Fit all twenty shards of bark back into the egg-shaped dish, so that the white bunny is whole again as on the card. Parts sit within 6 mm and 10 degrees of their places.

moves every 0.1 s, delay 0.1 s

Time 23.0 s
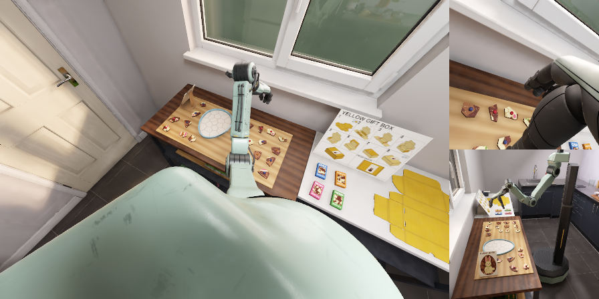C559 R539635401500600500577500563115t519487648i527625649m505626650r484626645e514633312 E551559

hold
Rm500498500
Ri497500500m500477498r500488501
Ri495500500m501448482r500451492
Ri493500499m502437455r502430465
Rm502455450r503442438
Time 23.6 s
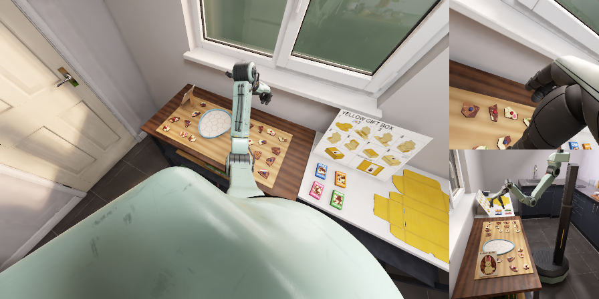C559 R539635401500600500577500563105t519487648i524625649m505597645r484605646e514633312 E551559

Rm502482466r503474446
hold
Rm500499493
Rm500499494
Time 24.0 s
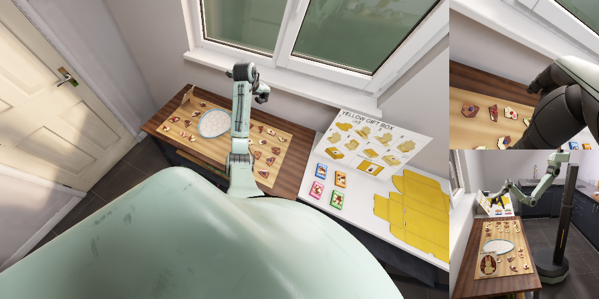C559 R539635401500600500577500563081t520487647i520621650m508553595r486548582e514633312 E551559

R500503500
R500509500e500509500
R500514500e500516501
R500514500e500516501
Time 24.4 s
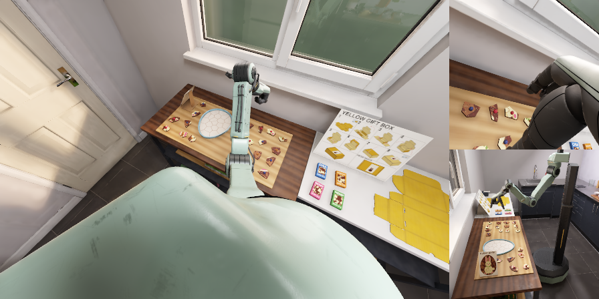C559 R539636401500600500577500563080t520487647i520621650m508552589r486548580e514633312 E551559

R500508500e500509500
hold
hold
hold
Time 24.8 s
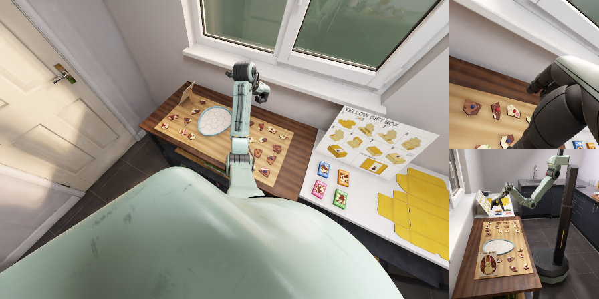C559 R539635401500600500577500563080t520487647i520621650m508552589r486548580e514633312 E551559

hold
R501501499i500501500
R505504492t500503501i500497500
R511507484t500507501i500493500
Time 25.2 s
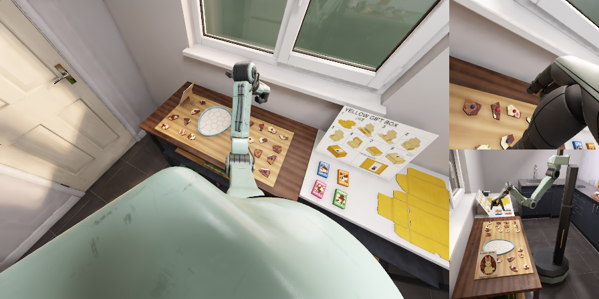C559 R539635401500600500577500563080t520487647i520621650m508552589r486548580e514633312 E551559

R518510473t500510501i500491500
R523514465501500499500t500511500i500491500
R526517459t500510500i500490500
R528518456t500510500i500490498
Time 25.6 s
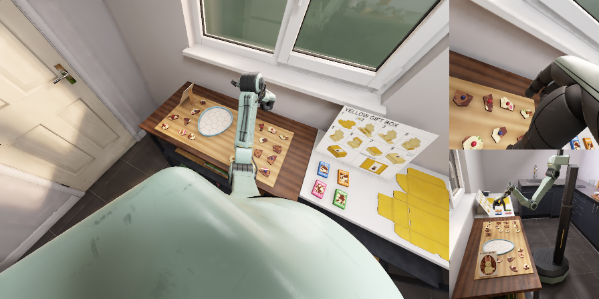C559 R546640390501600501577499563064t520498649i520611650m508552589r486548580e518641303 E551559

R529519455t500510500i500490492
R529519455500500499500t500510495i501490486
R529519455t501511488i502491484
R529519456500500499500t501509484i502491489
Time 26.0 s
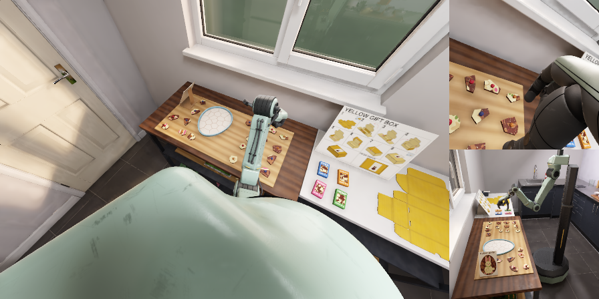C559 R559648370501600502577498563043t520511648i520595641m508552589r486548580e522651286 E551559

R529519456t501507486i501491495
R528518456500500499500t501507491i501490499
R525516460t501509496i501490500
R521514467t501510499i501495500
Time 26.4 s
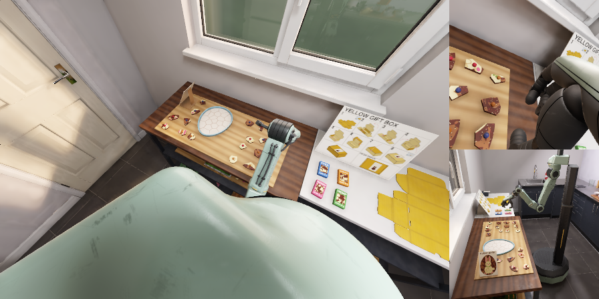C559 R571656351502600503577496564025t522523630i523583631m508552589r486548580e523658269 E551559

R515511476i501495500
R510507485t500506500
R505503493500501499500t500507500i500497500
Rt500499499i500497499r500501499
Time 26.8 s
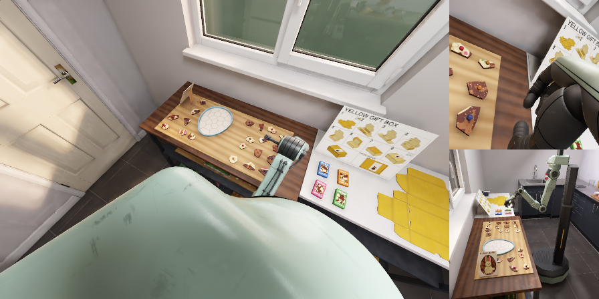C559 R578661339503600503577496564011t522533629i524576631m508552589r486548580e522661259 E551559

Rt501505497i502490496m500500497r500500497
Rt500499500i500499500m500501500r501500500
Rt499503501i499503501r500500501
Rm500500502 B500500502
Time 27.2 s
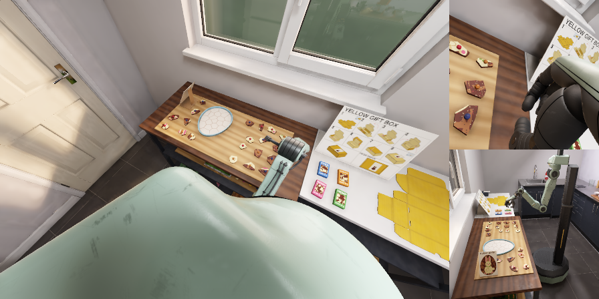C559 R579661339503600503578495563004t523538628i525569629m508552588r486548579e522661259 E551559

Rt500502500 B499500506
B499500512
B498500516
B498500521
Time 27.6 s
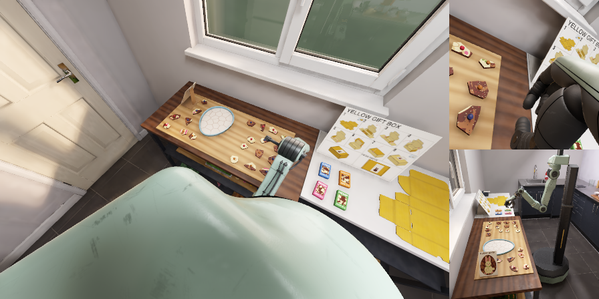C559 R579661339503600503578496563005t522539629i524574631m508552590r486548580e521661259 E551559

B497500525
B497500529
R499500500 B496500533
B496500537
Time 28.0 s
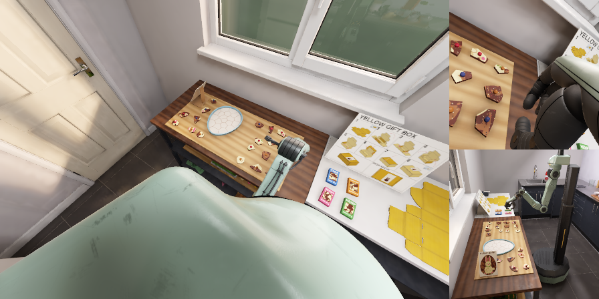C559 R579661339503600503578496563005t522539629i524574631m508552590r486548580e521661259 E551559

B495500541
R500500500500499500500 B495500544
B495500548
R500500500 B495500551
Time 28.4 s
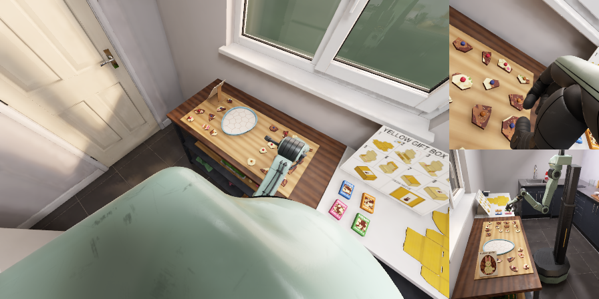C559 R579661339503600503577496563005t522539629i524574631m508552590r486548580e521661259 E551559

B494500554
B493500557
R499499500 B493500560
B493500563
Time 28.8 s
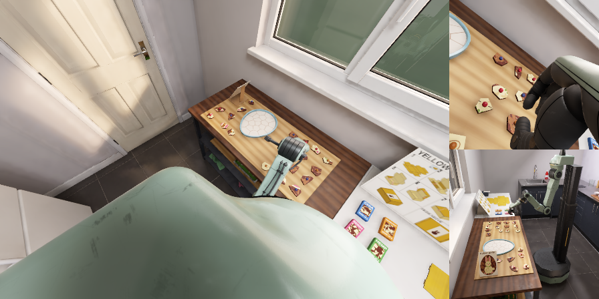C559 R579661339503600503577496564005t522539629i524574631m508552590r486548580e521661258 E551559

B493500565
B492500566
B492500567
B492499569
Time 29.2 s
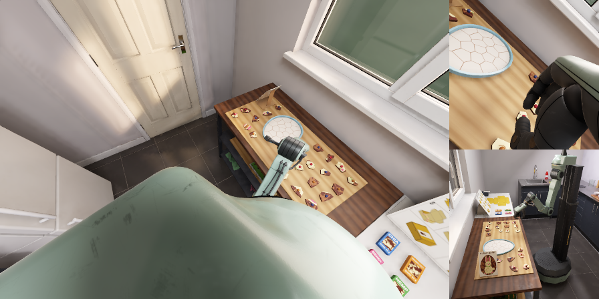C559 R578661339503600503577496564005t522539629i524574631m508552590r486548580e521661259 E551559

B492499570
B492499571
B492499570
R500500500 B492499571
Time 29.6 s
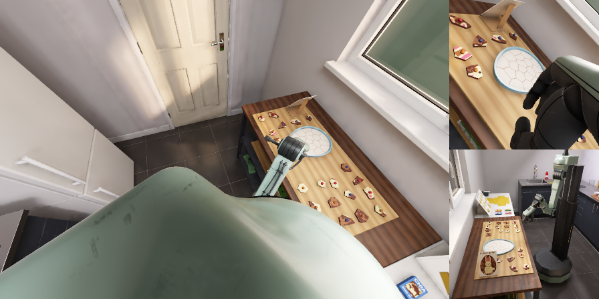C559 R578661339503600503577496564005t522539629i524574631m508552590r486548580e522661259 E551559

B492499570
B492499570
B492499569
B493499567
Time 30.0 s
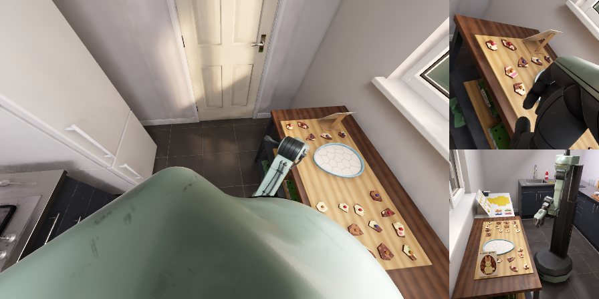C559 R578661339503600503577496564005t522539629i524574631m508552590r486548580e522661259 E551559

B493499566
B493499564
B493499562
B493499560
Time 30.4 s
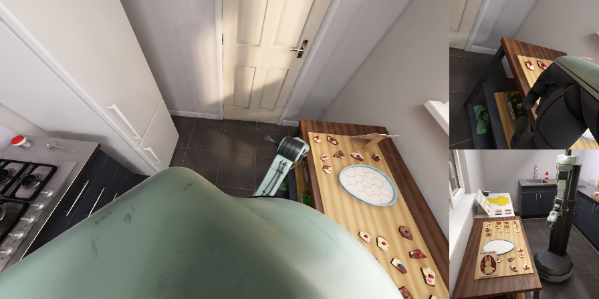C559 R578661339503600503577496564005t522539629i524574631m508552590r486548580e521661259 E551559

B493499558
B494499555
B495499552
B495499549
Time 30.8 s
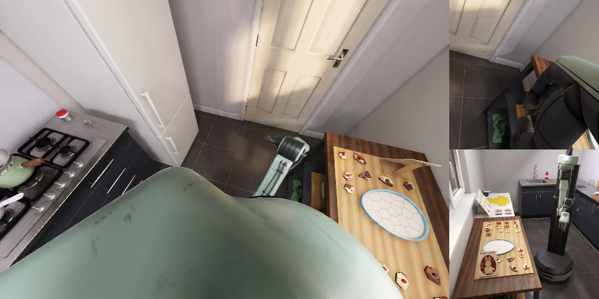C559 R578661339504600503577496564005t522539629i524574631m508552590r486548580e522661259 E551559

B495499545
B495499541
R501500499 B496499538
B496500534
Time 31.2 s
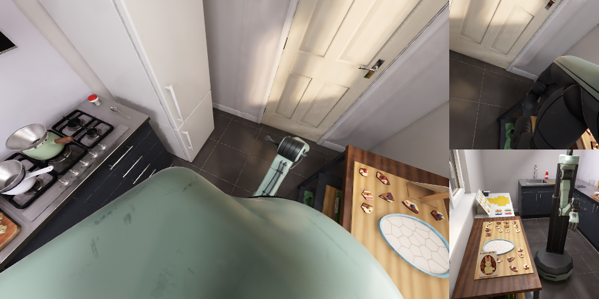C559 R578661339503600503577496564005t522539629i524574631m508552590r486548580e522661259 E551559

B497500530
B497500526
B498500523
B498500518
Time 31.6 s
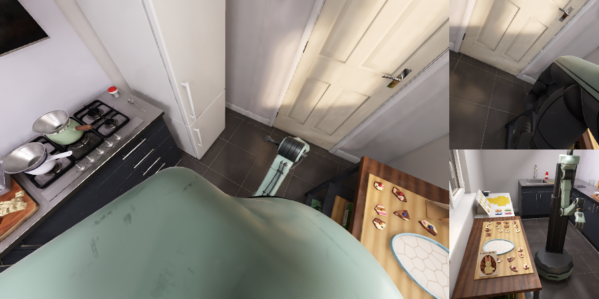C559 R579661339503600503577496564005t522539629i524574631m508552590r486548580e522661259 E551559

R501500499 B499500513
B499500508
hold
B504500501
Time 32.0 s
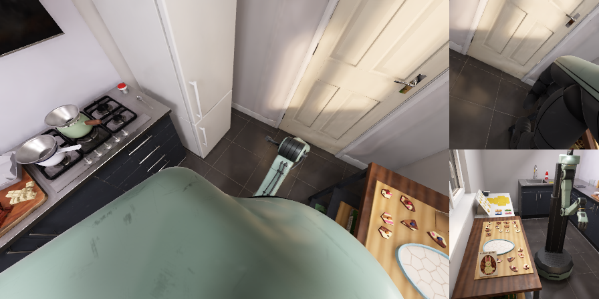C559 R579661339503600503577496564005t522539629i524574631m508552590r486548580e522661259 E551559

B512500500
B522500501
B531500501
B540500502
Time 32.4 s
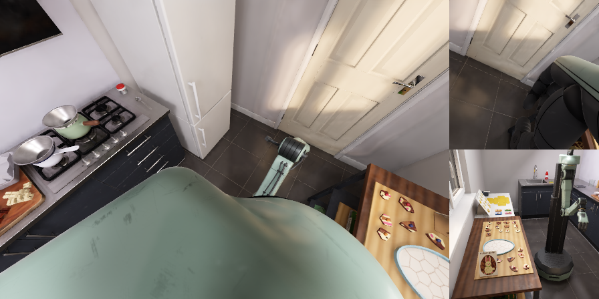C559 R579661339504600503577495564005t522539629i524574631m508552590r486548580e523661259 E551559

B547500502
B552500502
B556500501
B559500501
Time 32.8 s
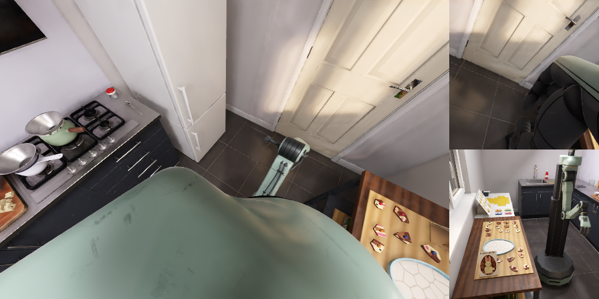C559 R579661339504600503577495564005t522539629i524574631m508552590r486548580e522661259 E551559

B559500500
B558500500
B555500500
B550500500
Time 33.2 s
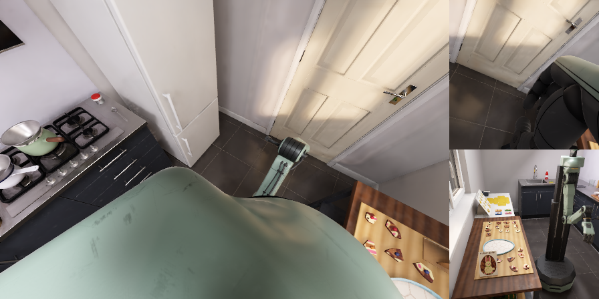C559 R579662339503600503577496564005t522539629i524574631m508552590r486548580e521661258 E551559

B543500499
B537500499
B529500500
B519500500
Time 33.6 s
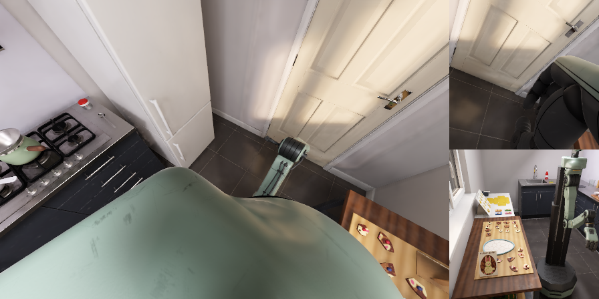C559 R579662338503600503577496564005t522539629i524574631m508552590r486548580e521661258 E551559

B509500500
B502500497
B500500492
B500500485
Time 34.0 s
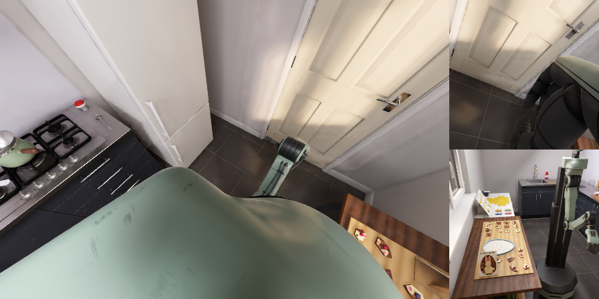C559 R579661339503600503577496564005t522539629i524574631m508552590r486548580e521661258 E551559

B501500479
R502501501500501500500 B502500475
B503500470
B503500465
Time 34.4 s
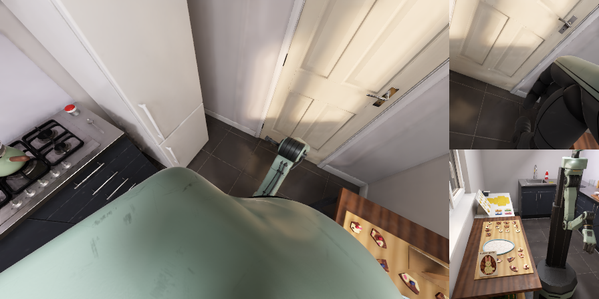C559 R579661339504600503577495563005t522539629i524574631m508552590r486548580e521661258 E551559

R500499499 B503500460
B504500456
B504500452
B505500447
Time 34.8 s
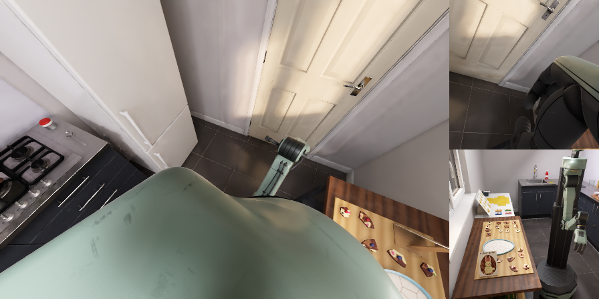C559 R579661339504600503578495563005t522539629i524574631m508552590r486548580e522661259 E551559

B505500443
B505500440
B505500438
R500500499 B505500436
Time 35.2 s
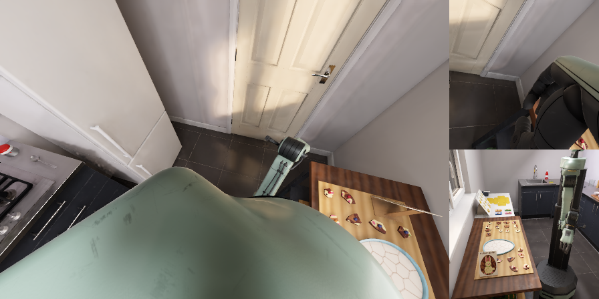C559 R579661339504600503578495563005t522539629i524574631m508552590r486548580e522661259 E551559

B505500434
B506500432
B506500431
B506500430
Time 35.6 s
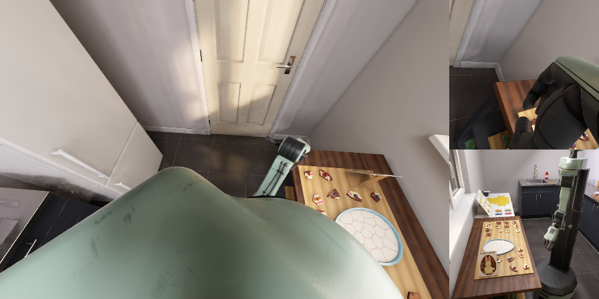C559 R579661338504600503578495563005t522539629i524574631m508552590r486548580e522661259 E551559

B506500430
B506500432
B506500433
B505500434
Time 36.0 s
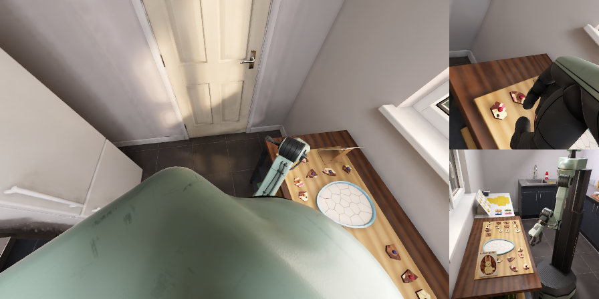C559 R579661338503600503578496563005t522539629i524574631m508552590r486548580e521661258 E551559

B505500435
B505500438
B505500441
B505500445
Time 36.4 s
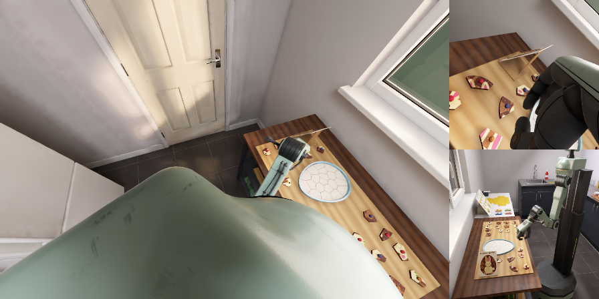C559 R579661338503600503578495563005t522539629i524574631m508552590r486548580e522661259 E551559

B505500449
B504500453
B504500457
B503500462
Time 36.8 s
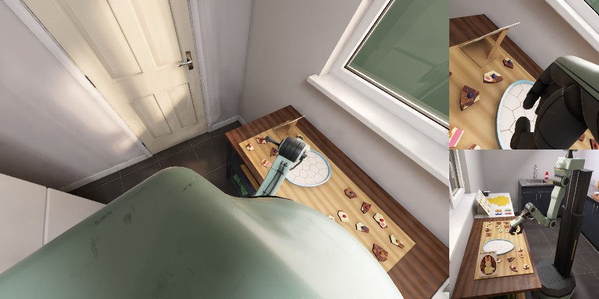C559 R579661338503600503578496563005t522539629i524574631m508552590r486548580e521661258 E551559

B503500467
R499500501 B502500473
B502500479
B502500484
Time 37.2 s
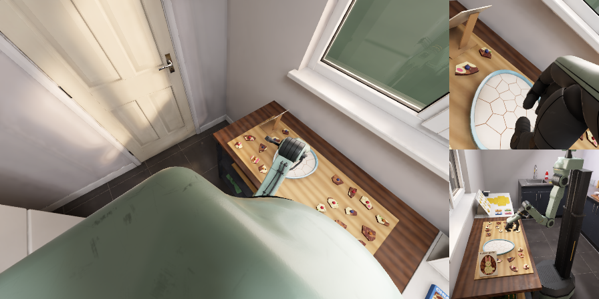C559 R579661339503600503578495563005t522539629i524574631m508552590r486548580e521661259 E551559

B501500489
hold
hold
hold
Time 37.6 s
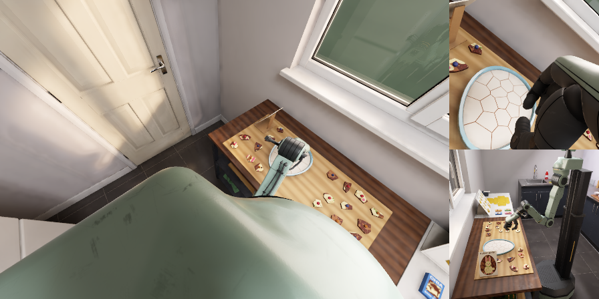C559 R579661339503600503578495563005t522539629i524574631m508552590r486548580e521661259 E551559

hold
hold
R500500500
hold
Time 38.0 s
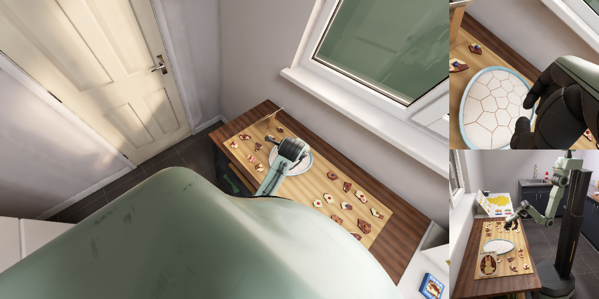C559 R579661339504600503578495563005t522539629i524574631m508552590r486548580e521661259 E551559

hold
E495500
E475500
E444500
E410500
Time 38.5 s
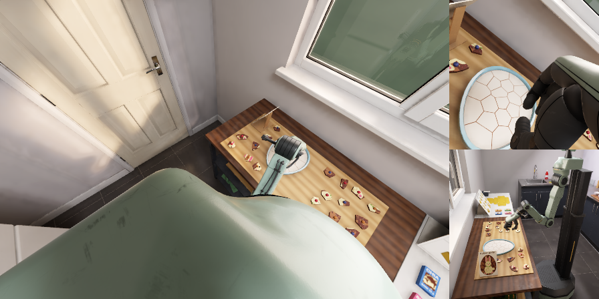C559 R573661343503600503574495567005t522539629i524574631m508552590r486548580e520661260 E547559

E384500
E371500
E373500
E391500
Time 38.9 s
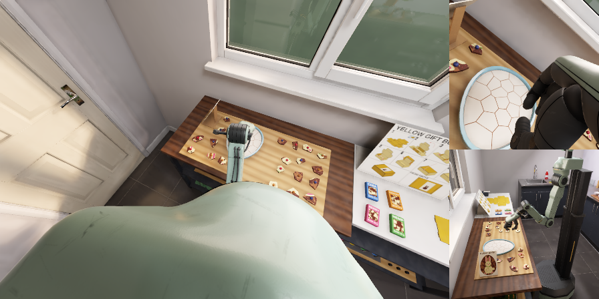C559 R512661364502600504534495594005t522539629i524574631m508552590r486548580e505661266 E519559

E422500
hold
hold
hold
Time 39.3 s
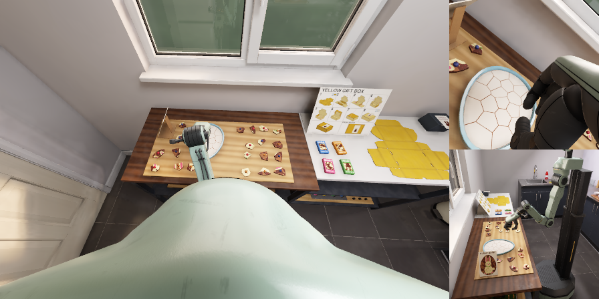C559 R469661361500600505501495600005t522539629i524574631m508552590r486548580e494661265 E500559

hold
hold
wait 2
B503500500
B510500500
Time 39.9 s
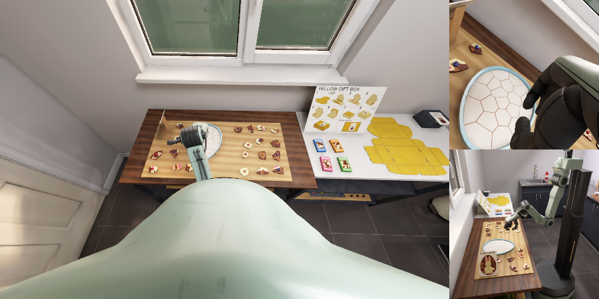C559 R467661360500600505500495600005t522539629i524574631m508552590r486548580e493661265 E500559

B517500500
B516500499
hold
hold
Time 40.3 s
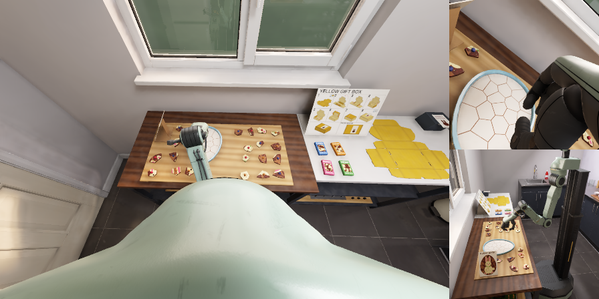C559 R467662360500600504500496600005t522539629i524574631m508552590r486548580e493661263 E500559

hold
hold
hold
hold
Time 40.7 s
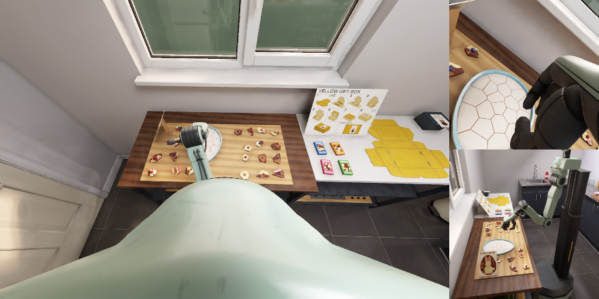C559 R468661361500600505500495600005t522539629i524574631m508552590r486548580e493661266 E500559

hold
hold
R509501496500502500500
R519505495500505500500
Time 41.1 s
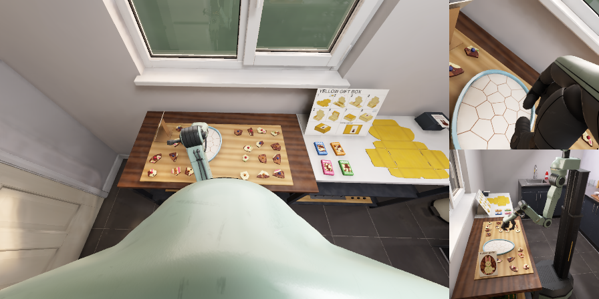C559 R468661360500600505500495600005t522539629i524574631m508552590r486548580e493661266 E500559

R530509493500508500500
R539511490500511500500
R545512488500513500500
R549513487500513500500
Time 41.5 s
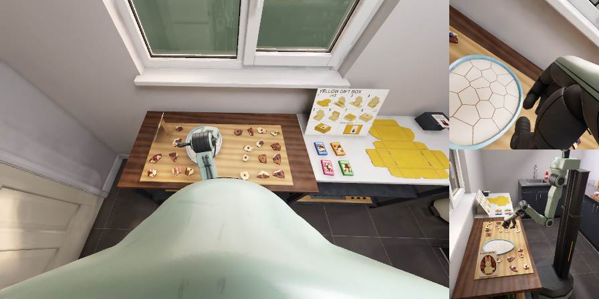C559 R482665356500600504514496599005t522539629i524574631m508552590r486548580e497662258 E500559

R550514487500513499500
R550514487500514499500
R550514487500514499500
R550514487500514499500
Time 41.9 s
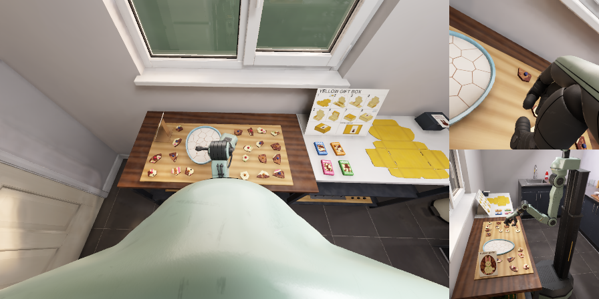C559 R504671351501600504534496594005t522539629i524574631m508552590r486548580e500663248 E500559

R550514487500514499500
R550514487500514499500
R550514488500514499500
R550514487500514499500
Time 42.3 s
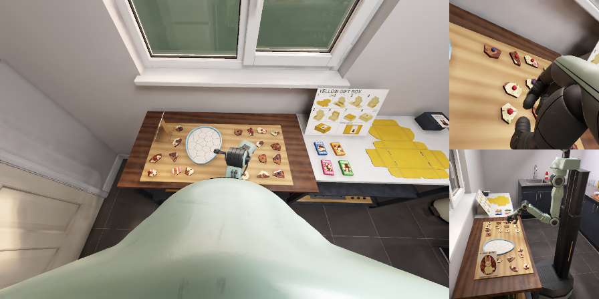C559 R526677345501600504553496585005t522539629i524574631m508552590r486548580e500663241 E500559

R550514487500514499500
R550514488500514498500
R550514488500514498500
R550514488499514499500
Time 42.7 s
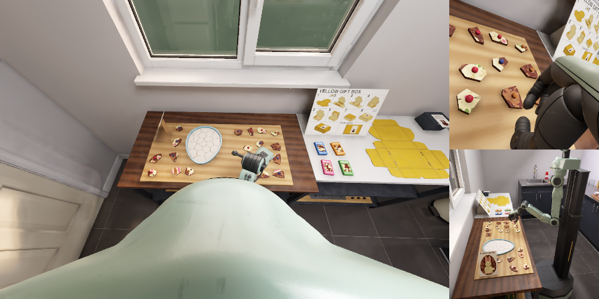C559 R548684339502600504569496572005t522539629i524574631m508552590r486548580e498663240 E500559

R550514488499514499500
R549514488500514499500
R544516489500512499500
R537519491500510499500
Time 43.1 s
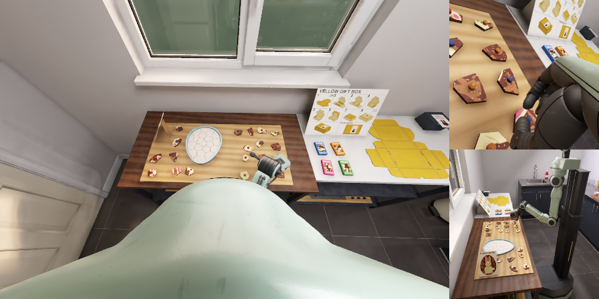C559 R570690333502600503583496556005t522539629i524574631m508552590r486548580e499663244 E500559

R527522494500508498500
R518521496500505498500
R509513498
R502504500500501499500
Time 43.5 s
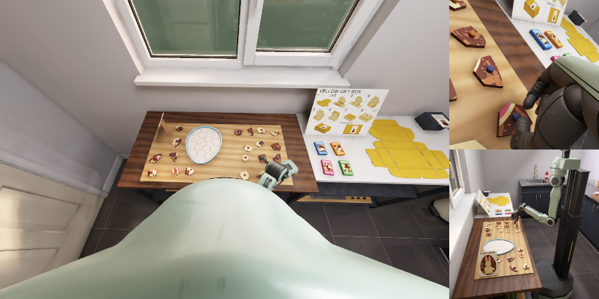C559 R580699330504600502588496548005t522539629i524574631m508552590r486548580e501663246 E500559

hold
hold
R500505501500502500500
R500510501500505500500
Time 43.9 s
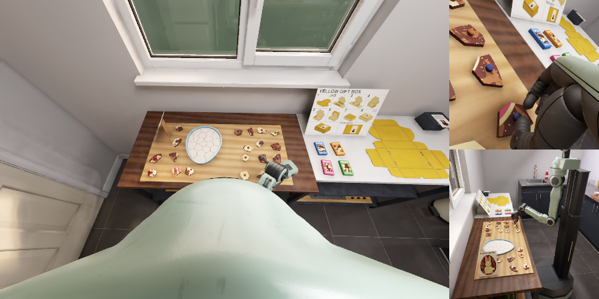C559 R581699331504600502588495547005t522539629i524574631m508552590r486548580e501663246 E500559

R500510501
R500508501
R500507500
R500505499
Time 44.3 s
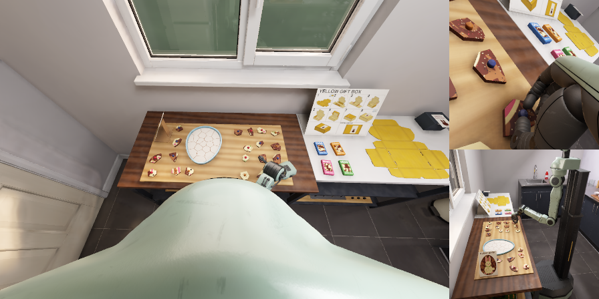C559 R581704331504600502590495543005t522539629i524574631m508552590r486548580e501663246 E500559

R500504500
R500504500
R500504500
Rt500499501
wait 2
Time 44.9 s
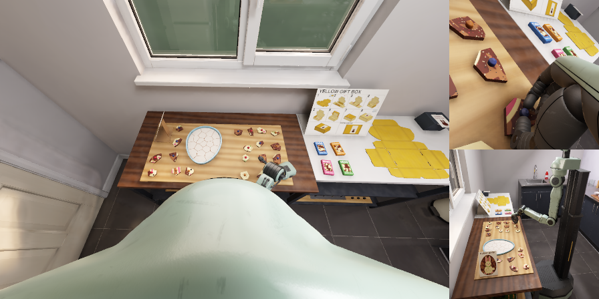C559 R581704331504600503590495543005t522539628i524574630m508552590r486548580e501663246 E500559

Rt500502501i500497501
Rt500504501i501496501
Ri501495501
Rt500503500i501495500
Rt500499499i500499499r500500499
Rt500502498i500498498m500500497r500500497
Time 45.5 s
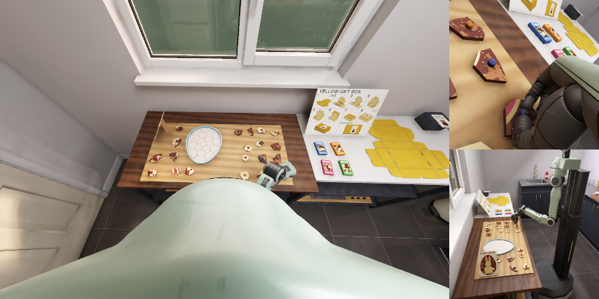C559 R581704331505600503590495543000t522542629i525570631m508552590r486548580e501663246 E500559

Rt500504498i500496498m500500496r500500496
Rr500500496
R499501499t501504499m500500496r500500497
R499497499m500500496r500500497
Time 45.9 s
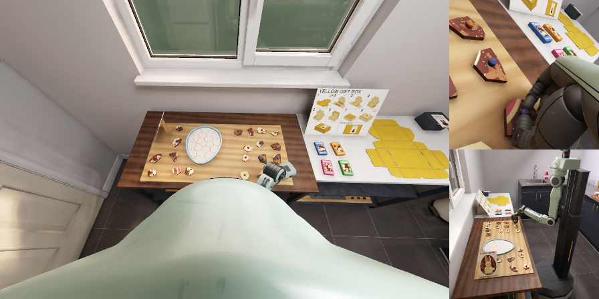C559 R581705331504600503590495543000t522542627i524570630m508552586r486549575e501663246 E500559

R495489501499499500500t501504499i501495499m500500496r500501497
R487480504500496500500i501495498m500500496r500501497
R476475507500493500500t501505499m500500496r500501497
R465475510500490500500
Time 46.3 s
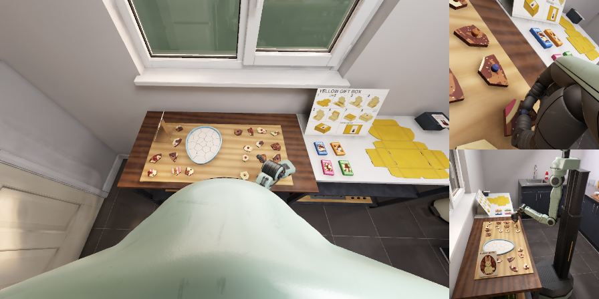C559 R577699332504600502588495547000t522542628i525569630m508552580r486550572e500663245 E500559

R457480513500487501500m500501497r500501497
R453489514500485501500
R450495515500484501500
R449498515500484501500m500501499r500501499
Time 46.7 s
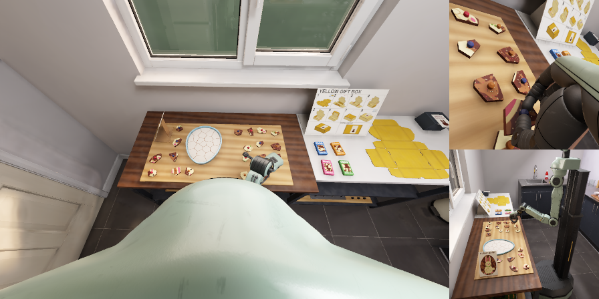C559 R558691338504600503577495563000t523542628i525569630m508553577r486551568e498663241 E500559

R449499515500485501500
R449499515500485501500
R450499515500484501500
R450500515500484501500
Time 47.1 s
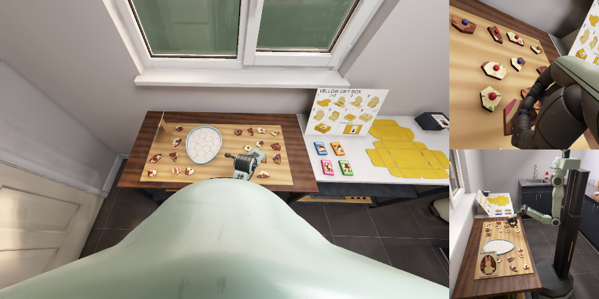C559 R536691344504600503561495579000t523542628i525569630m508554576r486551568e498663237 E500559

R449501515500485501500
R449501515500485502500
R449502516500484502500
R449502516501484501500
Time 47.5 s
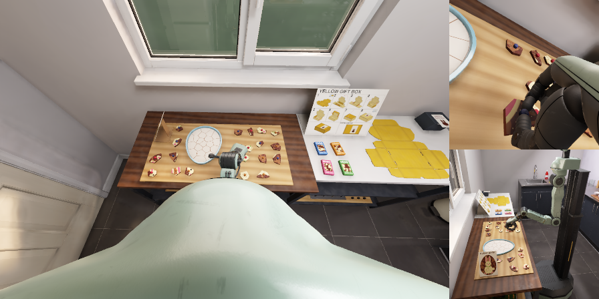C559 R514691351503600504541496591000t523542628i525569630m508554576r486552568e500663238 E500559

R448503515501484501500
R449503515500485501500
R452504515500486501500
R458508513500487502500
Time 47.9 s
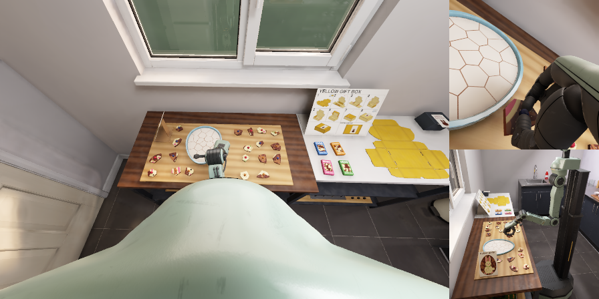C559 R491692357502600504519495598000t523542628i525569630m508554576r486552568e501663243 E500559

R467510510500489502500
R477510507500493501500
R486507504500496501500
R494503502
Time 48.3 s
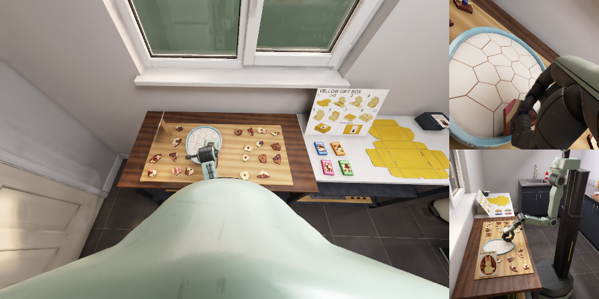C559 R478696361501600504506496600000t523542628i525569630m508554576r486552568e500663247 E500559

hold
hold
hold
R500505500501498501500
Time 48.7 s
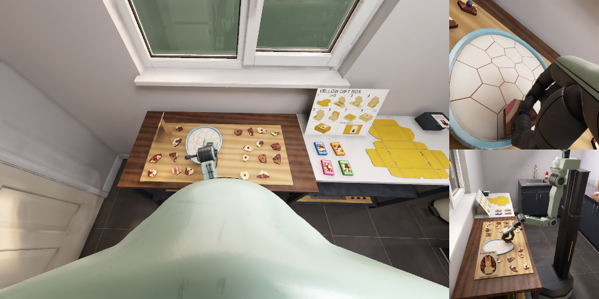C559 R478696362500600504505496600000t523542628i525569630m508554576r486552568e500663248 E500559

R500509500501497502500
R501510500
R500509500
R500507500
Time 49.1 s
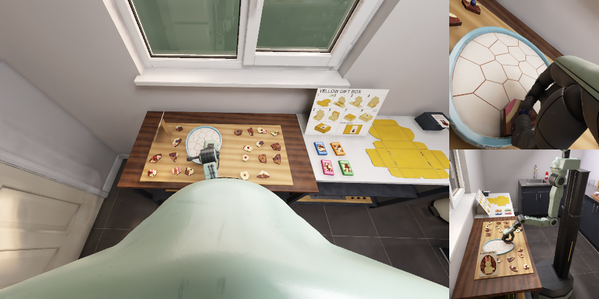C559 R478700362498600505502495600000t523542628i525569630m508554576r486552568e500663247 E500559

R500505500
R500504500
R500503500
hold
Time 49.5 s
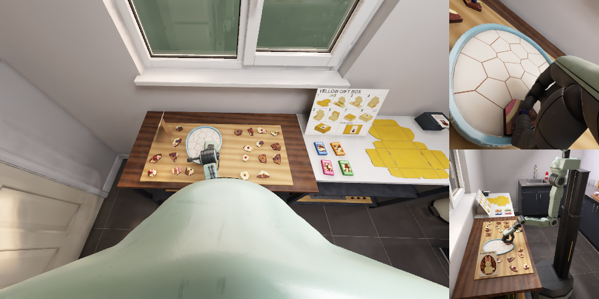C559 R477702362498600505502495600000t523542628i525569630m508554576r486552568e500663246 E500559

hold
R501502501
R501501501500499500500
R501501501
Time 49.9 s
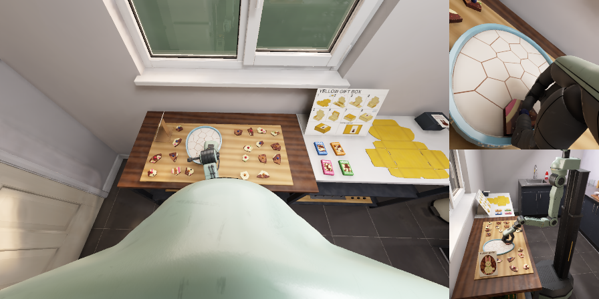C559 R478702362498600505502495600000t523542628i525569630m508554576r486552568e500663246 E500559

R501500501
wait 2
Rt500504499i500496499
Rt500501500i500499500
Rt500499500i500501500
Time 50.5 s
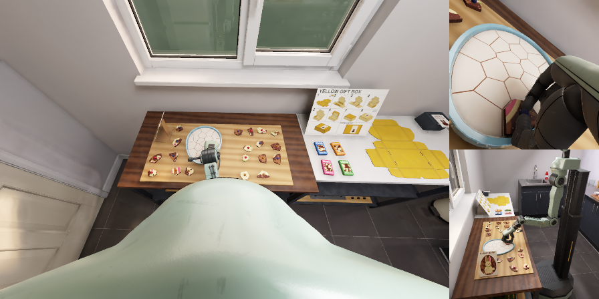C559 R478702362498600505501495600001t523542628i524569631m508554576r486552568e500663246 E500559

R500501500
Rt500499500
Rt500499500i500501500
Rt500497500i500503500
hold
Rt501497500
hold
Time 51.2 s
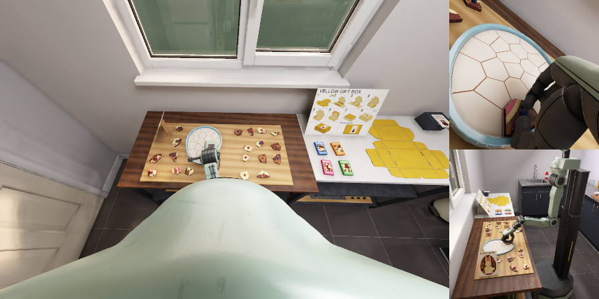C559 R478702362498600505501495600005t522539628i524573630m508554576r486552568e500663246 E500559

R500499500
R500494500
R501487500m500499502r500499502
R508481496499498500500t499501501m500499506r500498506
R516478490499497500500m500500507r500499506
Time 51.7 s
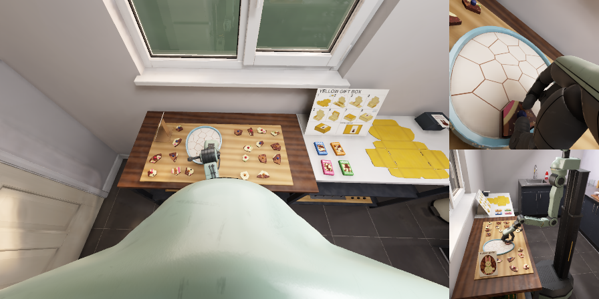C559 R478699362498600505501495600007t523538628i524573630m508554576r486551568e500663247 E500559

R527481484499495500500m500500507r500499507
R536487479499493499500m500500507r500499506
R540493476500492499500m500499506
R541496476500492499500r500499503
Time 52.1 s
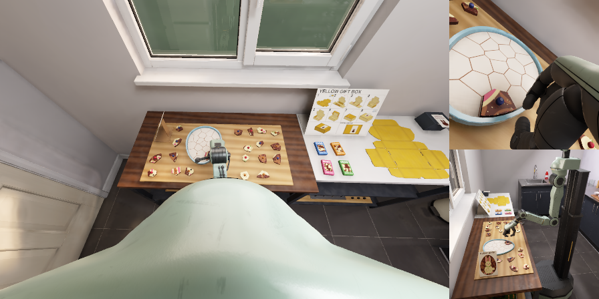C559 R489691355498600504494496600005t522539629i524574630m508553586r486549577e500663242 E500559

R541499476499492499500
R540500476499492499500
R540503476500492499500
R540507476500492499500
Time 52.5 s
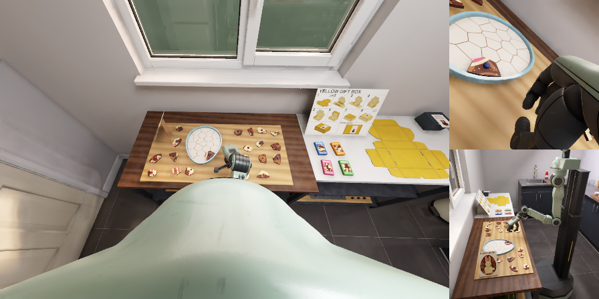C559 R507690345498600504481496598005t522539629i524574630m508552589r486548580e498663235 E500559

R539510477499492499500
R536514479499493499500
R532517483499494499500
R524515487499495499500
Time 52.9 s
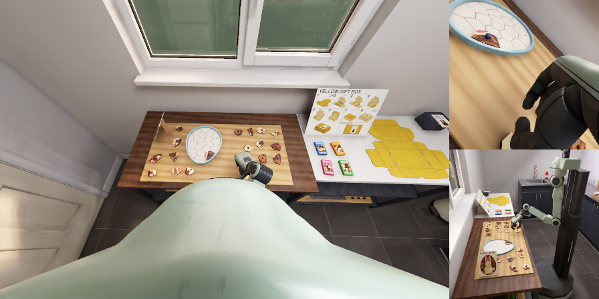C559 R524694335498600505470495595005t522539629i524574630m508552589r486548580e494662235 E500559

R515509492499497499500
R506504496
R501502499
hold
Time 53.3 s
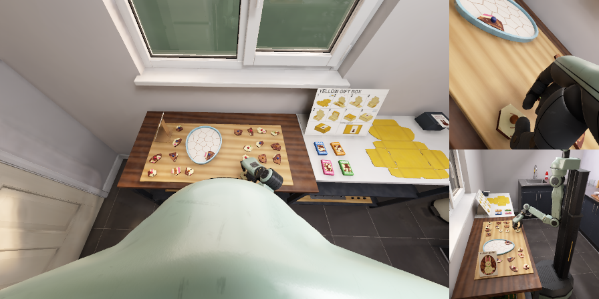C559 R531698330498600504465496593005t522539629i524574630m508552589r486548580e494663237 E500559

hold
R499505499
R499510498
R499510498
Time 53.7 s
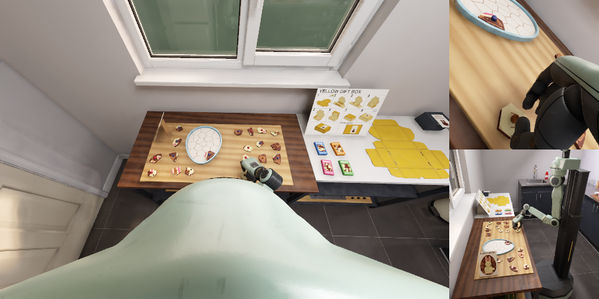C559 R531699330499600504465496594005t522539629i524574630m508552589r486548580e494663237 E500559

R500508500
R500507501
R500505500
R500504500
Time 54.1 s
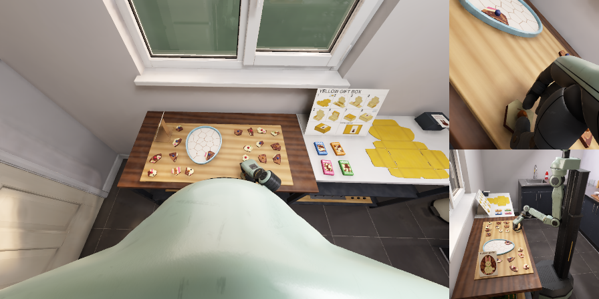C559 R531703330499600504465496594005t522539629i524574630m508552589r486548580e493662236 E500559

R500503500
hold
Ri499501500
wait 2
Rt500503500i500497500
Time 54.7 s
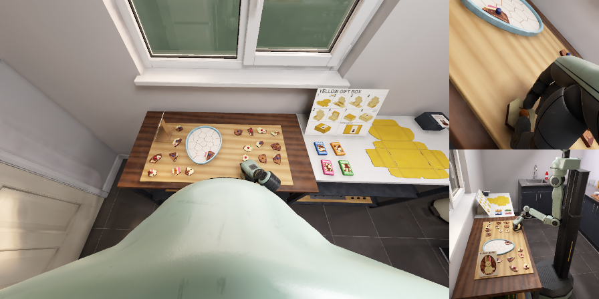C559 R531704330499600503465496594005t522539628i524574630m508552589r486548580e493662236 E500559

Rt500504500i501496500
Ri501496500
Rt500498501i500496501
Rt500499500i500499500
Rt500502499i500498499m500500497r500501497
R500502500500499500500t501506498i501497498m500500496r500500496
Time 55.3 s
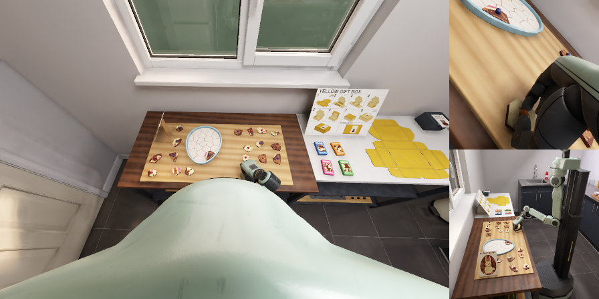C559 R531704330499600504465496594001t522540629i524569630m508552589r486548580e493662236 E500559

Rt501505498
R500499500t501505498i501496498m500500496r500500497
R500495500m500500496r500500497
R496487504500499500500m500500496r500500497
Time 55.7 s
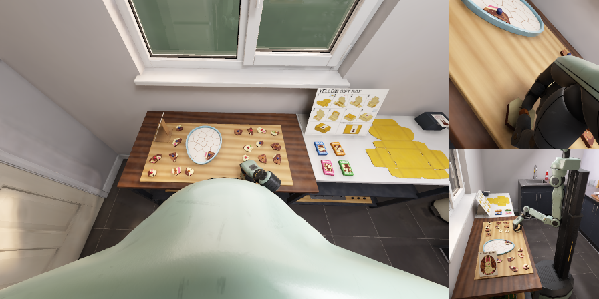C559 R531704330499600504464496593000t523542628i525570630m508553585r486548576e493662236 E500559

R490480510500498500500m500500496r500501497
R483476519500495500500m500500496r500501497
R475475527500492500500
R469479534500491501500m500501497r500501497
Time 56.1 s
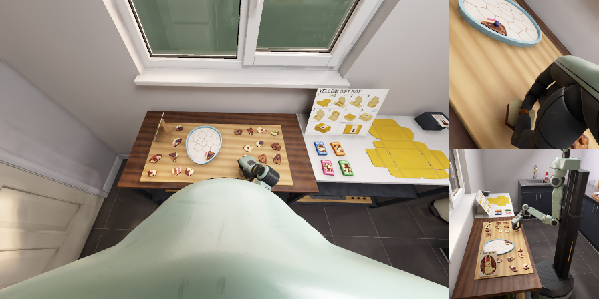C559 R526697334499600503460496592000t523542628i525569630m508553579r486549571e496663239 E500559

R465489538500490501500
R464496539500489501500
R464498539501489501500r500502498
R464498540501489501500
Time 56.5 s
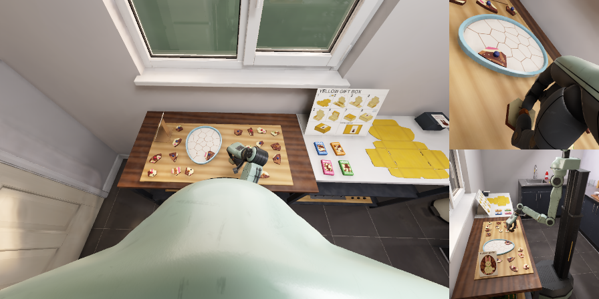C559 R512691350499600502447497585000t523542628i525569630m508554576r486550569e503663251 E500559

R463499540501488501500
R463500540501489501500
R463500540501489501500
R464501540501489501500
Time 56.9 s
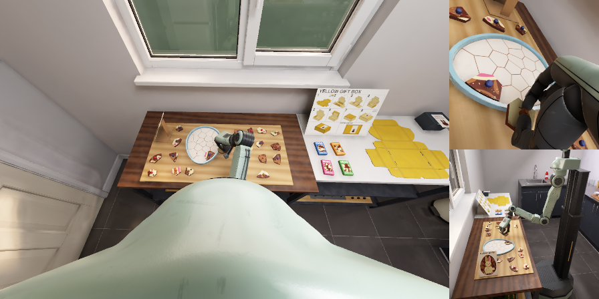C559 R496690368498600502433497574000t523542628i525569630m508554576r486552567e505661267 E500559

R464502540501489501500
R464502540501489501500
R464502540501489501500
R466504537501490500500
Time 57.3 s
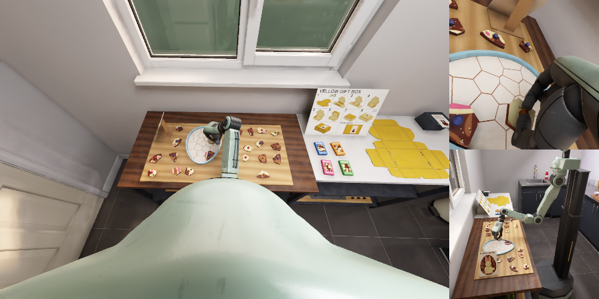C559 R479691385497600502422497562000t523542628i525569630m508554576r486552567e503654286 E500559

R470508532501491500500
R477510525501493501500
R485510518501495501500
R492507511
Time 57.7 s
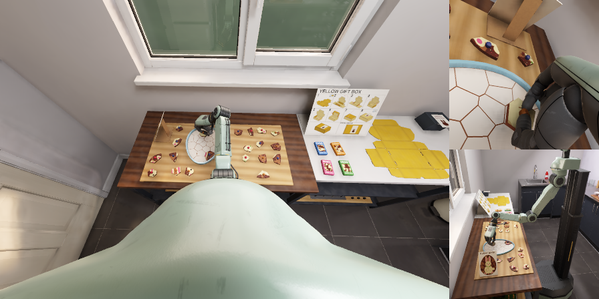C559 R466694399497600501414497550000t523542628i525569630m508554576r486552567e499645302 E500559

hold
R500501500501500500500
hold
hold
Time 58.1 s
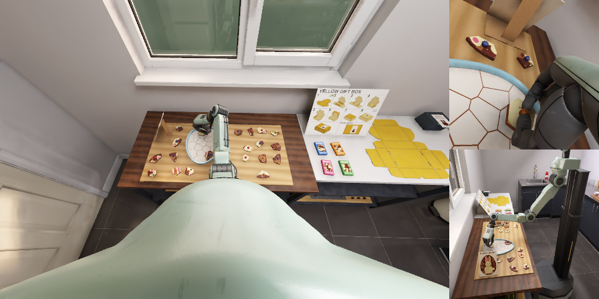C559 R464696402497600502413496548000t523542628i525569630m508554576r486552567e498643305 E500559

R501505500501500500500
R501510500
R500510500
R500508500
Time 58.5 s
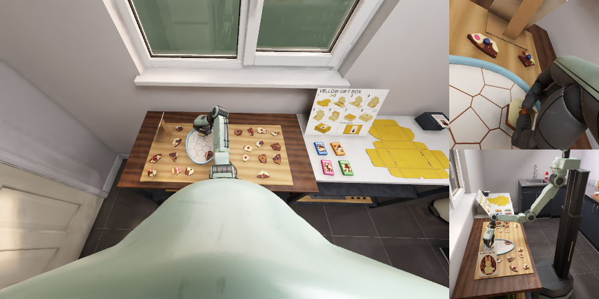C559 R464698402497600503413496548000t523542628i525569630m508554576r486552567e498644304 E500559

R500506500
R500505500
R500504500
R500503500
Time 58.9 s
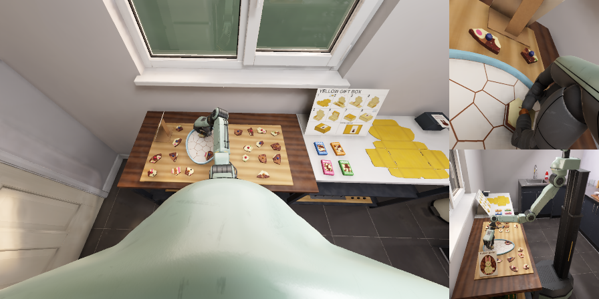C559 R464701402497600503413496548000t523542628i525569630m508554576r486552567e498644304 E500559

hold
hold
hold
Rt500502499i500498499
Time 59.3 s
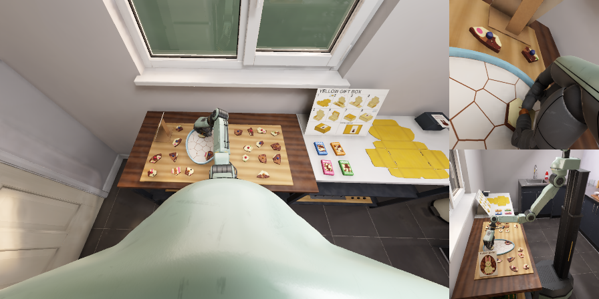C559 R464702402497600503413496548000t523542628i525569630m508554576r486552567e498644305 E500559

Rt500500499i500499500
Rt500499500i500501500
hold
Rt500499500i500502500
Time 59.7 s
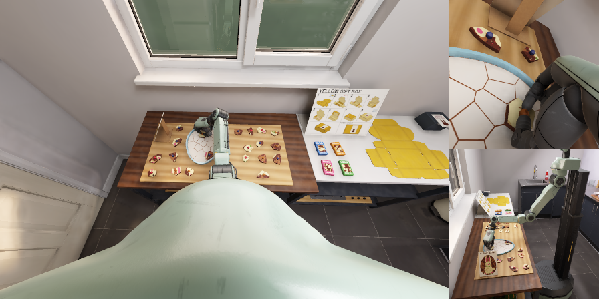C559 R464702402497600503413496548002t522541628i525571630m508554576r486552567e498644305 E500559

hold
Rt500498500i500502500
hold
R500497500t500499500m500499503r500499503
R500491500i499501500m500500507r500499506
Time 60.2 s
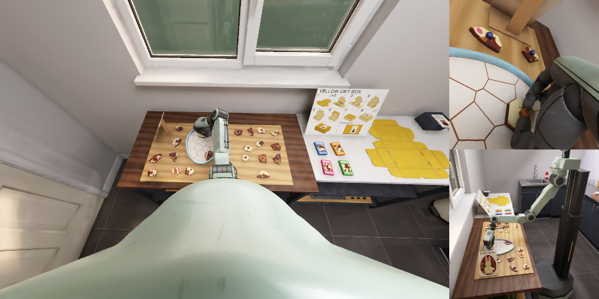C559 R464702402497600503413496548005t522539628i525573630m508554576r486552567e498644305 E500559

R504484501500501500500t500500501m500500507r500499506
R513478502500502500500m500500507r500499506
R525479503500503500500t500500501m500499506r500499505
R536485504500504500500r500498505
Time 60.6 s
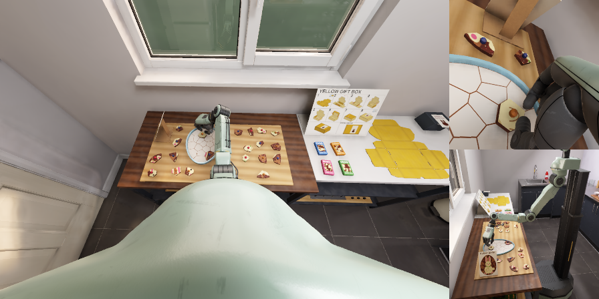C559 R468694403497600503414496550005t522539629i524574630m508553585r486550575e499644304 E500559

R545491506499505500500m500500503r500498504
R550495507499506500500
R552497507500506500500
R552499506500506500500
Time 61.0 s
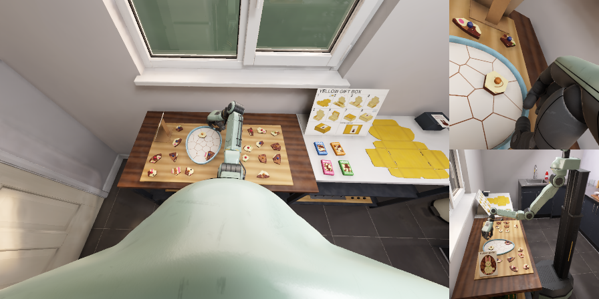C559 R488690405497600503418496557005t522539629i524574630m508552589r486548580e506643305 E500559

R552502506500506500500
R552507506500506500500
R548512506499506500500
R542515506500505499500
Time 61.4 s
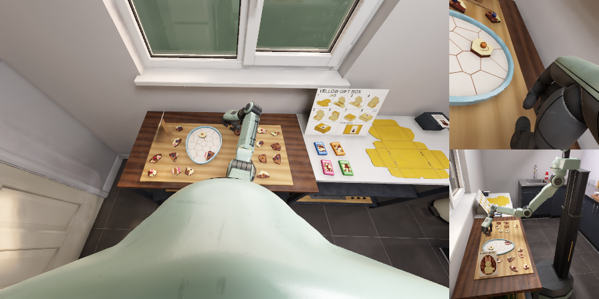C559 R511692408496600503423495564005t522539629i524574630m508552589r486548580e516640307 E500559

R533515504500504499500
R523512503500503499500
R513508502
hold
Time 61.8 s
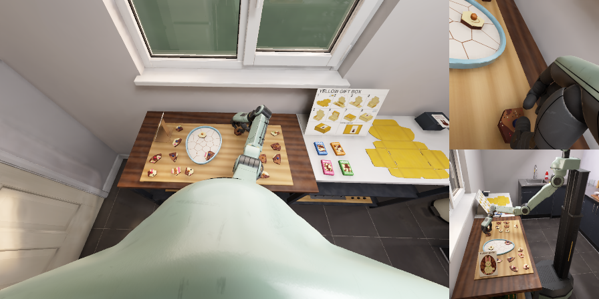C559 R524698409497600502427496568005t522539629i524574630m508552589r486548580e523636310 E500559

hold
hold
hold
R500504498
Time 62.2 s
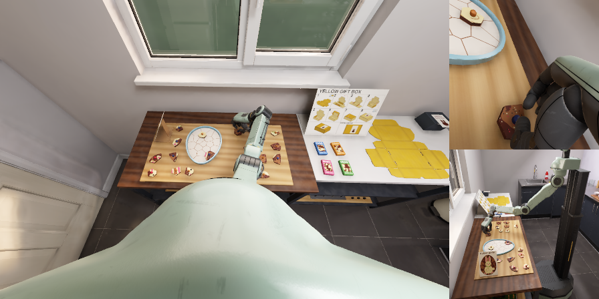C559 R524699410497600503427496568005t522539629i524574630m508552589r486548580e523636310 E500559

R500509497
R500510498
R500508500
R500506501
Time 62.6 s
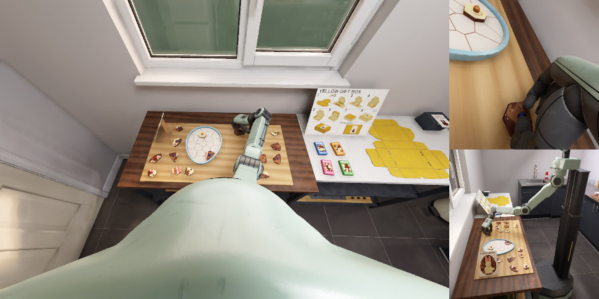C559 R524702409497600503427496568005t522539629i524574630m508552589r486548580e523636310 E500559

R500505500
R500504500
R500503500
R500502500
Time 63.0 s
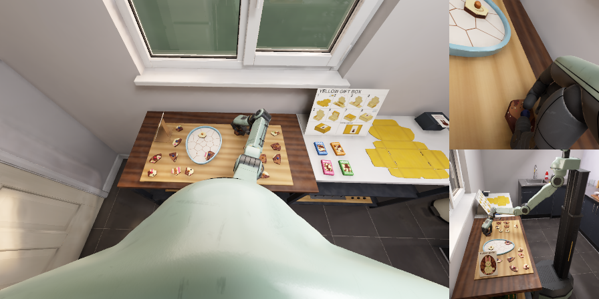C559 R524704409497600503427496568005t522539629i524574630m508552589r486548580e523636310 E500559

Rt500499500
hold
R500501500
Ri500500501
R500499500
R500497500
R500498501
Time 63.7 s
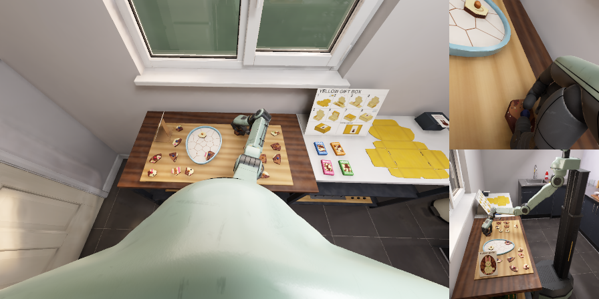C559 R524704409497600503427496568005t522539628i524574631m508552589r486548580e523636310 E500559

R501499503
R500501502
R500503501
hold
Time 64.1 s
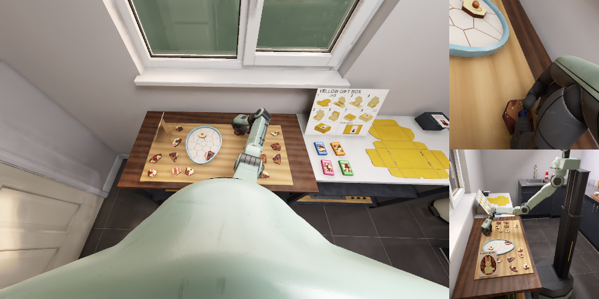C559 R524704410497600503427496568005t522538628i524574631m508552589r486548580e524635311 E500559

hold
Rt500502500i500498500
Rt500505500i501495500
hold
Rt500499500i500495500
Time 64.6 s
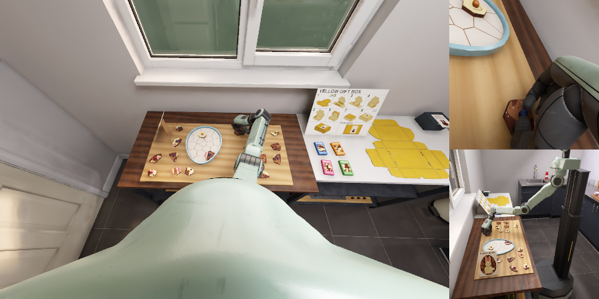C559 R525704410497600503427496568003t522540629i524572631m508552589r486548580e524635311 E500559

Rt500500499i500499499
Rt500503498i500498498m500500498r500501498
Rt501506498i501497498m500500496r500500496
R500501500
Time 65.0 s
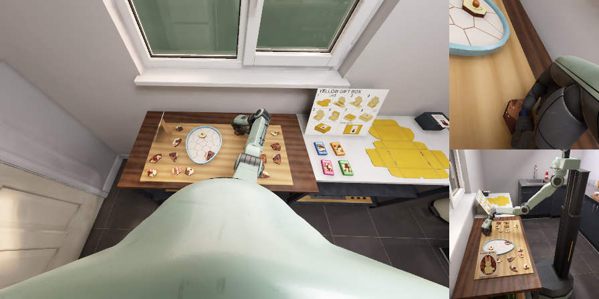C559 R525704410497600503427496568001t522541628i524569630m508553588r486549578e524635311 E500559

R500500500i501495498m500500496r500500496
R500496500m500500496r500500497
R499491500m500500496r500500497
R497483498500504500500t500505498m500500496r500501497
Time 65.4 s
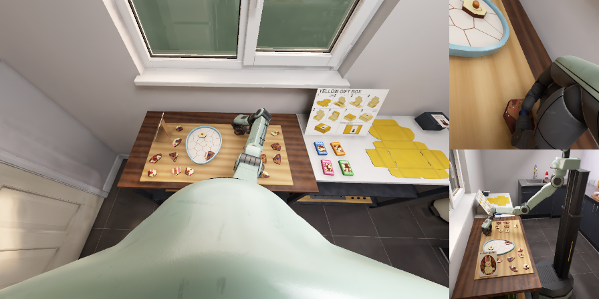C559 R525703410497600503427496568000t522542628i525569630m508553583r486548574e524635311 E500559

R494478494500508500500
R491477491500511500500m500500496r500501497
R489479489500514500500
R487485488500518500500t501505498m500501497r500501497
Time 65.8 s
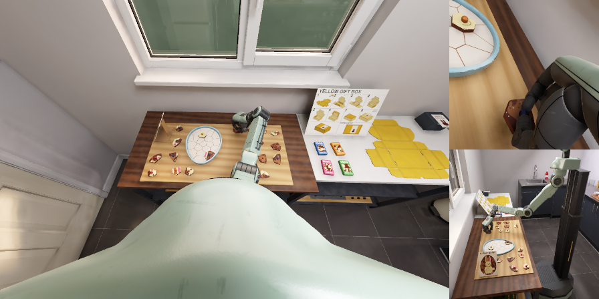C559 R522694407498600503437496577000t522542628i525569630m508553578r486550570e520641305 E500559

R484492486500521500500
R483497484500522500500
R482498484500522500500r500501499
R483499484500522500500
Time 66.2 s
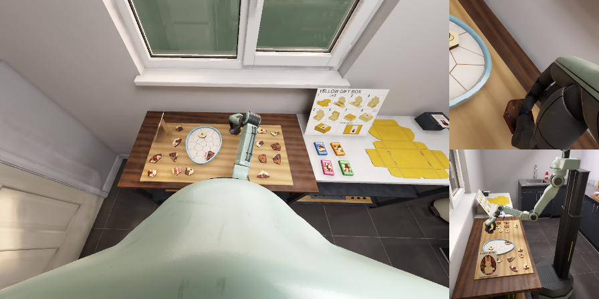C559 R515691400499600504464496593000t522542628i525569630m508554576r486551568e512651291 E500559

R483499484500522500500
R483499484500523500500
R483500484500523500500
R483500484500522500500
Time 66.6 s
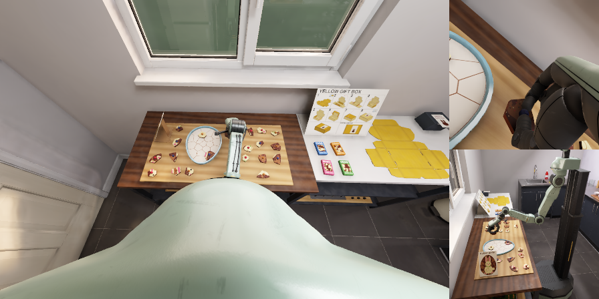C559 R508690393500600505498495600000t522542628i525569630m508554576r486551567e505657279 E500559

R482500484500522500500
R482501484499522500500
R482502484499522500500
R482502484500522500500
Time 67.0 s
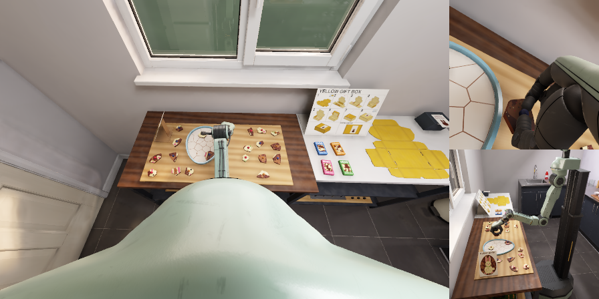C559 R500690386502600504532495595000t522542628i525569630m508554576r486551567e499659272 E500559

R482502484500523500500
R482502484499523500500
R482503484499522500500
R484505486499520500500
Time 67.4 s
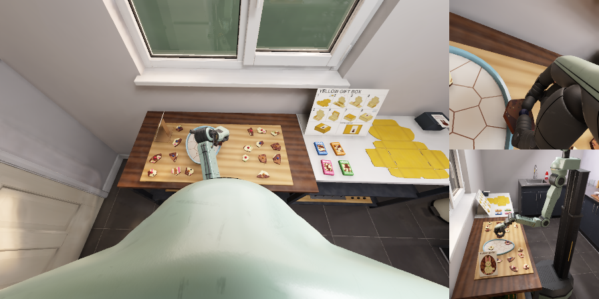C559 R492691379503600504562495578000t522542628i525569630m508554576r486551567e495660270 E500559

R486508488499518500500
R488509490499514500500
R492509493499510500500
R496507496499506500500
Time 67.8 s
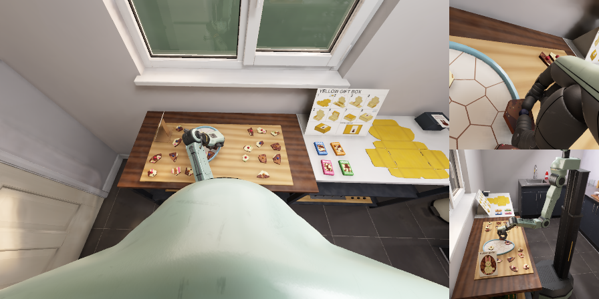C559 R487694374504600503579495560000t522542628i525569630m508554576r486551567e491659271 E500559

hold
hold
R500501500
R500505500500500501500
R499509500500501502500
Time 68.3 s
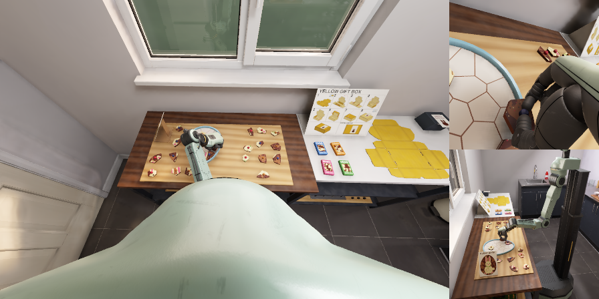C559 R486696373504600502582495558000t522542628i525569630m508554576r486551567e490659272 E500559

R499510500
R500508500
R500506499
R500505499
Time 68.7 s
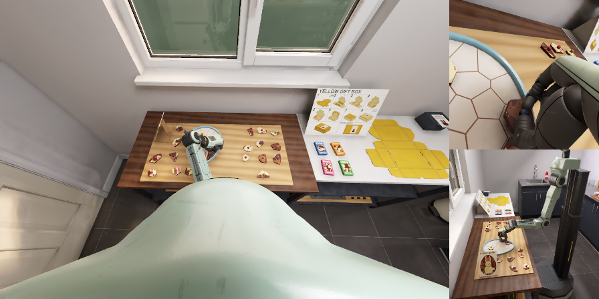C559 R485700373503600502582497557000t522542628i525569630m508554576r486551567e491659271 E500559

R499504499
R499503500
R500501500
hold
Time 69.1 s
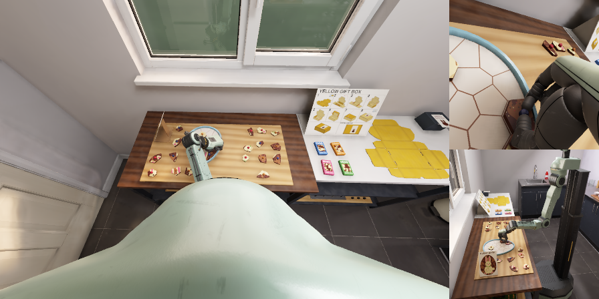C559 R485702373503600502582497557000t522542628i525569630m508554576r486551567e491659271 E500559

hold
R500500500
Rt501504499i500497499
Rt500501500i500499500
Rt500499500i500501500
hold
Rt500499500
Rt500499500i500501500
Rt500497500i500502500
Ri500502500
Ri500502500
Ri500501500
R500499500
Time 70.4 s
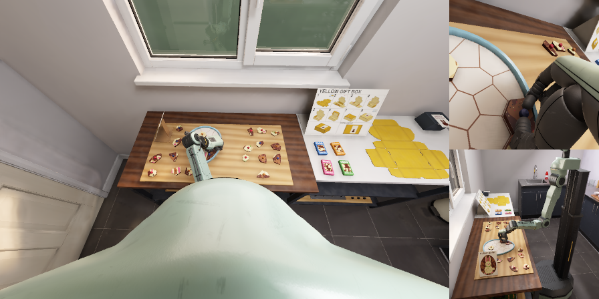C559 R485702373502600502582497557006t522538628i524573630m508554576r486551567e491659271 E500559

R500494500
R501487499500501500500t500501500m500499503r500499503
R508481495500504500500i499501500m500500507r500498507
R516478490500507499500m500500507r500497508
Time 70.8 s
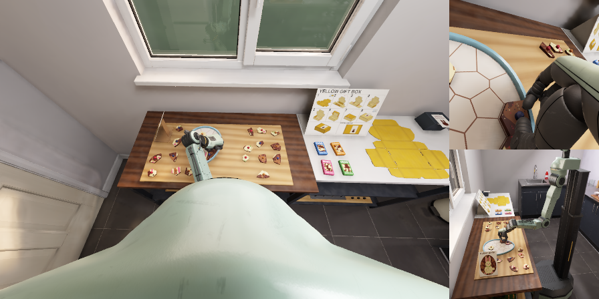C559 R486698372502600502583497556005t522538628i524573630m508553578r486551569e491659271 E500559

R526483484500510499500m500500507r500498507
R535489479500514500500m500499506r500499505
R541494475500517500500m500500503r500500504
R544497473499518499500m500500503
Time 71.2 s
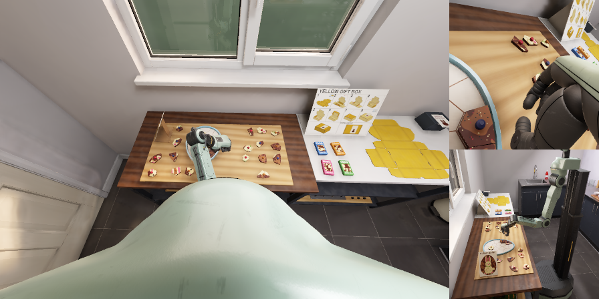C559 R498691365503600503591496540005t522539628i524574630m508552587r486548578e493660269 E500559

R545498473499518499500
R545499473499518499500
R545499473499519499500
R545500473500519499500
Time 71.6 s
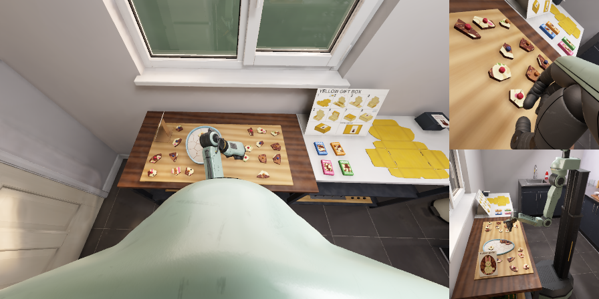C559 R518690353504600501599496514005t522539628i524574630m508552589r486548580e497661263 E500559

R545501473500518499500
R545503472499518499500
R545506472499519499500
R544509474499518499500
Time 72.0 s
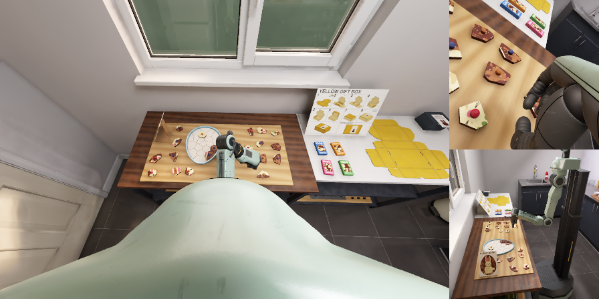C559 R538691341504600500599496487005t522539628i524574630m508552589r486548580e501662259 E500559

R540513477499516499500
R534516480500514499500
R525515485500510499500
R516511490499507499500
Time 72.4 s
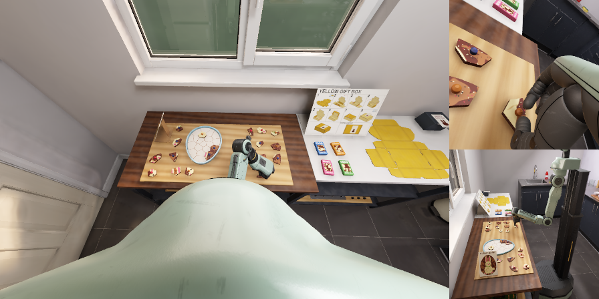C559 R554697331503600499593497464005t522539628i524574630m508552589r486548580e503662257 E500559

R508505495
hold
hold
hold
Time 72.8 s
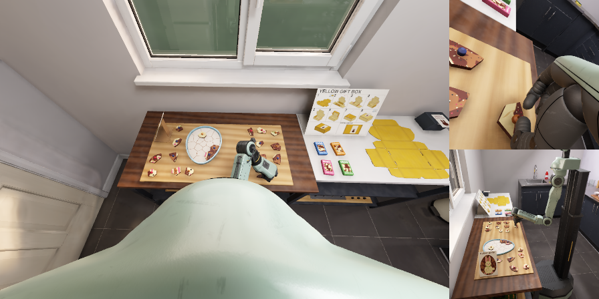C559 R557699329504600498592496460005t522539628i524574630m508552589r486548580e504662257 E500559

R500504500500497500500
R501508500501495500500
R501509500501496500500
R500508500
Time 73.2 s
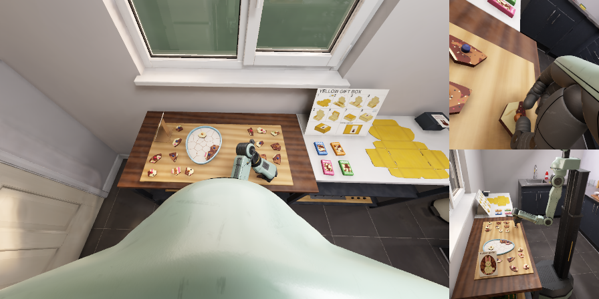C559 R557701329504600499593496465005t522539628i524574630m508552589r486548580e503662255 E500559

R500507500
R500506500
R500504500
R500502500
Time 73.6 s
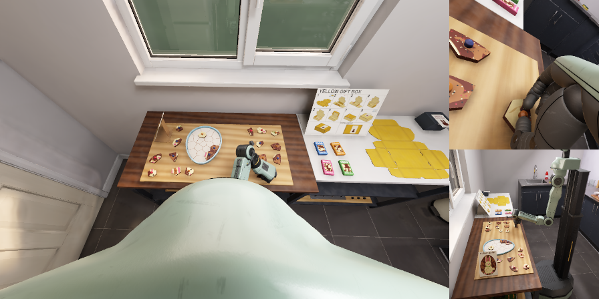C559 R557704329504600499594496465005t522539628i524574630m508552589r486548580e503663254 E500559

R500501500
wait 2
Rt500501501i500499501
Rt500504501i500496501
Ri500495500
Rt500499500i501495500
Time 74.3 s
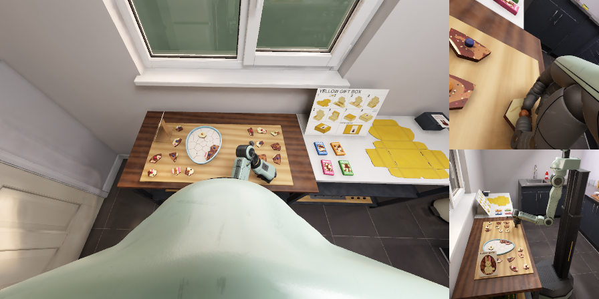C559 R557704329504600499594496465003t522540629i524573631m508552589r486548580e503663254 E500559

Rt500499499i500499499
Rt501502498i501498498m500500499r500500499
Rt501506498i501497498m500500496r500500496
Rt501506498i501496498
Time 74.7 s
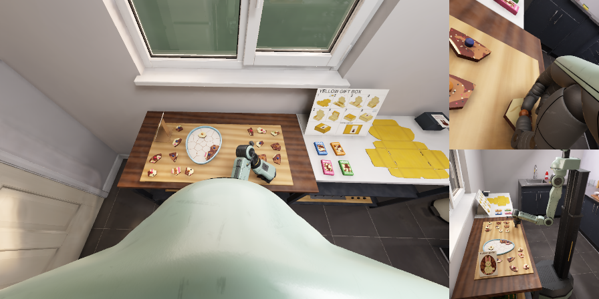C559 R557704329504600499594496465001t522541628i525570630m508553588r486548579e503663254 E500559

Rm500500496r500500496
R500496500i500495498m500500496r500500497
R499490500500499500500m500500496r500500497
R496483504500496500500m500500496r500501497
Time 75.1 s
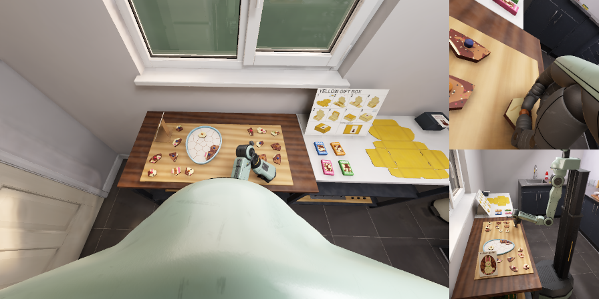C559 R557703329504600499594496465000t523542628i524569630m508553583r486548574e503663254 E500559

R492478508500491500500m500500496r500501497
R486476514500485500500
R481479517500481500500t500505498m500501497r500501497
R478488520500478500500
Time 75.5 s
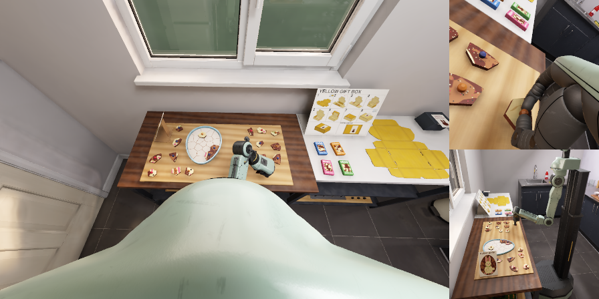C559 R552694334504600500598496482000t523542628i524569630m508553578r486549571e502663254 E500559

R477495523500476500500
R476498523500476500500m500501499r500502499
R476499523500476500500
R476499524501475501500
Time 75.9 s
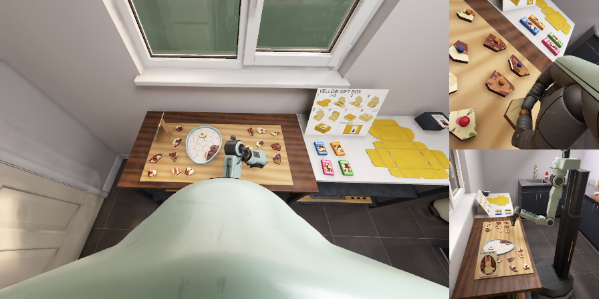C559 R542691343505600500598495518000t522542628i524569630m508554576r486551568e501663253 E500559

R476499524501475501500
R476499523501475501500
R476499523501476501500
R476499524501476501500
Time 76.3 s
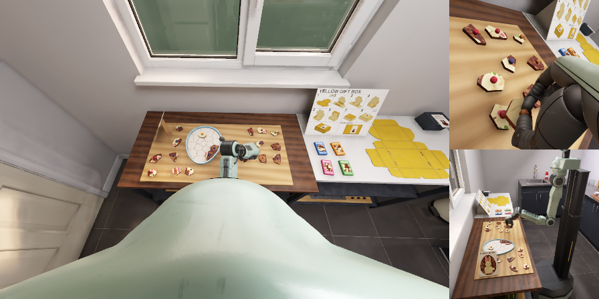C559 R531691354504600502585496553000t522542628i524569630m508555576r486552568e501663252 E500559

R476499524501475500500
R476499524501475500500
R476499524501476501500
R476500524500476501500
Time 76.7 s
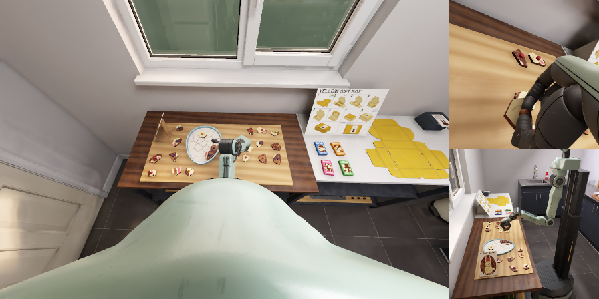C559 R521690364503600503560496580000t522542628i524569630m508555576r486552568e501663254 E500559

R476500524500475501500
R476500525501475501500
R476500524501476501500
R476500524501476501500
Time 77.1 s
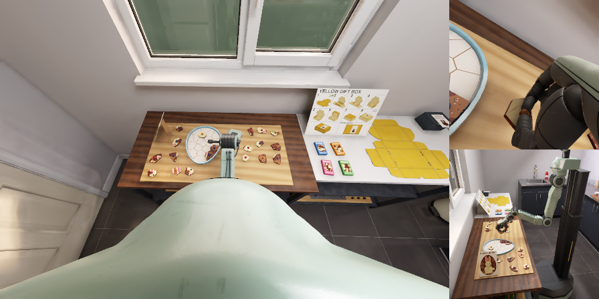C559 R510690375502600504526496596000t522542628i524569630m508555576r486552568e501662260 E500559

R475501524500475501500
R475501525500475501500
R476500525500476502500
R476501524500476502500
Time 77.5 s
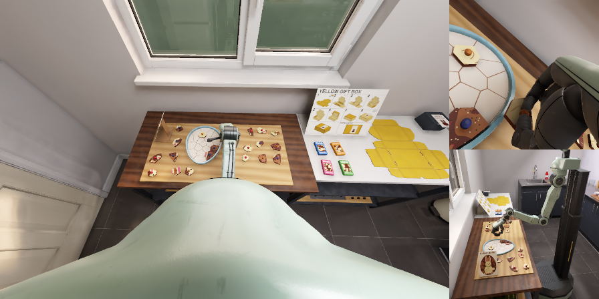C559 R499691385500600504489496599000t522542628i524569630m508555576r486552568e502660270 E500559

R475501524501475501500
R475501524501475501500
R475501524500476501500
R475501524500476501500
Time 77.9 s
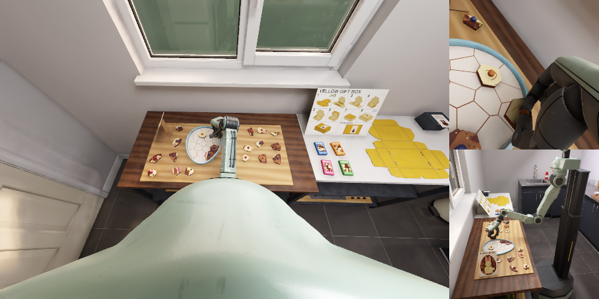C559 R487691396498600504453496588000t522542628i524569630m508555576r486552568e503655284 E500559

R475501524500475501500
R476501523500476501500
R476501523500477501500
R478504520500479501500
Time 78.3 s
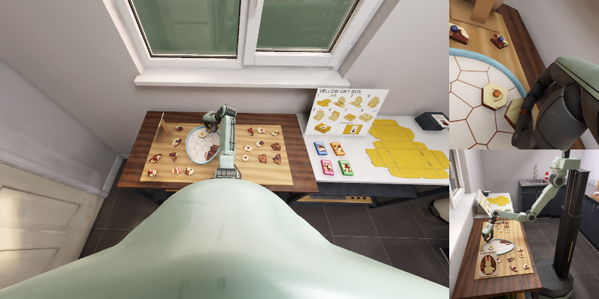C559 R476692406497600502424496565000t522542628i524569630m508555576r486552568e502646301 E500559

R482507518500482501500
R487509513500487501500
R490508509500491500500
R495505504500495500500
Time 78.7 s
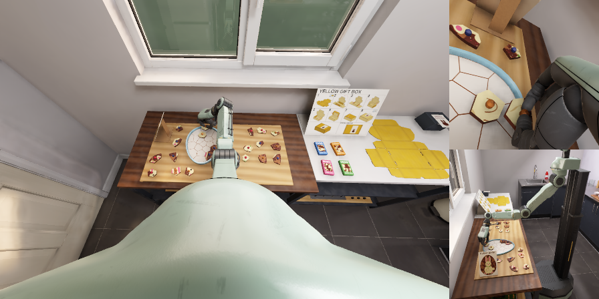C559 R469695413496600501411496544000t522542628i524569630m508555576r486552568e501633317 E500559

hold
hold
hold
R500500500
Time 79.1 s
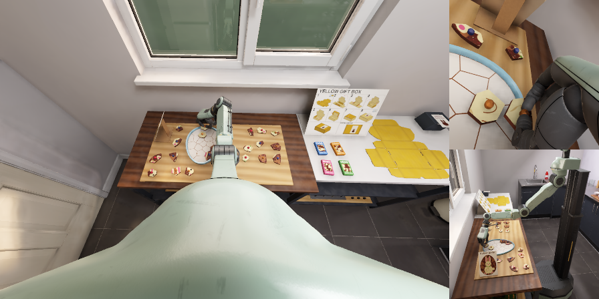C559 R468696414496600501409496542000t522542628i524569630m508555576r486552568e500630320 E500559

R500502500
R500506500501500499500
R500509499
R500509499
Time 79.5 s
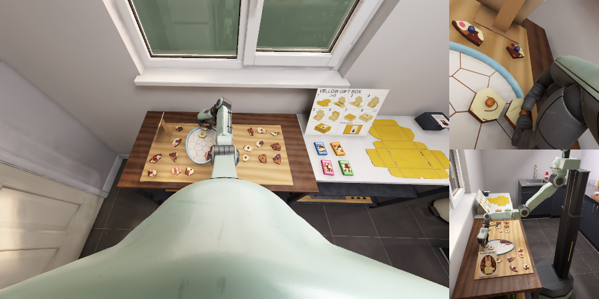C559 R468698414497600502409496542000t522542628i524569630m508555576r486552568e500631320 E500559

R500507500
R500506500
R500505500
R500503500501499500500
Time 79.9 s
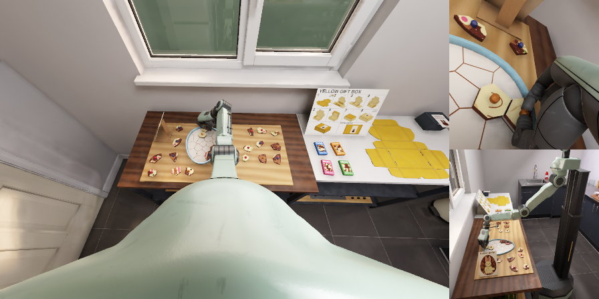C559 R468701413497600502409496542000t522542628i524569630m508555576r486552568e500630320 E500559

R500502500
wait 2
Rt501503499i501497499
Rt500501500i500499500
Rt500499500i500501500
hold
Rt500499500i500501500
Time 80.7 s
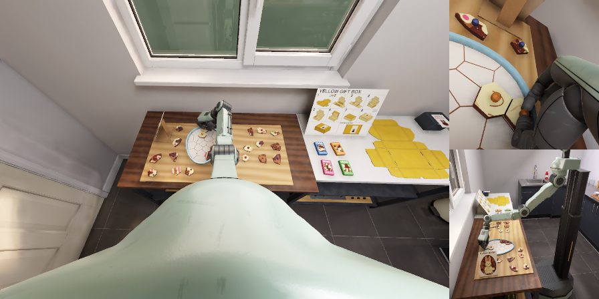C559 R468702414497600502409496541002t522541628i524570630m508555576r486552568e500630320 E500559

Rt500498500i500501500
Rt500497500i499503500
Rt500497500
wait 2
R500498500
R500492500
R496485500500501500500t500500501i500501500m500499504r500499503
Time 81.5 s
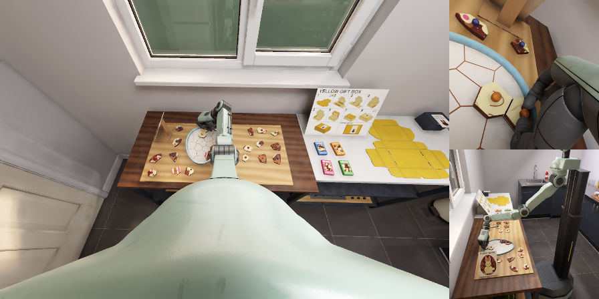C559 R468702414497600502409496541007t522538628i524573630m508555576r486552568e500630320 E500559

R489479501500504500500m500498508r500499506
R479478501500507501500t500501500m500498509r500499506
R468482503500511501500t500501500m500499508r500499506
R460489504500514500500m499500505r500498505
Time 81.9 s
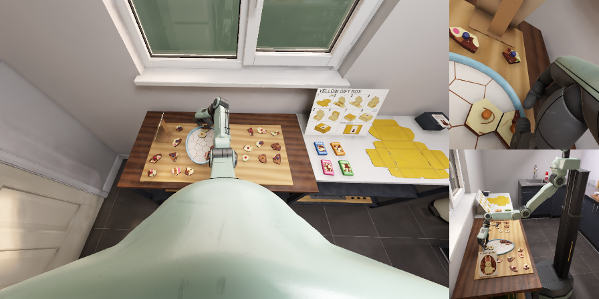C559 R463693414496600503411495546006t522538629i524574630m508552583r486551573e498633317 E500559

R455494504500516500500m499500503r500498505
R452499504500517500500m500500502
R451506504500517500500
R454511504500516500500
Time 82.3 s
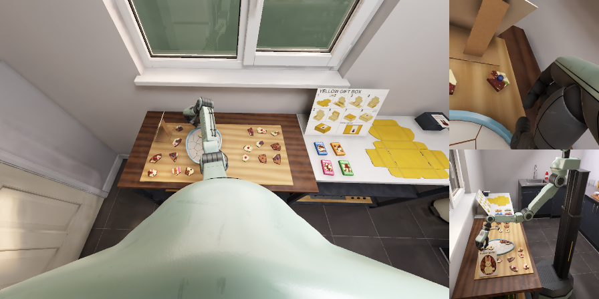C559 R444691416497600503425496566005t522539629i524574630m508552589r486548579e488635314 E500559

R459516503501515500500
R466516502501512500500
R476513502501508500500
R486508502501505501500
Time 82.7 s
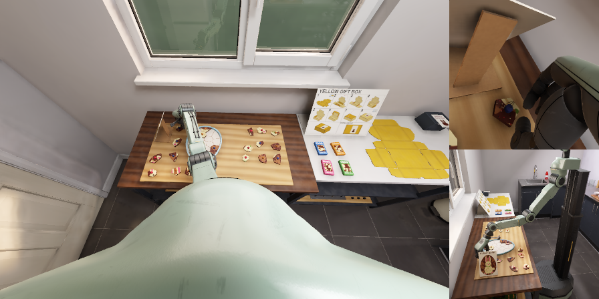C559 R426697417498600503441497581005t522539629i524574630m508552589r486548580e477633313 E500559

R495505500
hold
hold
R500500500
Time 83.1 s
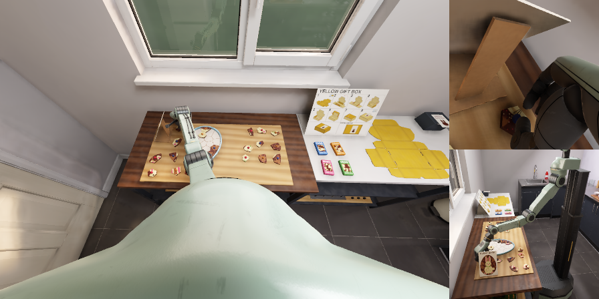C559 R422699418497600503445496583005t522539629i524574630m508552589r486548580e475632313 E500559

R500501500
R500505500
R500508500
R500508500
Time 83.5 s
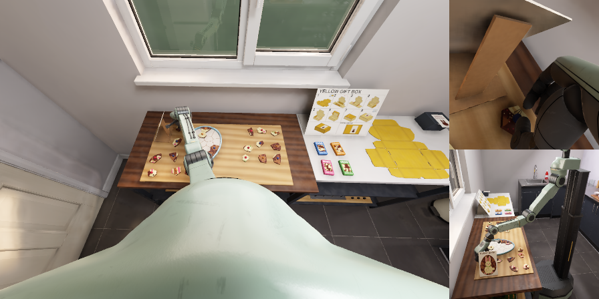C559 R422700418497600504445495583005t522539629i524574630m508552589r486548580e475632313 E500559

R500507500
R500506501
R500505500500501499500
R500503500
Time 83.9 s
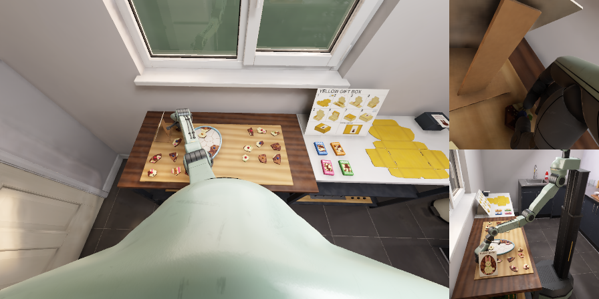C559 R422703418497600504445495583005t522539629i524574630m508552589r486548580e474631314 E500559

R500502500500500500500
hold
hold
hold
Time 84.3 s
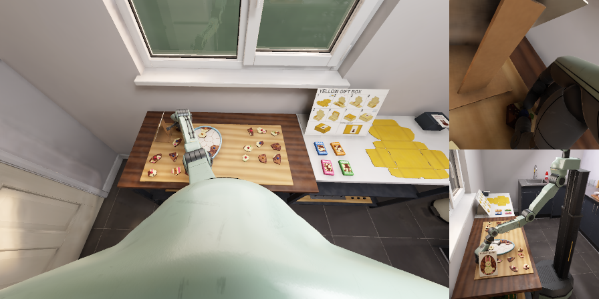C559 R422704418498600504445496584005t522539629i524574630m508552589r486548580e474631314 E500559

Rt500504500i500496500
hold
Rt500504500i500496500
Rt500499500i500500501
Rt500501499i500498499m500500499r500500499
R500501500t501503498i501496498m500500496r500500496
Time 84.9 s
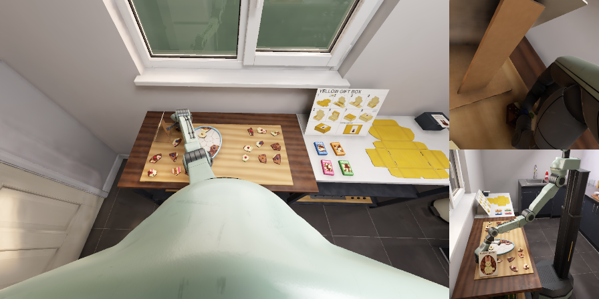C559 R422704418498600504445496584001t522541629i524571631m508552589r486548580e474631314 E500559

Rt501504498
Rt501505498i501495498m500500496r500500496
R500496499m500500496r500500497
R501492499m500500496r500500497
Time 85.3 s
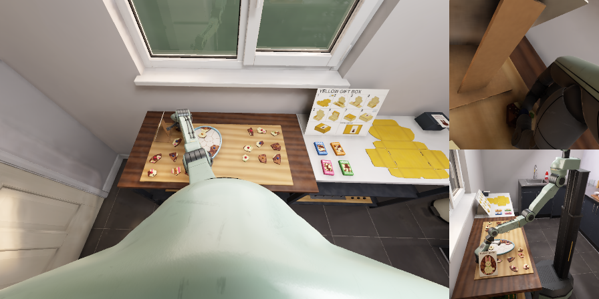C559 R422704418498600503445496584000t522542628i525570630m508552584r486548575e474631314 E500559

R505485497500497500500m500500496r500501497
R511478494500493500500m500500496r500501497
R519475490500488500500m500500496r500501497
R525476485500483500500
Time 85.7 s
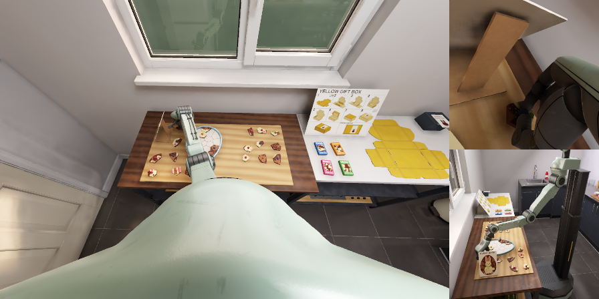C559 R426697416498600504439495579000t522542628i525570630m508552579r486549571e477634312 E500559

R530483482499479500500m500501498r500501497
R533492481499478500500
R534497480499477500500
R534499480499477500500m500501499r500501499
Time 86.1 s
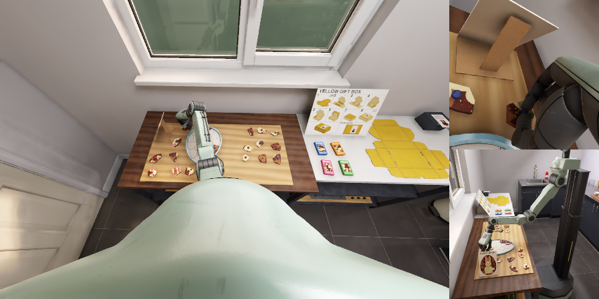C559 R439690408497600504418495557000t522542628i525570630m508553576r486550568e485639309 E500559

R535500480499477500500
R535500479498477500500
R535500479498477500500
R534501480499477500500
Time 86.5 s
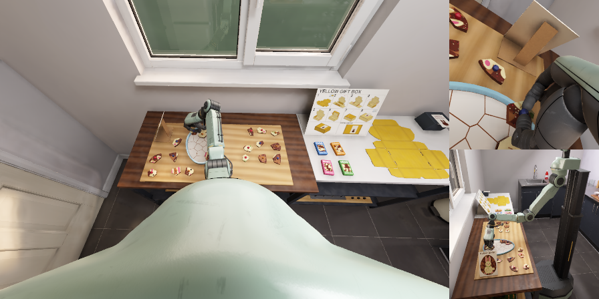C559 R454690399496600502404495526000t522542628i525570630m508554576r486551567e494640309 E500559

R534503480499477500500
R534504480499477500500
R531506481499479499500
R527509484499482499500
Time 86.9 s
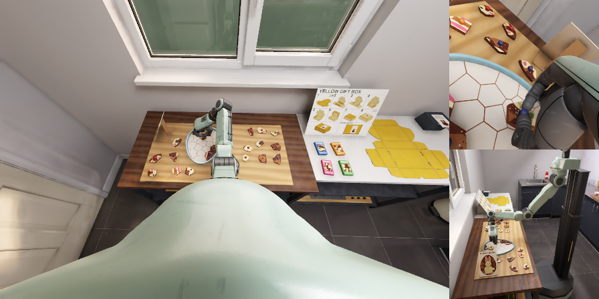C559 R468691390495600501400495492000t522542628i525570630m508554576r486551567e500639311 E500559

R520511488499486499500
R514510492499490500500
R507506495499495500500
hold
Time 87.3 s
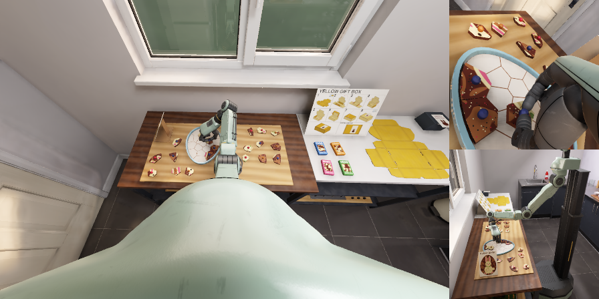C559 R476696385495600500404495474000t522542628i525570630m508554576r486551567e503637312 E500559

R500500499499500499500
R500500500
hold
hold
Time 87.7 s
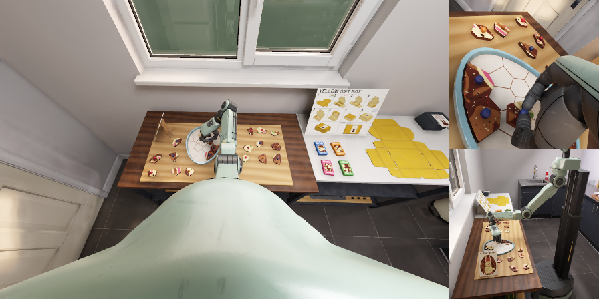C559 R476696385496600499404496474000t522542628i525570630m508554576r486551567e503637313 E500559

R499504501
R499508501500499500500
R499510501
R499508501
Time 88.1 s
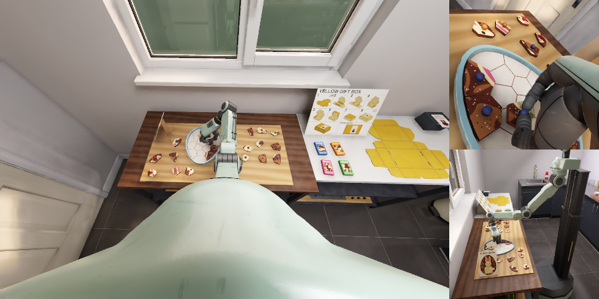C559 R476698385496600498404496473000t522542628i525570630m508554576r486551567e503636314 E500559

R500507500
R501505500
R501504499
R500503499
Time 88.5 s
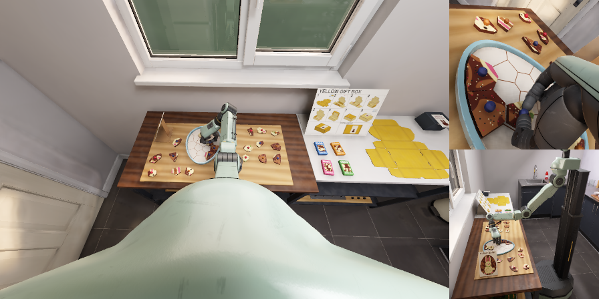C559 R476701385496600498404496473000t522542628i525570630m508554576r486551567e503636314 E500559

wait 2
Rt500504499
Rt500502499i500498499
Rt500499500i500501500
hold
Rt500499500i500501500
Rt500499500i500501500
Rt500498500i500502500
hold
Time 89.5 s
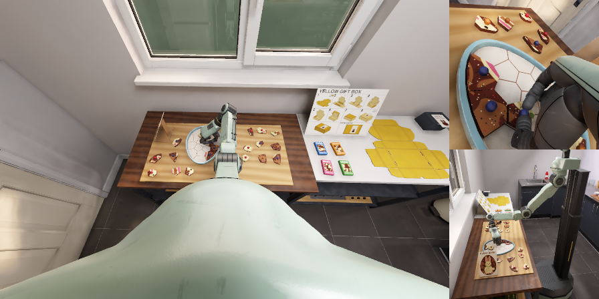C559 R476702385496600499404496473004t522540628i524572630m508554576r486551567e503636314 E500559

hold
R500495500t501498500
R501489500
R508482501500501500500t500500501m500499505r500498505
R517478501500502500500i499501501m500499507r500499506
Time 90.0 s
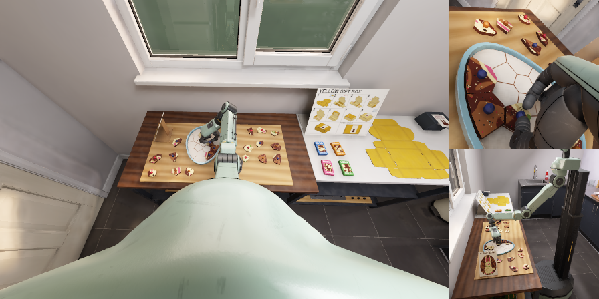C559 R477699385496600499404496473006t523538628i524573630m508554576r486551567e503636314 E500559

R530481502500503500500t499500501m500500507r500499508
R542488502500505500500m500500507r500499507
R550493502500506500500m500500506r500499506
R554497501499507500500m500500503
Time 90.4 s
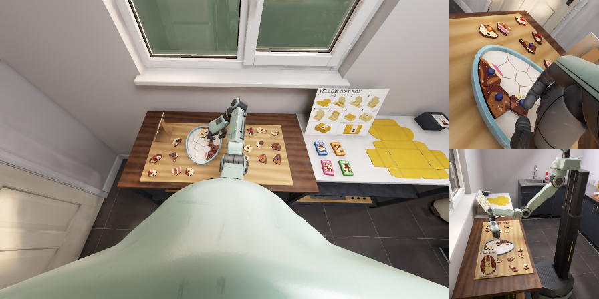C559 R492691386496600500402496479005t522539629i524574631m508553585r486549577e509637313 E500559

R554498499499507500500m500500502
R554498497500507500500m500500502
R553498494500507499500
R552499492500506499500
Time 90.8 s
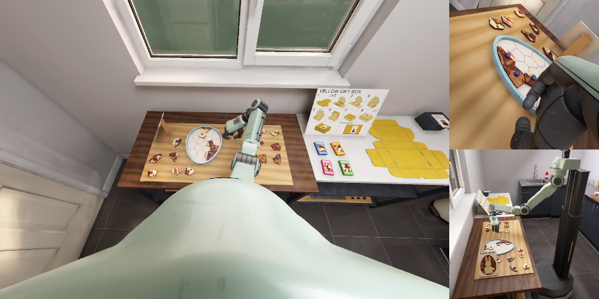C559 R515690385495600500401495490005t522539629i524574631m508553589r486549579e521635312 E500559

R552500490500506499500
R552500488500507499500
R551500485500507499500
R550500481500507500500
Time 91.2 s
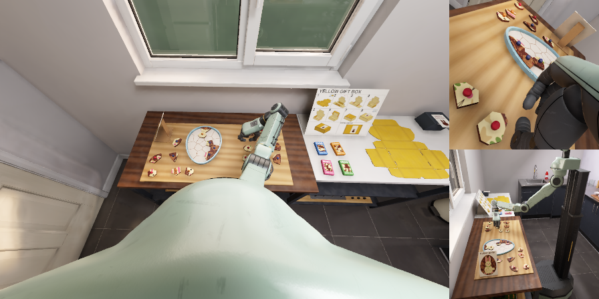C559 R538690380495600500400495500006t522539629i524574631m508553589r486549579e531634309 E500559

R549501478500507500500
R549502477499507499500
R548505475499506499500
R548507473500506499500
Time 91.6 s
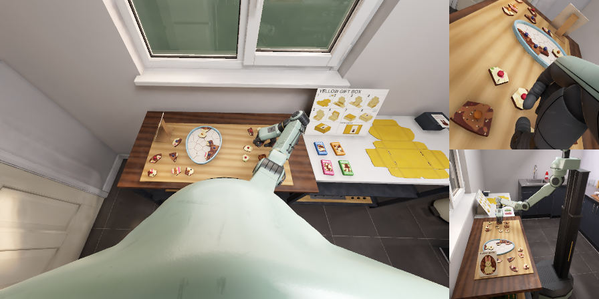C559 R560691370495600501401495511006t522539629i524574631m508553589r486549579e542633304 E500559

R543511474500506499500
R537515477500505500500
R527515483500504500500
R518511489500503499500
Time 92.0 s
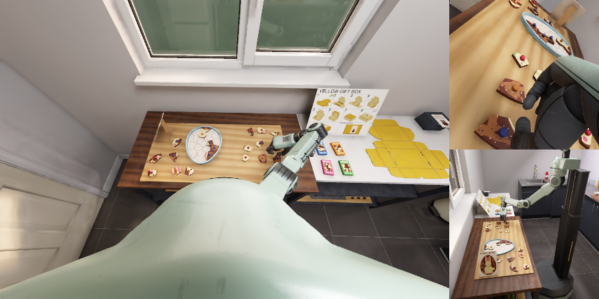C559 R578697360495600501402494519006t522538629i524574631m508553589r486549579e551632298 E500559

R509506494
hold
hold
hold
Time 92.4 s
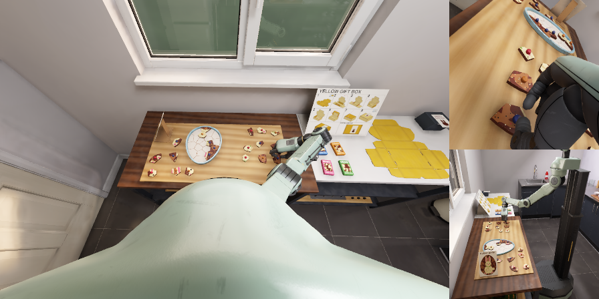C559 R582699357496600501402495521006t522538629i524574631m508553589r486549579e554631296 E500559

R500504501
R500507501499500500500
R500508500
R500508500
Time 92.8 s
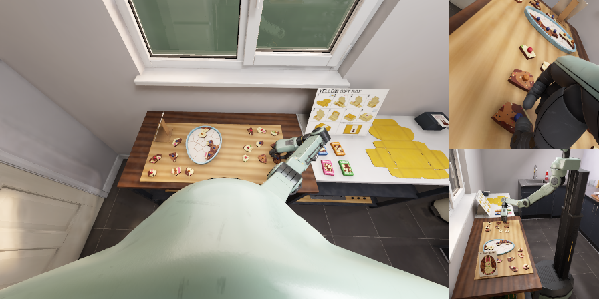C559 R582701357495600500402495521006t522539629i524574631m508553589r486549579e555630297 E500559

R500506500
R500505500
R500504500
R500503500
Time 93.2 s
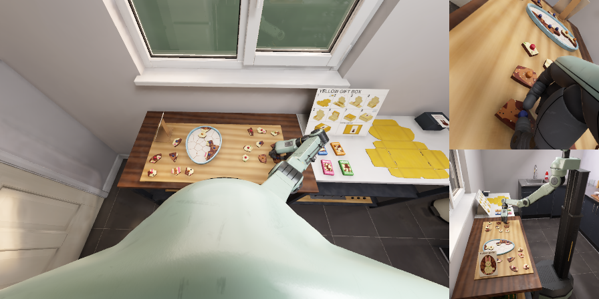C559 R582704357496600500402496521006t522538629i524574631m508553589r486549579e555629298 E500559

hold
hold
Rt500503500i500496500
Rt500505500i501495500
Ri501495500
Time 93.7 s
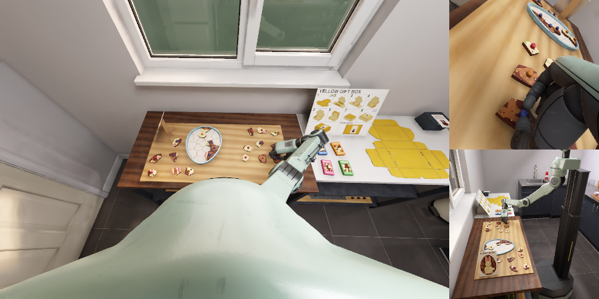C559 R582704357496600501402496521003t522540629i524572631m508553589r486549579e555629298 E500559

Rt500499500i500499500
Rt500501499i500498499
Rt501503498i501496498m500500496r500500497
Rt501505497i501495497
Rm500500496r500500496
R500498500t501505498i501495498m500500496r500500497
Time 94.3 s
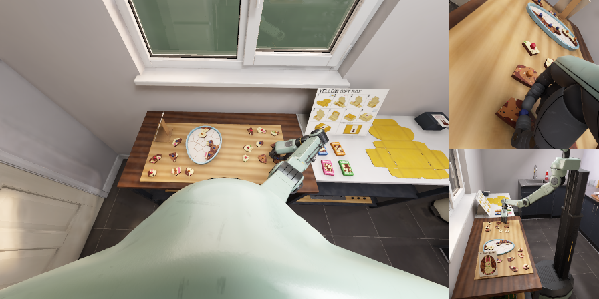C559 R582704357496600500402496521001t522541628i525569630m508553586r486549577e555629298 E500559

R500493500m500500496r500500497
R496487501500502500500m500500496r500501497
R490482501500506500500
R484480501500509500500m500500496r500501497
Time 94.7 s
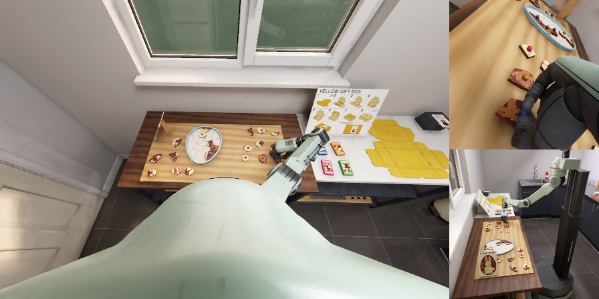C559 R581700358496600501403496523000t522541628i525569630m508553581r486550573e554631297 E500559

R478481501500512500500
R474483502500513500500m500500497r500501497
R470487502500515500500m500501498r500501497
R465493503500519501500
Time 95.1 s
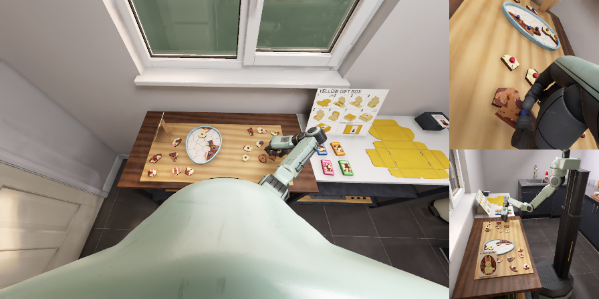C559 R571692358497600501409497540000t522541628i525569630m508553577r486551569e545641290 E500559

R460498503500522501500
R457499503501523500500
R456499502501524500500
R456499502500524501500
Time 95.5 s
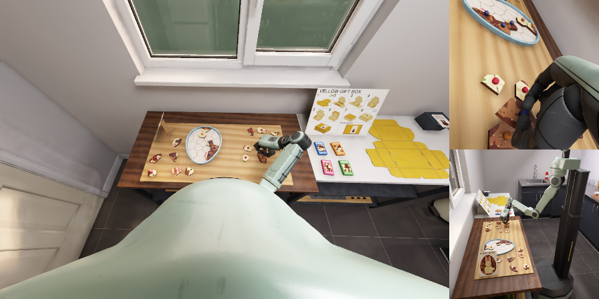C559 R553691360498600503427497568001t522541628i525569630m508554576r486551568e529653279 E500559

R456499503500524501500
R456499503501524501500
R455499503501524500500
R455499502501524500500
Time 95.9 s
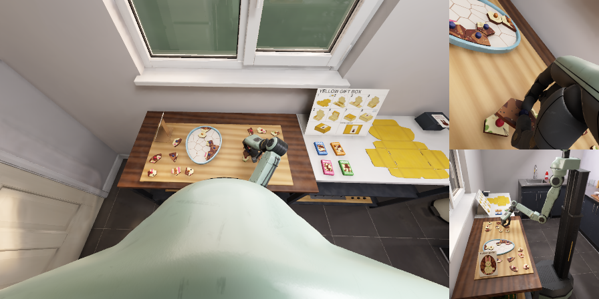C559 R534690361498600503457496590001t522541628i525569630m508554576r486551568e513660265 E500559

R456500502501523501500
R458500502500523501500
R459500502500522500500
R461501502501521500500
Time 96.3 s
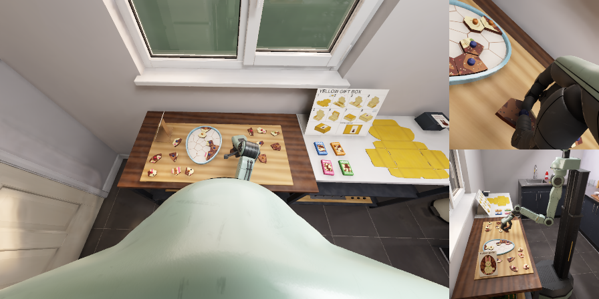C559 R515690362500600503491497600001t522541628i525569630m508554576r486551568e503663253 E500559

R462501502501520501500
R463500502500520501500
R463500503500520500500
R462501503500520500500
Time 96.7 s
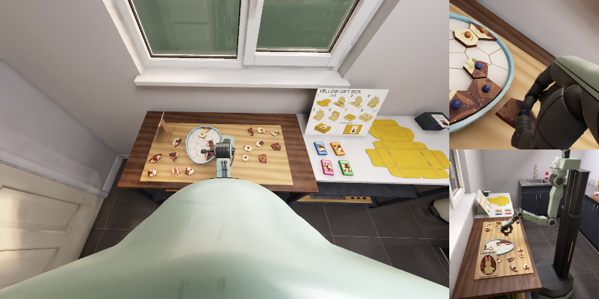C559 R498690363501600504522496597001t522541628i525569630m508554576r486551568e500663249 E500559

R461501503500521501500
R459502502500522501500
R457502502500523500500
R456502503500523500500
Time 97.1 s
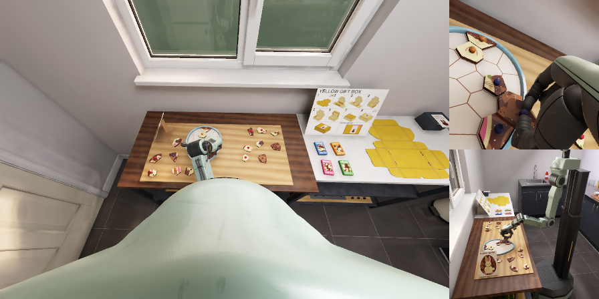C559 R481691364502600504552495585001t522541628i525569630m508554576r486551568e497662256 E500559

R455501503499524501500
R456502503499524501500
R460505503500521500500
R466508502499517500500
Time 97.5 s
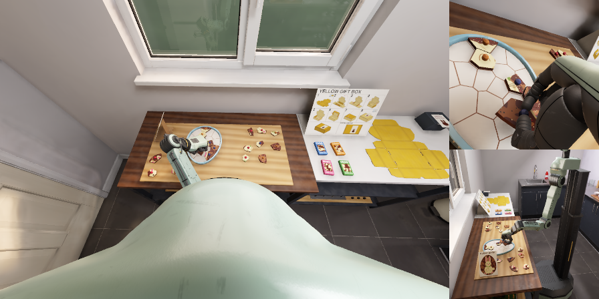C559 R461692365503600503579495561001t522541628i525569630m508554576r486551568e485659269 E500559

R476508501499513501500
R485507501500509501500
R493505501
hold
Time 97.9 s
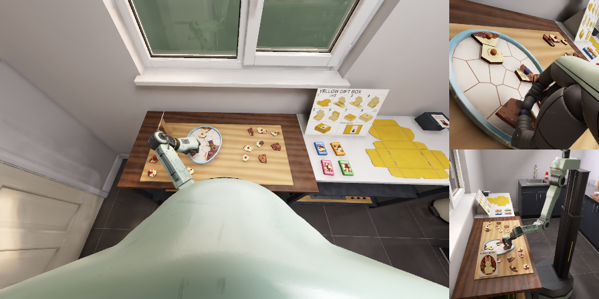C559 R452696366504600503589495546001t522541628i525569630m508554576r486551568e476654278 E500559

R500500500
hold
hold
R500504500500501500500
R500509500501501500500
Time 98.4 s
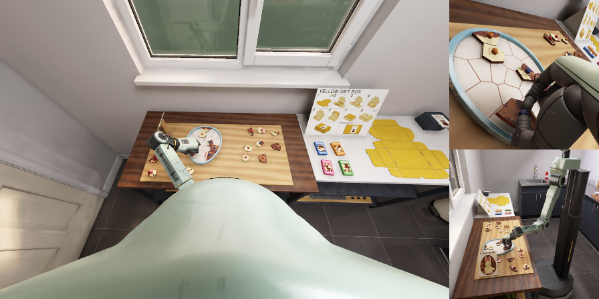C559 R452696366504600503588496546001t522541628i525569630m508554576r486551568e475654278 E500559

R499510500
R500508500
R500506500
R500505500
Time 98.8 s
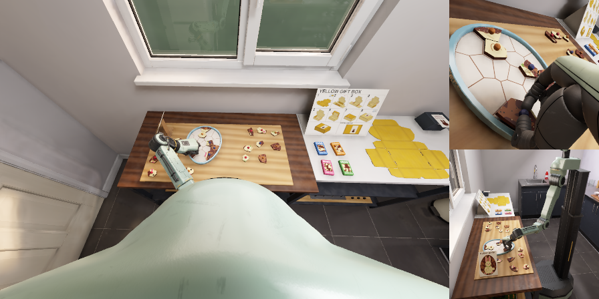C559 R452700366504600503589495546001t522541628i525569630m508554576r486551568e475654278 E500559

R500504500
R500503500
hold
hold
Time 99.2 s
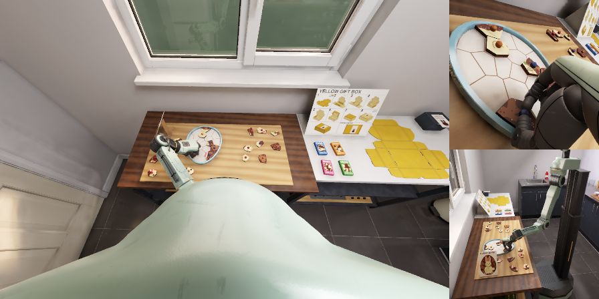C559 R451702366504600503589495545001t522541628i525569630m508554576r486551568e476654278 E500559

hold
R500500500500500499500t501503499i500498499
Rt500501500i500499500
Rt500499500i500501500
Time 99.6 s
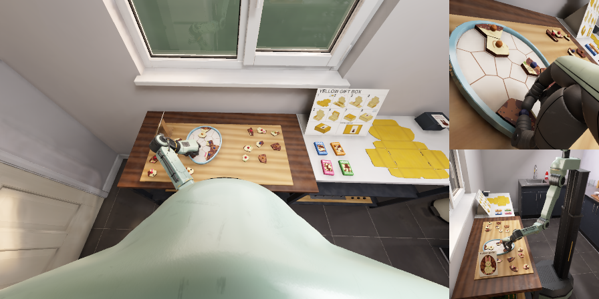C559 R451702366505600503589494546001t522541628i525569630m508554576r486551568e475654278 E500559

hold
Rt500499500i500501500
Rt500498500i500501500
Rt500497500i500503500
Rt500497500
hold
Rt500498500i500500499
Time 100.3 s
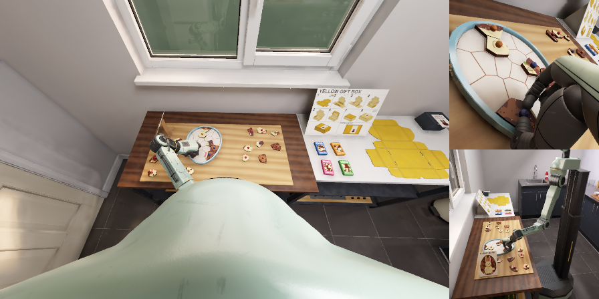C559 R451702366505600503589494546006t522538628i525573631m508554576r486551568e475654278 E500559

R501497500i500499500
R500491500
R497484496500499501500t500501500i499501500m500499505r500498504
R493478489500497501500t500502501m500500507r500499506
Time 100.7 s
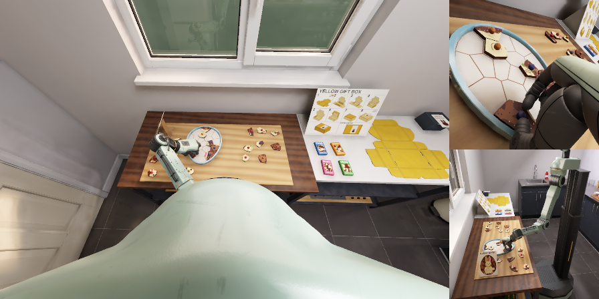C559 R451699366504600503589495546007t522536628i525572630m508554576r486551568e475654278 E500559

R487479480499494501500m500500507r500499506
R480484472499492500500m500500507r500499507
R476493465499490499500m499499506r500499506
R473503461499489499500m499500503
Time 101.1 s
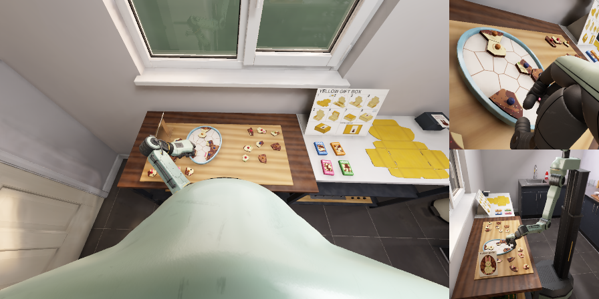C559 R444691356503600503584496554006t522538629i524574630m508553586r486549577e475656273 E500559

R473511462499489500500m500500502
R477516467499490500500m500500502r500500501
R482516474499492500500
R487513482499495500500
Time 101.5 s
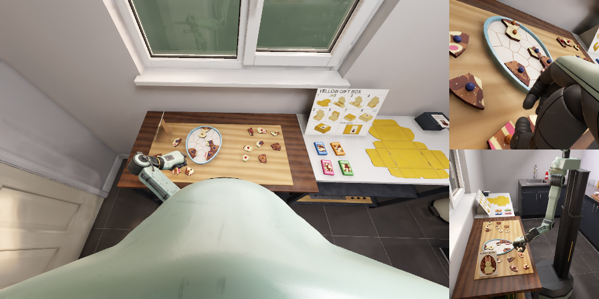C559 R434696340504600503574495567006t522538629i524574630m508553589r486549579e477659264 E500559

R492508489499497501500
hold
hold
R500500501500500500500
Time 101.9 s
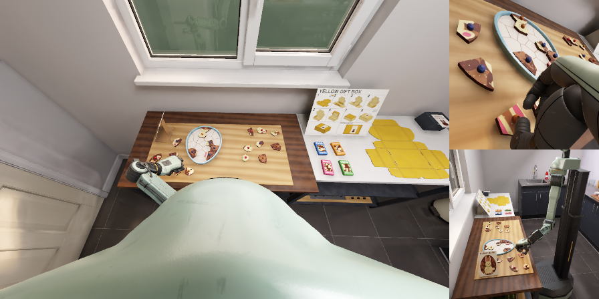C559 R431699336503600503571496570006t522538629i524574630m508553589r486549580e478659261 E500559

hold
R500500500
R500502500
R500506500
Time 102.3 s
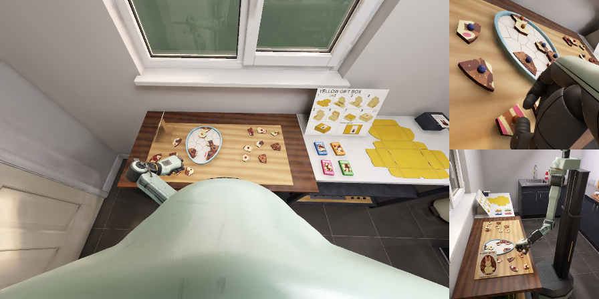C559 R431699336503600503571496570006t522538629i524574630m508553589r486549580e478659261 E500559

R500509500500499500500
R500509500
R500508499
R500506500
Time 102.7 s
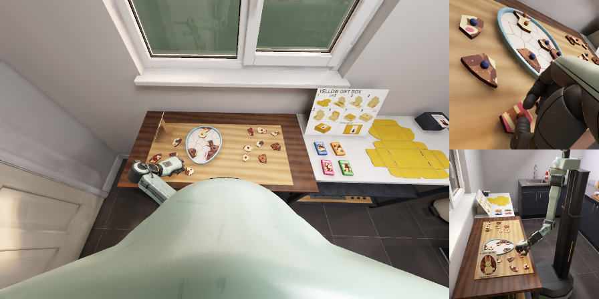C559 R431702336503600503571496570006t522538629i524574630m508553589r486549580e479660260 E500559

R500504500
R501503500
R501503500
hold
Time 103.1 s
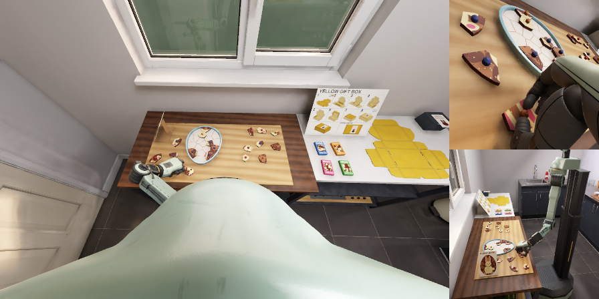C559 R431704336503600503571496570006t522538629i524574630m508553589r486549580e479660260 E500559

R500501500
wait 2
Rt500503500i500497500
Rt500504500i500496500
Ri500496500
Rt500498500i500496500
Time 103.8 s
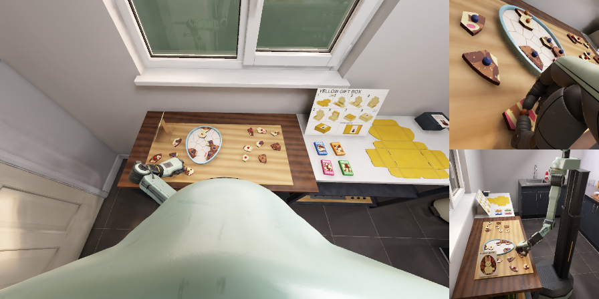C559 R431704336503600503571496570001t522541628i524571630m508553589r486549580e479660260 E500559

Rt500499500i500499500
Rt500502499i500498499m500500498r500500498
Rt501506498i501497498m500500496r500500496
hold
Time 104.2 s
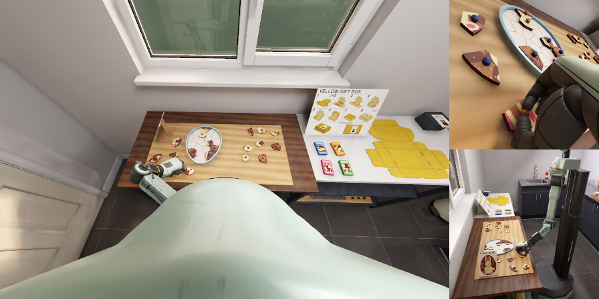C559 R431704336503600503571496570001t522541628i524569630m508553588r486549578e479660260 E500559

R500498500t501505498i501496498m500500496r500500497
R500494500m500500496r500500497
R501487501500498500500m500500496r500500497
R503480502500494500500m500500496r500501497
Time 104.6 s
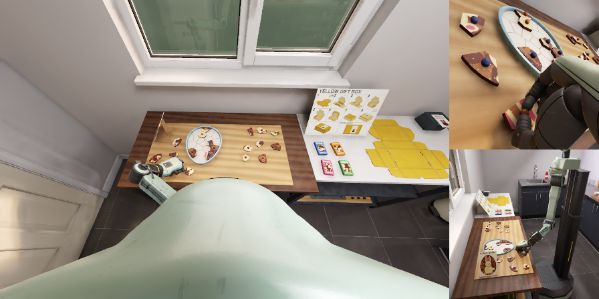C559 R431703336503600503571496571000t522542628i525569630m508553583r486549574e479660260 E500559

R505476504500489500500m500500496r500501497
R508476507500484500500
R509482509500480500500m500500497r500501497
R510491509501478500500
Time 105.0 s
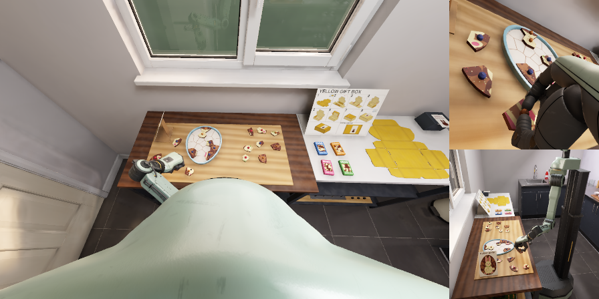C559 R433693339502600503555496583000t522542628i525569630m508553578r486550571e483661259 E500559

R511497509501477500500m500501498r500501498
R511499509500476500500
R510499510500476500500
R510499510501477501500
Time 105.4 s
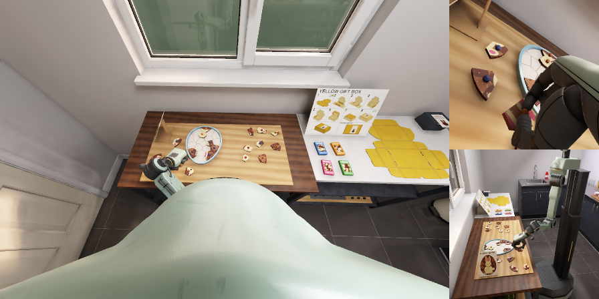C559 R438691343502600503522496597000t522542628i525569630m508554576r486551568e491662254 E500559

R510499510501477501500
R510499509500477500500
R510499509500477500500
R510499510501476500500
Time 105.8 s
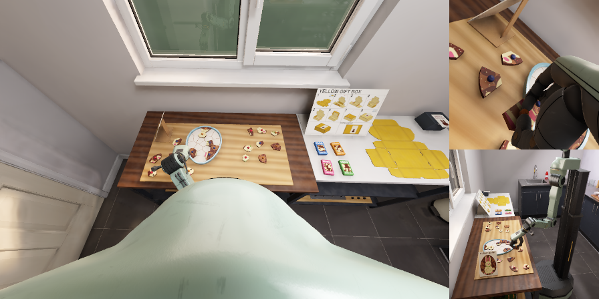C559 R442690347500600504487496599000t522542628i525569630m508554576r486551568e497663250 E500559

R510499510501476501500
R510499510500477501500
R510500510500477500500
R510500509500476500500
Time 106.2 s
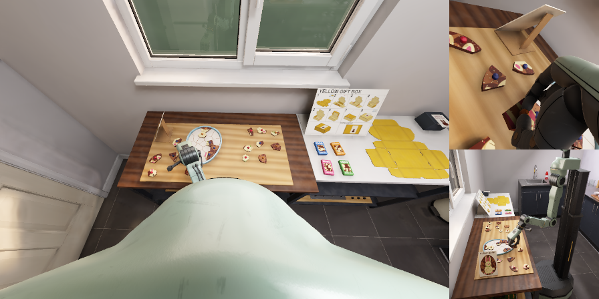C559 R446690352498600504453496588000t522542628i525569630m508554576r486551568e498663250 E500559

R510501509500476500500
R509500510500477500500
R509500509500477500500
R510500509500476500500
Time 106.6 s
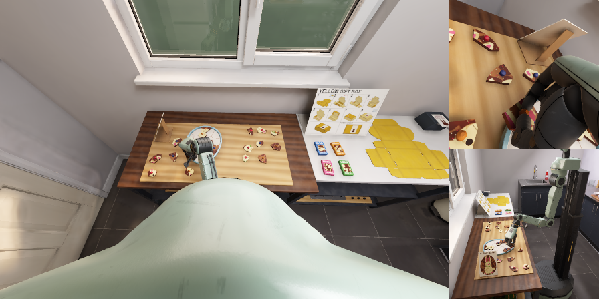C559 R450690356497600503425495566000t522542628i525569630m508554576r486551568e497662257 E500559

R510501509500476500500
R509501510500477500500
R509501509500477499500
R510501509500476499500
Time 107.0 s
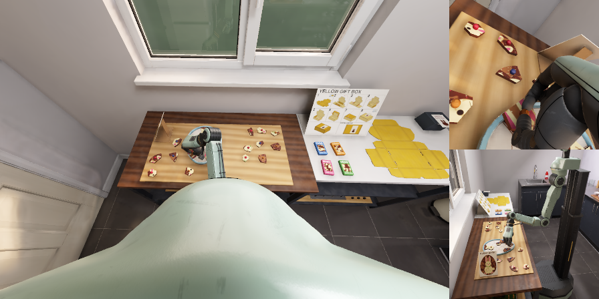C559 R454691360496600502406495534000t522542628i525569630m508554576r486551568e497660269 E500559

R509501509499476500500
R509501509499477500500
R510501509500477500500
R510501509500477500500
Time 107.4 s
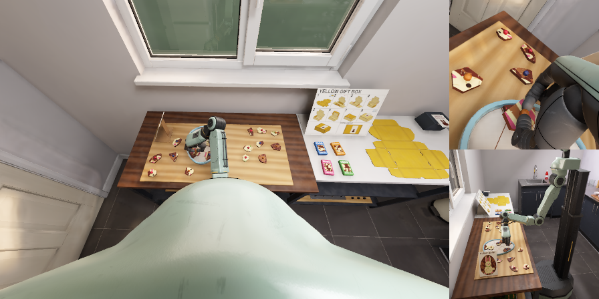C559 R458691363495600500400495498000t522542628i525569630m508554576r486551568e497655284 E500559

R508503508500478499500
R507507507500480499500
R506509505500485500500
R504509504500490500500
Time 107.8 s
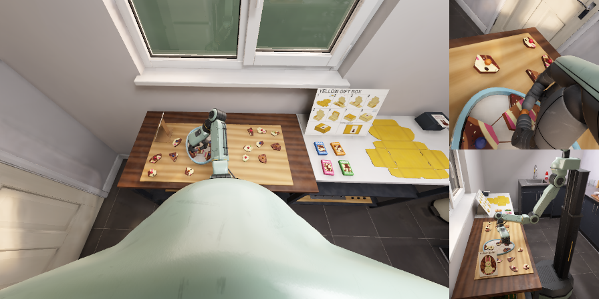C559 R462694367496600499406495467000t522542628i525569630m508554576r486551568e497649296 E500559

R502506502500494499500
R501502500
R500500499500500500500
R500500500
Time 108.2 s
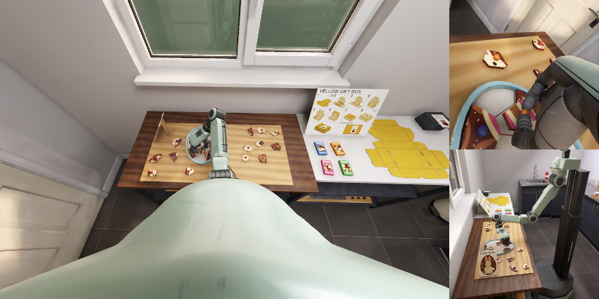C559 R463696367496600499408496460000t522542628i525569630m508554576r486551568e497647300 E500559

hold
hold
R500505500500502500500
R501509500500503500500
R501510499
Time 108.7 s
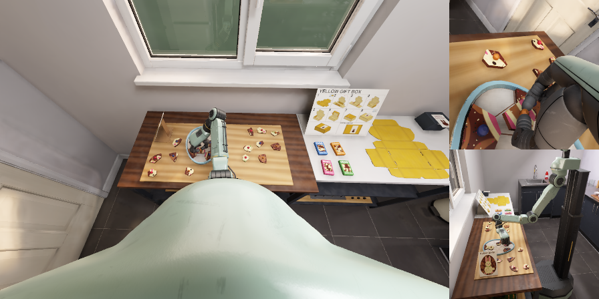C559 R463697367496600499408496461000t522542628i525569630m508554576r486551568e497647299 E500559

R500508500500501500500
R500507499
R500505499
R500504499
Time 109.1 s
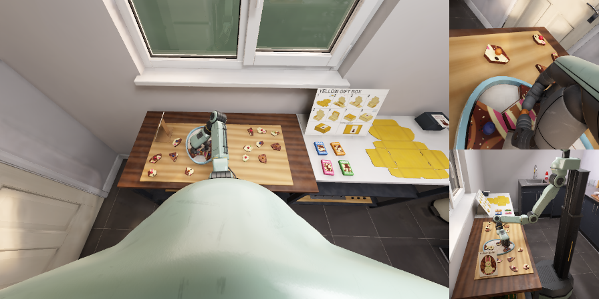C559 R463701367496600498407496463000t522542628i525569630m508554576r486551568e497648299 E500559

R500502499
R500501499
hold
hold
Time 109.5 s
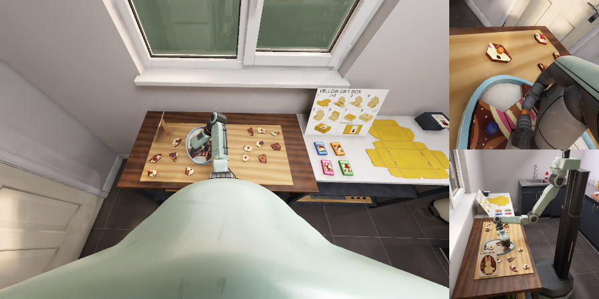C559 R463702367496600499407496463001t522542628i525570630m508554576r486551568e497648298 E500559

Rt500502499i500498499
Rt500500501i500499500
Rt500499500i500501500
hold
Rt500499500i500501500
Rt500498500i500502500
hold
Ri500502500
R500497500t501498500i500501500
R500491500
R505484500500502500500t500500501m500499504r500499504
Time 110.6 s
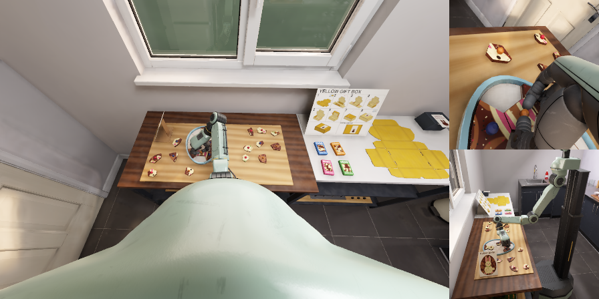C559 R463701367496600498407496463005t522539628i525573630m508554576r486551568e497648298 E500559

R513479499500506500500i499501501m500500507r500499506
R525480498500511500500m500500507r500499506
R537486497500515500500m500500507r500499506
R546492496500518500500m500500503r500499505
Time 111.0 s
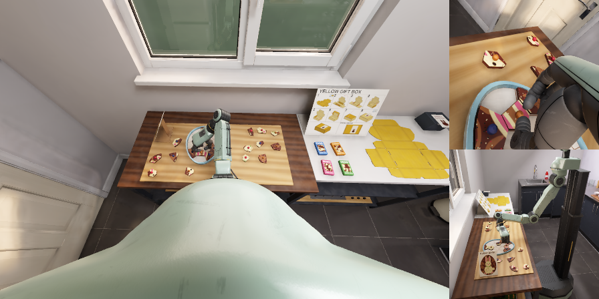C559 R469693366496600499404496472005t522539628i524574631m508553582r486550574e500650295 E500559

R551496495499520500500t500499500m500500503r500499504
R553497495499521500500m500500503
R553498496500522500500m500499504
R553499495500522499500m500500502
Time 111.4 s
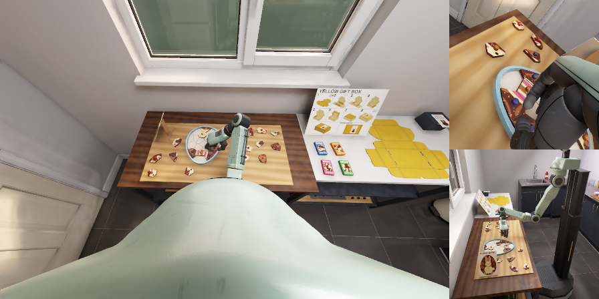C559 R491691365495600500400495501005t522539628i524574631m508553587r486548579e508654287 E500559

R553500495500521499500m500500501
R553501495499521499500
R553501496499522499500
R553501496500522499500
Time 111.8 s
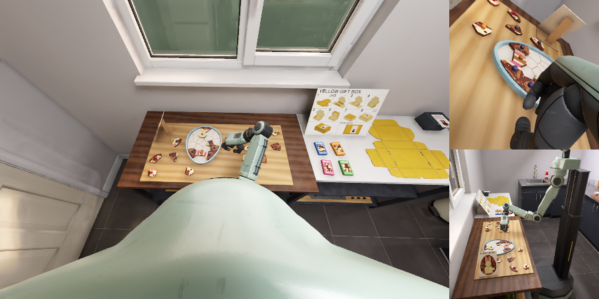C559 R514690362495600502406495534006t522538628i524574631m508552589r486548579e515656280 E500559

R553502495500521499500
R553503495500521499500
R553506495500522499500
R550511496500520499500
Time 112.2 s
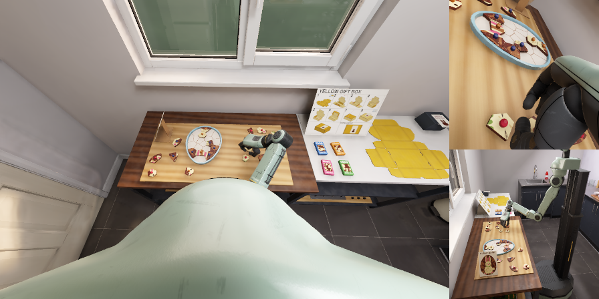C559 R537691360496600503422495563006t522538628i524574631m508552589r486548579e520657275 E500559

R544515496500517499500
R534516497500514499500
R524513498500510499500
R513508499500506498500
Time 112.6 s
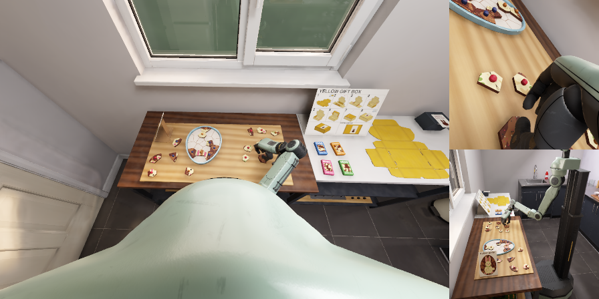C559 R557697358496600504442495581006t522538628i524574631m508552589r486548579e524657272 E500559

R505503500
hold
hold
hold
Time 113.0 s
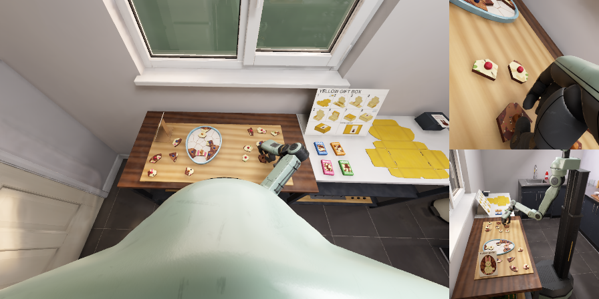C559 R561699358498600504446496584006t522538628i524574631m508552589r486548579e525657271 E500559

hold
R500504500
R500508501
R499509501
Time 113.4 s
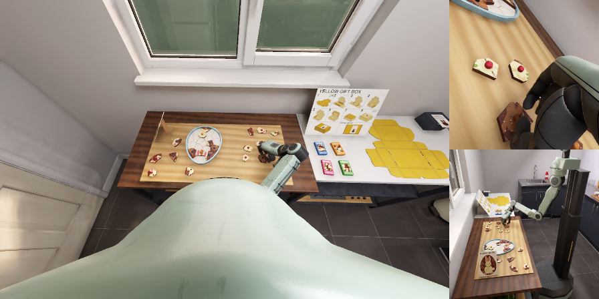C559 R560700358498600504446496584006t522538628i524574631m508552589r486548579e525657271 E500559

R500508500
R500507500
R500505500
R500503500
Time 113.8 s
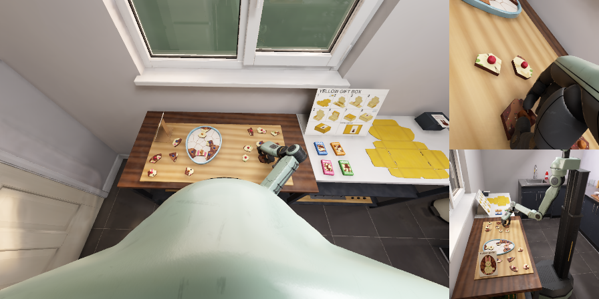C559 R560703358498600504446496584006t522538628i524574631m508552589r486548579e524657271 E500559

R500503500
hold
hold
Rt500501500i500498500
Rt500505500i501495500
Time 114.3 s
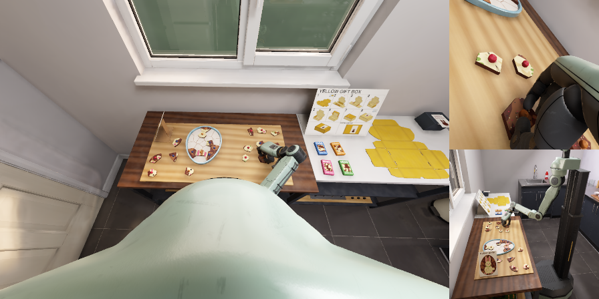C559 R560704358498600504446496584005t522538628i524574631m508552589r486548579e524657271 E500559

hold
Rt500499500i501495500
Rt500499500i500499500
Rt500502499i500498499m500500498r500500499
Rt500506498i500497498m500500496r500500496
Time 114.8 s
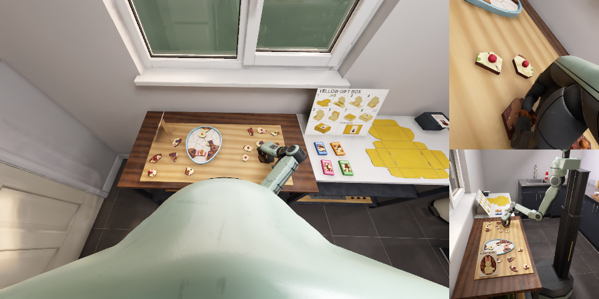C559 R560704358498600504446496584002t522540628i525569631m508552589r486548579e524657271 E500559

hold
R500500500t501506498i501495498m500500496r500500496
R500496500m500500496r500500497
R498491500m500500496r500500497
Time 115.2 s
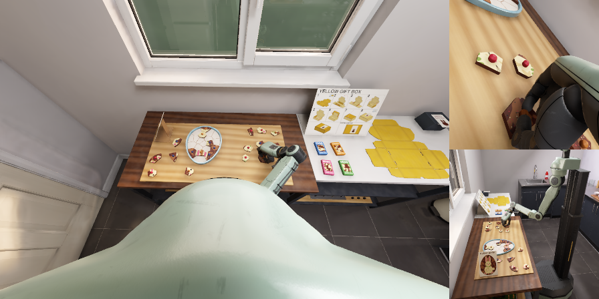C559 R560704358498600504446496584000t522542628i525569630m508553584r486548575e524657271 E500559

R491483504m500500496r500501497
R481477508
R470475513m500500496r500501497
R459477517500501501500
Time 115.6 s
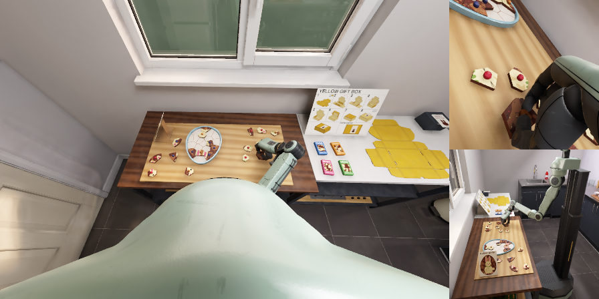C559 R555696361498600504446496584000t522542628i525568630m508553580r486549571e523657271 E500559

R453484520m500501497r500501497
R450492521500501500500
R449498522500501500500
R448500522500501501500r500501499
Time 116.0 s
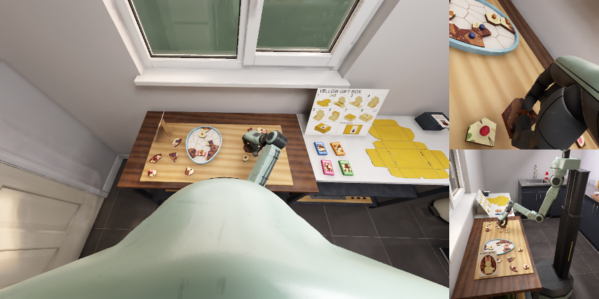C559 R534690370499600503448496585000t522542628i525568630m508554576r486550568e516658272 E500559

R448500522501502501500
R449501522
R449502521501501500500
R450503521
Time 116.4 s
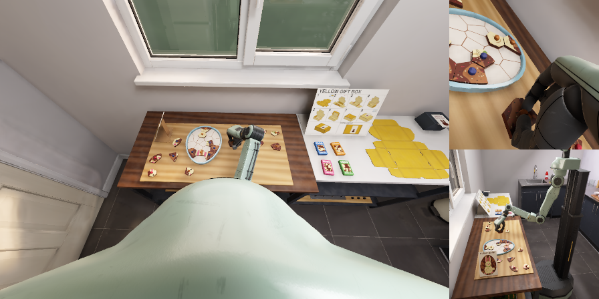C559 R511691379498600503449496586000t522542628i525568630m508554576r486551567e510658274 E500559

R455507520501501501500
R462510517
R472511512501501500500
R482509508
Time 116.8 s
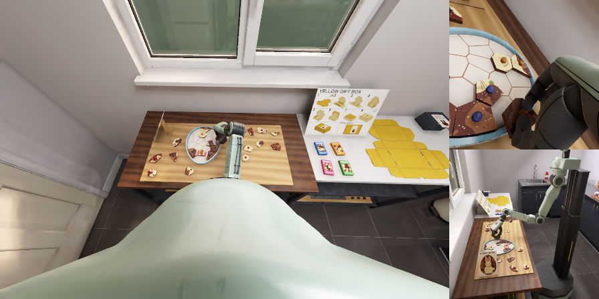C559 R492694387498600503450496587000t522542628i525568630m508554576r486551567e504657278 E500559

R492505503
hold
R501500500
hold
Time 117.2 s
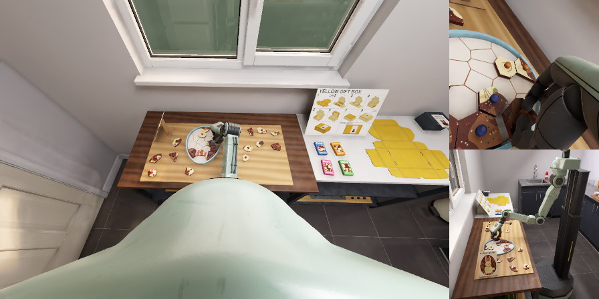C559 R489696389499600504451496587000t522542628i525568630m508554576r486551567e503657278 E500559

hold
hold
R500505500
R500509500500500501500
R499510500
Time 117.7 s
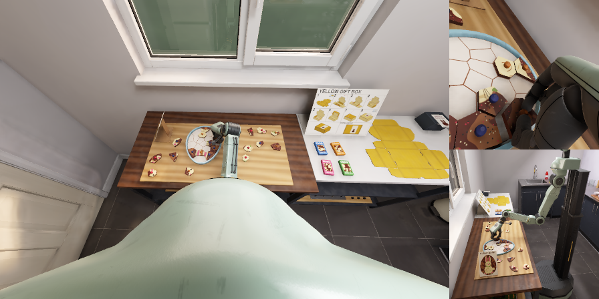C559 R489697389498600504451496587000t522542628i525568630m508554576r486551567e503657278 E500559

R500508500
R500506499
R500505500
R500504500
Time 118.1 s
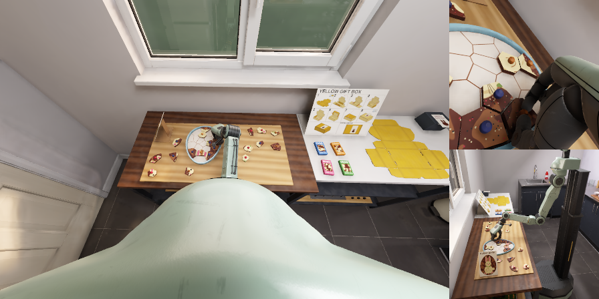C559 R489701389498600504451495587000t522542628i525568630m508554576r486551567e503658277 E500559

R500503499t501504498i500496498
Rt501503499i500497499r500500501
hold
Rm500500501
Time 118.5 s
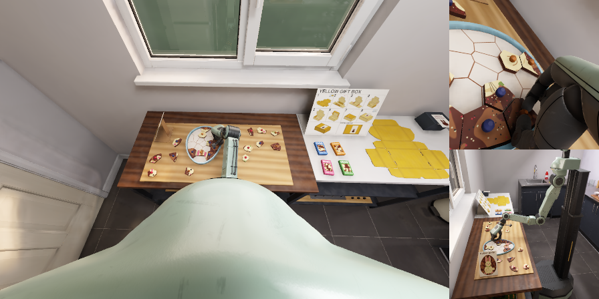C559 R489702389498600504451495587000t522542628i524569630m508554576r486551568e503658277 E500559

R500501500
Ri500498499
Rt500501500i500499500
Rt500499500i500501500m500500499
hold
Rt500499500i500501500
Rt500498500i500501500
Rt500497500i499503500
Rt500496500i499503500
Ri499503500
hold
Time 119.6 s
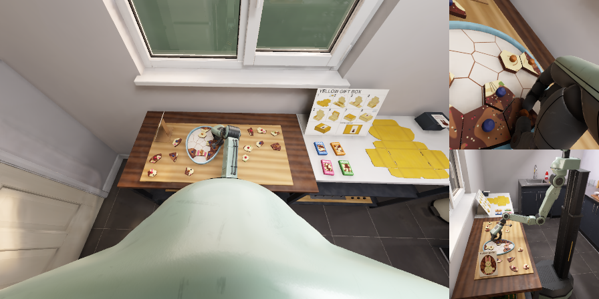C559 R489702388498600504451495587005t522538628i524572630m508554576r486551568e503658277 E500559

R500499500
R500494500t500499501i499502500m500499514r500497512
R501487500500501500500i500499500
R509481500500504500500t500503499i500497499m500500508r500499507
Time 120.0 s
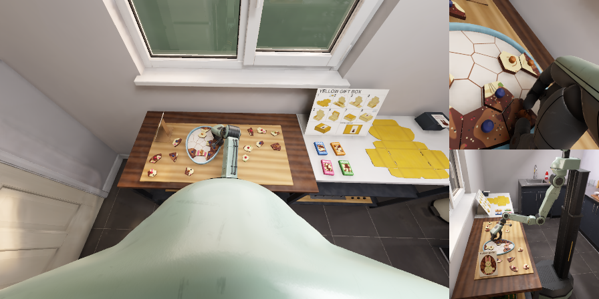C559 R489700388498600504451495587007t522536628i524574630m508552584r486549575e503658277 E500559

R519478499500508499500t500501500i500500501m500500503r500500502
R531482497500513500500t500501500i500500501m500500501
R541489495499516500500t500501501i500502501
R549494495499519500500i500501500
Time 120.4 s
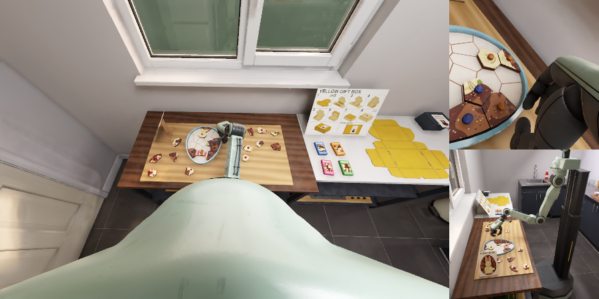C559 R499692387498600504465495594006t522538628i524573631m508552589r486548579e504658276 E500559

R552496495500521500500
R553498494500522499500
R553498495500522499500
R553499495500521499500
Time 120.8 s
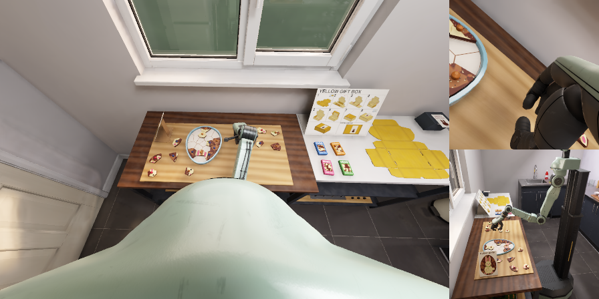C559 R522690385499600504496496600005t522539629i524574631m508552590r486548579e507659273 E500559

R553500494500521499500
R553501494500522499500
R553501495500522499500
R552501495500521499500
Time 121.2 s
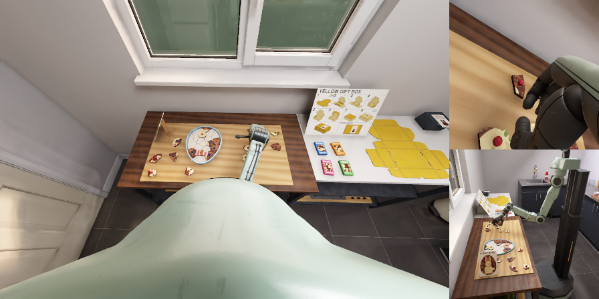C559 R545690382501600504528496596005t522539629i524574631m508552590r486548579e511659272 E500559

R552502495500521499500
R553505495499522499500
R552508495499522499500
R547513496500519499500
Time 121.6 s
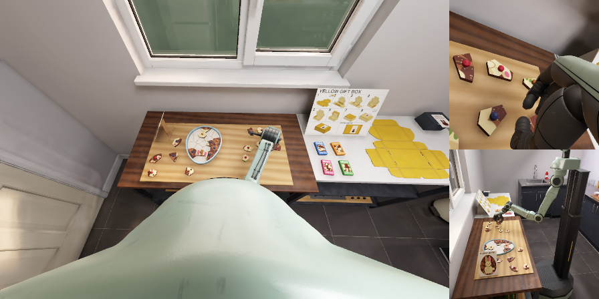C559 R569692380502600503558496582005t522539629i524574631m508552590r486548579e516657276 E500559

R539516496500516499500
R528514497500512499500
R518510499500508499500
R509505500
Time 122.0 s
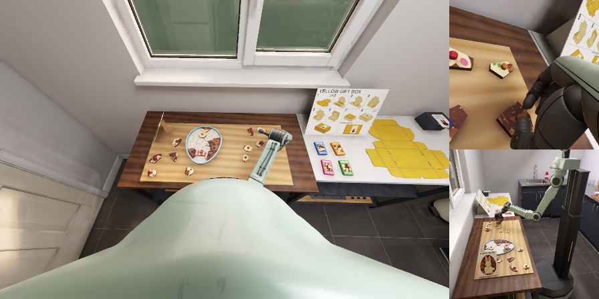C559 R584698378502600503574497567005t522539629i524574631m508552590r486548579e520655279 E500559

R502502500
hold
hold
R500504500
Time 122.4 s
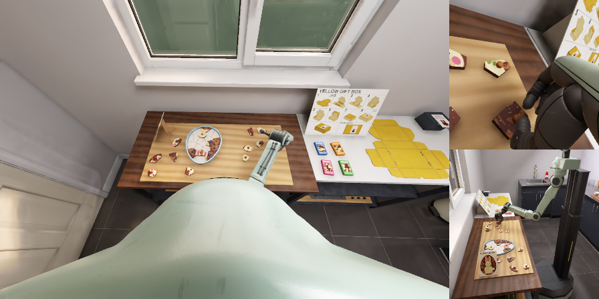C559 R585699378503600503575496566005t522539629i524574631m508552590r486548579e521655280 E500559

R500508500
R500509500
R500508500
R500507500
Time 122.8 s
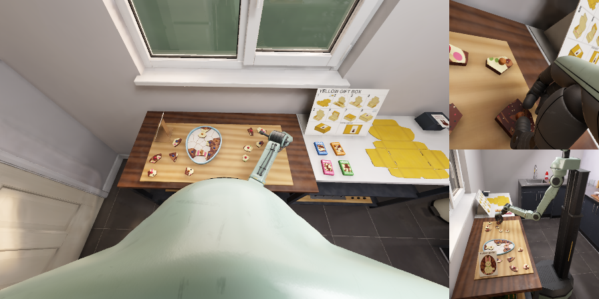C559 R585702378503600503575496566005t522539629i524574631m508552590r486548579e521655279 E500559

R500505500
R500504500
R499503500
hold
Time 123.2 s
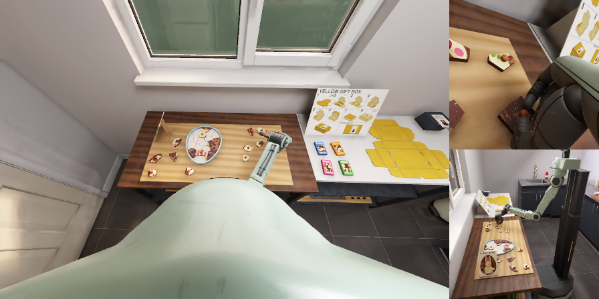C559 R586704378503600503575496566005t522539629i524574631m508552590r486548579e521655279 E500559

R500501500
Rt500499500
hold
Rt500501500i500498500
Rt500504500i500495500
hold
Rt500499500i501495500
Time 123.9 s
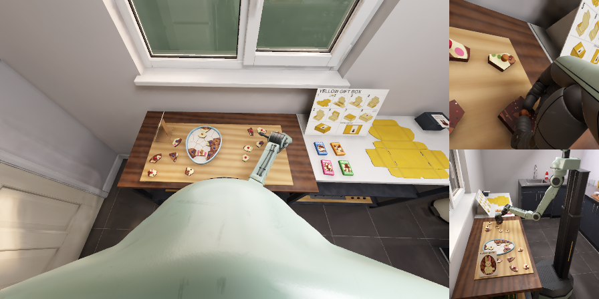C559 R585704378503600503575496566002t522541629i524571631m508552590r486548579e521655279 E500559

Rt500499500i500499500
Rt500502499i500498499m500500498r500500499
Rt501506498i501497498m500499496r500500496
hold
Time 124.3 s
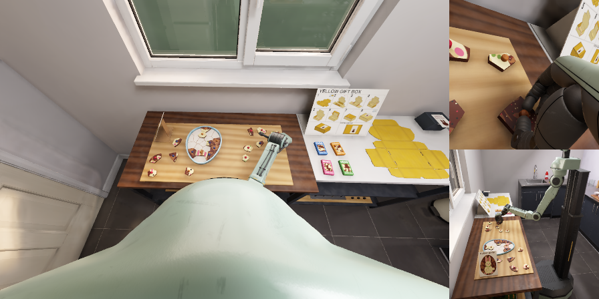C559 R585704378503600503575496566001t522540628i524569630m508552588r486548579e521655279 E500559

R500500500t501506498i501495498m500500496r500500496
R500496500m500500496r500500497
R498491500m500500496r500500497
R491483501500498500500m500500496r500501497
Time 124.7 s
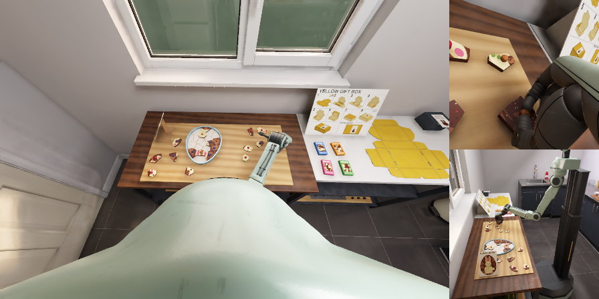C559 R585703378503600503575496566000t522542628i525569630m508552583r486548574e520655279 E500559

R480477501500494500500
R468475501500491500500m500500496r500501497
R458478501500488500500
R449486501500485500500m500501497r500501497
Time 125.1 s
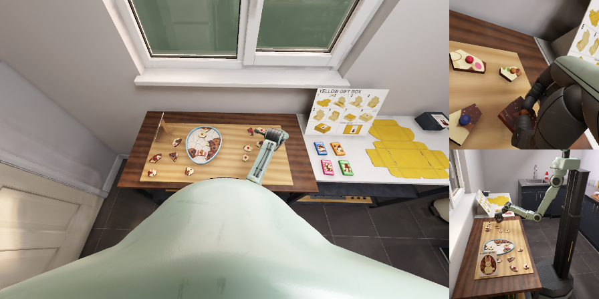C559 R575694379503600503568495573000t522542628i525569630m508552578r486550570e518656277 E500559

R446494501500484500500
R445498502499484501500
R444499502499484501500m500501499r500501499
R444499502500484501500
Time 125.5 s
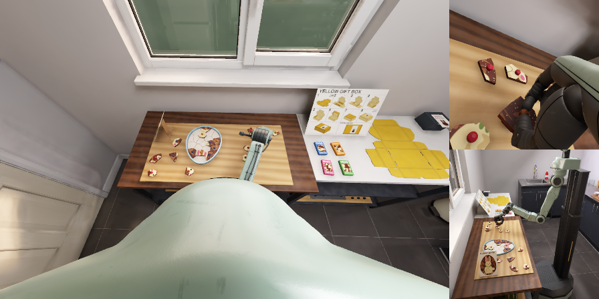C559 R551690379503600504549495587000t523542628i525569630m508553576r486550568e511659272 E500559

R444499501500484501500
R444499501500484501500
R445500502500484501500
R444500502500484501500
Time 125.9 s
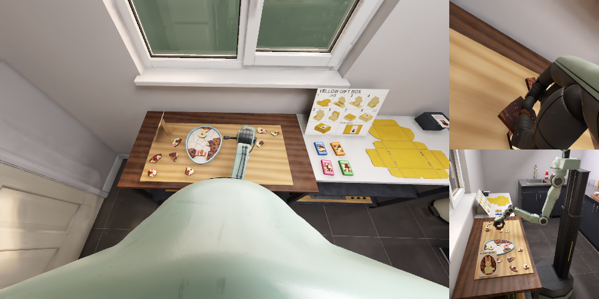C559 R527690380502600504527495596000t523542628i525569630m508554575r486551567e506660267 E500559

R444501502500484501500
R445501502500484501500
R445501502500484501500
R444501502500484501500
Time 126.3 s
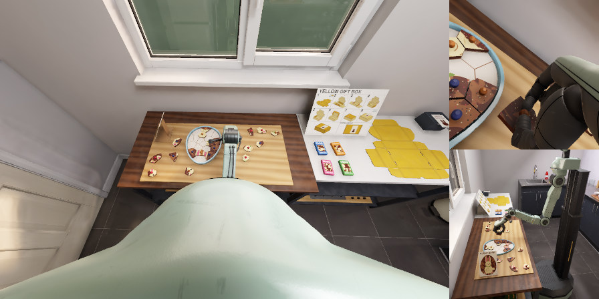C559 R503690381501600505503495600000t523542628i525569630m508554575r486551567e502661266 E500559

R444501502500484501500
R444502502500483501500
R444502501500483501500
R444502502500484501500
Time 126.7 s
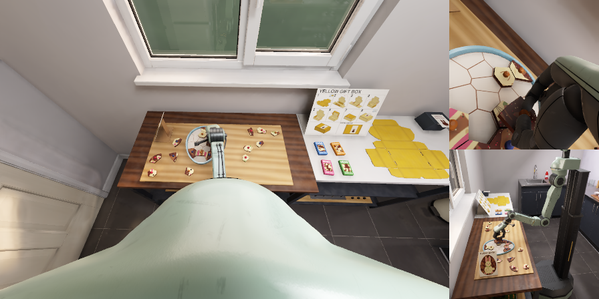C559 R478691381500600504478496598000t523542628i525569630m508554575r486551567e498660268 E500559

R446502502500485501500
R451505502500486501500
R458508502500488501500
R470510501500491501500
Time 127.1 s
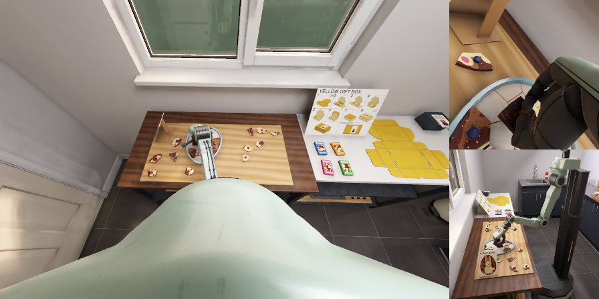C559 R455693382499600504457496590000t523542628i525569630m508554575r486551567e494659273 E500559

R480509501500494501500
R491506500
hold
hold
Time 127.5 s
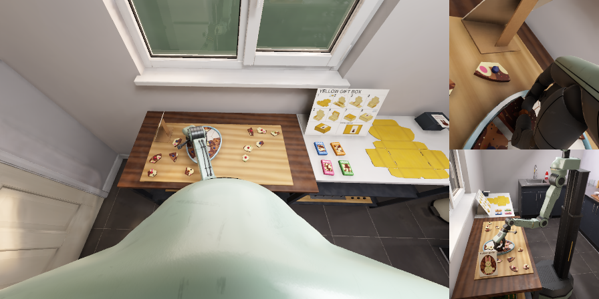C559 R448696382498600503451496587000t523542628i525569630m508554575r486551567e491658276 E500559

hold
R500504500
R499509500500499500500
R500510500
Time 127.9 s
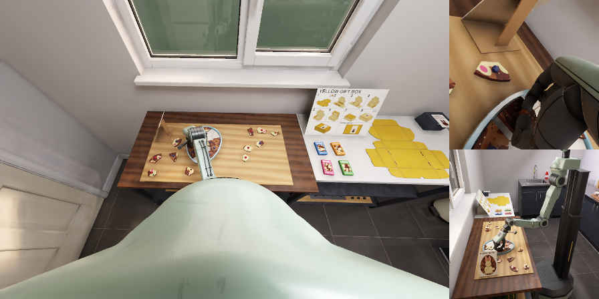C559 R448697382498600504451496587000t523542628i525569630m508554575r486551567e492658275 E500559

R500508500
R500507499
R500505499
R500504499
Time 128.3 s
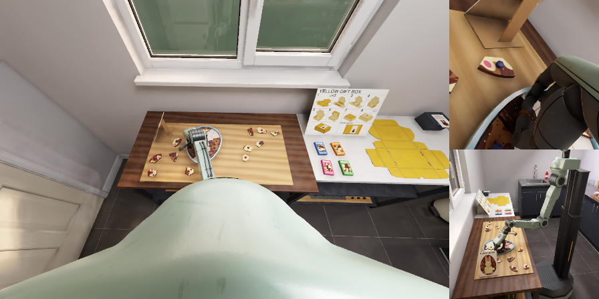C559 R448701382498600503450496587000t522542628i525569630m508554575r486551567e492658275 E500559

R500503500
R500502500
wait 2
Rt500502499i500498499
Rt500500501i500499500
Rt500499500i500501500
Rt500499500
Rt500499500i500501500
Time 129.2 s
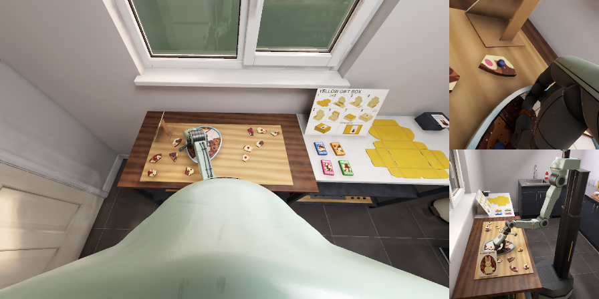C559 R448702382498600504450496587002t522541628i525570630m508554575r486551567e492658275 E500559

Rt500498500i500502500
Rt500497500i499503500
Rt500496500
Ri500503500
hold
R500497500
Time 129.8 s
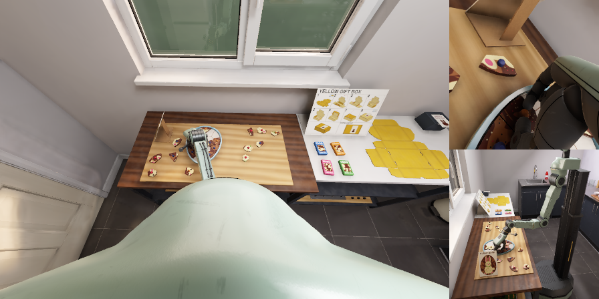C559 R448702382498600504450496587006t522538628i524573630m508554575r486551567e492658275 E500559

R500491500t500498501i499501501m500499514r500497513
R498484501500502500500t500501500i499498500m500499513r500497512
R495478501500506500500t500504499i500496499m500500507r500499506
R490478502501511500500t500502500i500500501m500500503r500500503
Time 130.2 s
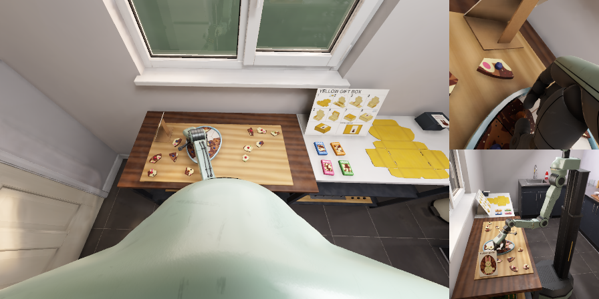C559 R447698382498600504451496587007t522536628i524574630m508552586r487548577e491658275 E500559

R485484504500515500500i500502501
R481490505500518500500
R480494505500521500500
R479497505500522500500
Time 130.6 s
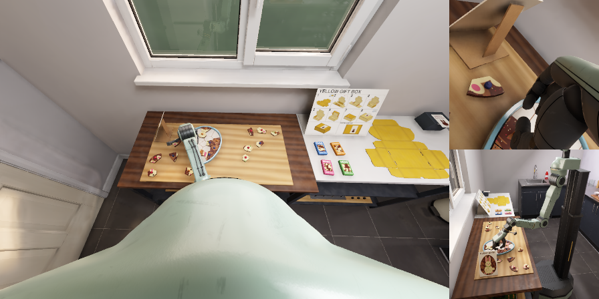C559 R442691384499600504471496596005t522539628i524574631m508552589r487548580e487657277 E500559

R479499505500522500500
R478502505500522500500
R478507505500522500500
R480512505501520500500
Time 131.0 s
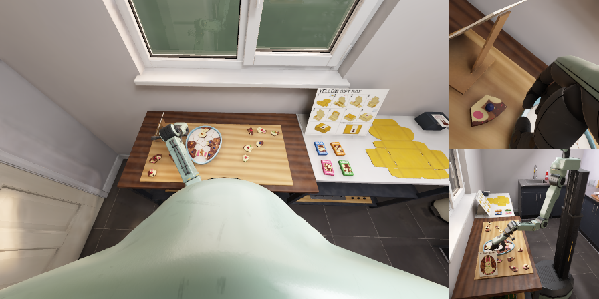C559 R432691386500600504505496600005t522538628i524574631m508552589r487548580e479654281 E500559

R482516504500518500500
R486515503500514500500
R491511502500510500500
R495507501500506500500
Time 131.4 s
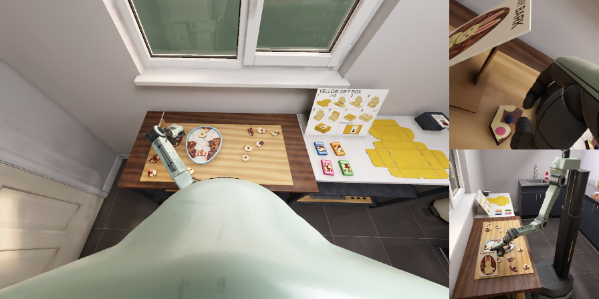C559 R425697388501600504532496595005t522538628i524574631m508552589r487548580e470649286 E500559

hold
hold
R500500500
hold
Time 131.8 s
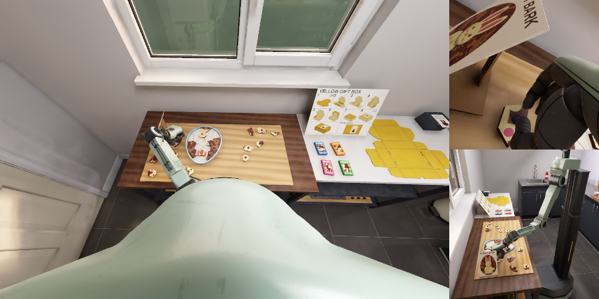C559 R423699388501600504537496593005t522538628i524574631m508552589r487548580e468648288 E500559

R500502500
R500506500
R500509500
R500509500
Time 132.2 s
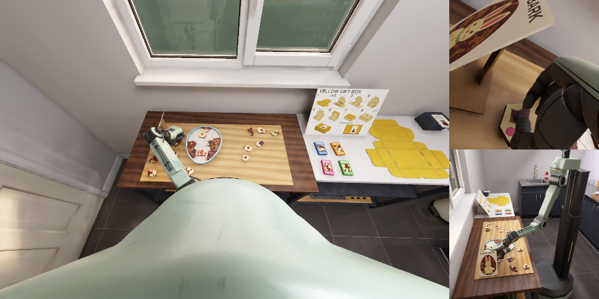C559 R423700388501600504537496593005t522538628i524574631m508552589r487548580e468648288 E500559

R500507500
R500506500
R500505500
R500503500
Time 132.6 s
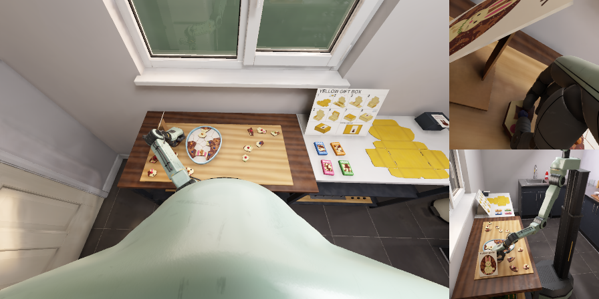C559 R423704388501600504537496593005t522538628i524574631m508552589r487548580e468648288 E500559

R500502500
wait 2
Rt500501501i500498500
Rt500505500i500495500
hold
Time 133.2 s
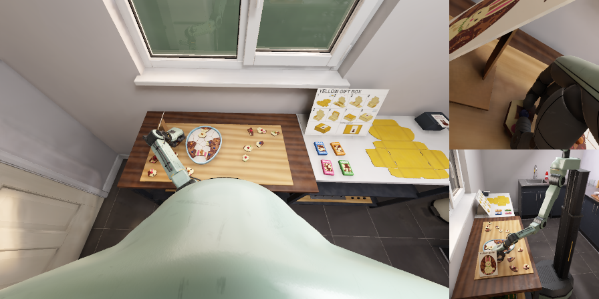C559 R423704388501600504537496593005t522539628i524574631m508552589r487548580e468648288 E500559

Rt500499500i500495500
Rt500499499i500499499
Rt501502498i501498498m500500498r500500498
Rt501506498i501497498m500500496r500500496
hold
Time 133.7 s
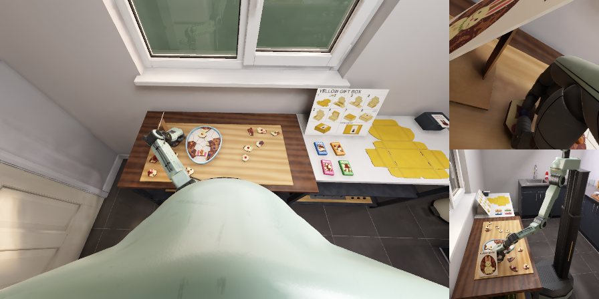C559 R423704388501600504537496593001t522540628i524570630m508552589r487548580e468648288 E500559

R500499500i500496499m500500496r500500496
R500495500m500500496r500500497
R500490499t500505498i500495498m500500496r500500497
R501483495500496500500i501495498m500500496r500501497
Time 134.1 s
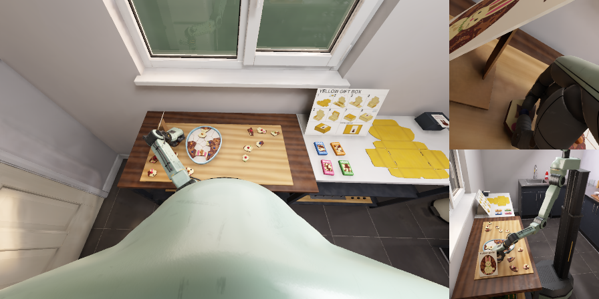C559 R423704388501600504537496593000t522542628i524569630m508552583r487548574e468648287 E500559

R503478490500491500500
R505476484500486500500m500500496r500501497
R506478479500482500500
R506487476500479500500m500501497r500501497
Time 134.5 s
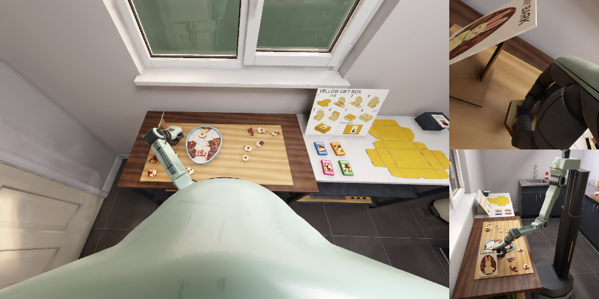C559 R424695384501600504524496597000t522542628i525569630m508552579r486549571e472651283 E500559

R506495474500477500500
R506499474500476500500
R505499475499476500500t501505498m500501500r500502499
R504499475499476500500
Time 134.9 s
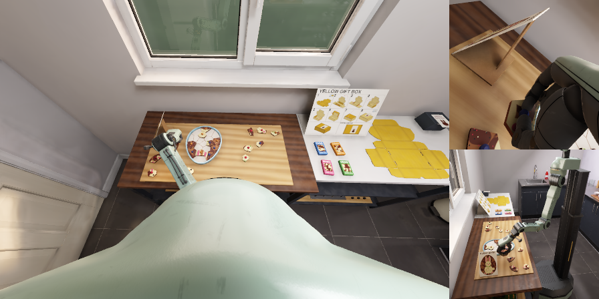C559 R427691373500600505490495599000t522542628i525569630m508553576r486550568e482658272 E500559

R503499476500476500500
R504499477500476500500
R503499478499477501500
R502500480499477501500
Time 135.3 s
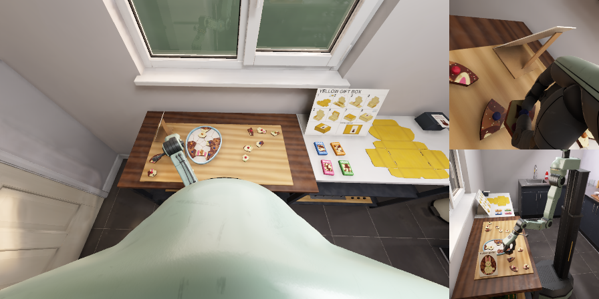C559 R428690362498600505455495589001t522542628i525569630m508554576r486552567e489661264 E500559

R501500481499476500500
R500500481499476500500
R499501482499476500500
R498501483499476500500
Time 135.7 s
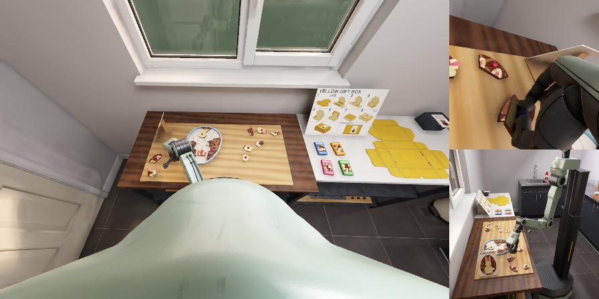C559 R428690353497600504427495568001t522542628i525569630m508554576r486552567e492661261 E500559

R497501485499476500500
R496501486499476500500
R496501487499477500500
R496501488499477500500
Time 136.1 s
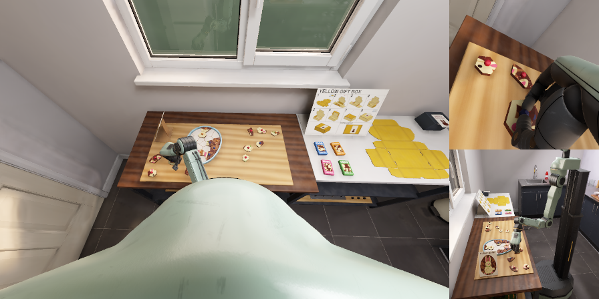C559 R427690346496600502407495537001t522542628i525569630m508554576r486552567e492661263 E500559

R495501489499476500500
R494502489499476499500
R493502490499476499500
R493504490499476500500
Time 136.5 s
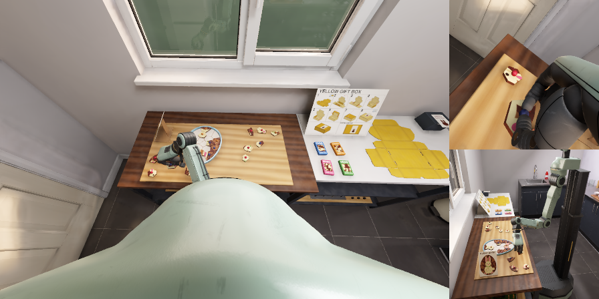C559 R425691341496600501400496501001t522542628i525569630m508554576r486552567e490660269 E500559

R493506491499477500500
R493510492499480500500
R494514493499483500500
R496514495500487500500
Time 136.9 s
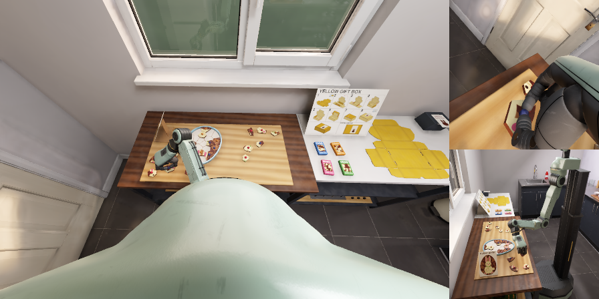C559 R422694336496600498406496467001t522542628i525569630m508554576r486552567e486657276 E500559

R498510497500491500500
R499505499
hold
hold
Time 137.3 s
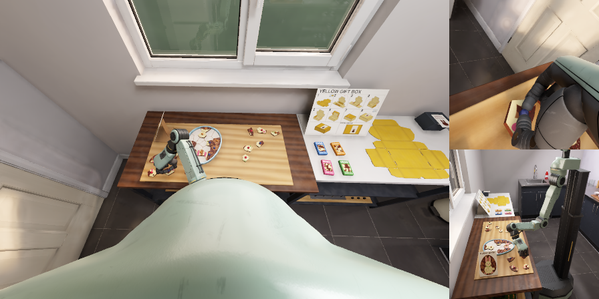C559 R420698335496600498411496454001t522542628i525569630m508554576r486552567e484656279 E500559

hold
R500504500
R500509499500499500500
R500510499
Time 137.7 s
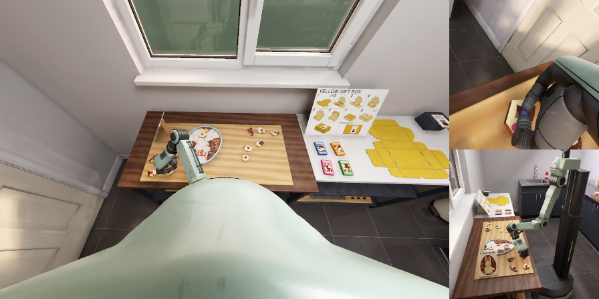C559 R420700335496600498411496454001t522542628i525569630m508554576r486552567e484656278 E500559

R500508500
R501506500
R501505500
R500504500
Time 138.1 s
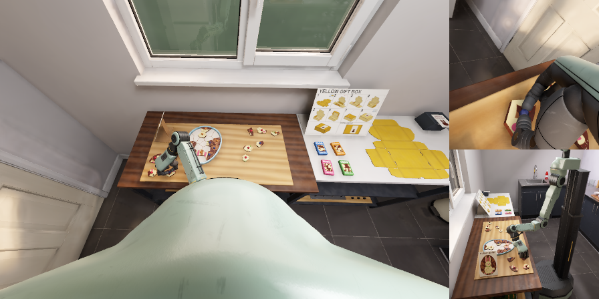C559 R421703335496600497412495453001t522542628i525569630m508554576r486552567e484656278 E500559

R500503500
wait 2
Rt501504499i501496499
Rt500501500i500499500
Rt500499500i500501500
hold
Rt500499500i500501500
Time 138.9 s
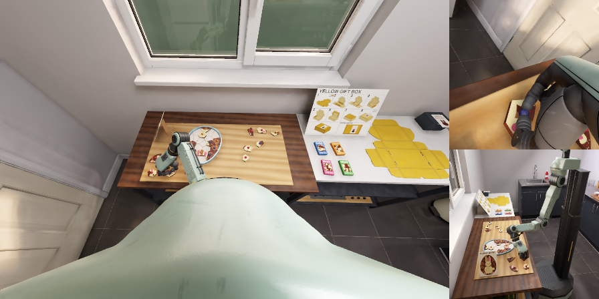C559 R421704335496600498412496453002t522541628i525570630m508554576r486552567e484656278 E500559

Rt500499500i500501500
Rt500497500i499503500
hold
Rt500497500
hold
R500499500i500501500
R500494500
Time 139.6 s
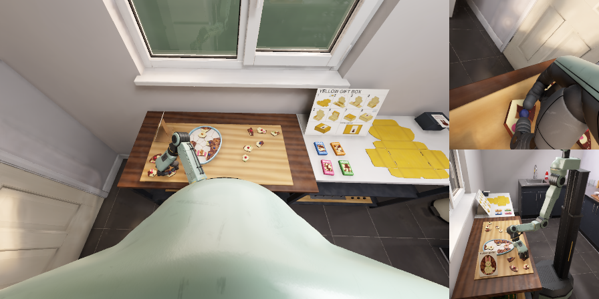C559 R421704335496600498412496453007t522538628i524573630m508554576r486552567e485656278 E500559

R500488500500501500500t500501500i500501500m500499503r500499503
R499486501500504500500m500498508r500499506
R500489500500508500500m500498509r500499506
R501493500500514500500m500500507r500499506
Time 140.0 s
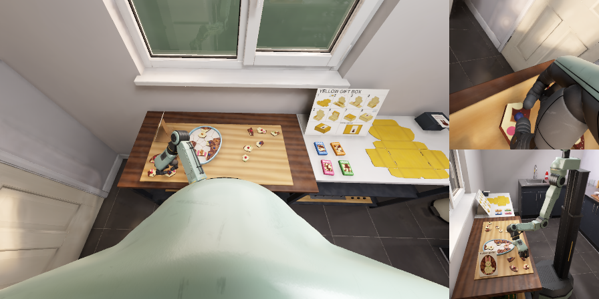C559 R420700335496600498410496456006t522538628i524574630m508553580r487551570e485656278 E500559

R501496500500519500500m499501505r500498505
R501497500500522500500t500501501m499501504r500498505
R501497500500523500500
R500498500500523500500
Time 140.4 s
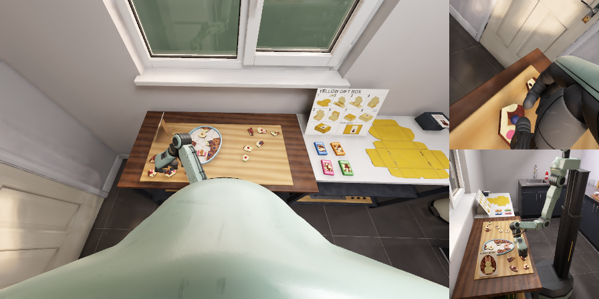C559 R421698335496600499402496481006t522538628i524574630m508553588r487549578e488659271 E500559

R500499500500523500500r500500501
R501499500501524500500
R501499500501524500500
R501499499501524500500
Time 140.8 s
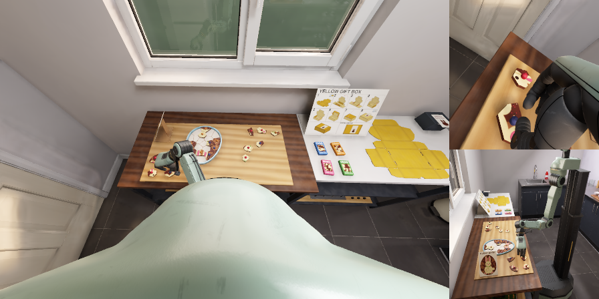C559 R421697335496600500402496517005t522539629i524574630m507553589r487549580e492661261 E500559

R501500499501524500500
R501500499500523500500
R501500500500523500500
R501501500501524500500
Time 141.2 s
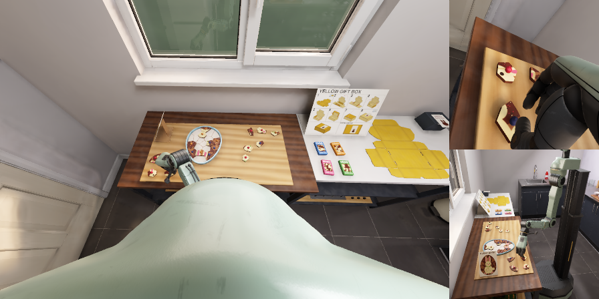C559 R421697335496600502414496551005t522539629i524574630m507553589r487549580e496663252 E500559

R500502499501524500500
R500502498500523500500
R500501499500524500500
R501502500500524500500
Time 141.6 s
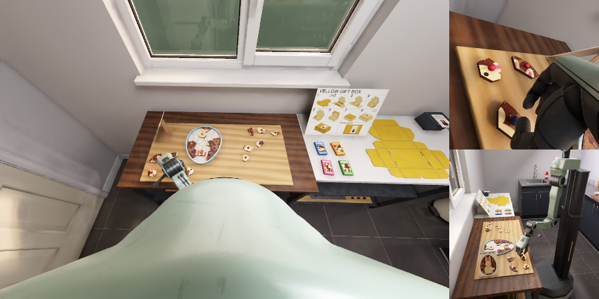C559 R422697335497600503438496578005t522539629i524574630m507553589r487549580e498663248 E500559

R501503499501523500500
R500503499501521500500
R500502499500518500500
R500501500500513500500
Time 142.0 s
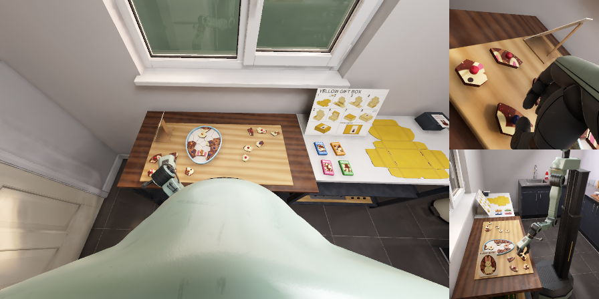C559 R422698335498600505469495595006t522539629i524574630m507553589r487549580e498663247 E500559

R500501500500508499500
R500500500500504499500
R500500500
hold
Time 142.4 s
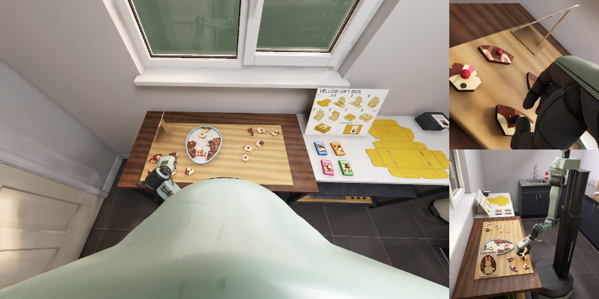C559 R422699335499600505483495598006t522539629i524574630m507553589r487549580e496663248 E500559

hold
R500504500
R501508499499499500500
R501509499
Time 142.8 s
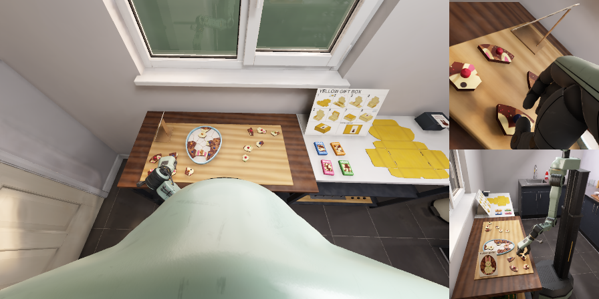C559 R422700334500600505483495598006t522539629i524574630m507553589r487549580e496663248 E500559

R500508500
R500507501
R500506500
R500504500
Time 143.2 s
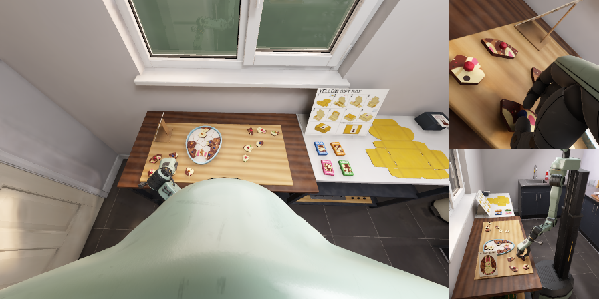C559 R422703334499600504482496598006t522539629i524574630m507553589r487549580e497663248 E500559

R500502500
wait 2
Rt500503500i500497500
R500501500t500504500i500495500
hold
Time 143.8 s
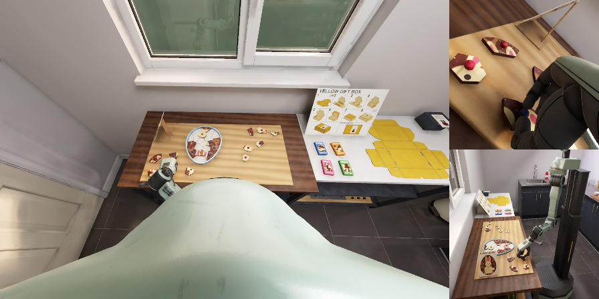C559 R422704334499600504482496598003t522540629i524573630m507553589r487549580e497663248 E500559

Rt500503500i500501500
Rt500499499i500499499
Rt501501498i501496498m500500498r500500497
Rt501503498i501494498m501500496r500500496
hold
R500498500t500505499m500500496r500500497
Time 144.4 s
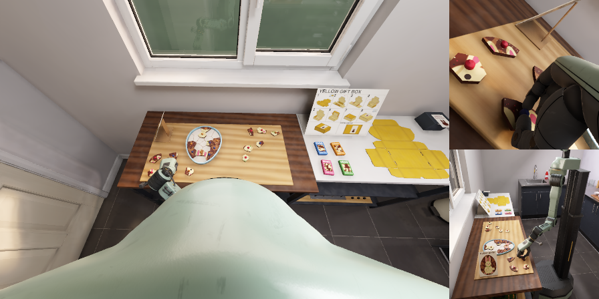C559 R422704334499600504482496598001t522542628i525570630m508553587r487549577e497663248 E500559

R500494500m500500496r500500497
R502487505i501496498m500500496r500500497
R506480514500498500500t501505498i501495498m500500496r500501497
R511476526500497500500m500500496r500501497
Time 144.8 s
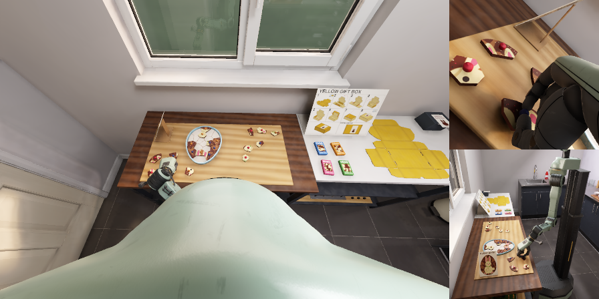C559 R423702335499600504482496598000t522543628i524570630m508553582r487549573e497663248 E500559

R516474537500495500500
R519479546500494500500m500501497r500501497
R522489551500494500500
R523496553500494500500
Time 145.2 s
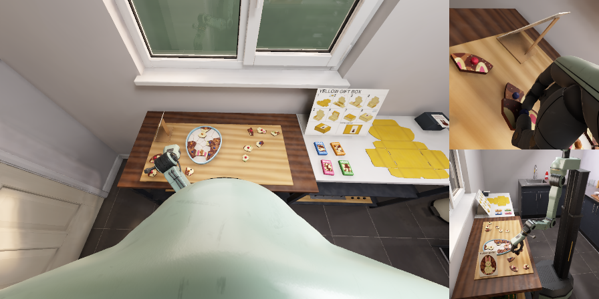C559 R429691350499600504475496597000t522543628i525570630m508553578r487550570e492662256 E500559

R523498554501493500500m500500499r500501498
R523499553501493500500
R523500553501493500500
R523502554501493500500
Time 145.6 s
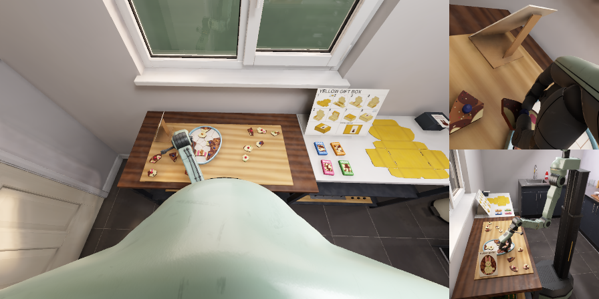C559 R439690374498600503465496594000t522543628i525570630m508554576r486551567e489659270 E500559

R523503554501494500500
R521505550501494500500
R518508543501495500500
R514511534501496500500
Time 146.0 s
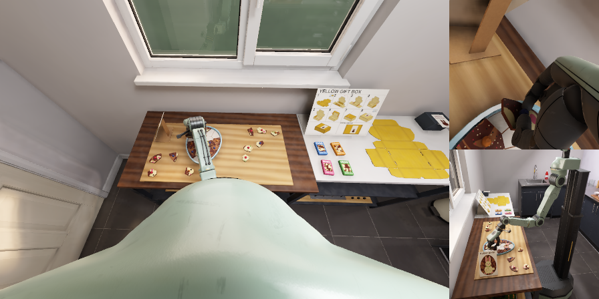C559 R449692397498600503455496589000t522543628i525570630m508554576r487551567e489653288 E500559

R510511523501497500500
R505507513
R501503504
hold
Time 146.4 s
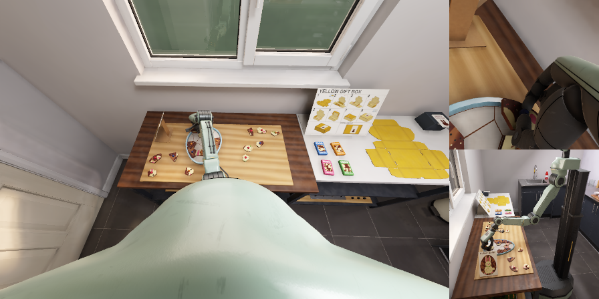C559 R454696408498600503451496587000t522543628i525570630m508554576r487551567e490647298 E500559

R499501499
hold
R500503499
R500508499500499500500
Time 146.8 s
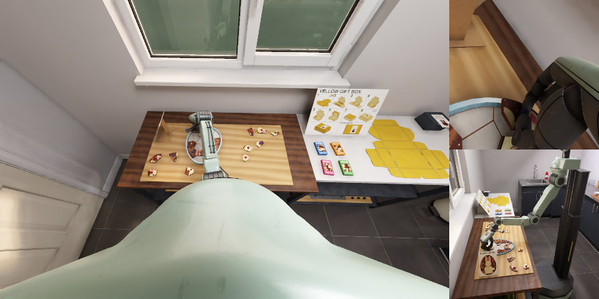C559 R454696409498600504451496587000t522543628i525570630m508554576r487551567e490648298 E500559

R500510499
R500509499
R500507499
R500506500
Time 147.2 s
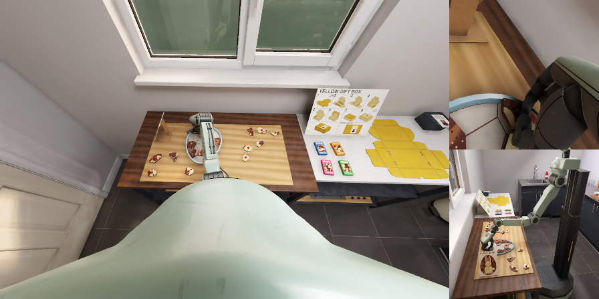C559 R454699408498600504450496587000t522543628i525570630m508554576r487551567e491648298 E500559

R500504500
R500503500
R500502500
hold
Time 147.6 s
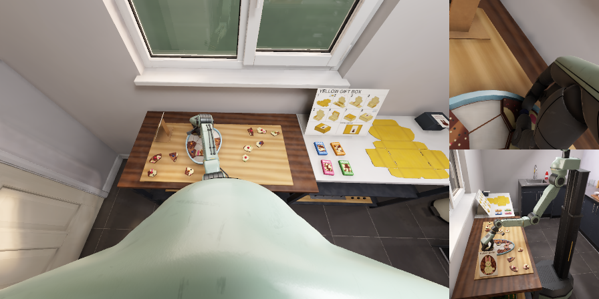C559 R454702408498600504450496587000t522543628i525570630m508554576r487551567e491648297 E500559

hold
Rt500502499i500498499
Rt500500501i500499500
Rt500499500i500501500
hold
Rt500499500i500501500
Rt500498500i500501500
Rt500497500i500502500
Ri500503500
hold
Rt500498500
R500497500
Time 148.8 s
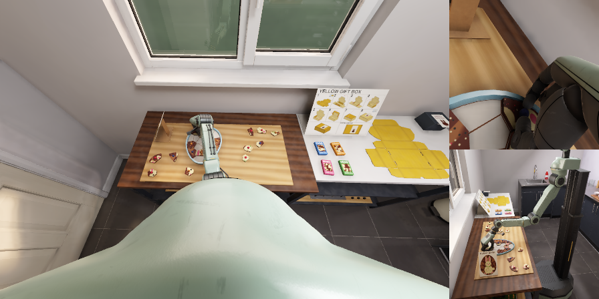C559 R454702408498600504450496587005t522539628i525574630m508554576r487551567e491648298 E500559

R500491500
R496484496500502500500t500501500m500499505r500498504
R490478489500505500500t500501501i499500500m500498508r500497507
R482479478500510500500m500498509r500498509
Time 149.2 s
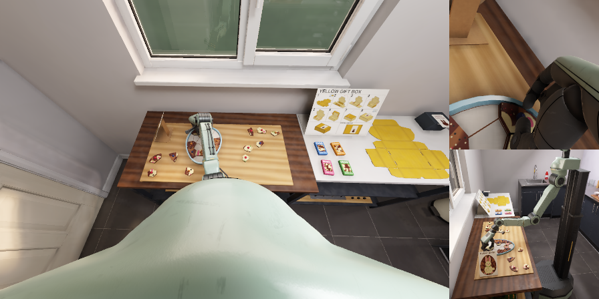C559 R453697406498600504452496588006t522538628i524574630m508553579r487550569e490648297 E500559

R474485468500516500500m500500507r500499507
R468491461500519500500m500501505r500500505
R464495459499521500500m500500503r500500503
R462498460499522500500m500500502
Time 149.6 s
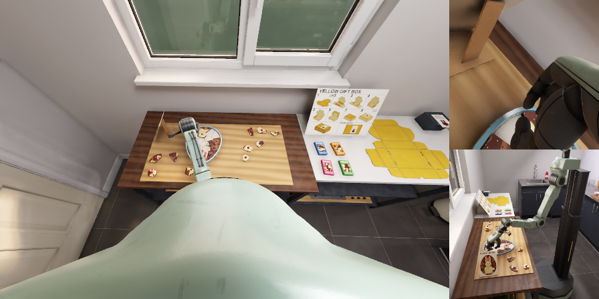C559 R441691392499600505475495597005t522539629i524574630m508552588r487548578e486654285 E500559

R459499461500522499500r500500501
R457500462500522499500
R456501464499522500500
R454504466499523500500
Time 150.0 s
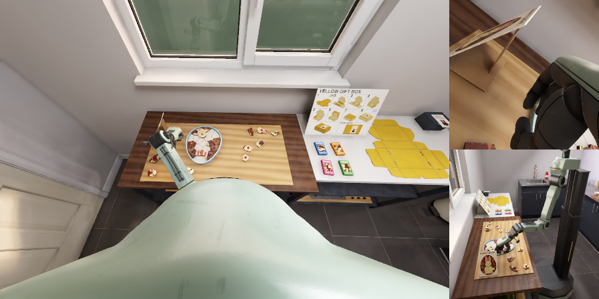C559 R424690375500600505509495599005t522539629i524574630m508552589r487548579e478655276 E500559

R453507469499523500500
R454511472499521500500
R459515476499518499500
R468515481500515500500
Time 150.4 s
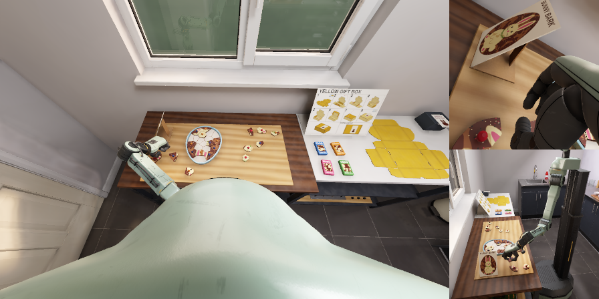C559 R404694362501600504541495591005t522539629i524574630m508552589r487548580e463651276 E500559

R477512487500511500500
R487508493499506500500
R495503497
hold
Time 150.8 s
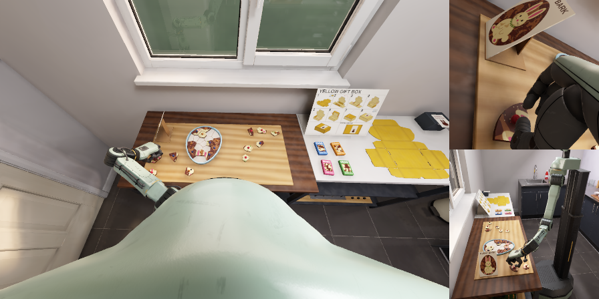C559 R395699357503600504554495584005t522539629i524574630m508552589r487548580e452645278 E500559

hold
hold
R500504501
R500508501
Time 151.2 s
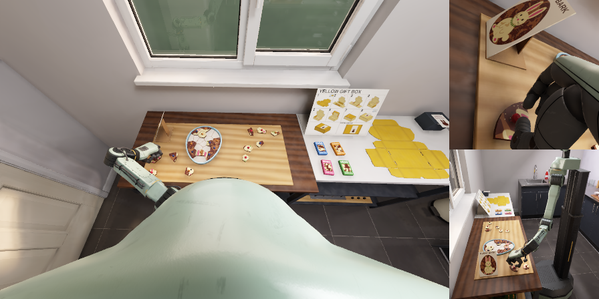C559 R395699357502600504553496584005t522539629i524574630m508552589r487548580e452645278 E500559

R500509500
R500507500
R500506500
R500505500
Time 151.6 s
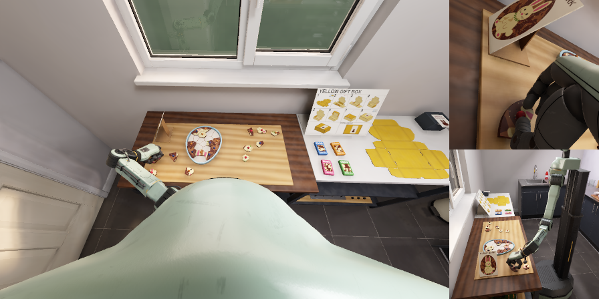C559 R395703357503600504553496584005t522539629i524574630m508552589r487548580e452644278 E500559

R500504500
R500503500
R500502500
hold
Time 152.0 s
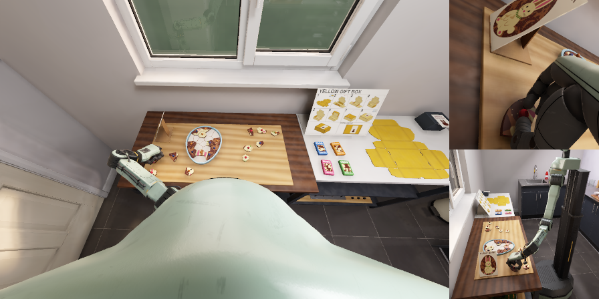C559 R395704357502600504553496585005t522539628i524574630m508552589r487548580e452644278 E500559

hold
Rt500503500i500497500
Rt500504500i500496500
Ri500496500
Rt500499500i500496500
Rt500500499i500499499
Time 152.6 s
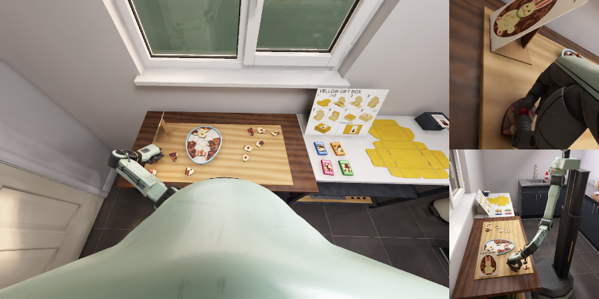C559 R395704357502600504553496585001t522542628i524571630m508552589r487548580e452644278 E500559

Rt501502498i501498498m500500497r500500497
Rt501505498i501497498m500500496r500500496
hold
R500497500i500496499m500500496r500500497
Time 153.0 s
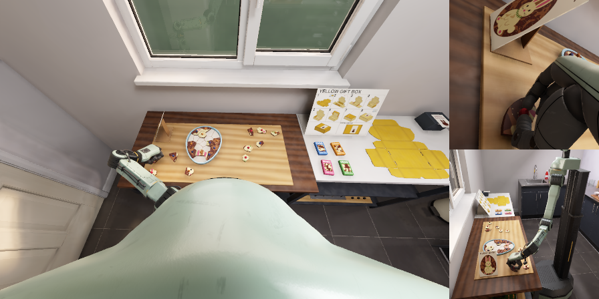C559 R395704357502600504553496585000t522542627i525570629m508552586r487548576e452644278 E500559

R500493500m500500496r500500497
R502487500500498500500t500504499m500500496r500500497
R506480500500494500500i501496499m500500496r500501497
R513476500500489500500i501495498m500500496r500501497
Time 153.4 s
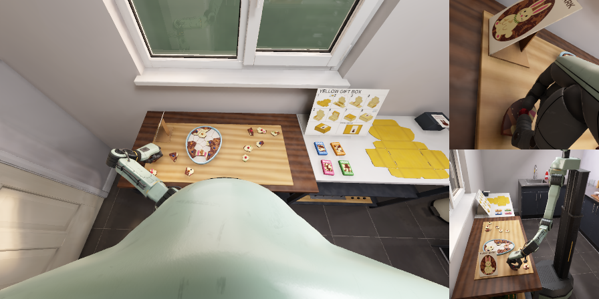C559 R396700357502600504551496586000t522542628i524570630m508552581r487548573e453645278 E500559

R519476500500484500500
R523482501500481500500t501505498m500501497r500501497
R525491501500478500500
R526497500500477500500
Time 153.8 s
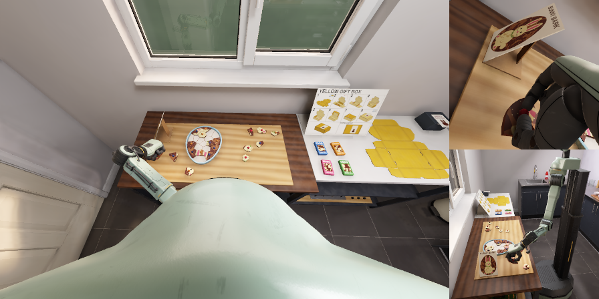C559 R404691358501600504528496596000t522542628i525569630m508553577r487550569e463652273 E500559

R526498500500477500500m500501499r500502499
R526498500500477500500
R526499500500477500500
R525499500500477500500
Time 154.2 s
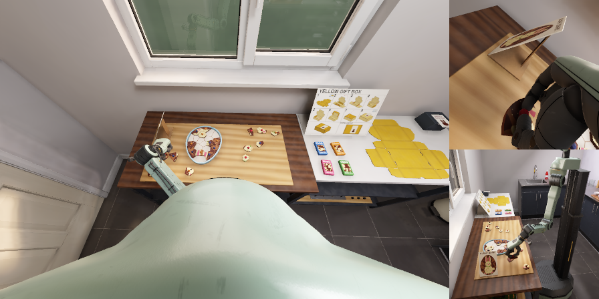C559 R415690357500600504493496600000t522542628i525569630m508554575r487552568e478658267 E500559

R525499501500476500500
R525500501500476501500
R525500500500477501500
R526500499500477500500
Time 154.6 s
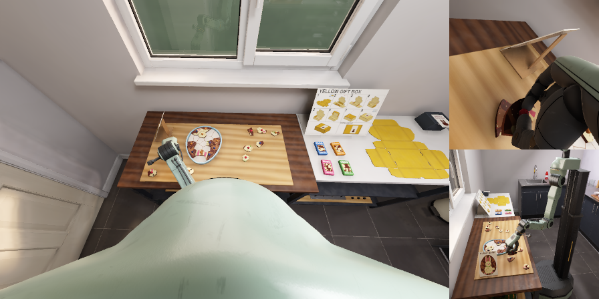C559 R426690357498600503458496590000t522542628i525569630m508554575r487552568e488661262 E500559

R525500500500477500500
R525501500500477500500
R525501500500477500500
R525501500500476499500
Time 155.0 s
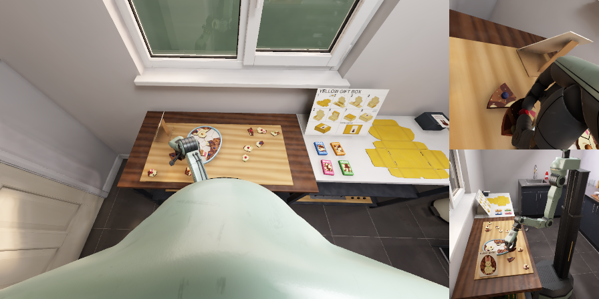C559 R437690357497600503429495570000t522542628i525569630m508554575r487552568e493661261 E500559

R525501500500476499500
R524502500499477500500
R525502500499477500500
R525502500500477499500
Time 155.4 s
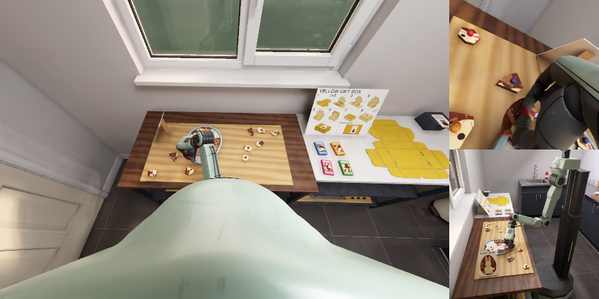C559 R448691357495600502409495541000t522542628i525569630m508554575r487552568e496661267 E500559

R525502500500476499500
R523504500499478499500
R520507500499481500500
R515509499499485500500
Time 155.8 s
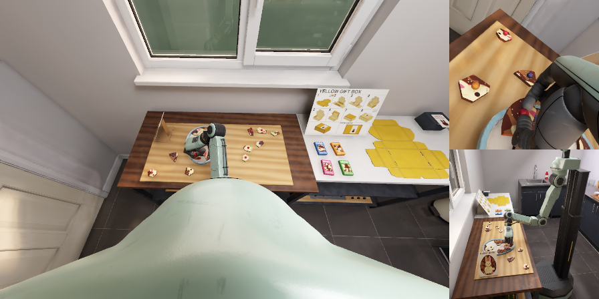C559 R458692357495600501400495508000t522542628i525569630m508554575r487552568e498658275 E500559

R511509499499490499500
R506507500500494499500
hold
hold
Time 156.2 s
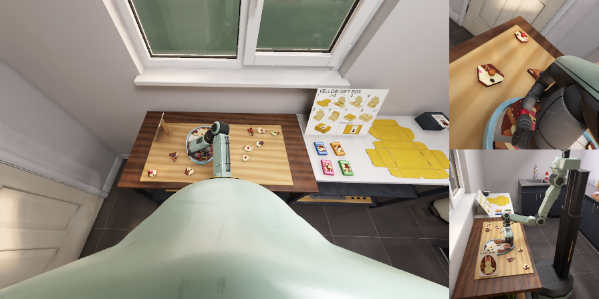C559 R463696357495600500400495494000t522542628i525569630m508554575r487552568e499657279 E500559

hold
R501505499
R502510499499501500500
R501511499
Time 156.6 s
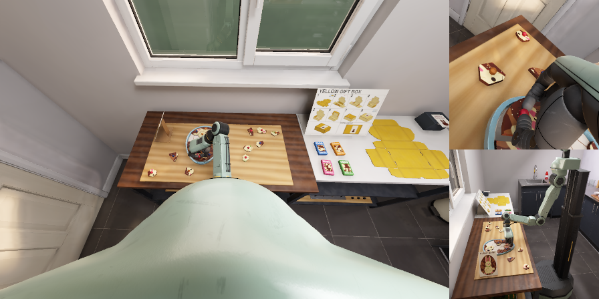C559 R463697356495600500400495494000t522542628i525569630m508554575r487552568e499657279 E500559

R500508500
R500506501501500500500
R500505501
R500504500
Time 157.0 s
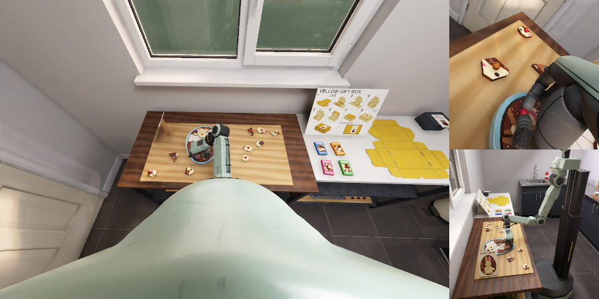C559 R463701357495600500400495495000t522542628i525569630m508554575r487552568e499657279 E500559

R500503500
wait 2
Rt500502499i500498499
Rt500500501i500499500
Rt500499500i500501500
Rt500499500
Rt500499500i500501500
Rt500498500i500501500
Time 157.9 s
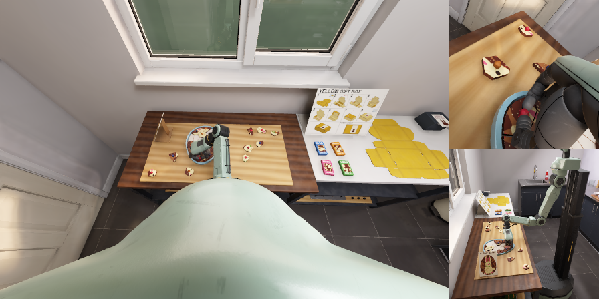C559 R463702357495600500400495495002t522541628i524571630m508554575r487552568e499657278 E500559

Rt500497500i500502500
hold
Ri499502500
hold
R500497500
R500491500
R495484499500498500500m500499505r500498504
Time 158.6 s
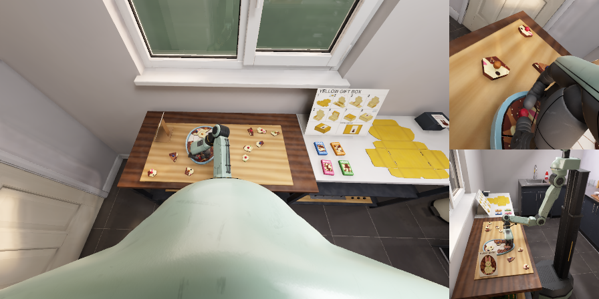C559 R463701357495600500400495495006t522539628i524573630m508554575r487552568e499657278 E500559

R487479496500496500500t500500501m500499507r500499506
R476479492500495499500i500501501m500500507r500499506
R466485488499493499500m500500507r500499506
R457491486499491500500m500500506r500498505
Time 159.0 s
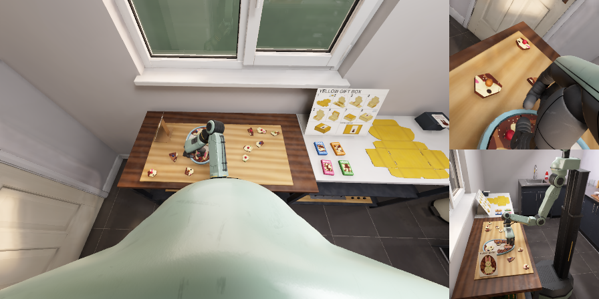C559 R455693354496600500401496489006t522538628i524574630m508553583r487550574e497657280 E500559

R452495485500489501500m500499505r500498504
R451497484500489501500r500499503
R451498484500489501500
R451499483500489501500m499500501
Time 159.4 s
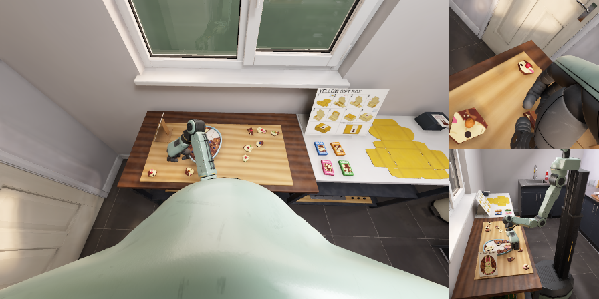C559 R435690347497600499404496473005t522538629i524574631m508552589r487548579e490656281 E500559

R450500484500489501500
R450504484499489500500
R450507484499489500500
R454511485500490501500
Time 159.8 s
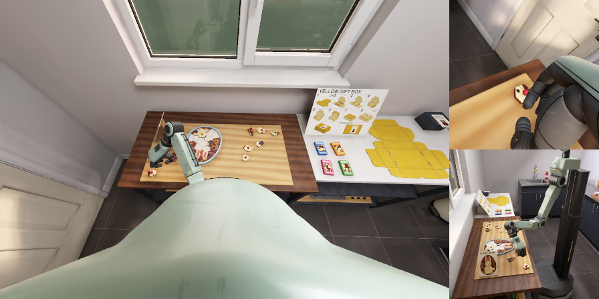C559 R413691340498600498410497457005t522538629i524574631m507552589r487548580e480653285 E500559

R460515487500492502500
R469515490500494501500
R478512493500495501500
R487508496
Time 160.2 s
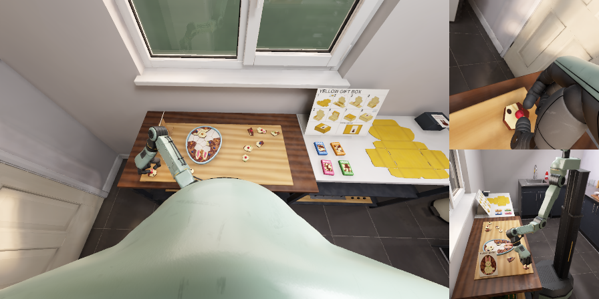C559 R396697335498600497416497446005t522538629i524574631m507552589r487548580e471649287 E500559

R495504498500499501500
hold
hold
hold
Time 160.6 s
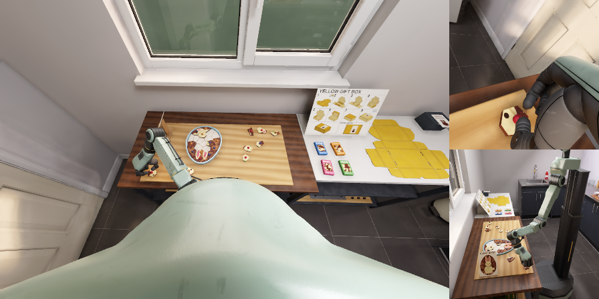C559 R394699334497600497417496445005t522538629i524574631m507552589r487548580e469648288 E500559

R499504501
R498508500
R499509500
R500508500
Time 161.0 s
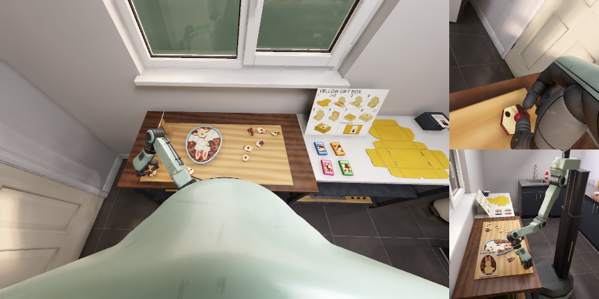C559 R394701334497600497417496445005t522538629i524574631m507552589r487548580e469648288 E500559

R500506500
R500505500
R500504500
R500503500
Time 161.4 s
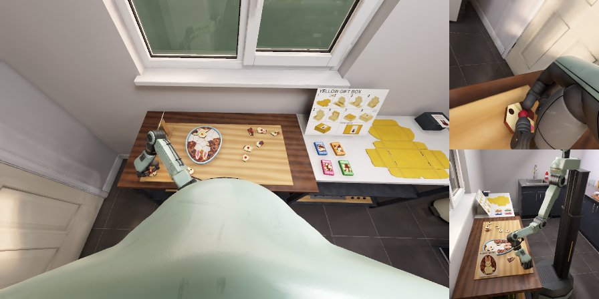C559 R393704334497600497417496445005t522538629i524574631m507552589r487548580e469648288 E500559

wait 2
Rt500503500i500496500
Rt500504500i500495500
Ri500495500
Rt500498500i500495500
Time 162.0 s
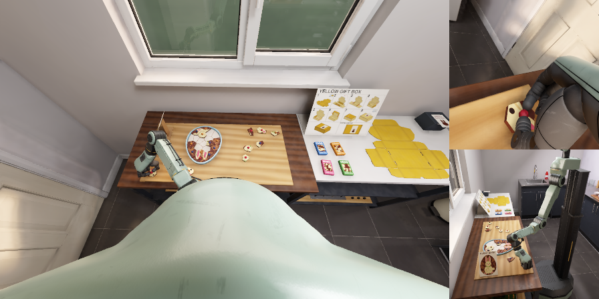C559 R393704334497600497417496445002t522540628i524571631m507552589r487548580e469648288 E500559

Rt500500499i500499499
Rt501503498i501498498m500500498r500500498
Rt501506498i501497498m501500496r500500496
hold
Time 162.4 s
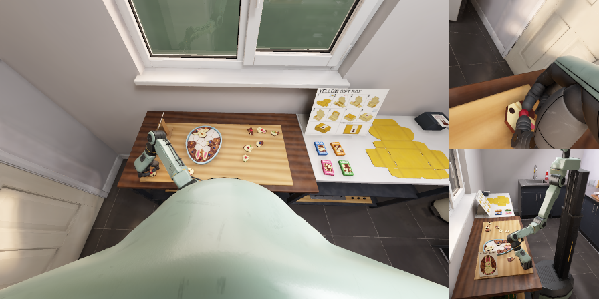C559 R393704334497600497417496445001t522541628i525569630m508552588r487548579e469648288 E500559

R500498500i501496499m500500496r500500496
R500494500m500500496r500500497
R502487501501502500500t500505498i500495498m500500496r500500497
R505480503501506500500t501505498m500500496r500501497
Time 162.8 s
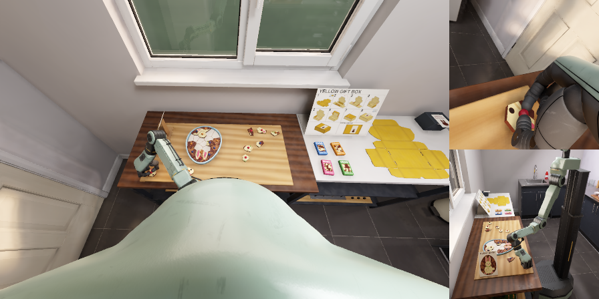C559 R394703334497600497417496445000t522542628i525569630m508552583r487548574e469648288 E500559

R509476505500511500500
R513477506499517500500m500500496r500501497
R516483508500520500500
R519492510500522500500m500501497r500501497
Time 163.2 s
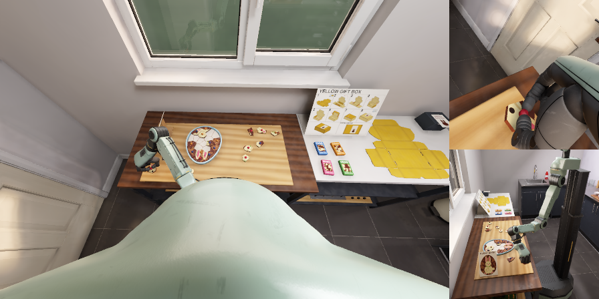C559 R398693337496600498407496463000t522542628i524569630m508552578r487550570e473651284 E500559

R519497510500524500500
R519499510500524500500
R519499509500524500500i501495498m500501499r500501499
R519499510500524500500
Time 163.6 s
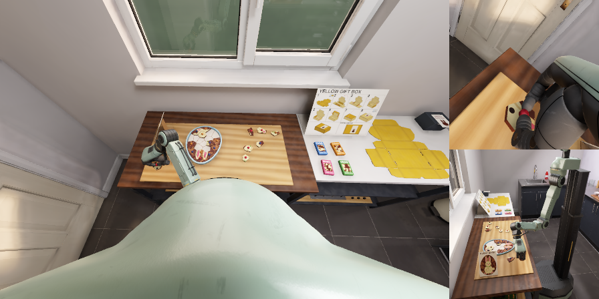C559 R406691341496600500400496498000t522542628i524569630m508553576r487551568e481656277 E500559

R519499510500523500500
R519499509501523500500
R519500509501524499500
R519500509500524499500
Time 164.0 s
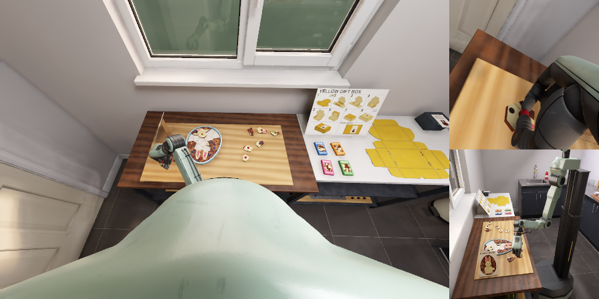C559 R415691345496600501406495534001t522542628i525569630m508554575r487551567e487659268 E500559

R518499509500523500500
R518499509501523500500
R519500509501524499500
R519500509500524499500
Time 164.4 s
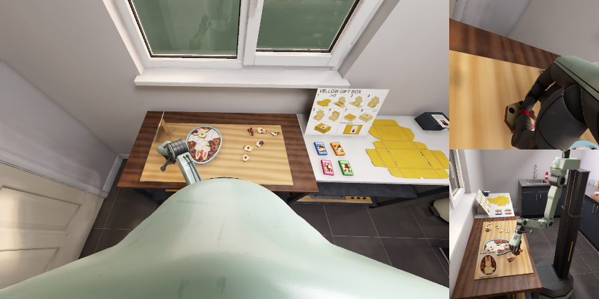C559 R423690349496600502424496565001t522542628i525569630m508554575r487551567e491661261 E500559

R518499509500524500500
R518500508500523499500
R518500508500523499500
R518500509501524499500
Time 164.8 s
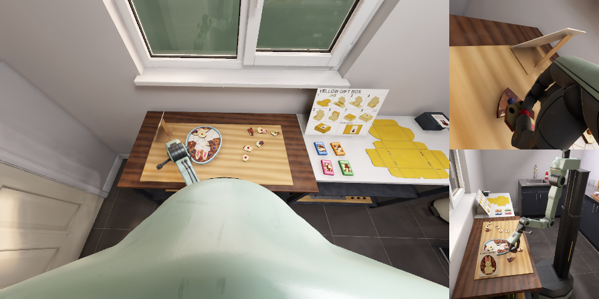C559 R432690353498600503453496588001t522542628i525569630m508554575r487551567e493662258 E500559

R518500509501524499500
R518500508500524500500
R518501508500523500500
R518501509500523499500
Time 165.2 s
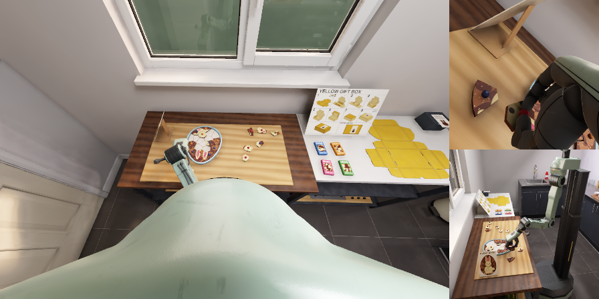C559 R440690357498600504488496599001t522542628i525569630m508554575r487551567e493662257 E500559

R518500509500524499500
R518500509500524499500
R518501509500524499500
R518501509499524499500
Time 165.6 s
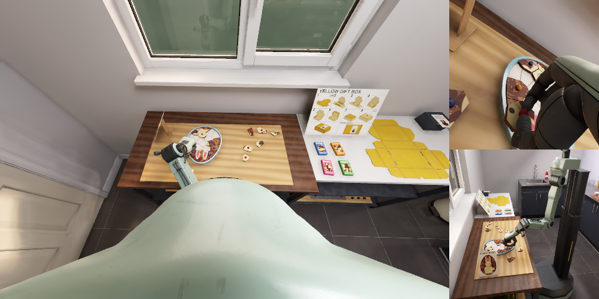C559 R448690361500600504524496597001t522542628i525569630m508554575r487551567e491662259 E500559

R517501508499523500500
R517501508500523500500
R518502509500524499500
R518501509500524499500
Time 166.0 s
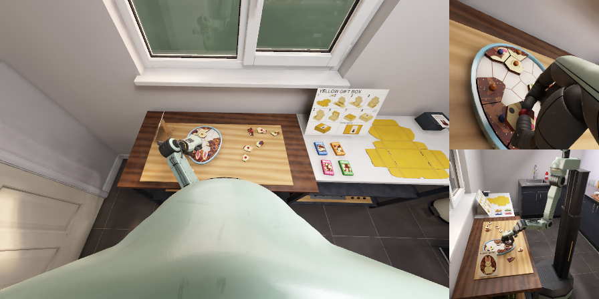C559 R456691365501600504557496582001t522542628i525569630m508554575r487551567e487660265 E500559

R517501509500524499500
R517501509499524499500
R517501509499524500500
R517501509500523500500
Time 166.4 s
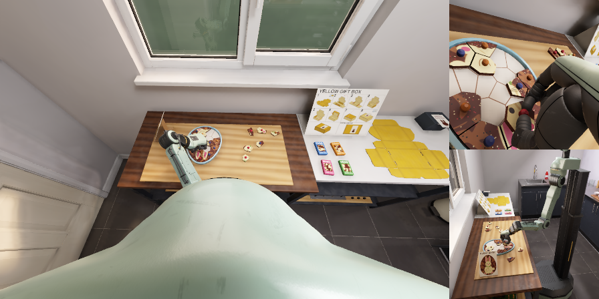C559 R464692369503600502583496556001t522542628i525569630m508554575r487551567e483657274 E500559

R516503508500522499500
R514506507500519499500
R511508506500515500500
R508508504500511500500
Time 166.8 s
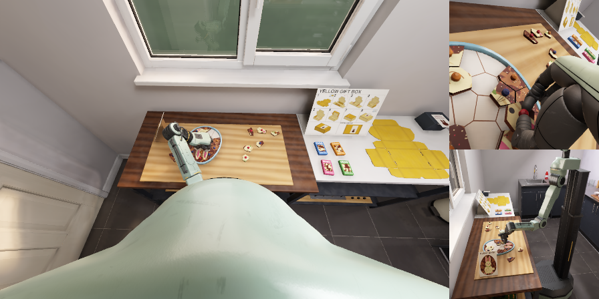C559 R471694372504600502596496527001t522542628i525569630m508554575r487551567e480653283 E500559

R505506502500506500500
R502503501500502500500
hold
hold
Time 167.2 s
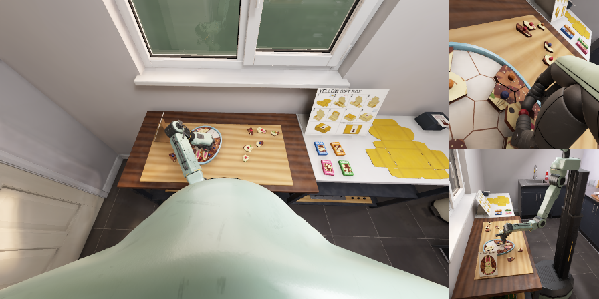C559 R472696373504600501598496520001t522542628i525569630m508554575r487551567e479652286 E500559

R500504500
R500509500500499499500
R500510499
R500509499
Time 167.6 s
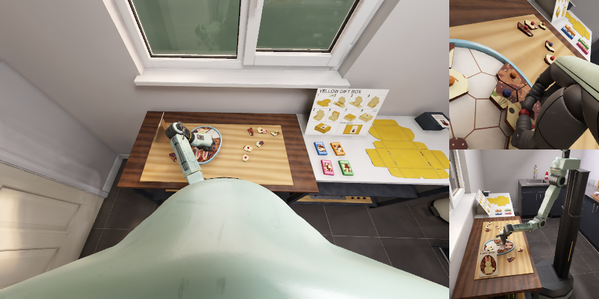C559 R472698373505600501598495520001t522542628i525569630m508554575r487551567e479652286 E500559

R500507500
R500505500
R500503500
R500503500
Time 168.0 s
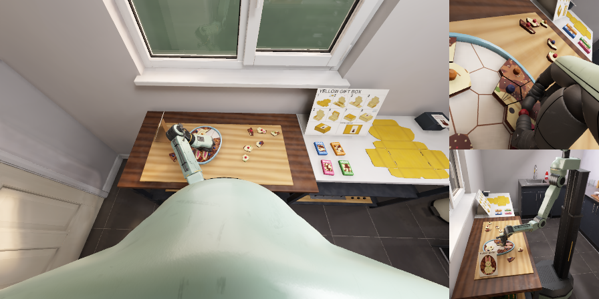C559 R472701373505600501598495520001t522542628i525569630m508554575r487551567e480652285 E500559

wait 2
Rt500504499i500496498
Rt500501500i500499500
Rt500499500i500501500
hold
Rt500499500i500501500
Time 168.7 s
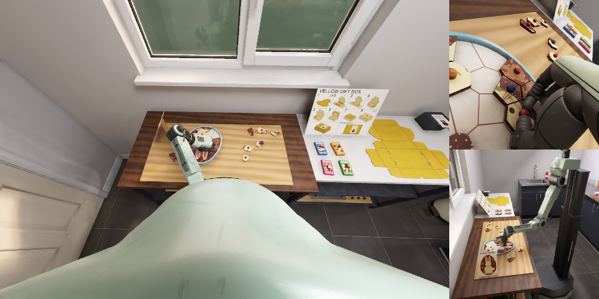C559 R472702373505600501598495520002t522541628i524570630m508554575r487551567e480652285 E500559

Rt500499500i500501500
Rt501497500i500503500
hold
Rt500497500
hold
R500499500
R500494500t500499501
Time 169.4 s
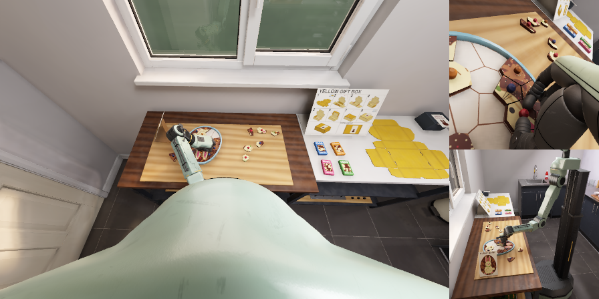C559 R472702373505600501598495520006t523538627i524572630m508554575r487551567e480652285 E500559

R502487499500499500500t500500501i499501500m500499503r500499502
R509481498500498501500t500502500m500498508r500499506
R519478495500497501500t500502500m500498509r500498509
R532482492500496500500m500499508r500498508
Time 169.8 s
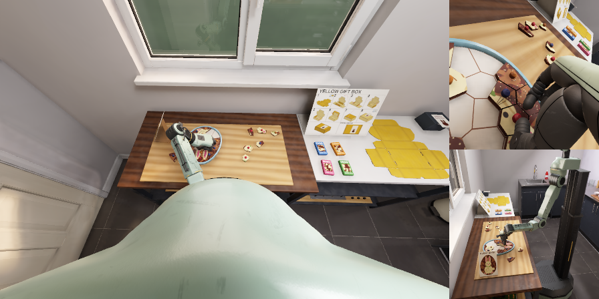C559 R474697372504600502597496522006t522537628i524573630m508553579r487550570e481653284 E500559

R542488489500495500500m500500506r500499506
R549493488500494500500m500500503
R552496487500493499500m500501502r500500502
R553499486500493499500m500501502
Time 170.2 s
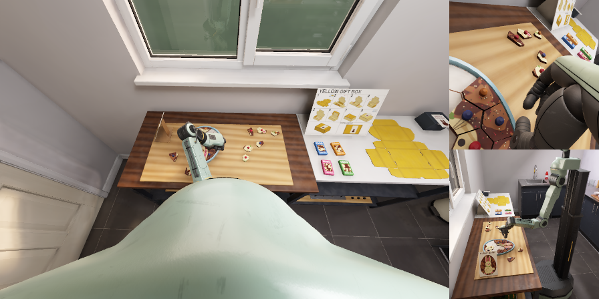C559 R491691368503600502595497529005t523539628i524574630m508552588r487549579e489658276 E500559

R553501486500493499500
R553505487500493499500
R552510487500493499500
R546514488500494499500
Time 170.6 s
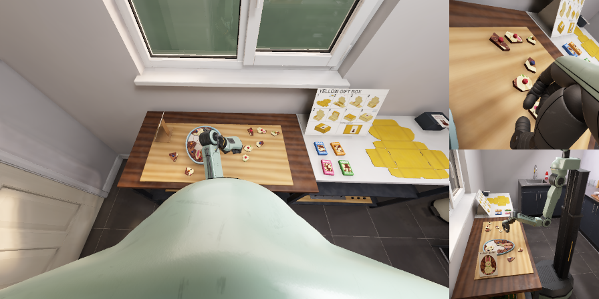C559 R515691362503600502592496540005t523539628i524574630m508553589r487548580e498661264 E500559

R539516490500495499500
R529515493500496499500
R519512496500497499500
R509506498
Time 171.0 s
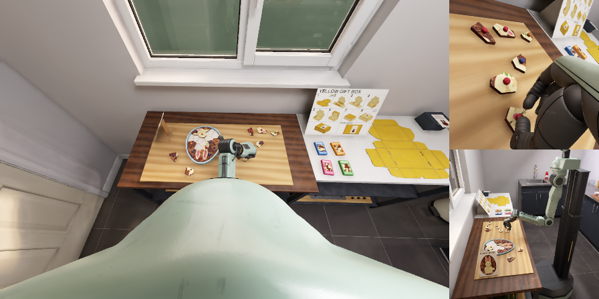C559 R532697358503600501588497548005t522539628i524574630m508553589r487548580e501663255 E500559

hold
hold
hold
R499504501
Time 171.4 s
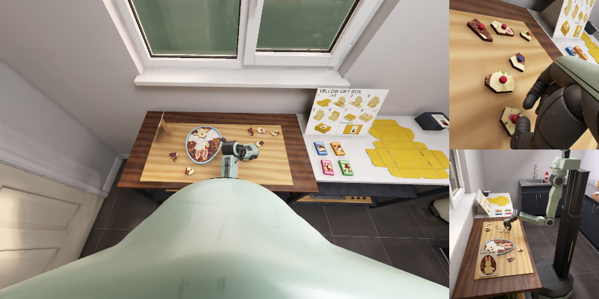C559 R534699357504600502587496549005t522539628i524574630m508553589r487548580e501663254 E500559

R499508501501500500500
R500509500
R500508500
R500506500
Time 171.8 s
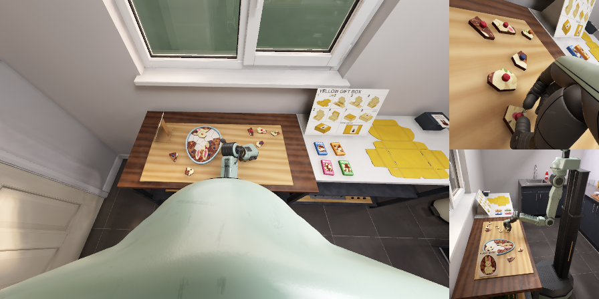C559 R534701357504600502587495549005t522539628i524574630m508553589r487548580e501663253 E500559

R500505500
R500504500
R500503500
hold
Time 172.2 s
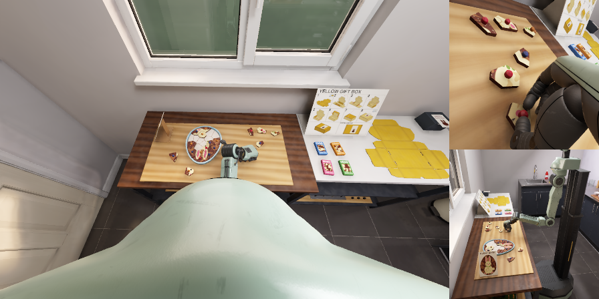C559 R534704357504600502587495549005t522539628i524574630m508553589r487548580e501663253 E500559

hold
Rt500501500i500499500
Rt500504500i501496500
hold
Rt500504500i501495500
Rt500499500i500499500
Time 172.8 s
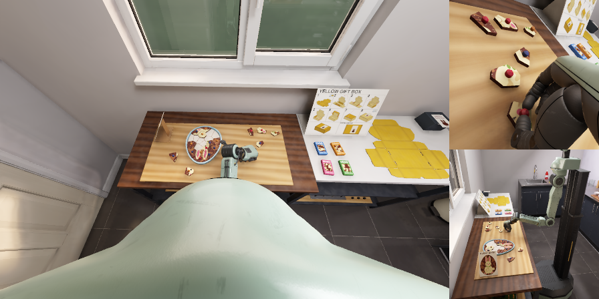C559 R534704357504600502587495549001t523541628i525571630m508553590r487548580e501663253 E500559

Rt500501499i500498499m500500498r500500498
Rt500504497i500496497m500499496r500500496
hold
Rt501505498i501495498m500500496r500500496
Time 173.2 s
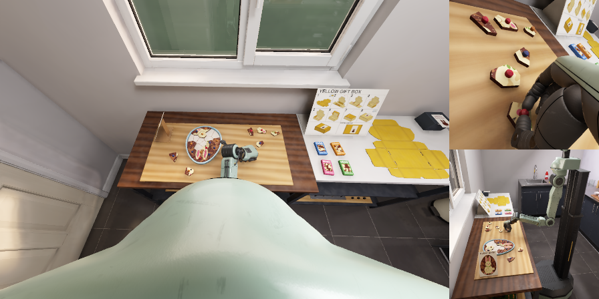C559 R534704357504600502587495549001t522541628i524570630m508552588r487549578e501663253 E500559

R500496500m500500496r500500497
R500490500m500500496r500500497
R497483502500496500500m500500496r500501497
R493478503500491500500
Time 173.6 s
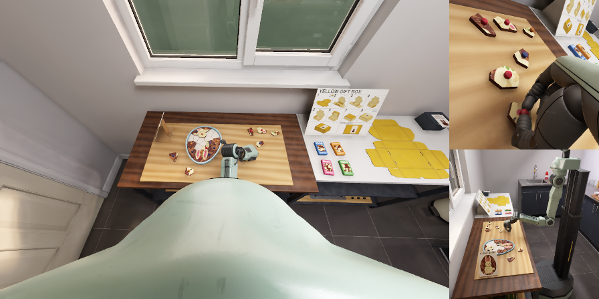C559 R534702357504600503587495549000t522542628i525569630m508552582r487549573e501663253 E500559

R489477504500486500500m500500496r500501497
R486479506500481500500
R484487507500478500500m500501497r500501497
R483495508500476500500
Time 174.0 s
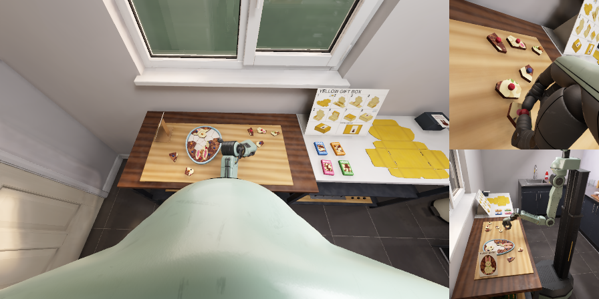C559 R530693359504600503575495566000t522542628i525569630m508552578r487550570e501663252 E500559

R482498508500476501500
R481498508500476501500
R482499508500476500500
R482499508500476500500
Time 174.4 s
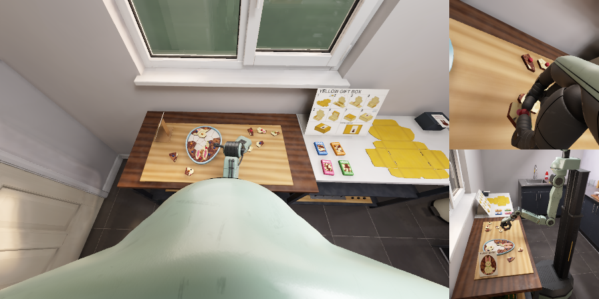C559 R521691363502600504547496588000t522542628i525569630m508553576r487551568e501663251 E500559

R482499508500475501500
R481499508500475501500
R481499508500476501500
R481499508500476501500
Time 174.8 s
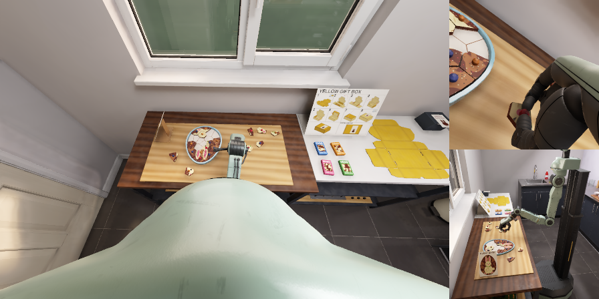C559 R513691366501600504511496599000t522542628i525569630m508553576r487551568e502663253 E500559

R481500508500476501500
R482500509500476501500
R482500508500476501500
R481500508500475501500
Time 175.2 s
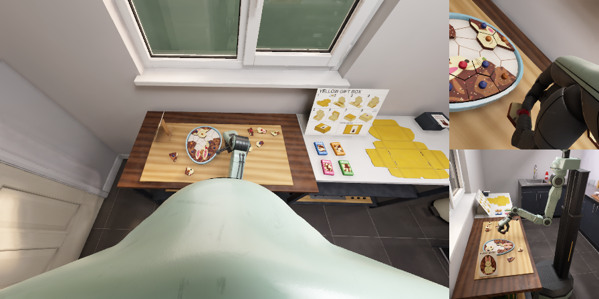C559 R505690370499600504474496597000t522542628i525569630m508553576r487551568e503662260 E500559

R481500508500475500500
R481500508500476500500
R480500508500476501500
R480500508500476501500
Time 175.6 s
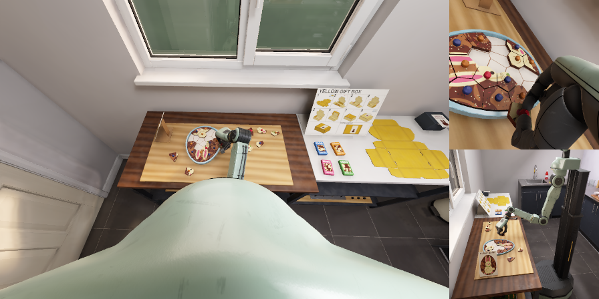C559 R496690374498600504440496580000t522542628i525569630m508553576r487551568e505660270 E500559

R481500508500476500500
R481501508499476500500
R481501508499476501500
R481500508500476501500
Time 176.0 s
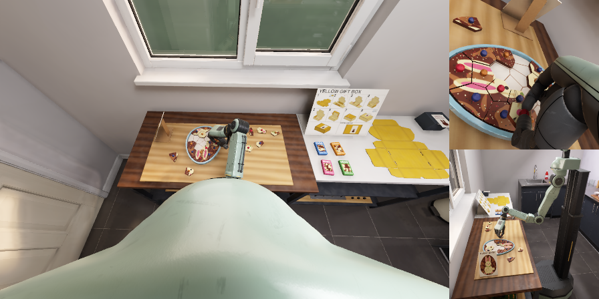C559 R488691377497600502415496553000t522542628i525569630m508553576r487551568e506656282 E500559

R481500507500476500500
R480501507500476500500
R480501507500476500500
R480501507500476501500
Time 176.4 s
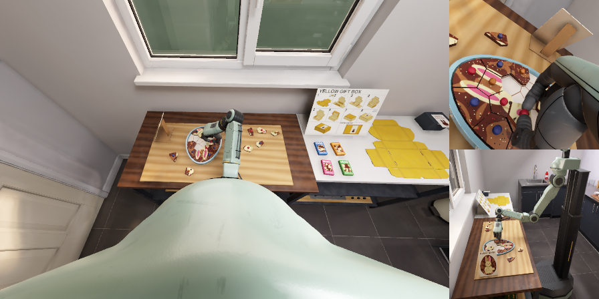C559 R479691380496600501402496518000t522542628i525569630m508553576r487551568e505650295 E500559

R481501508500476501500
R481502507500476500500
R483504506500479499500
R486507505500483500500
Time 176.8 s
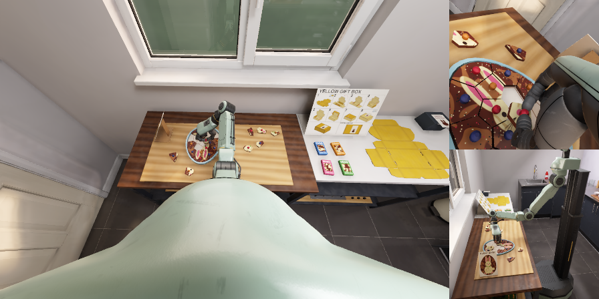C559 R470692383495600499402495481000t522542628i525569630m508553576r487551568e501640309 E500559

R489508504500487500500
R494508503500491500500
R497505501
hold
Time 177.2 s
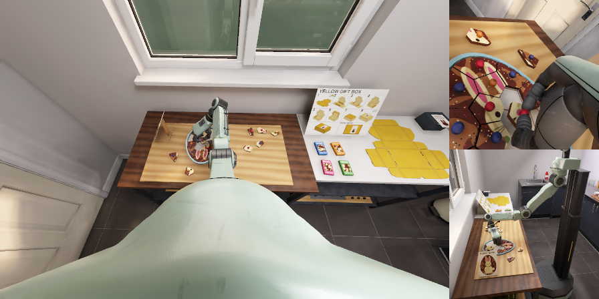C559 R466696385496600498408496461000t522542628i525569630m508553576r487551568e497633318 E500559

hold
hold
R501504500500502500500
R501509500499504500500
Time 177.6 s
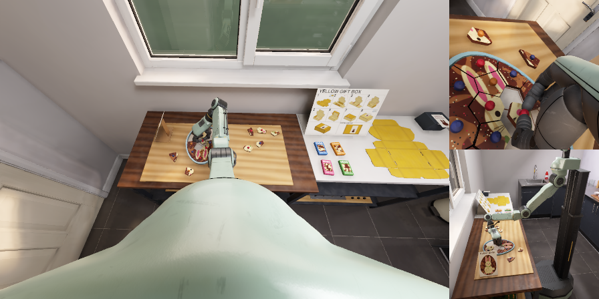C559 R465696385496600498408496460000t522542628i525569630m508553576r487551568e497632318 E500559

R500510500
R500508500
R500506500
R501505500
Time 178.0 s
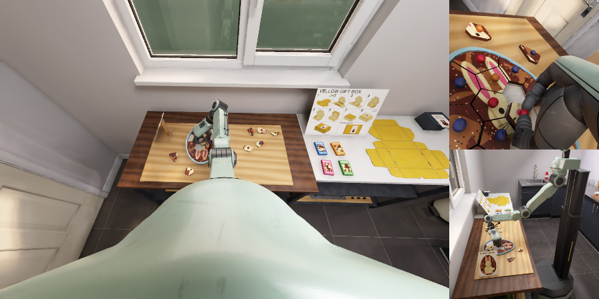C559 R465700385496600497407495464000t522542628i525569630m508553576r487551568e498632318 E500559

R501504500
hold
R500501500
hold
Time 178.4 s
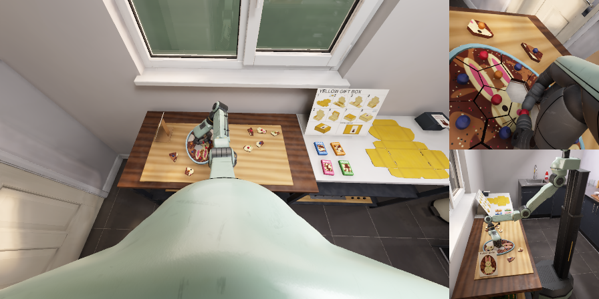C559 R466702385496600497407495464000t522542628i525569630m508553576r487551568e498632318 E500559

hold
hold
Rt501503499i500498499r500501500
Rt500499500i500499500r500500501
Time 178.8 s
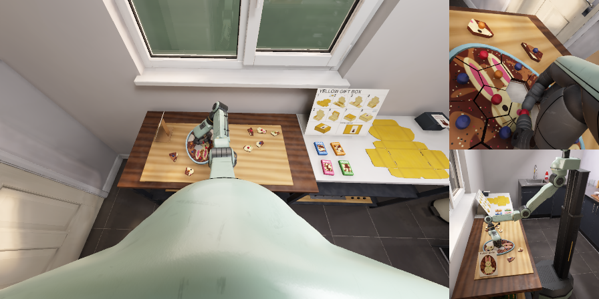C559 R466702385496600497407495464000t522542628i525569630m508553576r487551568e498632318 E500559

Ri500501500r500499500
Rt500499500
Rt500499500i500501500r500500499
Rt500499500i500501500
Rt500498500i500502500
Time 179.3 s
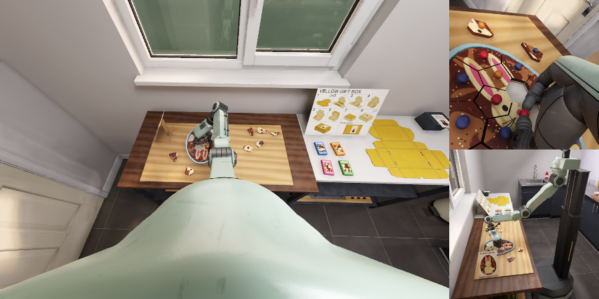C559 R466702385496600497407495464003t522540628i524571630m508553576r487550567e498632318 E500559

hold
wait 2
R500496500
R500490500
R499485496500502500500t500501500i499501500m500499505r500499505
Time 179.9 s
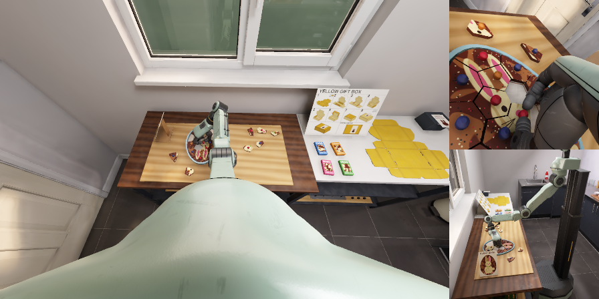C559 R466700385496600497407495464005t522539628i524573630m508553576r487551567e498632318 E500559

R496482489500505500500m500500507r500499506
R494482483500507500500t500500501m500500507r500499506
R492486477500509500500i500501500m500500507r500499507
R491491473500511500500m500500506r500499506
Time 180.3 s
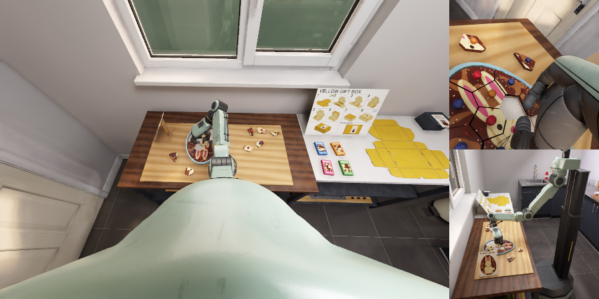C559 R464693380496600499404496471005t522539628i524574630m508553584r487549574e498639311 E500559

R490494470500512500500m500500503
R488497466500514500500m500500502r500500502
R486499462499516500500
R485501458499517500500
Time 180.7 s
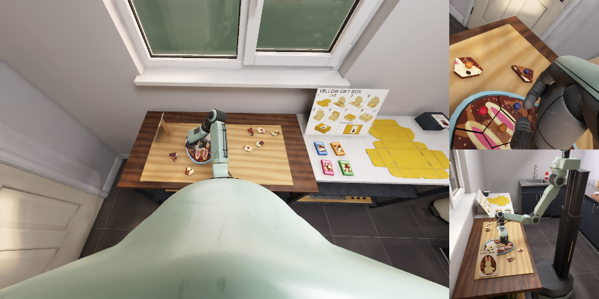C559 R459690366496600500400496491006t522538629i524574630m508552589r487548579e497651293 E500559

R484506455500519501500
R484511454500519501500
R485515458500517500500
R487516464500515500500
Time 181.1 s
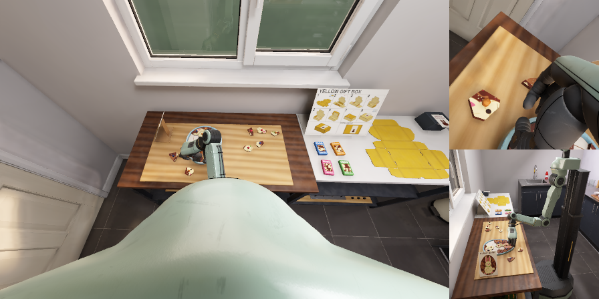C559 R452693347496600501402496519005t522538629i524574630m508552589r487548580e497660268 E500559

R491514474500511501500
R495510484500506501500
R498505493499503500500
hold
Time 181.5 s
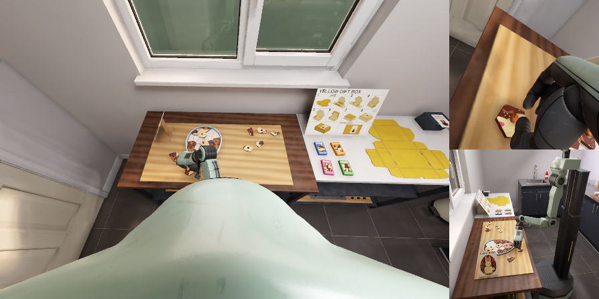C559 R449699337496600502406496533005t522538629i524574630m508552589r487548580e499663250 E500559

hold
R500504499
R500508498
R500509498
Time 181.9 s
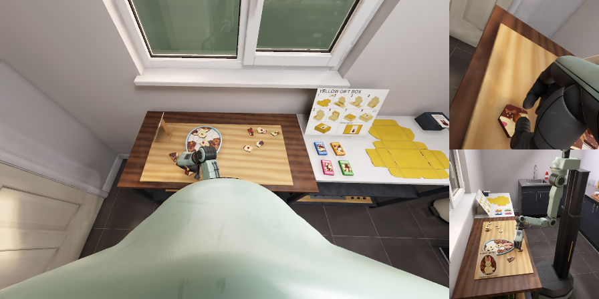C559 R449700337496600501406496533005t522538629i524574630m508552589r487548580e499663249 E500559

R500508499
R500507500
R500505500
R500504500
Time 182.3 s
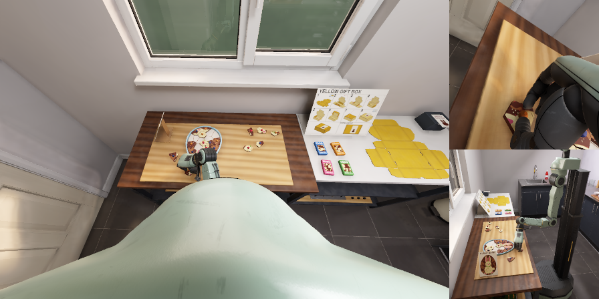C559 R448703336496600501406496533005t522538629i524574630m508552589r487548580e500663248 E500559

R500503500
hold
hold
Rt500503500i500497500
Rt500504500i500495500
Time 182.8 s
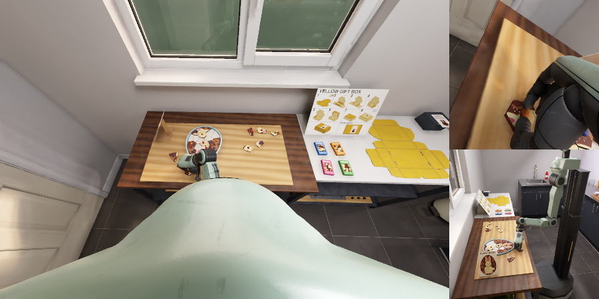C559 R448704337496600501406496533005t522539629i524574630m508552589r487548580e500663248 E500559

Rt500504500
Rt500503500i501495500
Rt500500499i500499499
Rt501502498i501497498m500500497r500500497
Rt501504497i501496497m500500496r500500496
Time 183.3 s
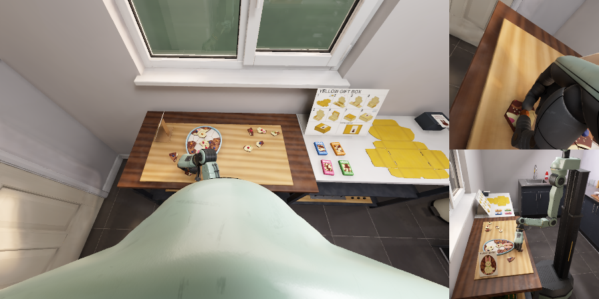C559 R448704337496600501406496533001t522541629i524570631m508552589r487548579e500663248 E500559

hold
R500498500t500505498i500495498m500500496r500500497
R500493500m500500496r500500497
R501487504501501500500m500500496r500500497
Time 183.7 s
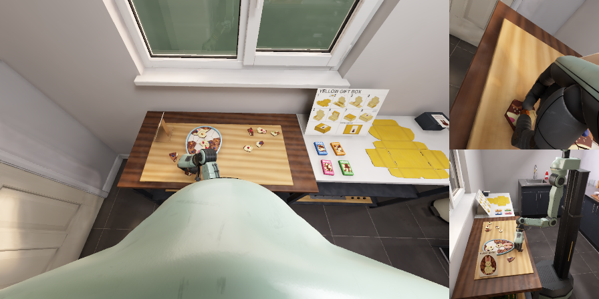C559 R448704336496600501406496533000t522542628i524569630m508552584r487548575e500663248 E500559

R502480511501503500500m500500496r500501497
R505476521500505500500m500500496r500501497
R508475531499506500500
R510480538499507500500m500501497r500501497
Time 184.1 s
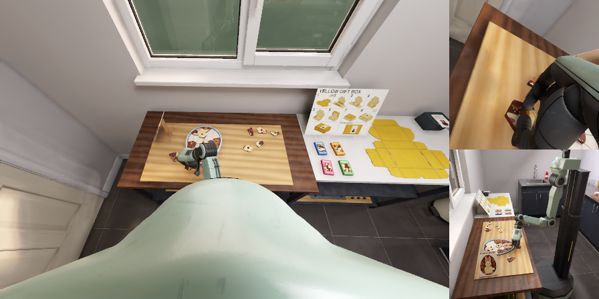C559 R450695343496600502408496538000t522542628i524569630m508553578r487549571e499663253 E500559

R510489543500509500500
R511496544500510500500
R511500544500509500500m500501499r500502499
R510504541501508500500
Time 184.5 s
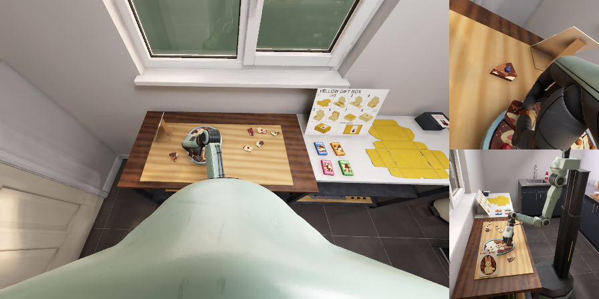C559 R455690362496600501414496550000t522542628i524569630m508554576r487550568e497661267 E500559

R509510536501508500500
R507512528501507500500
R505511519501505500500
R503507511
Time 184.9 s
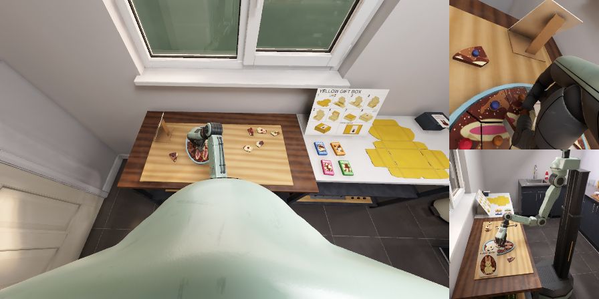C559 R458694376496600501419496559000t522542628i524569630m508554575r487552568e497658277 E500559

R501503504
hold
hold
hold
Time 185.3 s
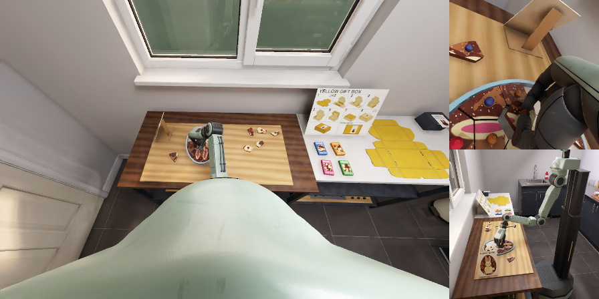C559 R459696378496600502420495560000t522542628i524569630m508554575r487552568e497657279 E500559

R500505499500502499500
R500510499
R500510499
R500508500500501500500
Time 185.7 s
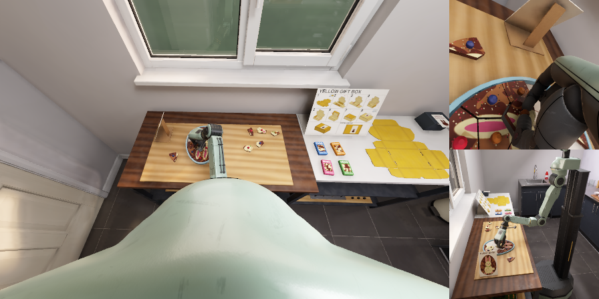C559 R459699378497600502421496561000t522542628i524569630m508554575r487552568e497658278 E500559

R500507500
R500505500500500500500
R501503500
R501503499500499500500
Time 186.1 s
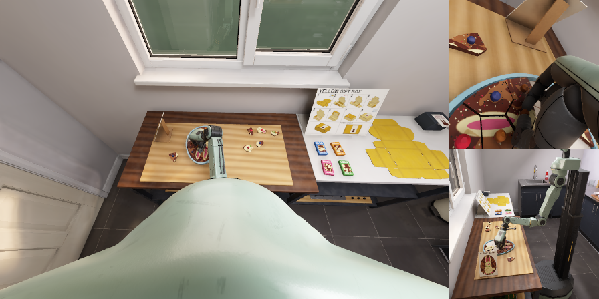C559 R459701378497600502421496562000t522542628i524569630m508554575r487552568e497658277 E500559

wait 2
Rt501504499i501497499
Rt500501500i500499500
Rt500499500i500501500
hold
Rt500499500i500501500
Rt500499500i500501500
Rt500497500i499502500
hold
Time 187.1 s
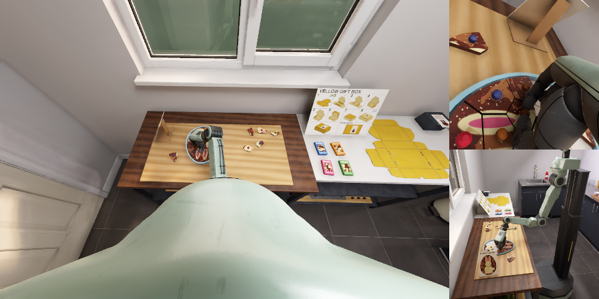C559 R459702377497600502421496561003t522540628i524571630m508554575r487552568e497658277 E500559

Ri499502500
Ri500502500
R500499500t500499500
R500494500
R499487500m500499503r500499502
R493481498501496500500t500501501m500498508r500497507
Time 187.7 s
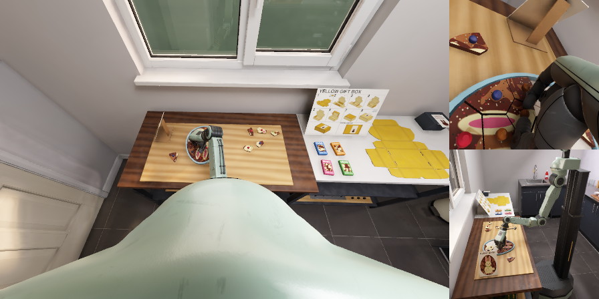C559 R459701377497600502421496561007t522538628i524574630m508554575r487552568e497658277 E500559

R485478495500491500500m500498509r500497508
R476480491500486500500m500499508r500498508
R468486487500482501500m499500506
R463493485500478501500r500500503
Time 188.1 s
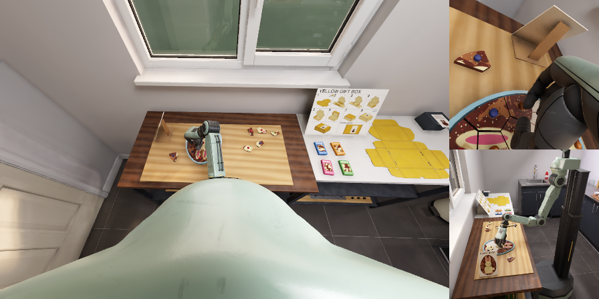C559 R453692375497600502414496551005t522539629i524574630m508552585r487549576e495657280 E500559

R461497485500477500500m500501502
R460504484499476500500i499500501m500501501r500500501
R460510484499477500500m500500501
R464514485500479501500m500500501
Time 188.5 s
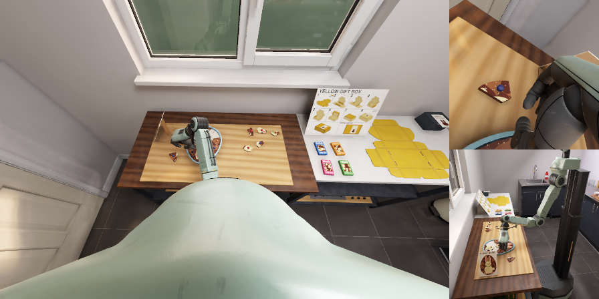C559 R436691368496600501402496519005t522539629i524574630m508553589r487549579e490654286 E500559

R470516487500482501500
R479514491500487501500
R487510494500492501500
R493505498500496500500
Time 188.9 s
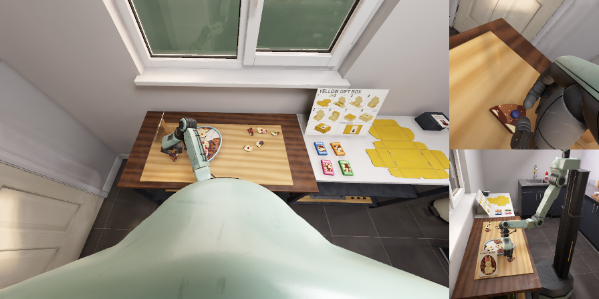C559 R423698363496600500400496492005t522539629i524574631m508552589r487549579e484651290 E500559

R498501500500499500500
hold
hold
R500504500
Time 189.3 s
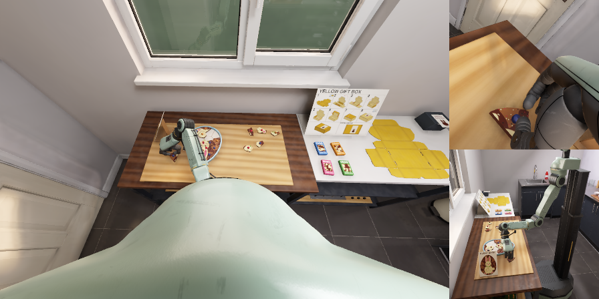C559 R421699362496600500401496488005t522539629i524574631m508552589r487549579e483650291 E500559

R500508500
R500509500
R500508500
R500506500
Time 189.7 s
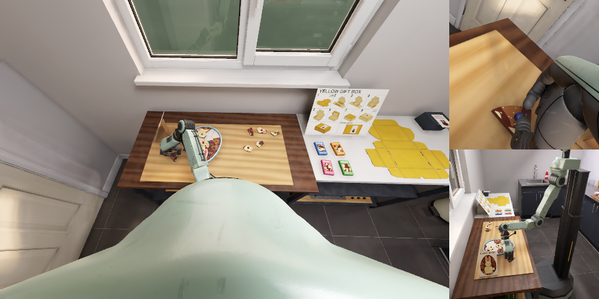C559 R421701362496600500401496488005t522539629i524574631m508552589r487549579e483650291 E500559

R500505500
R500504500
R500503500
hold
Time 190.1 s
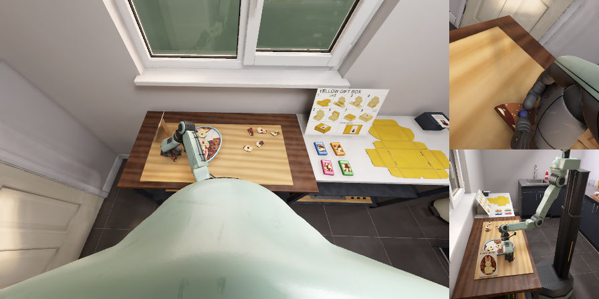C559 R421704362496600500401496488005t522539629i524574631m508552589r487549579e483650291 E500559

hold
Rt500501500i500498500
Rt500504500i501495500
Ri501495500
Rt500499500i500495500
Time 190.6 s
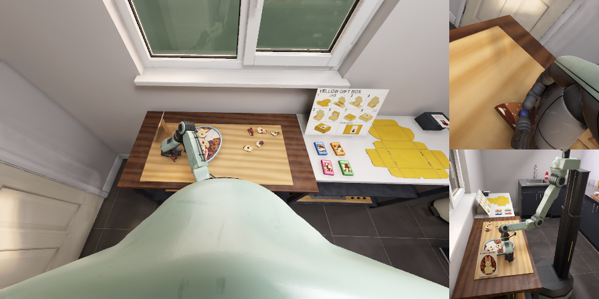C559 R421704362496600500401496488002t522541629i524571631m508552589r487549579e483650291 E500559

Rt500500499i500499499
Rt501503498i501498498m500500498r500500499
Rt501506497i501496497m500500496r500500496
hold
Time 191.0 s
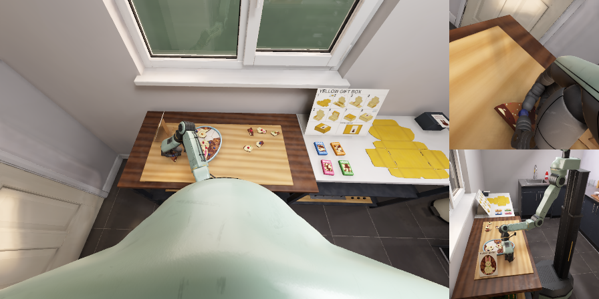C559 R421704362496600500401496488001t522541628i525570630m508553588r487549579e483650291 E500559

Rm500500496r500500496
R500496500m500500496r500500497
R501490500500501500500t500504499i500496499m500500496r500500497
R503483502500504500500t500502500i500498500m500500496r500501497
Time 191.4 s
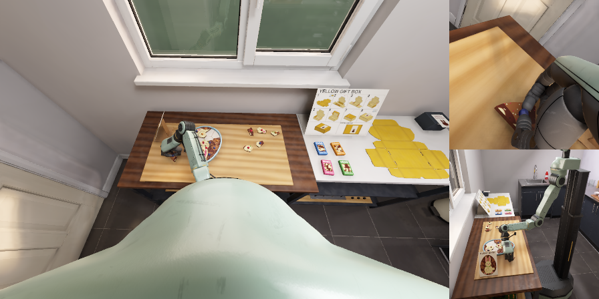C559 R421703362496600500401496488000t522542628i525569630m508553583r487549574e483650291 E500559

R506478504500508500500t500501500i500499500m500500497
R510476506500514500500r500501499
R513479507500519500500i500498499m500501500
R515487508500521500500t501503499
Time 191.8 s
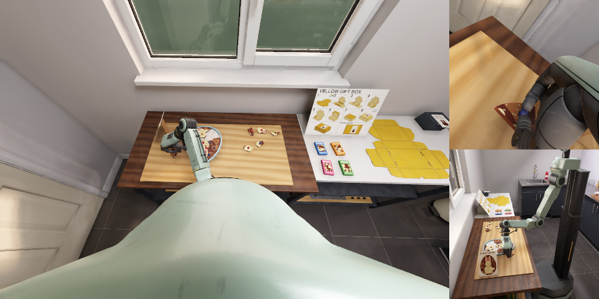C559 R424694364496600501400496505001t522541628i524570631m508553579r487550571e485652289 E500559

R516495510500523500500i501497498m500500499r500501499
R517499510500524500500t501504498i501496498m500500498r500501498
R517499510500524500500m500500497r500501498
R516498509500523500500t500505498i500495498m500501498r500501498
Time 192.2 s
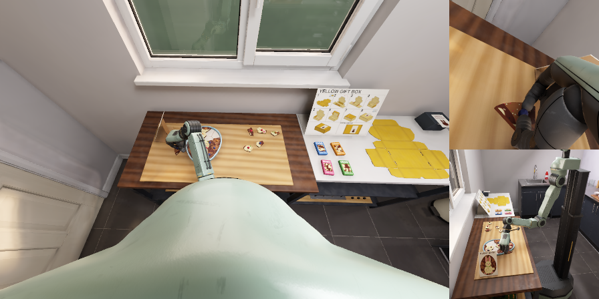C559 R431691368496600502408496539001t522542628i525569630m508553578r487551570e489655282 E500559

R516499509501523500500
R516499510501524499500i501495498m500500499
R516499509500524499500t501505498m500500499r500500499
R516499509500523500500
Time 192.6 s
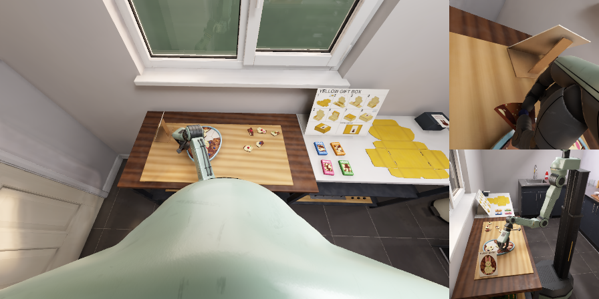C559 R439691373497600503428496569000t522542628i524569630m508554576r487552568e491658276 E500559

R517500509501523500500
R517499509501524499500
R516499508500524499500
R515499509500524499500
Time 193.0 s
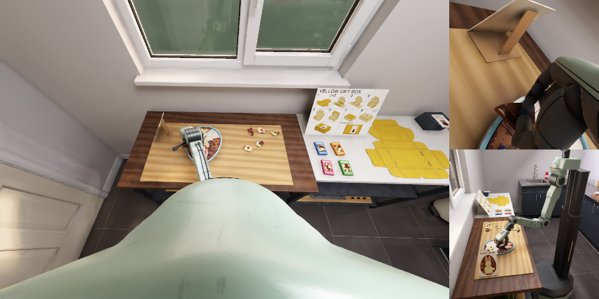C559 R446690377498600504458496590000t522542628i525569630m508554576r487552567e491659272 E500559

R516500509500523499500
R516500509500523499500
R516500509500524499500
R515500509500524499500
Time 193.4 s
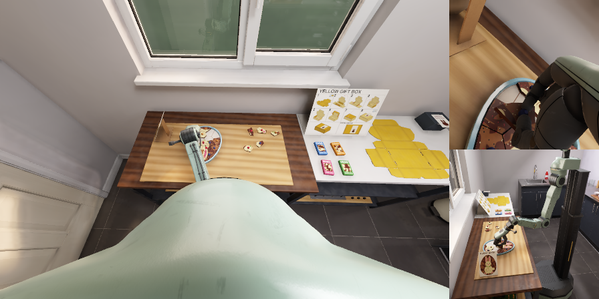C559 R453690381500600504492496600000t522542628i525569630m508554576r487552567e490659272 E500559

R515500509501524500500
R515500509500523500500
R516500509500523499500
R516501509500524499500
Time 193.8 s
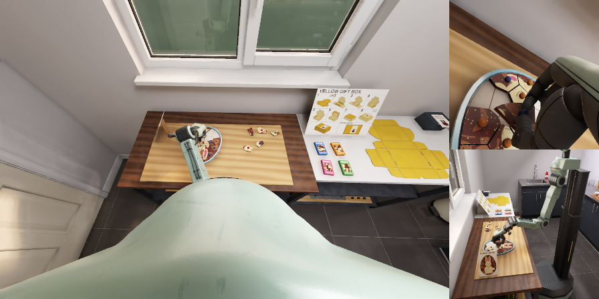C559 R460690385501600504528496596000t522542628i525569630m508554576r487552567e488658275 E500559

R515501509500524499500
R515501509500524499500
R515500509500523499500
R515500509500523500500
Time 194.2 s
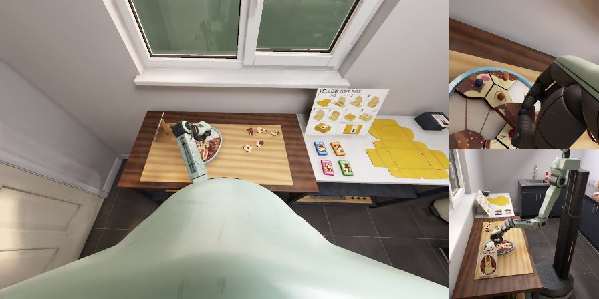C559 R467691389503600504561495579000t522542628i525569630m508554576r487552567e484655282 E500559

R515501509500524500500
R515501509499524500500
R515501509499523499500
R515501509500523499500
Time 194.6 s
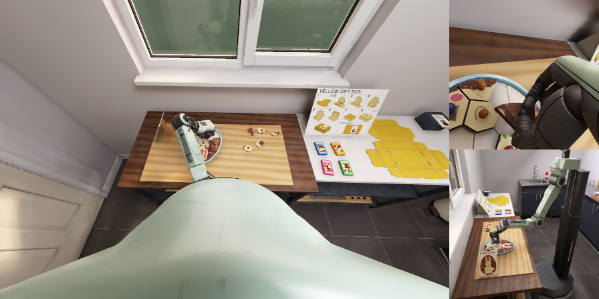C559 R474691393503600502585496552000t522542628i525569630m508554576r487552567e481650292 E500559

R515501509500524500500
R515501509500524500500
R515501510500523500500
R514504509499521500500
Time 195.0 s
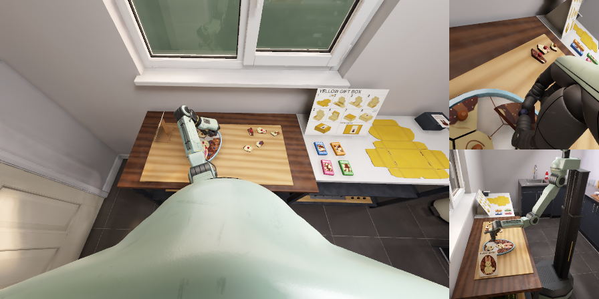C559 R481692397504600501598496518000t522542628i525569630m508554576r487552567e478642304 E500559

R511507507499517500500
R508509505500512500500
R505507503500508500500
R502504501500504500500
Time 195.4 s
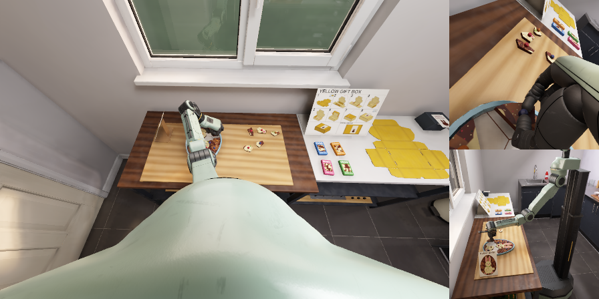C559 R485695399504600499600496495000t522542628i525569630m508554576r487552567e478632315 E500559

hold
R500500500t501503499i501497499
Rt501502500i500498500m500500502r500500501
R500501500i500498499m500499503r500499503
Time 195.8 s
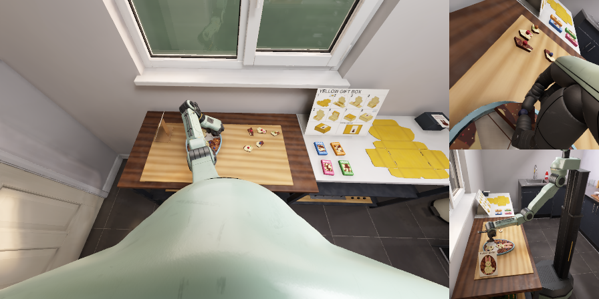C559 R486696400504600499600496493001t522542628i525569631m508554576r487552567e478630316 E500559

R500505500501502499500m500499504
R500508500501504499500r500499503
R500509500
R500508501
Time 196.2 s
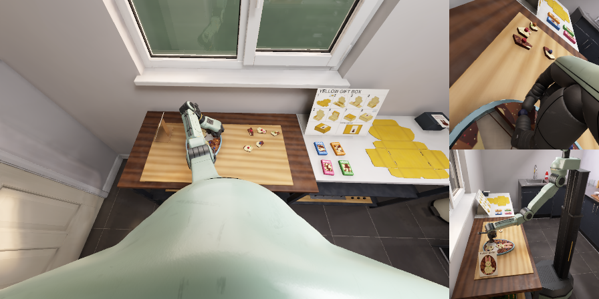C559 R486698400505600500599495489001t523541629i524569631m508553580r487550571e477629318 E500559

R501507500
R500505500
R500504500501501500500
R500503500m500500501
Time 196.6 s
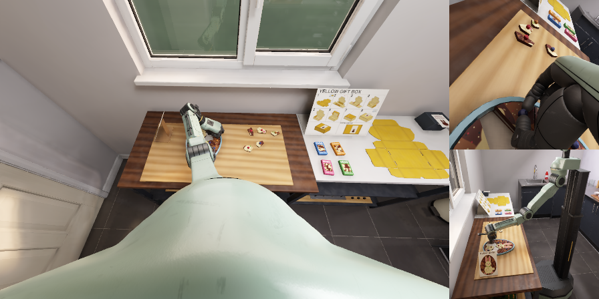C559 R486701400505600500599495489001t522541629i524569630m508553580r487550572e477628319 E500559

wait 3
Rt500501500i500499500
Rt499500500i500499500
Rt500499500i500501500
hold
Rt501499500i500501500
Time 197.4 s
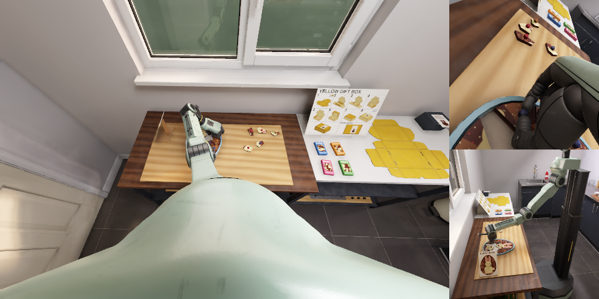C559 R486702400505600500599495488002t522540629i524570631m508553581r487550572e477628319 E500559

Rt501498500i500502500
Rt500497500i499503500
Rt500497500
Ri500501500
Rt500498501
R500497500
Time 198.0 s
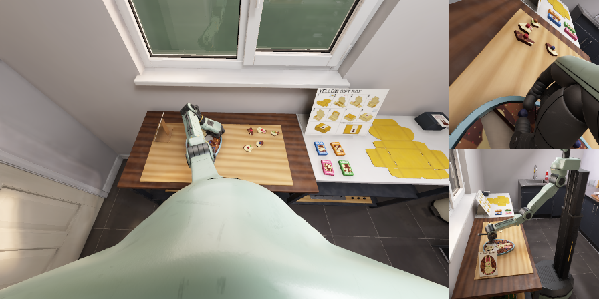C559 R486702400505600500599495488006t522537628i524573631m508553581r487550572e477628319 E500559

R500491500
R506484500500499500500t500501500i500501500m500500502r500499502
R515479502500498501500t500502500m500499505r500499505
R528480503499497501500m500500506r500499506
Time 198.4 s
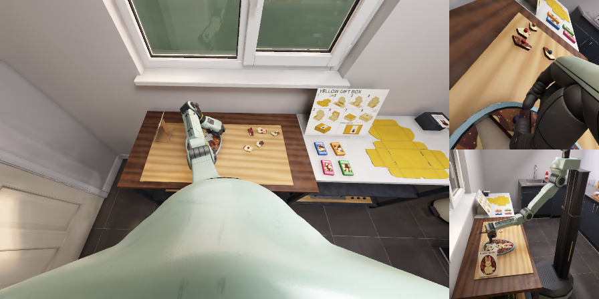C559 R488697400505600501599495489007t522537629i524573631m508553582r487550573e478629317 E500559

R540485505499496500500m500500505r500499505
R549492507500494500500m500500504
R555495508500493500500r500500502
R557497507500494500500
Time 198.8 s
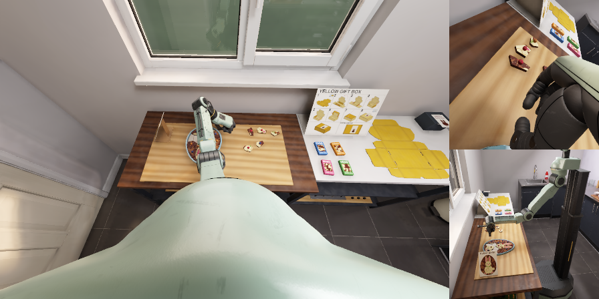C559 R506691402504600500600496497005t522538629i524574631m508552589r487548579e486634315 E500559

R558499507500494499500
R557500507500493499500
R557501508501493500500
R557503508501494500500
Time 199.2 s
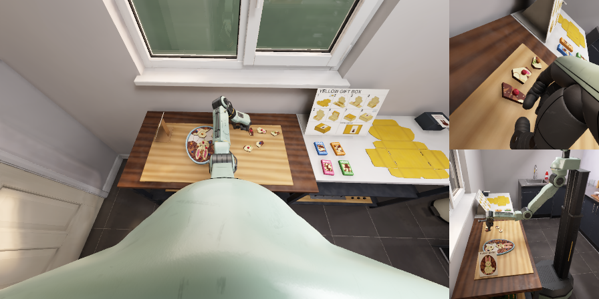C559 R531690406504600500600496507005t522538629i524574631m508552589r487549580e498637313 E500559

R557507508500494499500
R554511508501494499500
R547515506501494499500
R536516504501495499500
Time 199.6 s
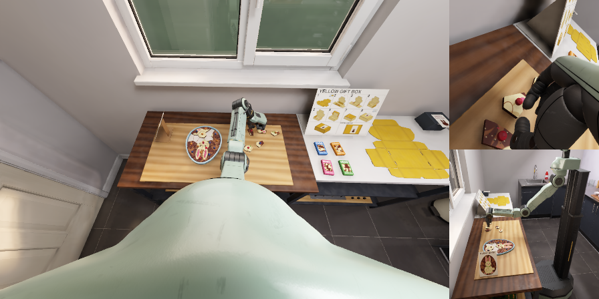C559 R556694409504600500599496516005t522538629i524574631m508552589r487549580e510635314 E500559

R525512504501497500500
R514507503
R505503501
hold
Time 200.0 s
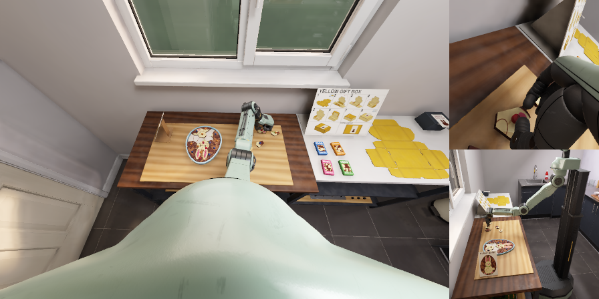C559 R565699410504600501598496520005t522538629i524574631m508552589r487549580e516633316 E500559

hold
R500504500500499499500
R500508501
R500510501500500500500
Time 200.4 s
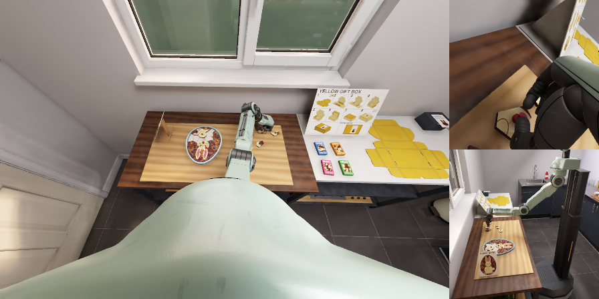C559 R566700410505600501598495521005t522538629i524574631m508552589r487549580e516633316 E500559

R500508501
R500506500
R500504500
R500504500
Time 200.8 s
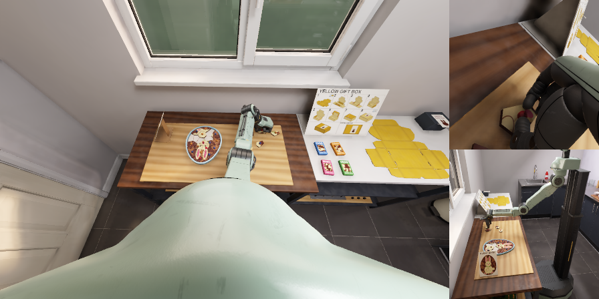C559 R565703410504600501598495521005t522538629i524574631m508552589r487549580e516632317 E500559

R500503500
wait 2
Rt500503500i500496500
Rt500505500i500495500
Ri501495500
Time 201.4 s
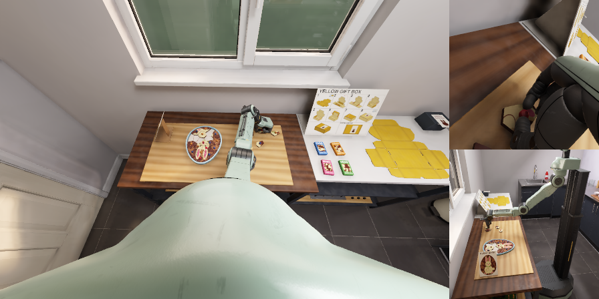C559 R565704411504600501598495521004t522539629i524573631m508552589r487549580e516632317 E500559

Rt500499500i500499500
Rt500500498i500498498m500500499r500500499
Rt500503497i500496497m500500497r500500496
Rt501505498i501495498m500500496
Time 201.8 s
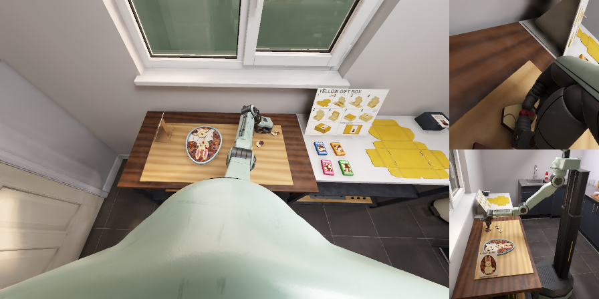C559 R565704410504600501598496521001t522541628i524570630m508552589r487549579e516632317 E500559

Rm500500496r500500496
R500497500t501505499m500500496r500500497
R500494500i501495498m500500496r500500497
R495487500500498500500m500500496r500500497
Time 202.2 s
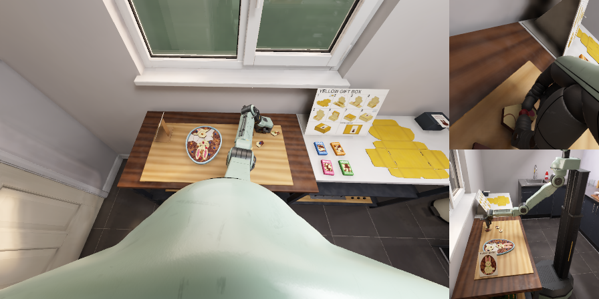C559 R565704410504600501598495521000t523542628i525569630m508552583r487549574e516632317 E500559

R486480499500494500500m500500496r500501497
R475476498500489500500
R465476498500485500500t500505498m500500497r500501497
R457481498500482500500
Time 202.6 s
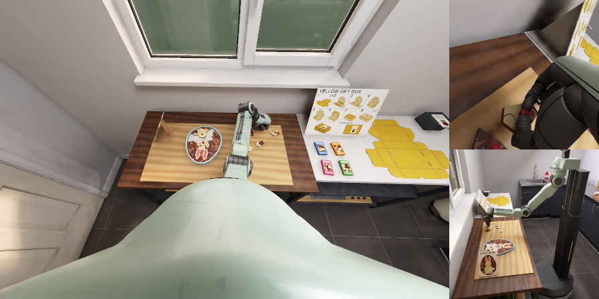C559 R558695410504600502595495532000t523542628i525569630m508552579r487550571e513637312 E500559

R451490497500479500500m500501498r500501498
R446496497500477500500
R445498498500476500500t501505498m500502499r499502499
R445499498499476501500
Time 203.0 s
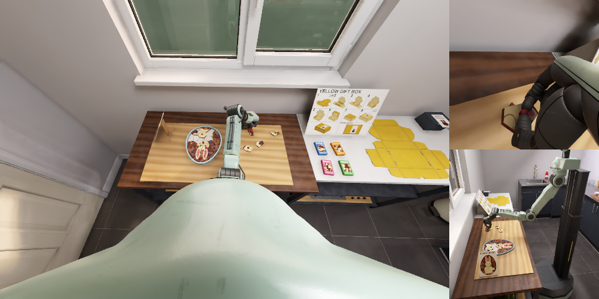C559 R536690409504600503579495560000t522542628i525569630m508553577r487551568e506646301 E500559

R445500497499476501500
R444501498500476501500
R444502498500476501500
R444503498500476501500
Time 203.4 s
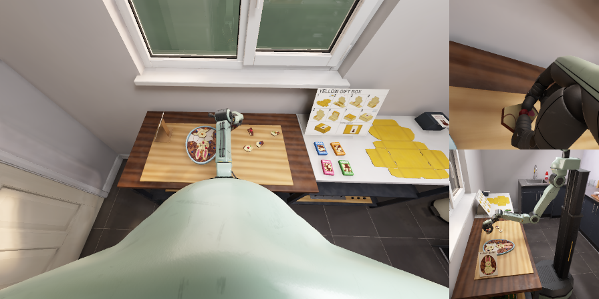C559 R511690408503600504553495585001t522542628i525569630m508554576r486552567e500651294 E500559

R444503498500476501500
R447505497500477501500
R453508498500479501500
R461510499500483501500
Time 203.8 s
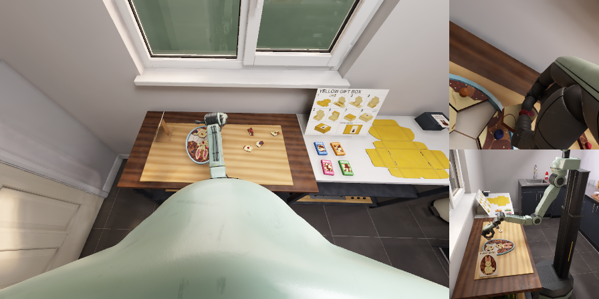C559 R488692407502600504521495598001t522542628i525569630m508555576r486552567e496652290 E500559

R473510499500488501500
R483509499500493501500
R493505500500497501500
hold
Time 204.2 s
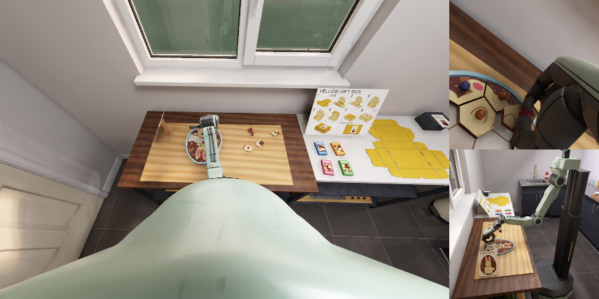C559 R478696406501600504505496600001t522542628i525569630m508555576r486552567e494653289 E500559

hold
R500500500
R499502500
R499506500501500500500
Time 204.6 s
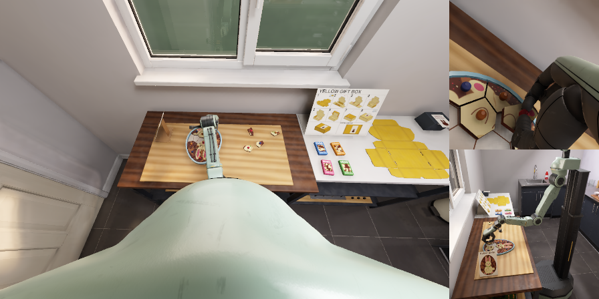C559 R477696407500600504505496600001t522542628i525569630m508555576r486552567e493653289 E500559

R500509499
R500509499
R500508500
R500506500
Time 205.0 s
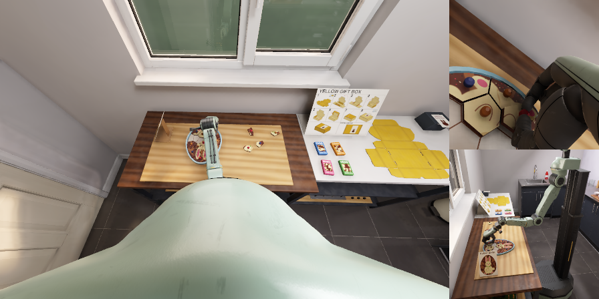C559 R477699406500600505505495600001t522542628i525569630m508555576r486552567e494653289 E500559

R500505500
R501504500
R501503500
R500501500
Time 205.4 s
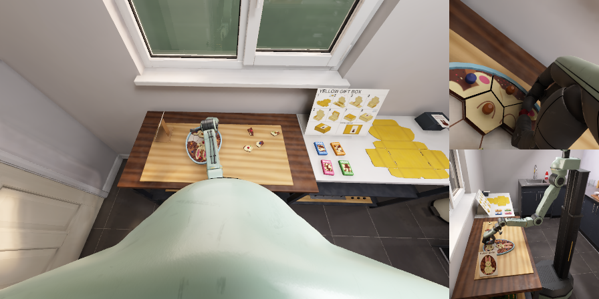C559 R478702407500600505505495600001t522542628i525569630m508555576r486552567e494653288 E500559

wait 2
Rt501503499i500497499
Rt500501500i500499500
Rt500499500i500501500
hold
R500501500500501500500t500499500i500501500
Rt500499500i500501500
Rt500497500i500503500
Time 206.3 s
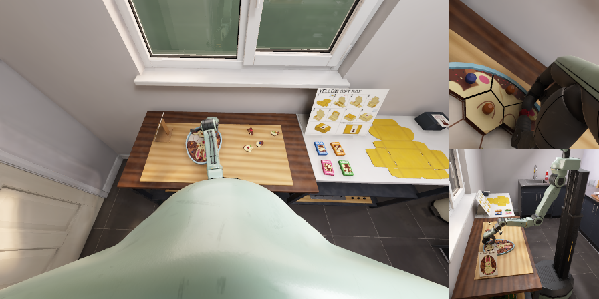C559 R477702407500600505505495600002t522541628i524570631m508555576r486552567e494653288 E500559

hold
R500500500t501497500i500503500
Rt501497500
R500498500i499500500
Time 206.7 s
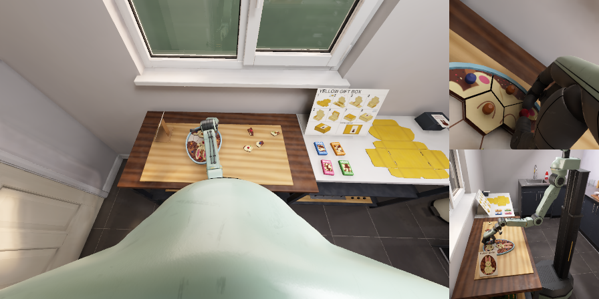C559 R477702407500600505506495600006t522538628i524573630m508555576r486552567e494653288 E500559

R500492500t499498501i499501500m500498507r500497506
R503485500500501500500t500500501i500499500m500498513r501496512
R511479500500505500500t500503500i501497499m500499510r501497509
R521476500499510500500t500502500i500500501m500500506r500499506
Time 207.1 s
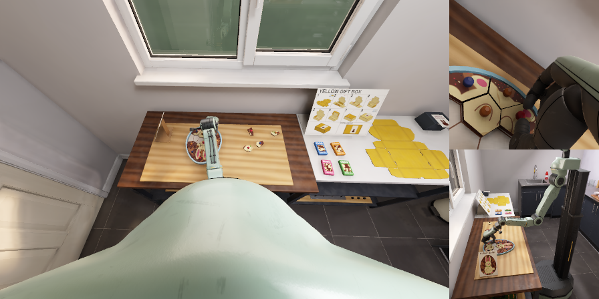C559 R478698406500600505506495600008t522536629i524574630m508552583r486549574e494653288 E500559

R532475500499515500500i499501500r500500502
R541475500499519500500t499501500
R546475499500521500500i500501500
R549474499500523499500
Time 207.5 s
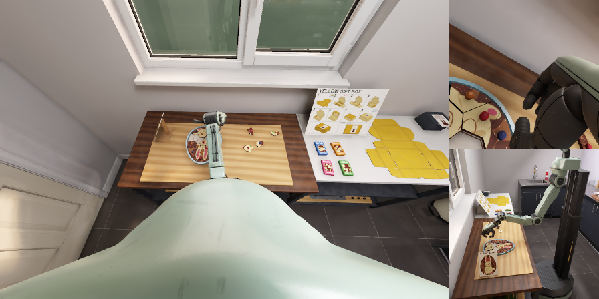C559 R491688406501600504527496596005t522538628i524574630m508552589r487548579e496652290 E500559

R549475499499523499500
R549475500499523500500
R549475500500523499500
R549476500500523499500
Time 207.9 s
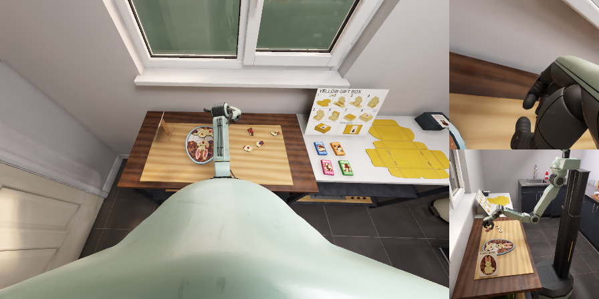C559 R512677406502600504558496581005t522539628i524574631m508552589r487548579e499650295 E500559

R549478500499524499500
R549482500499524499500
R549491500500523499500
R549498499500523499500
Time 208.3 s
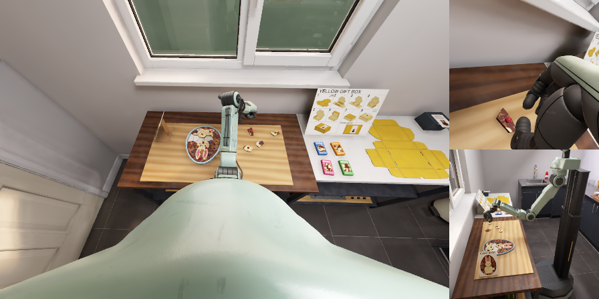C559 R534667405503600503583496556005t522539628i524574631m508552589r487548579e504644304 E500559

R549501499499523499500
R549501500499523499500
R548502500500523500500
R548502500500523500500
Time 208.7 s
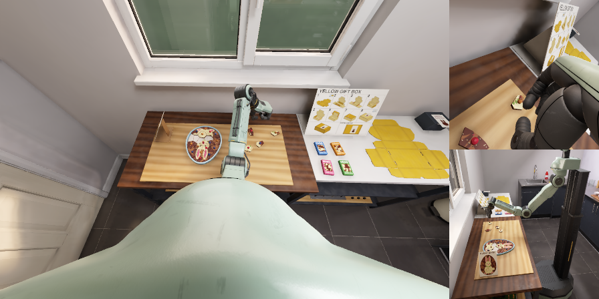C559 R555667405504600501597496524005t522539628i524574631m508552589r487548579e511637312 E500559

R549502500500523499500
R546502500500522499500
R539501500500519499500
R532501500500515499500
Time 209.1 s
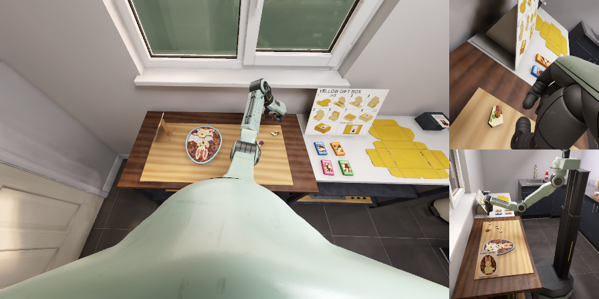C559 R576668405504600499599496489005t522539628i524574631m508552589r487548579e521625322 E500559

R523501500500511499500
R514500500500507500500
R506499500
hold
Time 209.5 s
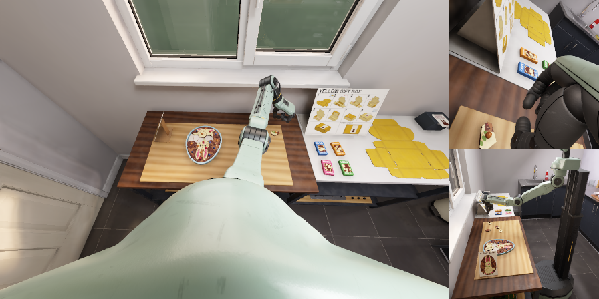C559 R587669405504600498596496471005t522539628i524574631m508552589r487548579e527613328 E500559

R499500500500500499500
hold
hold
R500501499
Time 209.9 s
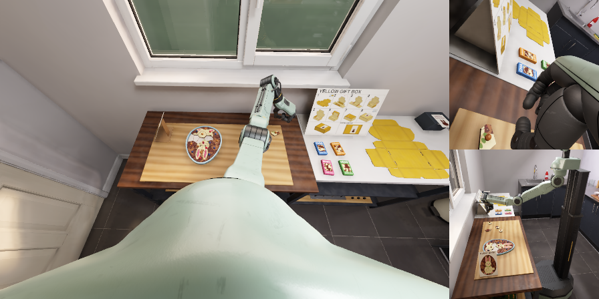C559 R588669405505600498595495471005t522539628i524574631m508552589r487548579e528613329 E500559

R500505499e500507499
R500512500e500513500
R500519500e500519500
R500524501e500521500
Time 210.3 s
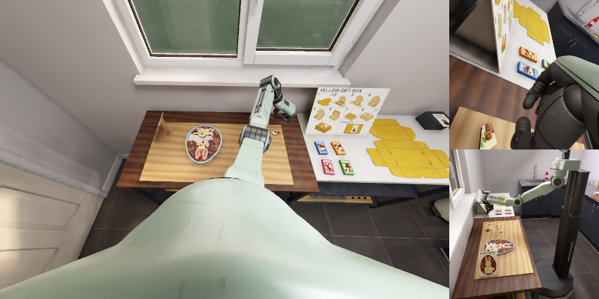C559 R588669405505600498596495471005t522539628i524574631m508552589r487548579e528613329 E500559

R500528500e500522500
R500524500e500522499
R500521500e500522499
R500520500e500522500
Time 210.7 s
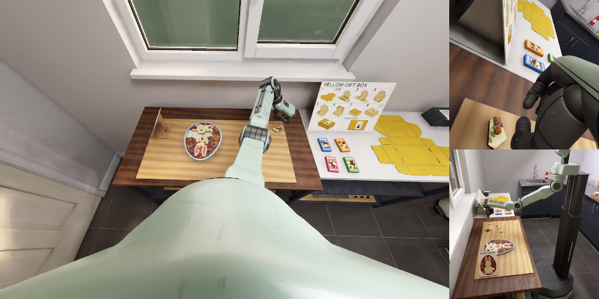C559 R588670404505600498596495471005t522539628i524574631m508552589r487548579e528613328 E500559

R500522500e500522500
R500521500e500522500
R500521500e500522500
R500519500e500522500
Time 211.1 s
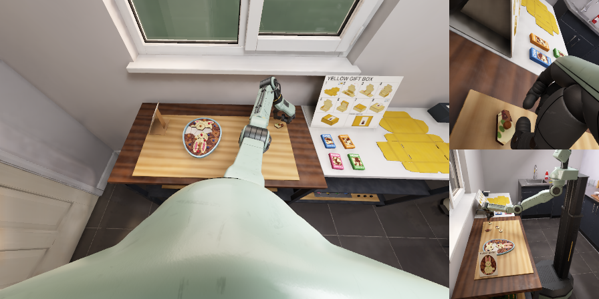C559 R588670404505600498596495471005t522539628i524574631m508552589r487548579e528613328 E500559

R500515500e500522500
R500508500e500514500
Re500504500
hold
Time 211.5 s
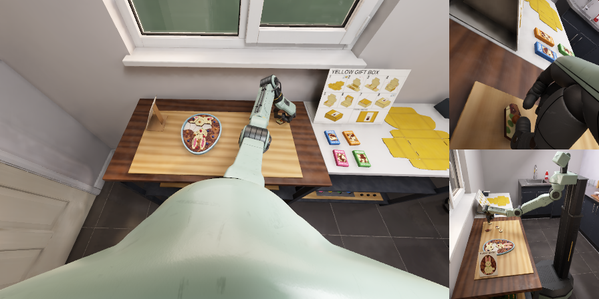C559 R588668404505600498596495471005t522539628i524574631m508552589r487548579e528613328 E500559

hold
hold
hold
R499505500
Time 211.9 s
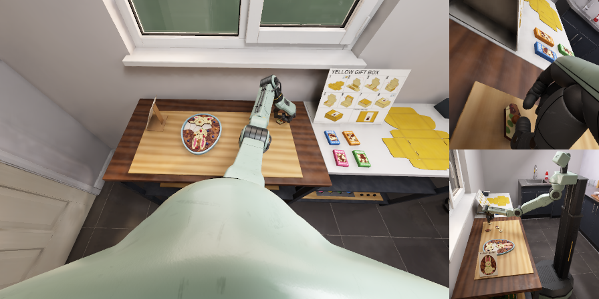C559 R588668405505600498596495471005t522539628i524574631m508552589r487548579e528613329 E500559

R499508500501500501500
R500509500
R500508500
R500507500
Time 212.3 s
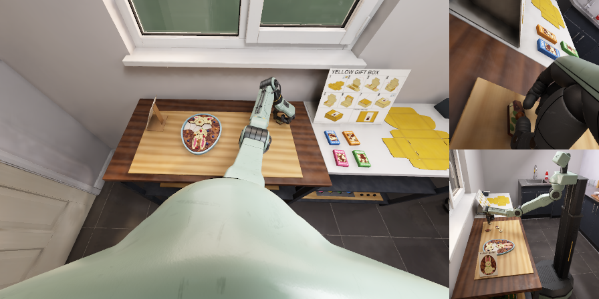C559 R588672405504600499596496471005t522539628i524574631m508552589r487548579e528613328 E500559

R500505500
R500504500
R500503500
hold
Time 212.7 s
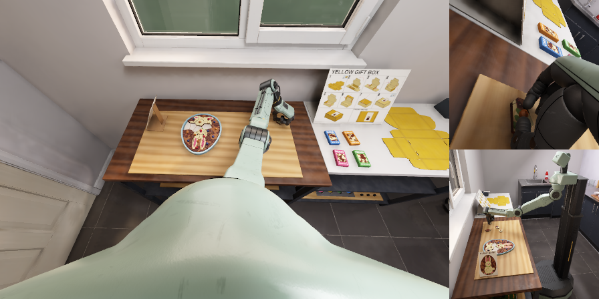C559 R588674405504600499596496471005t522539628i524574631m508552589r487548579e528613328 E500559

hold
Rt500501500i500498500
Rt500504500i500495500
hold
Rt500504500i500495500
Rt500499500i500499500
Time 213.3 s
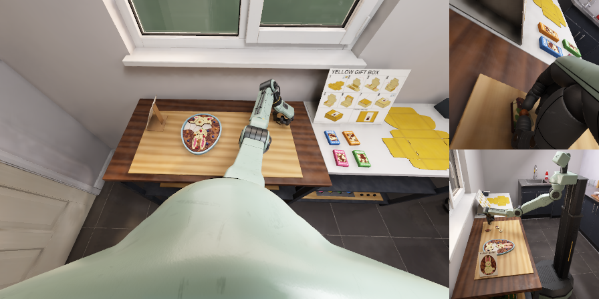C559 R588674405504600499596496471001t522541629i524571631m508552589r487548579e528613328 E500559

Rt501501498i501498498m500500499r500500499
Rt501504497i501496497m500500496r500500496
hold
R500499500t500505499i500495499m500500496r500500496
R500496500m500500496r500500497
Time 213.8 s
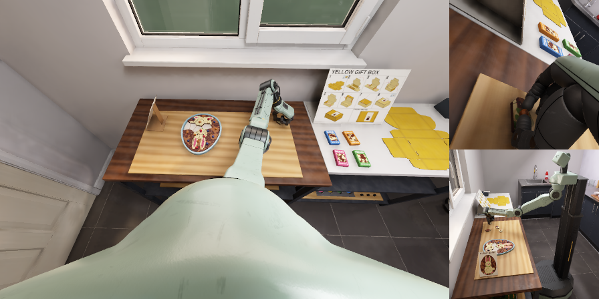C559 R588674405504600499596496471000t522542628i525569630m508552586r487548576e528613328 E500559

R500492500m500500496r500500497
R500488500t501506498i501495498m500500496r500501497
R500486500m500500496r500501497
R500490500
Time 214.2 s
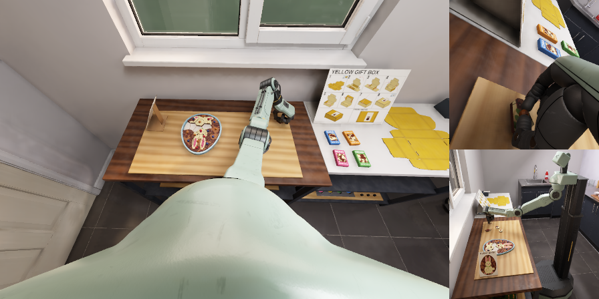C559 R588671405504600499596496471000t522542628i524569631m508552581r487549572e528613328 E500559

Ri501494497m500501497r500501497
hold
hold
R500498500m500501499r500502499
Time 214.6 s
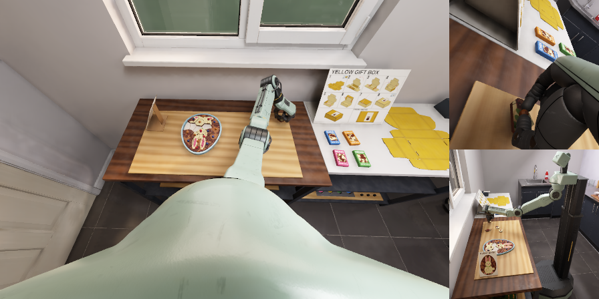C559 R588669405504600499596496471000t522542628i524569631m508553577r487550569e528613328 E500559

R500493499e500492501
R500486499e500483501
R500479500e500477501
R499475500e500477501
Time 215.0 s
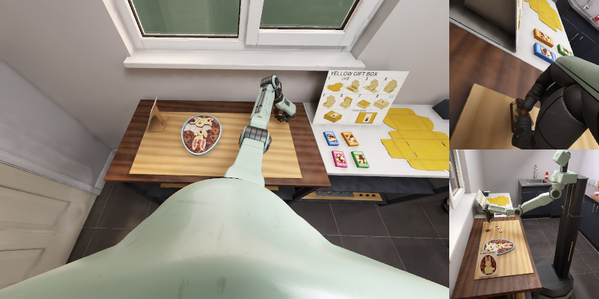C559 R588669404504600499596496471000t522542628i524569631m508554576r487552568e528613328 E500559

R499471500e500477501
R500473500e500478501
R500478500e500478501
R500480499e500478501
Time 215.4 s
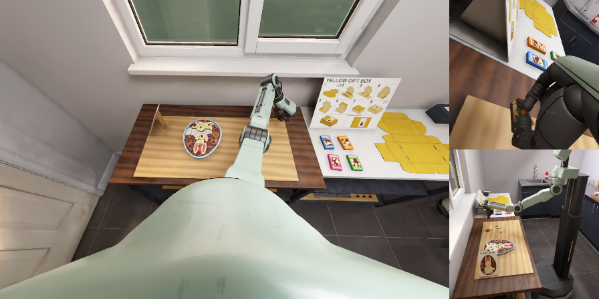C559 R588667405504600499596496471000t522542628i524569631m508554576r487552568e528613328 E500559

R500478499e500478500
R500478500e500477501
R500479500e500477501
R500482500e500477501
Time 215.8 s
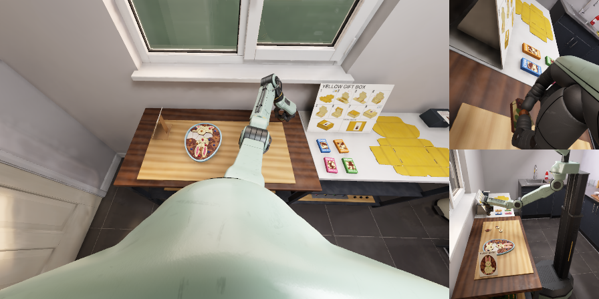C559 R588667405504600499596496471000t522542628i524569631m508554576r487552568e528613328 E500559

R500489500e500482501
Re500492501
hold
hold
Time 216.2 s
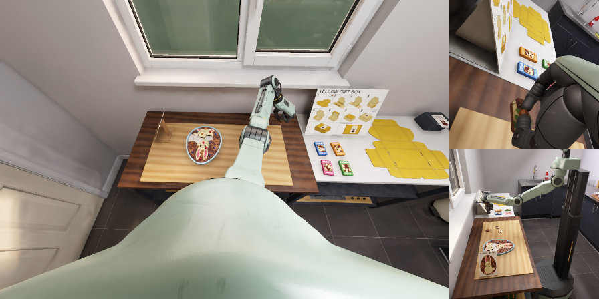C559 R588669405504600499596496471000t522542628i524569631m508554576r487552568e528613328 E500559

hold
hold
R495499499500496499500
R489501498500491499500
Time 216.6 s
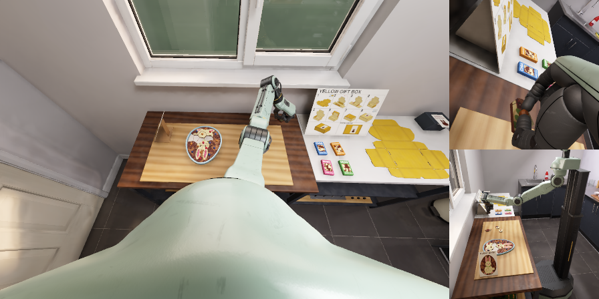C559 R587669405504600499596496471000t522542628i524569631m508554576r487552568e528613328 E500559

R483503498500486500500
R478504497500482500500
R475505496500479500500
R473505496500477500500
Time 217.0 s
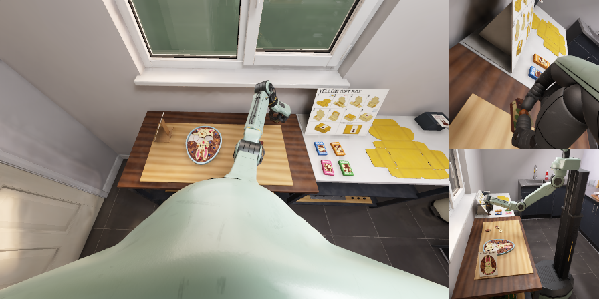C559 R579671403505600500600495494000t522542628i524568631m508554576r487552568e523626321 E500559

R472504496500476500500
R473505497500476500500
R473505497500477500500
R472505497500477500500
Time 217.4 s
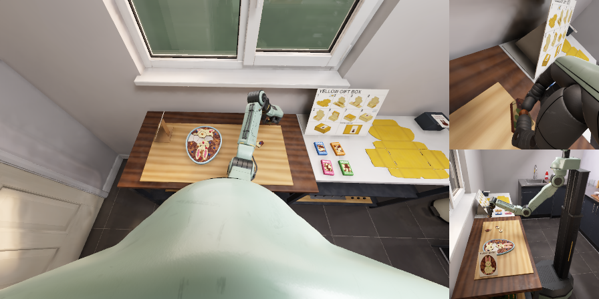C559 R567673402505600501595495531000t522542628i524568631m508554576r487552568e517639309 E500559

R472505497500477501500
R472506497500476501500
R473505497500476500500
R473505497500477501500
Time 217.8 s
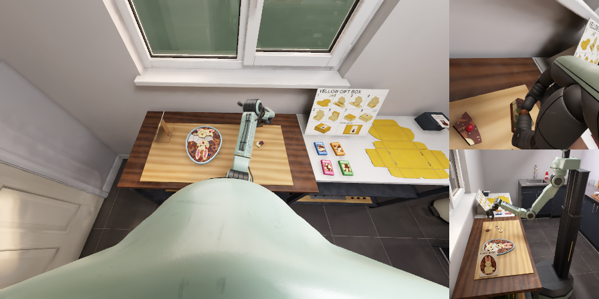C559 R555675401504600503578495562000t522542628i524568631m508554576r487552568e513647299 E500559

R472505497500477501500
R472506497500476501500
R472505497500476501500
R473505497500477501500
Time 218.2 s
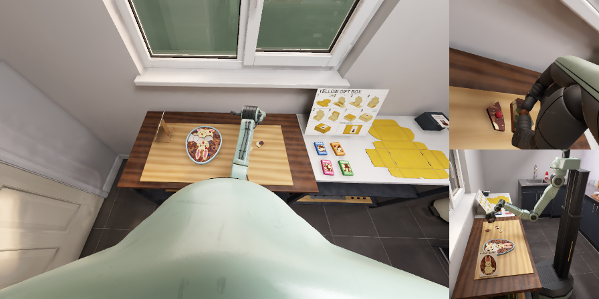C559 R542677400503600504551495586000t522542628i524568631m508554576r487552568e511651291 E500559

R472505498500477501500
R472506498500476501500
R472506498500476501500
R472505497500477501500
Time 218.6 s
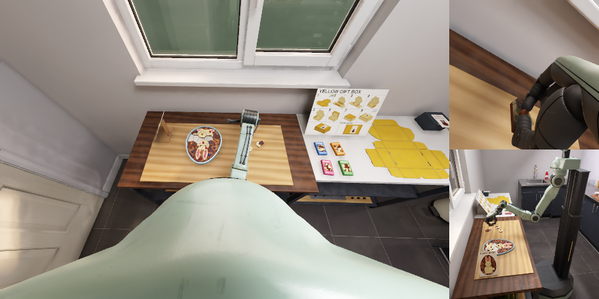C559 R530679399502600505517495598000t522542628i524568631m508554576r487552568e510653287 E500559

R472505497500477501500
R472505497500476501500
R472505498500476501500
R471505498499477501500
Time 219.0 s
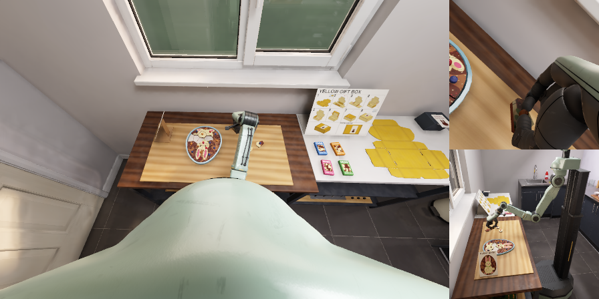C559 R517682397500600505481495598000t522542628i524568631m508554576r487552568e510654286 E500559

R471506497499477501500
R471506497499476501500
R471505497499476501500
R472504498500477501500
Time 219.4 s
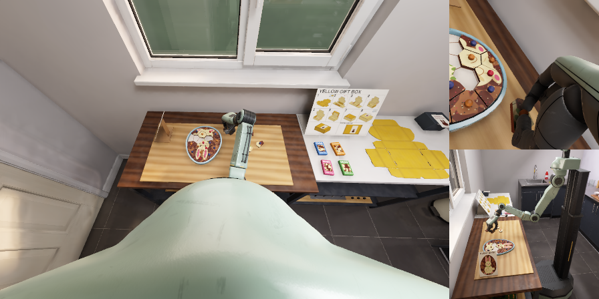C559 R504684396498600504447496585000t522542628i524568631m508554576r487552568e509652289 E500559

R472505497500476501500
R471505497499476501500
R471505497499477501500
R471505497500477500500
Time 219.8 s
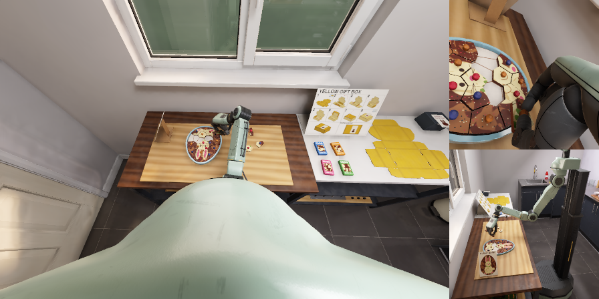C559 R491686395496600503421495561000t522542628i524568631m508554576r487552568e508649295 E500559

R471505497500477500500
R471504497500476501500
R471505496499476501500
R471505496499477500500
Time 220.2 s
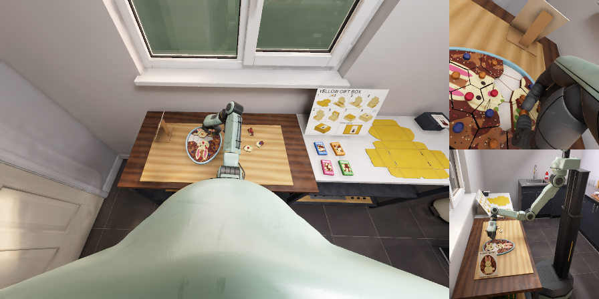C559 R478689393495600501404495528000t522542628i524568631m508554576r487552568e506645303 E500559

R471504497500477500500
R471504497500477501500
R474506497500480500500
R479509497500483500500
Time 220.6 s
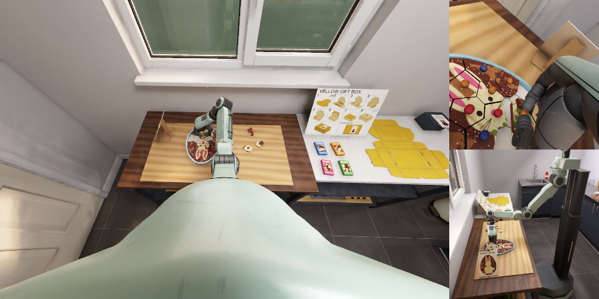C559 R466691392495600499400495493000t522542628i524568631m508554576r487552568e500637313 E500559

R485511498500487500500
R490510499500492500500
R495506499500496500500
hold
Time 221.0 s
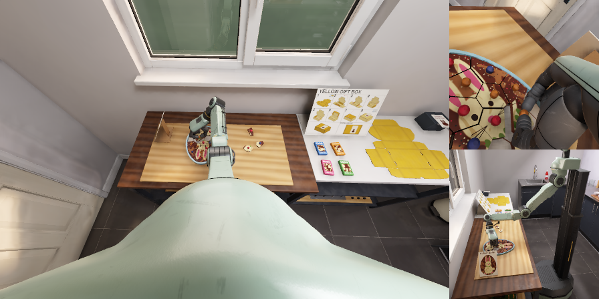C559 R460695391496600498403496476000t522542628i524568631m508554576r487552568e496631319 E500559

hold
R500505499500499500500
R500509499500498499500
R500509500
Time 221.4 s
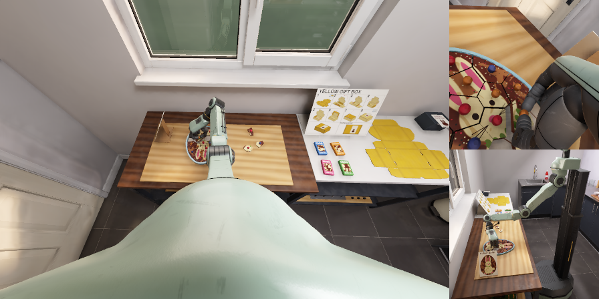C559 R459697391496600498403496474000t522542628i524568631m508554576r487552568e496631319 E500559

R500508500
R500506500
R501505500
R501503500500499500500
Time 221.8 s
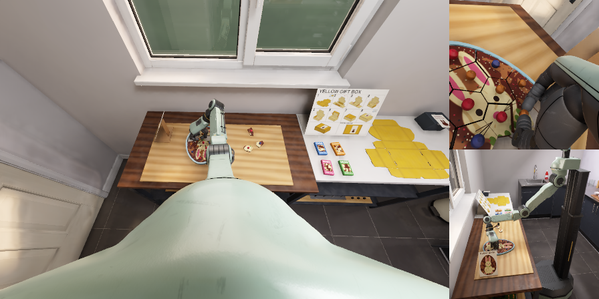C559 R459700391497600498404496474000t522542628i524568631m508554576r487552568e495630320 E500559

R500503500
hold
hold
hold
Rt501503499i501497499
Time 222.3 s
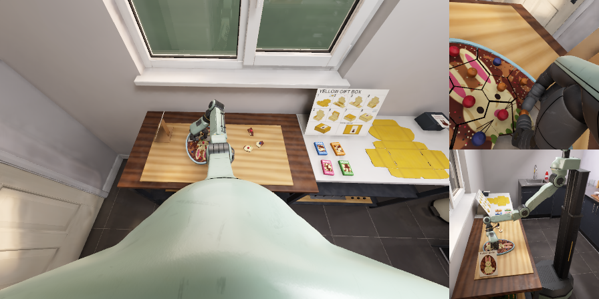C559 R460701391497600498404496473000t522542628i524568631m508554576r487552568e495629321 E500559

Rt500500501i500499500
Rt500499500i500501500
hold
Rt500499499i500501499
Ri500501499
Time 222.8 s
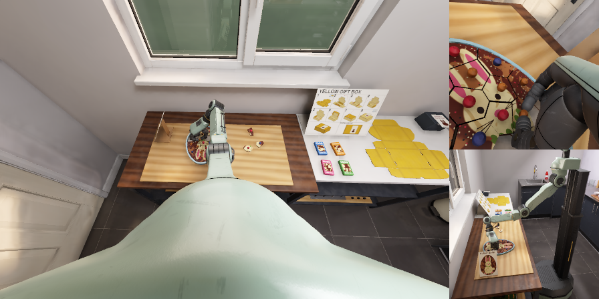C559 R460701391497600498404496473002t522541629i524570631m508554576r487552568e495629321 E500559

Rt500497500i499503500
Rt500497500
Rt500499500i499503500m500499505r500498504
Ri500502500m500498509r500499506
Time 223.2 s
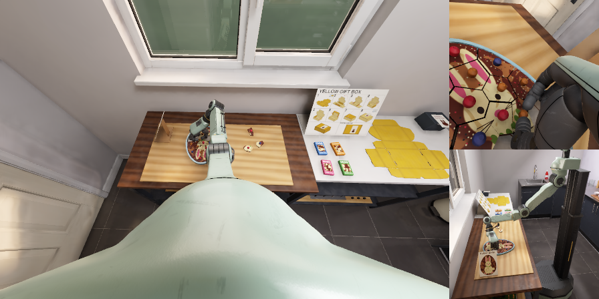C559 R460701391497600498404496473006t522538629i524573631m508554576r487552568e495629321 E500559

R500496500i500501500m500498509r500499506
R500490500m499500507r500499506
R506484499500501500500m499500505r500498505
R515479497500503501500r500498504
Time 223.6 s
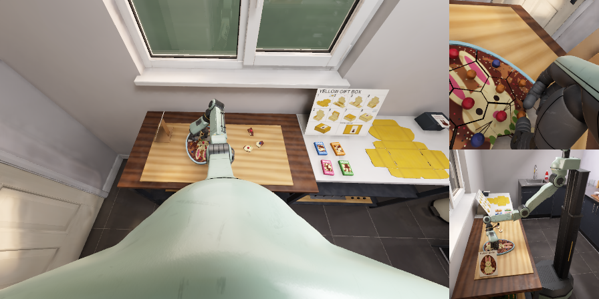C559 R460699391497600498404496473006t522538629i524574631m508552586r487550575e495630320 E500559

R527480494500505501500m500500502r500499503
R540487492499507501500
R549493491499509501500
R555496491500510500500
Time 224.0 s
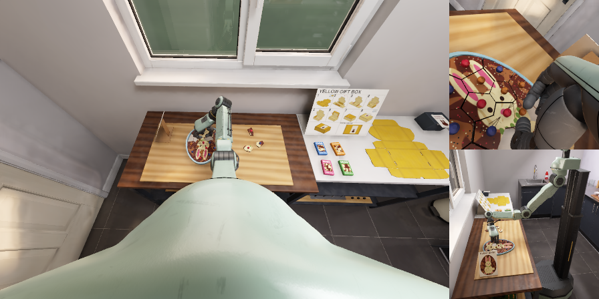C559 R471691389496600499402495480006t522538629i524574631m508552589r487548580e501636315 E500559

R557498490500511499500
R558499490499511500500
R558500489499511500500
R558500490500511499500
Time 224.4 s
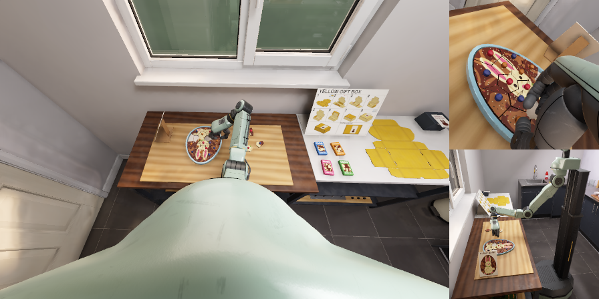C559 R495690384495600500400495496006t522538629i524574631m508552589r487548580e512641307 E500559

R557504489500510499500
R557507490500510499500
R553512490500510499500
R546515492500509500500
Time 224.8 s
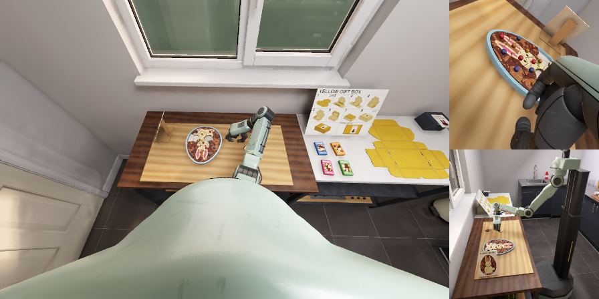C559 R521692380495600501401495513006t522538629i524574631m508552589r487548580e523643301 E500559

R536516493499507500500
R526512496500505499500
R515507498
R505503499500501499500
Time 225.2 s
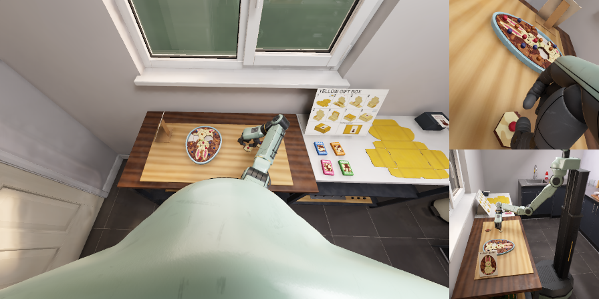C559 R537698377494600501403494524006t522538629i524574631m508552589r487548580e530643299 E500559

hold
hold
hold
R500504500
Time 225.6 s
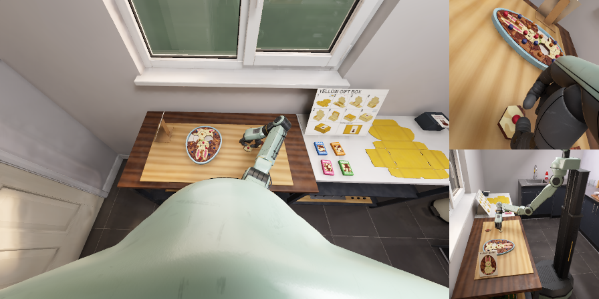C559 R539699376495600501403495525006t522538629i524574631m508552589r487548580e530643298 E500559

R500508500500500499500
R499509500
R499508500
R500507500
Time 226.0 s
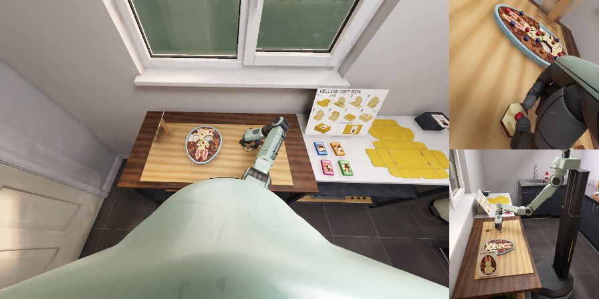C559 R539701376496600501403496525006t522538629i524574631m508552589r487548580e530643298 E500559

R500505500
R500504500
R500503500
hold
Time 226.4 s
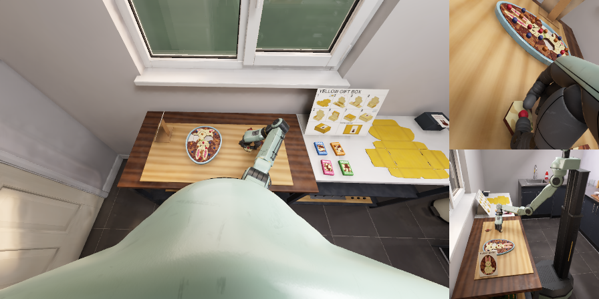C559 R538704376496600501403496525006t522538629i524574631m508552589r487548580e530643298 E500559

hold
Rt500501500i500498500
Rt500504500i500495500
hold
Rt501500500i500495500
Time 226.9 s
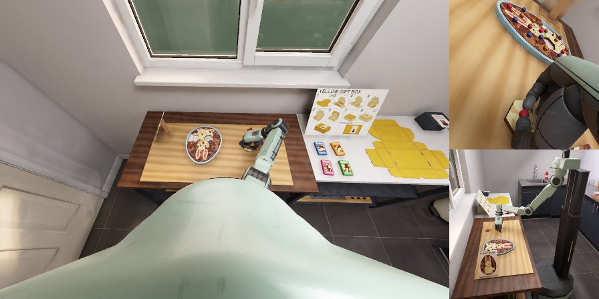C559 R539704376496600501403496525002t522540629i524571631m508552589r487548580e530643298 E500559

Ri500499500
Rt501502499i501498499m500500499r500500499
Rt500505498i501497498m500500496r500500496
Rt500506497i501496497
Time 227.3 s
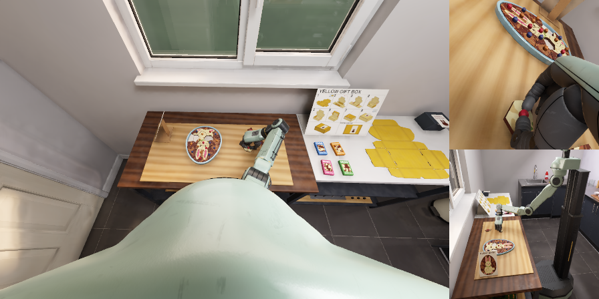C559 R539704376496600501403496525001t523540629i525570631m508552589r487548579e530643298 E500559

Rt500506498i500495498m500500496r500500496
R500496500m500500496r500500497
R499490500m500500496r500500497
R497483501500504500500m500500496r500500497
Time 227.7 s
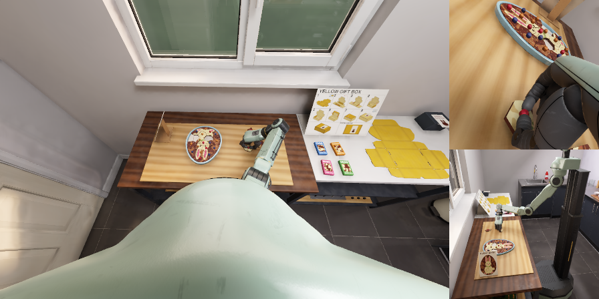C559 R539703376496600501403496525000t522542628i524569631m508552583r487548574e530643298 E500559

R494478502500509501500m500500496r500501497
R489476503500514501500
R486478503500518500500i501495497m500500497r500501497
R484487504500521500500
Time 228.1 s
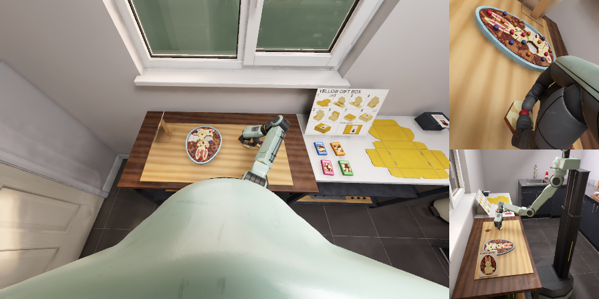C559 R535693378496600502408495540000t522542628i524569631m508552579r487549571e528646295 E500559

R483495504500523500500m500501498r500501498
R483499504500524500500
R483499505500524500500i501495498m500501499r500502499
R483499505501524500500
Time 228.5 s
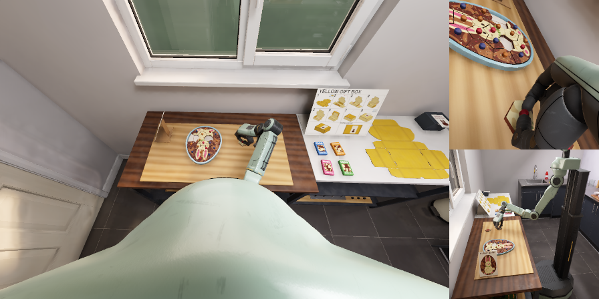C559 R528691379497600503428496569000t522542628i524569630m508553576r487550568e520652286 E500559

R482499504501524500500
R482499504501524500500
R482499504500524500500
R482499504500523500500
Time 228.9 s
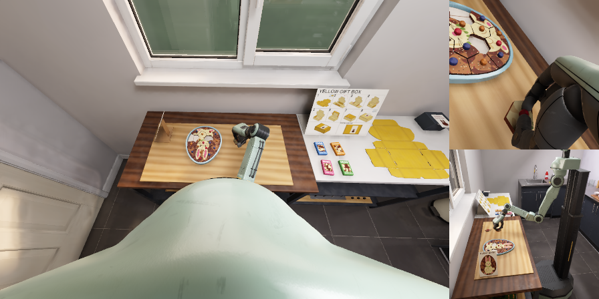C559 R520690382498600504458496591000t522542628i525569631m508554576r487552568e512657277 E500559

R482499504501523500500
R483499504501524500500
R482499504500524500500
R482500505500524500500
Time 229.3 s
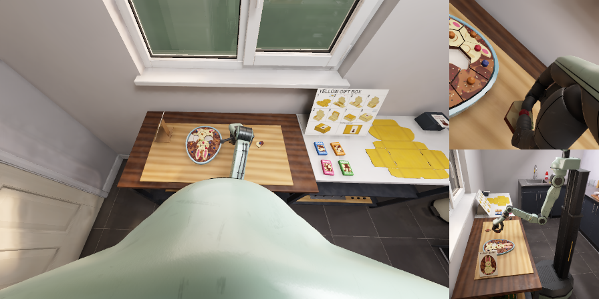C559 R513690384500600504493496600000t522542628i525569631m508554576r487552568e506660271 E500559

R482500505500524500500
R482500504500524500500
R482500504500524500500
R481501504500524500500
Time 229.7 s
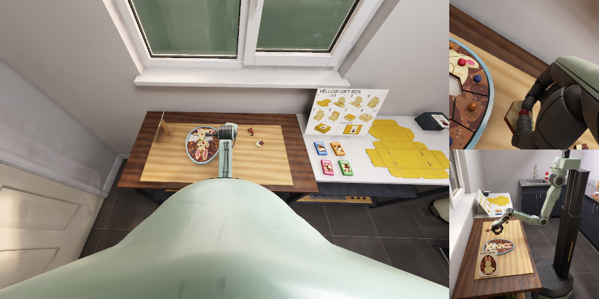C559 R505690385501600504529496596000t522542628i525569631m508554576r487552568e501660270 E500559

R481500504500523500500
R482500505500523499500
R482501505500524499500
R481501505500524500500
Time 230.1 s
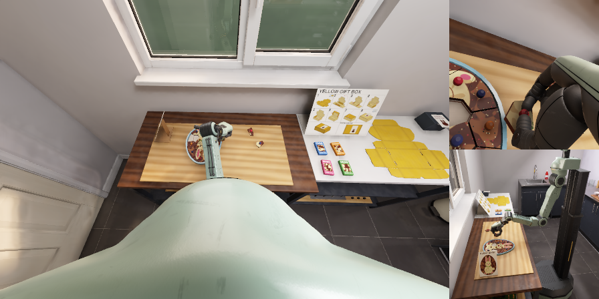C559 R497690387503600504561495579000t522542628i525569631m508554576r487552568e495658276 E500559

R481501505500524500500
R481501504500524500500
R481501504500524500500
R481501505499524500500
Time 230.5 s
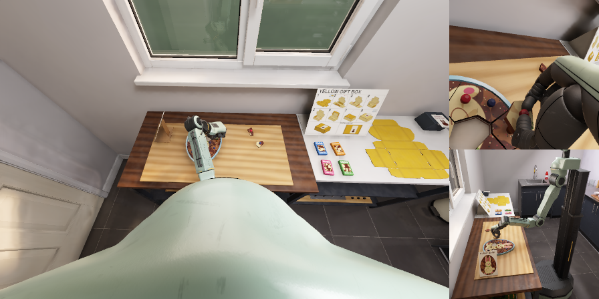C559 R489691389504600503586495551000t522542628i525569631m508554576r487552568e488654286 E500559

R481501505499523501500
R482501505500523501500
R482502505500523500500
R484504505499521500500
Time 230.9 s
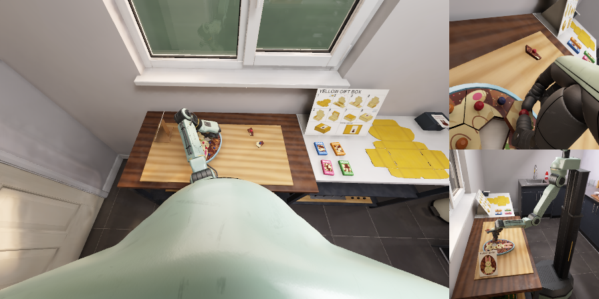C559 R480692391505600501598495518000t522542628i525569631m508554576r487552568e480645299 E500559

R486507504499518500500
R490508503500513501500
R494508502500508501500
R497505500500504500500
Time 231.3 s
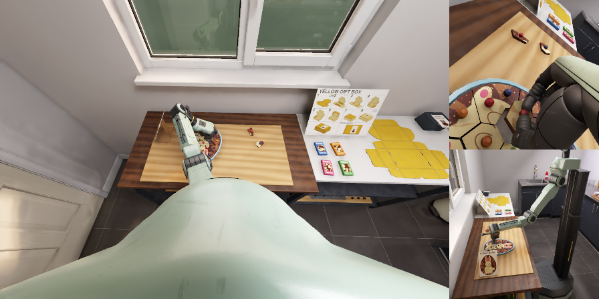C559 R475695393505600500600495493000t522542628i525569631m508554576r487552568e474635310 E500559

hold
hold
hold
R501505500500499501500
R501509500501498501500
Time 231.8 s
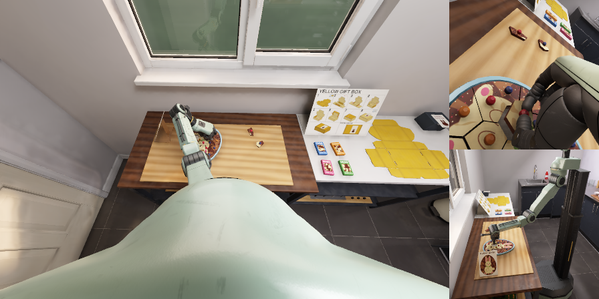C559 R474696393505600499599495491000t522542628i525569631m508554576r487552568e473633312 E500559

R500510500501499500500
R499508500
R500506500
R500505500
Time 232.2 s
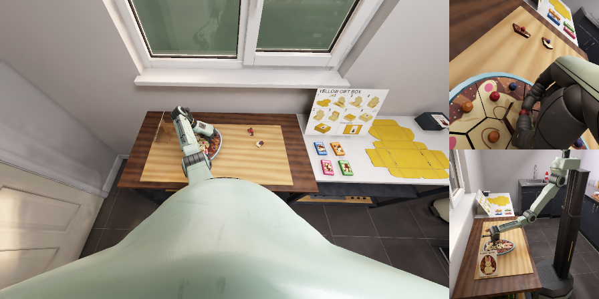C559 R474700393505600500600496493000t522542628i525569631m508554576r487552568e473633312 E500559

R500504500
R500503500
hold
hold
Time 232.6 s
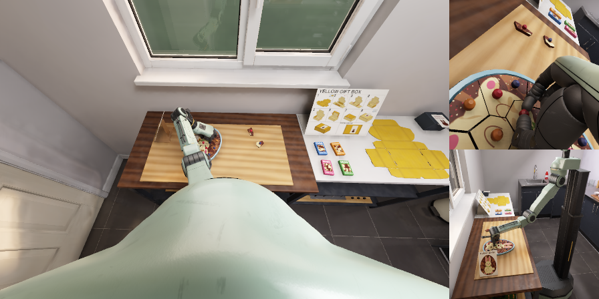C559 R474702393505600500600496493000t522542628i525569631m508554576r487552568e473633312 E500559

hold
Rt500502499i500497499
Rt500499500i500499500
Ri500501500
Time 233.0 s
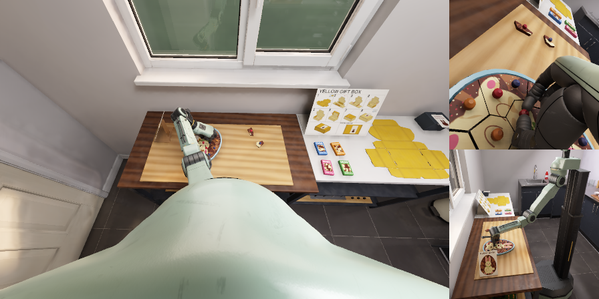C559 R474702393504600500600496493001t522542628i524569631m508554576r487552568e473633312 E500559

hold
Rt500499500i500501500
Ri500501500
Rt500497500i500503500
hold
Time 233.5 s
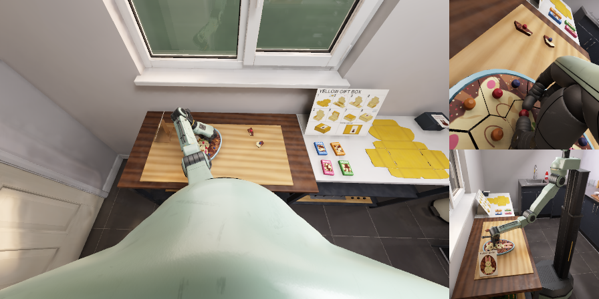C559 R474702393504600500600496493003t522540629i524571631m508554576r487552568e473633312 E500559

Rt500499500m500499503r500499502
Rm500499507r500498506
R500496500m500498509r500499506
R500490500m500500507r500499507
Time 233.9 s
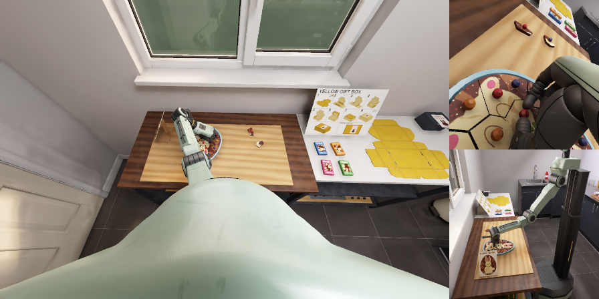C559 R474702393504600500600496493006t522538628i524573631m508552581r487550572e473633312 E500559

R505484501m500500506r500499506
R514479503m500501504
R525480506500499500500r500499503
R536485508
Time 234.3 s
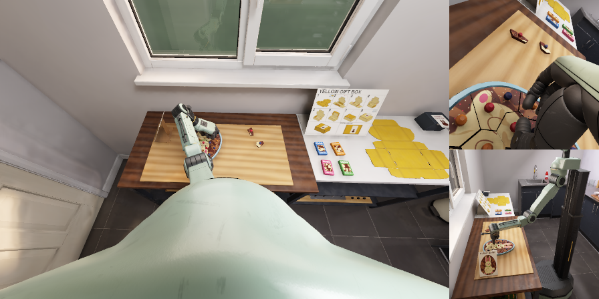C559 R479694394504600501600496493005t522538628i524574631m508552588r487549579e475634311 E500559

R545492509500499500500m500500501
R550496511500498500500
R552497511
R552498511500499499500
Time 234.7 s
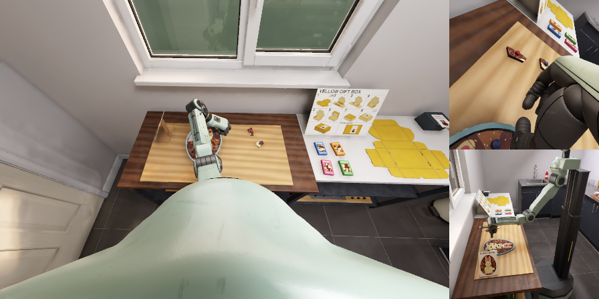C559 R498691398504600500600496495006t522538628i524574631m508552589r487548580e483637311 E500559

R552499511500499499500
R551500512500498500500
R552503512
R552507511500499499500
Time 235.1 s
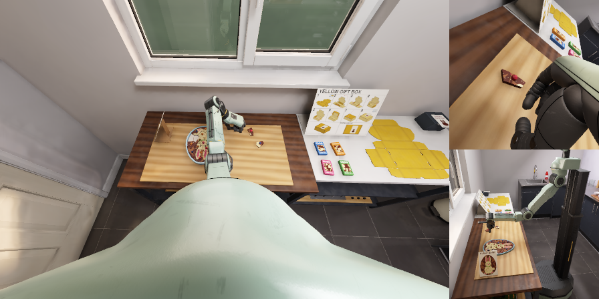C559 R522690403504600500600496498006t522538628i524574631m508552589r487548580e494636314 E500559

R548511510500499499500
R542515509
R533515508501499499500
R522513505
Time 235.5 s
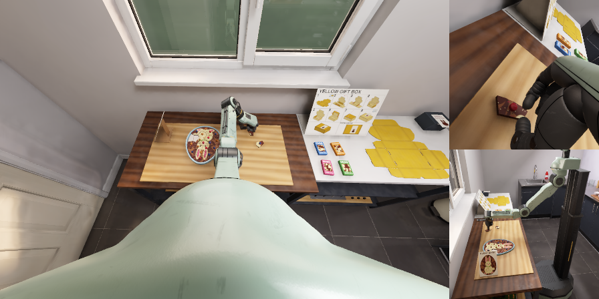C559 R542696407504600499600496499006t522538628i524574631m508552589r487548580e503632318 E500559

R512508503501499500500
R504503501
hold
hold
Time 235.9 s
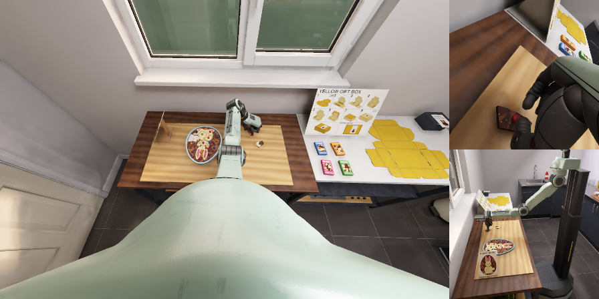C559 R547699409504600500600496500006t522538628i524574631m508552589r487548580e507630319 E500559

hold
R500505500
R500509500
R500509500
R500507500
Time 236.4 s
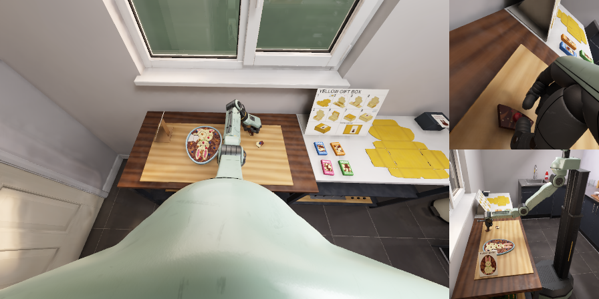C559 R547701408504600500600496500006t522538628i524574631m508552589r487548580e507630320 E500559

R500506500
R500505500
R500504500
R500503500
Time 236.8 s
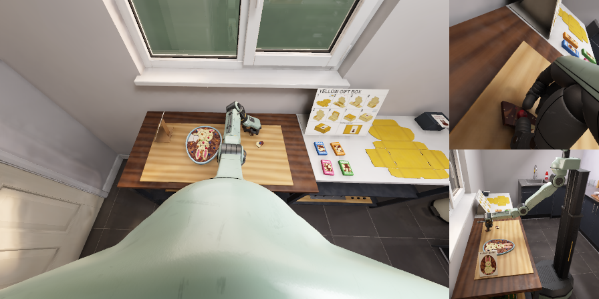C559 R547704408504600500600496500006t522538628i524574631m508552589r487548580e507629320 E500559

hold
hold
Rt501502500i500498500
Rt500505500i500495500
Ri500495500
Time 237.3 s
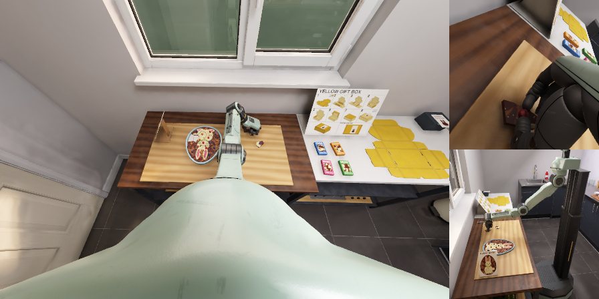C559 R547704409504600500600496500004t522539628i524572631m508552589r487548580e507629321 E500559

Rt500499500i500495500
Rt500500499i500499499
Rt501503498i501497498m500500498r500500498
Rt501506497i501496497m500500496r500500496
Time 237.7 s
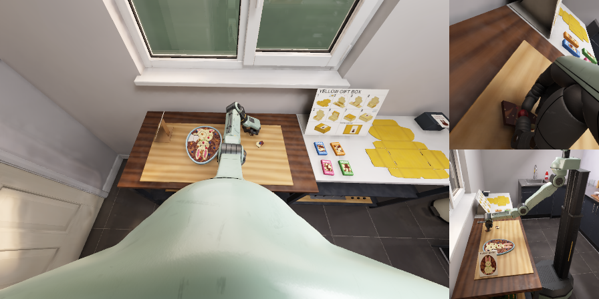C559 R547704408504600500600496500002t522540628i524569631m508552589r487548580e507629321 E500559

hold
Rt501505498i501495498m500500496r500500496
R500495500m500500496r500500497
R499490500m500500496r500500497
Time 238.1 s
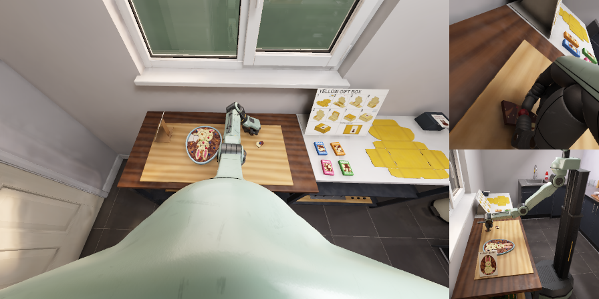C559 R547704408504600500600496500000t522541628i525568630m508553584r487548575e507629321 E500559

R495483500500496500500m500500496r500501497
R489478499500491500500
R483477497500487500500m500500496r500501497
R478479496500483499500
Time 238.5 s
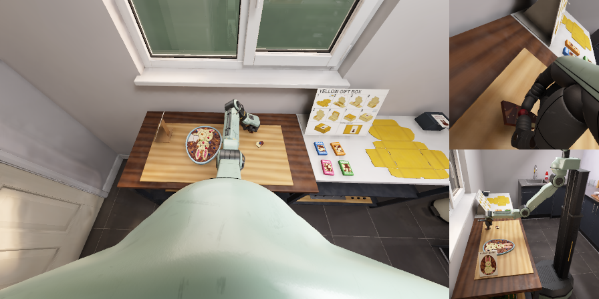C559 R543696408504600500600496509000t522541628i525568630m508553580r487549571e505634316 E500559

R474487496500479499500m500501497r500501497
R472495496500477500500
R471499496500476501500
R470499496500476500500r499502499
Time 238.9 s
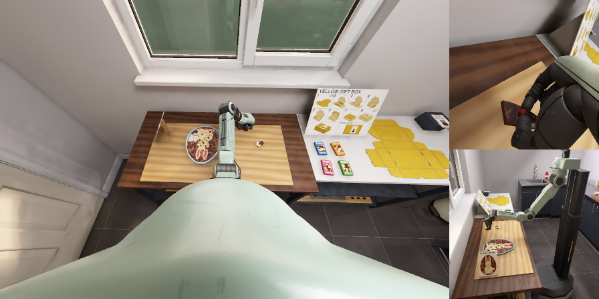C559 R532691407504600502592495540000t522541628i525568630m508554576r487550568e502643305 E500559

R471499496500476500500
R471499496500476500500
R470499497500477501500
R470499497500477501500
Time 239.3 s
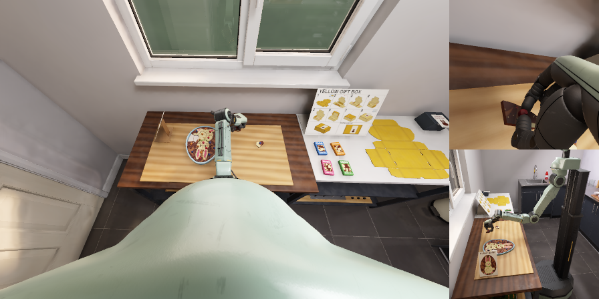C559 R519691405504600503571495570001t522541628i525568630m508554576r486552567e500650295 E500559

R471499496500476501500
R471499496500476501500
R470500496500476500500
R470500497500476500500
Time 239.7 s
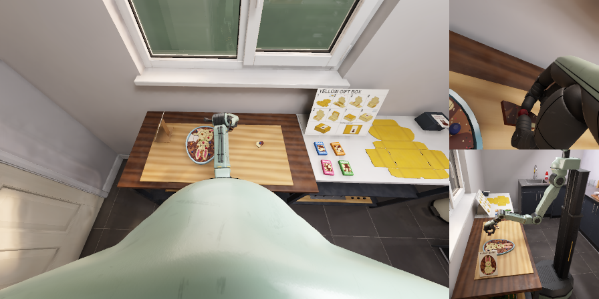C559 R506690404503600504541495591001t522541628i525568630m508554576r486552567e499653289 E500559

R470500497500477501500
R471500497500477501500
R471500496500476501500
R470500496500476501500
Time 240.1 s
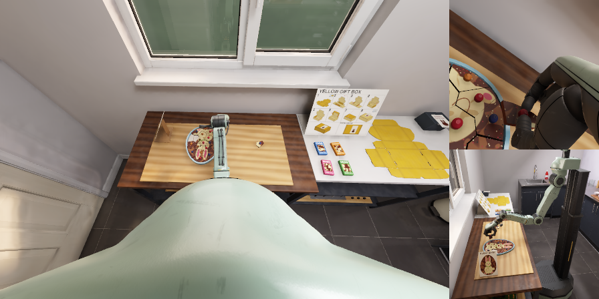C559 R492690402502600505506495600001t522541628i525568630m508554576r486552567e498655286 E500559

R470501496500477501500
R470501497499477501500
R470501497499476501500
R470501497500476501500
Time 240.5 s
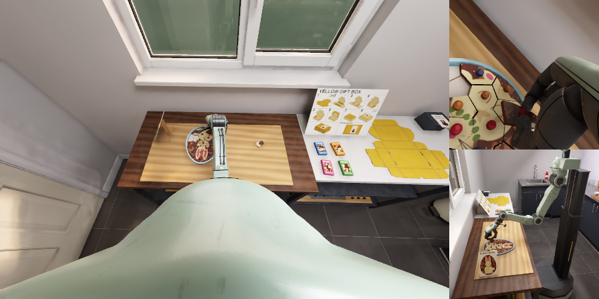C559 R479690401500600505471496595001t522541628i525568630m508554576r486552567e498654286 E500559

R469502496500476501500
R469502496499476501500
R470501496499476501500
R470501496499477501500
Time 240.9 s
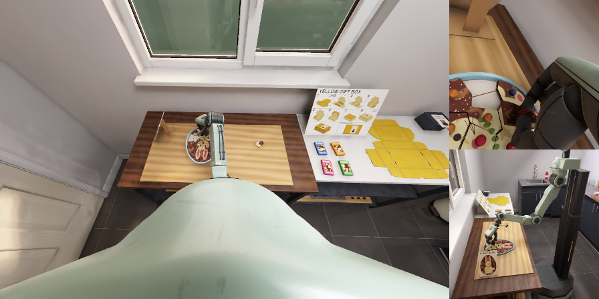C559 R465691399498600504438496578001t522541628i525568630m508554576r486552567e497652291 E500559

R469502496500477501500
R470502496500477500500
R473504497499479500500
R476507497499482501500
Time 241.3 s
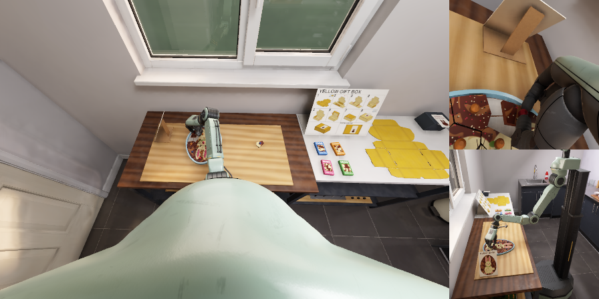C559 R452692397497600503415496552001t522541628i525568630m508554576r486552567e494648298 E500559

R483509497500486501500
R489508498500491501500
R494505499500496500500
R498502500500499500500
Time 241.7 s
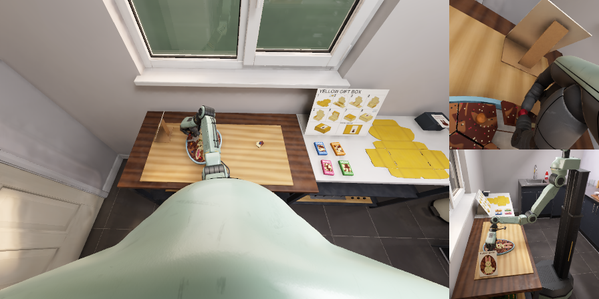C559 R445696396496600502407495535001t522541628i525568630m508554576r486552567e491644304 E500559

hold
hold
R501504500500502501500
R500509500500504501500
R500510500
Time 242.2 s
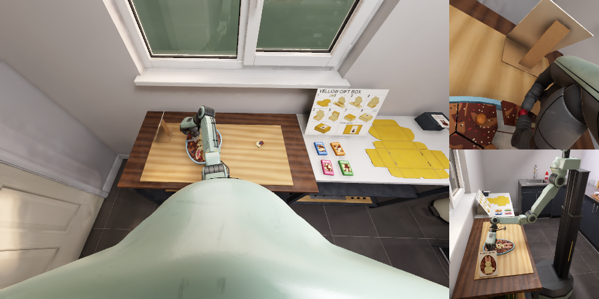C559 R445697396495600502407495536001t522541628i525568630m508554576r486552567e491644304 E500559

R500508500
R500506500
R501505500
R501504500
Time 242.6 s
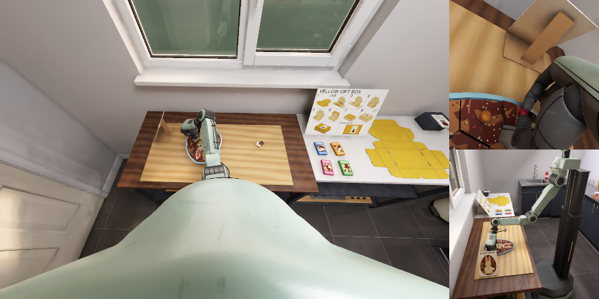C559 R445700396495600502408495538001t522541628i525568630m508554576r486552567e491644303 E500559

R500503499
hold
R500500500
hold
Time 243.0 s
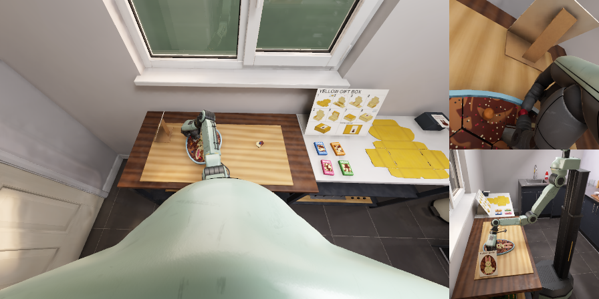C559 R445702396495600502408495538000t522541628i525568630m508554576r486552567e491644303 E500559

hold
Rt501503499i500498499
Rt501500500i500499500
Rt500499500i500501500
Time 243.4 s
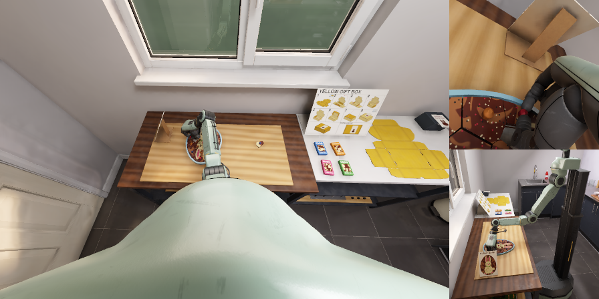C559 R445702396495600502408495538001t523541628i525569630m508554576r486552567e491644303 E500559

hold
Rt500499500i500501500
Rt500499500i500501500
Rt500497500i500503500
hold
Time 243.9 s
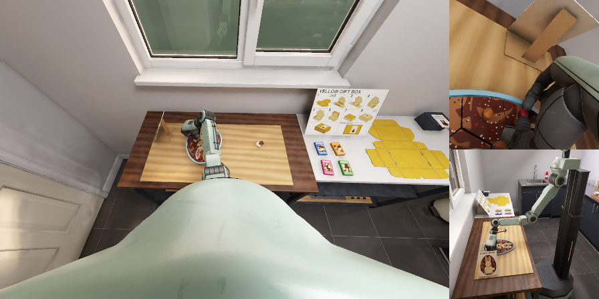C559 R445702396495600502408495538004t522539628i525570631m508554576r486552567e491644303 E500559

Rt500499500i500503500m500499503r500499502
Rt500501500i499502500m500499507r500498506
R500496500m500498509
R500490500m500500507r501499506
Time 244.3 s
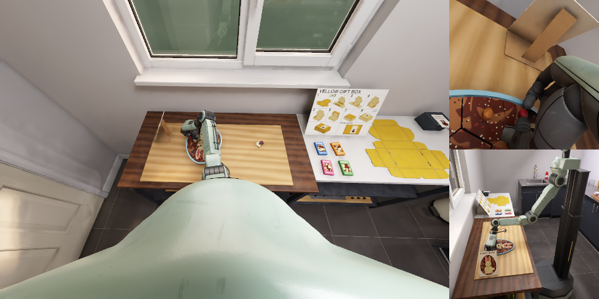C559 R445702396495600502408495538006t522538628i524574631m508552581r486550571e491644303 E500559

R505484499m500500506r501499506
R513479499500499499500t500500501m500500503r500499505
R524476498m500500503r500499504
R535475497499498500500
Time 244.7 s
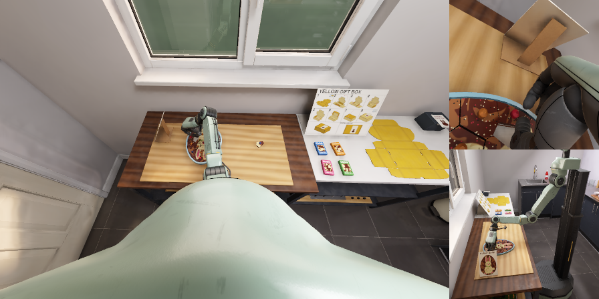C559 R449694396496600502407495538005t522538629i524574631m508552588r486549578e492645303 E500559

R543476496499498500500m500501501
R548477496499498500500
R550482495499498500500
R551491495500498500500
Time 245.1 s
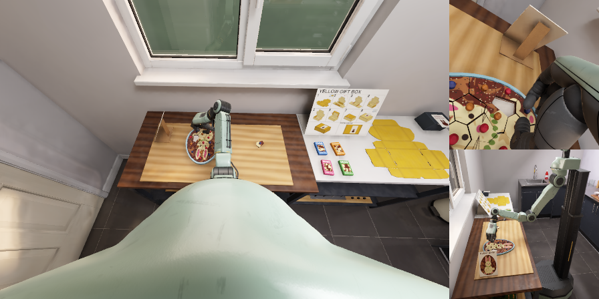C559 R468683394495600502407495535006t522538629i524574631m508552589r487549580e499645303 E500559

R551497496500497499500
R551499496499497499500
R550500496499498500500
R550500495499498500500
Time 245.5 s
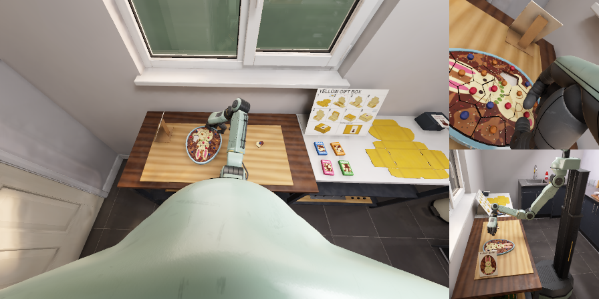C559 R490682392496600502405495532006t522538629i524574631m508553589r487549580e509645303 E500559

R550500495499498499500
R550500495500498499500
R550501496500498499500
R550501496500498500500
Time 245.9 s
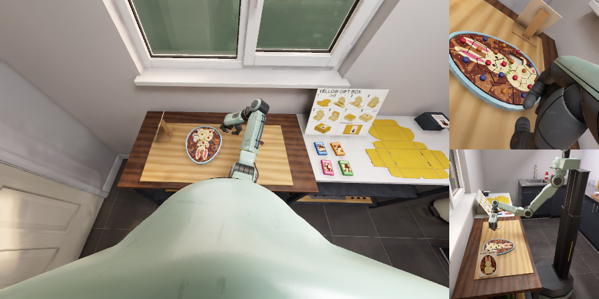C559 R512682390495600502404495529006t522538629i524574631m508553589r487549580e518642304 E500559

R550501495499498500500
R550501496499498499500
R550502496500497499500
R550502495
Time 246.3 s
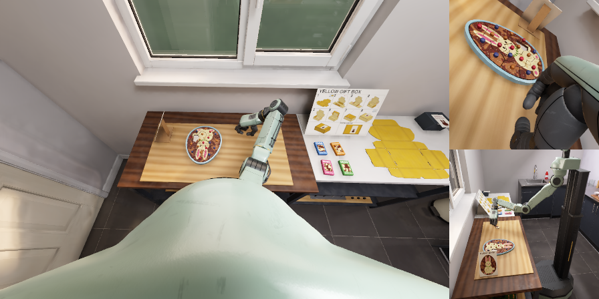C559 R534683388495600501403495525006t522538629i524574631m508553589r487549580e529637307 E500559

R546502495500498499500
R541502496
R532501497500499499500
R522500498500499499500
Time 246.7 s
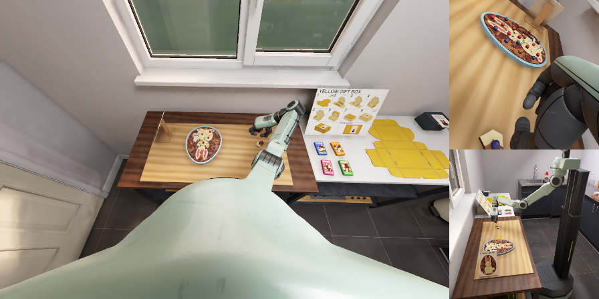C559 R554684386495600501403495523006t522538629i524574631m508553589r487549580e540629310 E500559

R512500499
hold
hold
hold
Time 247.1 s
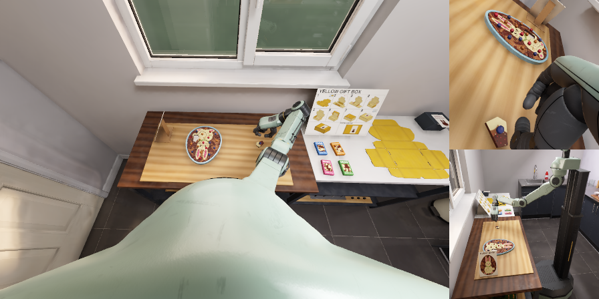C559 R558684385496600501403495522006t522538629i524574631m508553589r487549580e544625311 E500559

R500502500e501501501
R500509500e501508501
R500517500e501515501
R500523500e501518501
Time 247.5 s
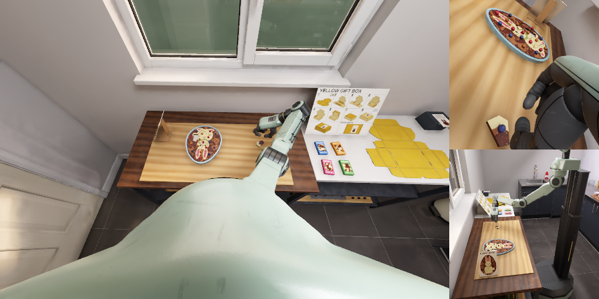C559 R558684385496600501403496522006t522538629i524574631m508553589r487549580e544624311 E500559

R500521501e501517501
R500518500e501517501
R500516500e500517501
R500514500e500518500
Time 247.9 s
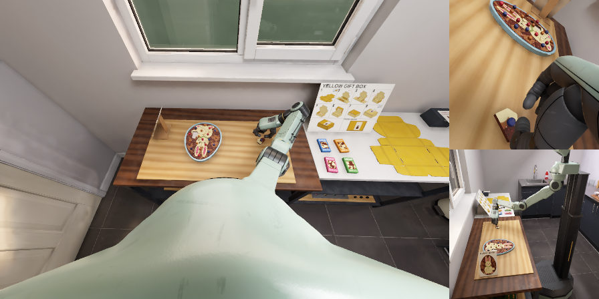C559 R558686385496600501403496522006t522538629i524574631m508553589r487549580e544624311 E500559

R500508500e500516500
Re500508500
hold
hold
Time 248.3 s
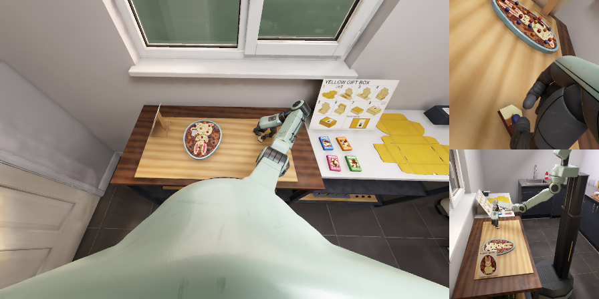C559 R558684385496600501403496522006t522538629i524574631m508553589r487549580e544625311 E500559

hold
R499505500
R499509500499500500500
R500510499
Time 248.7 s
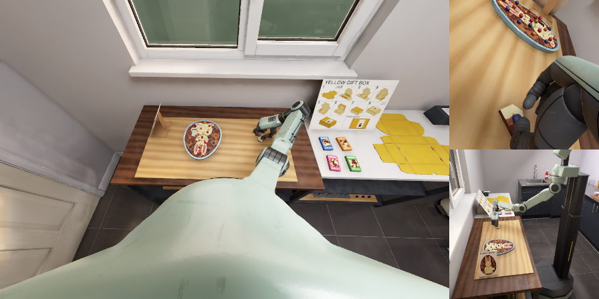C559 R558685385496600501403496522006t522538629i524574631m508553589r487549580e544625311 E500559

R500508500
R500507500
R500505500
R500504500
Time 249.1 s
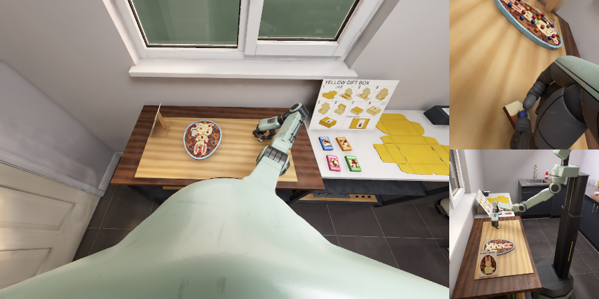C559 R558689385496600500403496522006t522538629i524574631m508553589r487549580e545624312 E500559

R500503500
hold
hold
Rt500503500i500496500
Rt500504500i501495500
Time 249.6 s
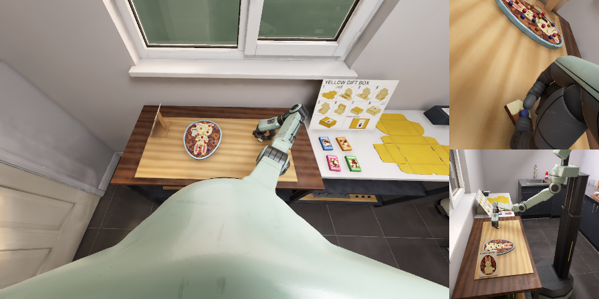C559 R558689385496600501403496522006t522538629i524574631m508553589r487549580e545624312 E500559

Rt500504500i501495500
Rt500498500i501495500
Rt500500499i500499499
Rt500503498i500497498m500500497r500500497
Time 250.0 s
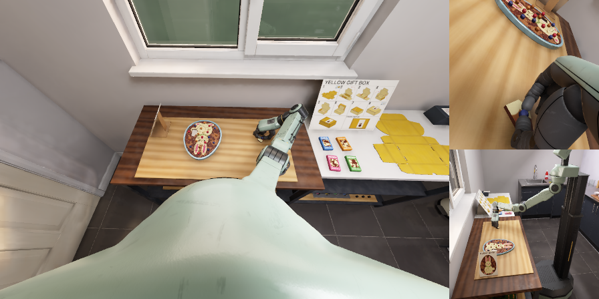C559 R558689385496600500403496522002t522540629i525569631m508553589r487549580e545624312 E500559

Rt500506497i500497497m500500496r500500496
Rt501505498
R500498500t501505498i501496498m500500496r500500497
R500494500m500500496r500500497
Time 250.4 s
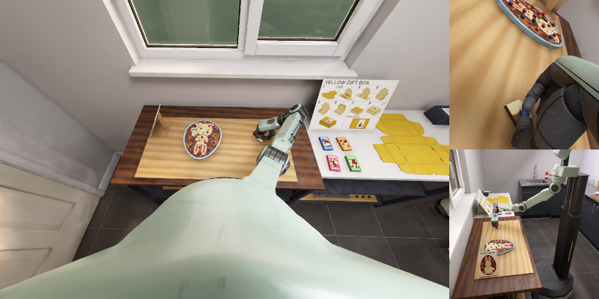C559 R558690385496600500403496522000t522541628i524569630m508553586r487549576e545624312 E500559

R500490500m500500496r500500497
R499487499m500500496r500501497
R500488500m500500496r500501497
R500494500
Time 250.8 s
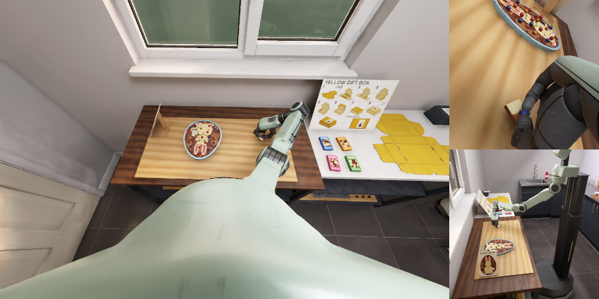C559 R558685385496600501403496522000t523542628i525569630m508553580r487549572e544625311 E500559

Rm500501497r500501497
hold
hold
R500497500m500500499r500501498
R500491500e500492500
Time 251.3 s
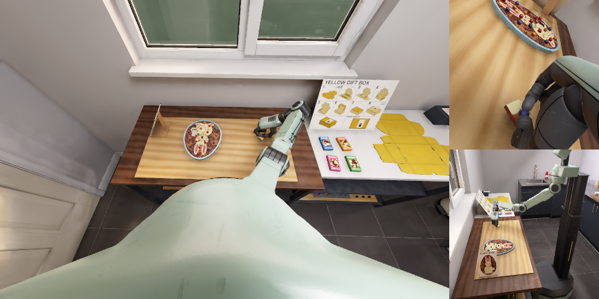C559 R558684385496600500403496522001t523542628i525569630m508554576r487551569e544625311 E500559

R500483500e500483500
R500476500e500478500
R499475499e500479500
R499477500e500479500
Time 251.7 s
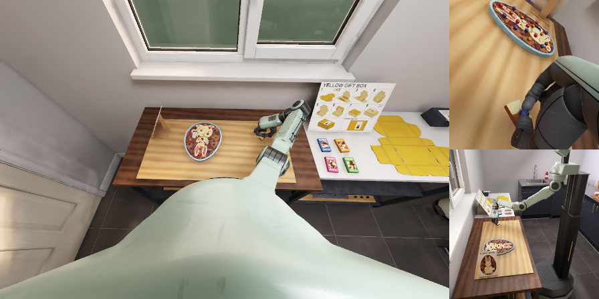C559 R558683385496600501403496522001t523542628i525569630m508554576r487551567e544625311 E500559

R500482500e500479500
R500489500e501483500
hold
hold
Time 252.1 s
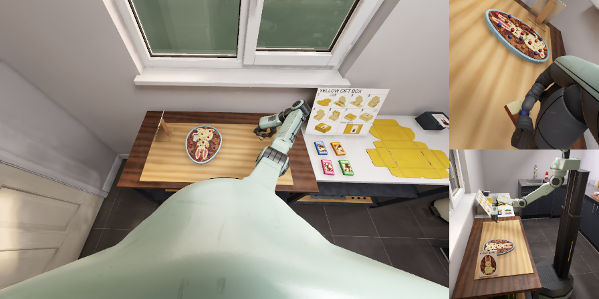C559 R558684385496600500403496522001t523542628i525569630m508554576r487551567e544625311 E500559

hold
hold
hold
R494500500500504500500
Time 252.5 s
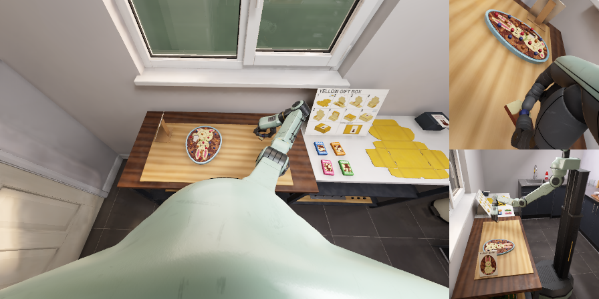C559 R558684385496600500403496522001t523542628i525569630m508554576r487551567e544625311 E500559

R487501501500508500500
R479502502500513500500
R472502503500518500500
R467503502500521500500
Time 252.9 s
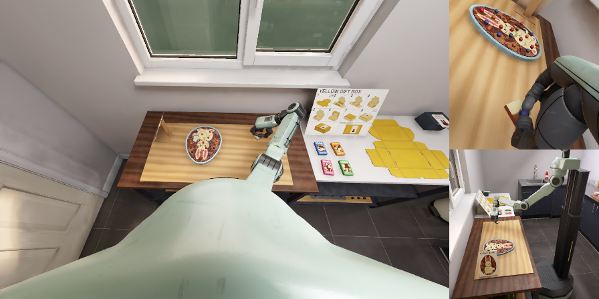C559 R551684386496600501407496537001t523542628i525569630m508554576r487551567e540631307 E500559

R465503502501523500500
R464503503501523500500
R465502503500523501500
R465502503500523501500
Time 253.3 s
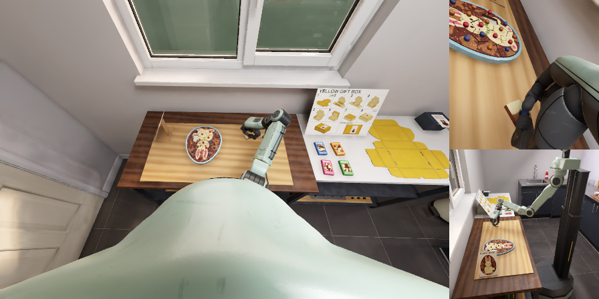C559 R536686387497600502425496566001t523542628i525569630m508554576r487551567e527645296 E500559

R464503502501523500500
R464503502501523500500
R465503503500523500500
R465503503500523500500
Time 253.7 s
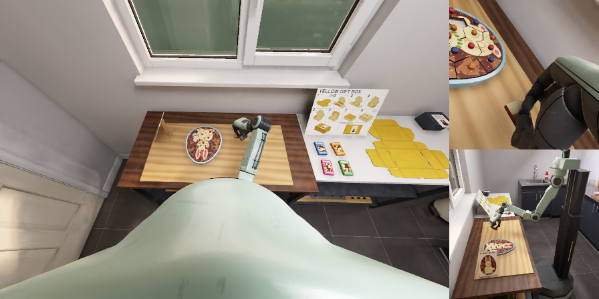C559 R521687389498600503453496588001t523542628i525569630m508554576r487551567e515654285 E500559

R464503503501524500500
R464503502501524500500
R464502502500523500500
R464502503500523500500
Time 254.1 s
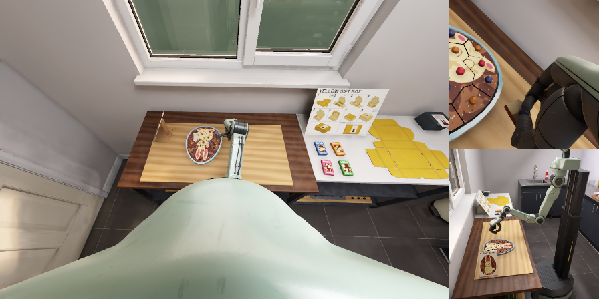C559 R505688390500600504488496599001t523542628i525569630m508554576r487551567e505658277 E500559

R464503503501523500500
R464503502500523500500
R464503502500523500500
R463502503500524500500
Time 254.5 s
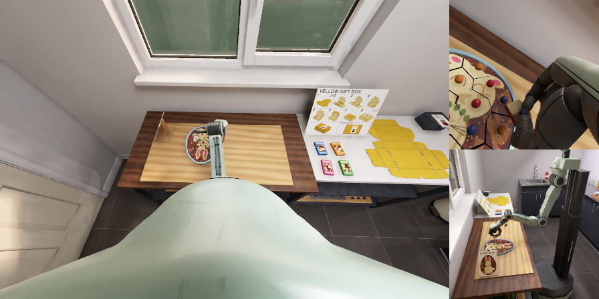C559 R489689391501600504523496597001t523542628i525569630m508554576r487551567e497658276 E500559

R463503503500524500500
R463502504500523500500
R464503503500523500500
R464503503500523501500
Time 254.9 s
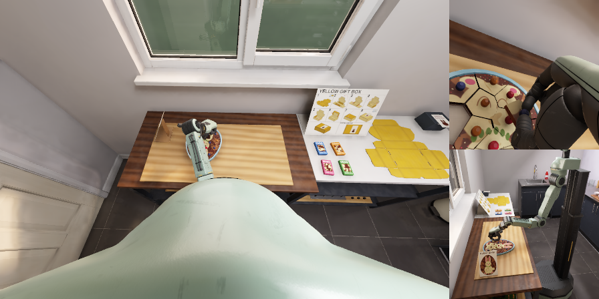C559 R473691392503600504555495583001t523542628i525569630m508554576r487551567e488655282 E500559

R464503503500523501500
R468504503500521500500
R473506502500517500500
R480509501499512500500
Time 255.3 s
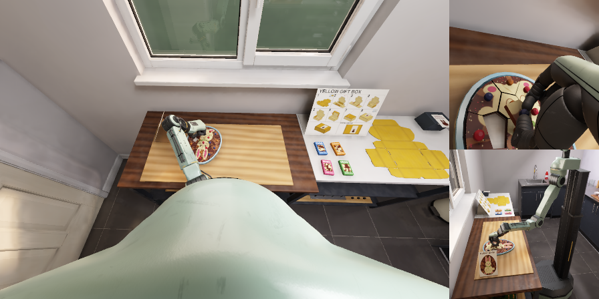C559 R459693393504600503580495560001t523542628i525569630m508554576r487551567e476648293 E500559

R488509501499508500500
R494505500500504500500
hold
R500500500500500501500
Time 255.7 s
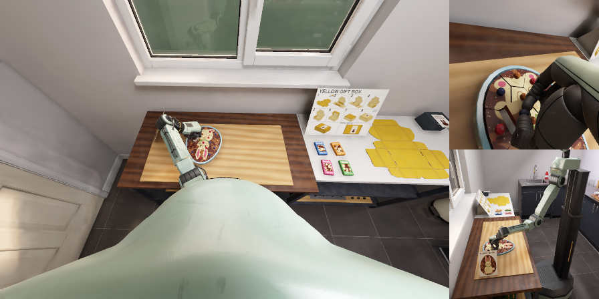C559 R454696393504600502585495552001t523542628i525569630m508554576r487551567e470643298 E500559

hold
hold
R500505500500500501500
R501510500500501501500
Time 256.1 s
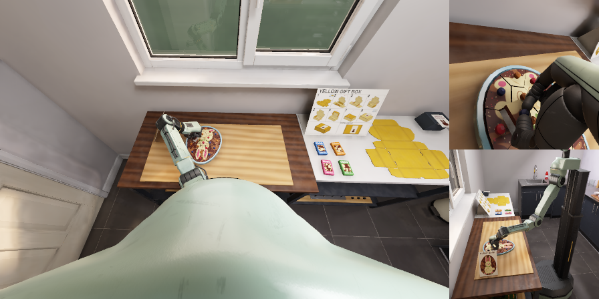C559 R453696394503600502586496552001t523542628i525569630m508554576r487551567e470643298 E500559

R501510500500501501500
R500508501
R500507500
R500505500
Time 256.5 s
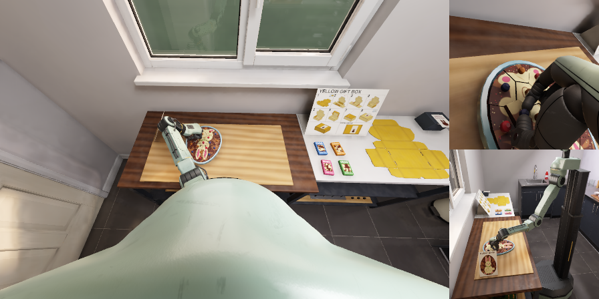C559 R454700394502600502586497551001t523542628i525569630m508554576r487551567e470643298 E500559

R500504500
R500502500
R500501500
hold
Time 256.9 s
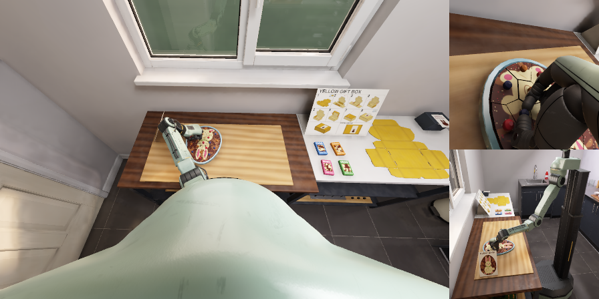C559 R454702394502600502586497551001t523542628i525569630m508554576r487551567e470643298 E500559

hold
hold
Rt501502499i500498499
Rt499500500i500499500
Rt500499500i500501500
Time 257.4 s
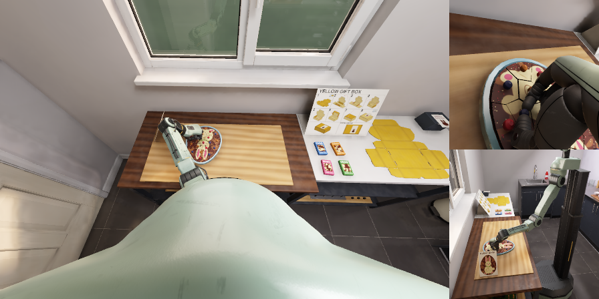C559 R454702394502600502586497551001t523541628i525569630m508554576r487551567e470643298 E500559

hold
Rt500499500i500501500
Rt500499500i500501500
Rt500498500i500502500
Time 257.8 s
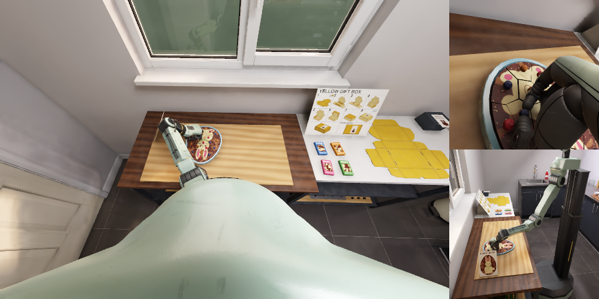C559 R454702394502600502586497551003t522540628i525571630m508554576r487551567e470643298 E500559

hold
Rt500499500i500502500m500499502r500499502
Rt500501500m500499507r500498506
R500496500t500501500
R500490500m500500505r500499504
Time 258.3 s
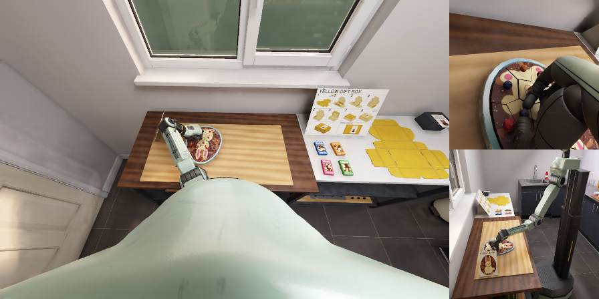C559 R454702394502600502586497551005t522539628i525573630m508552580r487550571e470643298 E500559

R501484496i499501500m500500504r500499504
R503479488501499499500t500500501m500500505r500499505
R506477479500497499500m500500505r500500505
R508477471500496499500m500500503
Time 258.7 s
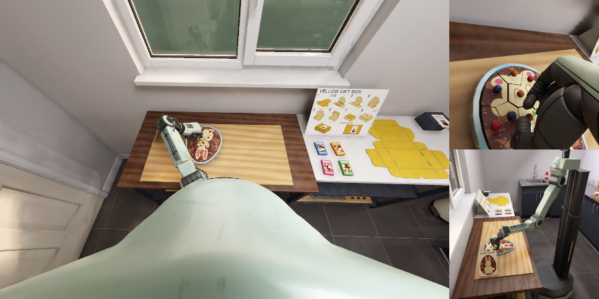C559 R454694390503600503585496552005t522539628i524574630m508552587r487548577e471645295 E500559

R509477466500495499500m500500502r500500502
R509478462499495500500
R510478459499495500500
R511478457499494499500
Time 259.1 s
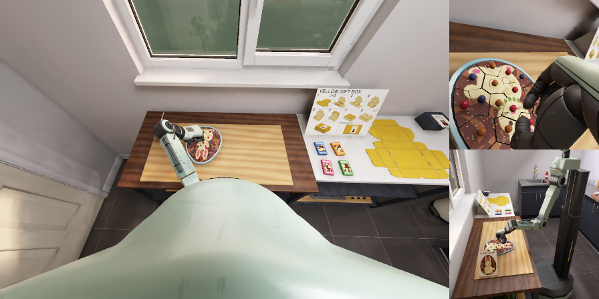C559 R458684375502600504581496558005t522539629i524574630m508552589r487548579e477652284 E500559

R511482456499494499500
R511492455499494499500
R511500457499494499500
R510504462498494500500
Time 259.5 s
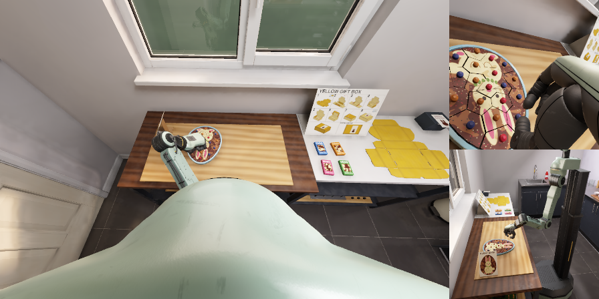C559 R463677356503600504575495565005t522539629i524574630m508552589r487548579e484659269 E500559

R509504469498496500500
R506503478499497499500
R503502486
R501502494
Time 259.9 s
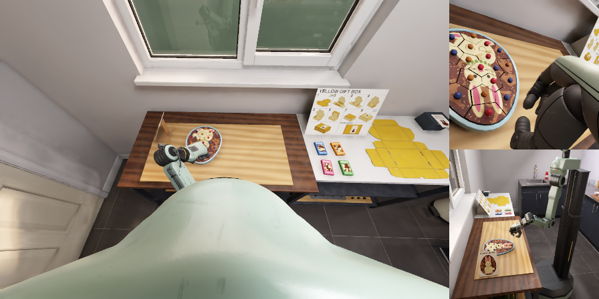C559 R466679344503600504571495570005t522539629i524574630m508552589r487548579e491662257 E500559

R500501499
hold
hold
R500496500t500497500i500503501
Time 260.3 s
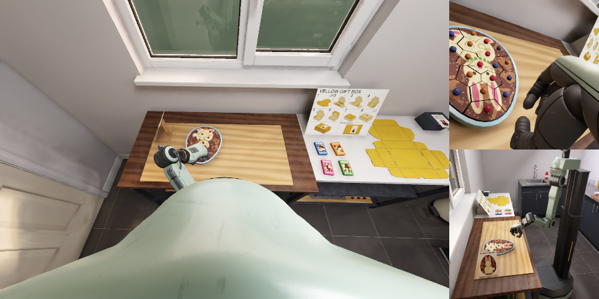C559 R466679343504600503571495570005t522539629i524574630m508552589r487548579e492662256 E500559

R500492500t500493500i499506500
R500488500t500490501i499509500
R500485500t500489501i499510500
R500485500t500490500i499510500
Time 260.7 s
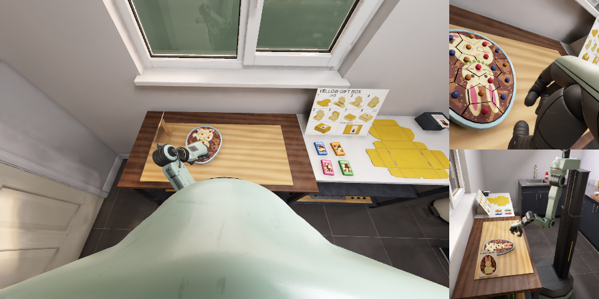C559 R466675343503600503571495570017t522531629i523582630m508552589r487548579e491662257 E500559

R500487500500499500500t499494499
R501492500
hold
R500500501
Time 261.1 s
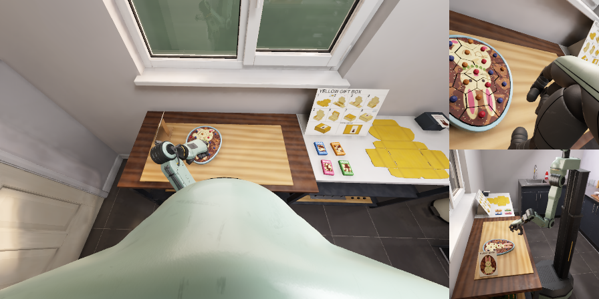C559 R467670343503600503571495571029t522523629i522590630m508552589r487548579e490661259 E500559

hold
hold
hold
hold
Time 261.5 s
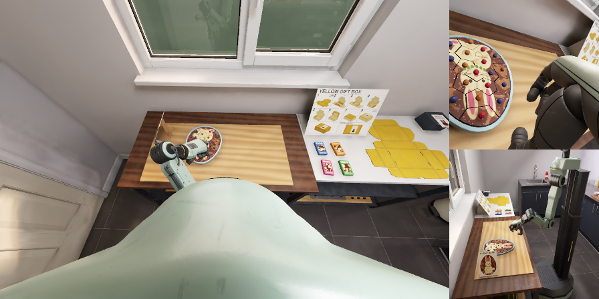C559 R467670343503600503571495570029t521523629i522590630m508552589r487548579e490661259 E500559

hold
hold
hold
hold
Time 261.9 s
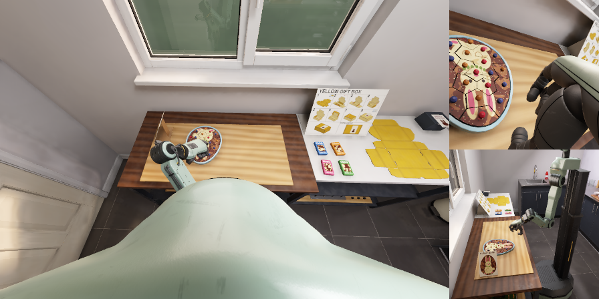C559 R467670343503600503571495570029t521523629i522590630m508552589r487548579e489661259 E500559

hold
hold
hold
hold
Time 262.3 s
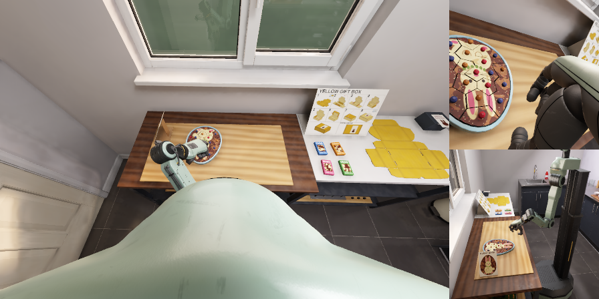C559 R467670343503600503571495570029t521523629i522590630m508552589r487548579e489661259 E500559

done
